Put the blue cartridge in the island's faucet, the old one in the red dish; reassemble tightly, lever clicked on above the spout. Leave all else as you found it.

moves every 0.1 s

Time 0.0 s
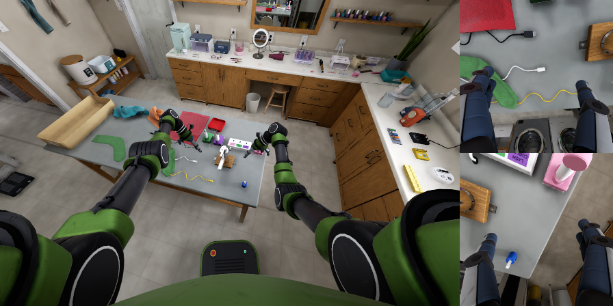C556 R542703384498599510598500518126t500425646i512574647m488574647e556645295 L436699398501600508588503454126t500575645i512426647m488426647e431612321

R500499499t500501500i500499500m500499500 L501498496
R498497499501499500500t500509500i500491500m500491500 L497497496501499500500
R494493500503498501500t500512500i500488500m500488500 L491496495502497499500
R487485501506495502500t500511499i500489499m500489499 L478494493504494499500
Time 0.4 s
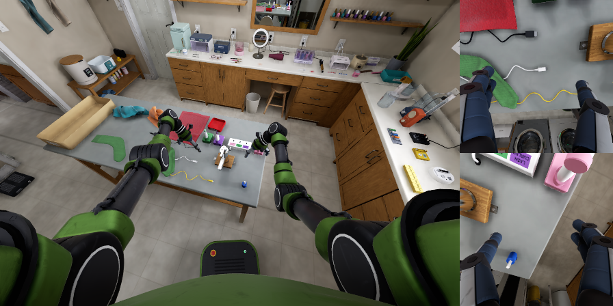C556 R541702384498599512598500519111t500435646i512563647m488563647e555646294 L434699398501600509589503455126t500575645i512426647m488426647e431615319

R479476502509492503500t500510499i500490499m500490499 L465492491506491498500
R470468504513489504500t500511500i500489500m500489500 L451490489509487497500
R463461505516486505500t500512500i500488500m500488500 L441489488511484496500
R461460506516485506500t500512500i500488500m500488500 L433488487512482495500
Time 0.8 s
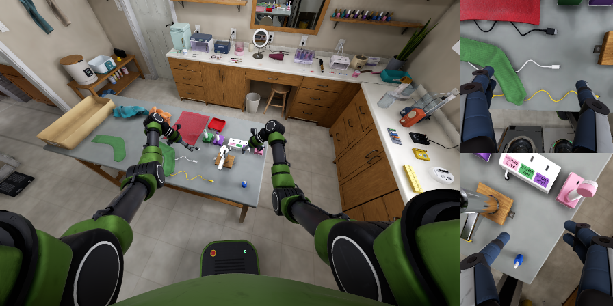C556 R531692387491596525595501532084t500449645i512550647m488550647e554647292 L418696395503598519595503469126t500575645i512426647m488426647e425628308

R464461506515486506500t500512500i500488500m500488500 L431487487513482495500
R471468505512488505500t500512500i500488500m500488500 L434488488512483496500
R479476503510492504500t500512500i500488500m500488500 L441489490511484497500
R488486501506495502500t500505500i500496500m500496500 L452491492509487497500
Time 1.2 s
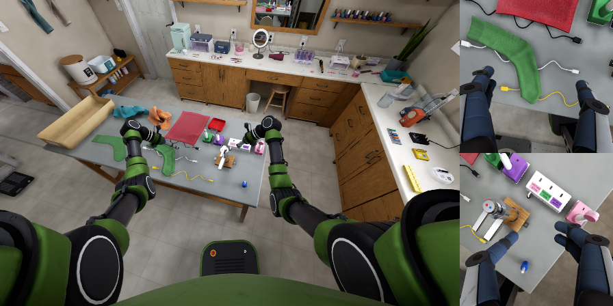C556 R521682389482591536590500544055t500463646i512536647m488536647e552648291 L397692392503594533599501488126t500575645i512426647m488426647e416634299

R494493500t500517496i500487498m500487498 L465493494507490498500
Rt500504500i500497500m500497500 L479495496504494499500
Rt500518496i500486498m500486498
Rt500495502i500502501m500502501
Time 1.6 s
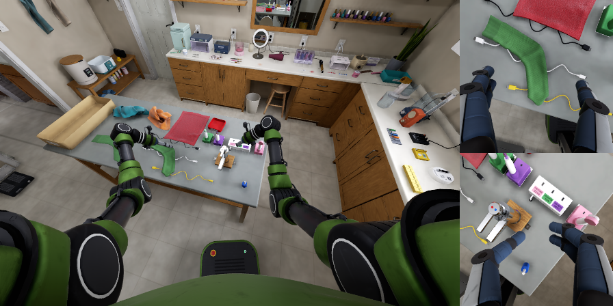C556 R520681389481591538589500545032t500477643i512526646m488526646e551648291 L389691392502593537600500495126t500575645i512426647m488426647e413636295

R502499499
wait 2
Rt500499500
hold
L501498498
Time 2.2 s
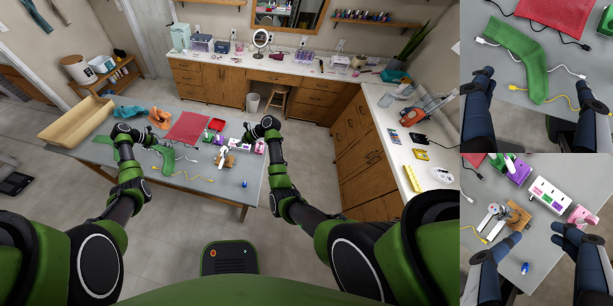C556 R520681389481591537589500545047t500467646i512531647m488531647e551648291 L389691392502593537600500495126t500575645i512426647m488426647e413636295

R501499498 L502497497
hold
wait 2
R501499499
hold
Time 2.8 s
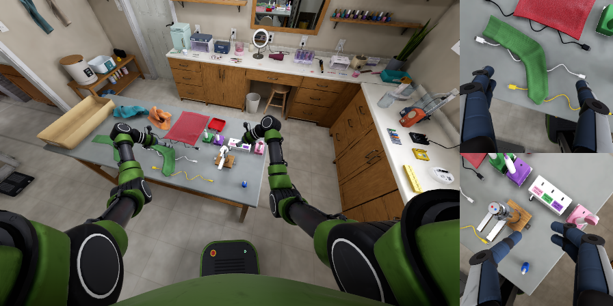C556 R520681389481591537589500545047t500467646i512531647m488531647e551648291 L390690391502593537600500495126t500575645i512426647m488426647e413636295

hold
B500498502
B500494506
B499488510
B499483515
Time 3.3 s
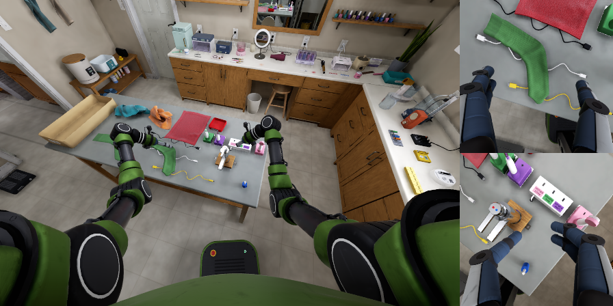C556 R521681389482591537589500545047t500467646i512531647m488531647e552648291 L390691391502593537600500495126t500575645i512426647m488426647e414636295

B498479519
B499474523
B498470527
B498465531
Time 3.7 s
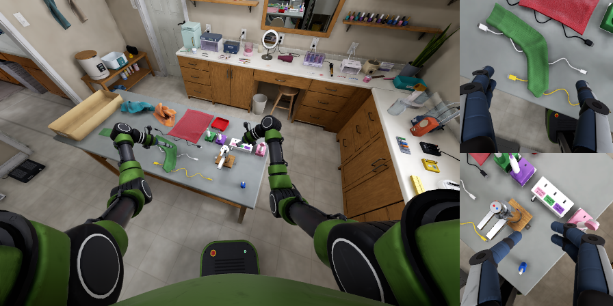C556 R521681389481591538589500545047t500467646i512531647m488531647e552648291 L390690391502593537600500495126t500575645i512426647m488426647e413636295

B498461535
B499457539
B499453543
B498449546
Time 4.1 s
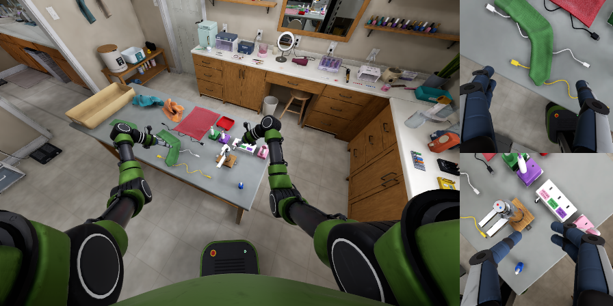C556 R521681389481591538589500545047t500467646i512531647m488531647e552648291 L390690391502593537600500495126t500575645i512426647m488426647e413636295

B498445549
B498442552
B498439555
B498436558
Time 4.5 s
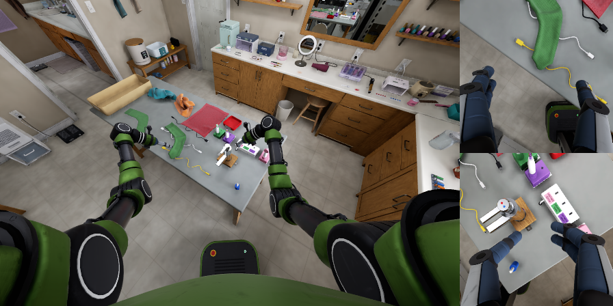C556 R521681389481591538589500545047t500467646i512531647m488531647e552648291 L390690391502593537600500495126t500575645i512426647m488426647e413636295

B499433561
B499430563
B499428564
B499426566
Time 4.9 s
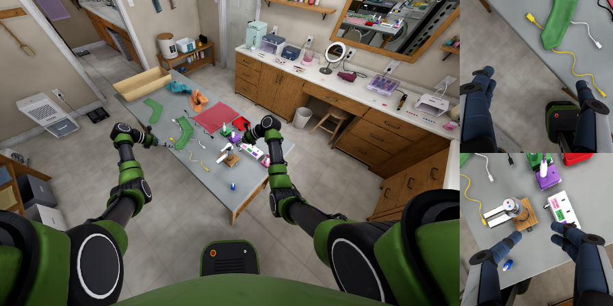C556 R521681389481591538589500545047t500467646i512531647m488531647e552648291 L390690391502593537600500495126t500575645i512426647m488426647e413636295

B499425568
B499424569
B499423570
B499421571
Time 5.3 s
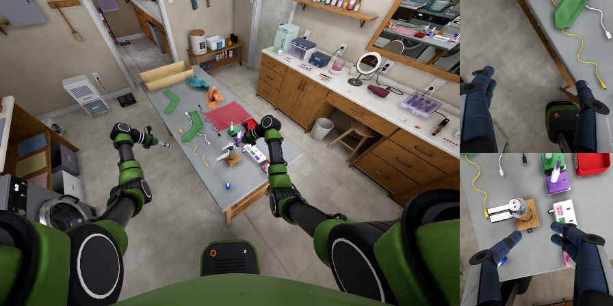C556 R520681389481591538589500545047t500467646i512531647m488531647e551648292 L390690391502593537600500495126t500575645i512426647m488426647e413636296

B499421572
B499421571
B499421571
B499421571
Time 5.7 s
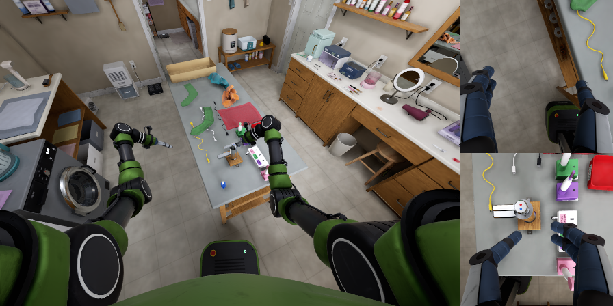C556 R520681389481591538589500545047t500467646i512531647m488531647e551648292 L390690392502593537600500495126t500575645i512426647m488426647e413636296

B499422571
B499423569
B499425568
B499426567
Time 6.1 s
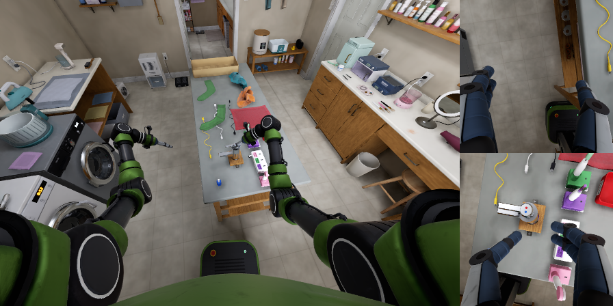C556 R520681389481591538589500545047t500467646i512531647m488531647e551648292 L390690392502593537600500495126t500575645i512426647m488426647e413636296

B499428565
B498430563
B498433561
B498435559
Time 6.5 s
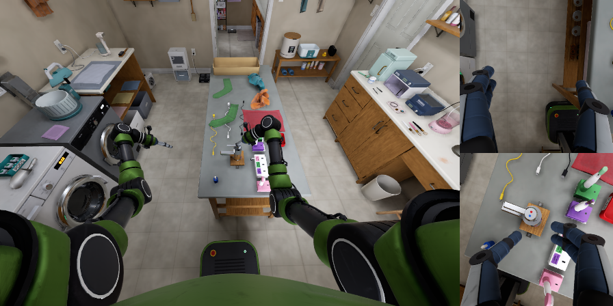C556 R520681389481591537589500545047t500467646i512531647m488531647e551648291 L389690391501593537600500495126t500575645i512426647m488426647e412636295

B499438556
B499441553
B498445550
B498448546
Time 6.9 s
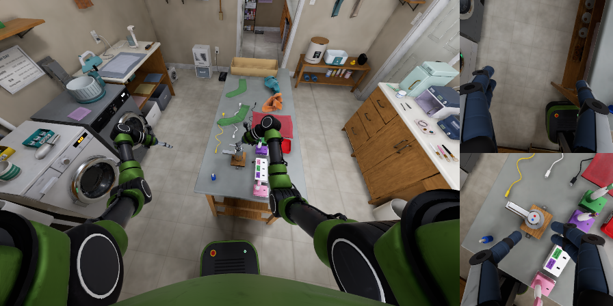C556 R520681389481591537589500545047t500467646i512531647m488531647e551648291 L389690391501593537600500495126t500575645i512426647m488426647e412636295

B498452543
B498456540
B498460536
B498464532
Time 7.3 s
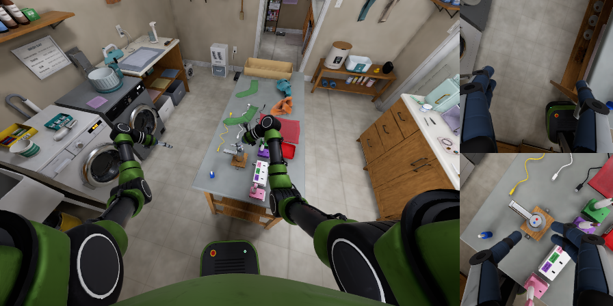C556 R520681389481591537589500545047t500467646i512531647m488531647e551648291 L389690391501593537600500495126t500575645i512426647m488426647e412636295

B499469528
B499474524
B499478520
L499500499 B498482516
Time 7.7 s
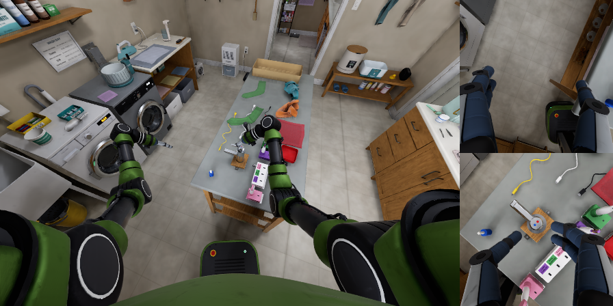C556 R520681389481591537589500545047t500467646i512531647m488531647e551648291 L389690391501593537600500495126t500575645i512426647m488426647e412636295

B499487511
B500493507
hold
hold
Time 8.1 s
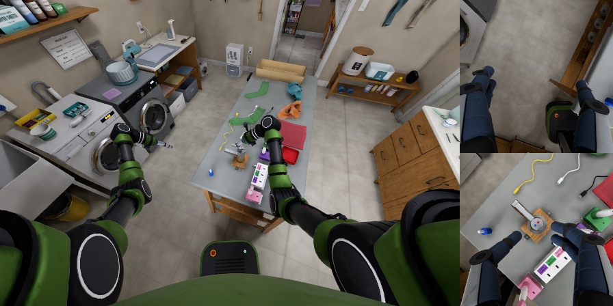C556 R520681389481591537589500545047t500467646i512531647m488531647e550648291 L389690391501593537600500495126t500575645i512426647m488426647e412636295

hold
hold
hold
hold
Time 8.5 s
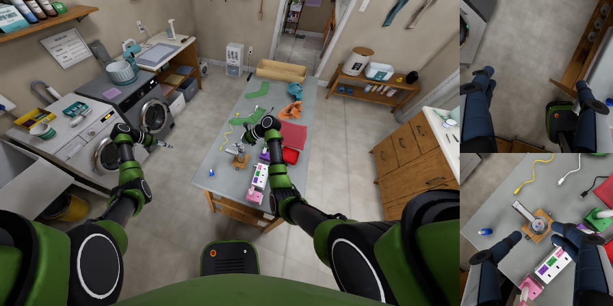C556 R521681389481591537589500545047t500467646i512531647m488531647e552648291 L390691391502593537600500495126t500575645i512426647m488426647e413636295

hold
hold
hold
R500500499
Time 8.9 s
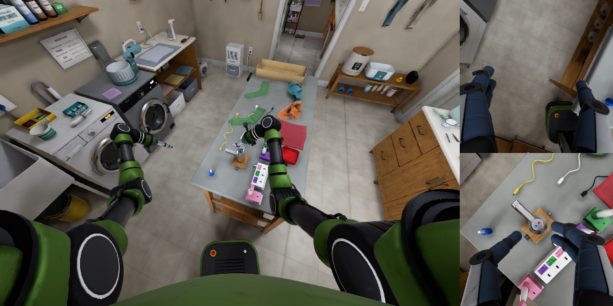C556 R520681389481591537589500545047t500467646i512531647m488531647e551648291 L390690391501593537600500495126t500575645i512426647m488426647e413636295

R500504500500499500500
R500509501500498500500
R499516504501496500500
R498523507501495501500
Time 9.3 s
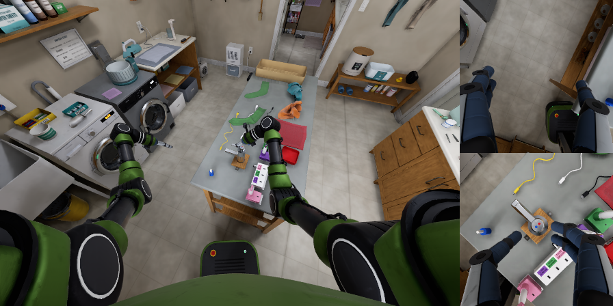C556 R520683390481591537589500547047t500467646i512531647m488531647e551648292 L390690391502593537600500495126t500575645i512426647m488426647e413636295

R497528509501495501500
R497530509500496501500
R498527506500497500500
R499522503
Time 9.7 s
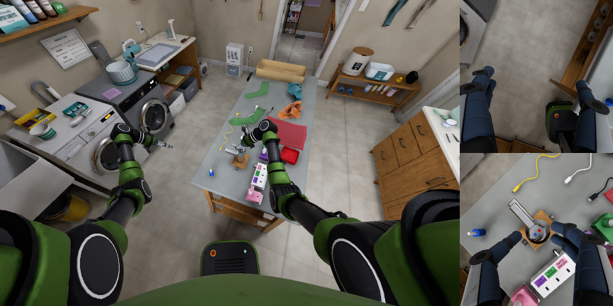C556 R519693393478591536586500551047t500467646i512531647m488531647e551646294 L390691391502593537600500495126t500575645i512426647m488426647e413636295

R500516500
R500511498
R501506498
hold
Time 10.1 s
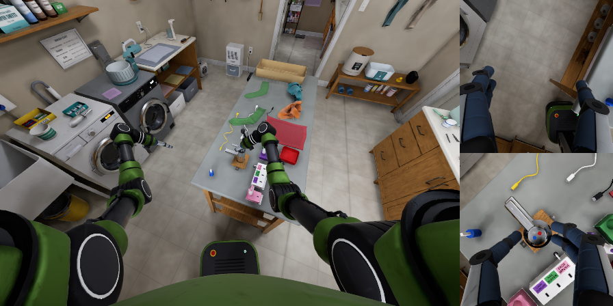C556 R518697393478591536586500552047t500467646i512531647m488531647e551646295 L390690391502593537600500495126t500575645i512426647m488426647e413636295

hold
Rt500505500i500496500m500496500
Rt500512500i500488500m500488500
Rt500510498i500493499m500493499
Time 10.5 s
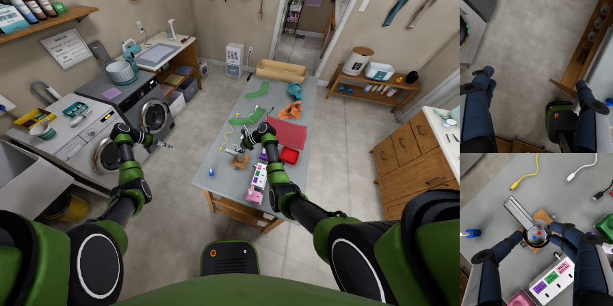C556 R519698393478591536586500552038t500472646i512527647m488527647e551646295 L390690391502593537600500495126t500575645i512426647m488426647e413636295

Rt500502500i500498500m500498500
Rt500503499i500498499m500498499
Rt500517494i500487496m500487496
Rt500530486i500476491m500476491
R501499499t500534481i500472489m500473489
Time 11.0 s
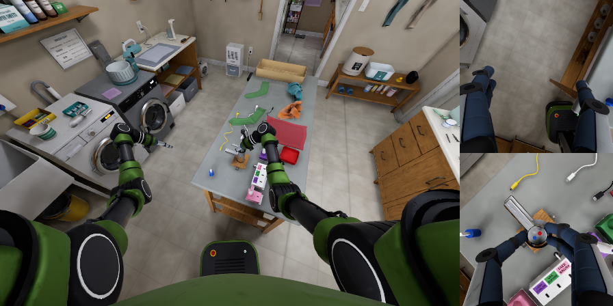C556 R519698393478591536586500552024t500479644i512521646m488521645e551646295 L390691391502593537600500495126t500575645i512426647m488426647e413636295

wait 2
R501496499
R501493499t500532483i500474489
R501488499
R501482499
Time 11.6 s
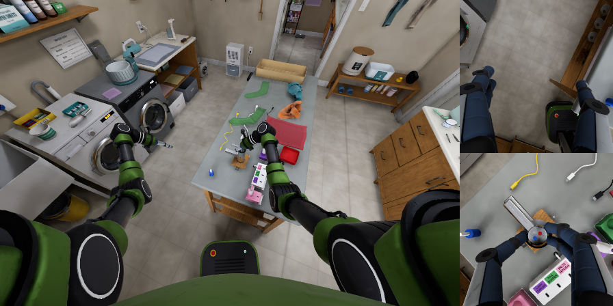C556 R518697393479591536586500551024t500480644i512521646m488521645e551646294 L390691391502593537600500495126t500575645i512426647m488426647e413636294

R500480496
R498482493
R492487485
R486493477
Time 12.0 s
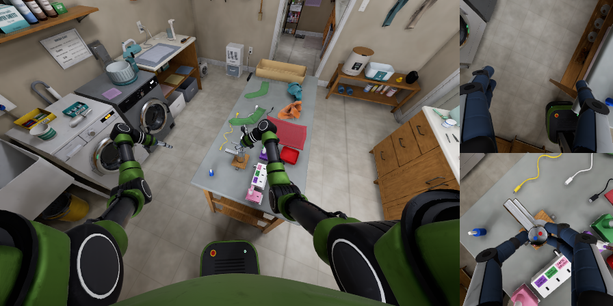C556 R518691391478591537586500552024t500480644i512521646m488521645e550646294 L390690391502593537600500495126t500575645i512426647m488426647e413636295

R478502467
R474512460
R474523460
R476532463
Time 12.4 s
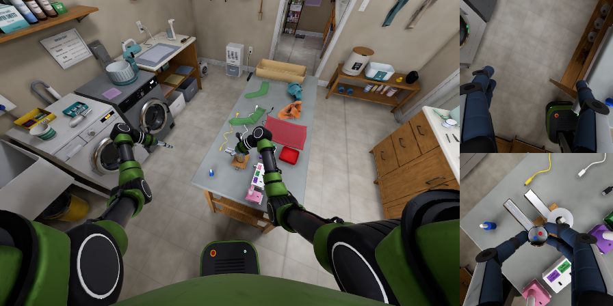C556 R510694380478591536586500551024t500480644i512521646m488521645e549652283 L390690391502593537600500495126t500575645i512426647m488426647e413636295

R482543471500501500500
R486551477
R490557483500501501500
R492557486
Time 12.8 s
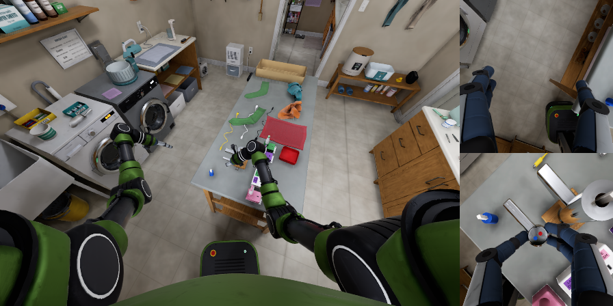C556 R504710372479591537586500551024t500480644i512521646m488521645e548655276 L390691391502593537600500495126t500575645i512426647m488426647e413636295

R495554488
R496547491
R498538494t500531484i500473488m500473489
R499528496
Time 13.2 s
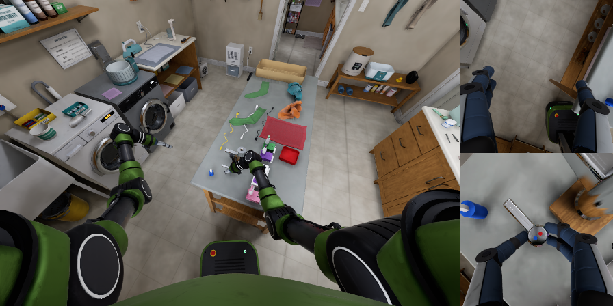C556 R502726369478590537586500551024t500480644i512521646m488521646e547655275 L390690391502593537600500495126t500575645i512426647m488426647e413636295

R500519498
R501512498
R501506499
hold
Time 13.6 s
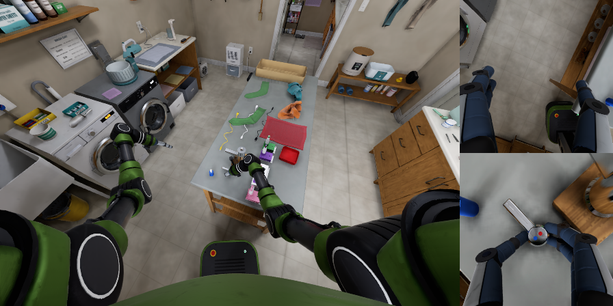C556 R502732369478590537586500551024t500480644i512521646m488521646e547654277 L390691391502593537600500495126t500575645i512426647m488426647e413636295

hold
hold
Rt500524489i500479492m500480492
Rt500508497i500493498m500493498
Rt500499500i500501500m500501500
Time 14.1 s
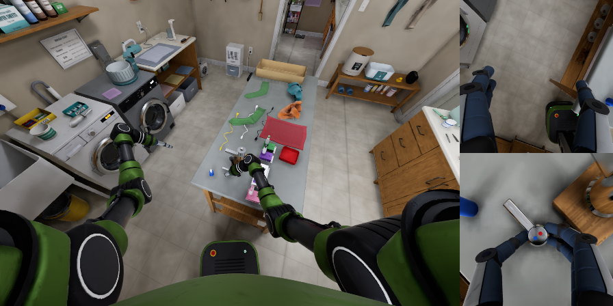C556 R502732369478590537586500551025t500479644i512521646m488521646e547654277 L390691391502593537600500495126t500575645i512426647m488426647e413636295

Rt500498500i500502500m500502500
Rt500498500i500503500m500503500
hold
Rt500499500
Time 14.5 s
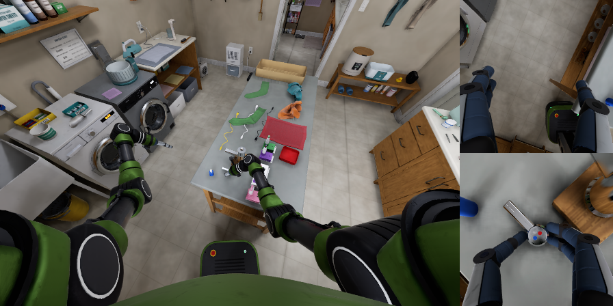C556 R502732369478590537586500551031t500476644i512524646m488524646e547654277 L390690391502593537600500495126t500575645i512426647m488426647e413636295

hold
R501498499t500495500i500504500m500504500
R501495499t500493501i500506500m500506500
R501490499t500493501
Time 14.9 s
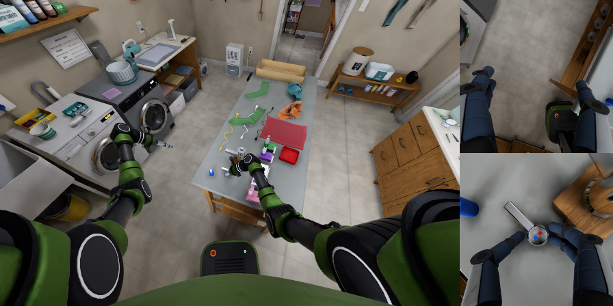C556 R502731369478590537586500551041t500471644i512529646m488529646e547654277 L390690391502593537600500495126t500575645i512426647m488426647e413636295

R501481499500502500500
R502472500500504500500t500495501i500504501m500505501
R503460502500507500500t500490501i500510501m500510501
R504451505500511500500i500509500
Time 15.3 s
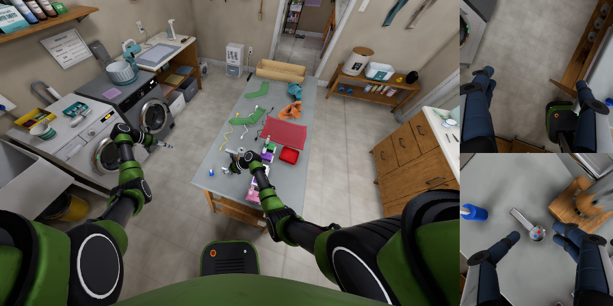C556 R502722370480590538589500546057t500463646i512536647m488536647e547655274 L390690391502593537600500495126t500575645i512426647m488426647e413636295

R506445507500516500500m500506500
R508443510500519500500
R511447515500521500500
R515455522500522500500
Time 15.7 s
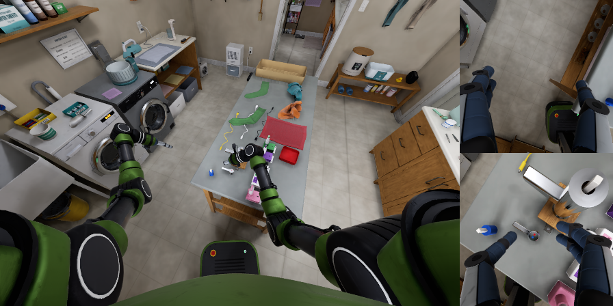C556 R505704374489591541596500526064t500459646i512540647m488540647e548656271 L390690391502593537600500495126t500575645i512426647m488426647e413636295

R521467530500522500500
R525476536500522500500
R528482539501521500500
R526487537501519500500
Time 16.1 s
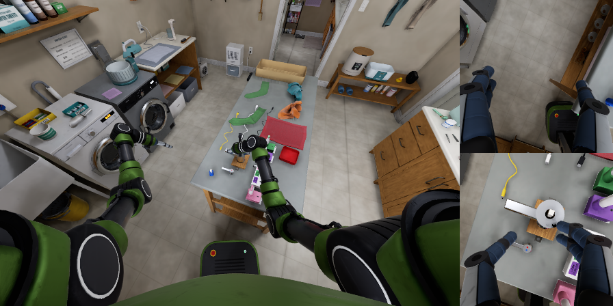C556 R513696386499591542600500502064t500459646i512540647m488540647e548654276 L390691391502593537600500495126t500575645i512426647m488426647e413636295

R521493529501516500500
R516500521501512500500
R510511511500508500500
R505520505
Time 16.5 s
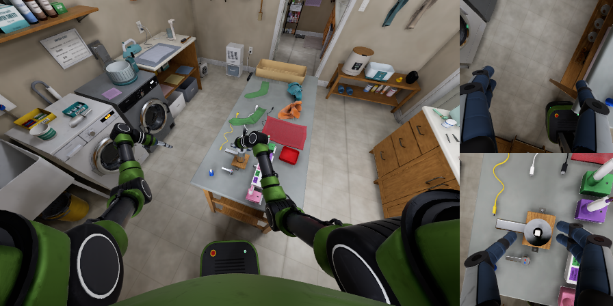C556 R518697393505590542599500488064t500459646i512540647m488540647e547652281 L390690391502593537600500495126t500575645i512426647m488426647e413636295

R502525501
R501525500
R501519499
R501514499
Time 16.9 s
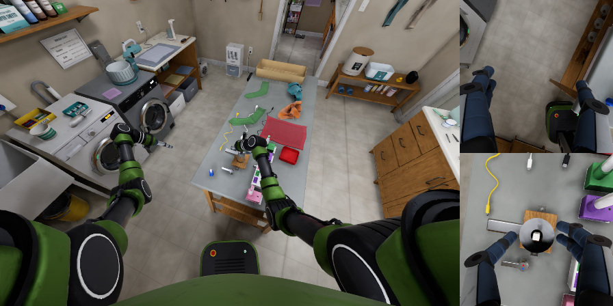C556 R518705393505591542599500488064t500459646i512540647m488540647e547652282 L390691391502593537600500495126t500575645i512426647m488426647e413636295

hold
hold
hold
Rt500504500i500496500m500496500
Rt500507500i500494500m500493500
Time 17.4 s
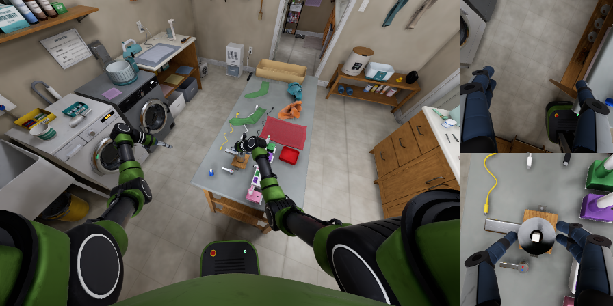C556 R518706393505590542599500488060t500461646i512538647m488538647e547652282 L390690391502593537600500495126t500575645i512426647m488426647e413636295

Rt500509498i500494499m500494499
Rt500503500i500497500m500497500
Rt500504500i500495500m500495500
Rt500499500m500500501
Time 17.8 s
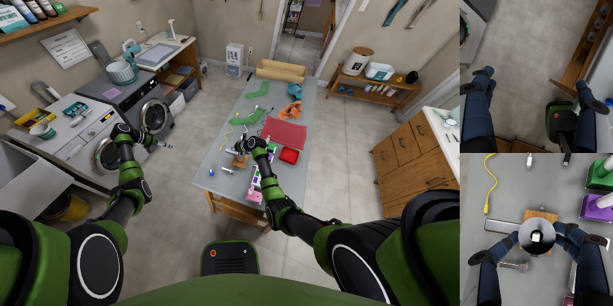C556 R518706393505590542599500488050t500467645i512533646m488534647e547652282 L390690391502593537600500495126t500575645i512426647m488426647e413636295

Rt500503500i500498500m500497500
Rt500516496i500490498m500488497
Rt500528490i500481495m500479494
Rt500531488i500476494m500475493
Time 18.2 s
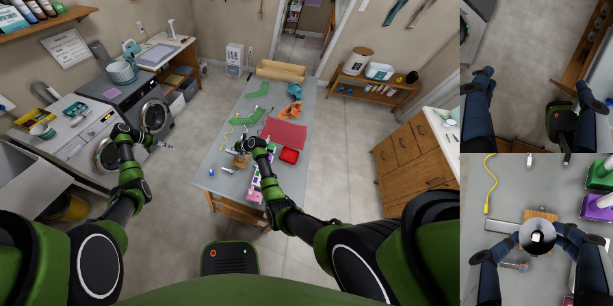C556 R518706393505590542599500488045t500470644i512532646m488533646e547652282 L390690391502593537600500495126t500575645i512426647m488426647e413636295

Rt500528490i500478494m500476494
Ri500477494
Rt500526491i500478494
Rt500525492m500477494
Rt500524492i500479494m500478494
Ri500479495
Rt500524493
R501497498i500480495
R501494498
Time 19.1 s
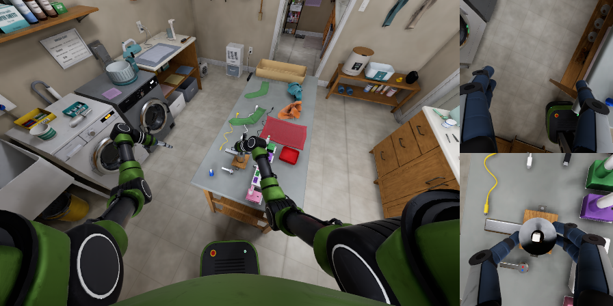C556 R518706393505590542599500488045t500470644i512531646m488533646e548652282 L390691391502593537600500495126t500575645i512426647m488426647e413636295

R501487498
R501479499t500523493m500479495
R500471499
R498465499
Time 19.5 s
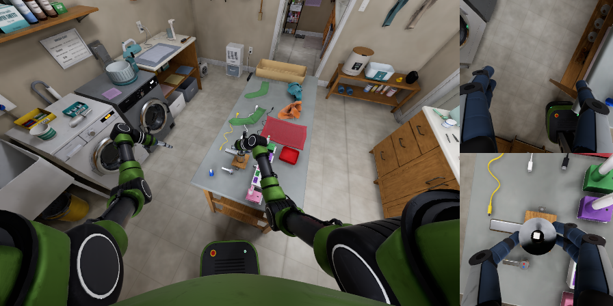C556 R518701393505591542599500488045t500470644i512531646m488533646e547652281 L390690391502593537600500495126t500575645i512426647m488426647e413636295

R491463498
R482465497
R471474496
R462487495
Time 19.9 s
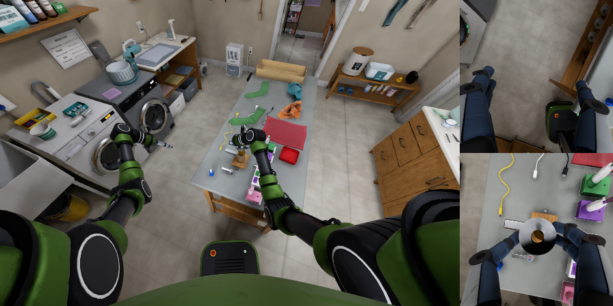C556 R513690393505590542599500488045t500470644i512531646m488533646e546652283 L390690391502593537600500495126t500575645i512426647m488426647e413636295

R455504494
R454521494500499500500
R454534494
R456542494
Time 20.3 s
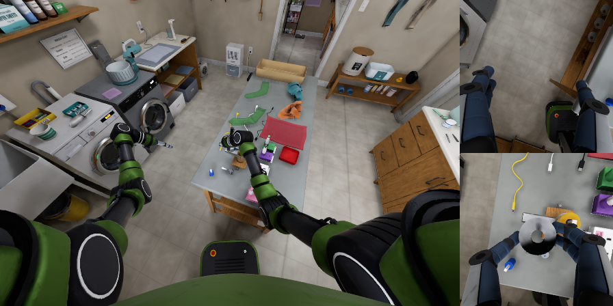C556 R498694391505591542599500488045t500470644i512531646m488533646e541651284 L390690391502593537600500495126t500575645i512426647m488426647e413636295

R456546494
R457548494
R458548493
R459547493
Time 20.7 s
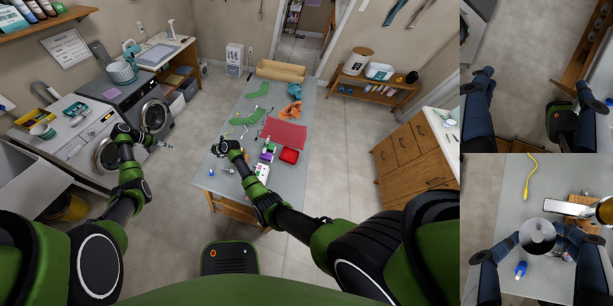C556 R484710390505591542599500488045t500470644i512531646m488533646e534648286 L390690391501593537600500495126t500575645i512426647m488426647e413636295

R463545494
R469542495
R478536496
R487529497
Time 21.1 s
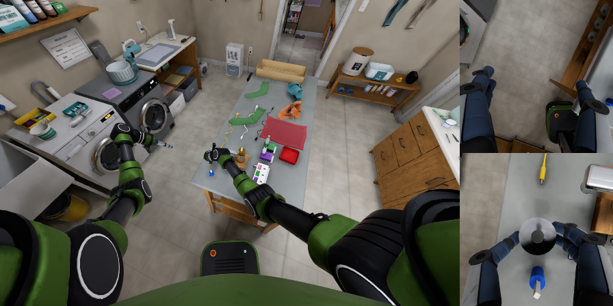C556 R472725389505591542599500488045t500470644i512531646m488533646e527643292 L390691391502593537600500495126t500575645i512426647m488426647e413636295

R494521498
R499515498
R502508498
R502503498
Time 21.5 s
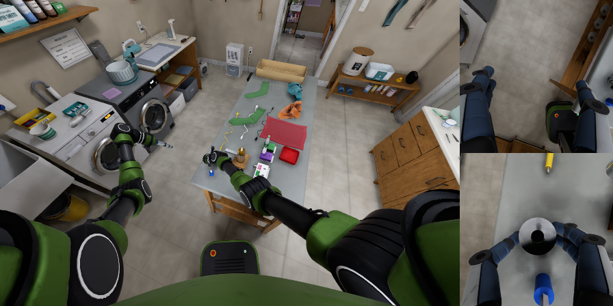C556 R470731388505590542599500489045t500470644i512531646m488533646e523638297 L390690391502593537600500495126t500575645i512426647m488426647e413636295

hold
hold
hold
Rt500517496i500485497m500485497
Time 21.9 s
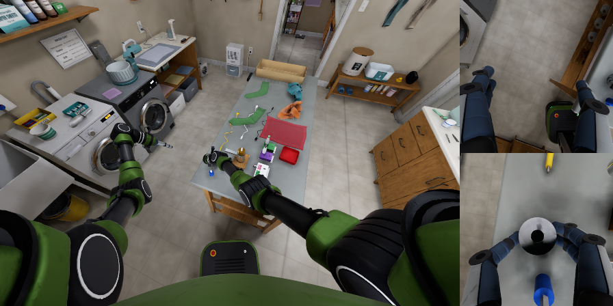C556 R470731389505590542599500489045t500470644i512531646m488533646e523637298 L390691391502593537600500495126t500575645i512426647m488426647e413636295

Rt500506499i500495499m500495499
Rt500499500i500501500m500501500
Rt500498500i500502500m500502500
R502499498t500497500i500503500m500503500
hold
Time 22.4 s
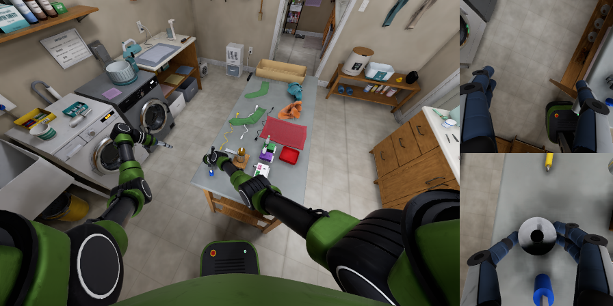C556 R471732388505591542599500489052t500466645i512535646m488536646e523637298 L390690391502593537600500495126t500575645i512426647m488426647e413636295

hold
Rt500498500m500500501
R501497498t500495500i500504500m500503500
R501494498t500494501i500505501m500504500
R501489498t500495501
R503481498i500503500
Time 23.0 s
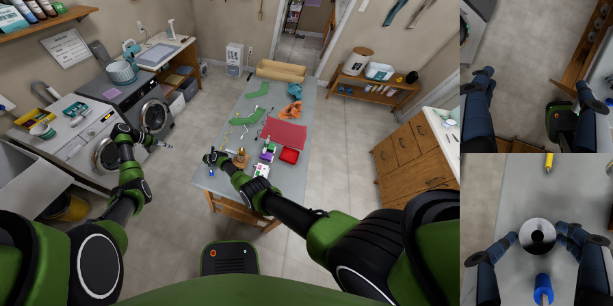C556 R470730388505591542599500489062t500460645i512539647m488539647e524638296 L390691391502593537600500495126t500575645i512426647m488426647e413636295

R505474499499502501500t500503500i500497500m500497500
R510468500498506502500t500508499i500494499m500494499
R516465500497510502500t500503500i500497500m500497500
R522465501495514503500t500508499i500494499m500494499
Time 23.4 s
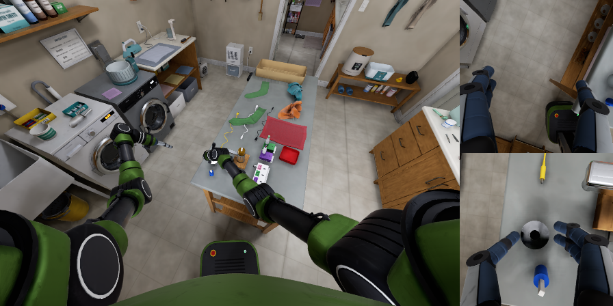C556 R472723389505591541599501485055t500464645i512536646m488536646e528644291 L390690391502593537600500495126t500575645i512426647m488426647e413636295

R526465502494517504500t500498500i500501500m500500501
R530467503492519505500i500501500
R532468503492521506500
R532468503492521506500m500501500
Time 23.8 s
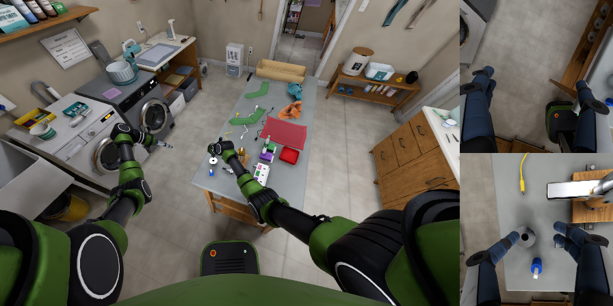C556 R482711389508595531593504464055t500463645i512535646m488536647e532647288 L390691391502593537600500495126t500575645i512426647m488426647e413636295

R532468504492521505500
R533470503492521505500
R534472504492521505500
R536476504492521505500
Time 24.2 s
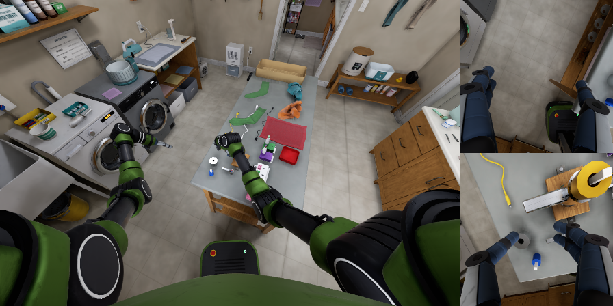C556 R492701391508598521581506442056t500463645i512536646m488536647e536647288 L390690391502593537600500495126t500575645i512426647m488426647e413636295

R538480504492521505500
R541483504492521505500
R542486504492521506500
R543489504492520505500
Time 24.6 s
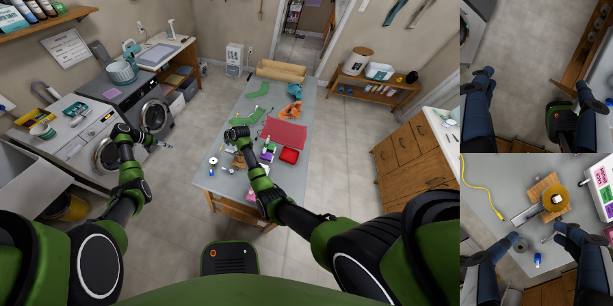C556 R505695392505599510565504424056t500463645i512536646m488536647e539647290 L390691391502593537600500495126t500575645i512426647m488426647e413636295

R540491504493519505500
R535498503494516504500
R528505502495513503500
R519515501497509502500
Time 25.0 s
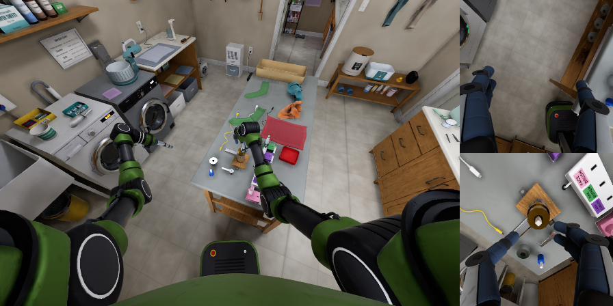C556 R516694393501600502549501413056t500463645i512536646m488536647e543647292 L390690391502593537600500495126t500575645i512426647m488426647e413636295

R511522500498505501500
R505525500
R502525499
R501520499
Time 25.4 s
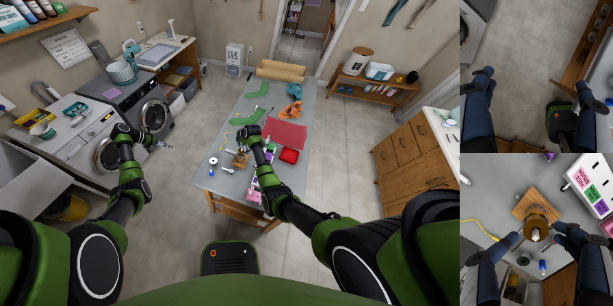C556 R519702394500600500545500410056t500463645i512536646m488536647e544646293 L390690391502593537600500495126t500575645i512426647m488426647e413636295

R501514499
R501507499
hold
hold
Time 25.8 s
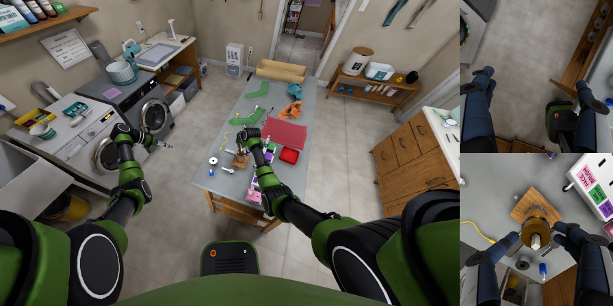C556 R519705394500600500545500411056t500463645i512536646m488536647e544646292 L390690391502593537600500495126t500575645i512426647m488426647e413636295

hold
Rt500504500i500496500m500496500
R500499499t500508499i500494499m500494499
Rt500503500i500497500m500497500
Rt500504501i500496501m500495500
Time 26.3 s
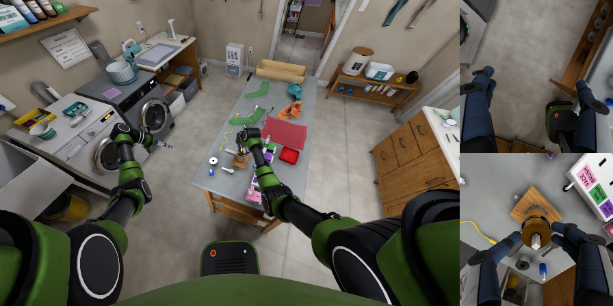C556 R519705394500600500545500411047t500467645i512532646m488532647e544646292 L390691391502593537600500495126t500575645i512426647m488426647e413636295

Rt500499501i500496501m500495500
Ri500495500m500495500
Ri500495500m500495500
Ri500494500m500495500
Rt500508498i500494499m500495499
Rt500523493i500484495m500484495
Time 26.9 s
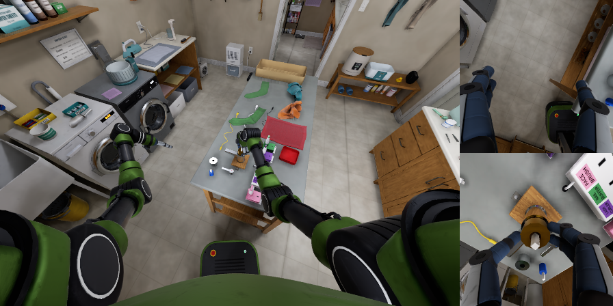C556 R519705394500600500545500411040t500468645i512526647m488526647e544646293 L390690391502593537600500495126t500575645i512426647m488426647e413636295

Rt500535485i500474490m500474490
R501499500500499500500t500537483i500472488m500471488
R501499499500491500500i500470488m500470488
R501498499500481501500
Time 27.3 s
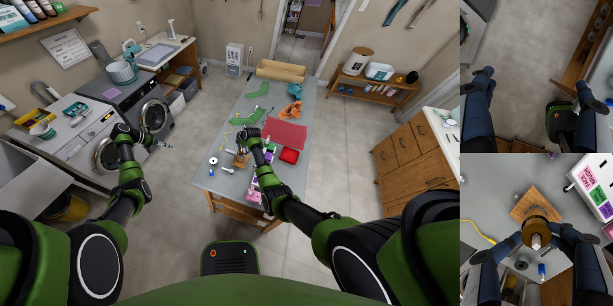C556 R519706393501600499549499413037t500471644i512525646m488525646e544646293 L390690391502593537600500495126t500575645i512426647m488426647e413636295

R501498499501473501500
R501499499501468501500
R501499499501457500500
R501499499500445500500
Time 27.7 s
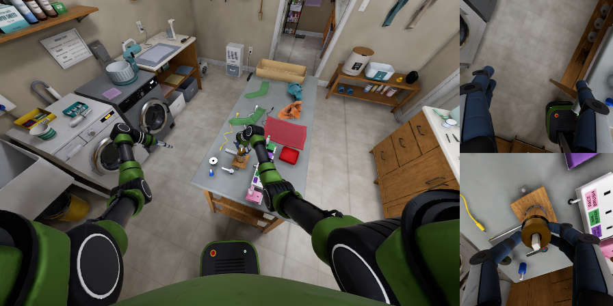C556 R519706394501600500579499439037t500471644i512525646m488525646e545644296 L390690391502593537600500495126t500575645i512426647m488426647e413636295

R501499499500435501500
R501499499500431501500
R501499499500432502500
R501499499500435501500t500532487i500473490m500473490
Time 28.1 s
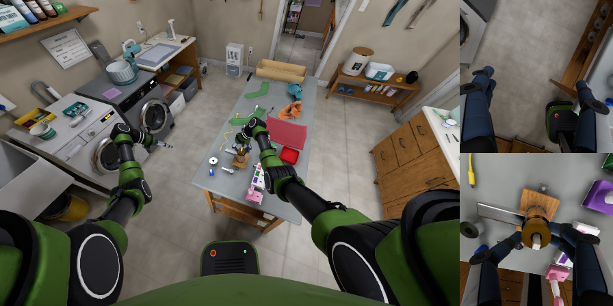C556 R519706394501600500600499501037t500471644i512525646m488525646e546634309 L390690391502593537600500495126t500575645i512426647m488426647e413636295

R501498499500450501500t500515496i500487497m500487497
R501498498500469501500t500499500i500500501m500500501
R501499498499485501500t500498500i500502500m500502500
R501499498t500498500i500503500m500503500
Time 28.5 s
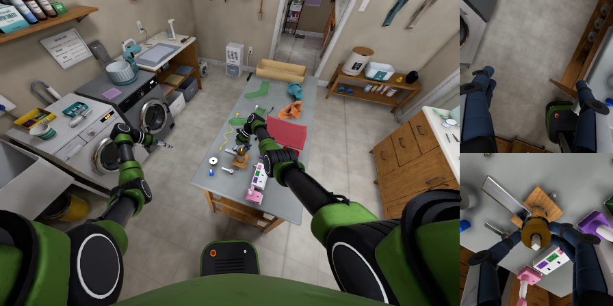C556 R518706394500600500589500545042t500468644i512527647m488528647e545622319 L390691391501593537600500495126t500575645i512426647m488426647e413636295

hold
Rt500499500
hold
hold
Rt500501501i500503500m500503500
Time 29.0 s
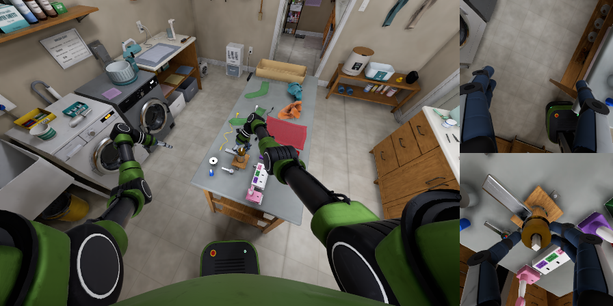C556 R519706394500600500589500546045t500467645i512529647m488530647e544620321 L390690391502593537600500495126t500575645i512426647m488426647e413636295

Rt500500501
R502498497
R502498496
hold
hold
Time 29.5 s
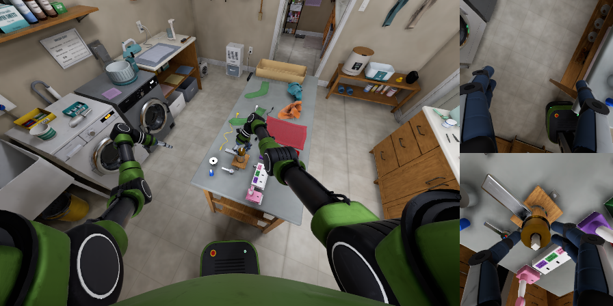C556 R519705394500600500589500546048t500467645i512531647m488532647e545621320 L390690391502593537600500495126t500575645i512426647m488426647e413636294

hold
R501498498501520500500
R501498498501540500500
R501499496500558500500
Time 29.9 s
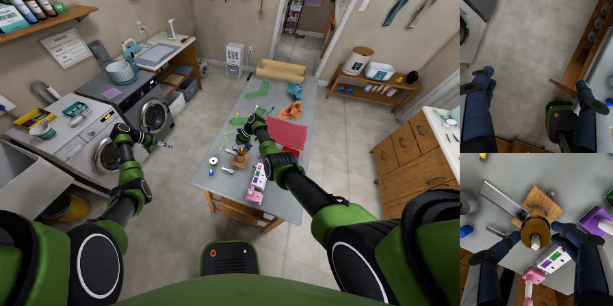C556 R519706394501600500595500530048t500467645i512531647m488532647e546628315 L390691391502593537600500495126t500575645i512426647m488426647e413636294

R501498496500565500500
R501499497500568501500
R500499498501569501500
R500499499501569501500
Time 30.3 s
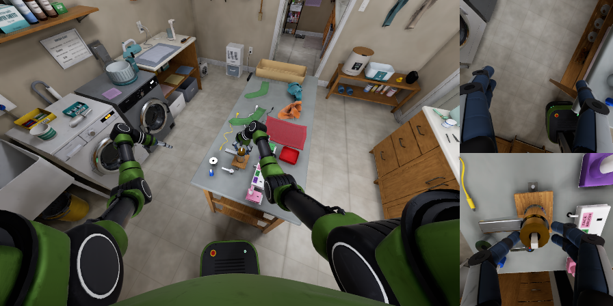C556 R519705393501600499590499456049t500466645i512531647m488532647e546642300 L390690391502593537600500495126t500575645i512426647m488426647e413636295

R500499499501568500500t500501500i500497500m500497500
R500499499501553500500t500501500i500495500m500495500
R499499499501533500500t500501500m500495500
R500499499t500504499i500497499m500498499
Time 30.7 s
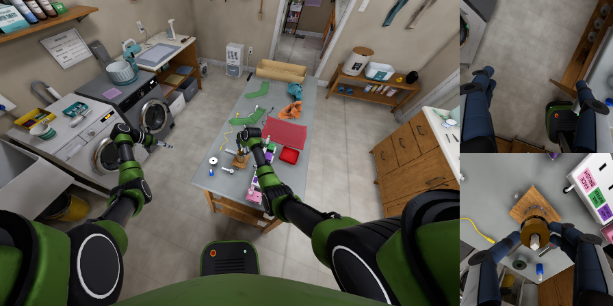C556 R519705393500600500546499411044t500466646i512528647m488528647e544646293 L390691391502593537600500495126t500575645i512426647m488426647e413636295

R500499499501501500500t500509498i500496498m500496498
R501499498500481500500t500514497i500491498m500492498
R501499498500460500500t500514497i500491498m500491498
R502499498500443500500i500491498
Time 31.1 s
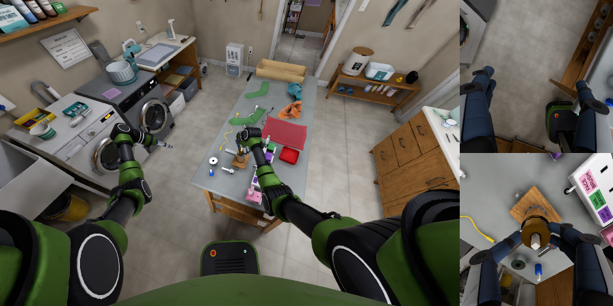C556 R519705393501600500557499418039t500469645i512525646m488526646e545646293 L390691391502593537600500495126t500575645i512426647m488426647e413636295

R501499498500434501500
R501499498500431501500
R501499498499430501500
R501499498499432501500
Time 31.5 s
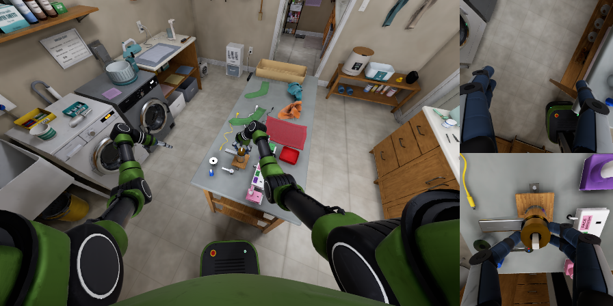C556 R519705393502600501598499479039t500469645i512525646m488526646e546639304 L390690391502593537600500495126t500575645i512426647m488426647e413636295

R501499498499434501500
R501499498499448502500t500506499i500496499m500496499
R501498497499466502500t500499500i500501500m500501500
R501498497499485501500t500498500i500502500m500501500
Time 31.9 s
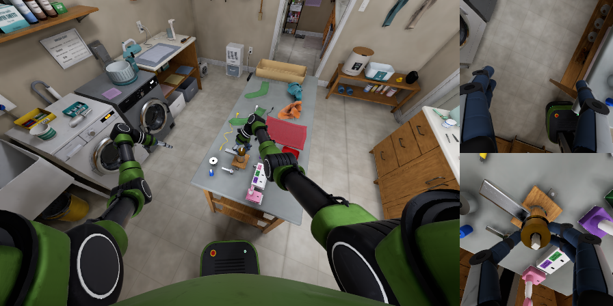C556 R519705394500600500591500541041t500469645i512526646m488526646e545624318 L390691391502593537600500495126t500575645i512426647m488426647e413636295

R501498497500496500500t500497500i500502500m500502500
R501499497500514500500
R501498497500534500500t500499500
R501499497500553500500t500501500i500503500m500503500
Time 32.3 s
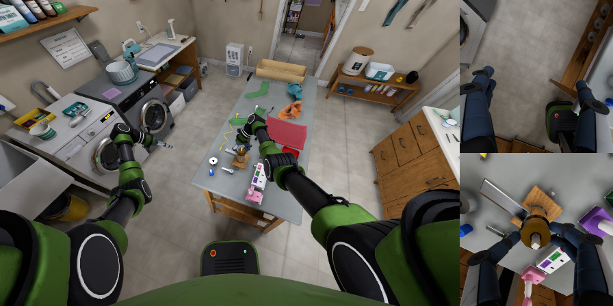C556 R519706393500600500595500532045t500466645i512528646m488528646e545627315 L390691391502593537600500495126t500575645i512426647m488426647e413636294

R501498497500563500500i500503500
R501499498500567500500i500503500
R500499498501568501500
R500499499501568501500
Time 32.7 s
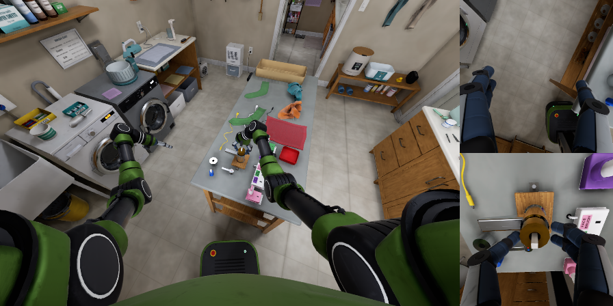C556 R519705393501600499592499461048t500466645i512531646m488531646e546641301 L390690391502593537600500495126t500575645i512426647m488426647e413636295

R500499498501568501500
R500498499501557501500t500499501i500496501m500496501
R500498499501538500500
R500499499i500495500m500496500
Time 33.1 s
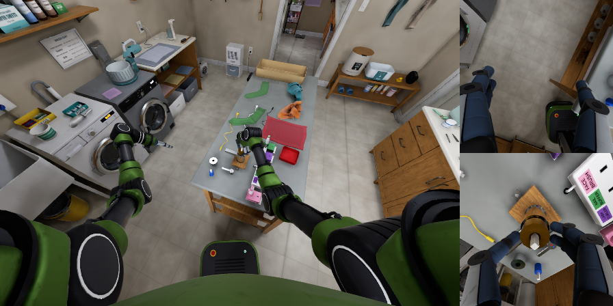C556 R519705393500600500548500412046t500465646i512529647m488528647e544646293 L390690391502593537600500495126t500575645i512426647m488426647e413636295

R500499499501505500500t500505499i500498499
R501500499500488500500t500504500i500498500m500499500
R501500498500466500500t500505500i500499500
R501500498500447500500t500503499i500497499m500497499
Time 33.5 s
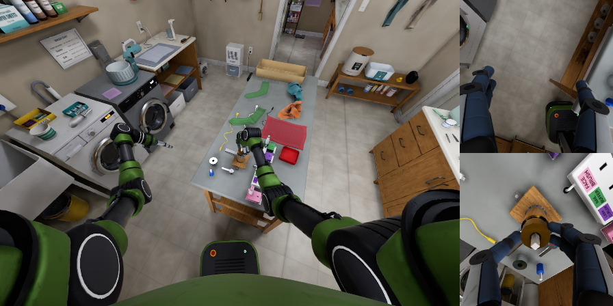C556 R519705393501600500554499416042t500468646i512527647m488527647e544646293 L390691391502593537600500495126t500575645i512426647m488426647e413636295

R501499499500436501500t500509498i500494499m500493499
R501499499500432501500t500514496i500490497m500490497
R501498499500431501500i500491498m500492498
R500498498500432501500t500514497i500491498m500491498
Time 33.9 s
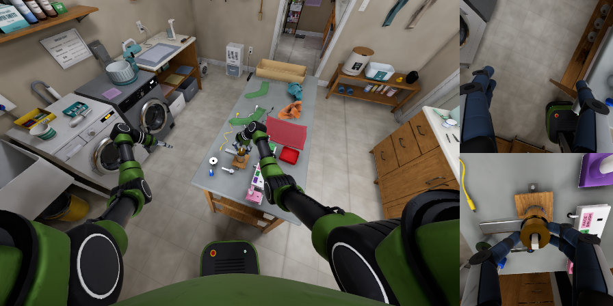C556 R519706393501600500597499474039t500469645i512525646m488525646e546639303 L390690391502593537600500495126t500575645i512426647m488426647e413636295

R500498498500435501500
R500498498499443501500t500508499i500494499m500494499
R501498497499461501500t500501500i500499500m500499500
R501498497499479501500t500498500i500501500m500501500
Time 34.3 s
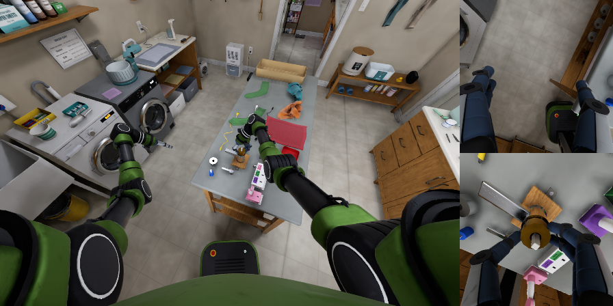C556 R519705394501600500592499539040t500468645i512526647m488526646e545625317 L390690391502593537600500495126t500575645i512426647m488426647e413636294

R501499497500494501500t500497500i500502500m500502500
R501499497500508500500i500502500m500502500
R501498498500529500500
R501499498500547500500t500501500
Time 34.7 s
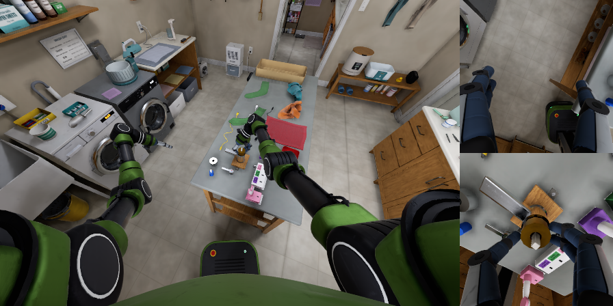C556 R519706393500600500593500536045t500466645i512528647m488528647e545626316 L390690391502593537600500495126t500575645i512426647m488426647e413636294

R501498498500560500500t500502500i500503500m500503500
R501498497501566500500t500501500
R500498498501568500500m500503500
R500499498501568501500t500501500
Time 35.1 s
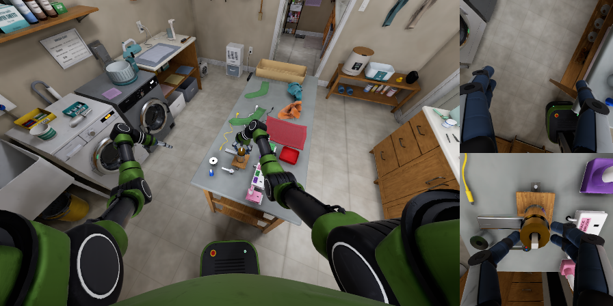C556 R519705393501600499594499466048t500466645i512531647m488531647e546640302 L390690391502593537600500495126t500575645i512426647m488426647e413636295

R500499499501568501500
R500499499501562501500t500500501i500495500m500495500
R500499499501544501500t500503500i500497500m500497500
R500499499501525500500t500508498i500495499m500495499
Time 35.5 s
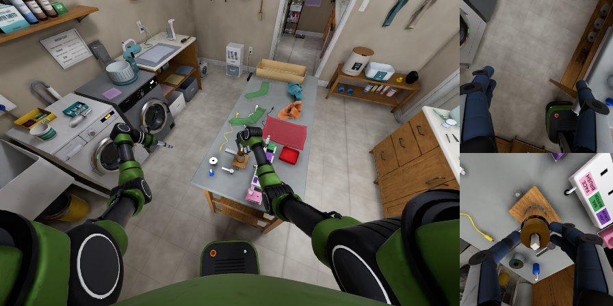C556 R519705393500600499550499413045t500466646i512528647m488529647e544646293 L390691391502593537600500495126t500575645i512426647m488426647e413636295

R500499499501510500500t500513497i500493498m500493498
Rt500513497i500493498m500493498
R501499498t500513497i500491498m500491498
Rt500513497i500490498m500490498
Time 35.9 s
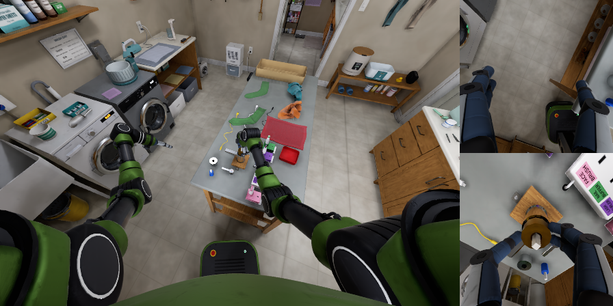C556 R519705393500600500542500409039t500470645i512526646m488526646e544647292 L390690391502593537600500495126t500575645i512426647m488426647e413636295

hold
R501499498500499500500i500491498m500491498
R501499498500484500500
R502499498500463500500
R502499498500444500500
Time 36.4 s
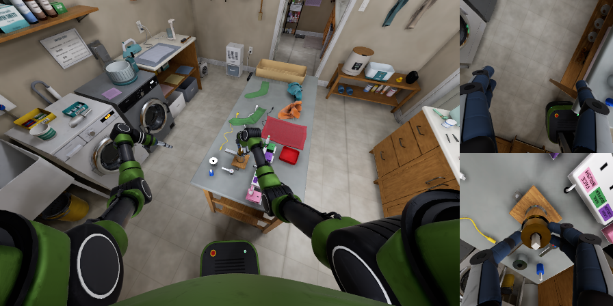C556 R519705393501600500555500416039t500470645i512526646m488526646e545646293 L390691391502593537600500495126t500575645i512426647m488426647e413636295

R502499498500434500500
R501499498500431501500
R501499498500430501500
R501499498499431501500
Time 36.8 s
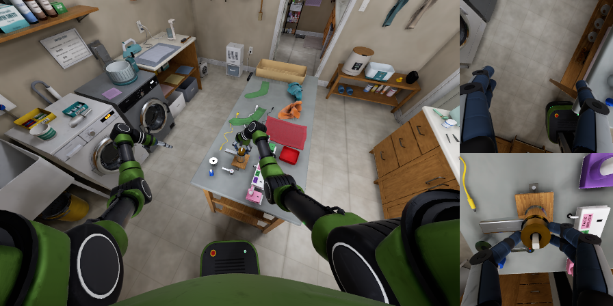C556 R519705393501600500597499476039t500470645i512526646m488526646e546639303 L390691391502593537600500495126t500575645i512426647m488426647e413636295

R501499498499433501500
R501499498499444501500t500507498i500496499m500496499
R501499497499463501500t500499500i500499500m500499500
R501499497499482501500t500498500i500501500m500501500
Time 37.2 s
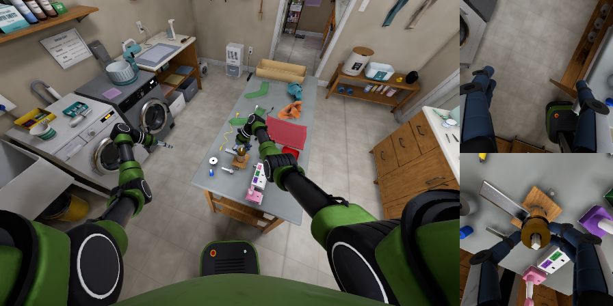C556 R519705394501600501592499540041t500469645i512526646m488526646e545625318 L390691391502593537600500495126t500575645i512426647m488426647e413636295

R501499497499495501500t500498500i500503500m500503500
R501499497500512500500
R502498498500532500500t500499500
R501498497500551500500
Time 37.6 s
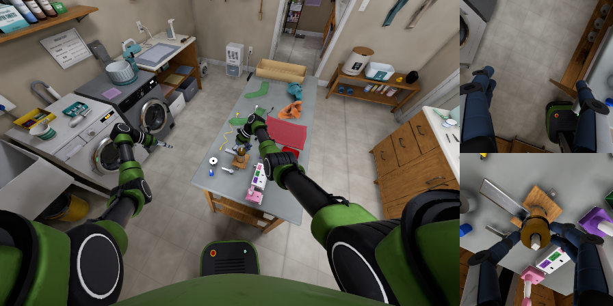C556 R519706393501600500594499533045t500467645i512529646m488529646e545627316 L390691391502593537600500495126t500575645i512426647m488426647e413636294

R501498497500562500500t500501500i500502500m500502500
R501498497501567501500
R500498498501568501500
R500499498501568501500
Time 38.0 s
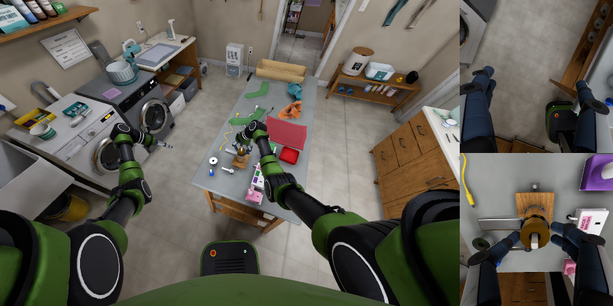C556 R519705393501600499593499462047t500466645i512531646m488531646e546641301 L390690391502593537600500495126t500575645i512426647m488426647e413636295

R500499499501568500500
R500499499501559500500t500500501i500496501m500496501
R500499499501540501500
R500499499501520501500i500496500m500496500
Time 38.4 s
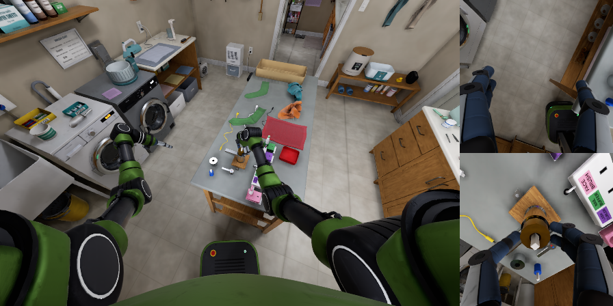C556 R519705393500600500548499412045t500466646i512528647m488528647e544646293 L390691391502593537600500495126t500575645i512426647m488426647e413636295

R500499499501506500500t500505499
R501499499500490500500t500511498i500494499m500495499
R501499498500468500500t500515497i500491498m500491498
R501499498499449500500t500514496i500490497m500490497
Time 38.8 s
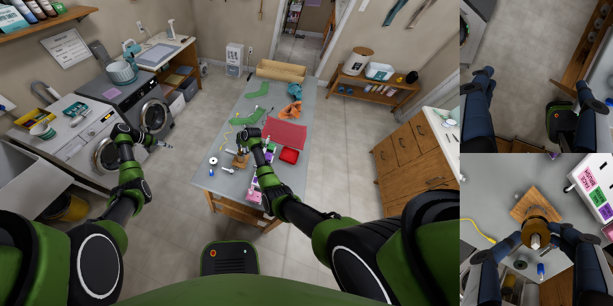C556 R519705393500600500553500415040t500469646i512526647m488526646e544646293 L390691391502593537600500495126t500575645i512426647m488426647e413636295

R501499498500437500500t500515496i500490497m500490497
R501499498500432501500
R501499498500431501500m500491498
R501499498500431502500
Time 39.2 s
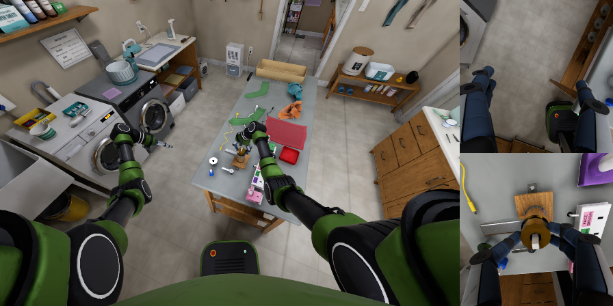C556 R519705393501600500596499471039t500469645i512525646m488526646e546640302 L390690391502593537600500495126t500575645i512426647m488426647e413636294

R501499498499433501500
R501499498499441501500t500509498i500494498m500494498
R501498497499459501500t500502500i500498500m500498500
R501498497499477501500t500499500i500501500m500501500
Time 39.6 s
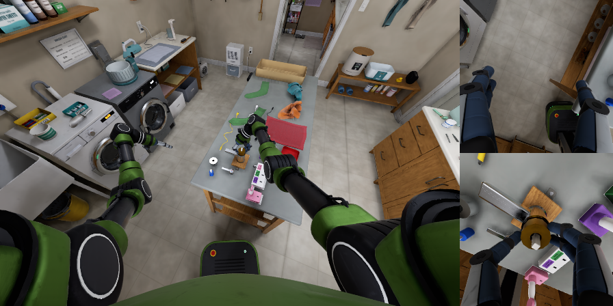C556 R519705394501600501593499538040t500469645i512526646m488526646e545625317 L390691391502593537600500495126t500575645i512426647m488426647e413636295

R501499497499492501500t500498500i500502500m500502500
R501499497500506500500t500497500i500503500m500503500
R501499497500526500500t500498500i500502500m500502500
R501498497500546500500t500499500i500502500m500502500
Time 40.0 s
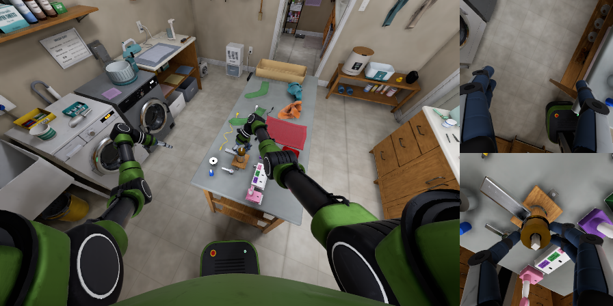C556 R519706393500600500593500537046t500466645i512529646m488529646e545625316 L390691391502593537600500495126t500575645i512426647m488426647e413636294

R501498497500560500500t500501500i500503500m500502500
R501498497500566500500m500502500
R501499497501567501500
R500499498501568501500
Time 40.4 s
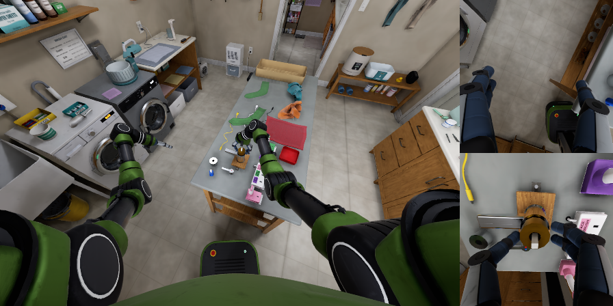C556 R519705393501600499595499468048t500466645i512531646m488531646e546640302 L390690391502593537600500495126t500575645i512426647m488426647e413636295

R500499498501568500500m500501500
R499499499501564500500t500500501i500495500m500495500
R500499499501546501500t500500501m500495500
R500499499501526501500t500501500i500495500
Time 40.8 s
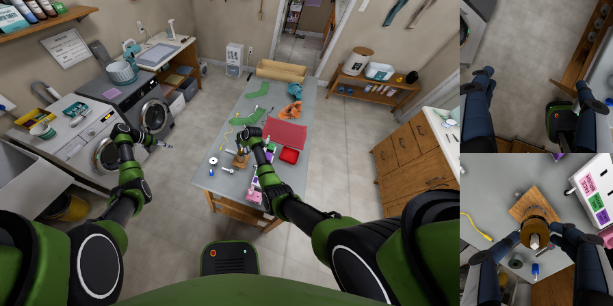C556 R519705393500600499550499414046t500466646i512528646m488528646e544646293 L390691391502593537600500495126t500575645i512426647m488426647e413636295

R501499499501509500500t500505499i500499500m500499500
R501499499500496500500t500510498i500496499m500496499
R501499499500475500500t500514497i500492498m500492498
R501499498500454500500t500514497i500491498m500491498
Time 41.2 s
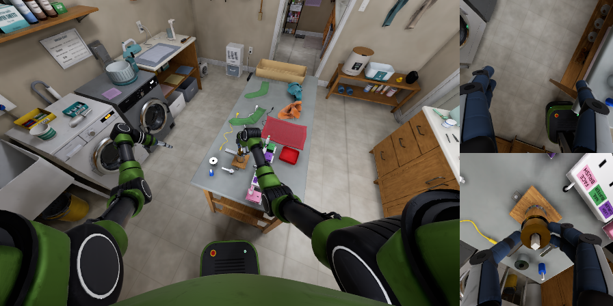C556 R519705393500600500550500413040t500469645i512526646m488526646e544646293 L390691391502593537600500495126t500575645i512426647m488426647e413636295

R501499498500439500500t500514497i500491498m500490498
R501499498500433501500
R501499498500431501500t500514496
R501499498500431501500
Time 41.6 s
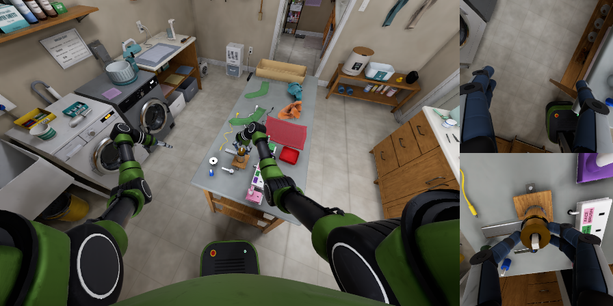C556 R519705393501600500594499466039t500469645i512525646m488525646e546641301 L390690391502593537600500495126t500575645i512426647m488426647e413636295

R501499498500432501500
R501499498499437501500t500511497i500493498m500493498
R501498497499453502500t500504499i500497499m500497499
R501498497499472501500t500499500i500501500m500501500
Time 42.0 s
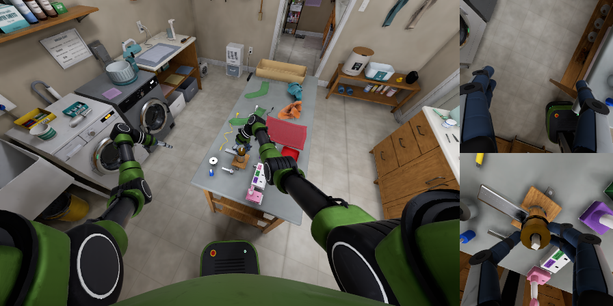C556 R519705394501600501594499535040t500469645i512526646m488526646e545626316 L390691391502593537600500495126t500575645i512426647m488426647e413636295

R501498497499487501500t500498500i500502500m500502500
Rt500497500i500502500m500502500
Ri500502500m500502500
R501498497
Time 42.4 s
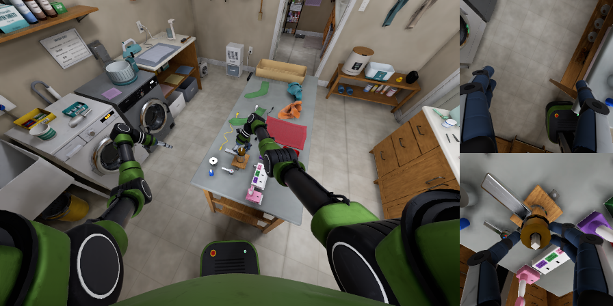C556 R519705393500600500589500546046t500466645i512528646m488528646e545622319 L390690391502593537600500495126t500575645i512426647m488426647e413636294

Rt500502500i500503500m500503500
Rt500502500
R501499498500510500500
R501499498500528500500
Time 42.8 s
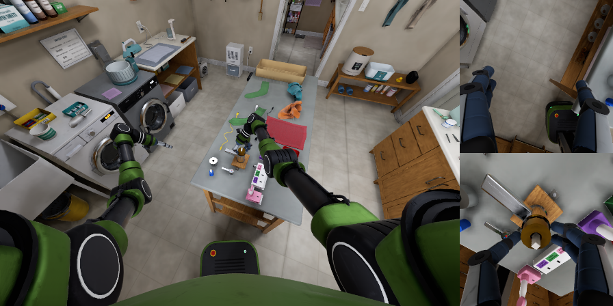C556 R519705393500600500591500541047t500467645i512531646m488531646e545623319 L390691391502593537600500495126t500575645i512426647m488426647e413636294

R501499498500547500500
R501499497500560500500
R501498497501566500500
R501498497501569500500
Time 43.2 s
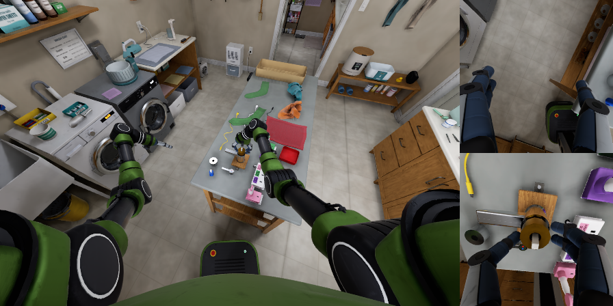C556 R519705393501600499597499477047t500467645i512531646m488531646e546637306 L390690391502593537600500495126t500575645i512426647m488426647e413636295

R500499498501569500500t500500501
R500499499501569501500
R499499499501563501500t500500501i500496500m500496500
R500499499502545501500
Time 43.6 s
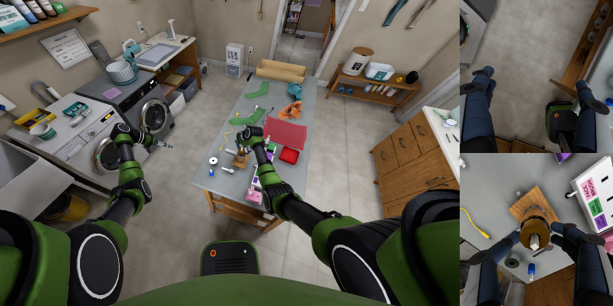C556 R519705393500600499555499416047t500466646i512530646m488530646e545645294 L390691391502593537600500495126t500575645i512426647m488426647e413636295

R500499499501525501500t500500499i500496500m500496500
R501499499501508500500t500504499i500499500m500499500
R501499499500494500500t500501499
R501499498500472500500t500501500i500499500m500498500
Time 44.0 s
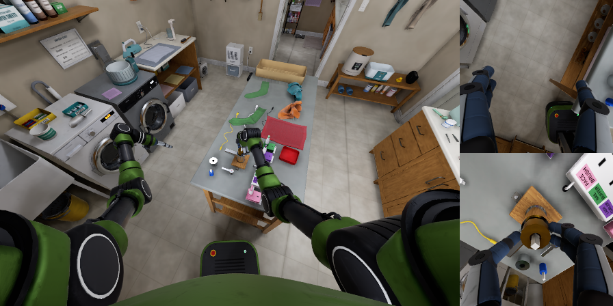C556 R519705393500600500547500412044t500467645i512527646m488528646e544647292 L390690391502593537600500495126t500575645i512426647m488426647e413636295

R501499498500452500500t500505500i500497500m500497500
R501499499500439500500t500510498i500493499m500493499
R501499499500434501500t500514497i500491498m500491498
R500499499500432501500
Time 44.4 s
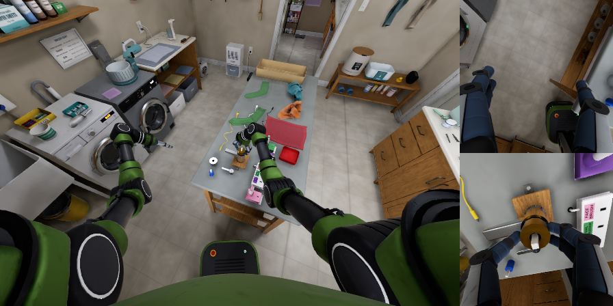C556 R519705393501600500591499459039t500469645i512525646m488525646e546643299 L390691391502593537600500495126t500575645i512426647m488426647e413636295

R501499498500432501500t500514497i500491498m500491498
R500499498500433501500
R501499498499438501500t500510498i500493499m500493499
R500498498499455501500t500503500i500498500m500498500
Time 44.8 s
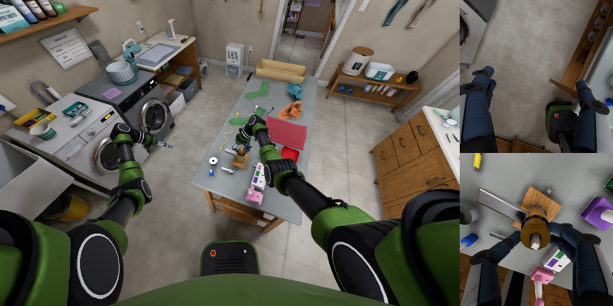C556 R519705394501600500595499531039t500469645i512525646m488525646e546630313 L390690391502593537600500495126t500575645i512426647m488426647e413636295

R501498497499474501500t500499500i500501500m500501500
R501499497500491501500t500498500i500502500m500502500
R501499497500503500500t500497500i500502500m500502500
R501499497500523500500
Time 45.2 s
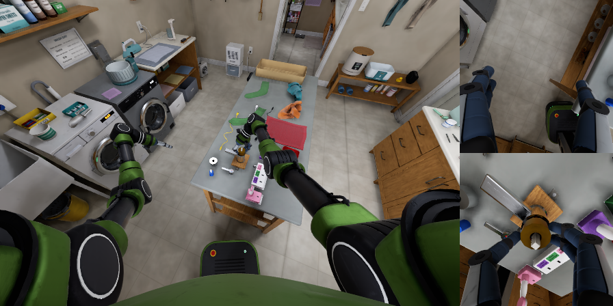C556 R519705393500600500591500542045t500466645i512528646m488528646e545623318 L390690391502593537600500495126t500575645i512426647m488426647e413636294

R501498498500544500500t500499500
R501498498500559500500t500501500i500503500m500503500
R501498498501566500500
R500499497501568501500m500503500
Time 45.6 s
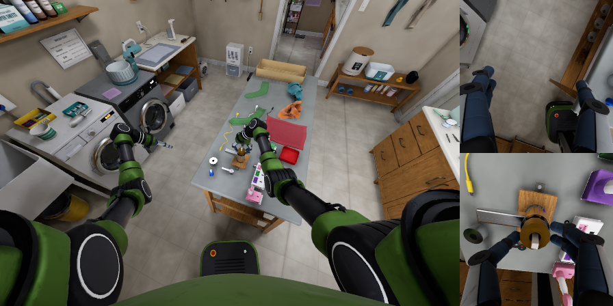C556 R519705393501600499598499479047t500466645i512530646m488530647e546637306 L390690391502593537600500495126t500575645i512426647m488426647e413636295

R500499498501568501500t500501500
R500499498501568501500
R499499499501565500500t500501500i500496500m500496500
R500499499501548501500t500501500i500495500m500495500
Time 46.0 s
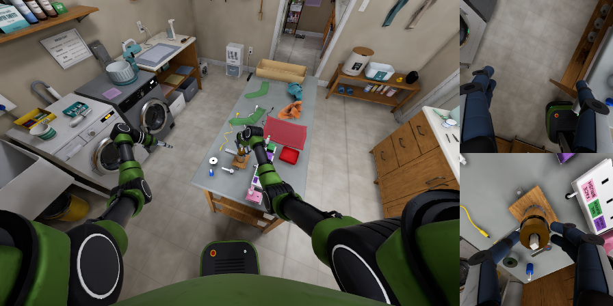C556 R519705393501600499557499418046t500466645i512529646m488529647e545645294 L390690391502593537600500495126t500575645i512426647m488426647e413636295

R499498499501528501500i500500501m500499500
Rt500504499i500499499m500499499
R500499499500498500500t500511498i500494499m500495499
R501500498500477499500t500515497i500490498m500491498
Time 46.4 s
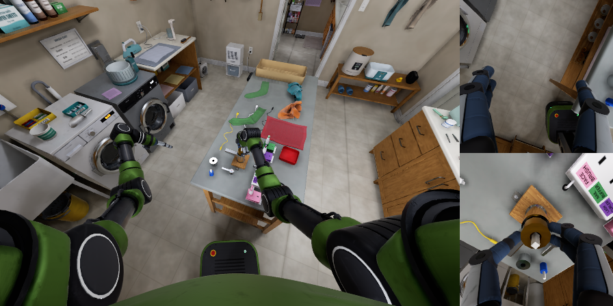C556 R519705393500600500545500411040t500469645i512527646m488526646e544647292 L390690391502593537600500495126t500575645i512426647m488426647e413636295

R502500498500456499500i500491498
R502500498500440500500t500514497i500490498m500491499
R502500498500433501500i500491498
R501500498500431501500m500492498
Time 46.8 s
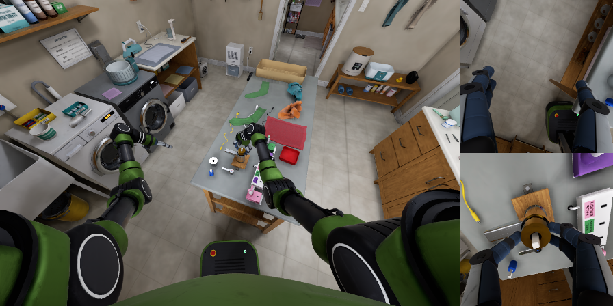C556 R519705393501600500589499455039t500470645i512526646m488525646e546643298 L390691391502593537600500495126t500575645i512426647m488426647e413636295

R501500498500431502500
R501500498499432501500
R501500499499436501500t500511497i500492498m500493498
R501499498499451501500t500505499i500497499m500497499
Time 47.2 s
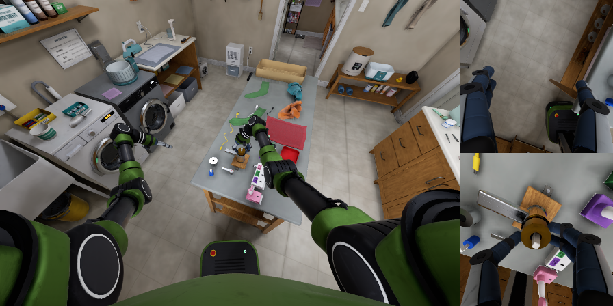C556 R519705394501600501596499528039t500470645i512526646m488526646e546631313 L390690391502593537600500495126t500575645i512426647m488426647e413636295

R501499497499469501500t500499500i500501500m500500501
R501499497499487501500t500498500i500502500m500502500
R501499497499498501500t500497500i500503500m500503500
R501499497500518501500i500502500
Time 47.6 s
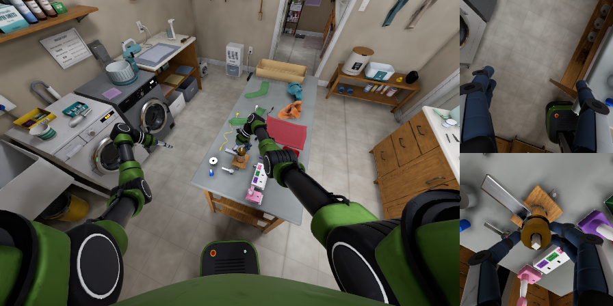C556 R519705393500600500590500543045t500467645i512529646m488529646e545623319 L390691391502593537600500495126t500575645i512426647m488426647e413636294

R501499498500540500500
R501499497500557500500t500501500i500502500m500503500
R501498497500565500500i500502500
R501498497501568501500i500502500
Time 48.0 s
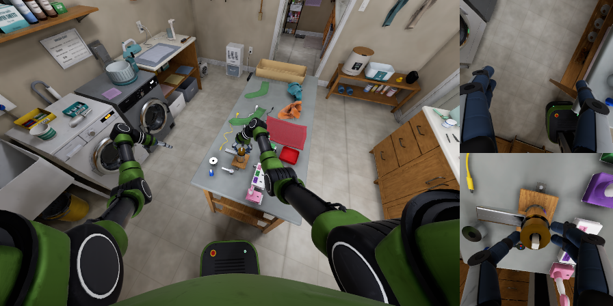C556 R519705393501600499599499483047t500467645i512531646m488531646e546636307 L390690391502593537600500495126t500575645i512426647m488426647e413636295

R500499498501568500500
R500499498501568500500
R500499499501567500500t500499500i500498500m500498500
R500498499501552501500i500495500m500496500
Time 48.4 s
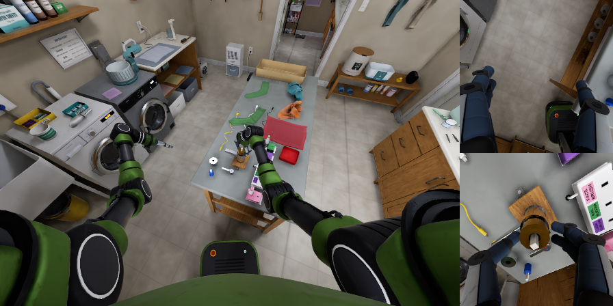C556 R519705393501600499559498419048t500466645i512531646m488531646e545645295 L390691391502593537600500495126t500575645i512426647m488426647e413636295

R499498499502532501500m500496500
R500499499i500500501m500501500
R500499499501501500500t500505500i500498500m500498500
R501500498500481500500t500510499i500494499m500494499
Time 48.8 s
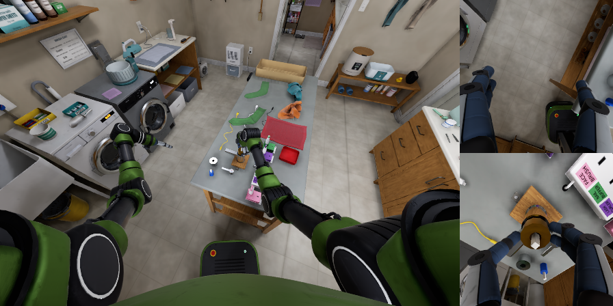C556 R519705393500600500544500410043t500468645i512528647m488528646e544647292 L390690391502593537600500495126t500575645i512426647m488426647e413636295

R501500498499460500500t500504501i500498500m500497501
R502500498499443500500t500502500i500497500m500499500
R501500499500434500500t500508498i500494498m500497499
R501499499500431501500t500514496i500490497m500492497
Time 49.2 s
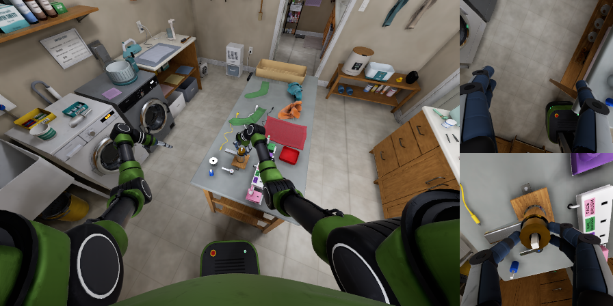C556 R519706393502600500588498452040t500469645i512526646m488525646e546643297 L390691391502593537600500495126t500575645i512426647m488426647e413636295

R501498499500431502500m500493498
R501498499499433502500t500514497i500490498m500492499
R501498499499435501500t500513497
R500498498500448501500t500506499i500495499m500496499
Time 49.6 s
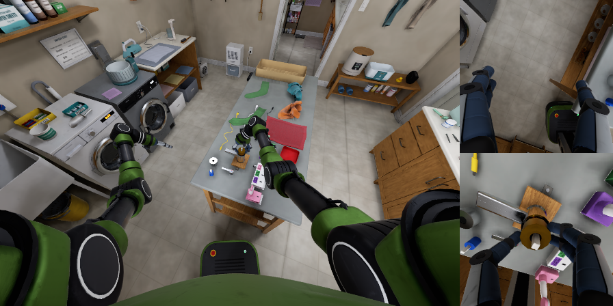C556 R519706394501600500597499525039t500469645i512526646m488525646e546631312 L390690391502593537600500495126t500575645i512426647m488426647e413636295

R500497498500466501500t500499500i500501500m500500499
Rt500498500i500502500m500502500
Rt500497500i500502500m500502500
R501498497
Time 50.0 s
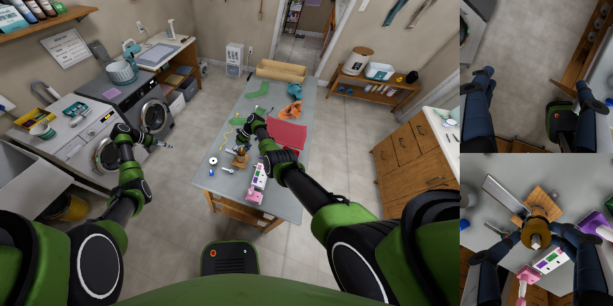C556 R519705393500600500589500545044t500467645i512528646m488528646e544623319 L390690391501593537600500495126t500575645i512426647m488426647e413636294

Rt500499500
Rt500501500
hold
R501499498500504500500
R501499498500521500500t500501500
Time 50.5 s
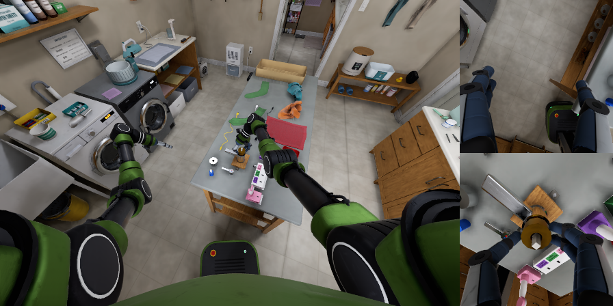C556 R519705393500600500590500543044t500467645i512529646m488528646e545623319 L390691391502593537600500495126t500575645i512426647m488426647e413636294

R501499498500541500500
R501499497500557500500
R501498497500565501500
R501498497501568501500
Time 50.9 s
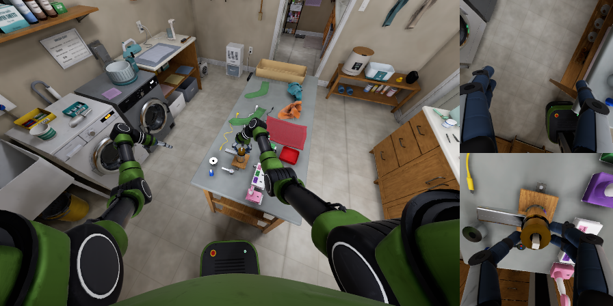C556 R519705393501600499598499483044t500467645i512529646m488528646e546636307 L390690391502593537600500495126t500575645i512426647m488426647e413636295

R501499497501569501500
R500499498501569500500
R500499499501567500500t500500501i500497500m500498500
R500499499501551501500t500503500i500498500m500499500
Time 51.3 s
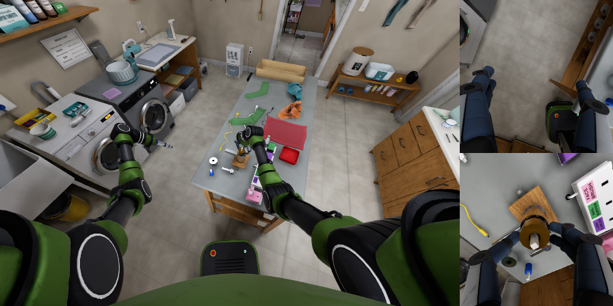C556 R519705393501600499558499419044t500466646i512527646m488527646e545645295 L390691391502593537600500495126t500575645i512426647m488426647e413636295

R500499499501531501500t500508498i500495499m500496499
R500499499501512501500t500513497i500492498m500493499
R500499499500499500500t500513497i500492498m500492499
R501499498500479500500t500513497i500491498m500491498
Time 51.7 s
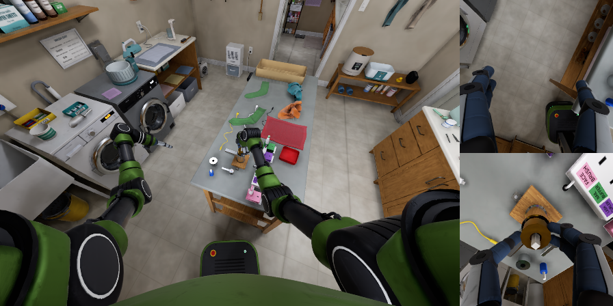C556 R519705393500600500545500411039t500470645i512526646m488526646e544647292 L390691391502593537600500495126t500575645i512426647m488426647e413636295

R501499498500458500500i500490498
R501499498500442500500t500513497m500491498
R501499498500434500500
R501499498500431501500
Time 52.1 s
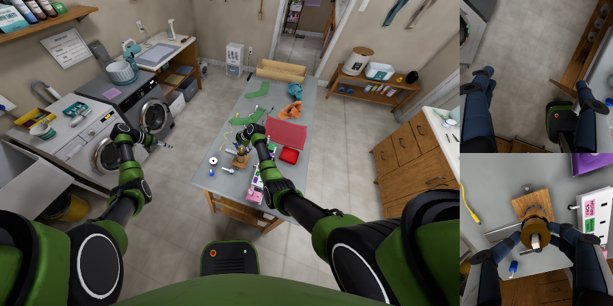C556 R519705393502600500588498453039t500469645i512525646m488525646e546643298 L390691391502593537600500495126t500575645i512426647m488426647e413636295

R501499498500431502500
R501499498500432502500
R501499498499435501500t500512498i500491498m500492499
R500499498499450501500t500505499i500496499m500497499
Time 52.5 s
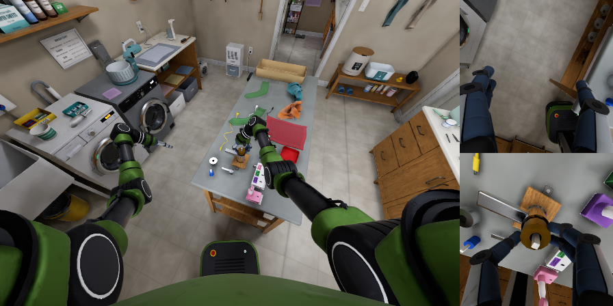C556 R519705394501600501596499527039t500469645i512525646m488525646e546631312 L390690391501593537600500495126t500575645i512426647m488426647e413636295

R500499497499469501500t500499500i500501500m500501500
Rt500498500i500502500m500502500
R501499497500498501500t500497500i500502500m500502500
R501498498500516500500
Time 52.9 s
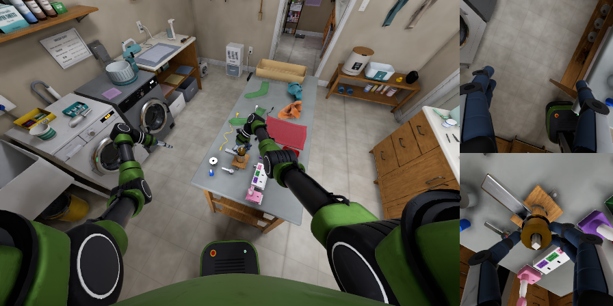C556 R519706393500600500590500544044t500467645i512528646m488528646e545623318 L390691391502593537600500495126t500575645i512426647m488426647e413636294

R501498498500538500500t500499500i500501500m500501500
R501499497500556500500t500501500i500502500m500502500
R501499497500565500500i500503500m500503500
R501498497501568500500
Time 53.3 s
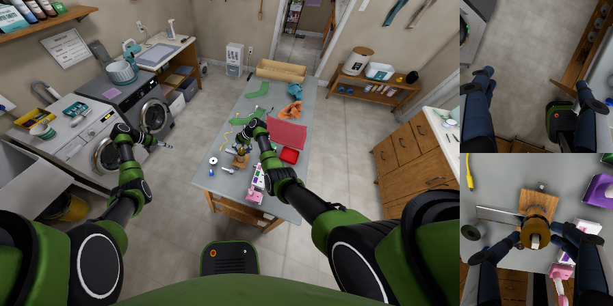C556 R519706393501600499599499485046t500467645i512530646m488530646e546636307 L390690391502593537600500495126t500575645i512426647m488426647e413636295

R500498498501568500500
R500499499501568501500
R500499499501567501500t500500501i500499500m500499500
R500499499501554501500i500495500m500496500
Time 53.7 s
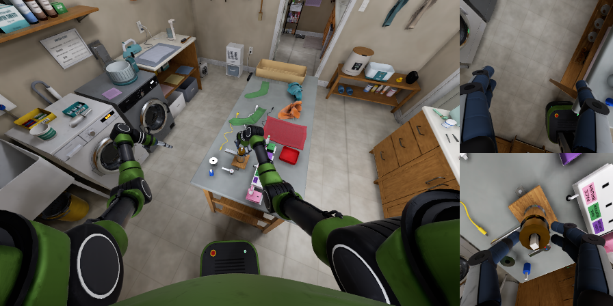C556 R519705393500600499560499420048t500466646i512531646m488531646e545645295 L390691391502593537600500495126t500575645i512426647m488426647e413636295

R500498499502534500500
R500499499501515500500i500500501m500501500
R500499499501502500500t500506499i500498500m500498500
R501500498500483500500t500511497i500494498m500494499
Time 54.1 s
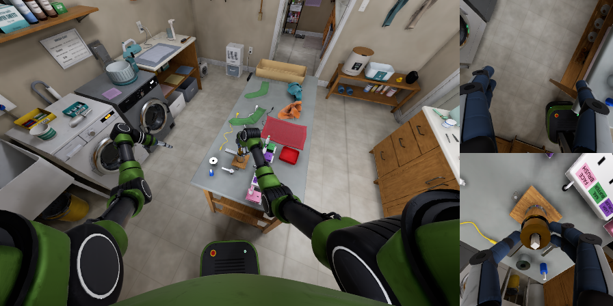C556 R519705393500600500544500410042t500468646i512527647m488528646e544647292 L390690391502593537600500495126t500575645i512426647m488426647e413636295

R501500498500462500500t500515496i500490497m500490498
R501499498499444500500
R501499498500435500500t500514496i500491498m500492498
R501499498500431501500
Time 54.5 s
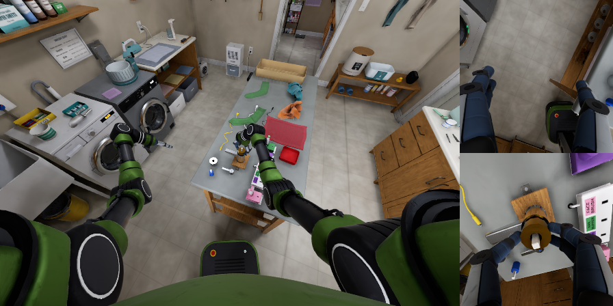C556 R519705393502600500587499450039t500470645i512526646m488526646e546644297 L390691391502593537600500495126t500575645i512426647m488426647e413636294

R501499498500431502500t500513497
R501499498499432502500
R501499498499434501500
R501498498499445501500t500507499i500495499m500496499
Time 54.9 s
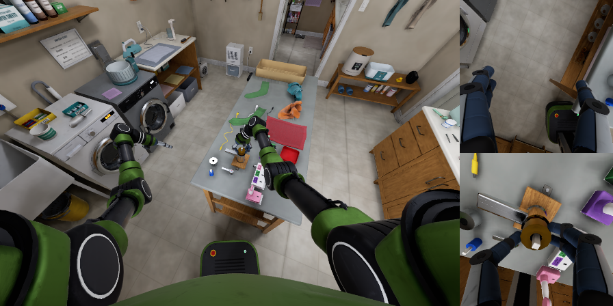C556 R519705394501600501599499515039t500470645i512526646m488526646e546632311 L390690391502593537600500495126t500575645i512426647m488426647e413636295

R501498497499464501500t500500499i500499500m500499500
Rt500498500i500501500m500501500
R501499497500496501500t500498500i500503500m500503500
R501499497500512500500i500502500m500502500
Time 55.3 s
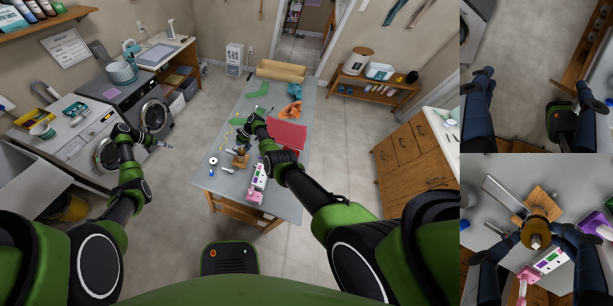C556 R519705393500600500590500544044t500468645i512528646m488528646e545623318 L390691391502593537600500495126t500575645i512426647m488426647e413636294

R501499498500534500500t500499500
R501498498500553500500
R501498498500564500500t500500501i500502500m500502500
R501498497501567501500t500501500
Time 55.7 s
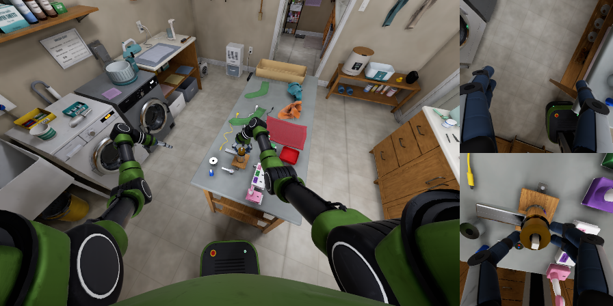C556 R519705393501600499599499489046t500467645i512530646m488529646e546635308 L390690391502593537600500495126t500575645i512426647m488426647e413636295

R500499497501568501500t500501500
R500499498501568501500
R500499498501568500500
R500499499501557500500t500500501i500496500m500496500
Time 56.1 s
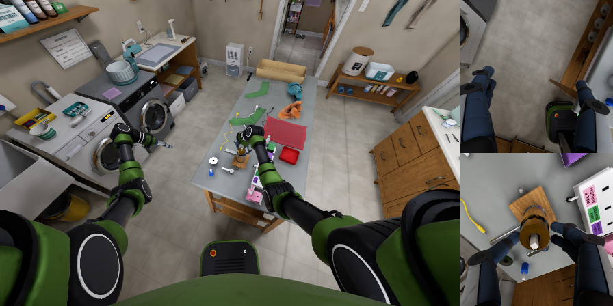C556 R519705393501600499563499423047t500466645i512531646m488530646e545645295 L390690391502593537600500495126t500575645i512426647m488426647e413636295

R499499499501538501500
R500499499i500500501m500500501
R500499499501505500500t500505499i500498500m500499500
R501499499500488500500t500511498i500494499m500495499
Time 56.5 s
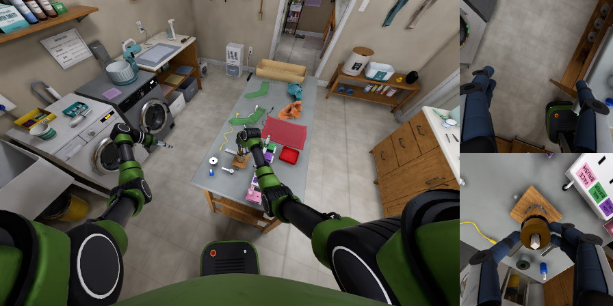C556 R519705393500600500544500410043t500468646i512528647m488528646e544647292 L390690391502593537600500495126t500575645i512426647m488426647e413636295

R501499498500466500500t500515496i500490498m500490498
R502499498500447500500
R501499498500436500500t500514496i500491497m500491498
R501499498500432501500
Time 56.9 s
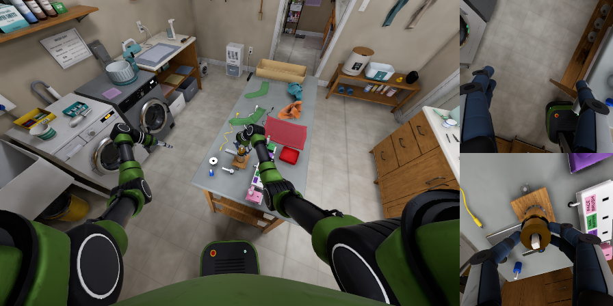C556 R519705393501600500585499447039t500470645i512526646m488525646e546644296 L390691391502593537600500495126t500575645i512426647m488426647e413636294

R501499498500431501500i500491498
R501499498500432502500
R501499498499434501500
R501499498499442501500t500508499i500494499m500495499
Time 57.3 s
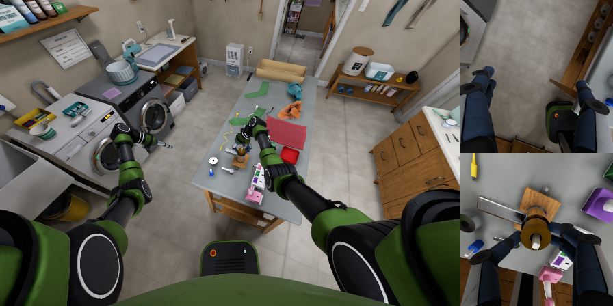C556 R519705394501600501598499520039t500470645i512526646m488526646e546633310 L390690391502593537600500495126t500575645i512426647m488426647e413636295

R501498498499460501500t500501500i500499500m500499500
R501498497499478501500t500499500i500501500m500501500
Rt500498500i500502500m500502500
Rt500498500i500502500m500502500
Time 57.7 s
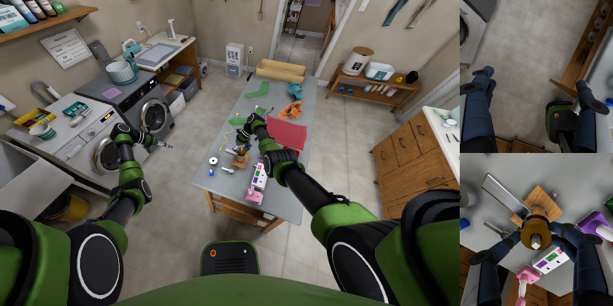C556 R519705393500600500589500546044t500468645i512528646m488528646e545622319 L390691391502593537600500495126t500575645i512426647m488426647e413636294

hold
hold
Rt500501500
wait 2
R501499498500516500500
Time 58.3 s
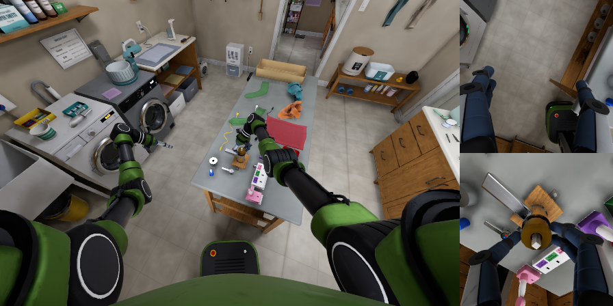C556 R519705393500600500589500545044t500468645i512529646m488529646e545622319 L390690391502593537600500495126t500575645i512426647m488426647e413636294

R501499498500532500500
R501499497500545500500
R501498497501549500500
R501498497501550501500
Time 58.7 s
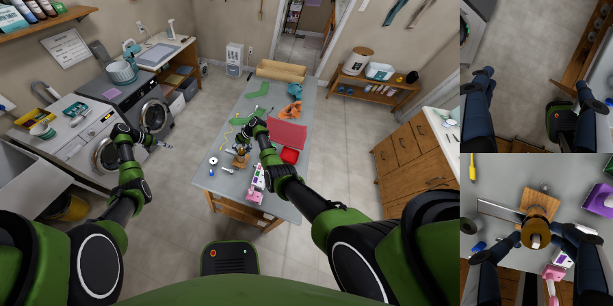C556 R519705393501600500600499499044t500468645i512529646m488529646e546634309 L390690391502593537600500495126t500575645i512426647m488426647e413636295

R501499498501548501500t500499500i500497500m500497500
R500499499501536501500t500503500m500498500
R500500499500521500500t500508499i500494499m500495499
R501500499500508500500t500513497i500492498m500492498
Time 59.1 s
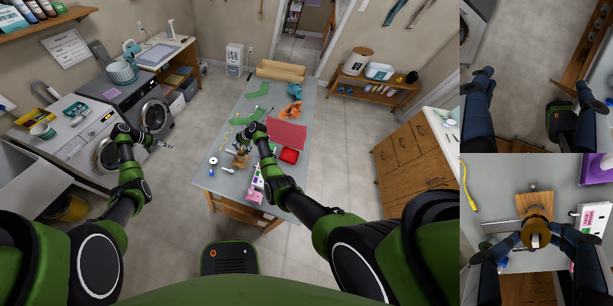C556 R519705393500600500592500461040t500469645i512527646m488526646e546641301 L390690391502593537600500495126t500575645i512426647m488426647e413636295

R501500499500497500500t500512497i500491498m500492498
R501499498500475500500t500513497i500489497m500490498
R502499498500453500500
R502499499500438500500m500491498
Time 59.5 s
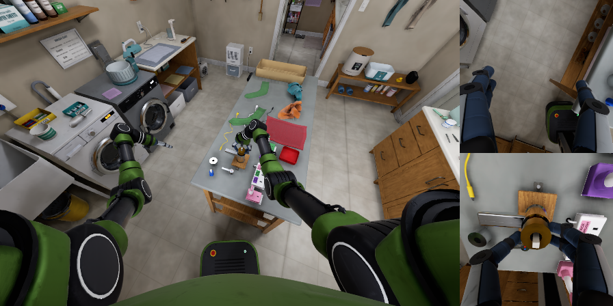C556 R519705393501600500600499490039t500470645i512526646m488525646e546638305 L390690391502593537600500495126t500575645i512426647m488426647e413636295

R501499499500435501500
R501499498500449501500
R501499498500468501500
R501498498
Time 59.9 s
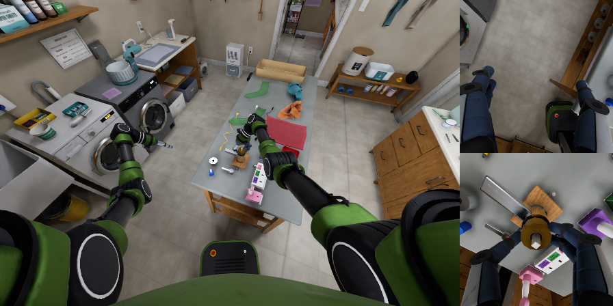C556 R519705393500600500590500543039t500470645i512526646m488525646e545624318 L390691391502593537600500495126t500575645i512426647m488426647e413636295

R501496498
R501495498
R501494498
R501494498500500500500
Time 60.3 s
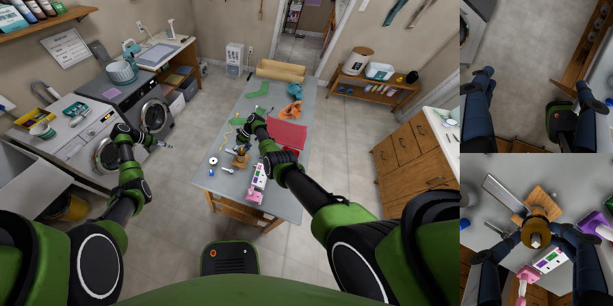C556 R519705393500600500589500545039t500470645i512526646m488526646e545624318 L390690391502593537600500495126t500575645i512426647m488426647e413636294

hold
hold
R501496498t500511498i500491498m500492498
R501498498t500504499i500496499m500497499
R501499498t500499500i500501500m500501500
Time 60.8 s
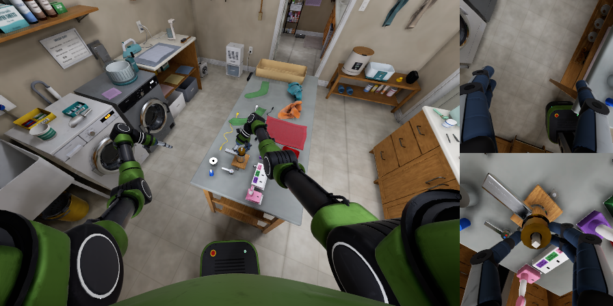C556 R519705393500600500589500545040t500469645i512527646m488526646e545624318 L390690391502593537600500495126t500575645i512426647m488426647e413636294

R501500498500503500500t500498500i500502500m500502500
R501501498500519500500t500498500i500503500m500503500
R501501498500539500500m500502500
R501501497500556500500t500499500
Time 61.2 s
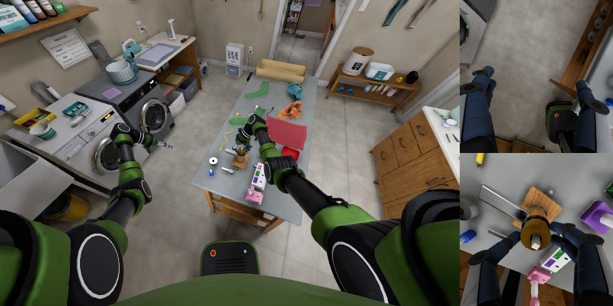C556 R519705394501600500598499521045t500467645i512530646m488529646e546628315 L390691391502593537600500495126t500575645i512426647m488426647e413636294

R501499497500564500500
R501499496500568501500
R500499497501569501500
R500499497501569501500
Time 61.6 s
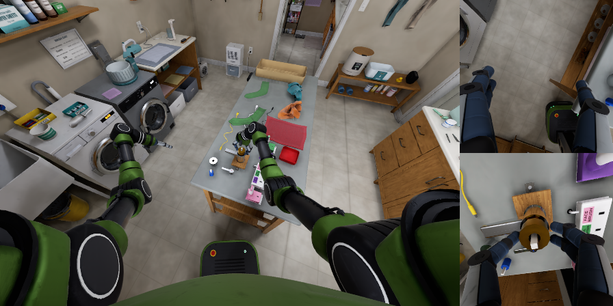C556 R519705393501600499585499448047t500466645i512530646m488529646e546642300 L390690391502593537600500495126t500575645i512426647m488426647e413636295

R499499498501568500500i500498500m500498500
R500499499501553501500t500502500m500499500
R499499500501533501500t500507499i500495499m500495499
R500499499501513500500t500512497i500492498m500492498
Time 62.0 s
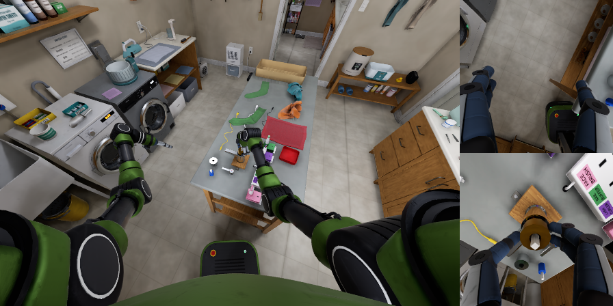C556 R519705393500600500544500410041t500468645i512527646m488527646e544646293 L390691391502593537600500495126t500575645i512426647m488426647e413636295

R501499499501501500500t500513497i500492498m500492498
R501499498500481500500t500513497i500491498m500491498
R502499498500460500500m500491498
R502499498500443500500
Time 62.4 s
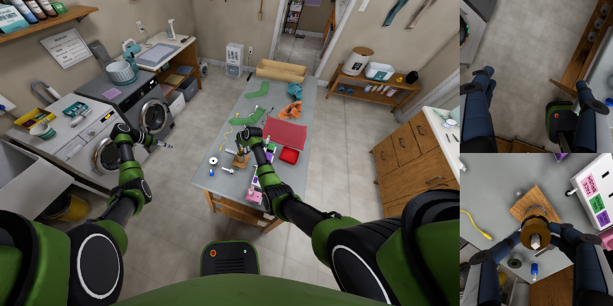C556 R519705393500600500558499418039t500469645i512526646m488525646e545646293 L390691391502593537600500495126t500575645i512426647m488426647e413636295

R501499498500434500500
R501499499500431501500
R501499499500431501500
R501499499499432502500
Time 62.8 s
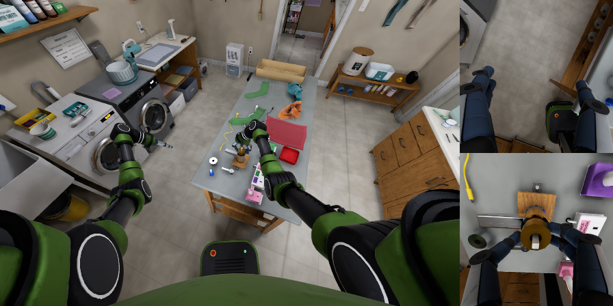C556 R519705393502600500599499489039t500470645i512526646m488525646e546639304 L390690391502593537600500495126t500575645i512426647m488426647e413636295

R500499498499435501500
R500498498499448501500
R500498497499467501500
R501497497500484501500
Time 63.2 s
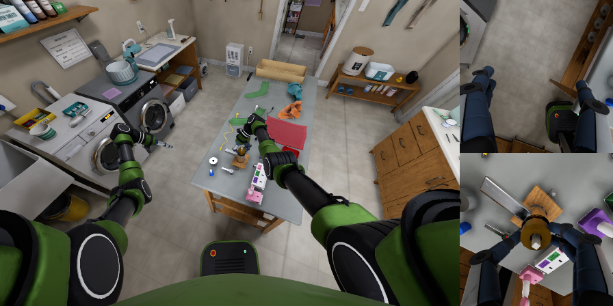C556 R519705393500600500590500543039t500470645i512526646m488525646e545624318 L390691391502593537600500495126t500575645i512426647m488426647e413636294

R501496497500494501500
R501495497
R501494498
hold
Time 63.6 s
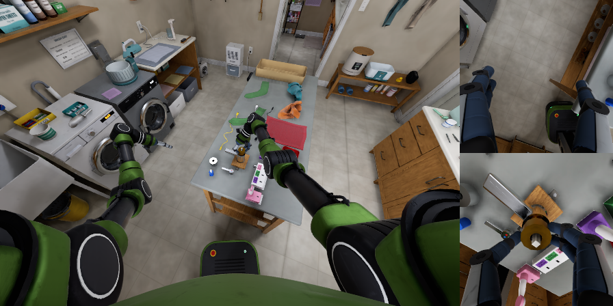C556 R519704393500600500589500546039t500470645i512526646m488526646e545623318 L390690391502593537600500495126t500575645i512426647m488426647e413636294

R501496498
hold
hold
hold
R501495497
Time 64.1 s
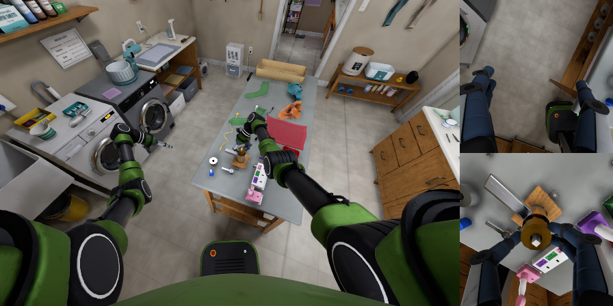C556 R519704393500600500589500546039t500470645i512526646m488526646e545623318 L390691391502593537600500495126t500575645i512426647m488426647e413636294

R501489497
R501481497
R500473496
R499466490
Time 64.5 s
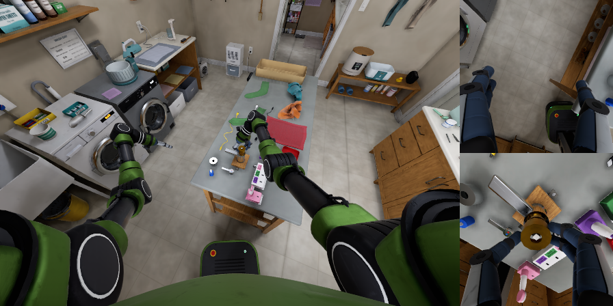C556 R519699393500600500589500545039t500470645i512526646m488526646e545626316 L390690391502593537600500495126t500575645i512426647m488426647e413636294

R497465482
R494471470
R491483460
R489501451499501500500
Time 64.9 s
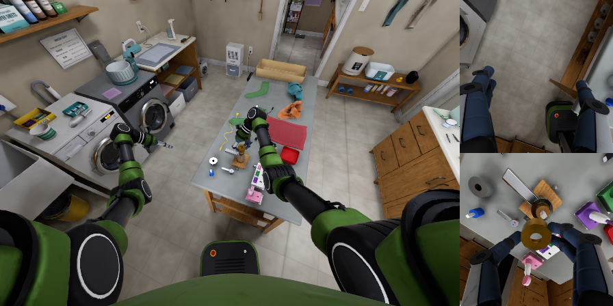C556 R517690385500600501589500545039t500470645i512526646m488526646e545636307 L390690391502593537600500495126t500575645i512426647m488426647e413636294

R488517448
R489533448
R488543449500501500500
R489549450
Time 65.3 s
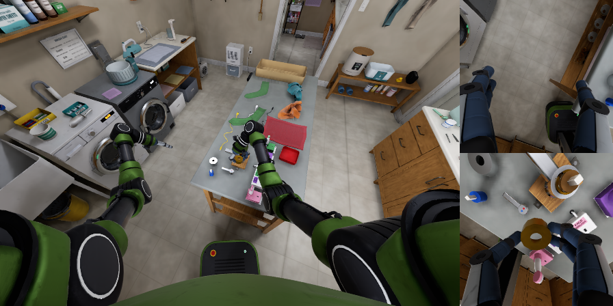C556 R512698369500600500590500544039t500470645i512526646m488526646e545647292 L390690391502593537600500495126t500575645i512426647m488426647e413636295

R489551451500501500500
R489550452
R490550454
R491547459
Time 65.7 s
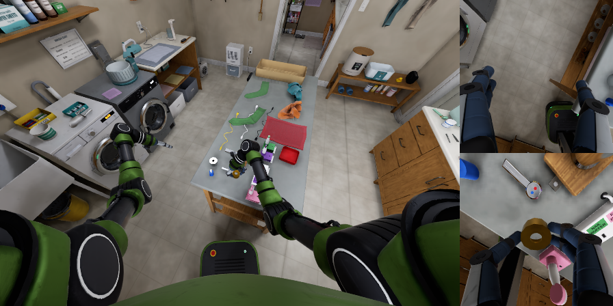C556 R508715354500600500590500544039t500470645i512526646m488526646e545654277 L390690391502593537600500495126t500575645i512426647m488426647e413636295

R493544466500501500500
R495537476
R498530485
R500520493
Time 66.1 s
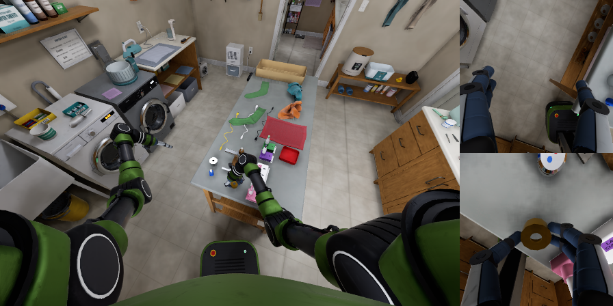C556 R506728345501600500590500543039t500470645i512526646m488526646e546656271 L390690391502593537600500495126t500575645i512426647m488426647e413636295

R501513497
R500506499
hold
hold
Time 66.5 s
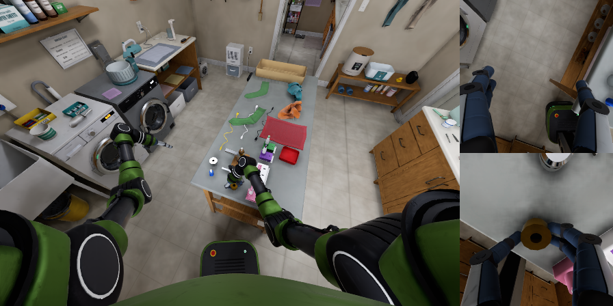C556 R506732344500600500590500543039t500470645i512526646m488526646e546656271 L390690391502593537600500495126t500575645i512426647m488426647e413636295

R501499499
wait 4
R501500500
hold
R500500501
hold
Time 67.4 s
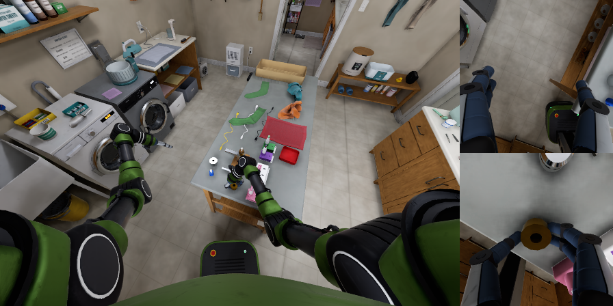C556 R506732344500600500590500543039t500470645i512526646m488526646e546656271 L390690391502593537600500495126t500575645i512426647m488426647e413636295

hold
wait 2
Rt500506499i500495499m500495499
Rt500501500i500499500m500499500
Rt500499500i500502500m500502500
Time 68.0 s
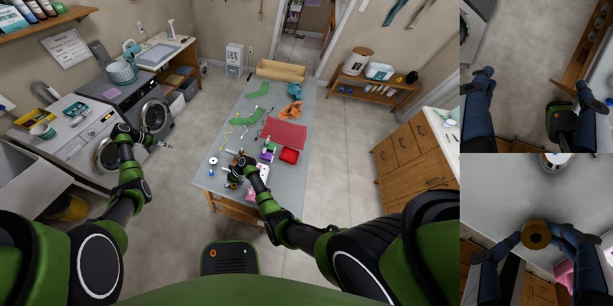C556 R506732345500600500590500543040t500469645i512526646m488526646e546656271 L390690391502593537600500495126t500575645i512426647m488426647e413636295

Rt500498500i500503500m500503500
Rt500497500i500503500m500503500
hold
Rt500499500i500503500m500503500
Ri500503500m500503500
R501497499t500497500i500506500m500506500
R501493499
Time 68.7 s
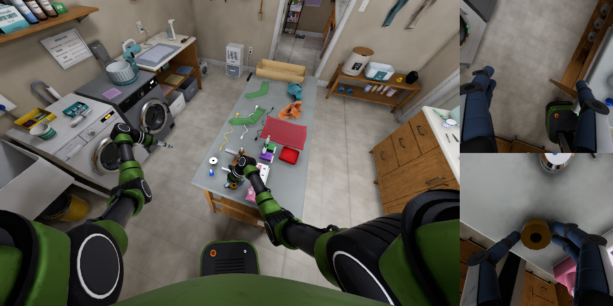C556 R506732345500600500590500543052t500465645i512534646m488533646e546656271 L390690391502593537600500495126t500575645i512426647m488426647e413636295

R502485500500501500500
R502476502500503500500
R503465505500506500500t500504501i500496501m500496501
R503455509500511500500
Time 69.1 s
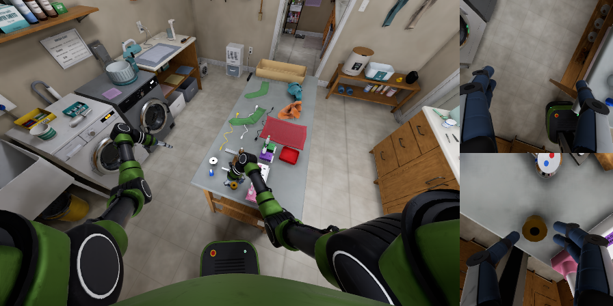C556 R506724346500600500592500539052t500465645i512534647m488534647e546656270 L390690391502593537600500495126t500575645i512426647m488426647e413636295

R505448514500515500500t500505500i500495500m500495500
R506445519500519501500t500505500i500495500m500495500
R508447525500521500500t500504499i500497499m500497499
R509454532500522500500t500512497i500491498m500490498
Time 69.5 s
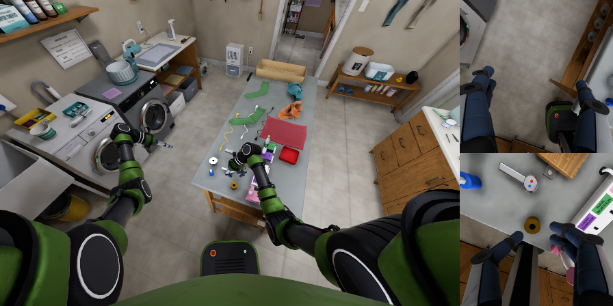C556 R508706353500600500598500519041t500471645i512529646m488528646e547656271 L390690391502593537600500495126t500575645i512426647m488426647e413636295

R511465540500522500500t500505499i500496499m500496499
R513477548500522500500t500511497i500491498m500491498
R515487554500522500500t500495502i500503501m500503501
R516493558501522500500
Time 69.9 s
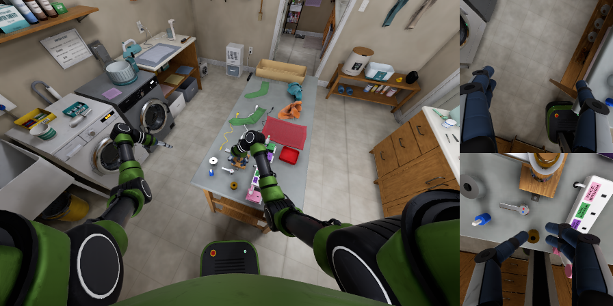C556 R512699369500600499600500494030t500477644i512524645m488523646e546652281 L390690391502593537600500495126t500575645i512426647m488426647e413636295

R516493558501522500500
R515491556501522500500
R514490550501520500500
R512493541501517500500
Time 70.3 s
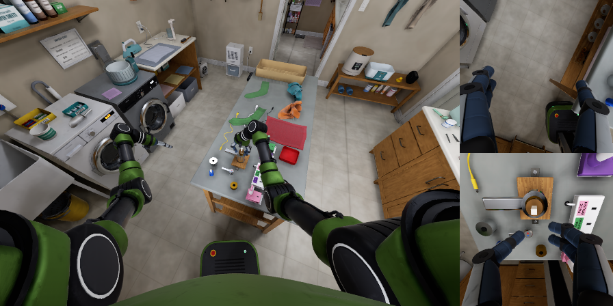C556 R517697387500600499595500470038t500472646i512527646m488527646e546645294 L390690391501593537600500495126t500575645i512426647m488426647e413636295

R509501529501512500500m500501500
R506511518501508500500
R503518509
R502522503
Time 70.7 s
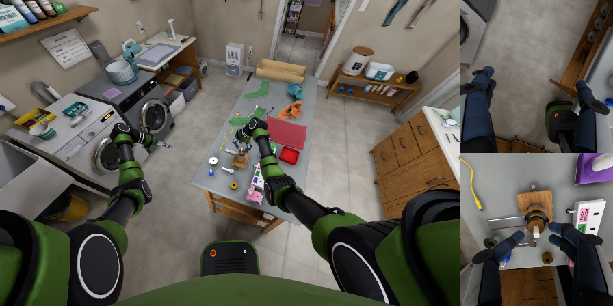C556 R518700393500600500592500461039t500472646i512527646m488527646e546641300 L390690391502593537600500495126t500575645i512426647m488426647e413636295

R501520500
R501516499
R501510499
R501505499
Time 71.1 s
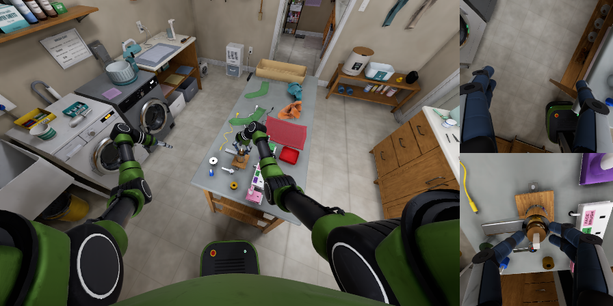C556 R518706394500600500592500461039t500472646i512527646m488527646e546641301 L390690391502593537600500495126t500575645i512426647m488426647e413636295

hold
hold
Rt500509500i500492500m500492500
Rt500503499i500499500m500499500
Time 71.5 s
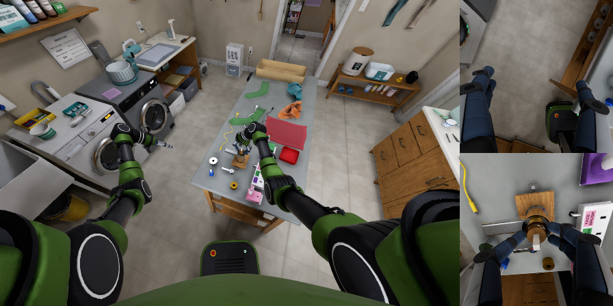C556 R518706394500600500592500461031t500476646i512524646m488524646e546641301 L390690391502593537600500495126t500575645i512426647m488426647e413636295

Rt500511496i500492498m500492498
Rt500505500i500496500m500495500
Rt500498501m500496501
Rt500498501i500502501m500501501
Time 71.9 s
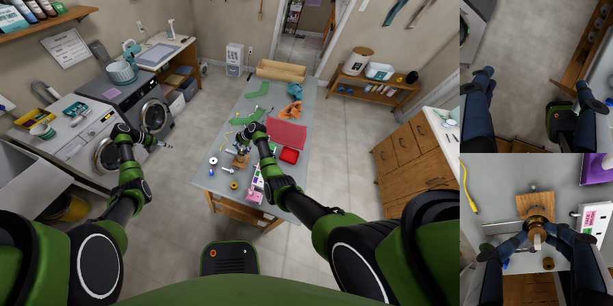C556 R518706394500600500592500461026t500478645i512521646m488520647e546641301 L390691391502593537600500495126t500575645i512426647m488426647e413636295

Rt500510496i500494498m500494498
Rt500521492i500485495m500485495
Rt500525488i500480492m500480492
Rt500523489i500482493
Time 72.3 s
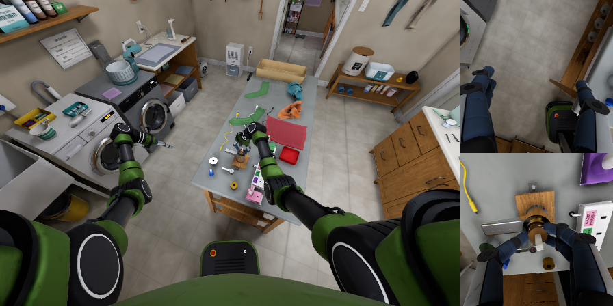C556 R518706394500600500592500461020t500482644i512519646m488519646e546641301 L390691391502593537600500495126t500575645i512426647m488426647e413636295

R501499498t500523490i500481493
hold
hold
R501496499
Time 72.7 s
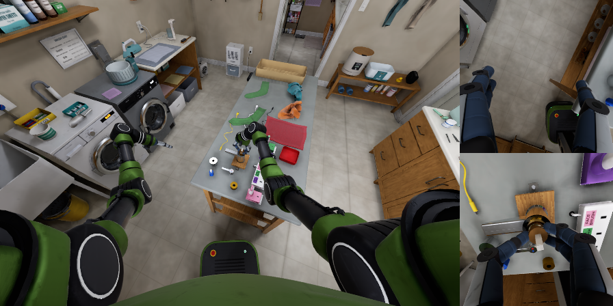C556 R518706394500600500592500461020t500482644i512519646m488519646e546641301 L390690391502593537600500495126t500575645i512426647m488426647e413636295

R501491499
R502484499
R505477499500501500500
R512473499500503500500
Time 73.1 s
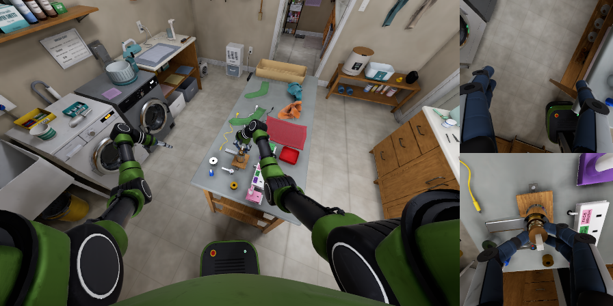C556 R519701394500600500592500461020t500482643i512519646m488519646e546641300 L390690391502593537600500495126t500575645i512426647m488426647e413636295

R522470500500505499500
R536472501501509499500
R549475503502512498500
R559478503502515498500
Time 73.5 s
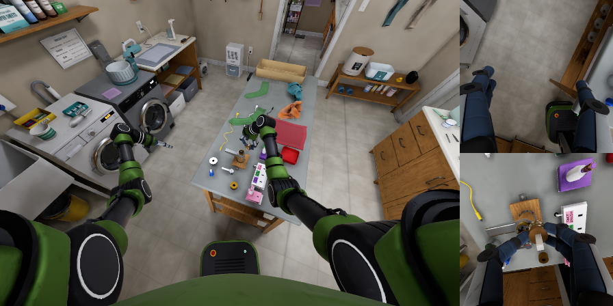C556 R531692394501600501587499452020t500482643i512519646m488519646e550643299 L390691391502593537600500495126t500575645i512426647m488426647e413636295

R565480504502516498500
R567482504502517498500
R568487504502517498500
R566495503502517497500
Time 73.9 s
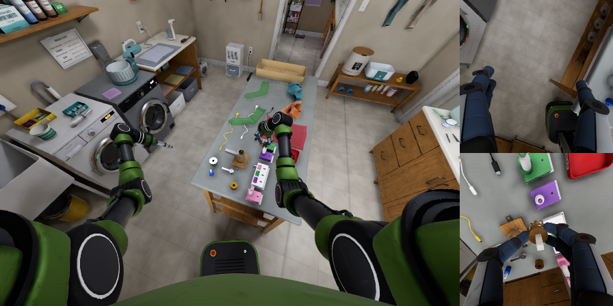C556 R552687396504600503577499436020t500482643i512519646m488519646e557644297 L390690391502593537600500495126t500575645i512426647m488426647e413636295

R564505503502517497500
R561518503502517497500
R559529503502517497500t500521491m500480492
R558536503502517498500
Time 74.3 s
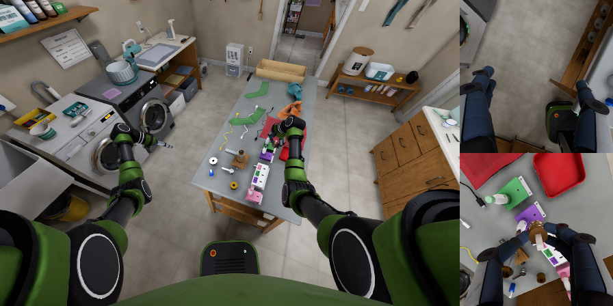C556 R572693398507600504563498422020t500482644i512519646m488519646e563644297 L389690391502593537600500495126t500575645i512426647m488426647e413636295

R557540503502517498500
R557541503503518498500
R555542503503517497500
R551538503503516497500
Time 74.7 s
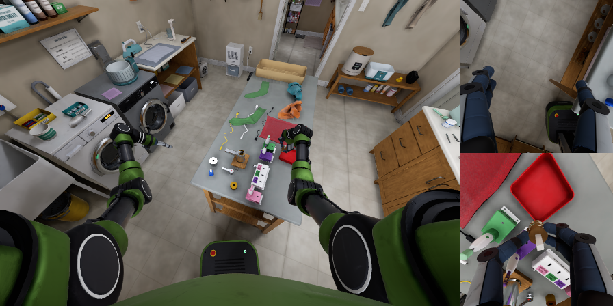C556 R591707399510599504546499411020t500482644i512519646m488519646e568642297 L389690391501593537600500495126t500575645i512426647m488426647e413636295

R545533502502514497500
R535525501502511498500
R524517500501507498500
R513509499501504499500
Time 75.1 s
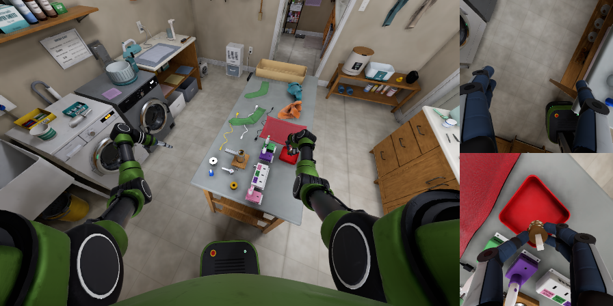C556 R602716400513599504535500406020t500482644i512519646m488519646e573639301 L389690391501593537600500495126t500575645i512426647m488426647e412636295

R506503499
hold
R500499499
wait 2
R501502499
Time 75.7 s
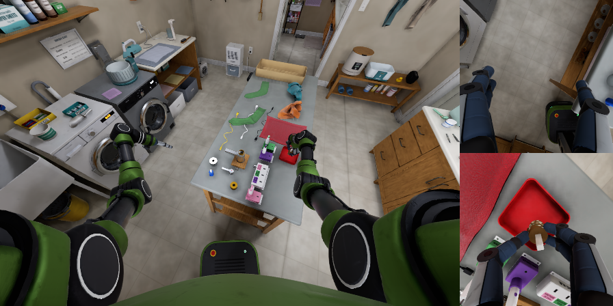C556 R603716400513599505534500406020t500482644i512519646m488519646e574638301 L389690391501593537600500495126t500575645i512426647m488426647e413636295

R502506499
R503513498
R503518498
R502522498
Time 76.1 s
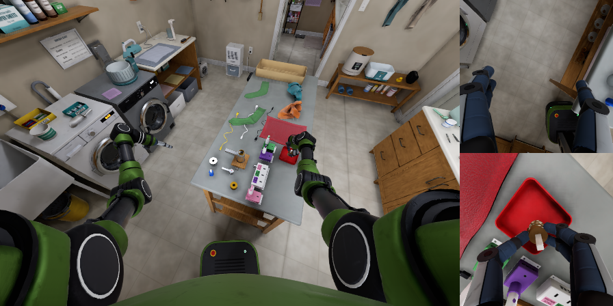C556 R604720400513599505534500406020t500482644i512519646m488519646e575636303 L389690391501593537600500495126t500575645i512426647m488426647e413636295

R502522499
R501518499
R500512498
R500506497
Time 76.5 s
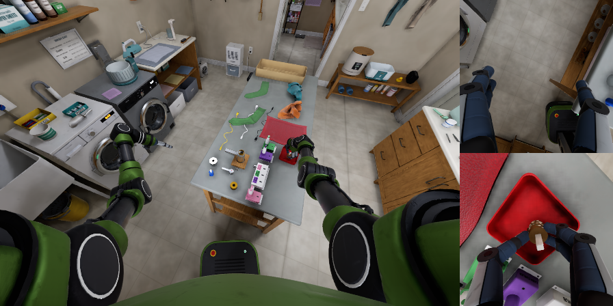C556 R604727400513599504534500406020t500482644i512519646m488519646e577630309 L389690391501593537600500495126t500575645i512426647m488426647e413636295

Rt500521492i500480492
hold
R499500497
hold
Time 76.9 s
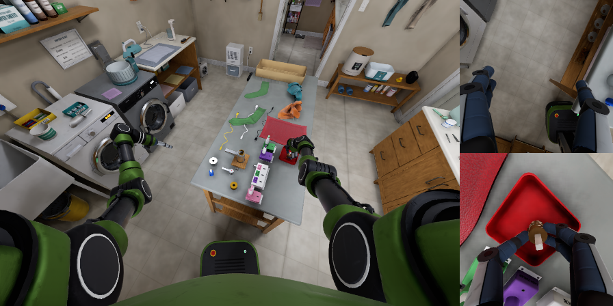C556 R605727400513599505534500406020t500482644i512519646m488519646e578629310 L390690391501593537600500495126t500575645i512426647m488426647e413636295

hold
hold
R499499496
Rt500517494i500485495m500485495
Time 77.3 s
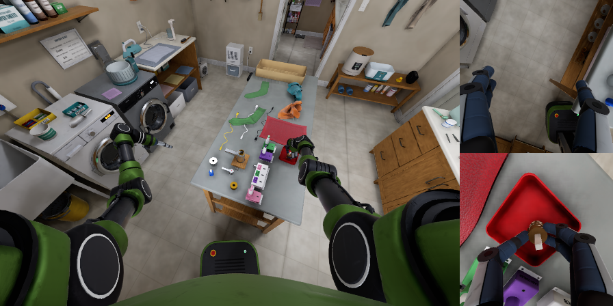C556 R605727400513599505534500406020t500481644i512519646m488518646e578629310 L389690391501593537600500495126t500575645i512426647m488426647e413636295

R499498497t500506498i500495498m500495498
Rt500499500i500501500m500501500
Rt500498500i500502500m500502500
Rt500497500i500503500m500503500
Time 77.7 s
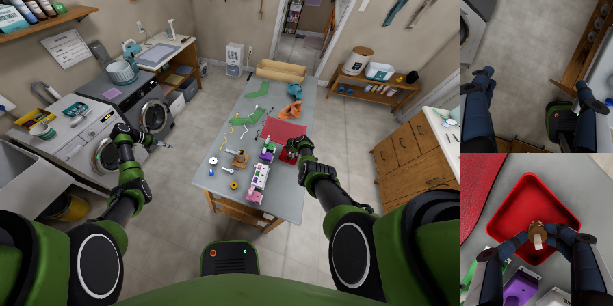C556 R604727400513599505534500406024t500479645i512520646m488520646e577630309 L389690391501593537600500495126t500575645i512426647m488426647e413636295

hold
hold
Rt500499500i500501500m500502500
Rt500495500i500504500m500505500
R500494498t500495501i500505501
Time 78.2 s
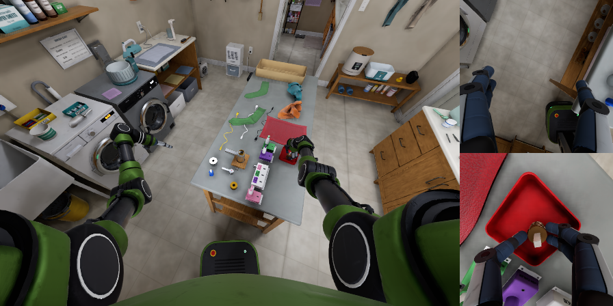C556 R604727400513599505534500406031t500476645i512523646m488524646e577630309 L389690391501593537600500495126t500575645i512426647m488426647e413636295

R500489497m500503501
R498481497
R495475495500498500500t500499500
R487473491500496500500
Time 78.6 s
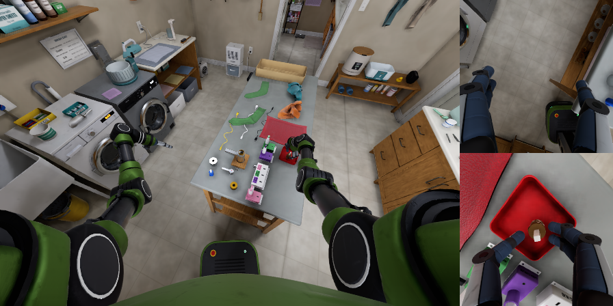C556 R604723400513599505534500406038t500472646i512527647m488527647e575635304 L389690391501593537600500495126t500575645i512426647m488426647e412636295

R477476486499493500500
R463484480499489501500
R452492476498486501500
R444499472498483501500
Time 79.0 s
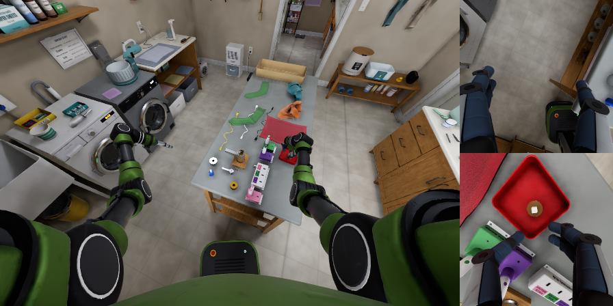C556 R594717395512599505544499410038t500472645i512527647m488527647e569644295 L389690391501593537600500495126t500575645i512426647m488426647e413636295

R440503470498482501500
R439505469498481501500
R438505468498481502500
R438505469498481502500
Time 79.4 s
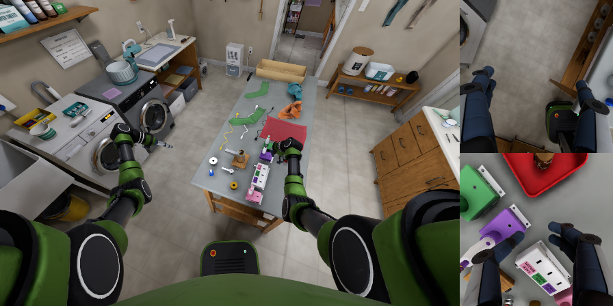C556 R574718385510599505562498422038t500472645i512527647m488527647e562651284 L390690391501593537600500495126t500575645i512426647m488426647e413636295

R438505469498481502500
R438505469498481502500
R438505470498481502500
R437504473498481502500
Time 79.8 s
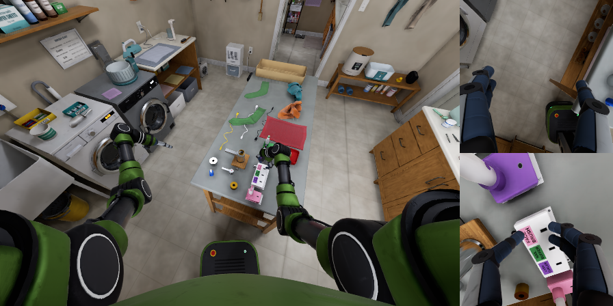C556 R553720376508600505577498437038t500472645i512527647m488527647e556655275 L390690391501593537600500495126t500575645i512426647m488426647e413636295

R437502476498481501500
R435500482498481501500
R434497488498481502500
R432495493498481502500
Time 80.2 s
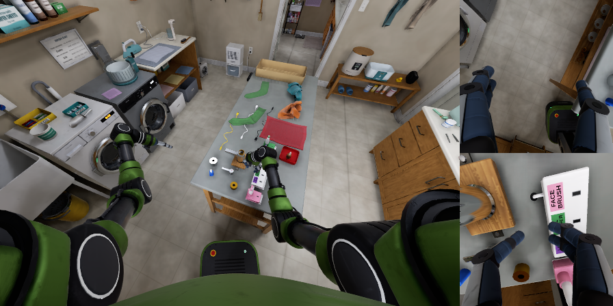C556 R532720369506600505589497455038t500472645i512527647m488527647e551656273 L390690391501593537600500495126t500575645i512426647m488426647e413636295

R432494495498480502500
R432494496498480502500
R432493497498481502500
R431493497498481502500
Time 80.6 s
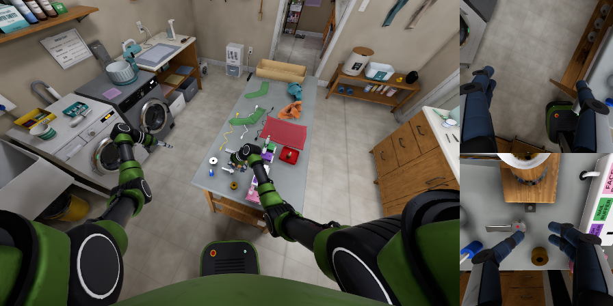C556 R509719368503600503597497476038t500472645i512527647m488527647e545654278 L390690391501593537600500495126t500575645i512426647m488426647e413636295

R431493497498481502500
R432493497498481502500
R433493497498481502500
R438493497498483502500
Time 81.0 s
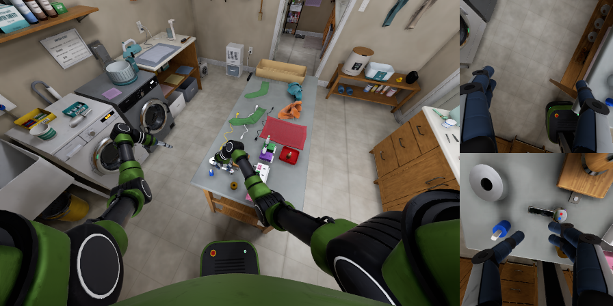C556 R486717368501600501600499498038t500472645i512527647m488527647e536648287 L390690391501593537600500495126t500575645i512426647m488426647e413636295

R446494497499485501500
R459495497499488501500
R471496498500492501500
R485497498500495501500
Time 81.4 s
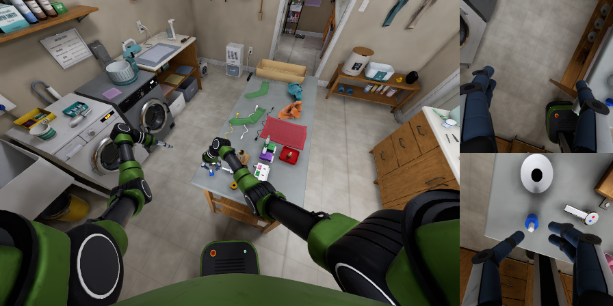C556 R470715367501600500599499513038t500472645i512527647m488527647e528642294 L390691391502593537600500495126t500575645i512426647m488426647e413636295

R494498499500498501500
hold
hold
R501499499
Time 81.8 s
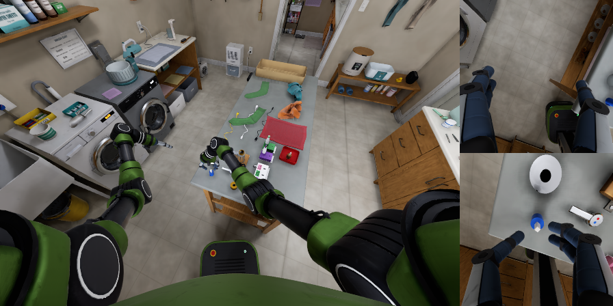C556 R468715367500600500599500515038t500472645i512527647m488527647e526641295 L390690391502593537600500495126t500575645i512426647m488426647e413636295

hold
R501500498
R501503498
R502508498
R502513498
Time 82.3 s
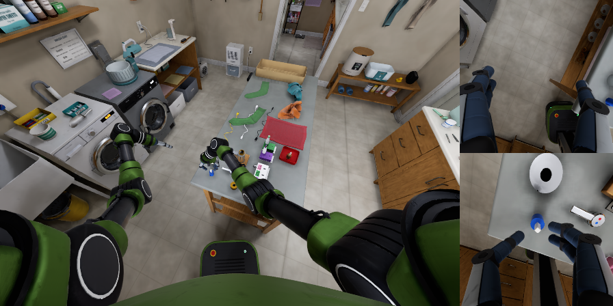C556 R468717367500600500599500515038t500472645i512527647m488527647e526641295 L390690391502593537600500495126t500575645i512426647m488426647e413636295

R502518498
R502521498
R502522498
R502521498
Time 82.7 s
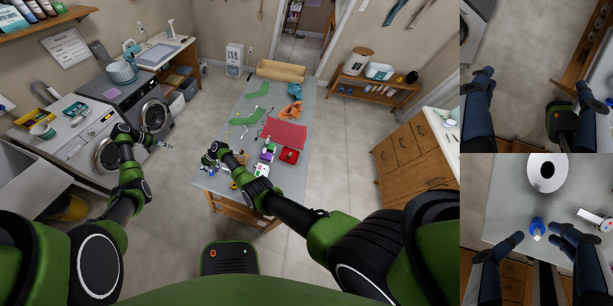C556 R469724367500600500599500515038t500472645i512527647m488527647e525639297 L390691391502593537600500495126t500575645i512426647m488426647e413636295

R502517498
R502512498
R501507499
hold
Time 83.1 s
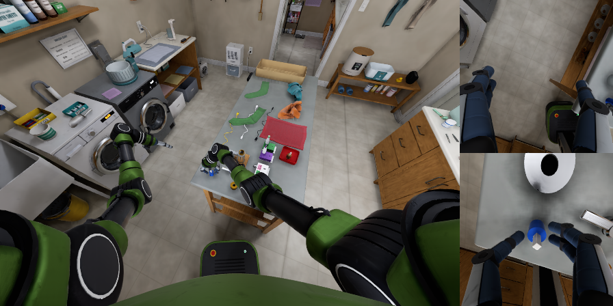C556 R469728367500600500599500515038t500472645i512527647m488527647e524636299 L390690391502593537600500495126t500575645i512426647m488426647e413636295

hold
hold
Rt500508500i500491500m500491500
Rt500503499i500498499m500497499
Rt500511497i500491498m500491498
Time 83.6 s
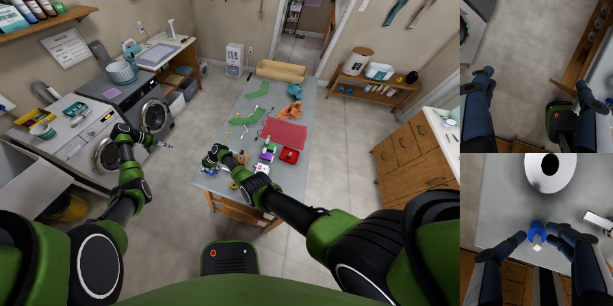C556 R469729367500600500599500515030t500476645i512523647m488522647e524636300 L390691391502593537600500495126t500575645i512426647m488426647e413636295

Rt500504500i500495500m500495500
Ri500497500
Rt500503499i500498499m500497499
Rt500513495i500491497m500490496
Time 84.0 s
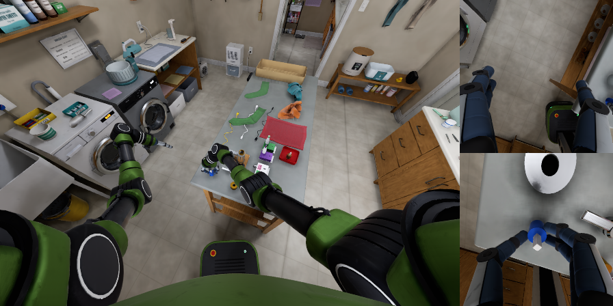C556 R469728367500600500599500515024t500479645i512520646m488520647e524636300 L390690391502593537600500495126t500575645i512426647m488426647e413636295

Rt500522490i500484494m500483493
Rt500522489i500483493m500482492
Rt500522490i500481493m500480492
hold
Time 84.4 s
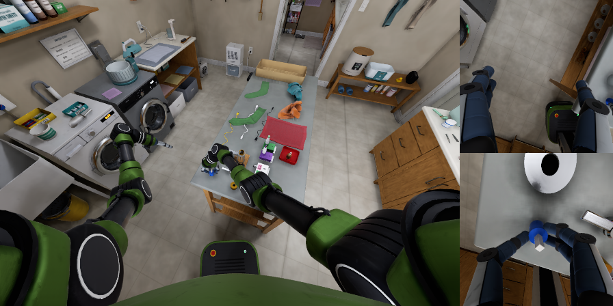C556 R469729367500600500599500515020t500482643i512519646m488519646e524636300 L390690391502593537600500495126t500575645i512426647m488426647e413636295

hold
hold
hold
R502498498
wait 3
R501494498
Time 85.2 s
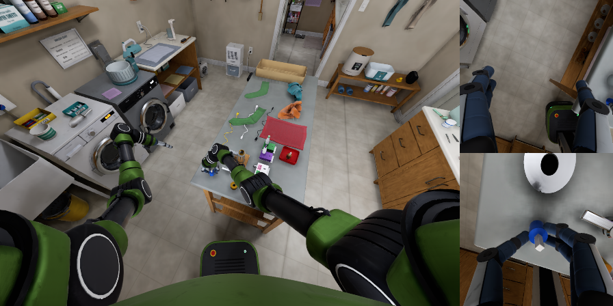C556 R469728367500600500599500515020t500482643i512519646m488519646e524636300 L390690391502593537600500495126t500575645i512426647m488426647e413636295

R502490499500501500500
R505483500500503500500
R509478502500506500500
R515473506500510499500
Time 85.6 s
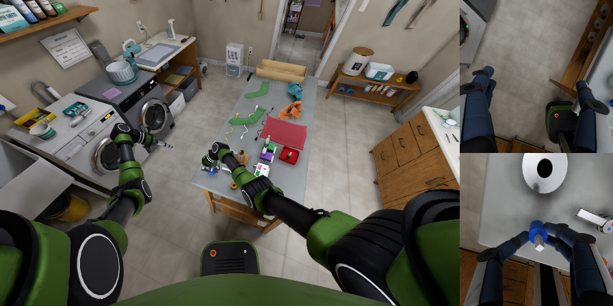C556 R470724367500600500599500512020t500482643i512519646m488519646e526639297 L390691391502593537600500495126t500575645i512426647m488426647e413636295

R520472509500515499500
R525472512500519499500
R528474514500521499500
R530475515500522499500
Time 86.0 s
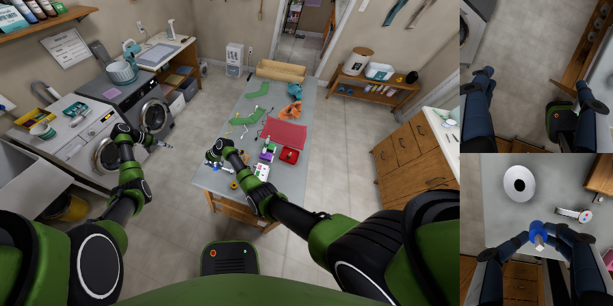C556 R477716371501600500600499493020t500482643i512519646m488519646e531644293 L390690391502593537600500495126t500575645i512426647m488426647e413636295

R531475516500523499500
R531475516500523499500
R531475516500523499500
R531477515499523499500
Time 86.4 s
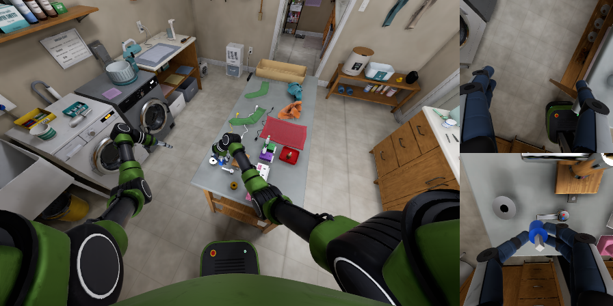C556 R487708376502600499595498467020t500482643i512519646m488519646e535646291 L390691391502593537600500495126t500575645i512426647m488426647e413636295

R532479516500523499500
R533482517500523499500
R534485518500523499500
R535487518500523499500
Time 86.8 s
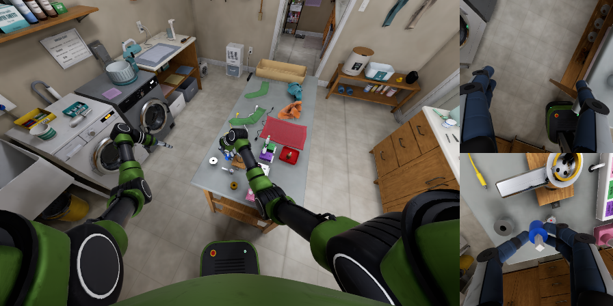C556 R497702382502600498583497444020t500482643i512519646m488519646e538646291 L390690391502593537600500495126t500575645i512426647m488426647e413636295

R536488519500523499500
R536489519500523499500
R536490519500523498500
R534493517500522498500
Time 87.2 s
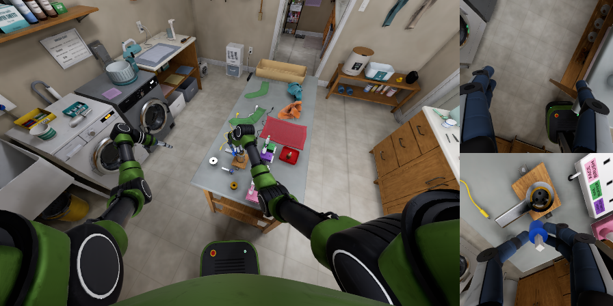C556 R509698389503600497565496424020t500482643i512519646m488519646e541646293 L390690391502593537600500495126t500575645i512426647m488426647e413636295

R531496515500520499500t500520492
R525500512500516499500
R519503509500511499500
R511505505500507499500
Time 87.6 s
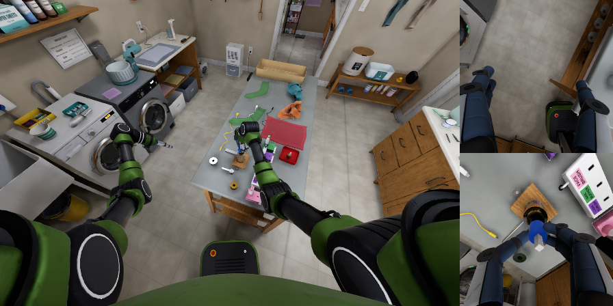C556 R517698393503600496549495413020t500482643i512519646m488519646e543644295 L390690391502593537600500495126t500575645i512426647m488426647e413636295

R506506502
hold
hold
hold
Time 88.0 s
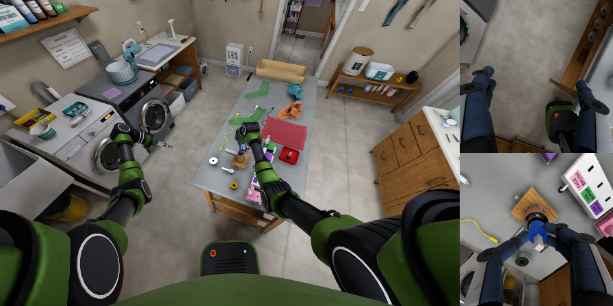C556 R518700394504600496546495411020t500482644i512519646m488519646e543644296 L390690391502593537600500495126t500575645i512426647m488426647e413636295

R501500498
hold
hold
R501499499
hold
hold
R501499500
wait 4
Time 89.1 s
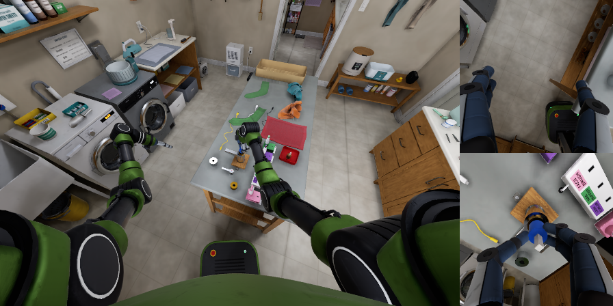C556 R518700394504600496546495411020t500482644i512519646m488519646e543644296 L390690391502593537600500495126t500575645i512426647m488426647e413636295

R501501498501500501500
R501502498502501502500
R501504498
R501505498
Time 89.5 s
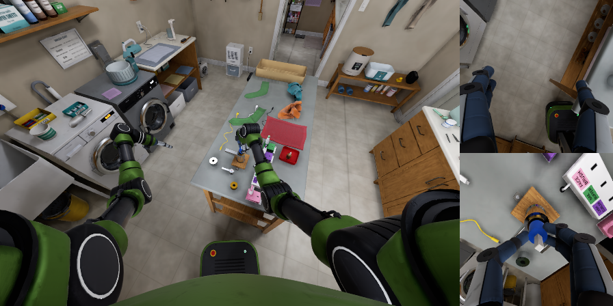C556 R518701394502600497545497411020t500482644i512519646m488519646e543645295 L390690391502593537600500495126t500575645i512426647m488426647e413636295

R501506498
R501507498
R501507499
R501507499
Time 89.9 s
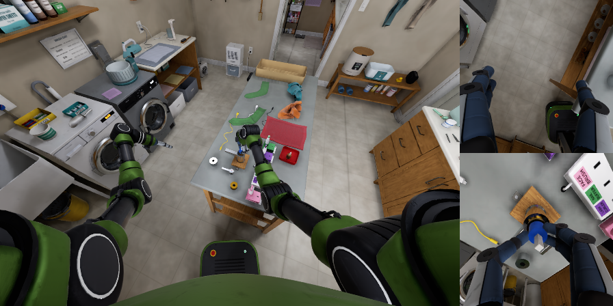C556 R518703394502600497545497411020t500482644i512519646m488519646e543645295 L390691391502593537600500495126t500575645i512426647m488426647e413636295

R501506499
R501506499
R501506499
R501506499
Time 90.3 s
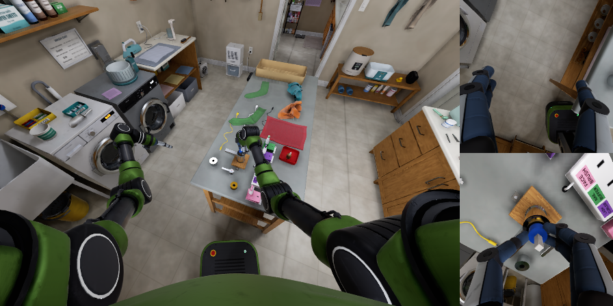C556 R518706394502600497545497411020t500482644i512519646m488519646e543645295 L390690391502593537600500495126t500575645i512426647m488426647e413636295

hold
hold
hold
Rt500515495i500486495m500486495
Rt500504499i500496499m500496499
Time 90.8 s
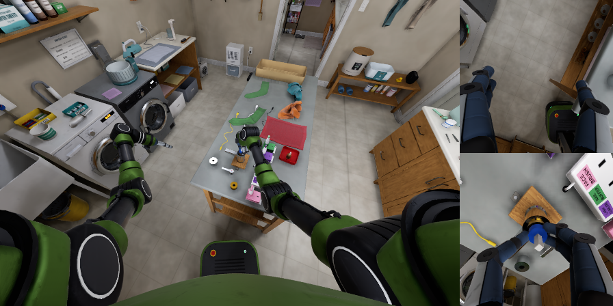C556 R518706394502600497545497411020t500481644i512519646m488519646e543645295 L390690391502593537600500495126t500575645i512426647m488426647e413636295

Rt500499500i500501500m500501500
Rt500498500i500502500m500502500
Rt500498500i500503500m500503500
hold
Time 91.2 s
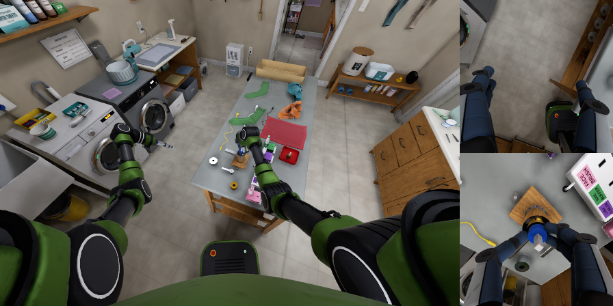C556 R518706394502600497545497411026t500478644i512521646m488521646e543645295 L390691391502593537600500495126t500575645i512426647m488426647e413636295

Rt500499500m500502500
Rm500501500
R500498499t500496500i500504500m500504500
R500494499t500495501
R500489498i500504500m500504500
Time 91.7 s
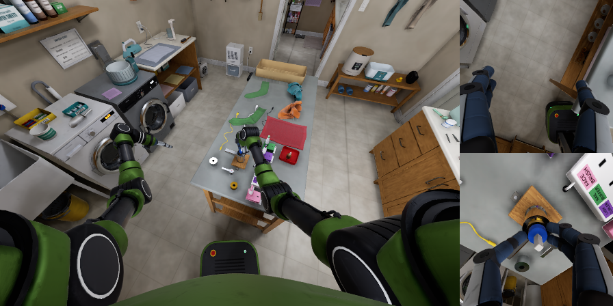C556 R518706394502600497545497411033t500475644i512525646m488525646e543645295 L390690391502593537600500495126t500575645i512426647m488426647e413636295

R500481497500499500500t500497501
R498477495500498500500
R491477489500494500500
R484484482500490501500t500494500i500506500m500505500
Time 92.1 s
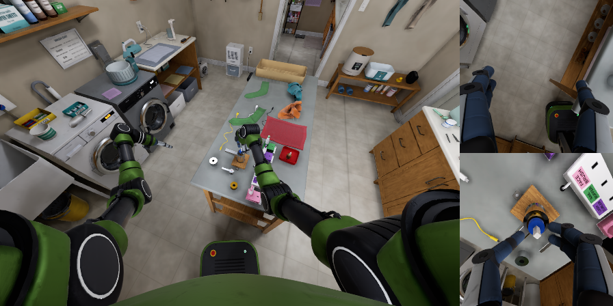C556 R517700393502600498547497412038t500472645i512527646m488527646e543646294 L390691391502593537600500495126t500575645i512426647m488426647e413636295

R478497471500485501500t500491500i500509500m500509500
R476510462500481501500
R478522453500478501500
R483528447500477501500
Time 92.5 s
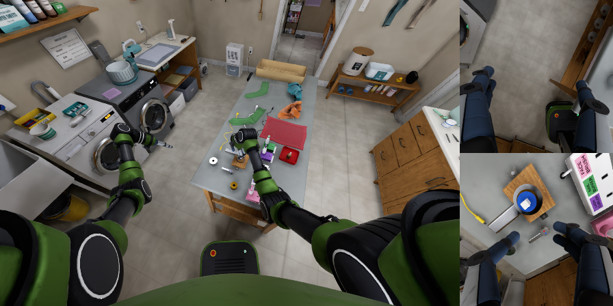C556 R510701382502600498563497423054t500464645i512535646m488535646e543650286 L390691391502593537600500495126t500575645i512426647m488426647e413636295

R489532443501476501500
R495534441501476501500
R498535440500475501500
R499534441500476501500
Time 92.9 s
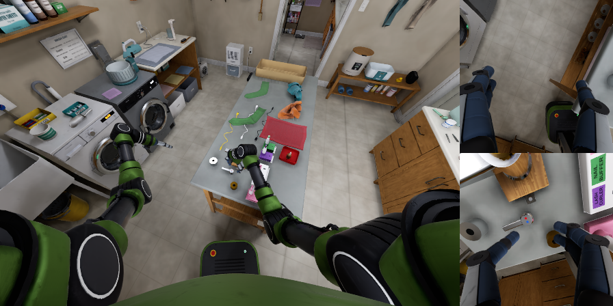C556 R506712364502600500582498443055t500463645i512536646m488536646e546656271 L390690391502593537600500495126t500575645i512426647m488426647e413636295

R499531446500478502500
R499527453500481502500
R499521465500485501500
R500515475500490501500
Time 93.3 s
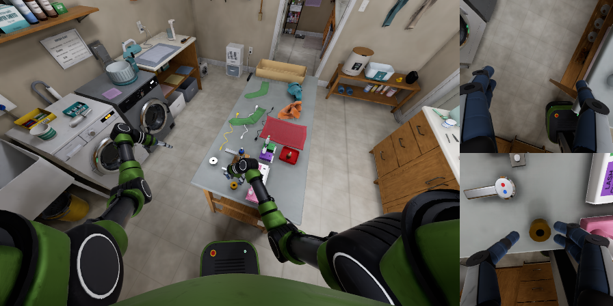C556 R506722348500600500593500463055t500463645i512536646m488536646e549659259 L390690391502593537600500495126t500575645i512426647m488426647e413636295

R500508486500494500500
hold
R501500498500499500500
hold
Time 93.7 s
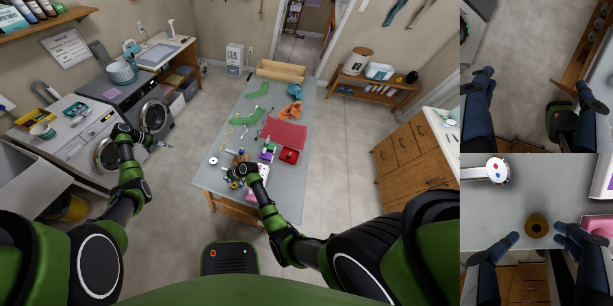C556 R506724345500600500595500468055t500463645i512536646m488536646e550659257 L390691391502593537600500495126t500575645i512426647m488426647e413636295

R501499499
hold
R501501499
R501503499
R501508499
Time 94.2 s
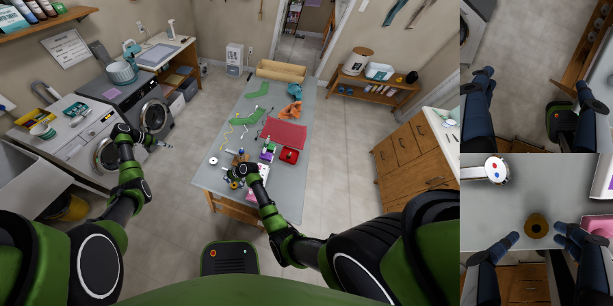C556 R506725345500600500595500468055t500463645i512536646m488536646e550659257 L390690391502593537600500495126t500575645i512426647m488426647e413636295

R501512500
R501515499
R501516500
R501515499
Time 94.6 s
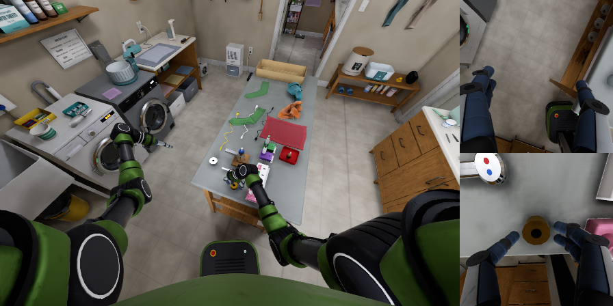C556 R506730345500600500595500468055t500463645i512536646m488536646e549659258 L390691391502593537600500495126t500575645i512426647m488426647e413636295

R501511500
R501507499
hold
hold
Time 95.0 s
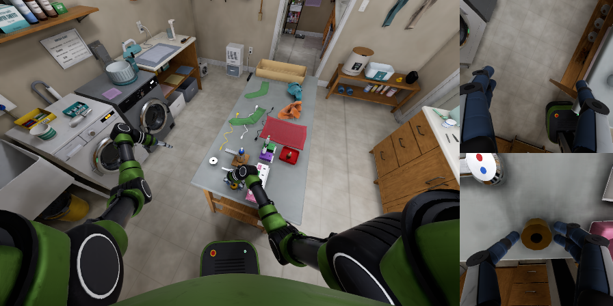C556 R506732345500600500595500468055t500463645i512536646m488536646e549659258 L390690391502593537600500495126t500575645i512426647m488426647e413636295

Rt500501500i500500501m500500501
Rt500509500i500491500m500491500
Rt500504500i500497500m500497500
Rt500512497i500490498m500490498
Rt500505500i500495500m500495500
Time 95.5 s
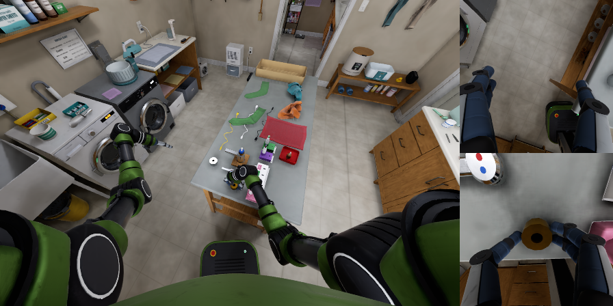C556 R506732345500600500595500468043t500470645i512530646m488530646e549659258 L390691391502593537600500495126t500575645i512426647m488426647e413636295

Rt500500501i500500501
Rt500507499i500495499m500495499
Rt500518494i500487497m500488497
Rt500527489i500480494m500481494
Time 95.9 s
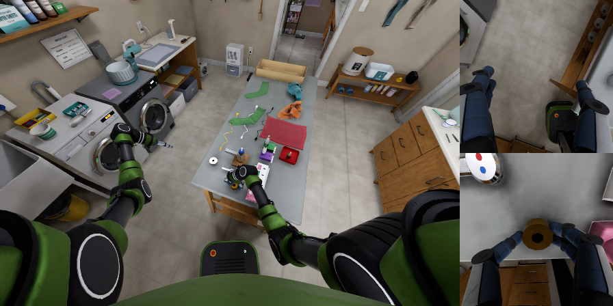C556 R506732345500600500595500468038t500473644i512529646m488528646e549659258 L390690391502593537600500495126t500575645i512426647m488426647e413636295

Rt500525490
Ri500478494m500479494
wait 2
R501496499
R501490500
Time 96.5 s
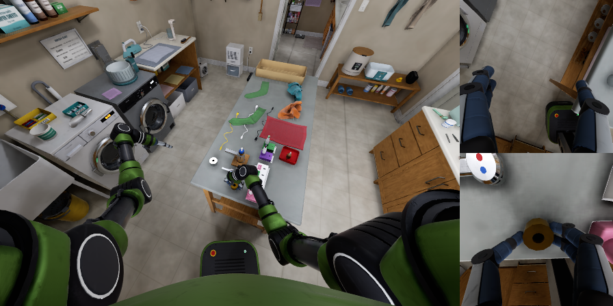C556 R506732345500600500595500468038t500474644i512529646m488528646e549659258 L390690391502593537600500495126t500575645i512426647m488426647e413636295

R502481505500497500500
R504473511500494500500
R506463520500490500500
R508457527500487500500
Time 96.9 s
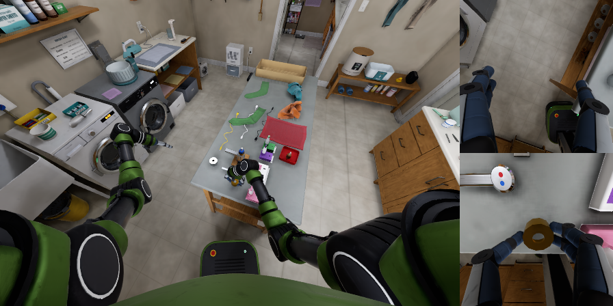C556 R507723349500600500597500475038t500474644i512529646m488528646e549659261 L390690391502593537600500495126t500575645i512426647m488426647e413636295

R510452535500483500500
R511452539500480500500
R512451543500479500500
R512451543500479500500
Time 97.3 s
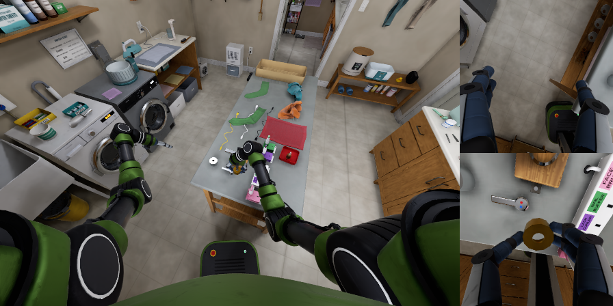C556 R510709360500600500600500494038t500474644i512529646m488528646e547655274 L390690391502593537600500495126t500575645i512426647m488426647e413636295

R512451544500479500500
R512453543499479500500
R512459545499478500500
R513468546500479500500
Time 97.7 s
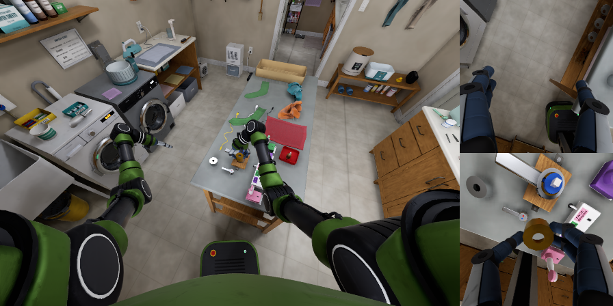C556 R514693377500600500598500521038t500474644i512529646m488528646e545646293 L390690391502593537600500495126t500575645i512426647m488426647e413636295

R513483546500480500500
R512497542500482500500
R510510534500486500500
R508518525500490500500
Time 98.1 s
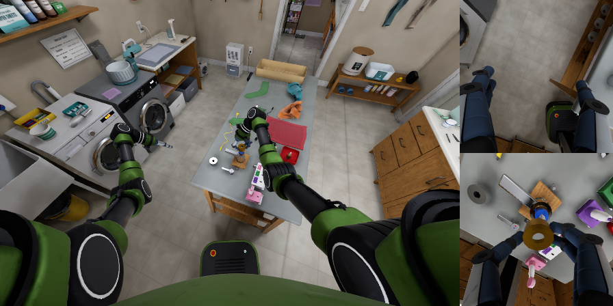C556 R517692390500600499592500540038t500474644i512529646m488528646e545633310 L390691391501593537600500495126t500575645i512426647m488426647e413636294

R505521513
R503520505501497500500
R502516500
R501511499
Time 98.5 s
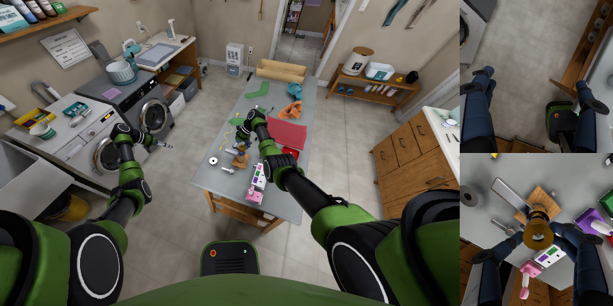C556 R518699393500600500590500543038t500474644i512529646m488528646e545626316 L390690391502593537600500495126t500575645i512426647m488426647e413636294

hold
hold
R501500498
hold
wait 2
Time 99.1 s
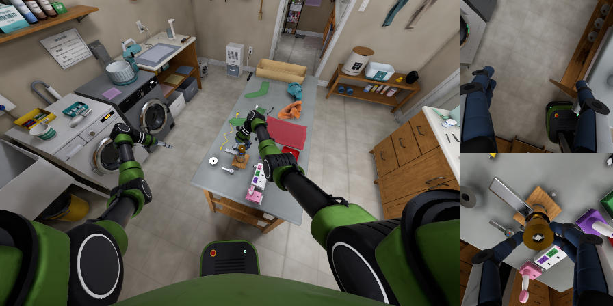C556 R518700393500600500590500543038t500474644i512529646m488528646e545626316 L390690391502593537600500495126t500575645i512426647m488426647e413636295

hold
hold
R501498497
Rt500523492i500478493m500478493
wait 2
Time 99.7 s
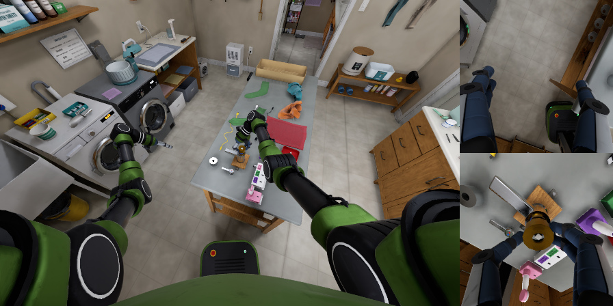C556 R518700393500600500590500543038t500474644i512528646m488528646e545626316 L390690391502593537600500495126t500575645i512426647m488426647e413636295

hold
R501500499
R501501499
R501503499
R501505498
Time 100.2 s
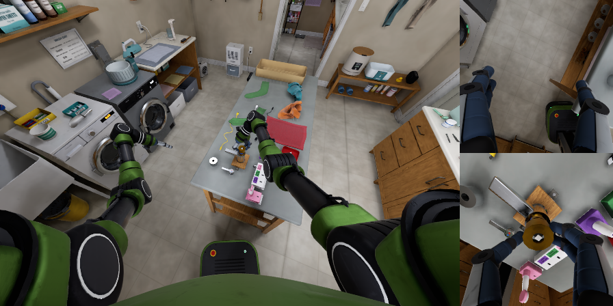C556 R518701393500600500590500543038t500474644i512528646m488528646e545626316 L390690391502593537600500495126t500575645i512426647m488426647e413636295

R501506498
R501506498
R501506498
R501506498
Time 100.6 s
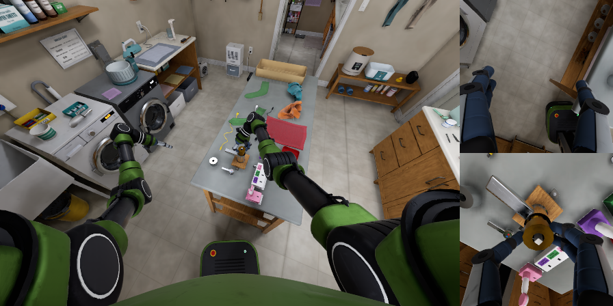C556 R518703393500600500590500543038t500474644i512528646m488528646e544625317 L390690391502593537600500495126t500575645i512426647m488426647e413636295

R501506498
R501506498
R501505498
hold
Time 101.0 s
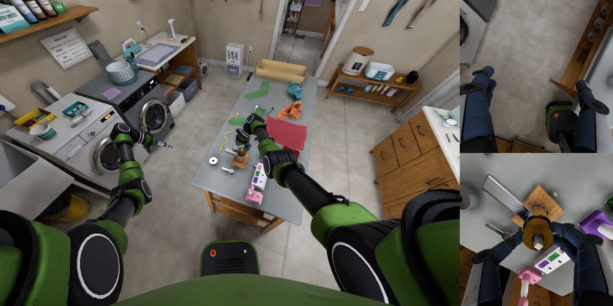C556 R518706393500600500590500543038t500473644i512528646m488528646e544623319 L390690391502593537600500495126t500575645i512426647m488426647e413636295

hold
R501501498500501501500
hold
hold
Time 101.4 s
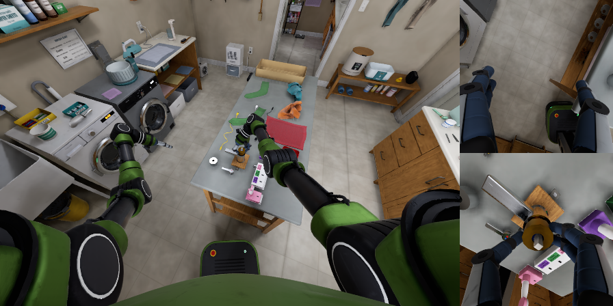C556 R518706394500600500590500543038t500473644i512528646m488528646e544623319 L390690391502593537600500495126t500575645i512426647m488426647e413636295

R501500498500510501500t500522493i500481494m500481494
R501501498500521501500t500519495i500483496m500483496
R501501498500536500500t500516496i500485496m500485496
R501501498500548500500t500515497i500486497m500487497
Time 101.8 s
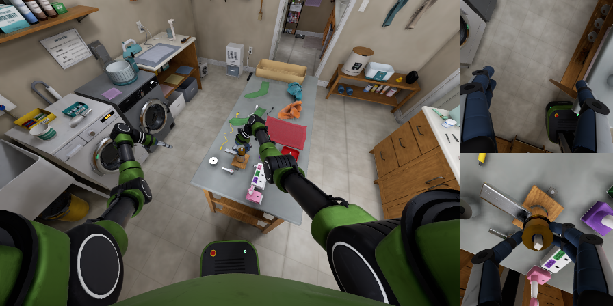C556 R518706394500600500597500525038t500473645i512528646m488528646e545629314 L390690391502593537600500495126t500575645i512426647m488426647e413636295

R501501497500557500500t500514496i500487497m500488497
R501501497500560501500i500488497
R501501497500561501500t500513497m500489498
R500501497501561501500i500489497
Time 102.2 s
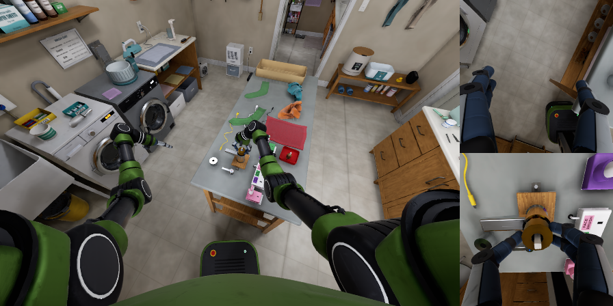C556 R518706394500600500593499462038t500472645i512528646m488527646e546641301 L390691391502593537600500495126t500575645i512426647m488426647e413636295

R500501497501561500500m500490498
R500501497501558501500t500509498i500492498m500493498
R500501497501544501500t500503499i500497499m500498499
R500501497501526501500t500499500i500501500m500501500
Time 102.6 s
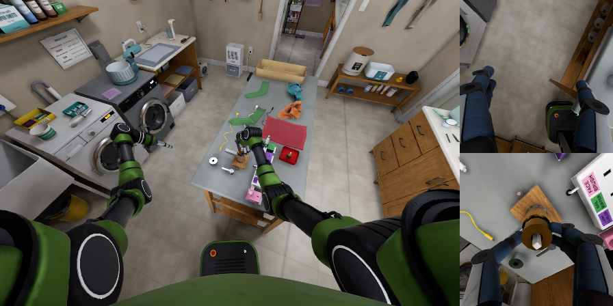C556 R518706394500600500551500414040t500471645i512527646m488527646e544646293 L390690391502593537600500495126t500575645i512426647m488426647e413636295

R501501497500510500500t500499500i500503500m500502500
R502501498500498500500t500498500i500503500m500503500
R503500498500477499500t500499500
R503500499500457499500
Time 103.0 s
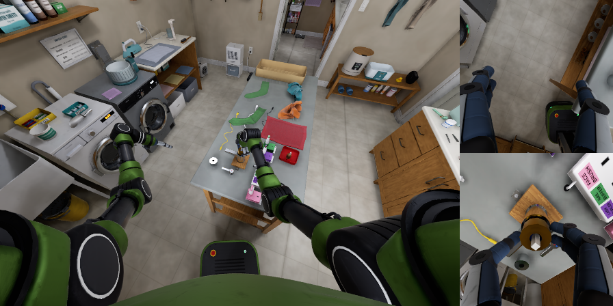C556 R519706393500600500549500413046t500468645i512530646m488530646e544647292 L390691391502593537600500495126t500575645i512426647m488426647e413636295

R502499499500441500500
R501499500500434501500
R501498500500432501500
R501498500501432501500t500502499
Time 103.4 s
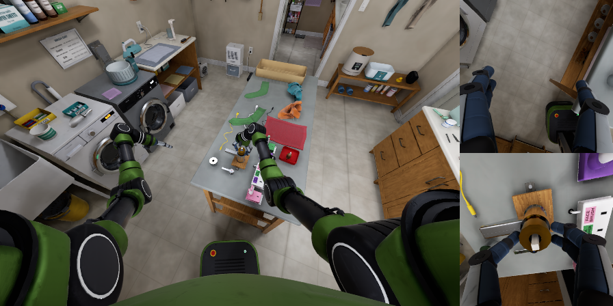C556 R519706393501600500594499465047t500467645i512531646m488530646e546641301 L390690391502593537600500495126t500575645i512426647m488426647e413636295

R500498500501435501500t500502499
R500498499500439501500t500501500i500500501m500501501
R500497499500452501500t500499501i500496501m500496501
R501497498499469501500
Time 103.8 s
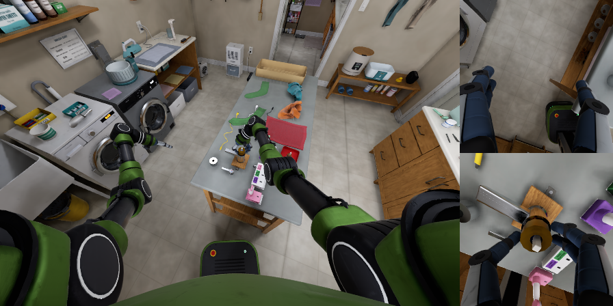C556 R519706394500600501594500533046t500468645i512530646m488530647e545626316 L390690391502593537600500495126t500575645i512426647m488426647e413636295

Ri500499500m500499500
R501498497500497500500t500505499i500498499m500498499
R501498497500514500500t500510498i500495499m500495499
R501499497500533500500t500515496i500491498m500491498
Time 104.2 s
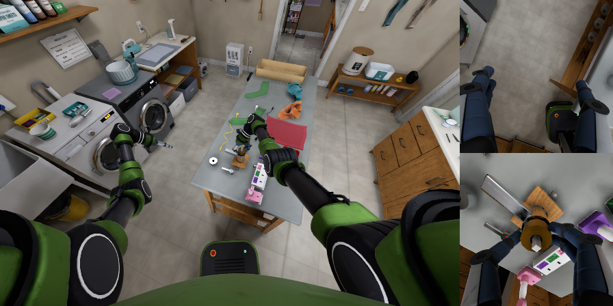C556 R519706393500600500591500542041t500470645i512527646m488528646e545623319 L390690391502593537600500495126t500575645i512426647m488426647e413636294

R502499497500551500500i500491498m500490498
R502499497500561500500i500490498m500490498
R502498497500566500500
R501498497500568501500t500513497
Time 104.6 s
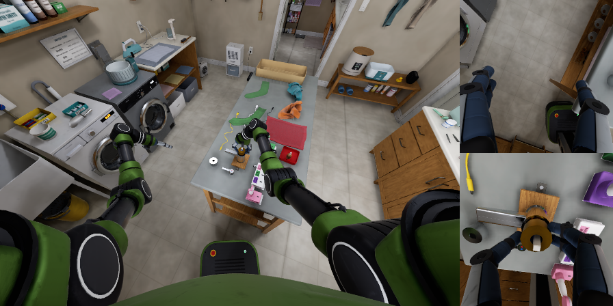C556 R519706393501600499598499482039t500470645i512526646m488526646e546638305 L390691391502593537600500495126t500575645i512426647m488426647e413636294

R501498497501569501500
R501498497501569500500
R500498498501560500500t500508499i500496499m500495499
R500498498502541500500t500501500i500500499m500500499
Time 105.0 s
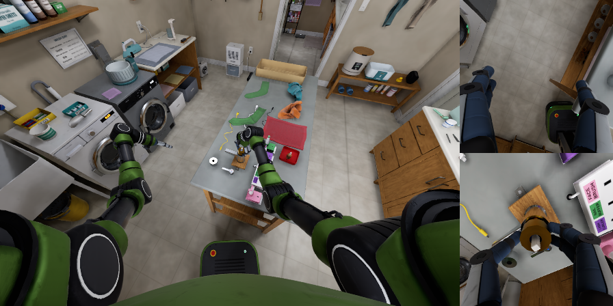C556 R519706393500600499559499419039t500469645i512525646m488526646e545646293 L390691391502593537600500495126t500575645i512426647m488426647e413636294

Rt500499500i500502500m500502500
R501499499501506500500t500498499i500503500m500503500
R501499499500490500500m500503500
R501500499500469500500i500502500
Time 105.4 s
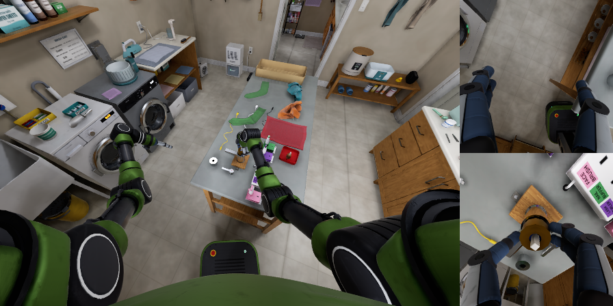C556 R519706393500600500546500411045t500467645i512528646m488528646e544647292 L390690391502593537600500495126t500575645i512426647m488426647e413636295

R501500499500449500500
R501499500500437500500
R501498500501433501500
R501498500501432501500
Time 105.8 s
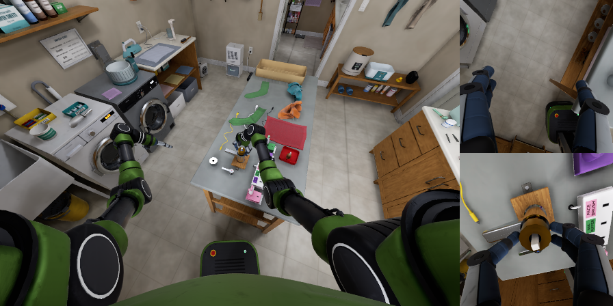C556 R519706393501600499589499454046t500466645i512529646m488530646e546642299 L390690391502593537600500495126t500575645i512426647m488426647e413636295

R501498500501433501500
R500498500500436501500
R500498499500443501500t500503501i500497500m500497500
R500498498500459501500t500504501
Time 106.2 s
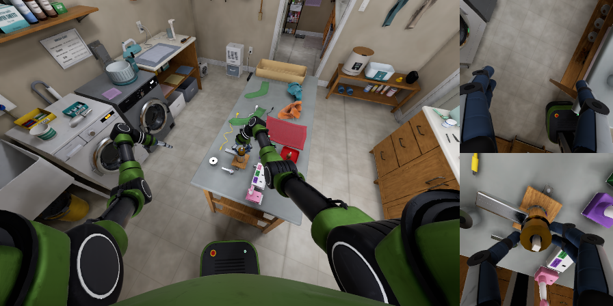C556 R519706394500600500597500526045t500467645i512529646m488529646e545629314 L390690391501593537600500495126t500575645i512426647m488426647e413636295

R500498497500476501500t500504501
R501498497500491500500t500502500i500499500m500499500
R501498498500502500500t500506498i500495499m500495499
R502498498500521500500t500511497i500491498m500491498
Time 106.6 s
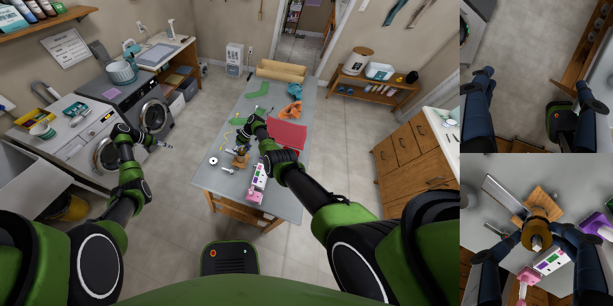C556 R519706393500600500590500544041t500470645i512528646m488528646e545623319 L390690391502593537600500495126t500575645i512426647m488426647e413636294

R502498498500541500500t500511497i500490498m500490498
R502498498500556500500t500512497i500489498m500489498
R501498497500564500500t500513497
R501498497500567501500
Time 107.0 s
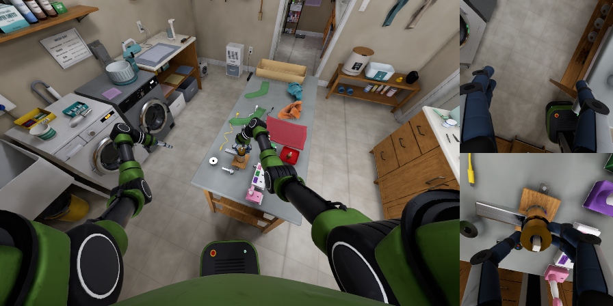C556 R519706393501600500600499493039t500470645i512526646m488526646e546636307 L390690391502593537600500495126t500575645i512426647m488426647e413636294

R501498497501568501500
R501498498501569501500
R500498498501567500500t500511497i500492498m500493498
R500498498501552501500t500505499i500497499m500497499
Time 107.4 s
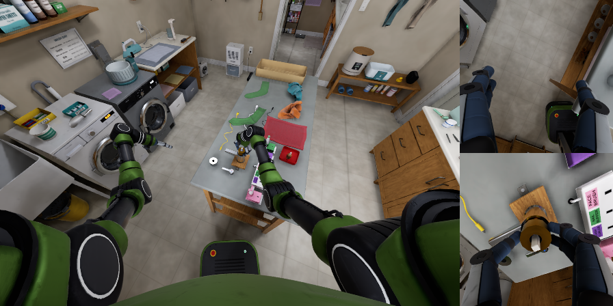C556 R519706393500600499566499425039t500469645i512525646m488526646e545645294 L390691391502593537600500495126t500575645i512426647m488426647e413636294

R500498498501532500500t500500499i500501500m500501500
R500498499501515500500t500499500i500502500m500502500
Rt500498500i500503500m500503500
R501499499i500503500m500503500
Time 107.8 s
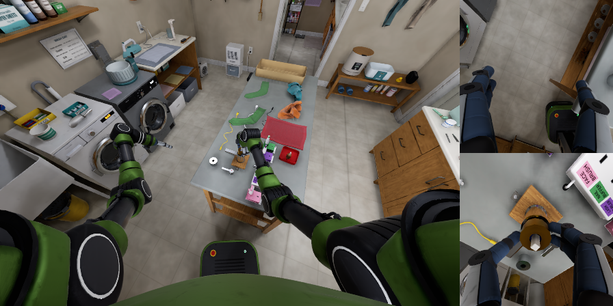C556 R519706393500600500543500410044t500467645i512528647m488528647e544647292 L390690391502593537600500495126t500575645i512426647m488426647e413636295

hold
Ri500503500m500503500
Rt500501500
hold
Ri500501500
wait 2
R501500499500478500500
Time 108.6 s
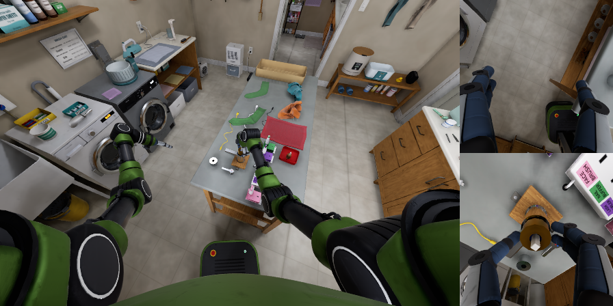C556 R519706393500600500542500409048t500467645i512531647m488531647e544647292 L390690391502593537600500495126t500575645i512426647m488426647e413636295

R501500499500456500500
R502499500500438500500
R501499500501433501500
R501498500501431501500
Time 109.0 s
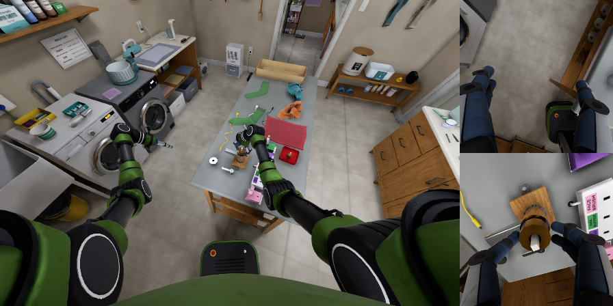C556 R519706393501600499584499446048t500467645i512532647m488531647e546643298 L390690391502593537600500495126t500575645i512426647m488426647e413636295

R501498500501431501500
R500498500500434501500
R500498500500438501500i500499500m500499500
R500498499499451501500t500505500i500495500m500495500
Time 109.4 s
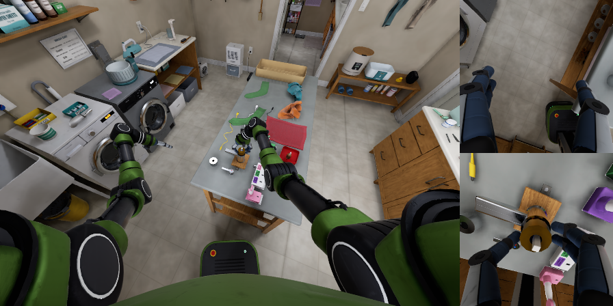C556 R519707394501600500598499519048t500467645i512531647m488531647e546630312 L390690391501593537600500495126t500575645i512426647m488426647e413636295

R500497498500468501500
Rt500501500i500499500m500499500
R502498496500497500500t500504499i500499499m500498499
R502498497500513500500t500508498i500495499m500494499
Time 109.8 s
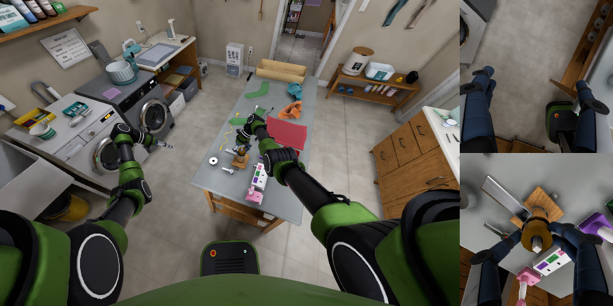C556 R519706393500600500589500545043t500469645i512528646m488529647e545622319 L390691391502593537600500495126t500575645i512426647m488426647e413636294

R502498498500532500500t500512497i500492498m500491498
R502498498500549500500
R502498498500560500500t500513497i500491498m500490498
R502498497500565501500
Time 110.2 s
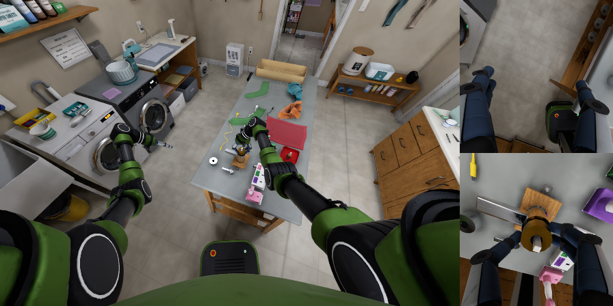C556 R519706394501600500600499502040t500470645i512526646m488527646e546634309 L390691391502593537600500495126t500575645i512426647m488426647e413636294

R501498497501568501500
R501498497501569501500
R501498497501569500500
R500498498501561501500t500508498i500495499m500495499
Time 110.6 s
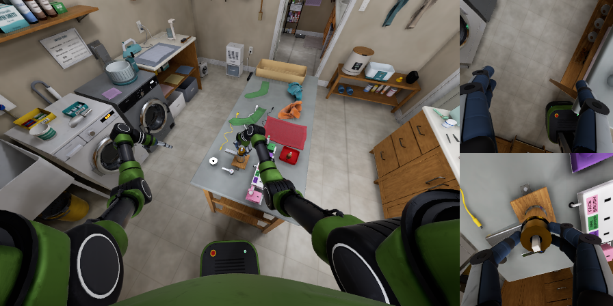C556 R519706393500600499573499432039t500470645i512526646m488526646e546644296 L390691391502593537600500495126t500575645i512426647m488426647e413636294

R500498498501543501500t500502500i500499500m500499500
Rt500499500i500502500m500501500
R500498499501507500500t500498500i500503500m500503500
R500499500501492499500
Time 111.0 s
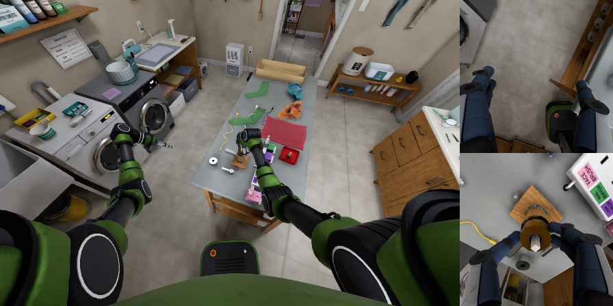C556 R519706393499600500544500410044t500467645i512528646m488528647e544647292 L390690391502593537600500495126t500575645i512426647m488426647e413636295

R501499500500471499500
R501500499500451499500
R502499500500438500500i500502500m500502500
R501499500500433501500
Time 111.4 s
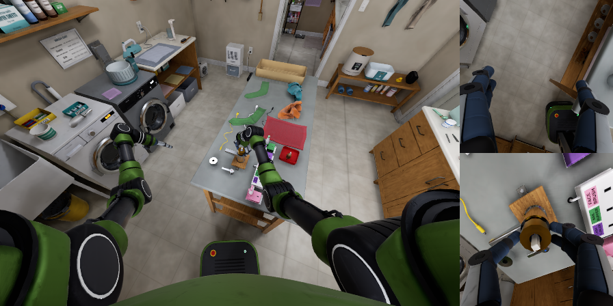C556 R519707393501600499577499437046t500467645i512529646m488530647e546644297 L390691391502593537600500495126t500575645i512426647m488426647e413636295

R501498500501432502500t500501500i500502500
R500498500501433502500
R500498499500436501500
R500498500500441501500t500503500i500497500m500497500
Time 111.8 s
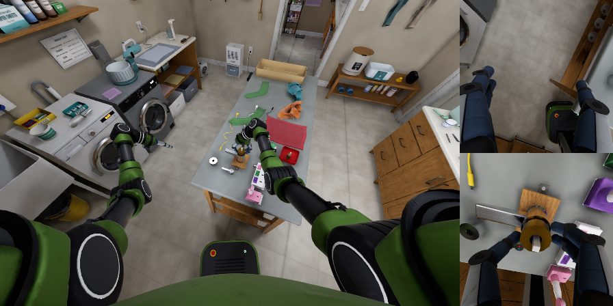C556 R519707394500600500600500508047t500467645i512531646m488531647e546633310 L390690391501593537600500495126t500575645i512426647m488426647e413636295

R501497498500457501500t500505500i500496500m500495500
R501497497500474501500t500500501i500496500
R502498496500490500500t500503499i500499500m500499499
R502498497500501500500t500508498i500497499m500496499
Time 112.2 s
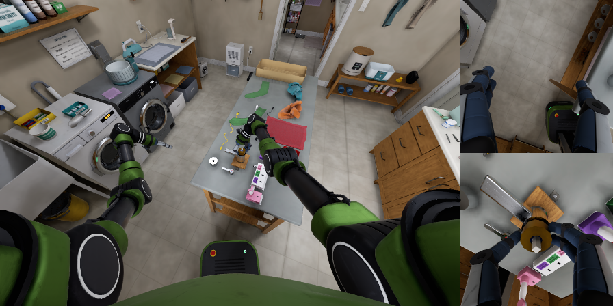C556 R519706394500600500589500545043t500468646i512527646m488528647e545621320 L390691391502593537600500495126t500575645i512426647m488426647e413636294

R502498497500518500500t500514496i500493498m500492498
R502498498500536500500
R502498498500551500500t500514497i500492499m500490498
R502498497500561500500
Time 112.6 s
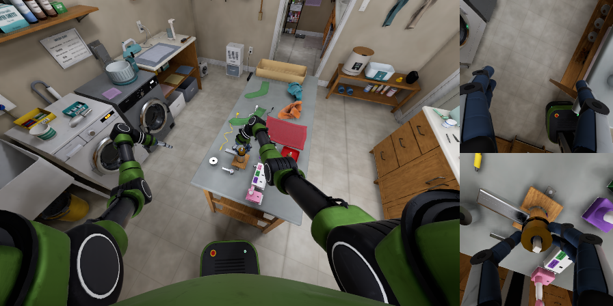C556 R519707394500600500599500516040t500470645i512526646m488528646e546631312 L390691391502593537600500495126t500575645i512426647m488426647e413636294

R502498497500566501500
R501498497500569501500i500492498
R501498497501569501500
R500498497501569500500
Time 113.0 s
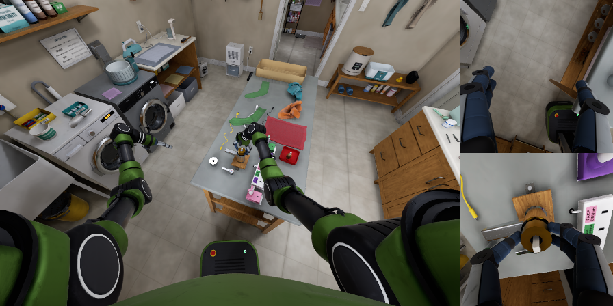C556 R519706394500600499583499445039t500470645i512526646m488527646e546643298 L390691391502593537600500495126t500575645i512426647m488426647e413636294

R500498498501558501500t500507498i500496499m500495499
R500498498501539501500t500501500i500501500m500501500
Rt500499500i500502500m500502500
R500498499501506500500t500498500i500503500m500503500
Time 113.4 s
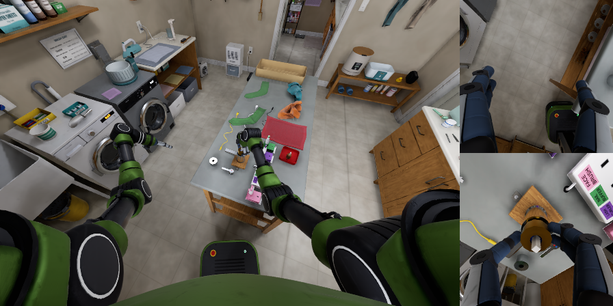C556 R519706394499600499545500411042t500468646i512527646m488528647e544646293 L390690391502593537600500495126t500575645i512426647m488426647e413636295

R500499499501489500500t500498500
R500499499501467500500
R501499499500448500500i500501500
R501499500500437500500
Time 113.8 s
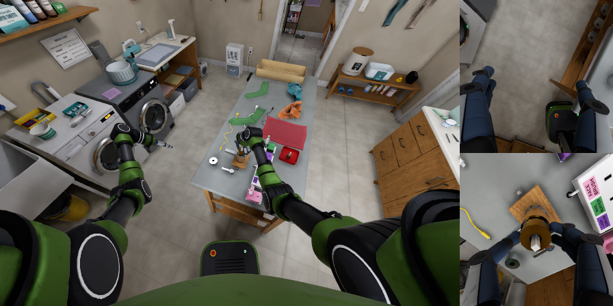C556 R519706393500600499567499426046t500467646i512529646m488530647e545645295 L390690391502593537600500495126t500575645i512426647m488426647e413636295

R501499500501433501500t500501500i500503500m500501500
R501498500501431501500t500501500
R501498500501433501500m500501500
R500498499500437501500
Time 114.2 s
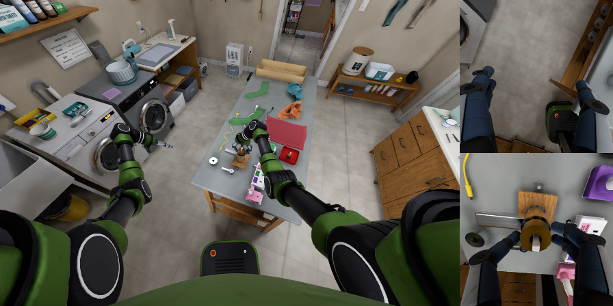C556 R519707394501600500600499493047t500467646i512531646m488531647e546636307 L390690391501593537600500495126t500575645i512426647m488426647e413636295

R500498499500444501500t500505500i500496500m500495500
R500497498500460501500t500501500
R501497498500477501500i500496500
Rt500503499i500499500m500499499
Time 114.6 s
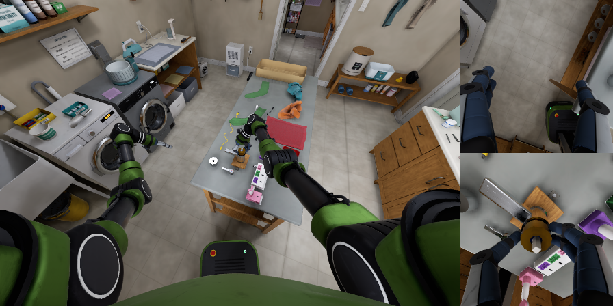C556 R519707394500600500590500543043t500468646i512528646m488528647e545622319 L390691391502593537600500495126t500575645i512426647m488426647e413636294

Rt500509498i500497499m500495499
Rt500514497i500493499m500492498
Rt500514496i500493498m500491498
Rt500514497i500492499m500490498
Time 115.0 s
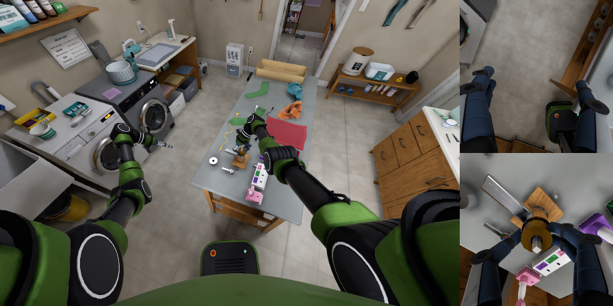C556 R519707394500600500589500546039t500471645i512526646m488528646e545620321 L390691391502593537600500495126t500575645i512426647m488426647e413636294

Rm500489498
R502498498500510500500t500513497
R502498497500526500500i500493498
R502498497500541500500
R502498497500554500500
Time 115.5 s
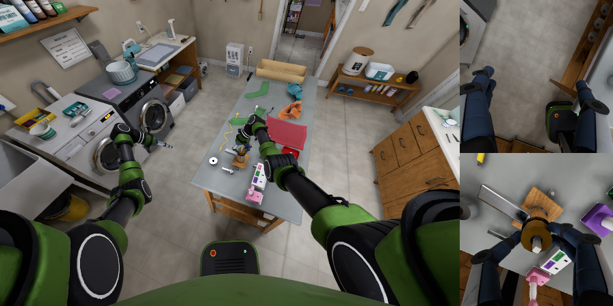C556 R519707394500600500597500525039t500470645i512526646m488527647e546628314 L390691391502593537600500495126t500575645i512426647m488426647e413636294

R502498497500562500500
R501498497500567501500
R501498497501569501500
R501498497501570501500
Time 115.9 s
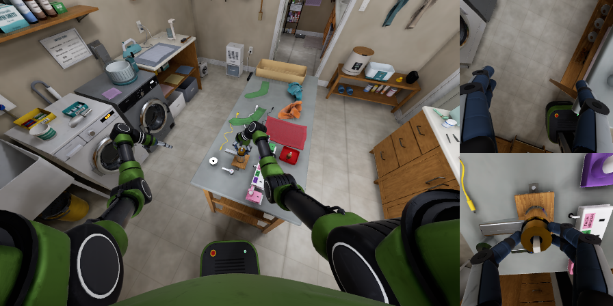C556 R519706394500600499589499455039t500470645i512526646m488527647e546641300 L390691391502593537600500495126t500575645i512426647m488426647e413636294

R500498497501568500500t500511498i500494499m500492498
R500498498501552501500t500504499i500498499m500497499
R499498498501531501500t500499500i500501500m500501500
R500498498501512500500t500498500i500502500m500502500
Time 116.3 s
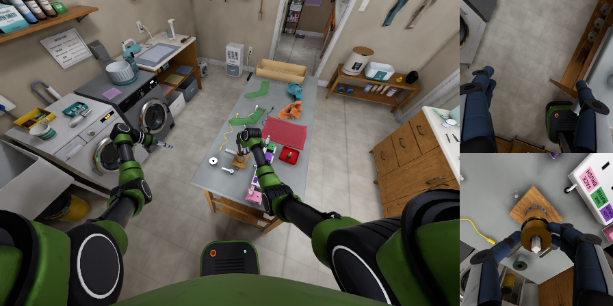C556 R519706393499600500546500411041t500469645i512526646m488528647e544646292 L390690391502593537600500495126t500575645i512426647m488426647e413636294

R500498498501500500500t500498500i500503500m500503500
R501499498500479499500
R501500498500458500500t500499500
R501500499500442500500
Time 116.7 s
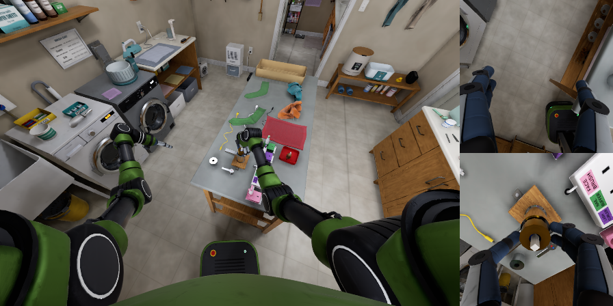C556 R519706393500600499559499420047t500466646i512529646m488531647e545646294 L390691391502593537600500495126t500575645i512426647m488426647e413636295

R501499500501435501500
R501498500501432501500
R501498500501432501500
R500498500500434501500t500501500i500502500m500501500
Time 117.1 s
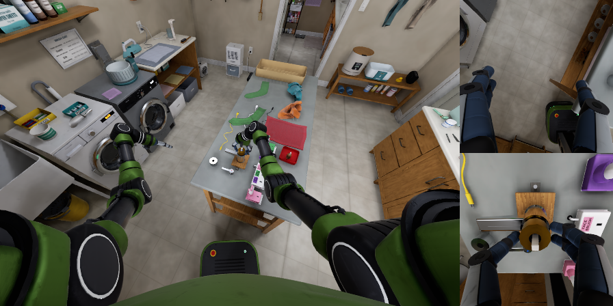C556 R519707393501600500598499482047t500466646i512529646m488531647e546638304 L390690391501593537600500495126t500575645i512426647m488426647e413636295

R500498500500438501500
R500497499500450501500t500505500i500496501m500495500
R501497498500468501500t500505500
Rt500501500i500499500m500499500
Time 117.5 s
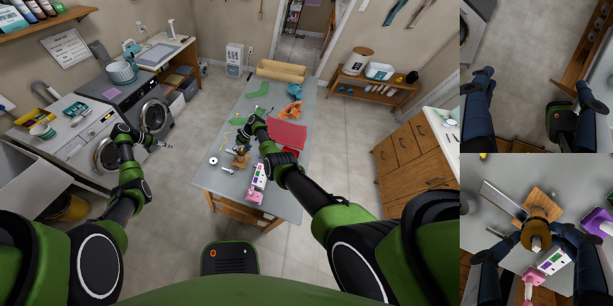C556 R519706394500600500591500541042t500469646i512528647m488528647e545623318 L390691391502593537600500495126t500575645i512426647m488426647e413636294

R502498497500496500500t500503499i500499499m500499499
R502498497500511500500t500509497i500496498m500495498
R502498497500530500500t500513497i500492498m500491498
R502499497500547500500t500512497
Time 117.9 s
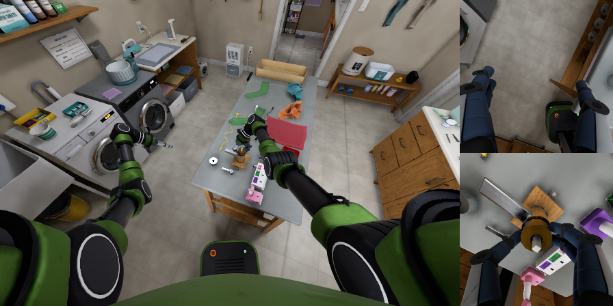C556 R519706393500600500594500534040t500470645i512527646m488527646e545626316 L390691391502593537600500495126t500575645i512426647m488426647e413636294

R502498498500559500500t500513497i500491498m500491498
R502498498500565500500m500491498
R501498497500568501500
R501498497501569501500
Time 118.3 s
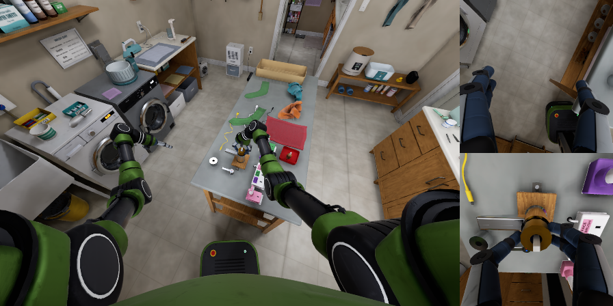C556 R519706393501600499594499467039t500470645i512526646m488526646e546640302 L390691391502593537600500495126t500575645i512426647m488426647e413636294

R501498497501569501500
R501498498501563501500t500509498i500495499m500495499
R501498498501545501500t500502500i500499500m500499500
R500498498501525500500t500499500i500501500m500501500
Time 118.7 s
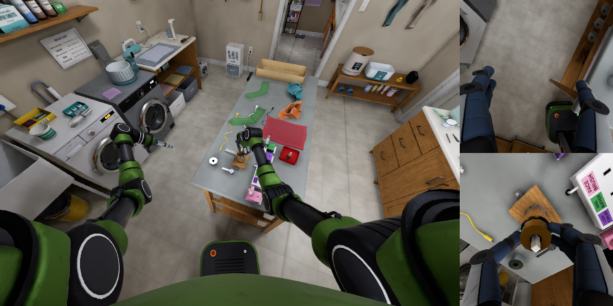C556 R519706393499600499551500414040t500469645i512526646m488526646e545646293 L390691391502593537600500495126t500575645i512426647m488426647e413636294

R501498499501509500500t500498500i500503500m500503500
R501499499501495499500i500503500m500503500
R501499499501473500500
R501500499500453500500
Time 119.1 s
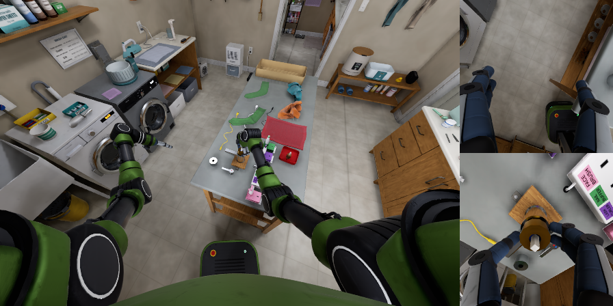C556 R519706393500600500551500414045t500466645i512529646m488529646e544646293 L390690391502593537600500495126t500575645i512426647m488426647e413636295

R501499500500439500500
R501499500500433500500
R500498500501431501500
R501498500501432502500
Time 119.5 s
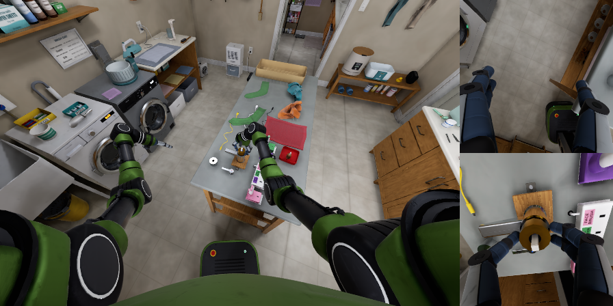C556 R519707393501600500595499469046t500466645i512529646m488529646e546640302 L390690391502593537600500495126t500575645i512426647m488426647e413636295

R500498499500436502500t500500499
R501498499500441501500t500502500i500498500m500498500
R500497498500455501500t500505500i500497500m500497500
R500497498500472501500t500500501i500501500m500501500
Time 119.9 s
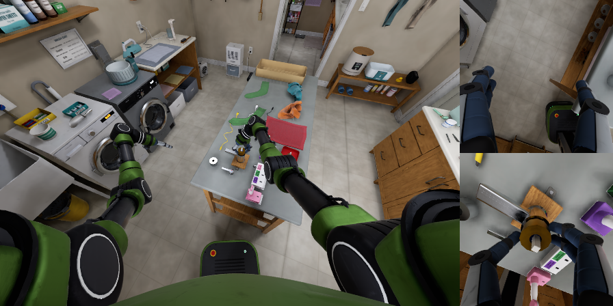C556 R519707394500600500593500536043t500468645i512528646m488528646e545625317 L390690391501593537600500495126t500575645i512426647m488426647e413636294

R501498497500489500500t500502500i500499500m500499500
R501498497500500500500t500507498i500495499m500495499
R502498498500517500500t500514496i500489498m500489498
R502498498500535500500
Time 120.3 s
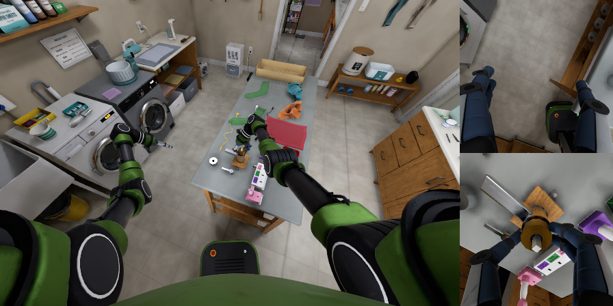C556 R519706393500600500591500541040t500470645i512527646m488527646e545623318 L390690391502593537600500495126t500575645i512426647m488426647e413636294

R502498498500552500500i500490498m500490498
R501498497500561500500
R501498497500566500500t500513497
R501498498501568501500
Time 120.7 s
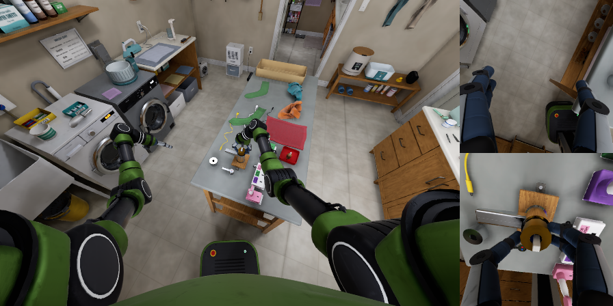C556 R519706393501600499598499480039t500470645i512526646m488526646e546638304 L390691391502593537600500495126t500575645i512426647m488426647e413636294

R501498498501569501500
R501498498501569501500
R500498498501558501500t500507499i500496499m500496499
R500498499501539500500t500501500i500501500m500501500
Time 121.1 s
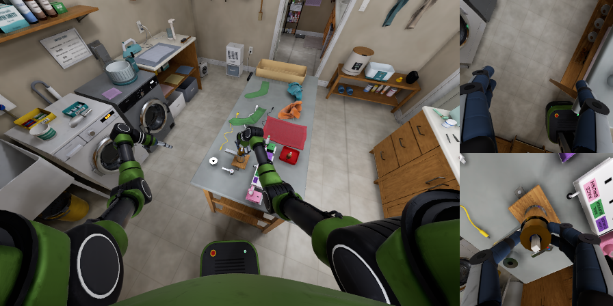C556 R519706393500600499557499418039t500469645i512525646m488526646e545646294 L390691391502593537600500495126t500575645i512426647m488426647e413636294

Rt500499500i500502500m500502500
R501498499501505499500t500498500i500503500m500503500
R501499499501488500500t500498500
R501499498500466500500
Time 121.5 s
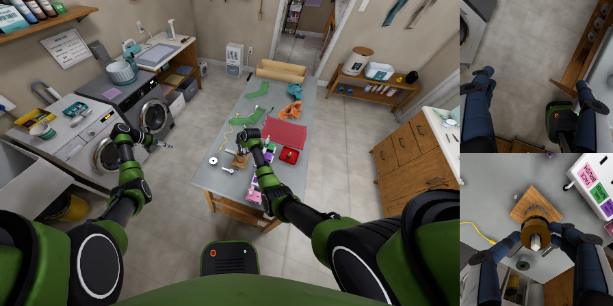C556 R519706393500600500546500411045t500467645i512528646m488529646e544646293 L390690391502593537600500495126t500575645i512426647m488426647e413636295

R501500499500447500500
R501499500500436500500
R501499500501433501500t500500499
R501498500501432501500
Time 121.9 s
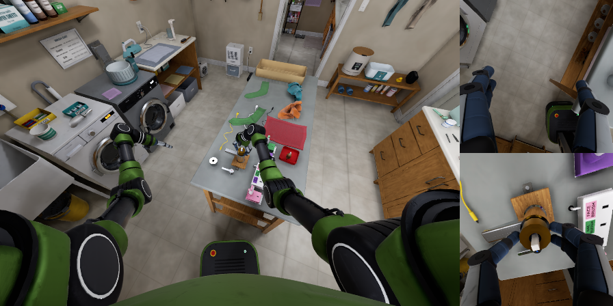C556 R519707393501600499590499456046t500466645i512529646m488529646e546642300 L390690391502593537600500495126t500575645i512426647m488426647e413636295

R501498500501434501500
R500498500500437501500t500501500i500503500m500502500
R500498499500444501500t500504501i500497500m500497500
R500497498500460501500
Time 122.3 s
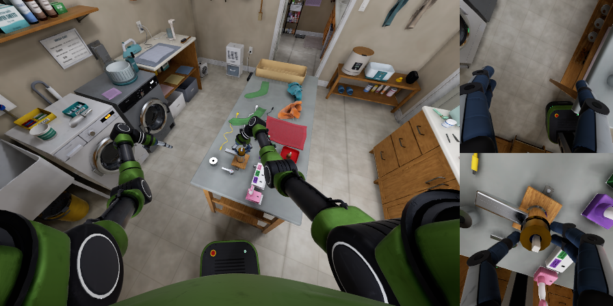C556 R519707394500600500596499527045t500467645i512530646m488529646e545628315 L390690391501593537600500495126t500575645i512426647m488426647e413636295

R501497497500477501500t500499501i500500501m500500501
Rt500503499i500499499m500498499
Rt500508498i500495498m500494498
Rt500514496i500489497m500489497
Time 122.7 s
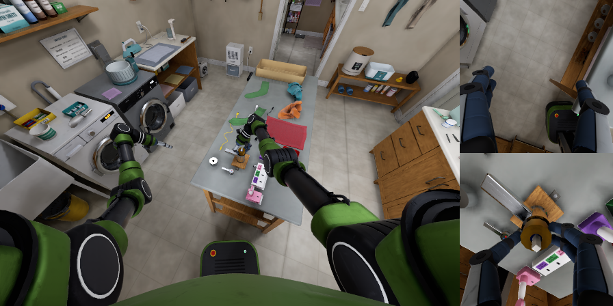C556 R519706393499600500589500546041t500469645i512527646m488527646e545622319 L390690391502593537600500495126t500575645i512426647m488426647e413636294

Rt500513497
R501498498
hold
R501498498500500500500
hold
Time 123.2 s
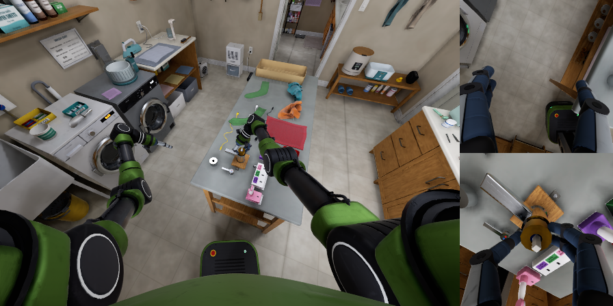C556 R519706394500600500589500545039t500470645i512526646m488526646e545621320 L390690391502593537600500495126t500575645i512426647m488426647e413636294

hold
hold
R501498498500503500500
R502498498500518500500
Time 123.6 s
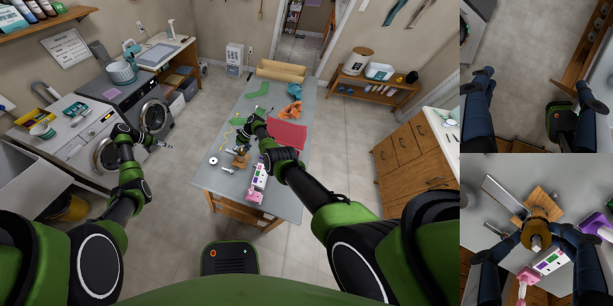C556 R519706394500600500590500544039t500470645i512526646m488526646e545621320 L390690391502593537600500495126t500575645i512426647m488426647e413636295

R502498498500535500500
R502498497500550500500
R501498497500560500500
R501498498500566501500
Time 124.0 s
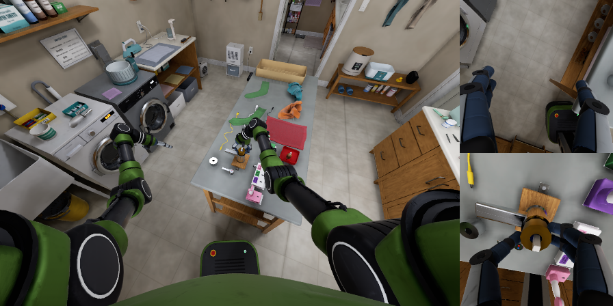C556 R519706393501600499600499491039t500470645i512526646m488526646e546634309 L390691391502593537600500495126t500575645i512426647m488426647e413636294

R501498498501569501500
R501498498501570500500
R501498498501570500500
R501498498501559500500t500506499i500496499m500496499
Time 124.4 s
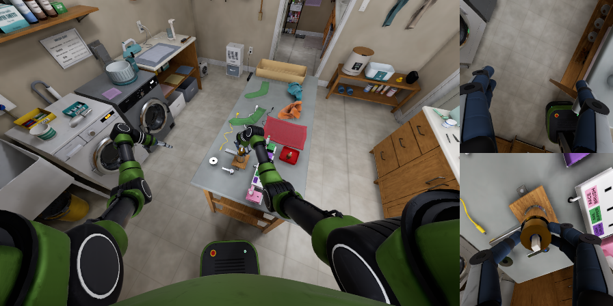C556 R519706393500600499564499423039t500470645i512526646m488526646e545644296 L390691391502593537600500495126t500575645i512426647m488426647e413636294

R501498498502539501500t500501500i500501500m500501500
Rt500499500i500502500m500502500
R501498499501505500500t500498500i500503500m500503500
R501499499500488500500
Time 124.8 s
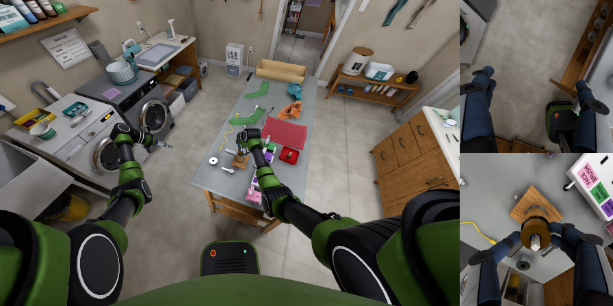C556 R519706394499600501544501410044t500467645i512528646m488528646e544647292 L390690391502593537600500495126t500575645i512426647m488426647e413636295

R501500499500467499500
R501500499500448500500
R501499499500436500500
R501499499500432501500
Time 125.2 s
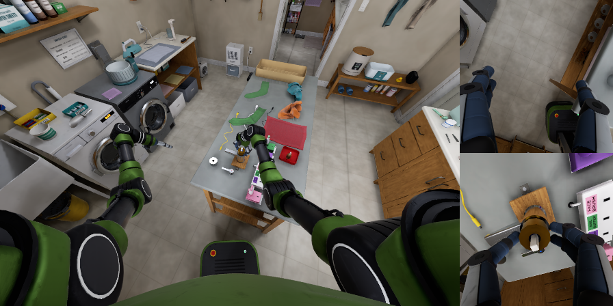C556 R519706393501600500585499448046t500466645i512529646m488529646e546644297 L390691391502593537600500495126t500575645i512426647m488426647e413636295

R501498500501431501500t500501499
R500498500501434501500
R500498500500437501500
R500498499500444501500t500499501i500497501m500497501
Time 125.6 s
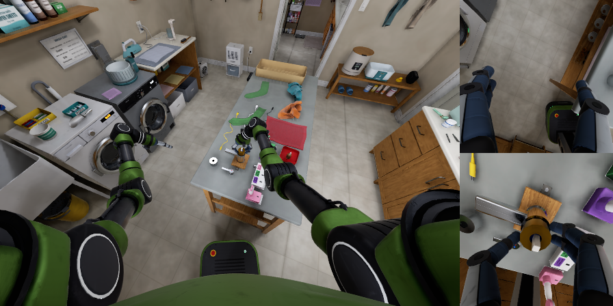C556 R519707394501600500598499519045t500467644i512529646m488529646e546633310 L390690391501593537600500495126t500575645i512426647m488426647e413636295

R500497498500460501500t500502501i500498500m500498500
R500497497500478501500t500508499i500495499m500494499
R501498497500493500500t500513497i500491498m500491498
R501498497500504500500t500512497i500491498m500491498
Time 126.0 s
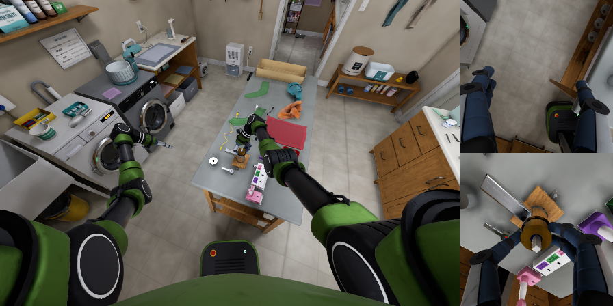C556 R519707393500600500590500544040t500470644i512526646m488527646e545622319 L390691391502593537600500495126t500575645i512426647m488426647e413636294

R502498498500523500500t500512498i500490498m500489498
R502498498500542500500i500490498
R502498497500557500500
R501498497500564500500
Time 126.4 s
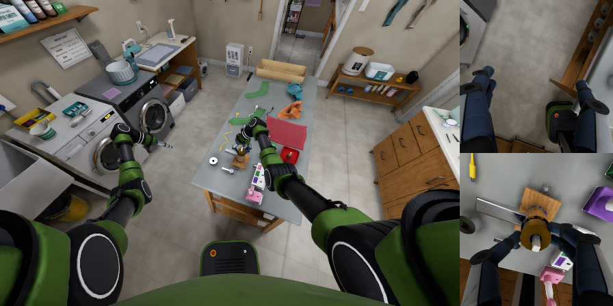C556 R519706393501600500600499500039t500469645i512525646m488526647e546633310 L390690391502593537600500495126t500575645i512426647m488426647e413636294

R501498497500567501500
R501498498500568501500
R500498498501569501500
R500498498501566500500t500511497i500493498m500493498
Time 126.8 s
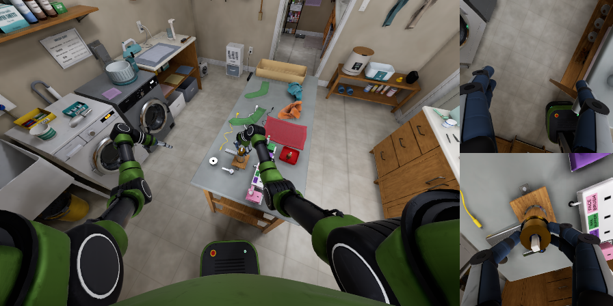C556 R519706393500600499572499430039t500469645i512525646m488525647e546644297 L390691391502593537600500495126t500575645i512426647m488426647e413636294

R500498499502550500500t500504499i500498499m500497499
R500498499501530500500t500499500i500501500m500501500
Rt500498500i500502500m500502500
R501498499500500499500t500497500i500503500m500503500
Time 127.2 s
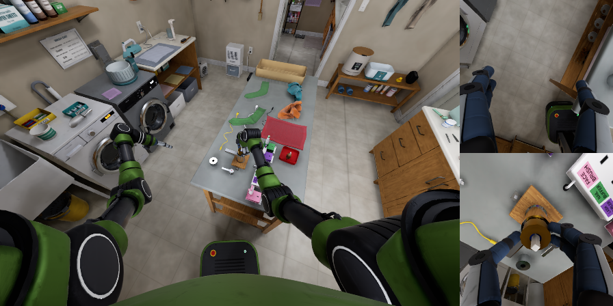C556 R519706393499600500543500410043t500467645i512527646m488528647e544647292 L390690391502593537600500495126t500575645i512426647m488426647e413636295

R501499499500479499500
R501500499500458499500
R501500499500442500500t500501500i500503500m500503500
R501499500501434501500i500503500m500503500
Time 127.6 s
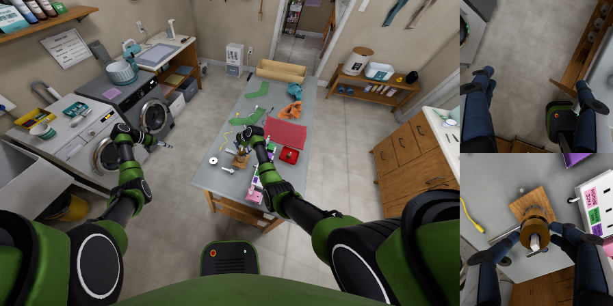C556 R519706393501600499578499438047t500466645i512530646m488530647e545645296 L390691391502593537600500495126t500575645i512426647m488426647e413636295

R501499500501432502500
R501498500501432502500
R500498499500435501500
R500498499500438501500
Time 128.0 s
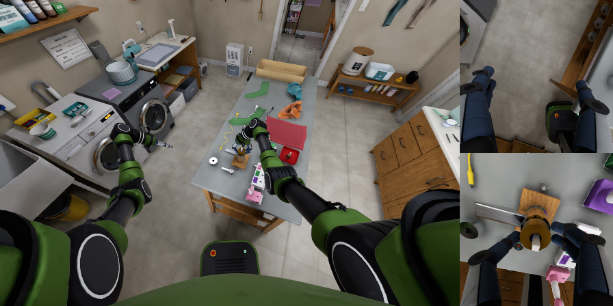C556 R519707393500600500600500509048t500466645i512531646m488532647e546635308 L390690391501593537600500495126t500575645i512426647m488426647e413636295

R500498499500450501500t500505500i500495500m500495500
R500497498500467501500
Rt500499500m500495500
R502498497500496500500t500503499i500499499m500498499
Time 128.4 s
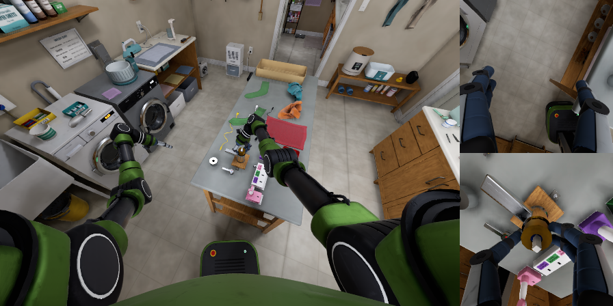C556 R519706393500600500589500545043t500468645i512528647m488528647e545622319 L390691391502593537600500495126t500575645i512426647m488426647e413636294

R502498498500512500500t500508498i500496499m500495498
R502498498500531500500t500513497i500492498m500491497
R502498497500549500500m500492498
R502498497500561500500t500513497i500491498m500490498
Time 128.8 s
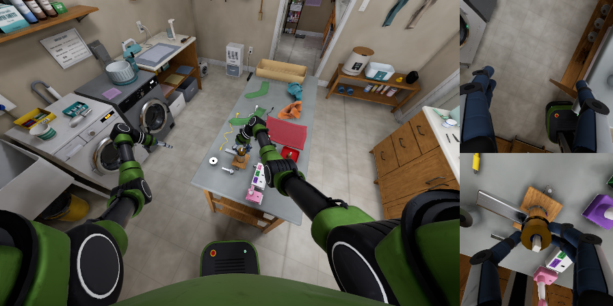C556 R519706393500600500599500512040t500470645i512526646m488527646e546630313 L390691391502593537600500495126t500575645i512426647m488426647e413636294

R502498497500566500500m500491498
R501498497500568500500
R501498498501569500500
R501498498501569500500
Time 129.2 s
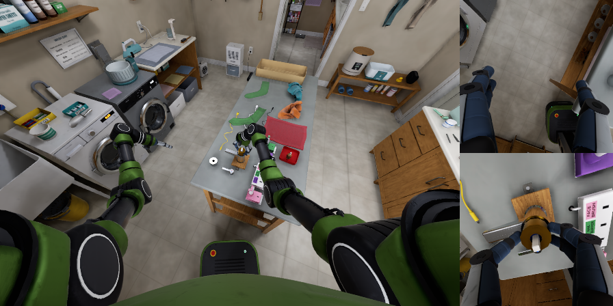C556 R519706393501600499580499439039t500470645i512526646m488526646e546643298 L390691391502593537600500495126t500575645i512426647m488426647e413636294

R501498498501561501500t500508498i500495499m500495499
R501498498502543501500t500501500i500499500m500499500
Rt500499500i500501500m500501500
R501498499501508500500t500498500i500503500m500503500
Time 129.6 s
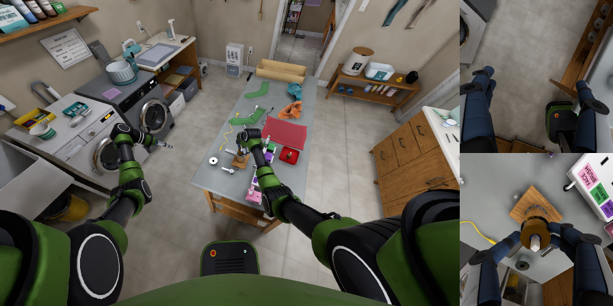C556 R519706393499600500544501410043t500467645i512527646m488527646e544647292 L390690391502593537600500495126t500575645i512426647m488426647e413636295

R501499499500492500500
R501500499500471499500
R501500499500451499500
R501499499500438500500
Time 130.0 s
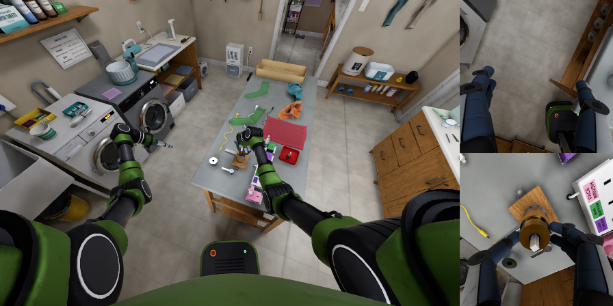C556 R519706393501600500571499429046t500466645i512529646m488529646e545645294 L390691391502593537600500495126t500575645i512426647m488426647e413636295

R501498500500433501500
R500498500501431501500
R500498500501433501500
R500498499500436501500
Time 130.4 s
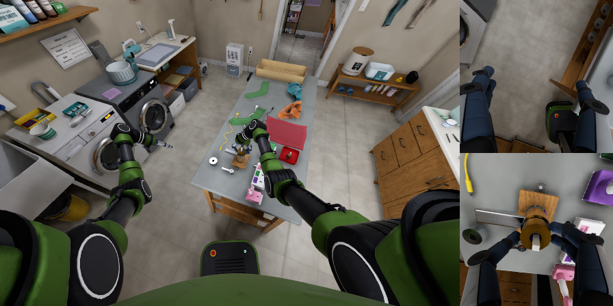C556 R519707393501600500600499499046t500466645i512529646m488529646e546637306 L390690391501593537600500495126t500575645i512426647m488426647e413636295

R501498499500442501500t500503500i500497500m500497500
R501497499500457501500t500504500
R500498498500474501500t500504500
R501498497t500502500i500499500
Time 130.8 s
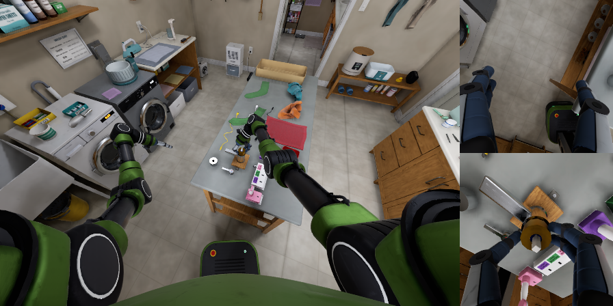C556 R519706394500600500590500544042t500468645i512527646m488528647e545623318 L390691391502593537600500495126t500575645i512426647m488426647e413636294

Rt500507499i500495499m500495499
R502498497500499500500t500512497i500491498m500491498
Rm500490498
Rt500513497i500489498m500489498
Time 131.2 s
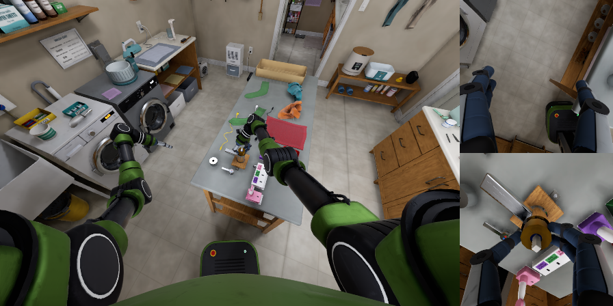C556 R519706394500600500589500546039t500470645i512526646m488526646e545621320 L390690391502593537600500495126t500575645i512426647m488426647e413636294

hold
R501498498500508500500
R501498498500525500500m500490497
R501498498500541500500
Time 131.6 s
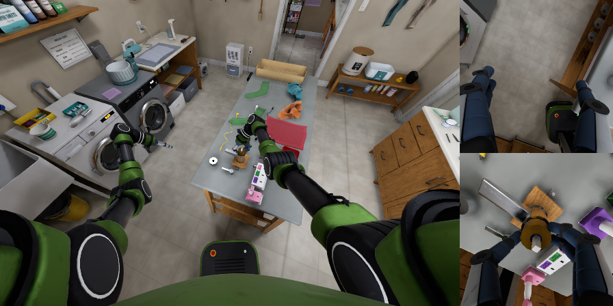C556 R519706394500600500595500532039t500470645i512526647m488526647e545624318 L390691391502593537600500495126t500575645i512426647m488426647e413636294

R501498497500555501500
R501498497500563501500
R501498497500567501500
R501498498500569500500
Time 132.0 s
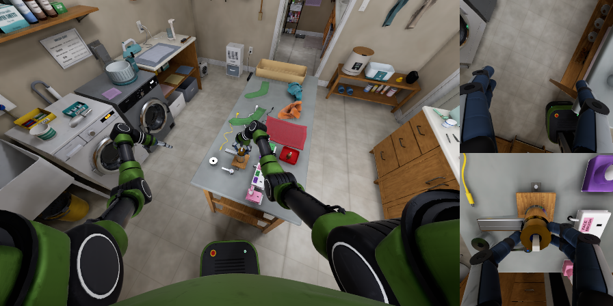C556 R519706393500600499593499464039t500470645i512525647m488526646e546639303 L390690391502593537600500495126t500575645i512426647m488426647e413636294

R501498498501569500500
R500498498501567500500t500511497i500493498m500493498
R500498498502551501500t500504499i500497499m500497499
R500498499501531500500t500499500i500501500m500501500
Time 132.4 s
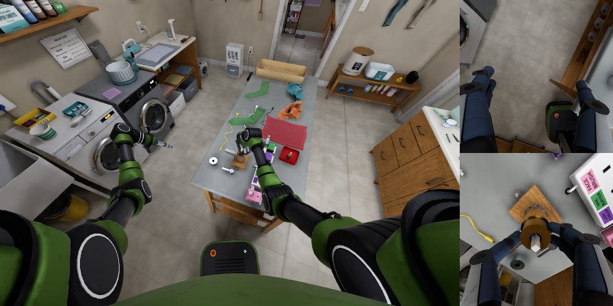C556 R519706393499600500549500413041t500468645i512526647m488526646e545646293 L390690391502593537600500495126t500575645i512426647m488426647e413636294

R501498499501512500500t500498500i500502500m500502500
R501498499500500499500t500497500i500503500m500503500
R501499498500479499500
R501500498500458499500
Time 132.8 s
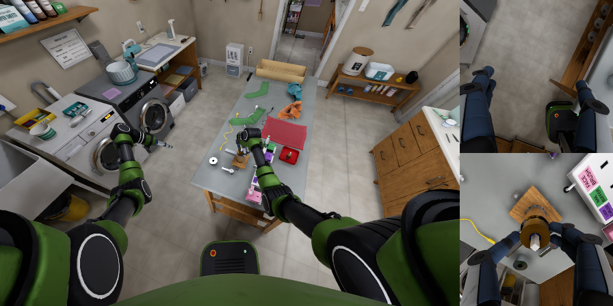C556 R519706393500600500553500415046t500466645i512529647m488529647e544646293 L390690391502593537600500495126t500575645i512426647m488426647e413636295

R501500499500441500500t500501500i500504500m500503500
R501499500500434501500i500503500
R501499500500432501500
R501498500501432502500
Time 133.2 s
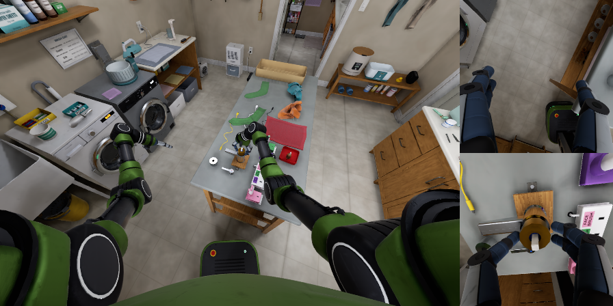C556 R519706393501600500596499472048t500466645i512531647m488531647e546641301 L390690391501593537600500495126t500575645i512426647m488426647e413636295

R500498500501435502500t500501500
R500498500500438501500
R500498499500450501500t500505500i500495500m500495500
R500497498500467500500
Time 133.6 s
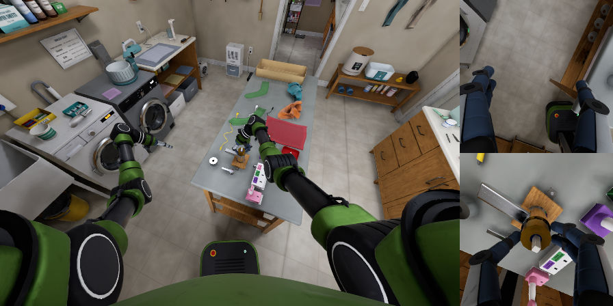C556 R519707394500600500593500537044t500468645i512529647m488529647e545626316 L390691391501593537600500495126t500575645i512426647m488426647e413636294

Rt500499500i500495500m500495500
R502498497500494500500t500503499i500499499m500499499
R502498497t500508498i500496499m500496499
Rt500513497i500492498m500492498
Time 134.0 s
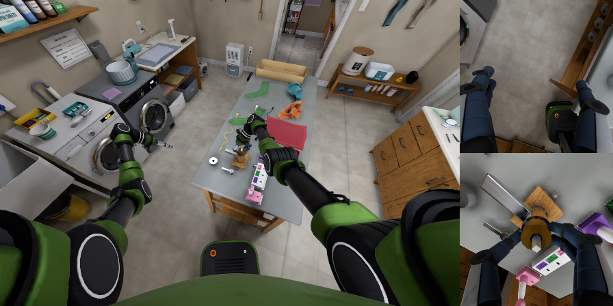C556 R519706394500600500589500546041t500470645i512527646m488528646e544621320 L390690391502593537600500495126t500575645i512426647m488426647e413636294

Ri500492498
Rt500513497i500490498m500490498
Rt500517496i500487497m500487497
Rt500528489i500479493m500478493
R502498497500503500500t500536483i500472489m500472489
R502498498500514500500t500536483
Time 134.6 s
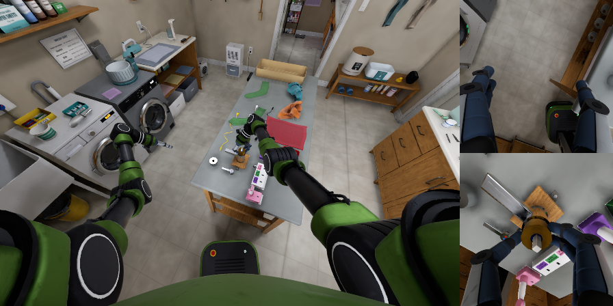C556 R519707393500600500589500545038t500471644i512526646m488526646e545621320 L390691391502593537600500495126t500575645i512426647m488426647e413636294

R502498498500527500500t500536483i500472489m500471489
R502498498500537501500
R502497498500542501500
R502498498500543501500
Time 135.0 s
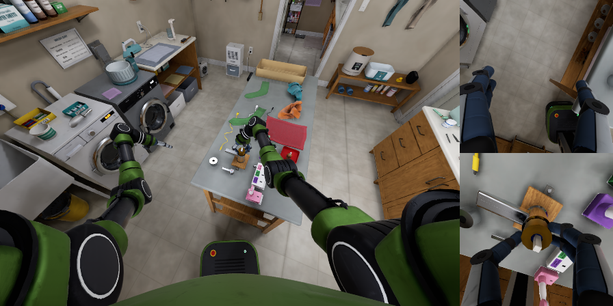C556 R519707393500600500599500513037t500472644i512526646m488526646e546632311 L390690391502593537600500495126t500575645i512426647m488426647e413636294

R502497498500541501500
R502497498500530501500
hold
hold
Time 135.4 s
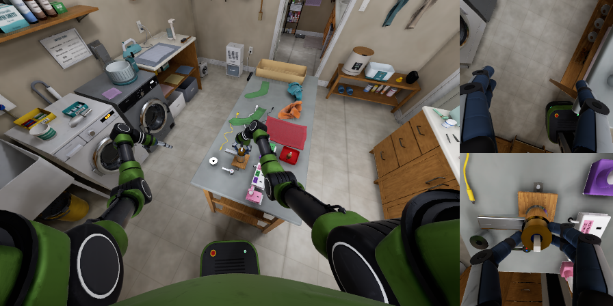C556 R519707393500600500597500476037t500472644i512526646m488526646e547639303 L390691391502593537600500495126t500575645i512426647m488426647e413636294

R502497497501502500500
hold
hold
hold
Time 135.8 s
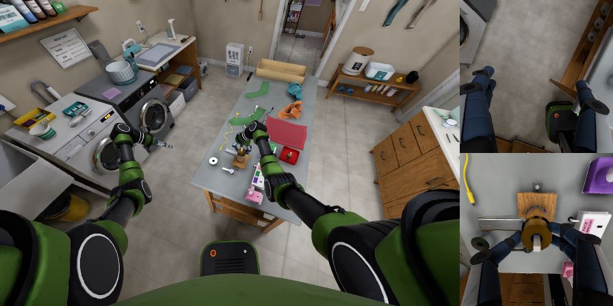C556 R519707393500600500597500475037t500472644i512526646m488526646e547639302 L390691391502593537600500495126t500575645i512426647m488426647e413636294

R502497498500512501500
R502497498500523501500
R502497498500531501500
R502497497500534500500
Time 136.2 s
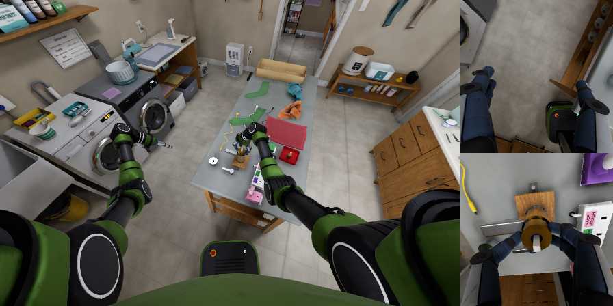C556 R519707393500600500590500457037t500472644i512526646m488526646e547642299 L390691391502593537600500495126t500575645i512426647m488426647e413636294

R501497498500535500500
R501497498500534500500
R501497498501525501500
hold
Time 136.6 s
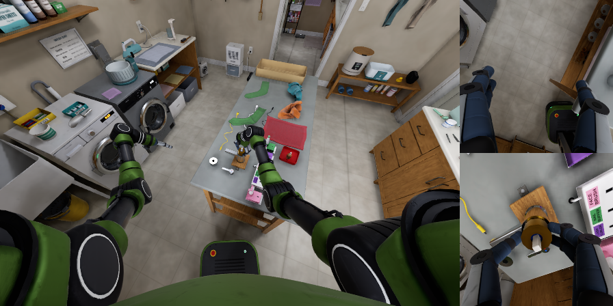C556 R519707393500600500569500428037t500472644i512526646m488526646e545645295 L390691391502593537600500495126t500575645i512426647m488426647e413636294

hold
hold
hold
R501497497500500500500t500528490i500478493m500478493
R501497497500499500500t500510497i500492498m500492498
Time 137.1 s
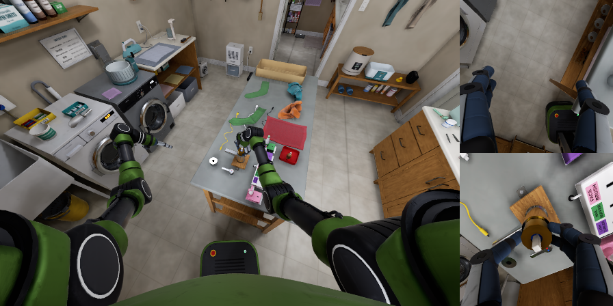C556 R519707393500600500567500426038t500471644i512526646m488526646e545645294 L390691391502593537600500495126t500575645i512426647m488426647e413636294

R501498497500497500500t500499500i500501500m500501500
R501498498500493501500t500498500i500502500m500502500
R501498498500475500500t500499500i500503500m500503500
R501499498500454500500
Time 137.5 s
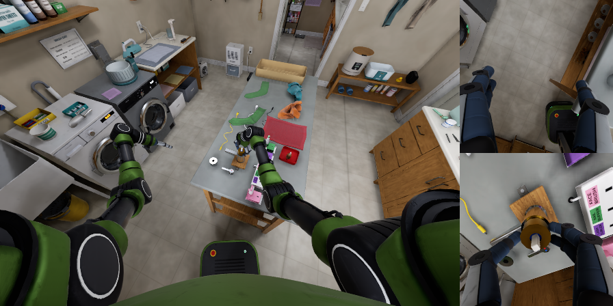C556 R519706393500600500574500432043t500468645i512528646m488528646e545645296 L390690391502593537600500495126t500575645i512426647m488426647e413636295

R501499499500438500500
R501499500500434501500
R501498500500451502500
hold
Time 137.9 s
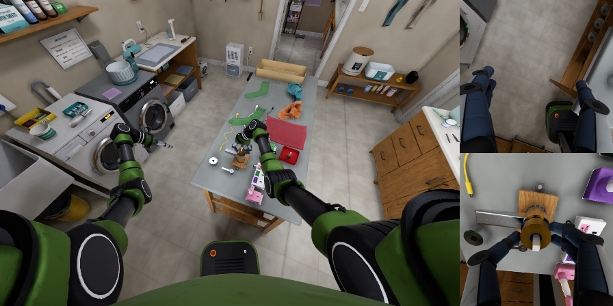C556 R519706393501600500600499493045t500467645i512529646m488530646e546636307 L390691391502593537600500495126t500575645i512426647m488426647e413636295

R501498498t500501499
Rt500503500i500496500m500496500
Rt500499501
Ri500496500m500496500
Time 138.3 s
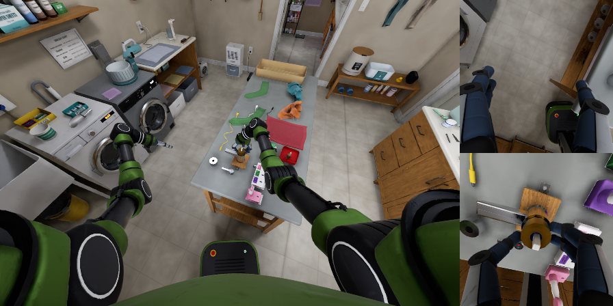C556 R519706393500600500600500502042t500468645i512528646m488527646e546634309 L390690391502593537600500495126t500575645i512426647m488426647e413636295

R501499499500500500500i500501500m500499500
Rt500514497i500490498m500491498
Rt500528490i500479493m500480493
R500499498500502500500t500537483i500471489m500472489
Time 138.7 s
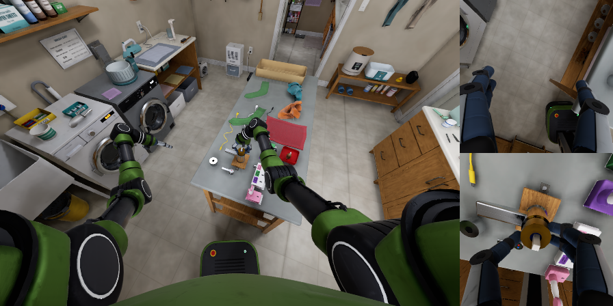C556 R519706393500600500600500502038t500470645i512526646m488525646e546634309 L390691391502593537600500495126t500575645i512426647m488426647e413636295

R501499498500512500500t500535484m500472489
R501498498500523500500t500535485i500470489m500470489
R501498498501532500500
R501498498501534501500
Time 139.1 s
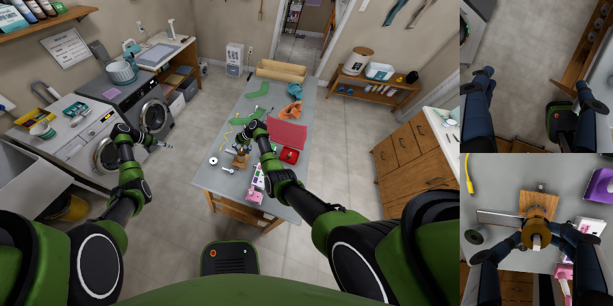C556 R519706393500600500599500483037t500471644i512526646m488526646e546638305 L390691391502593537600500495126t500575645i512426647m488426647e413636294

R501498498501526501500
hold
hold
hold
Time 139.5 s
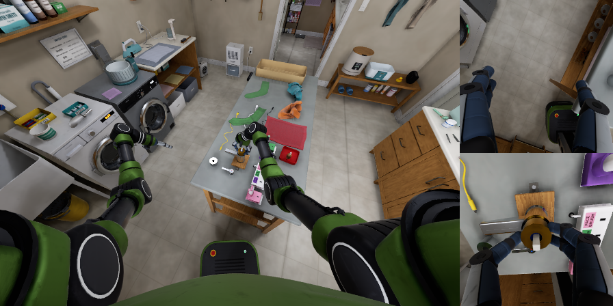C556 R519706393500600500593500464037t500471644i512525646m488526646e546641300 L390691391502593537600500495126t500575645i512426647m488426647e413636294

hold
Rt500527490i500477492m500477492
Rt500510498i500492498m500492498
Rt500499500i500501500m500501500
Rt500498500i500502500m500502500
R501498499500503500500t500498500i500503500m500503500
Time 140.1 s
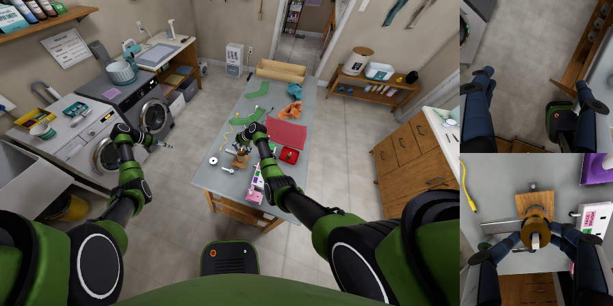C556 R519706393500600500593500462043t500468645i512528647m488527646e546641300 L390690391502593537600500495126t500575645i512426647m488426647e413636295

R501499500
R501498500t500497500i500504500m500505500
R501495499t500494500i500507500m500507500
R501490499
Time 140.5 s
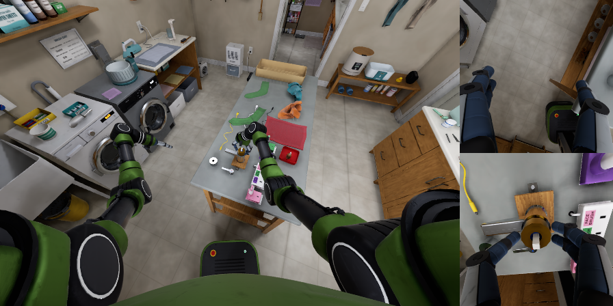C556 R519705393500600500592500461053t500464645i512533647m488533646e546641300 L390691391502593537600500495126t500575645i512426647m488426647e413636295

R500481498t500498501
R498473498
R490467497502499499500
R481466496504498499500t500496500i500505500m500505500
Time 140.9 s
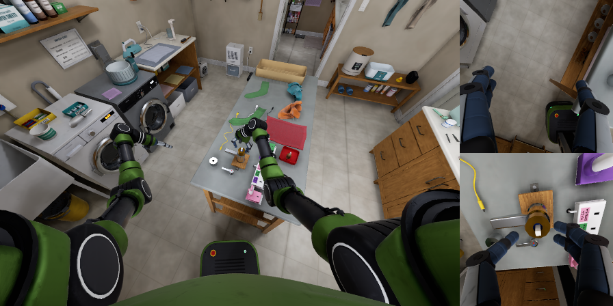C556 R517697393500600501592500461056t500462646i512536647m488535646e546642300 L390690391502593537600500495126t500575645i512426647m488426647e413636295

R468475494508497497500
R458487494510496497500
R451505492512496496500
R448519492514495496500
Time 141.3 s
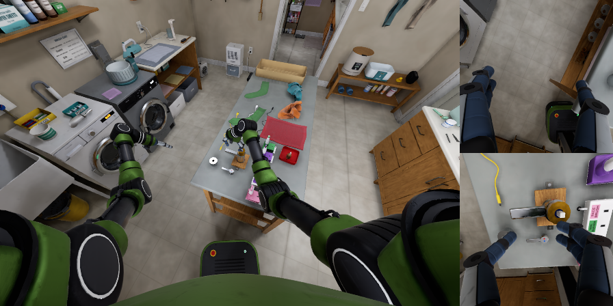C556 R503694392504599513594501465064t500459645i512540647m488540646e541644296 L390690391502593537600500495126t500575645i512426647m488426647e413636295

R447533492514495495500
R447540492515495495500
R448545492515495495500
R450545491515495496500
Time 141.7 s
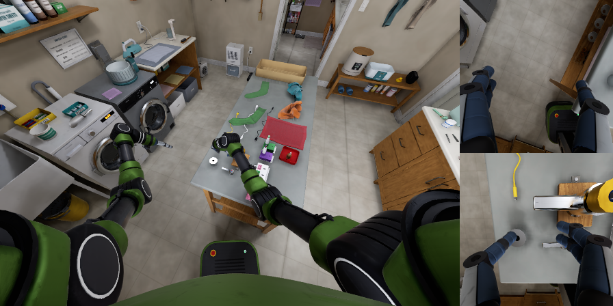C556 R486707390509595529596500471064t500459645i512540647m488540646e534646290 L390691391502593537600500495126t500575645i512426647m488426647e413636295

R454542492514496496500
R459537493512496497500
R469528495509497498500
R479519496507498499500
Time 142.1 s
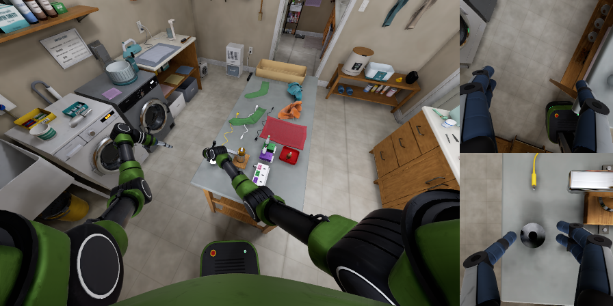C556 R473719389511591541597500475064t500459645i512540647m488540646e527644290 L390691391502593537600500495126t500575645i512426647m488426647e413636295

R489510497504499499500
hold
hold
hold
hold
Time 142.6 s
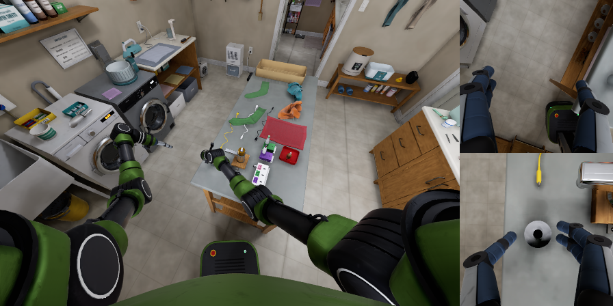C556 R470721388512589543597500475064t500459645i512540647m488540646e525643290 L390690391502593537600500495126t500575645i512426647m488426647e413636295

R501502499
R501505499
R501512498
R502517498
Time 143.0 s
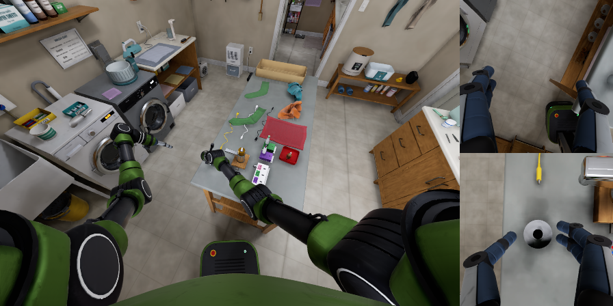C556 R470723388511589543597500475064t500459645i512540647m488540646e525643291 L390691391502593537600500495126t500575645i512426647m488426647e413636295

R502520498
R502520498
R502517498
R501511499
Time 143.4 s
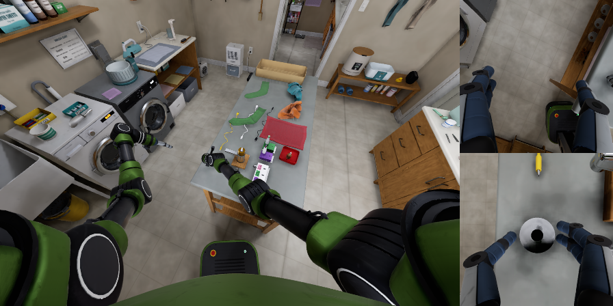C556 R471730388512589543597500475064t500459645i512540647m488540646e522639294 L390690391502593537600500495126t500575645i512426647m488426647e413636295

R502506498
hold
hold
Rt500504500i500496500m500496500
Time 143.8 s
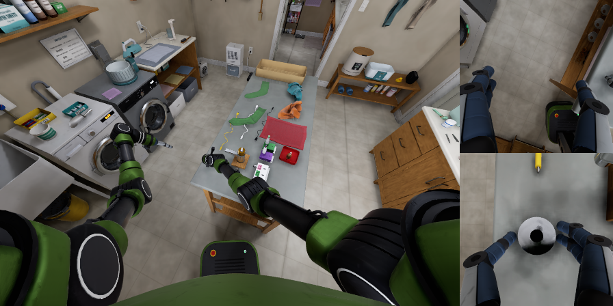C556 R471731388511589543597500475064t500459645i512540647m488540646e522638296 L390690391502593537600500495126t500575645i512426647m488426647e413636295

Rt500507500i500493500m500494500
Rt500509499m500494500
Rt500502500i500497500m500498500
Rt500505500i500495500m500495500
Ri500495500
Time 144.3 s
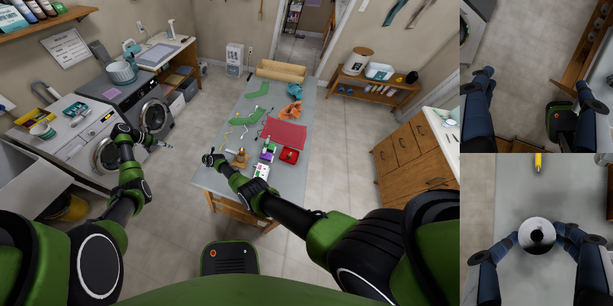C556 R471731388511589543597500475050t500467645i512533647m488533646e522638296 L390691391502593537600500495126t500575645i512426647m488426647e413636295

Rt500502500i500498500m500499500
Rt500514497i500490498m500490498
Rt500526492i500480495m500481496
Rt500531488i500475493m500475493
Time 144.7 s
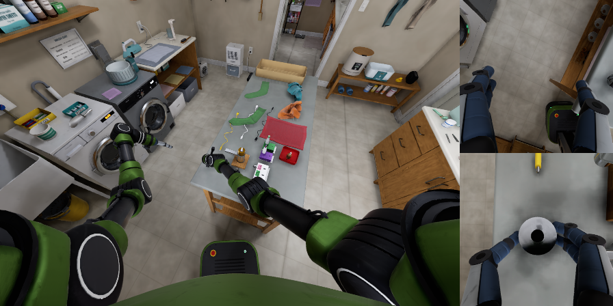C556 R471731388511589543597500475046t500470645i512532646m488532646e522638296 L390690391502593537600500495126t500575645i512426647m488426647e413636295

Rt500528489i500476493m500476493
Rt500527490
Rt500525492m500477494
Rt500524492i500477494
Ri500478494
Rt500523493m500478495
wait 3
R501498498
hold
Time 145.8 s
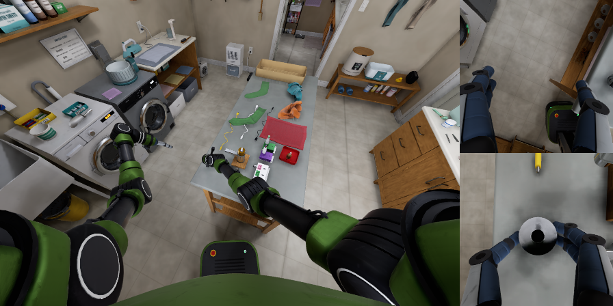C556 R471731388511589543597500475045t500470644i512532646m488532646e522638296 L390690391502593537600500495126t500575645i512426647m488426647e413636295

Rt500522493i500479495m500479495
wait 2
R501494499
R502488499
R507478499
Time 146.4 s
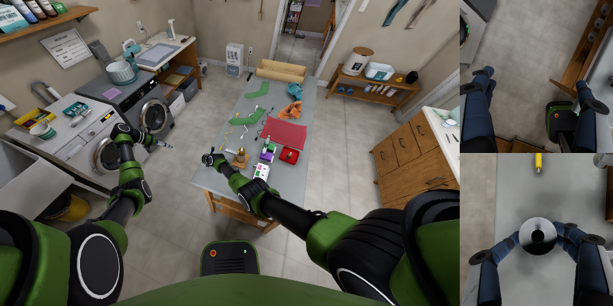C556 R471730388511589543597500475045t500470644i512532647m488532646e522639295 L390691391502593537600500495126t500575645i512426647m488426647e413636295

R514469499
R525459501499500500500
R533452503
R541447504498500500500
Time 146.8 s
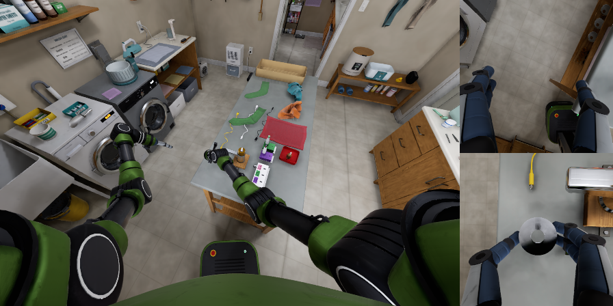C556 R477719389511590543597500475045t500470644i512532647m488532646e529646288 L390690391502593537600500495126t500575645i512426647m488426647e413636295

R545446504
R548445504498501499500
R548447504498501499500
R549449505497501499500
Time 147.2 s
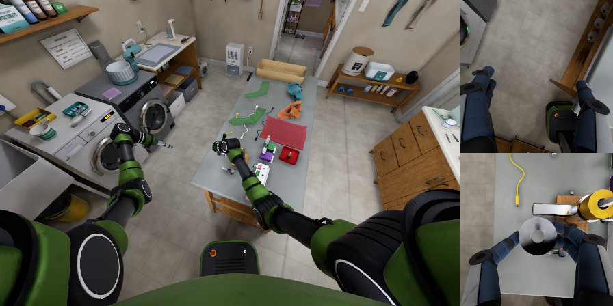C556 R491701390512591541597499475045t500470644i512532647m488532646e537650283 L390691391502593537600500495126t500575645i512426647m488426647e413636295

R550455505
R551467505498500499500
R551482505498500499500
R545499504
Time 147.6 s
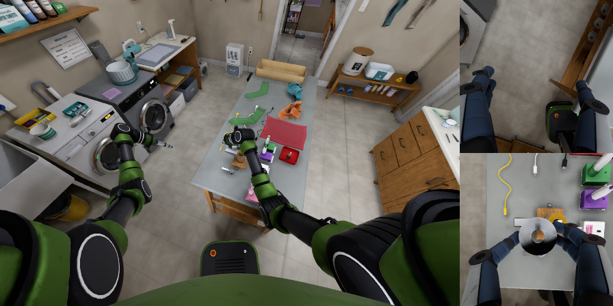C556 R508689392512592538597498475045t500470644i512532647m488532646e542651284 L390690391502593537600500495126t500575645i512426647m488426647e413636295

R537512504
R525520502499501500500
R515521501
R507517499
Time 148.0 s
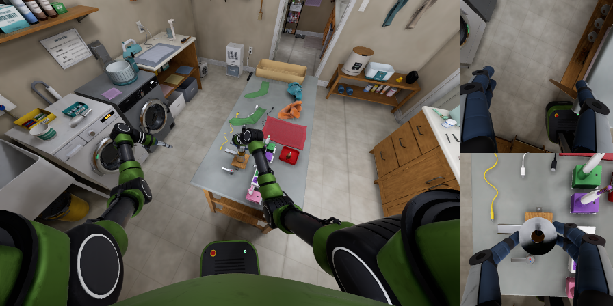C556 R517694393513592537597497474045t500470644i512532647m488532646e545651284 L390690391502593537600500495126t500575645i512426647m488426647e413636295

R503513498
R501507499
hold
hold
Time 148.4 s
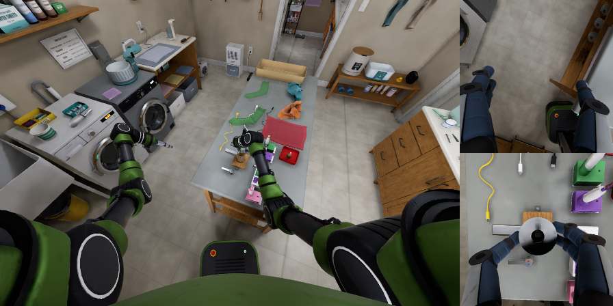C556 R518698393513592537597497474045t500470644i512532647m488532646e546651283 L390690391502593537600500495126t500575645i512426647m488426647e413636295

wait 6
R501500499
R501501499499499500500
R501503498
R501505498
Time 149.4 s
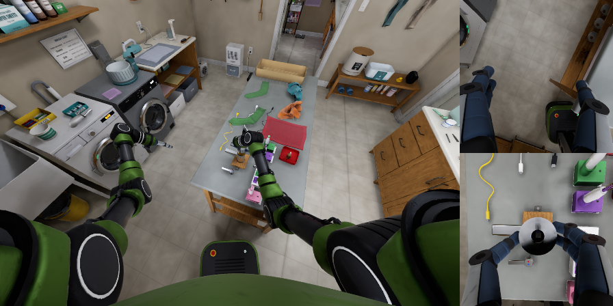C556 R518698394513592536597497475045t500470644i512532647m488532646e546651284 L390690391502593537600500495126t500575645i512426647m488426647e413636295

R501507498
R501507498
R501507499
R501507499
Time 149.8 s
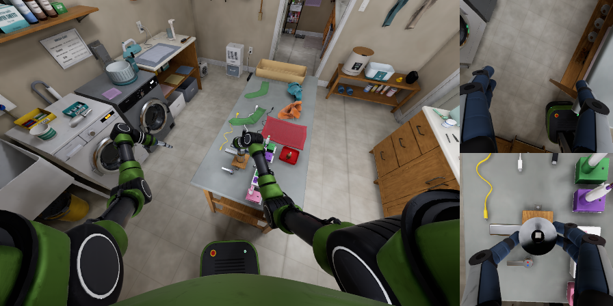C556 R518701393513592536597497475045t500470644i512532646m488532646e546651284 L390690391502593537600500495126t500575645i512426647m488426647e413636295

R501507499
R501506499
R501506499
R501506499
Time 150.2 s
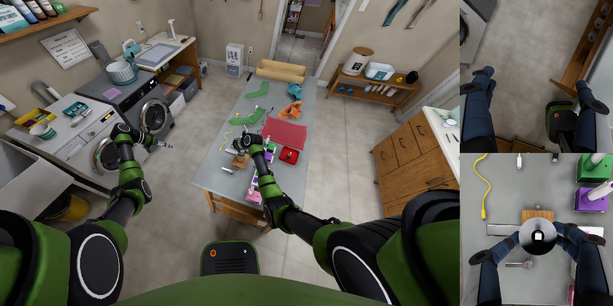C556 R518703393513592536597497475045t500470644i512532647m488532646e546651284 L390690391502593537600500495126t500575645i512426647m488426647e413636295

R501507499t500521494
R501507499
R501507498
R501506499
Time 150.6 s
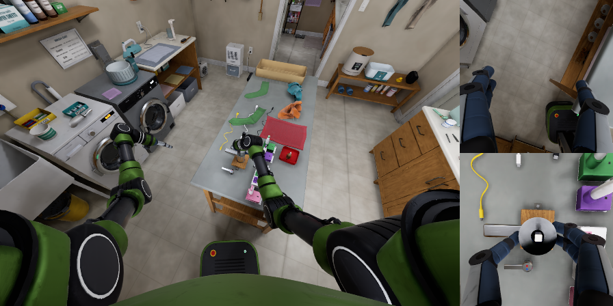C556 R518706393513592536597497475045t500469645i512532647m488532646e546651284 L390690391502593537600500495126t500575645i512426647m488426647e413636295

R501504499i500480495m500480495
R501502499
Rt500521494
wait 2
Rt500512498i500489498m500489498
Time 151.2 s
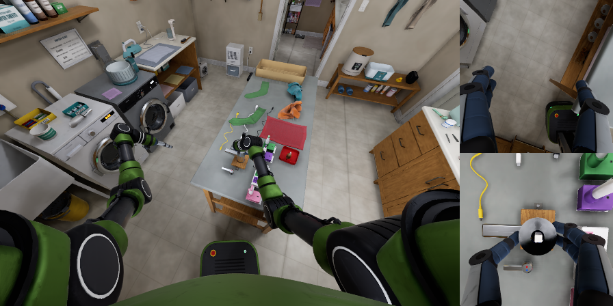C556 R518707394512592536597497475046t500469645i512532647m488532646e546651284 L390690391502593537600500495126t500575645i512426647m488426647e413636295

Rt500501500i500499500m500499500
Rt500499500i500501500m500501500
Rt500498500i500502500m500502500
Rt500498500i500503500m500503500
Rt500498500i500502500
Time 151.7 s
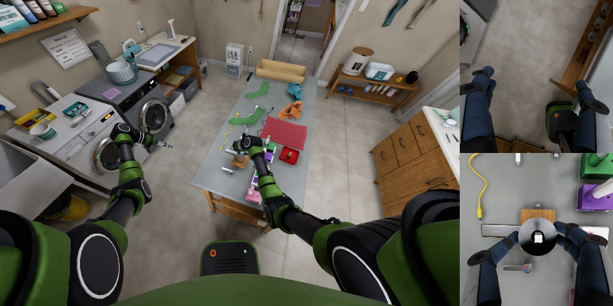C556 R518707393513592536597497475052t500466645i512535647m488536647e546651283 L390690391502593537600500495126t500575645i512426647m488426647e413636295

Rm500501500
Rt500498500
R501497499t500493500i500505500m500505500
R501493499
R501486499m500504500
R500478499
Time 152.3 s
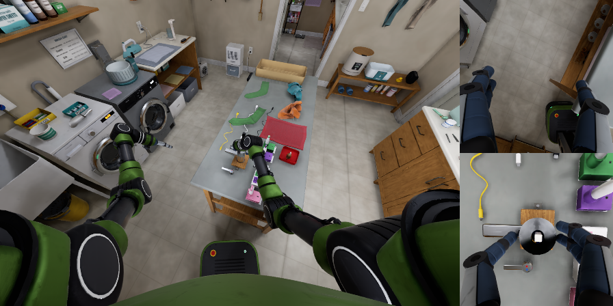C556 R518705393513592536597497475063t500459645i512540647m488540647e546651284 L390690391502593537600500495126t500575645i512426647m488426647e413636295

R499472496500499500500t500499501
R497471492500496500500
R493476486500492500500t500505500i500495500m500495500
R488485479500487500500t500505500
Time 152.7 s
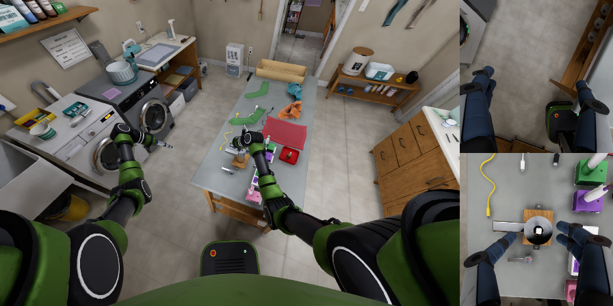C556 R517697392511592537598497478063t500459646i512539647m488540647e546652282 L390690391502593537600500495126t500575645i512426647m488426647e413636295

R484496472500482501500t500505500i500495500m500495500
R481505467500479501500t500505500i500495500m500495500
R480511466500477501500t500503500i500498500m500498500
R481516467501476501500t500513497i500490498m500490498
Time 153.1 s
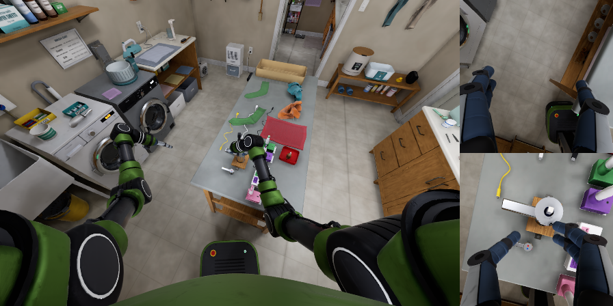C556 R510697382503592539600497500051t500466646i512534647m488534647e546654277 L390690391502593537600500495126t500575645i512426647m488426647e413636295

R483522471500476502500t500503500i500497500m500497500
R487529476500476502500t500499500i500500501
R490534481500476502500t500495501i500503501m500502501
R493539484500476501500
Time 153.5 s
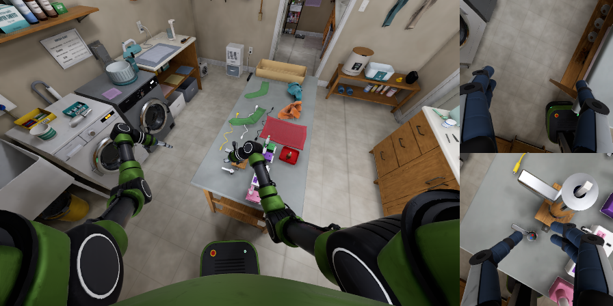C556 R505706374491592538596499527045t500468645i512531647m488530647e547656273 L390690391502593537600500495126t500575645i512426647m488426647e413636295

R494539487500477501500m500501500
R495537489500479501500
R496531491500483501500
R498523493500487501500
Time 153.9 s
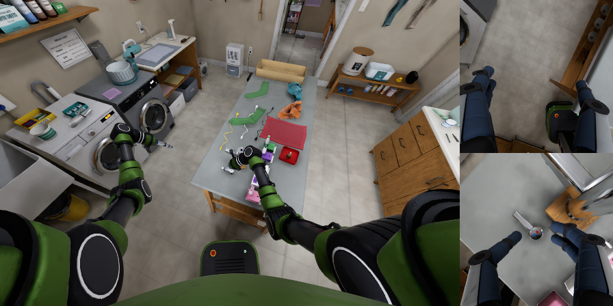C556 R502718370481592535587499550047t500467645i512532647m488531647e547655276 L390690391502593537600500495126t500575645i512426647m488426647e413636295

R499514495500492501500
R500507496
hold
hold
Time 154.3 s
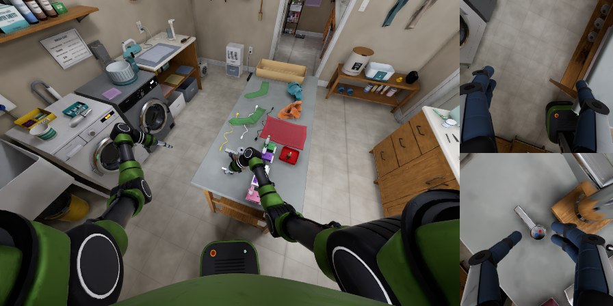C556 R502722369477592533583500556047t500467645i512532647m488531647e547654277 L390690391502593537600500495126t500575645i512426647m488426647e413636295

hold
R501502499
R501505500
R502511500
R502515499
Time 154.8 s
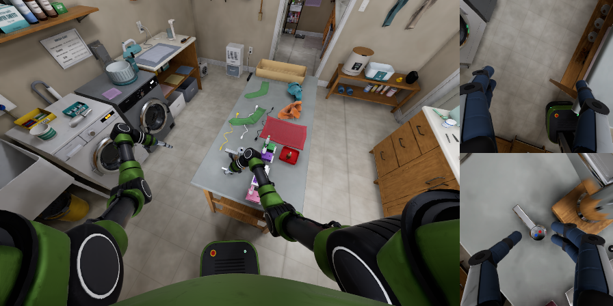C556 R502724369478592533583500556047t500467645i512532647m488531647e547654278 L390690391502593537600500495126t500575645i512426647m488426647e413636295

R502519499
R501519499
R501515499
R501511499
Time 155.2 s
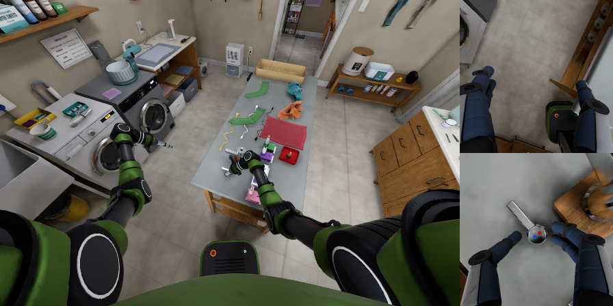C556 R502730369478592533583500556047t500467645i512532647m488531647e546653279 L390690391502593537600500495126t500575645i512426647m488426647e413636295

hold
hold
R501500499
Rt500504500i500495500m500496500
Rt500512500i500488500m500488500
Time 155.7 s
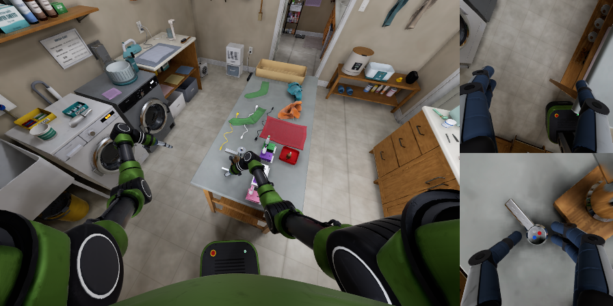C556 R502732369478592533583500556046t500468645i512531647m488531647e546653280 L390690391502593537600500495126t500575645i512426647m488426647e413636295

hold
Rt500509498i500492498m500493498
Rt500520492i500483494m500484494
Rt500528487i500477491m500478491
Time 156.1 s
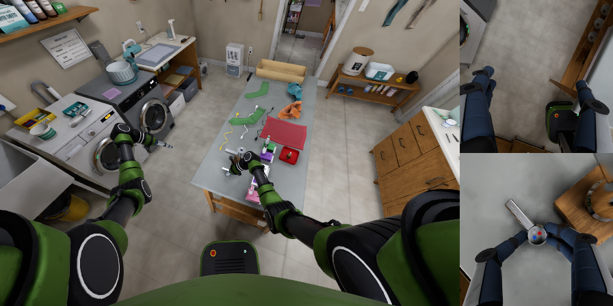C556 R502732369478592533583500556026t500478644i512521646m488521646e546653280 L390691391502593537600500495126t500575645i512426647m488426647e413636295

Rt500530485i500475490m500475491
Rt500531483i500473488m500473489
Rt500530484
hold
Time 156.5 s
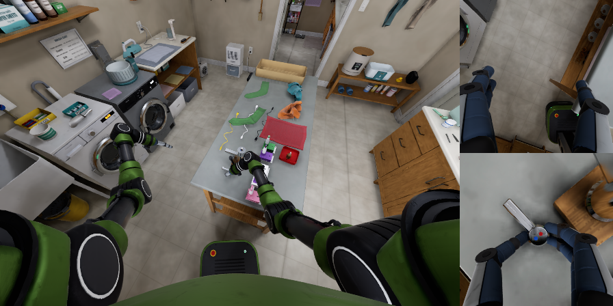C556 R502732369478592533583500556024t500480643i512521646m488521646e546653280 L390690391502593537600500495126t500575645i512426647m488426647e413636295

Ri500472488m500472488
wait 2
R501494499
R501488499
R502476501
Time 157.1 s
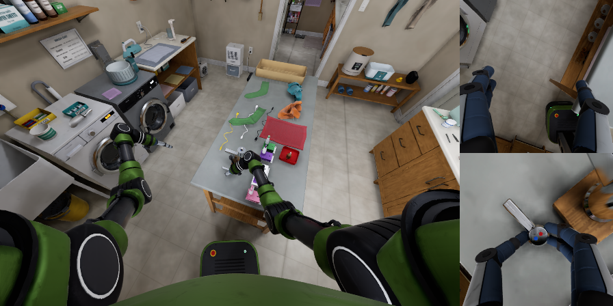C556 R502730369478592533583500556024t500480643i512521646m488521646e546653279 L390691391502593537600500495126t500575645i512426647m488426647e413636295

R503465502500500499500
R505451506500501499500
R507442508500502498500
R510436513500503498500
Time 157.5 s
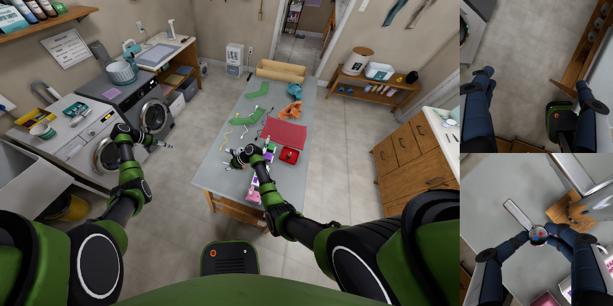C556 R504714372479592533584499555024t500480643i512521646m488521646e547654278 L390690391502593537600500495126t500575645i512426647m488426647e413636295

R512435517500503498500
R517441524500503498500
R522450531500504498500
R527464538500504498500
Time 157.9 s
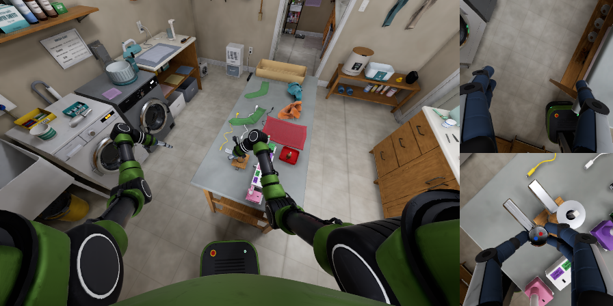C556 R509695380483592534586497551024t500480643i512521646m488521646e547652283 L390690391502593537600500495126t500575645i512426647m488426647e413636295

R528476541500503498500
R526487536
R520495528500502499500
R513501517
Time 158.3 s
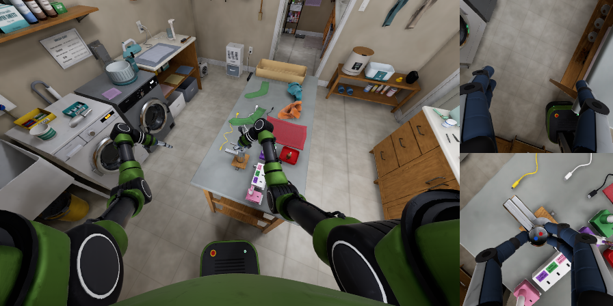C556 R516691391485593534587496550024t500480643i512521646m488521646e549646294 L390691391502593537600500495126t500575645i512426647m488426647e413636295

R507504508
hold
hold
hold
hold
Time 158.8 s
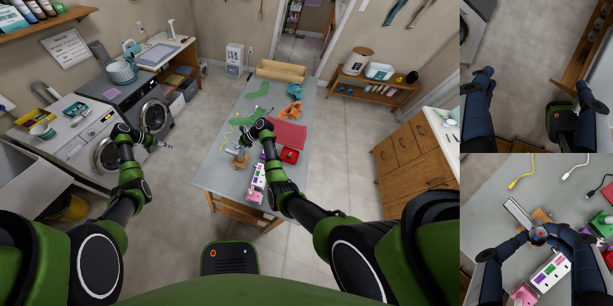C556 R518693393486593534587495549024t500480643i512521646m488521646e549645296 L390690391502593537600500495126t500575645i512426647m488426647e413636295

hold
R501500499500499499500
R501502498499499499500
R500504498
R500505498
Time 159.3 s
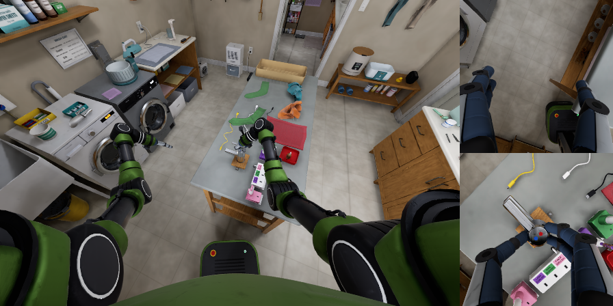C556 R518694393486593533587495550024t500480643i512521646m488521646e549644296 L390690391502593537600500495126t500575645i512426647m488426647e413636295

R501506499
R501506499t500529486i500471487m500471487
R501506499
R501508498
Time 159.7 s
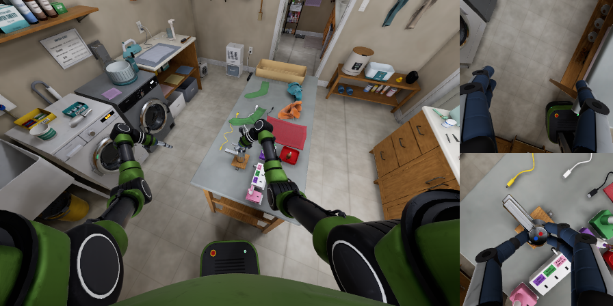C556 R518696393486593533587495550024t500480643i512521646m488521646e549644296 L390690391502593537600500495126t500575645i512426647m488426647e413636295

R501507498
R501507498
R501507498
R501507498
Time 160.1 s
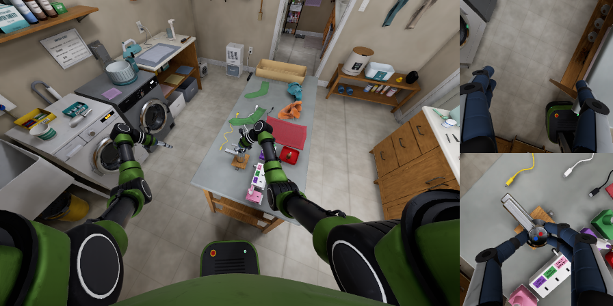C556 R518698393486593534587495550024t500480643i512521646m488521646e549645296 L390690391502593537600500495126t500575645i512426647m488426647e413636295

R501509498
R501511498
R501513498
R501515498t500531484i500473489m500473489
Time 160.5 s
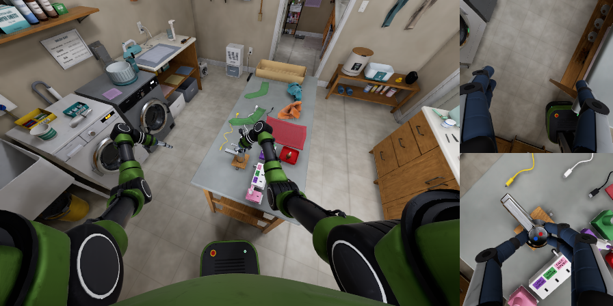C556 R518698394486593535587494550024t500480643i512521646m488521645e549644298 L390690392502593537600500495126t500575645i512426647m488426647e413636296

R501517498
R501517498
R501500500500500500500 L501500501
R501500500499500500500
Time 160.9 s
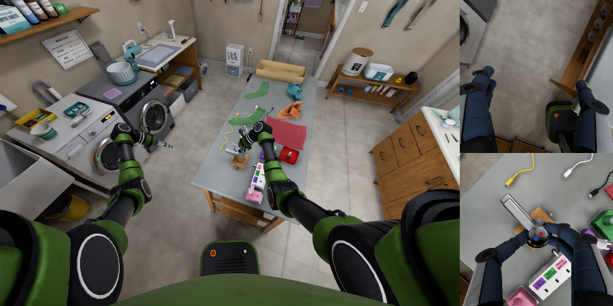C556 R518698395486593535587494550024t500481643i512521646m488521646e549644298 L390691392502593537600500495126t500575645i512426647m488426647e413636297

hold
hold
hold
hold
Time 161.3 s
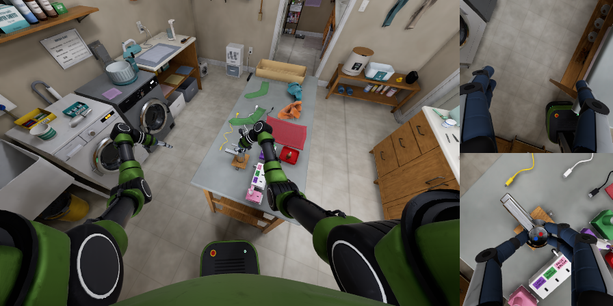C556 R518698393487593534587494550024t500481643i512521646m488521646e549645297 L390690391502593537600500495126t500575645i512426647m488426647e413636295

R501499499499500500500
R501498499
R501496499
R501494499
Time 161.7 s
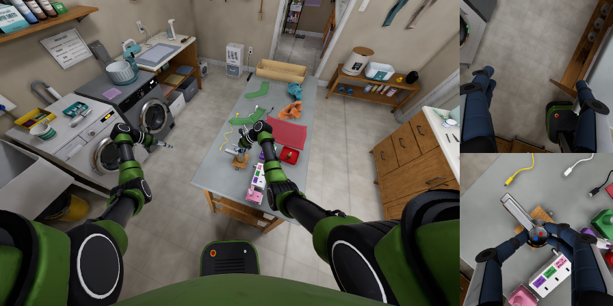C556 R518698393487593533587494549024t500480643i512521646m488521646e549644296 L390691391502593537600500495126t500575645i512426647m488426647e413636295

hold
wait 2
R501497499
R501499499t500524489i500479492m500479492
Rt500509497i500493498m500493498
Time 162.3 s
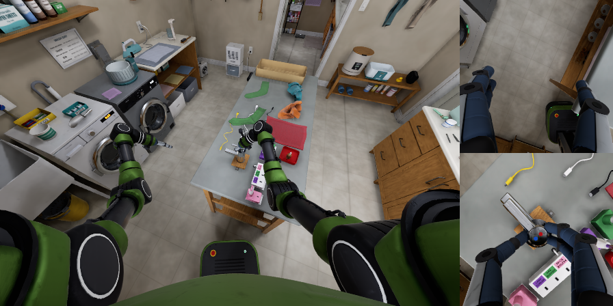C556 R518698393487593533587494549024t500480643i512521646m488521646e549645296 L390690391502593537600500495126t500575645i512426647m488426647e413636294

Rt500499500i500501500m500501500
Rt500498500i500502500m500502500
Rt500497500i500503500m500503500
hold
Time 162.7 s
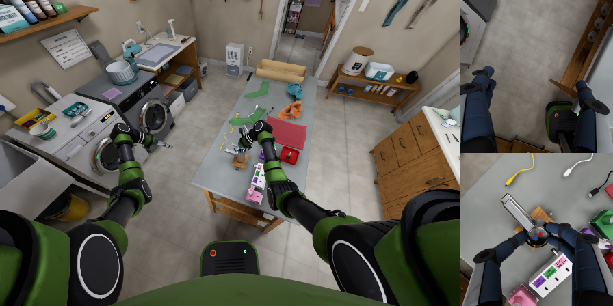C556 R518697393487593534587494550030t500477644i512524646m488524646e549644296 L390691391502593537600500495126t500575645i512426647m488426647e413636295

hold
Ri500502500m500501500
Rt500495501i500505500m500505500
R501496498t500493501i500506500m500506500
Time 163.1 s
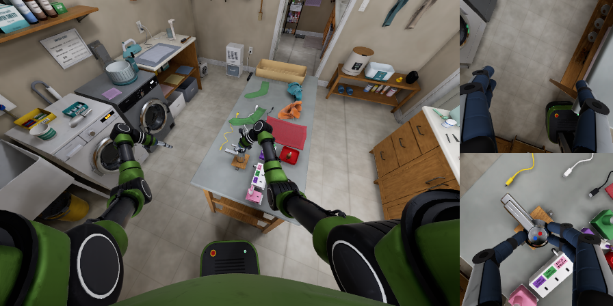C556 R518698393487593534587495550035t500475644i512527646m488526646e549644296 L390691391502593537600500495126t500575645i512426647m488426647e413636295

R501492498t500493501
R501485496
R502479493500501501500t500495501i500504500m500504500
R504476485501502502500t500492500i500507500m500507500
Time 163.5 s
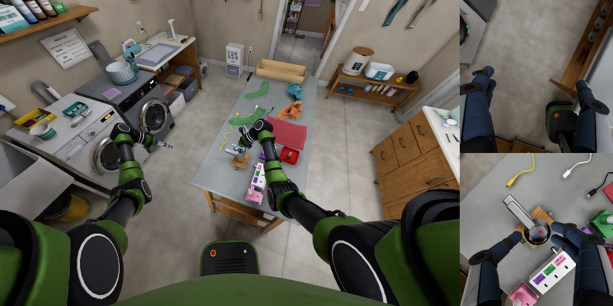C556 R518694392487593534587495549047t500468645i512532646m488532646e549645296 L390691391502593537600500495126t500575645i512426647m488426647e413636295

R506476475502504502500t500493500
R509480462503506503500t500496500
R510483452503508504500
R511485445503508504500
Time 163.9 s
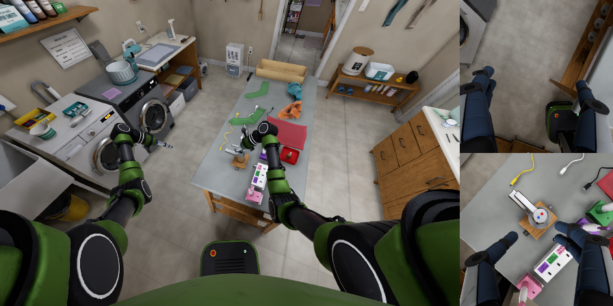C556 R520687382486592537590496544059t500461645i512537646m488537646e551651284 L390691391502593537600500495126t500575645i512426647m488426647e413636295

R510485443503508504500
R509484447503507504500
R507485453502506504500
R506488464501504503500
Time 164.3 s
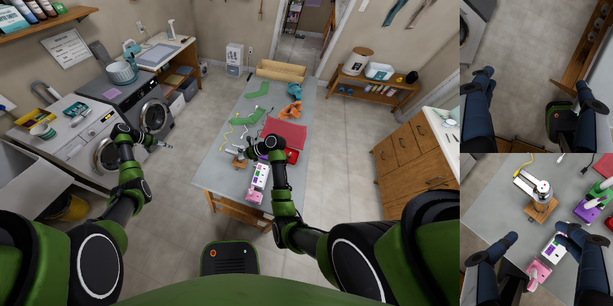C556 R523682365485590542593499536060t500461645i512538646m488537646e552658266 L390690391502593537600500495126t500575645i512426647m488426647e413636295

R504492475501503502500
R503495486
hold
hold
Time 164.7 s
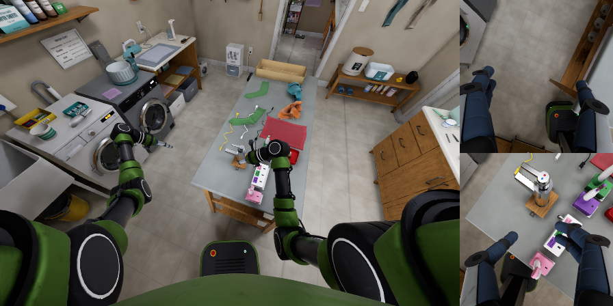C556 R524679359485589543594500534060t500461645i512538646m488537646e553659260 L390691391502593537600500495126t500575645i512426647m488426647e413636295

hold
hold
hold
R500501504500499500500t500505500i500495500m500495500
R499504511500498500500
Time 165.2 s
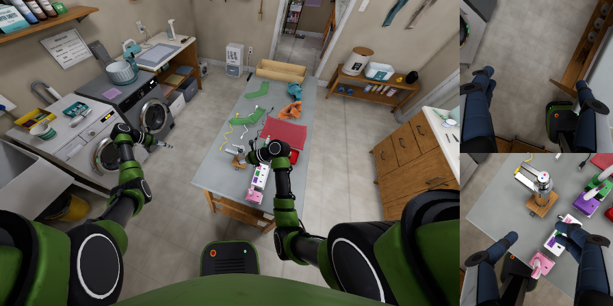C556 R524680359485589543594500534058t500462645i512537647m488537646e553659260 L390691391502593537600500495126t500575645i512426647m488426647e413636295

R497508523499496499500t500505500i500495500m500495500
R496511535499495499500t500505500i500496500m500497500
R494513547499493499500t500515497i500489498m500489498
R493514555499491499500t500506499i500495499m500495499
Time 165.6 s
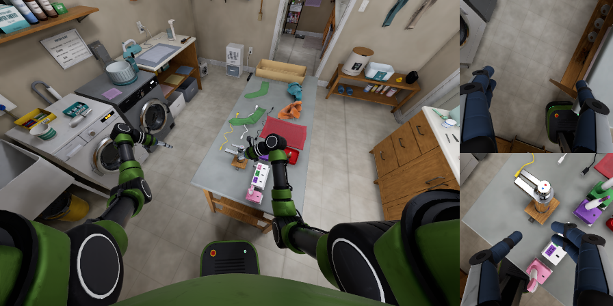C556 R522683369483590541592500539042t500471645i512530646m488530646e552657270 L390691391501593537600500495126t500575645i512426647m488426647e413636295

R492514557499490500500t500496501i500502501m500502501
R492514554499490500500i500505501m500505501
R493516544500492500500
R495518533500494500500t500498500
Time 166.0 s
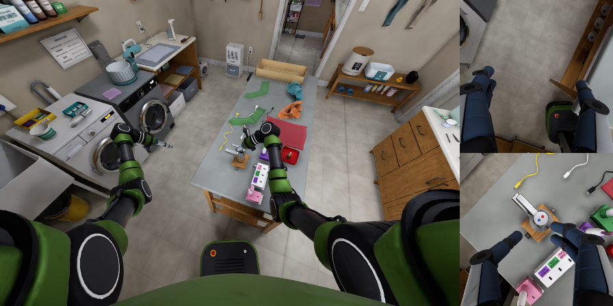C556 R520688387479590537587500549046t500468646i512531647m488531646e551649289 L390691391501593537600500495126t500575645i512426647m488426647e413636295

R497521519
R499521509500498500500
R500518502
R501513500
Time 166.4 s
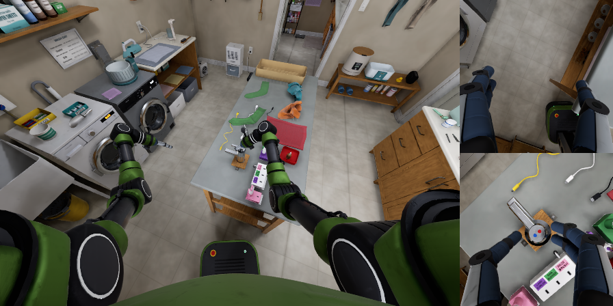C556 R519695393478591536586500552047t500467645i512531646m488531646e551646295 L390691391501593537600500495126t500575645i512426647m488426647e413636295

hold
R501503499
hold
Rt500504500i500496500m500496500
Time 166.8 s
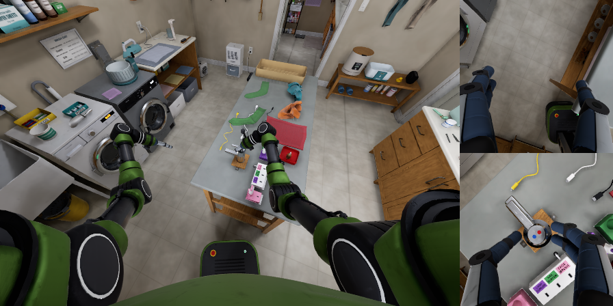C556 R519697393478590536586500552047t500467645i512531646m488531646e551646295 L390691391502593537600500495126t500575645i512426647m488426647e413636295

Rt500512500i500488500m500488500
Rt500504500i500497500m500497500
Rt500515495i500488497m500488497
Rt500505500i500495500m500495500
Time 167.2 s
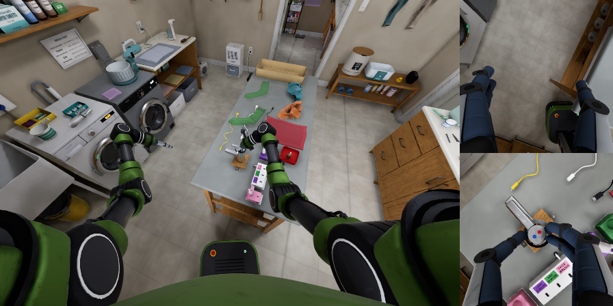C556 R519697393478590536586500552030t500477645i512523646m488523646e551646295 L390691391502593537600500495126t500575645i512426647m488426647e413636295

Rt500512496i500490497m500490497
Rt500524489i500480493m500481493
Rt500533481i500473488m500474488
Rt500532483i500473488m500474489
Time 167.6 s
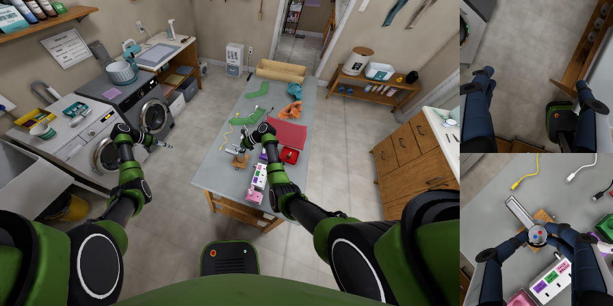C556 R519697393478591536586500552024t500480643i512522646m488521646e551646295 L390691391502593537600500495126t500575645i512426647m488426647e413636295

Ri500471488m500473489
hold
hold
hold
R501498499
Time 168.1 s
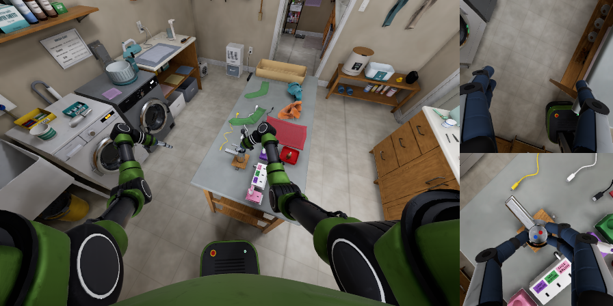C556 R519697393478590536586500552024t500481643i512522646m488521646e551646295 L390691391502593537600500495126t500575645i512426647m488426647e413636295

R501497499501500500500
R501494498502499501500
R501491498503498501500
R501489498503498501500
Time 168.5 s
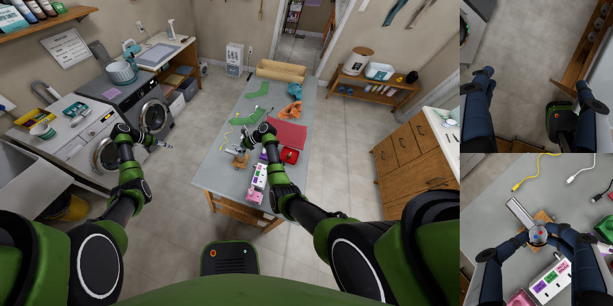C556 R519696392477590538585499553024t500481643i512522646m488521646e551646294 L390691391502593537600500495126t500575645i512426647m488426647e413636295

R500489498504498501500
R500491498
R500493498
hold
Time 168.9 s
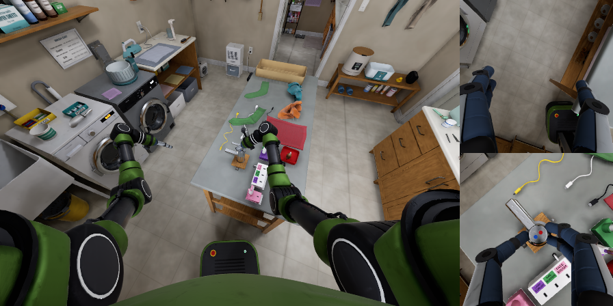C556 R518693392476588540584498554024t500481643i512522646m488521646e551647293 L390691391502593537600500495126t500575645i512426647m488426647e413636295

R501497499
hold
Rt500530485i500470487m500472488
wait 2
R500500498502499499500
R500501498505499498500
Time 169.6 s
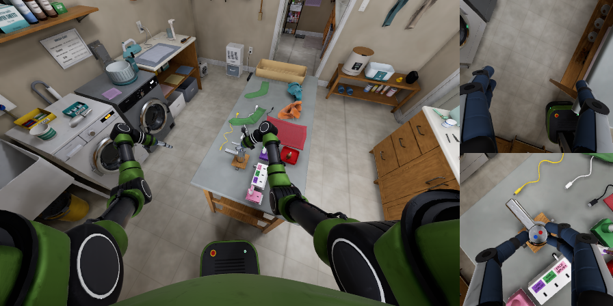C556 R518693392476588540584498554024t500481643i512522646m488521646e551647293 L390691391502593537600500495126t500575645i512426647m488426647e413636295

R500503498506499498500
R501504499
R501505499
R501507499
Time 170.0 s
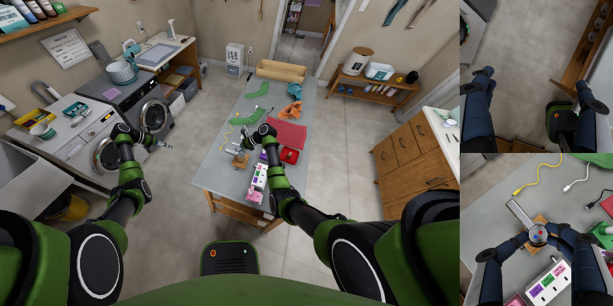C556 R518694393477586545584494555024t500481643i512522646m488521646e551648291 L390691391502593537600500495126t500575645i512426647m488426647e413636295

R501507499
R501508499
R501510499
R500508500
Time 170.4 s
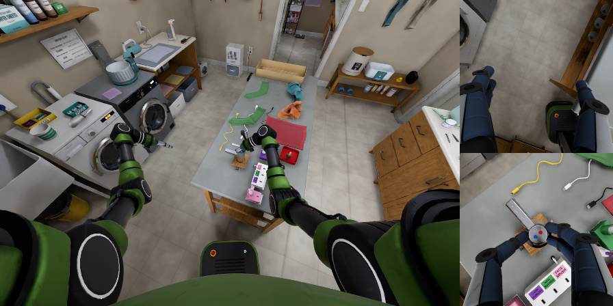C556 R518697393477587545584494554024t500481643i512522646m488521646e551648291 L390691391502593537600500495126t500575645i512426647m488426647e413636295

R500506499
R501506499
R501509499
R501510499
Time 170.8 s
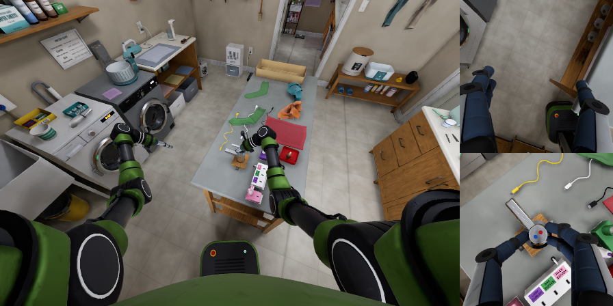C556 R518698393477586545584494555024t500481643i512522646m488521645e551648291 L390690391502593537600500495126t500575645i512426647m488426647e413636296

R501512499
R500514499
R500516499t500531483i500472488m500473489
R500517499
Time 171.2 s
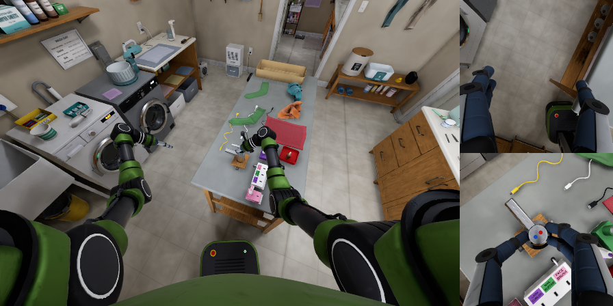C556 R518698394477586546584493554024t500481643i512522646m488521645e551648292 L390690392502593537600500495126t500575645i512426647m488426647e413636297

hold
R501500500499500500500
hold
hold
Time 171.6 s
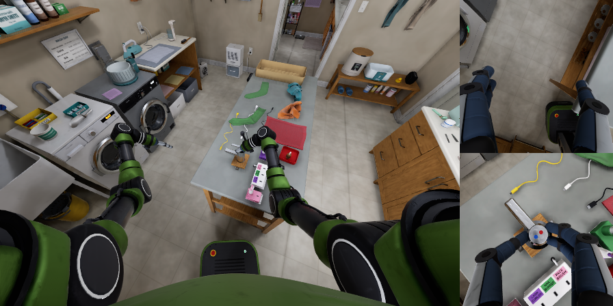C556 R518698394478586546584493554024t500481642i512522646m488521645e551648292 L390691392502593537600500495126t500575645i512426647m488426647e413636297

hold
hold
hold
R500499499
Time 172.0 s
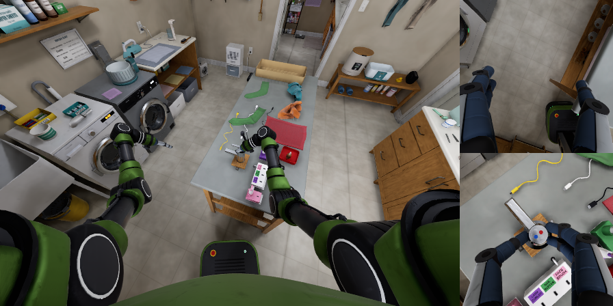C556 R518698393477586546584493554024t500481642i512522646m488521645e551648291 L390690392502593537600500495126t500575645i512426647m488426647e413636296

R500497499
R500495499
R501494499
R501493499 L501499498
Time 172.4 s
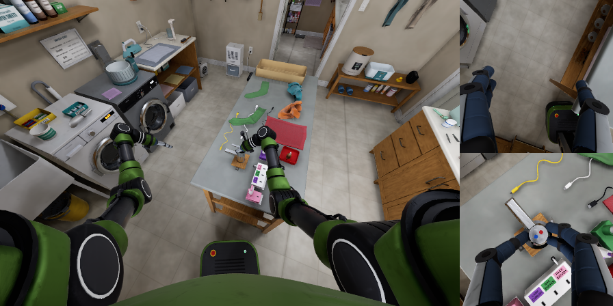C556 R518698392478586545584493554024t500481642i512523646m488521645e551648290 L390691391501593537600500495126t500575645i512426647m488426647e413636295

hold
hold
hold
R501498499
R501501499t500524489i500478491m500479492
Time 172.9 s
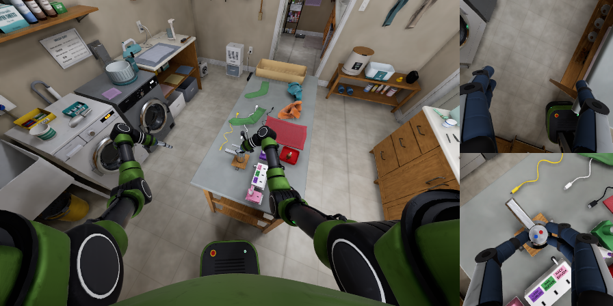C556 R518698392477586545584494554024t500481643i512523646m488521646e551648289 L390691391501593537600500495126t500575645i512426647m488426647e413636294

R501501499500500500500t500508497i500492498m500493498
Rt500499500i500501500m500501500
Rt500498500i500502500m500502500
Rt500498500i500503500m500503500
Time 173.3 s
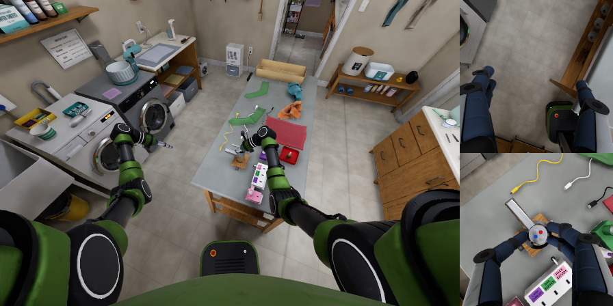C556 R518698393477586545584494554029t500478643i512525647m488524646e551648291 L390691391502593537600500495126t500575645i512426647m488426647e413636295

hold
Rt500499500
hold
R501499498t500496500i500504500m500504500
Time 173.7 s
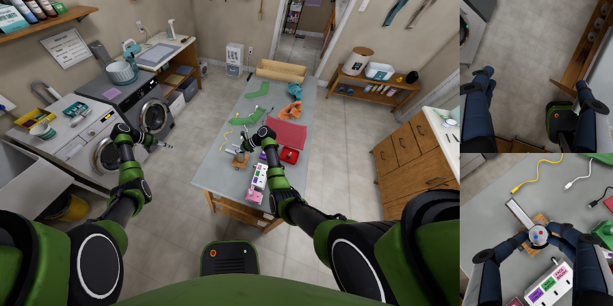C556 R518698393477586545584494554032t500477643i512527647m488525646e551648290 L390691391502593537600500495126t500575645i512426647m488426647e413636295

R501496498t500494502i500505500m500505501
R500491498t500493502m500505501
R501484497t500495502
R501478494t500494501i500503500m500504500
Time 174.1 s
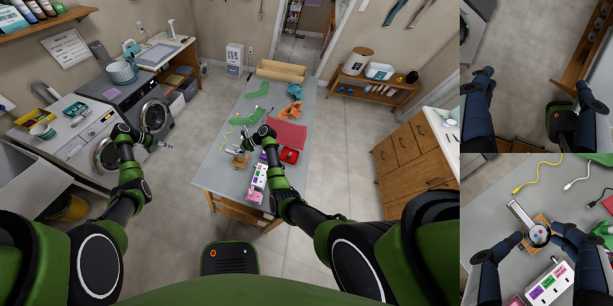C556 R518695392477586545584494554045t500469645i512531647m488530647e551648290 L390691391502593537600500495126t500575645i512426647m488426647e413636295

R503475486499501501500t500491501i500507500m500508500
R505475476499503501500
R507478463498505501500t500495500
R509482453497507501500
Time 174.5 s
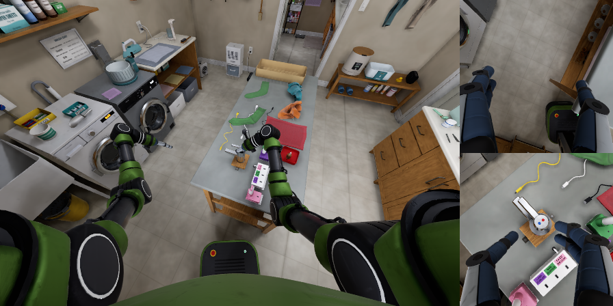C556 R520687384478587544586495551059t500461646i512537647m488537647e552651284 L390691391502593537600500495126t500575645i512426647m488426647e413636295

R510484446496508501500
R510484443496509502500
R509484446497508502500
R508485453497507501500
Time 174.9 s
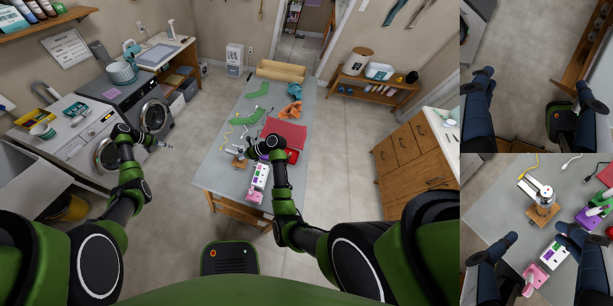C556 R523682367481588543590499543060t500461646i512538647m488538647e553657269 L390691391502593537600500495126t500575645i512426647m488426647e413636295

R507488464497505501500
R505491475498504500500
R503495485
hold
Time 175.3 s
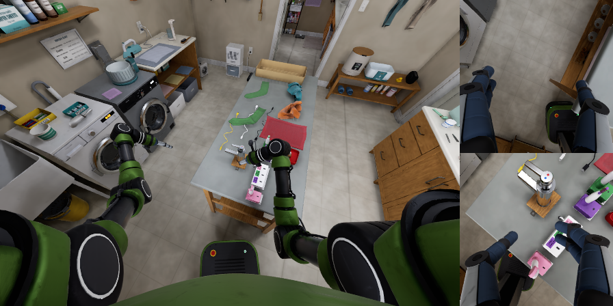C556 R524680359483589542592499539060t500461646i512538647m488538647e553659261 L390691391502593537600500495126t500575645i512426647m488426647e413636295

hold
hold
hold
R500499505500499501500t500505500i500495500m500495500
R499499513
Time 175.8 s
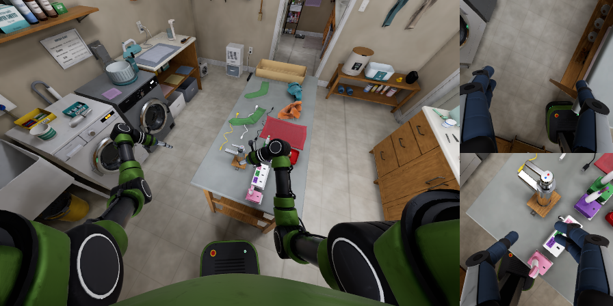C556 R524679359482589542592500539056t500463646i512536647m488536647e553659261 L390691391502593537600500495126t500575645i512426647m488426647e413636295

R497499527499497500500t500505500i500495500m500495500
R495500539499496499500t500505499i500496499m500496499
R493502551499494499500t500515497i500489498m500489498
R492505557499493500500t500506499i500496499m500496499
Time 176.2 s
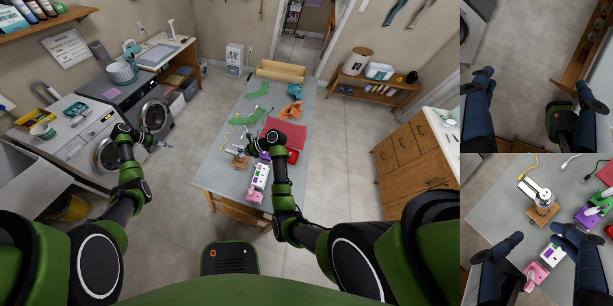C556 R522680372481590540590500544037t500474644i512527646m488527646e552656273 L390691391501593537600500495126t500575645i512426647m488426647e413636295

R491511558499493500500t500497501i500502501m500502501
R492518553499494500500
R494526542500495499500
R496531530500496499500
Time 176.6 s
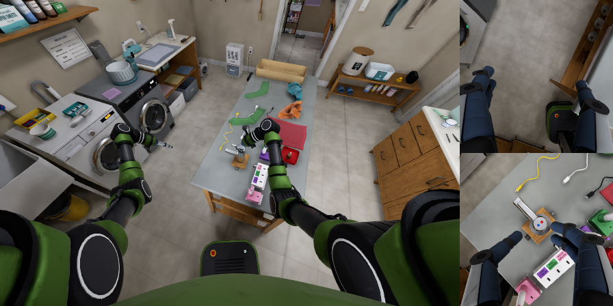C556 R519687389478590537587500550046t500468646i512531647m488531647e551648290 L390691391501593537600500495126t500575645i512426647m488426647e413636295

R498532517t500499500
R500528508
R501521502
R501514500
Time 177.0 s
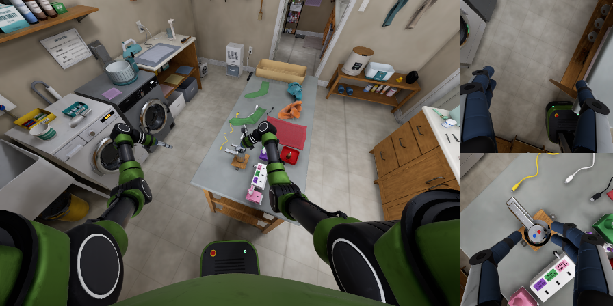C556 R519696393478591536586500552047t500468646i512531647m488531647e551646295 L390691391502593537600500495126t500575645i512426647m488426647e413636295

R501508499
hold
hold
Rt500504500i500495500m500495500
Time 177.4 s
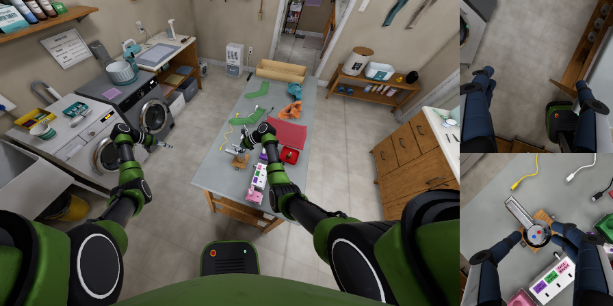C556 R519697393478590537586500551046t500468646i512531647m488531647e551646295 L390691391502593537600500495126t500575645i512426647m488426647e413636295

Rt500512500i500488500m500488500
Rt500510497i500492498m500493498
Rt500502500i500497500m500498500
Rt500504499i500497499m500497499
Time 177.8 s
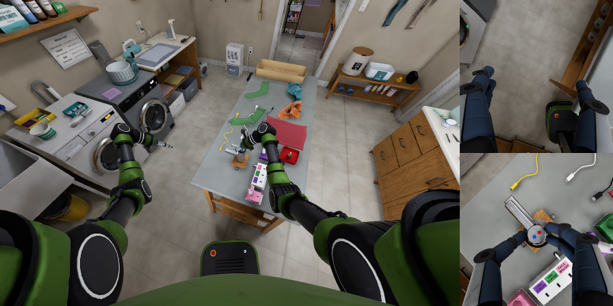C556 R519697393478590537586500551031t500476645i512523646m488524646e551646294 L390691391502593537600500495126t500575645i512426647m488426647e413636295

Rt500518494i500485496m500486496
Rt500531486i500475491m500476491
Rt500534482i500471488m500472489
Rt500532483
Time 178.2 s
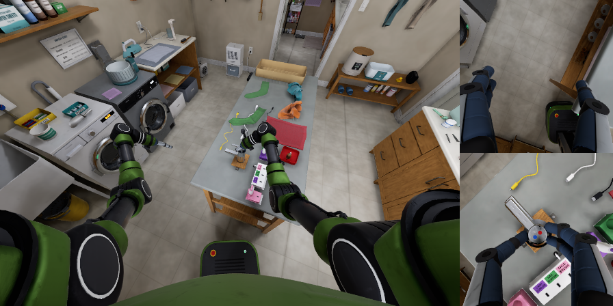C556 R519697393478590537586500551024t500480644i512521646m488521646e551646294 L390691391502593537600500495126t500575645i512426647m488426647e413636295

hold
Rt500529485i500473489m500475490
Rt500524489i500478491m500480492
Rt500521491i500480493m500482493
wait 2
R501498499
R501497499
R501494499501500500500
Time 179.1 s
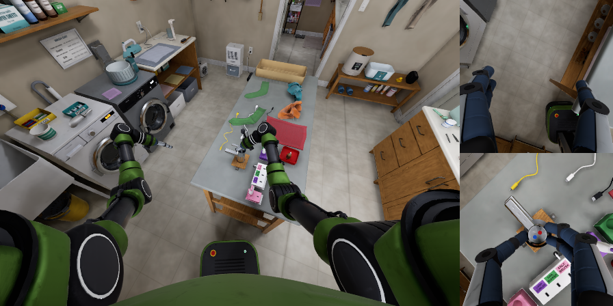C556 R519697393478590537586500551025t500479644i512521646m488521646e551646294 L390691391502593537600500495126t500575645i512426647m488426647e413636295

R501491499502500500500
R501489498
R500488498502500500500
R500490498502500500500
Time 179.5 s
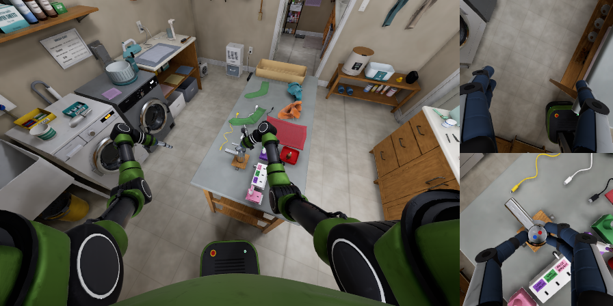C556 R519694393478590538586499551025t500479644i512521646m488521646e551646293 L390691391502593537600500495126t500575645i512426647m488426647e413636295

R500492499t500524490i500478492m500480493
Rt500527488i500476490m500477491
Rt500530485i500473488m500475489
Rt500531484i500472487m500473488
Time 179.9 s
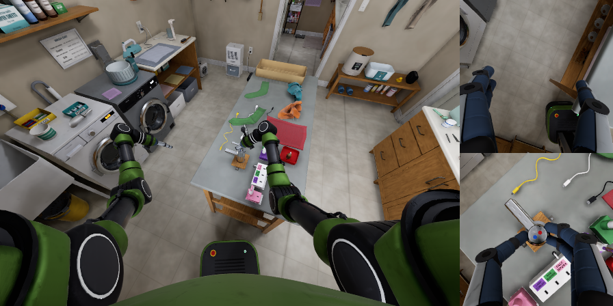C556 R518693393479589539586498551025t500480644i512521646m488521646e551647293 L390691391502593537600500495126t500575645i512426647m488426647e413636295

Ri500472488
Rm500474489
hold
R501500498501500500500
R501501498502499500500
R501503498502498500500
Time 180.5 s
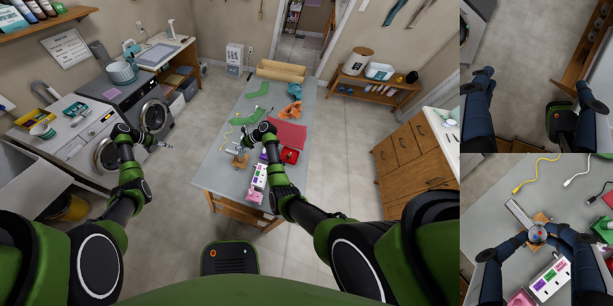C556 R519693393479589540586498551024t500480644i512521646m488521646e551647293 L390691391502593537600500495126t500575645i512426647m488426647e413636295

R501504499
R501506499501499500500
R501506499
R501507498
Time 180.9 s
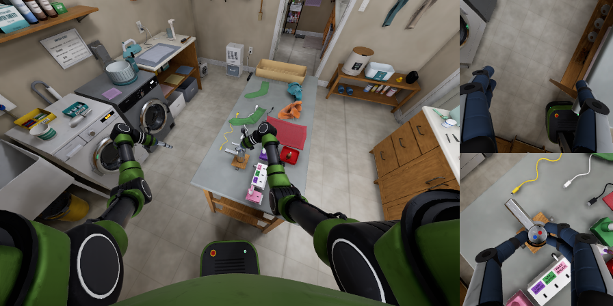C556 R518694393478589541585497553024t500480644i512521646m488521646e551647292 L390691391502593537600500495126t500575645i512426647m488426647e413636295

R501507498
R501509498
R501507499
R501506499
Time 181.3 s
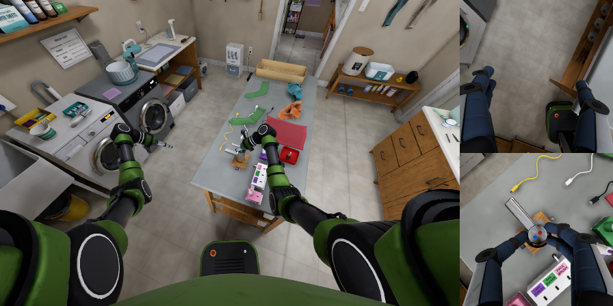C556 R519697392478589541585497553024t500480644i512521646m488521646e551647292 L390691391502593537600500495126t500575645i512426647m488426647e413636295

R501506499
R501508499t500530485i500471487m500473488
R501510499
R501512498
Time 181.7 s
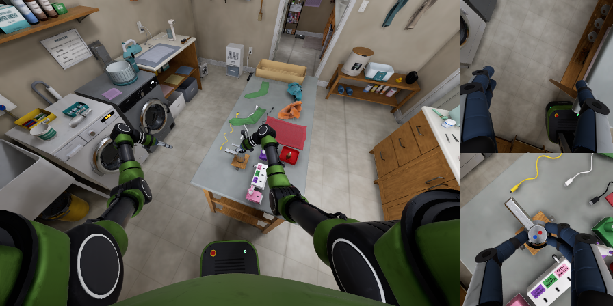C556 R519698394478588542585496553024t500480643i512521646m488520645e551647293 L390691391502593537600500495126t500575645i512426647m488426647e413636296

R501514498
R501516498t500532483i500472488m500474489
R501516499
hold
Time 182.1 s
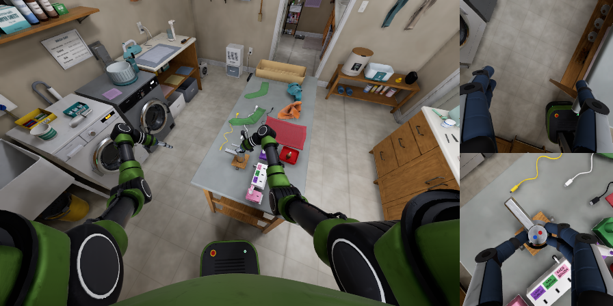C556 R519699394478588542585496553024t500480643i512521646m488520645e551647294 L390691392502593537600500495126t500575645i512426647m488426647e413636297

R501500500499500500500
hold
hold
hold
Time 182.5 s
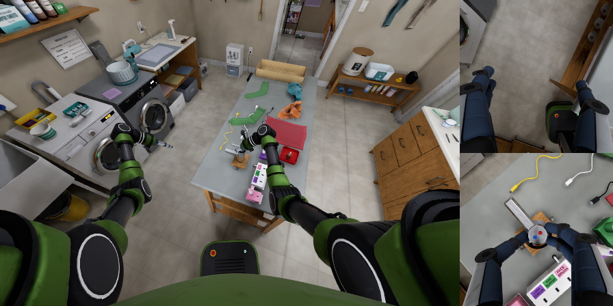C556 R519698393478588542585496553024t500480643i512521646m488520645e551647293 L390691392502593537600500495126t500575645i512426647m488426647e413636296

hold
hold
R501500499499500500500
R501498499
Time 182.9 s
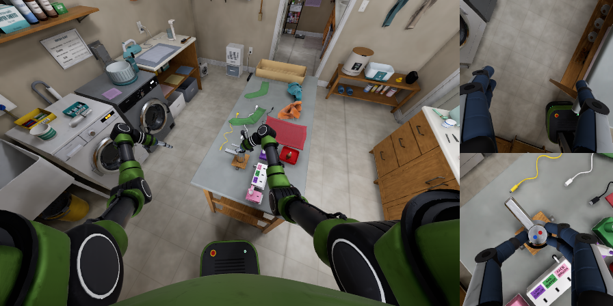C556 R519698393478588542585496553024t500480643i512521646m488520645e551647293 L390690391502593537600500495126t500575645i512426647m488426647e413636295

R501496499
R501495499
hold
R501495499
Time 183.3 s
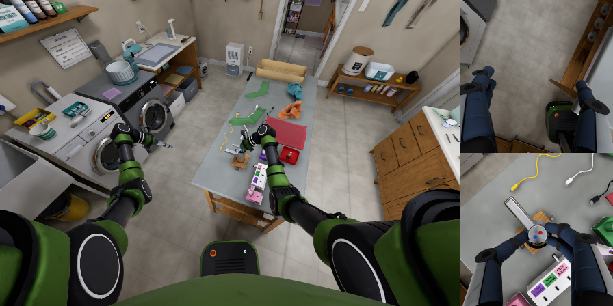C556 R518698392479589541585496553024t500480643i512521646m488521645e551647292 L390691391502593537600500495126t500575645i512426647m488426647e413636294

hold
L501499498
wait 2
R501498499
R501500499
R501503499
R501505499
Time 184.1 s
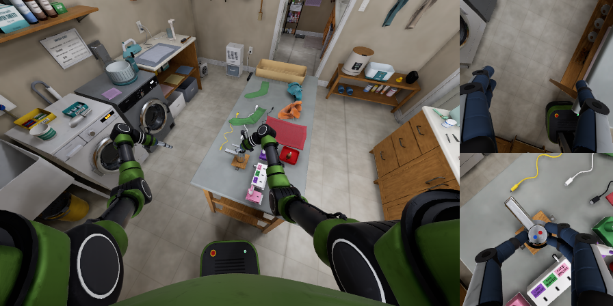C556 R518698393478589541585496553024t500480643i512521646m488521645e551647292 L390691391502593537600500495126t500575645i512426647m488426647e413636295

hold
hold
hold
R501500500500500500500
hold
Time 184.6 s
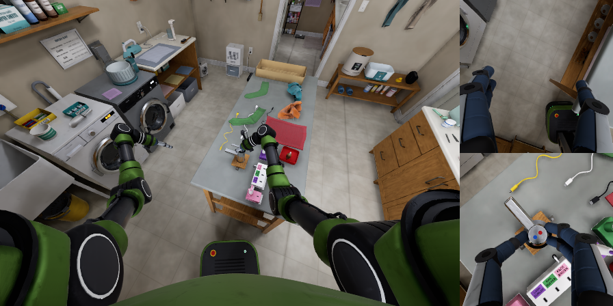C556 R518698393478588541585496553024t500480643i512521646m488520645e551647293 L390691391502593537600500495126t500575645i512426647m488426647e413636296

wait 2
Rt500531484i500473488
Rt500526488i500477491m500478492
Rt500521492i500482494m500483495
Rt500509497i500492498m500493498
Rt500500499i500501500m500501500
Rt500499500
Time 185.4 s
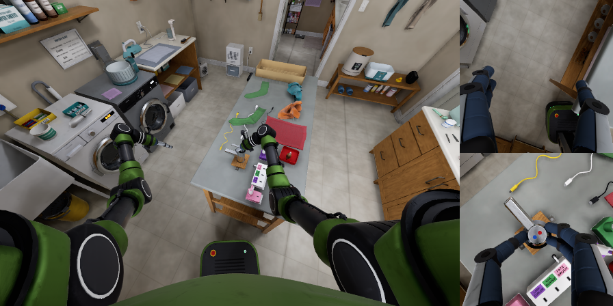C556 R518698393479588542585496553027t500478644i512522646m488521645e551647293 L390691391502593537600500495126t500575645i512426647m488426647e413636295

Rt500501500
Rt500501500i500501500m500501500
Rt500499500i500503500m500502500
Rt500492500i500509500m500509500
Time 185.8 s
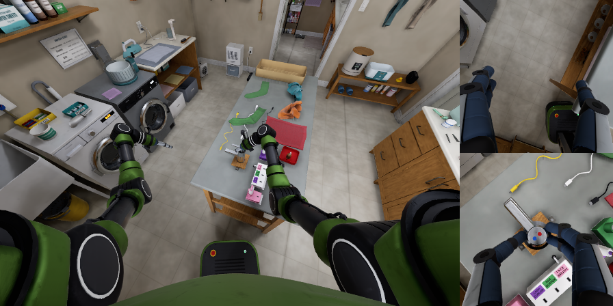C556 R518698393478588542585496553030t500476644i512524646m488523646e551647292 L390691391502593537600500495126t500575645i512426647m488426647e413636295

Rt500489501m500511501
Rt500492501m500507501
Rt500497501
hold
hold
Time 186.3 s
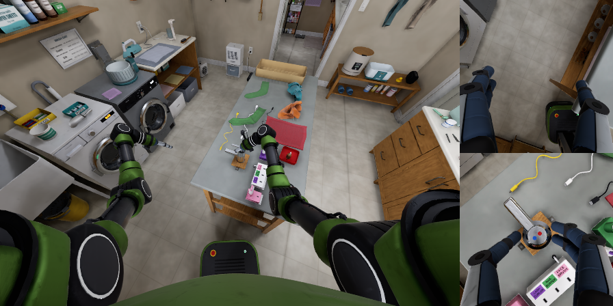C556 R518698393478588541585496553048t500467645i512532646m488532647e551647292 L390691391502593537600500495126t500575645i512426647m488426647e413636295

hold
R501497498
R501494497
R501485497
R501477496
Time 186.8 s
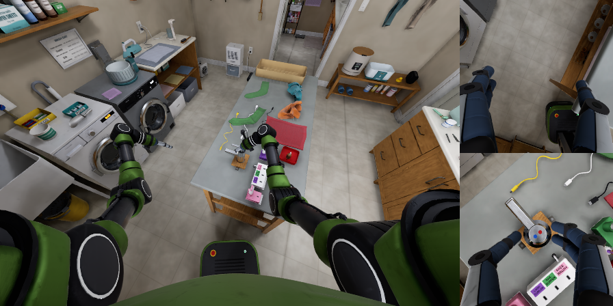C556 R518696392478588541585496553048t500467645i512532646m488532647e551647292 L390691391502593537600500495126t500575645i512426647m488426647e413636295

R503471491499502501500
R504471482499503501500t500495500i500505500m500504500
R506475468499505501500t500494500i500506500m500506500
R508481455499506501500
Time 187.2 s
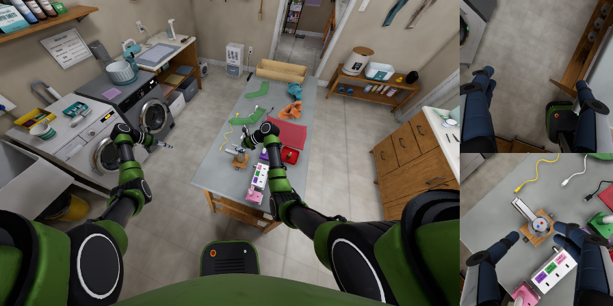C556 R520687386479589541587497550057t500463645i512536646m488536647e551650288 L390691391502593537600500495126t500575645i512426647m488426647e413636295

R510485445499507501500
R511486440498508502500
R510485442498508502500
R509485448498508501500
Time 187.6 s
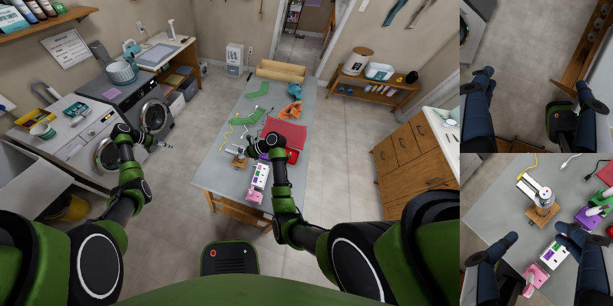C556 R523682368481589542591500542059t500461645i512537646m488538647e553657271 L390691391502593537600500495126t500575645i512426647m488426647e413636295

R507487460499506501500
R505491472499504501500
R503495484
hold
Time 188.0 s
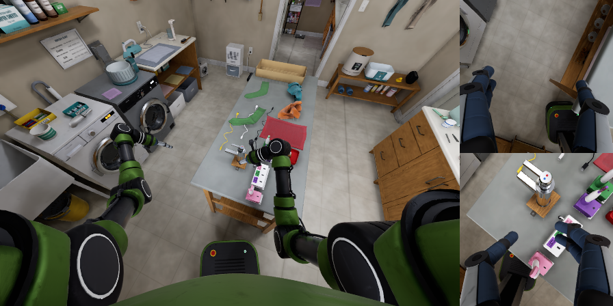C556 R524679359483589542593501537059t500461645i512537646m488538647e553659261 L390691391502593537600500495126t500575645i512426647m488426647e413636295

hold
hold
hold
hold
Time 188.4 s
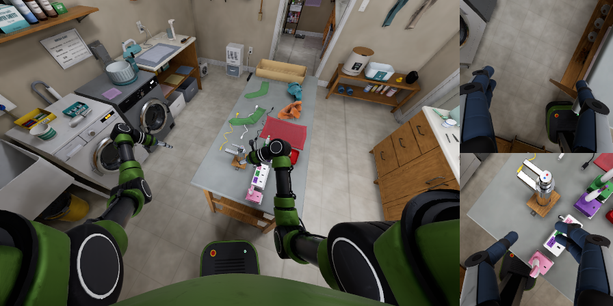C556 R524679359482589542593501537059t500461645i512537646m488538647e553659260 L390691391502593537600500495126t500575645i512426647m488426647e413636295

R501499499
hold
hold
hold
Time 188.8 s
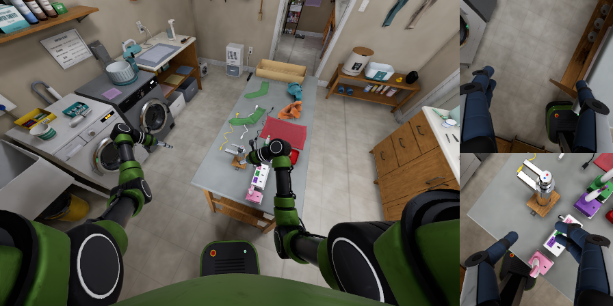C556 R524679359482589542593501537059t500461645i512537646m488538647e553659261 L390691391502593537600500495126t500575645i512426647m488426647e413636295

done
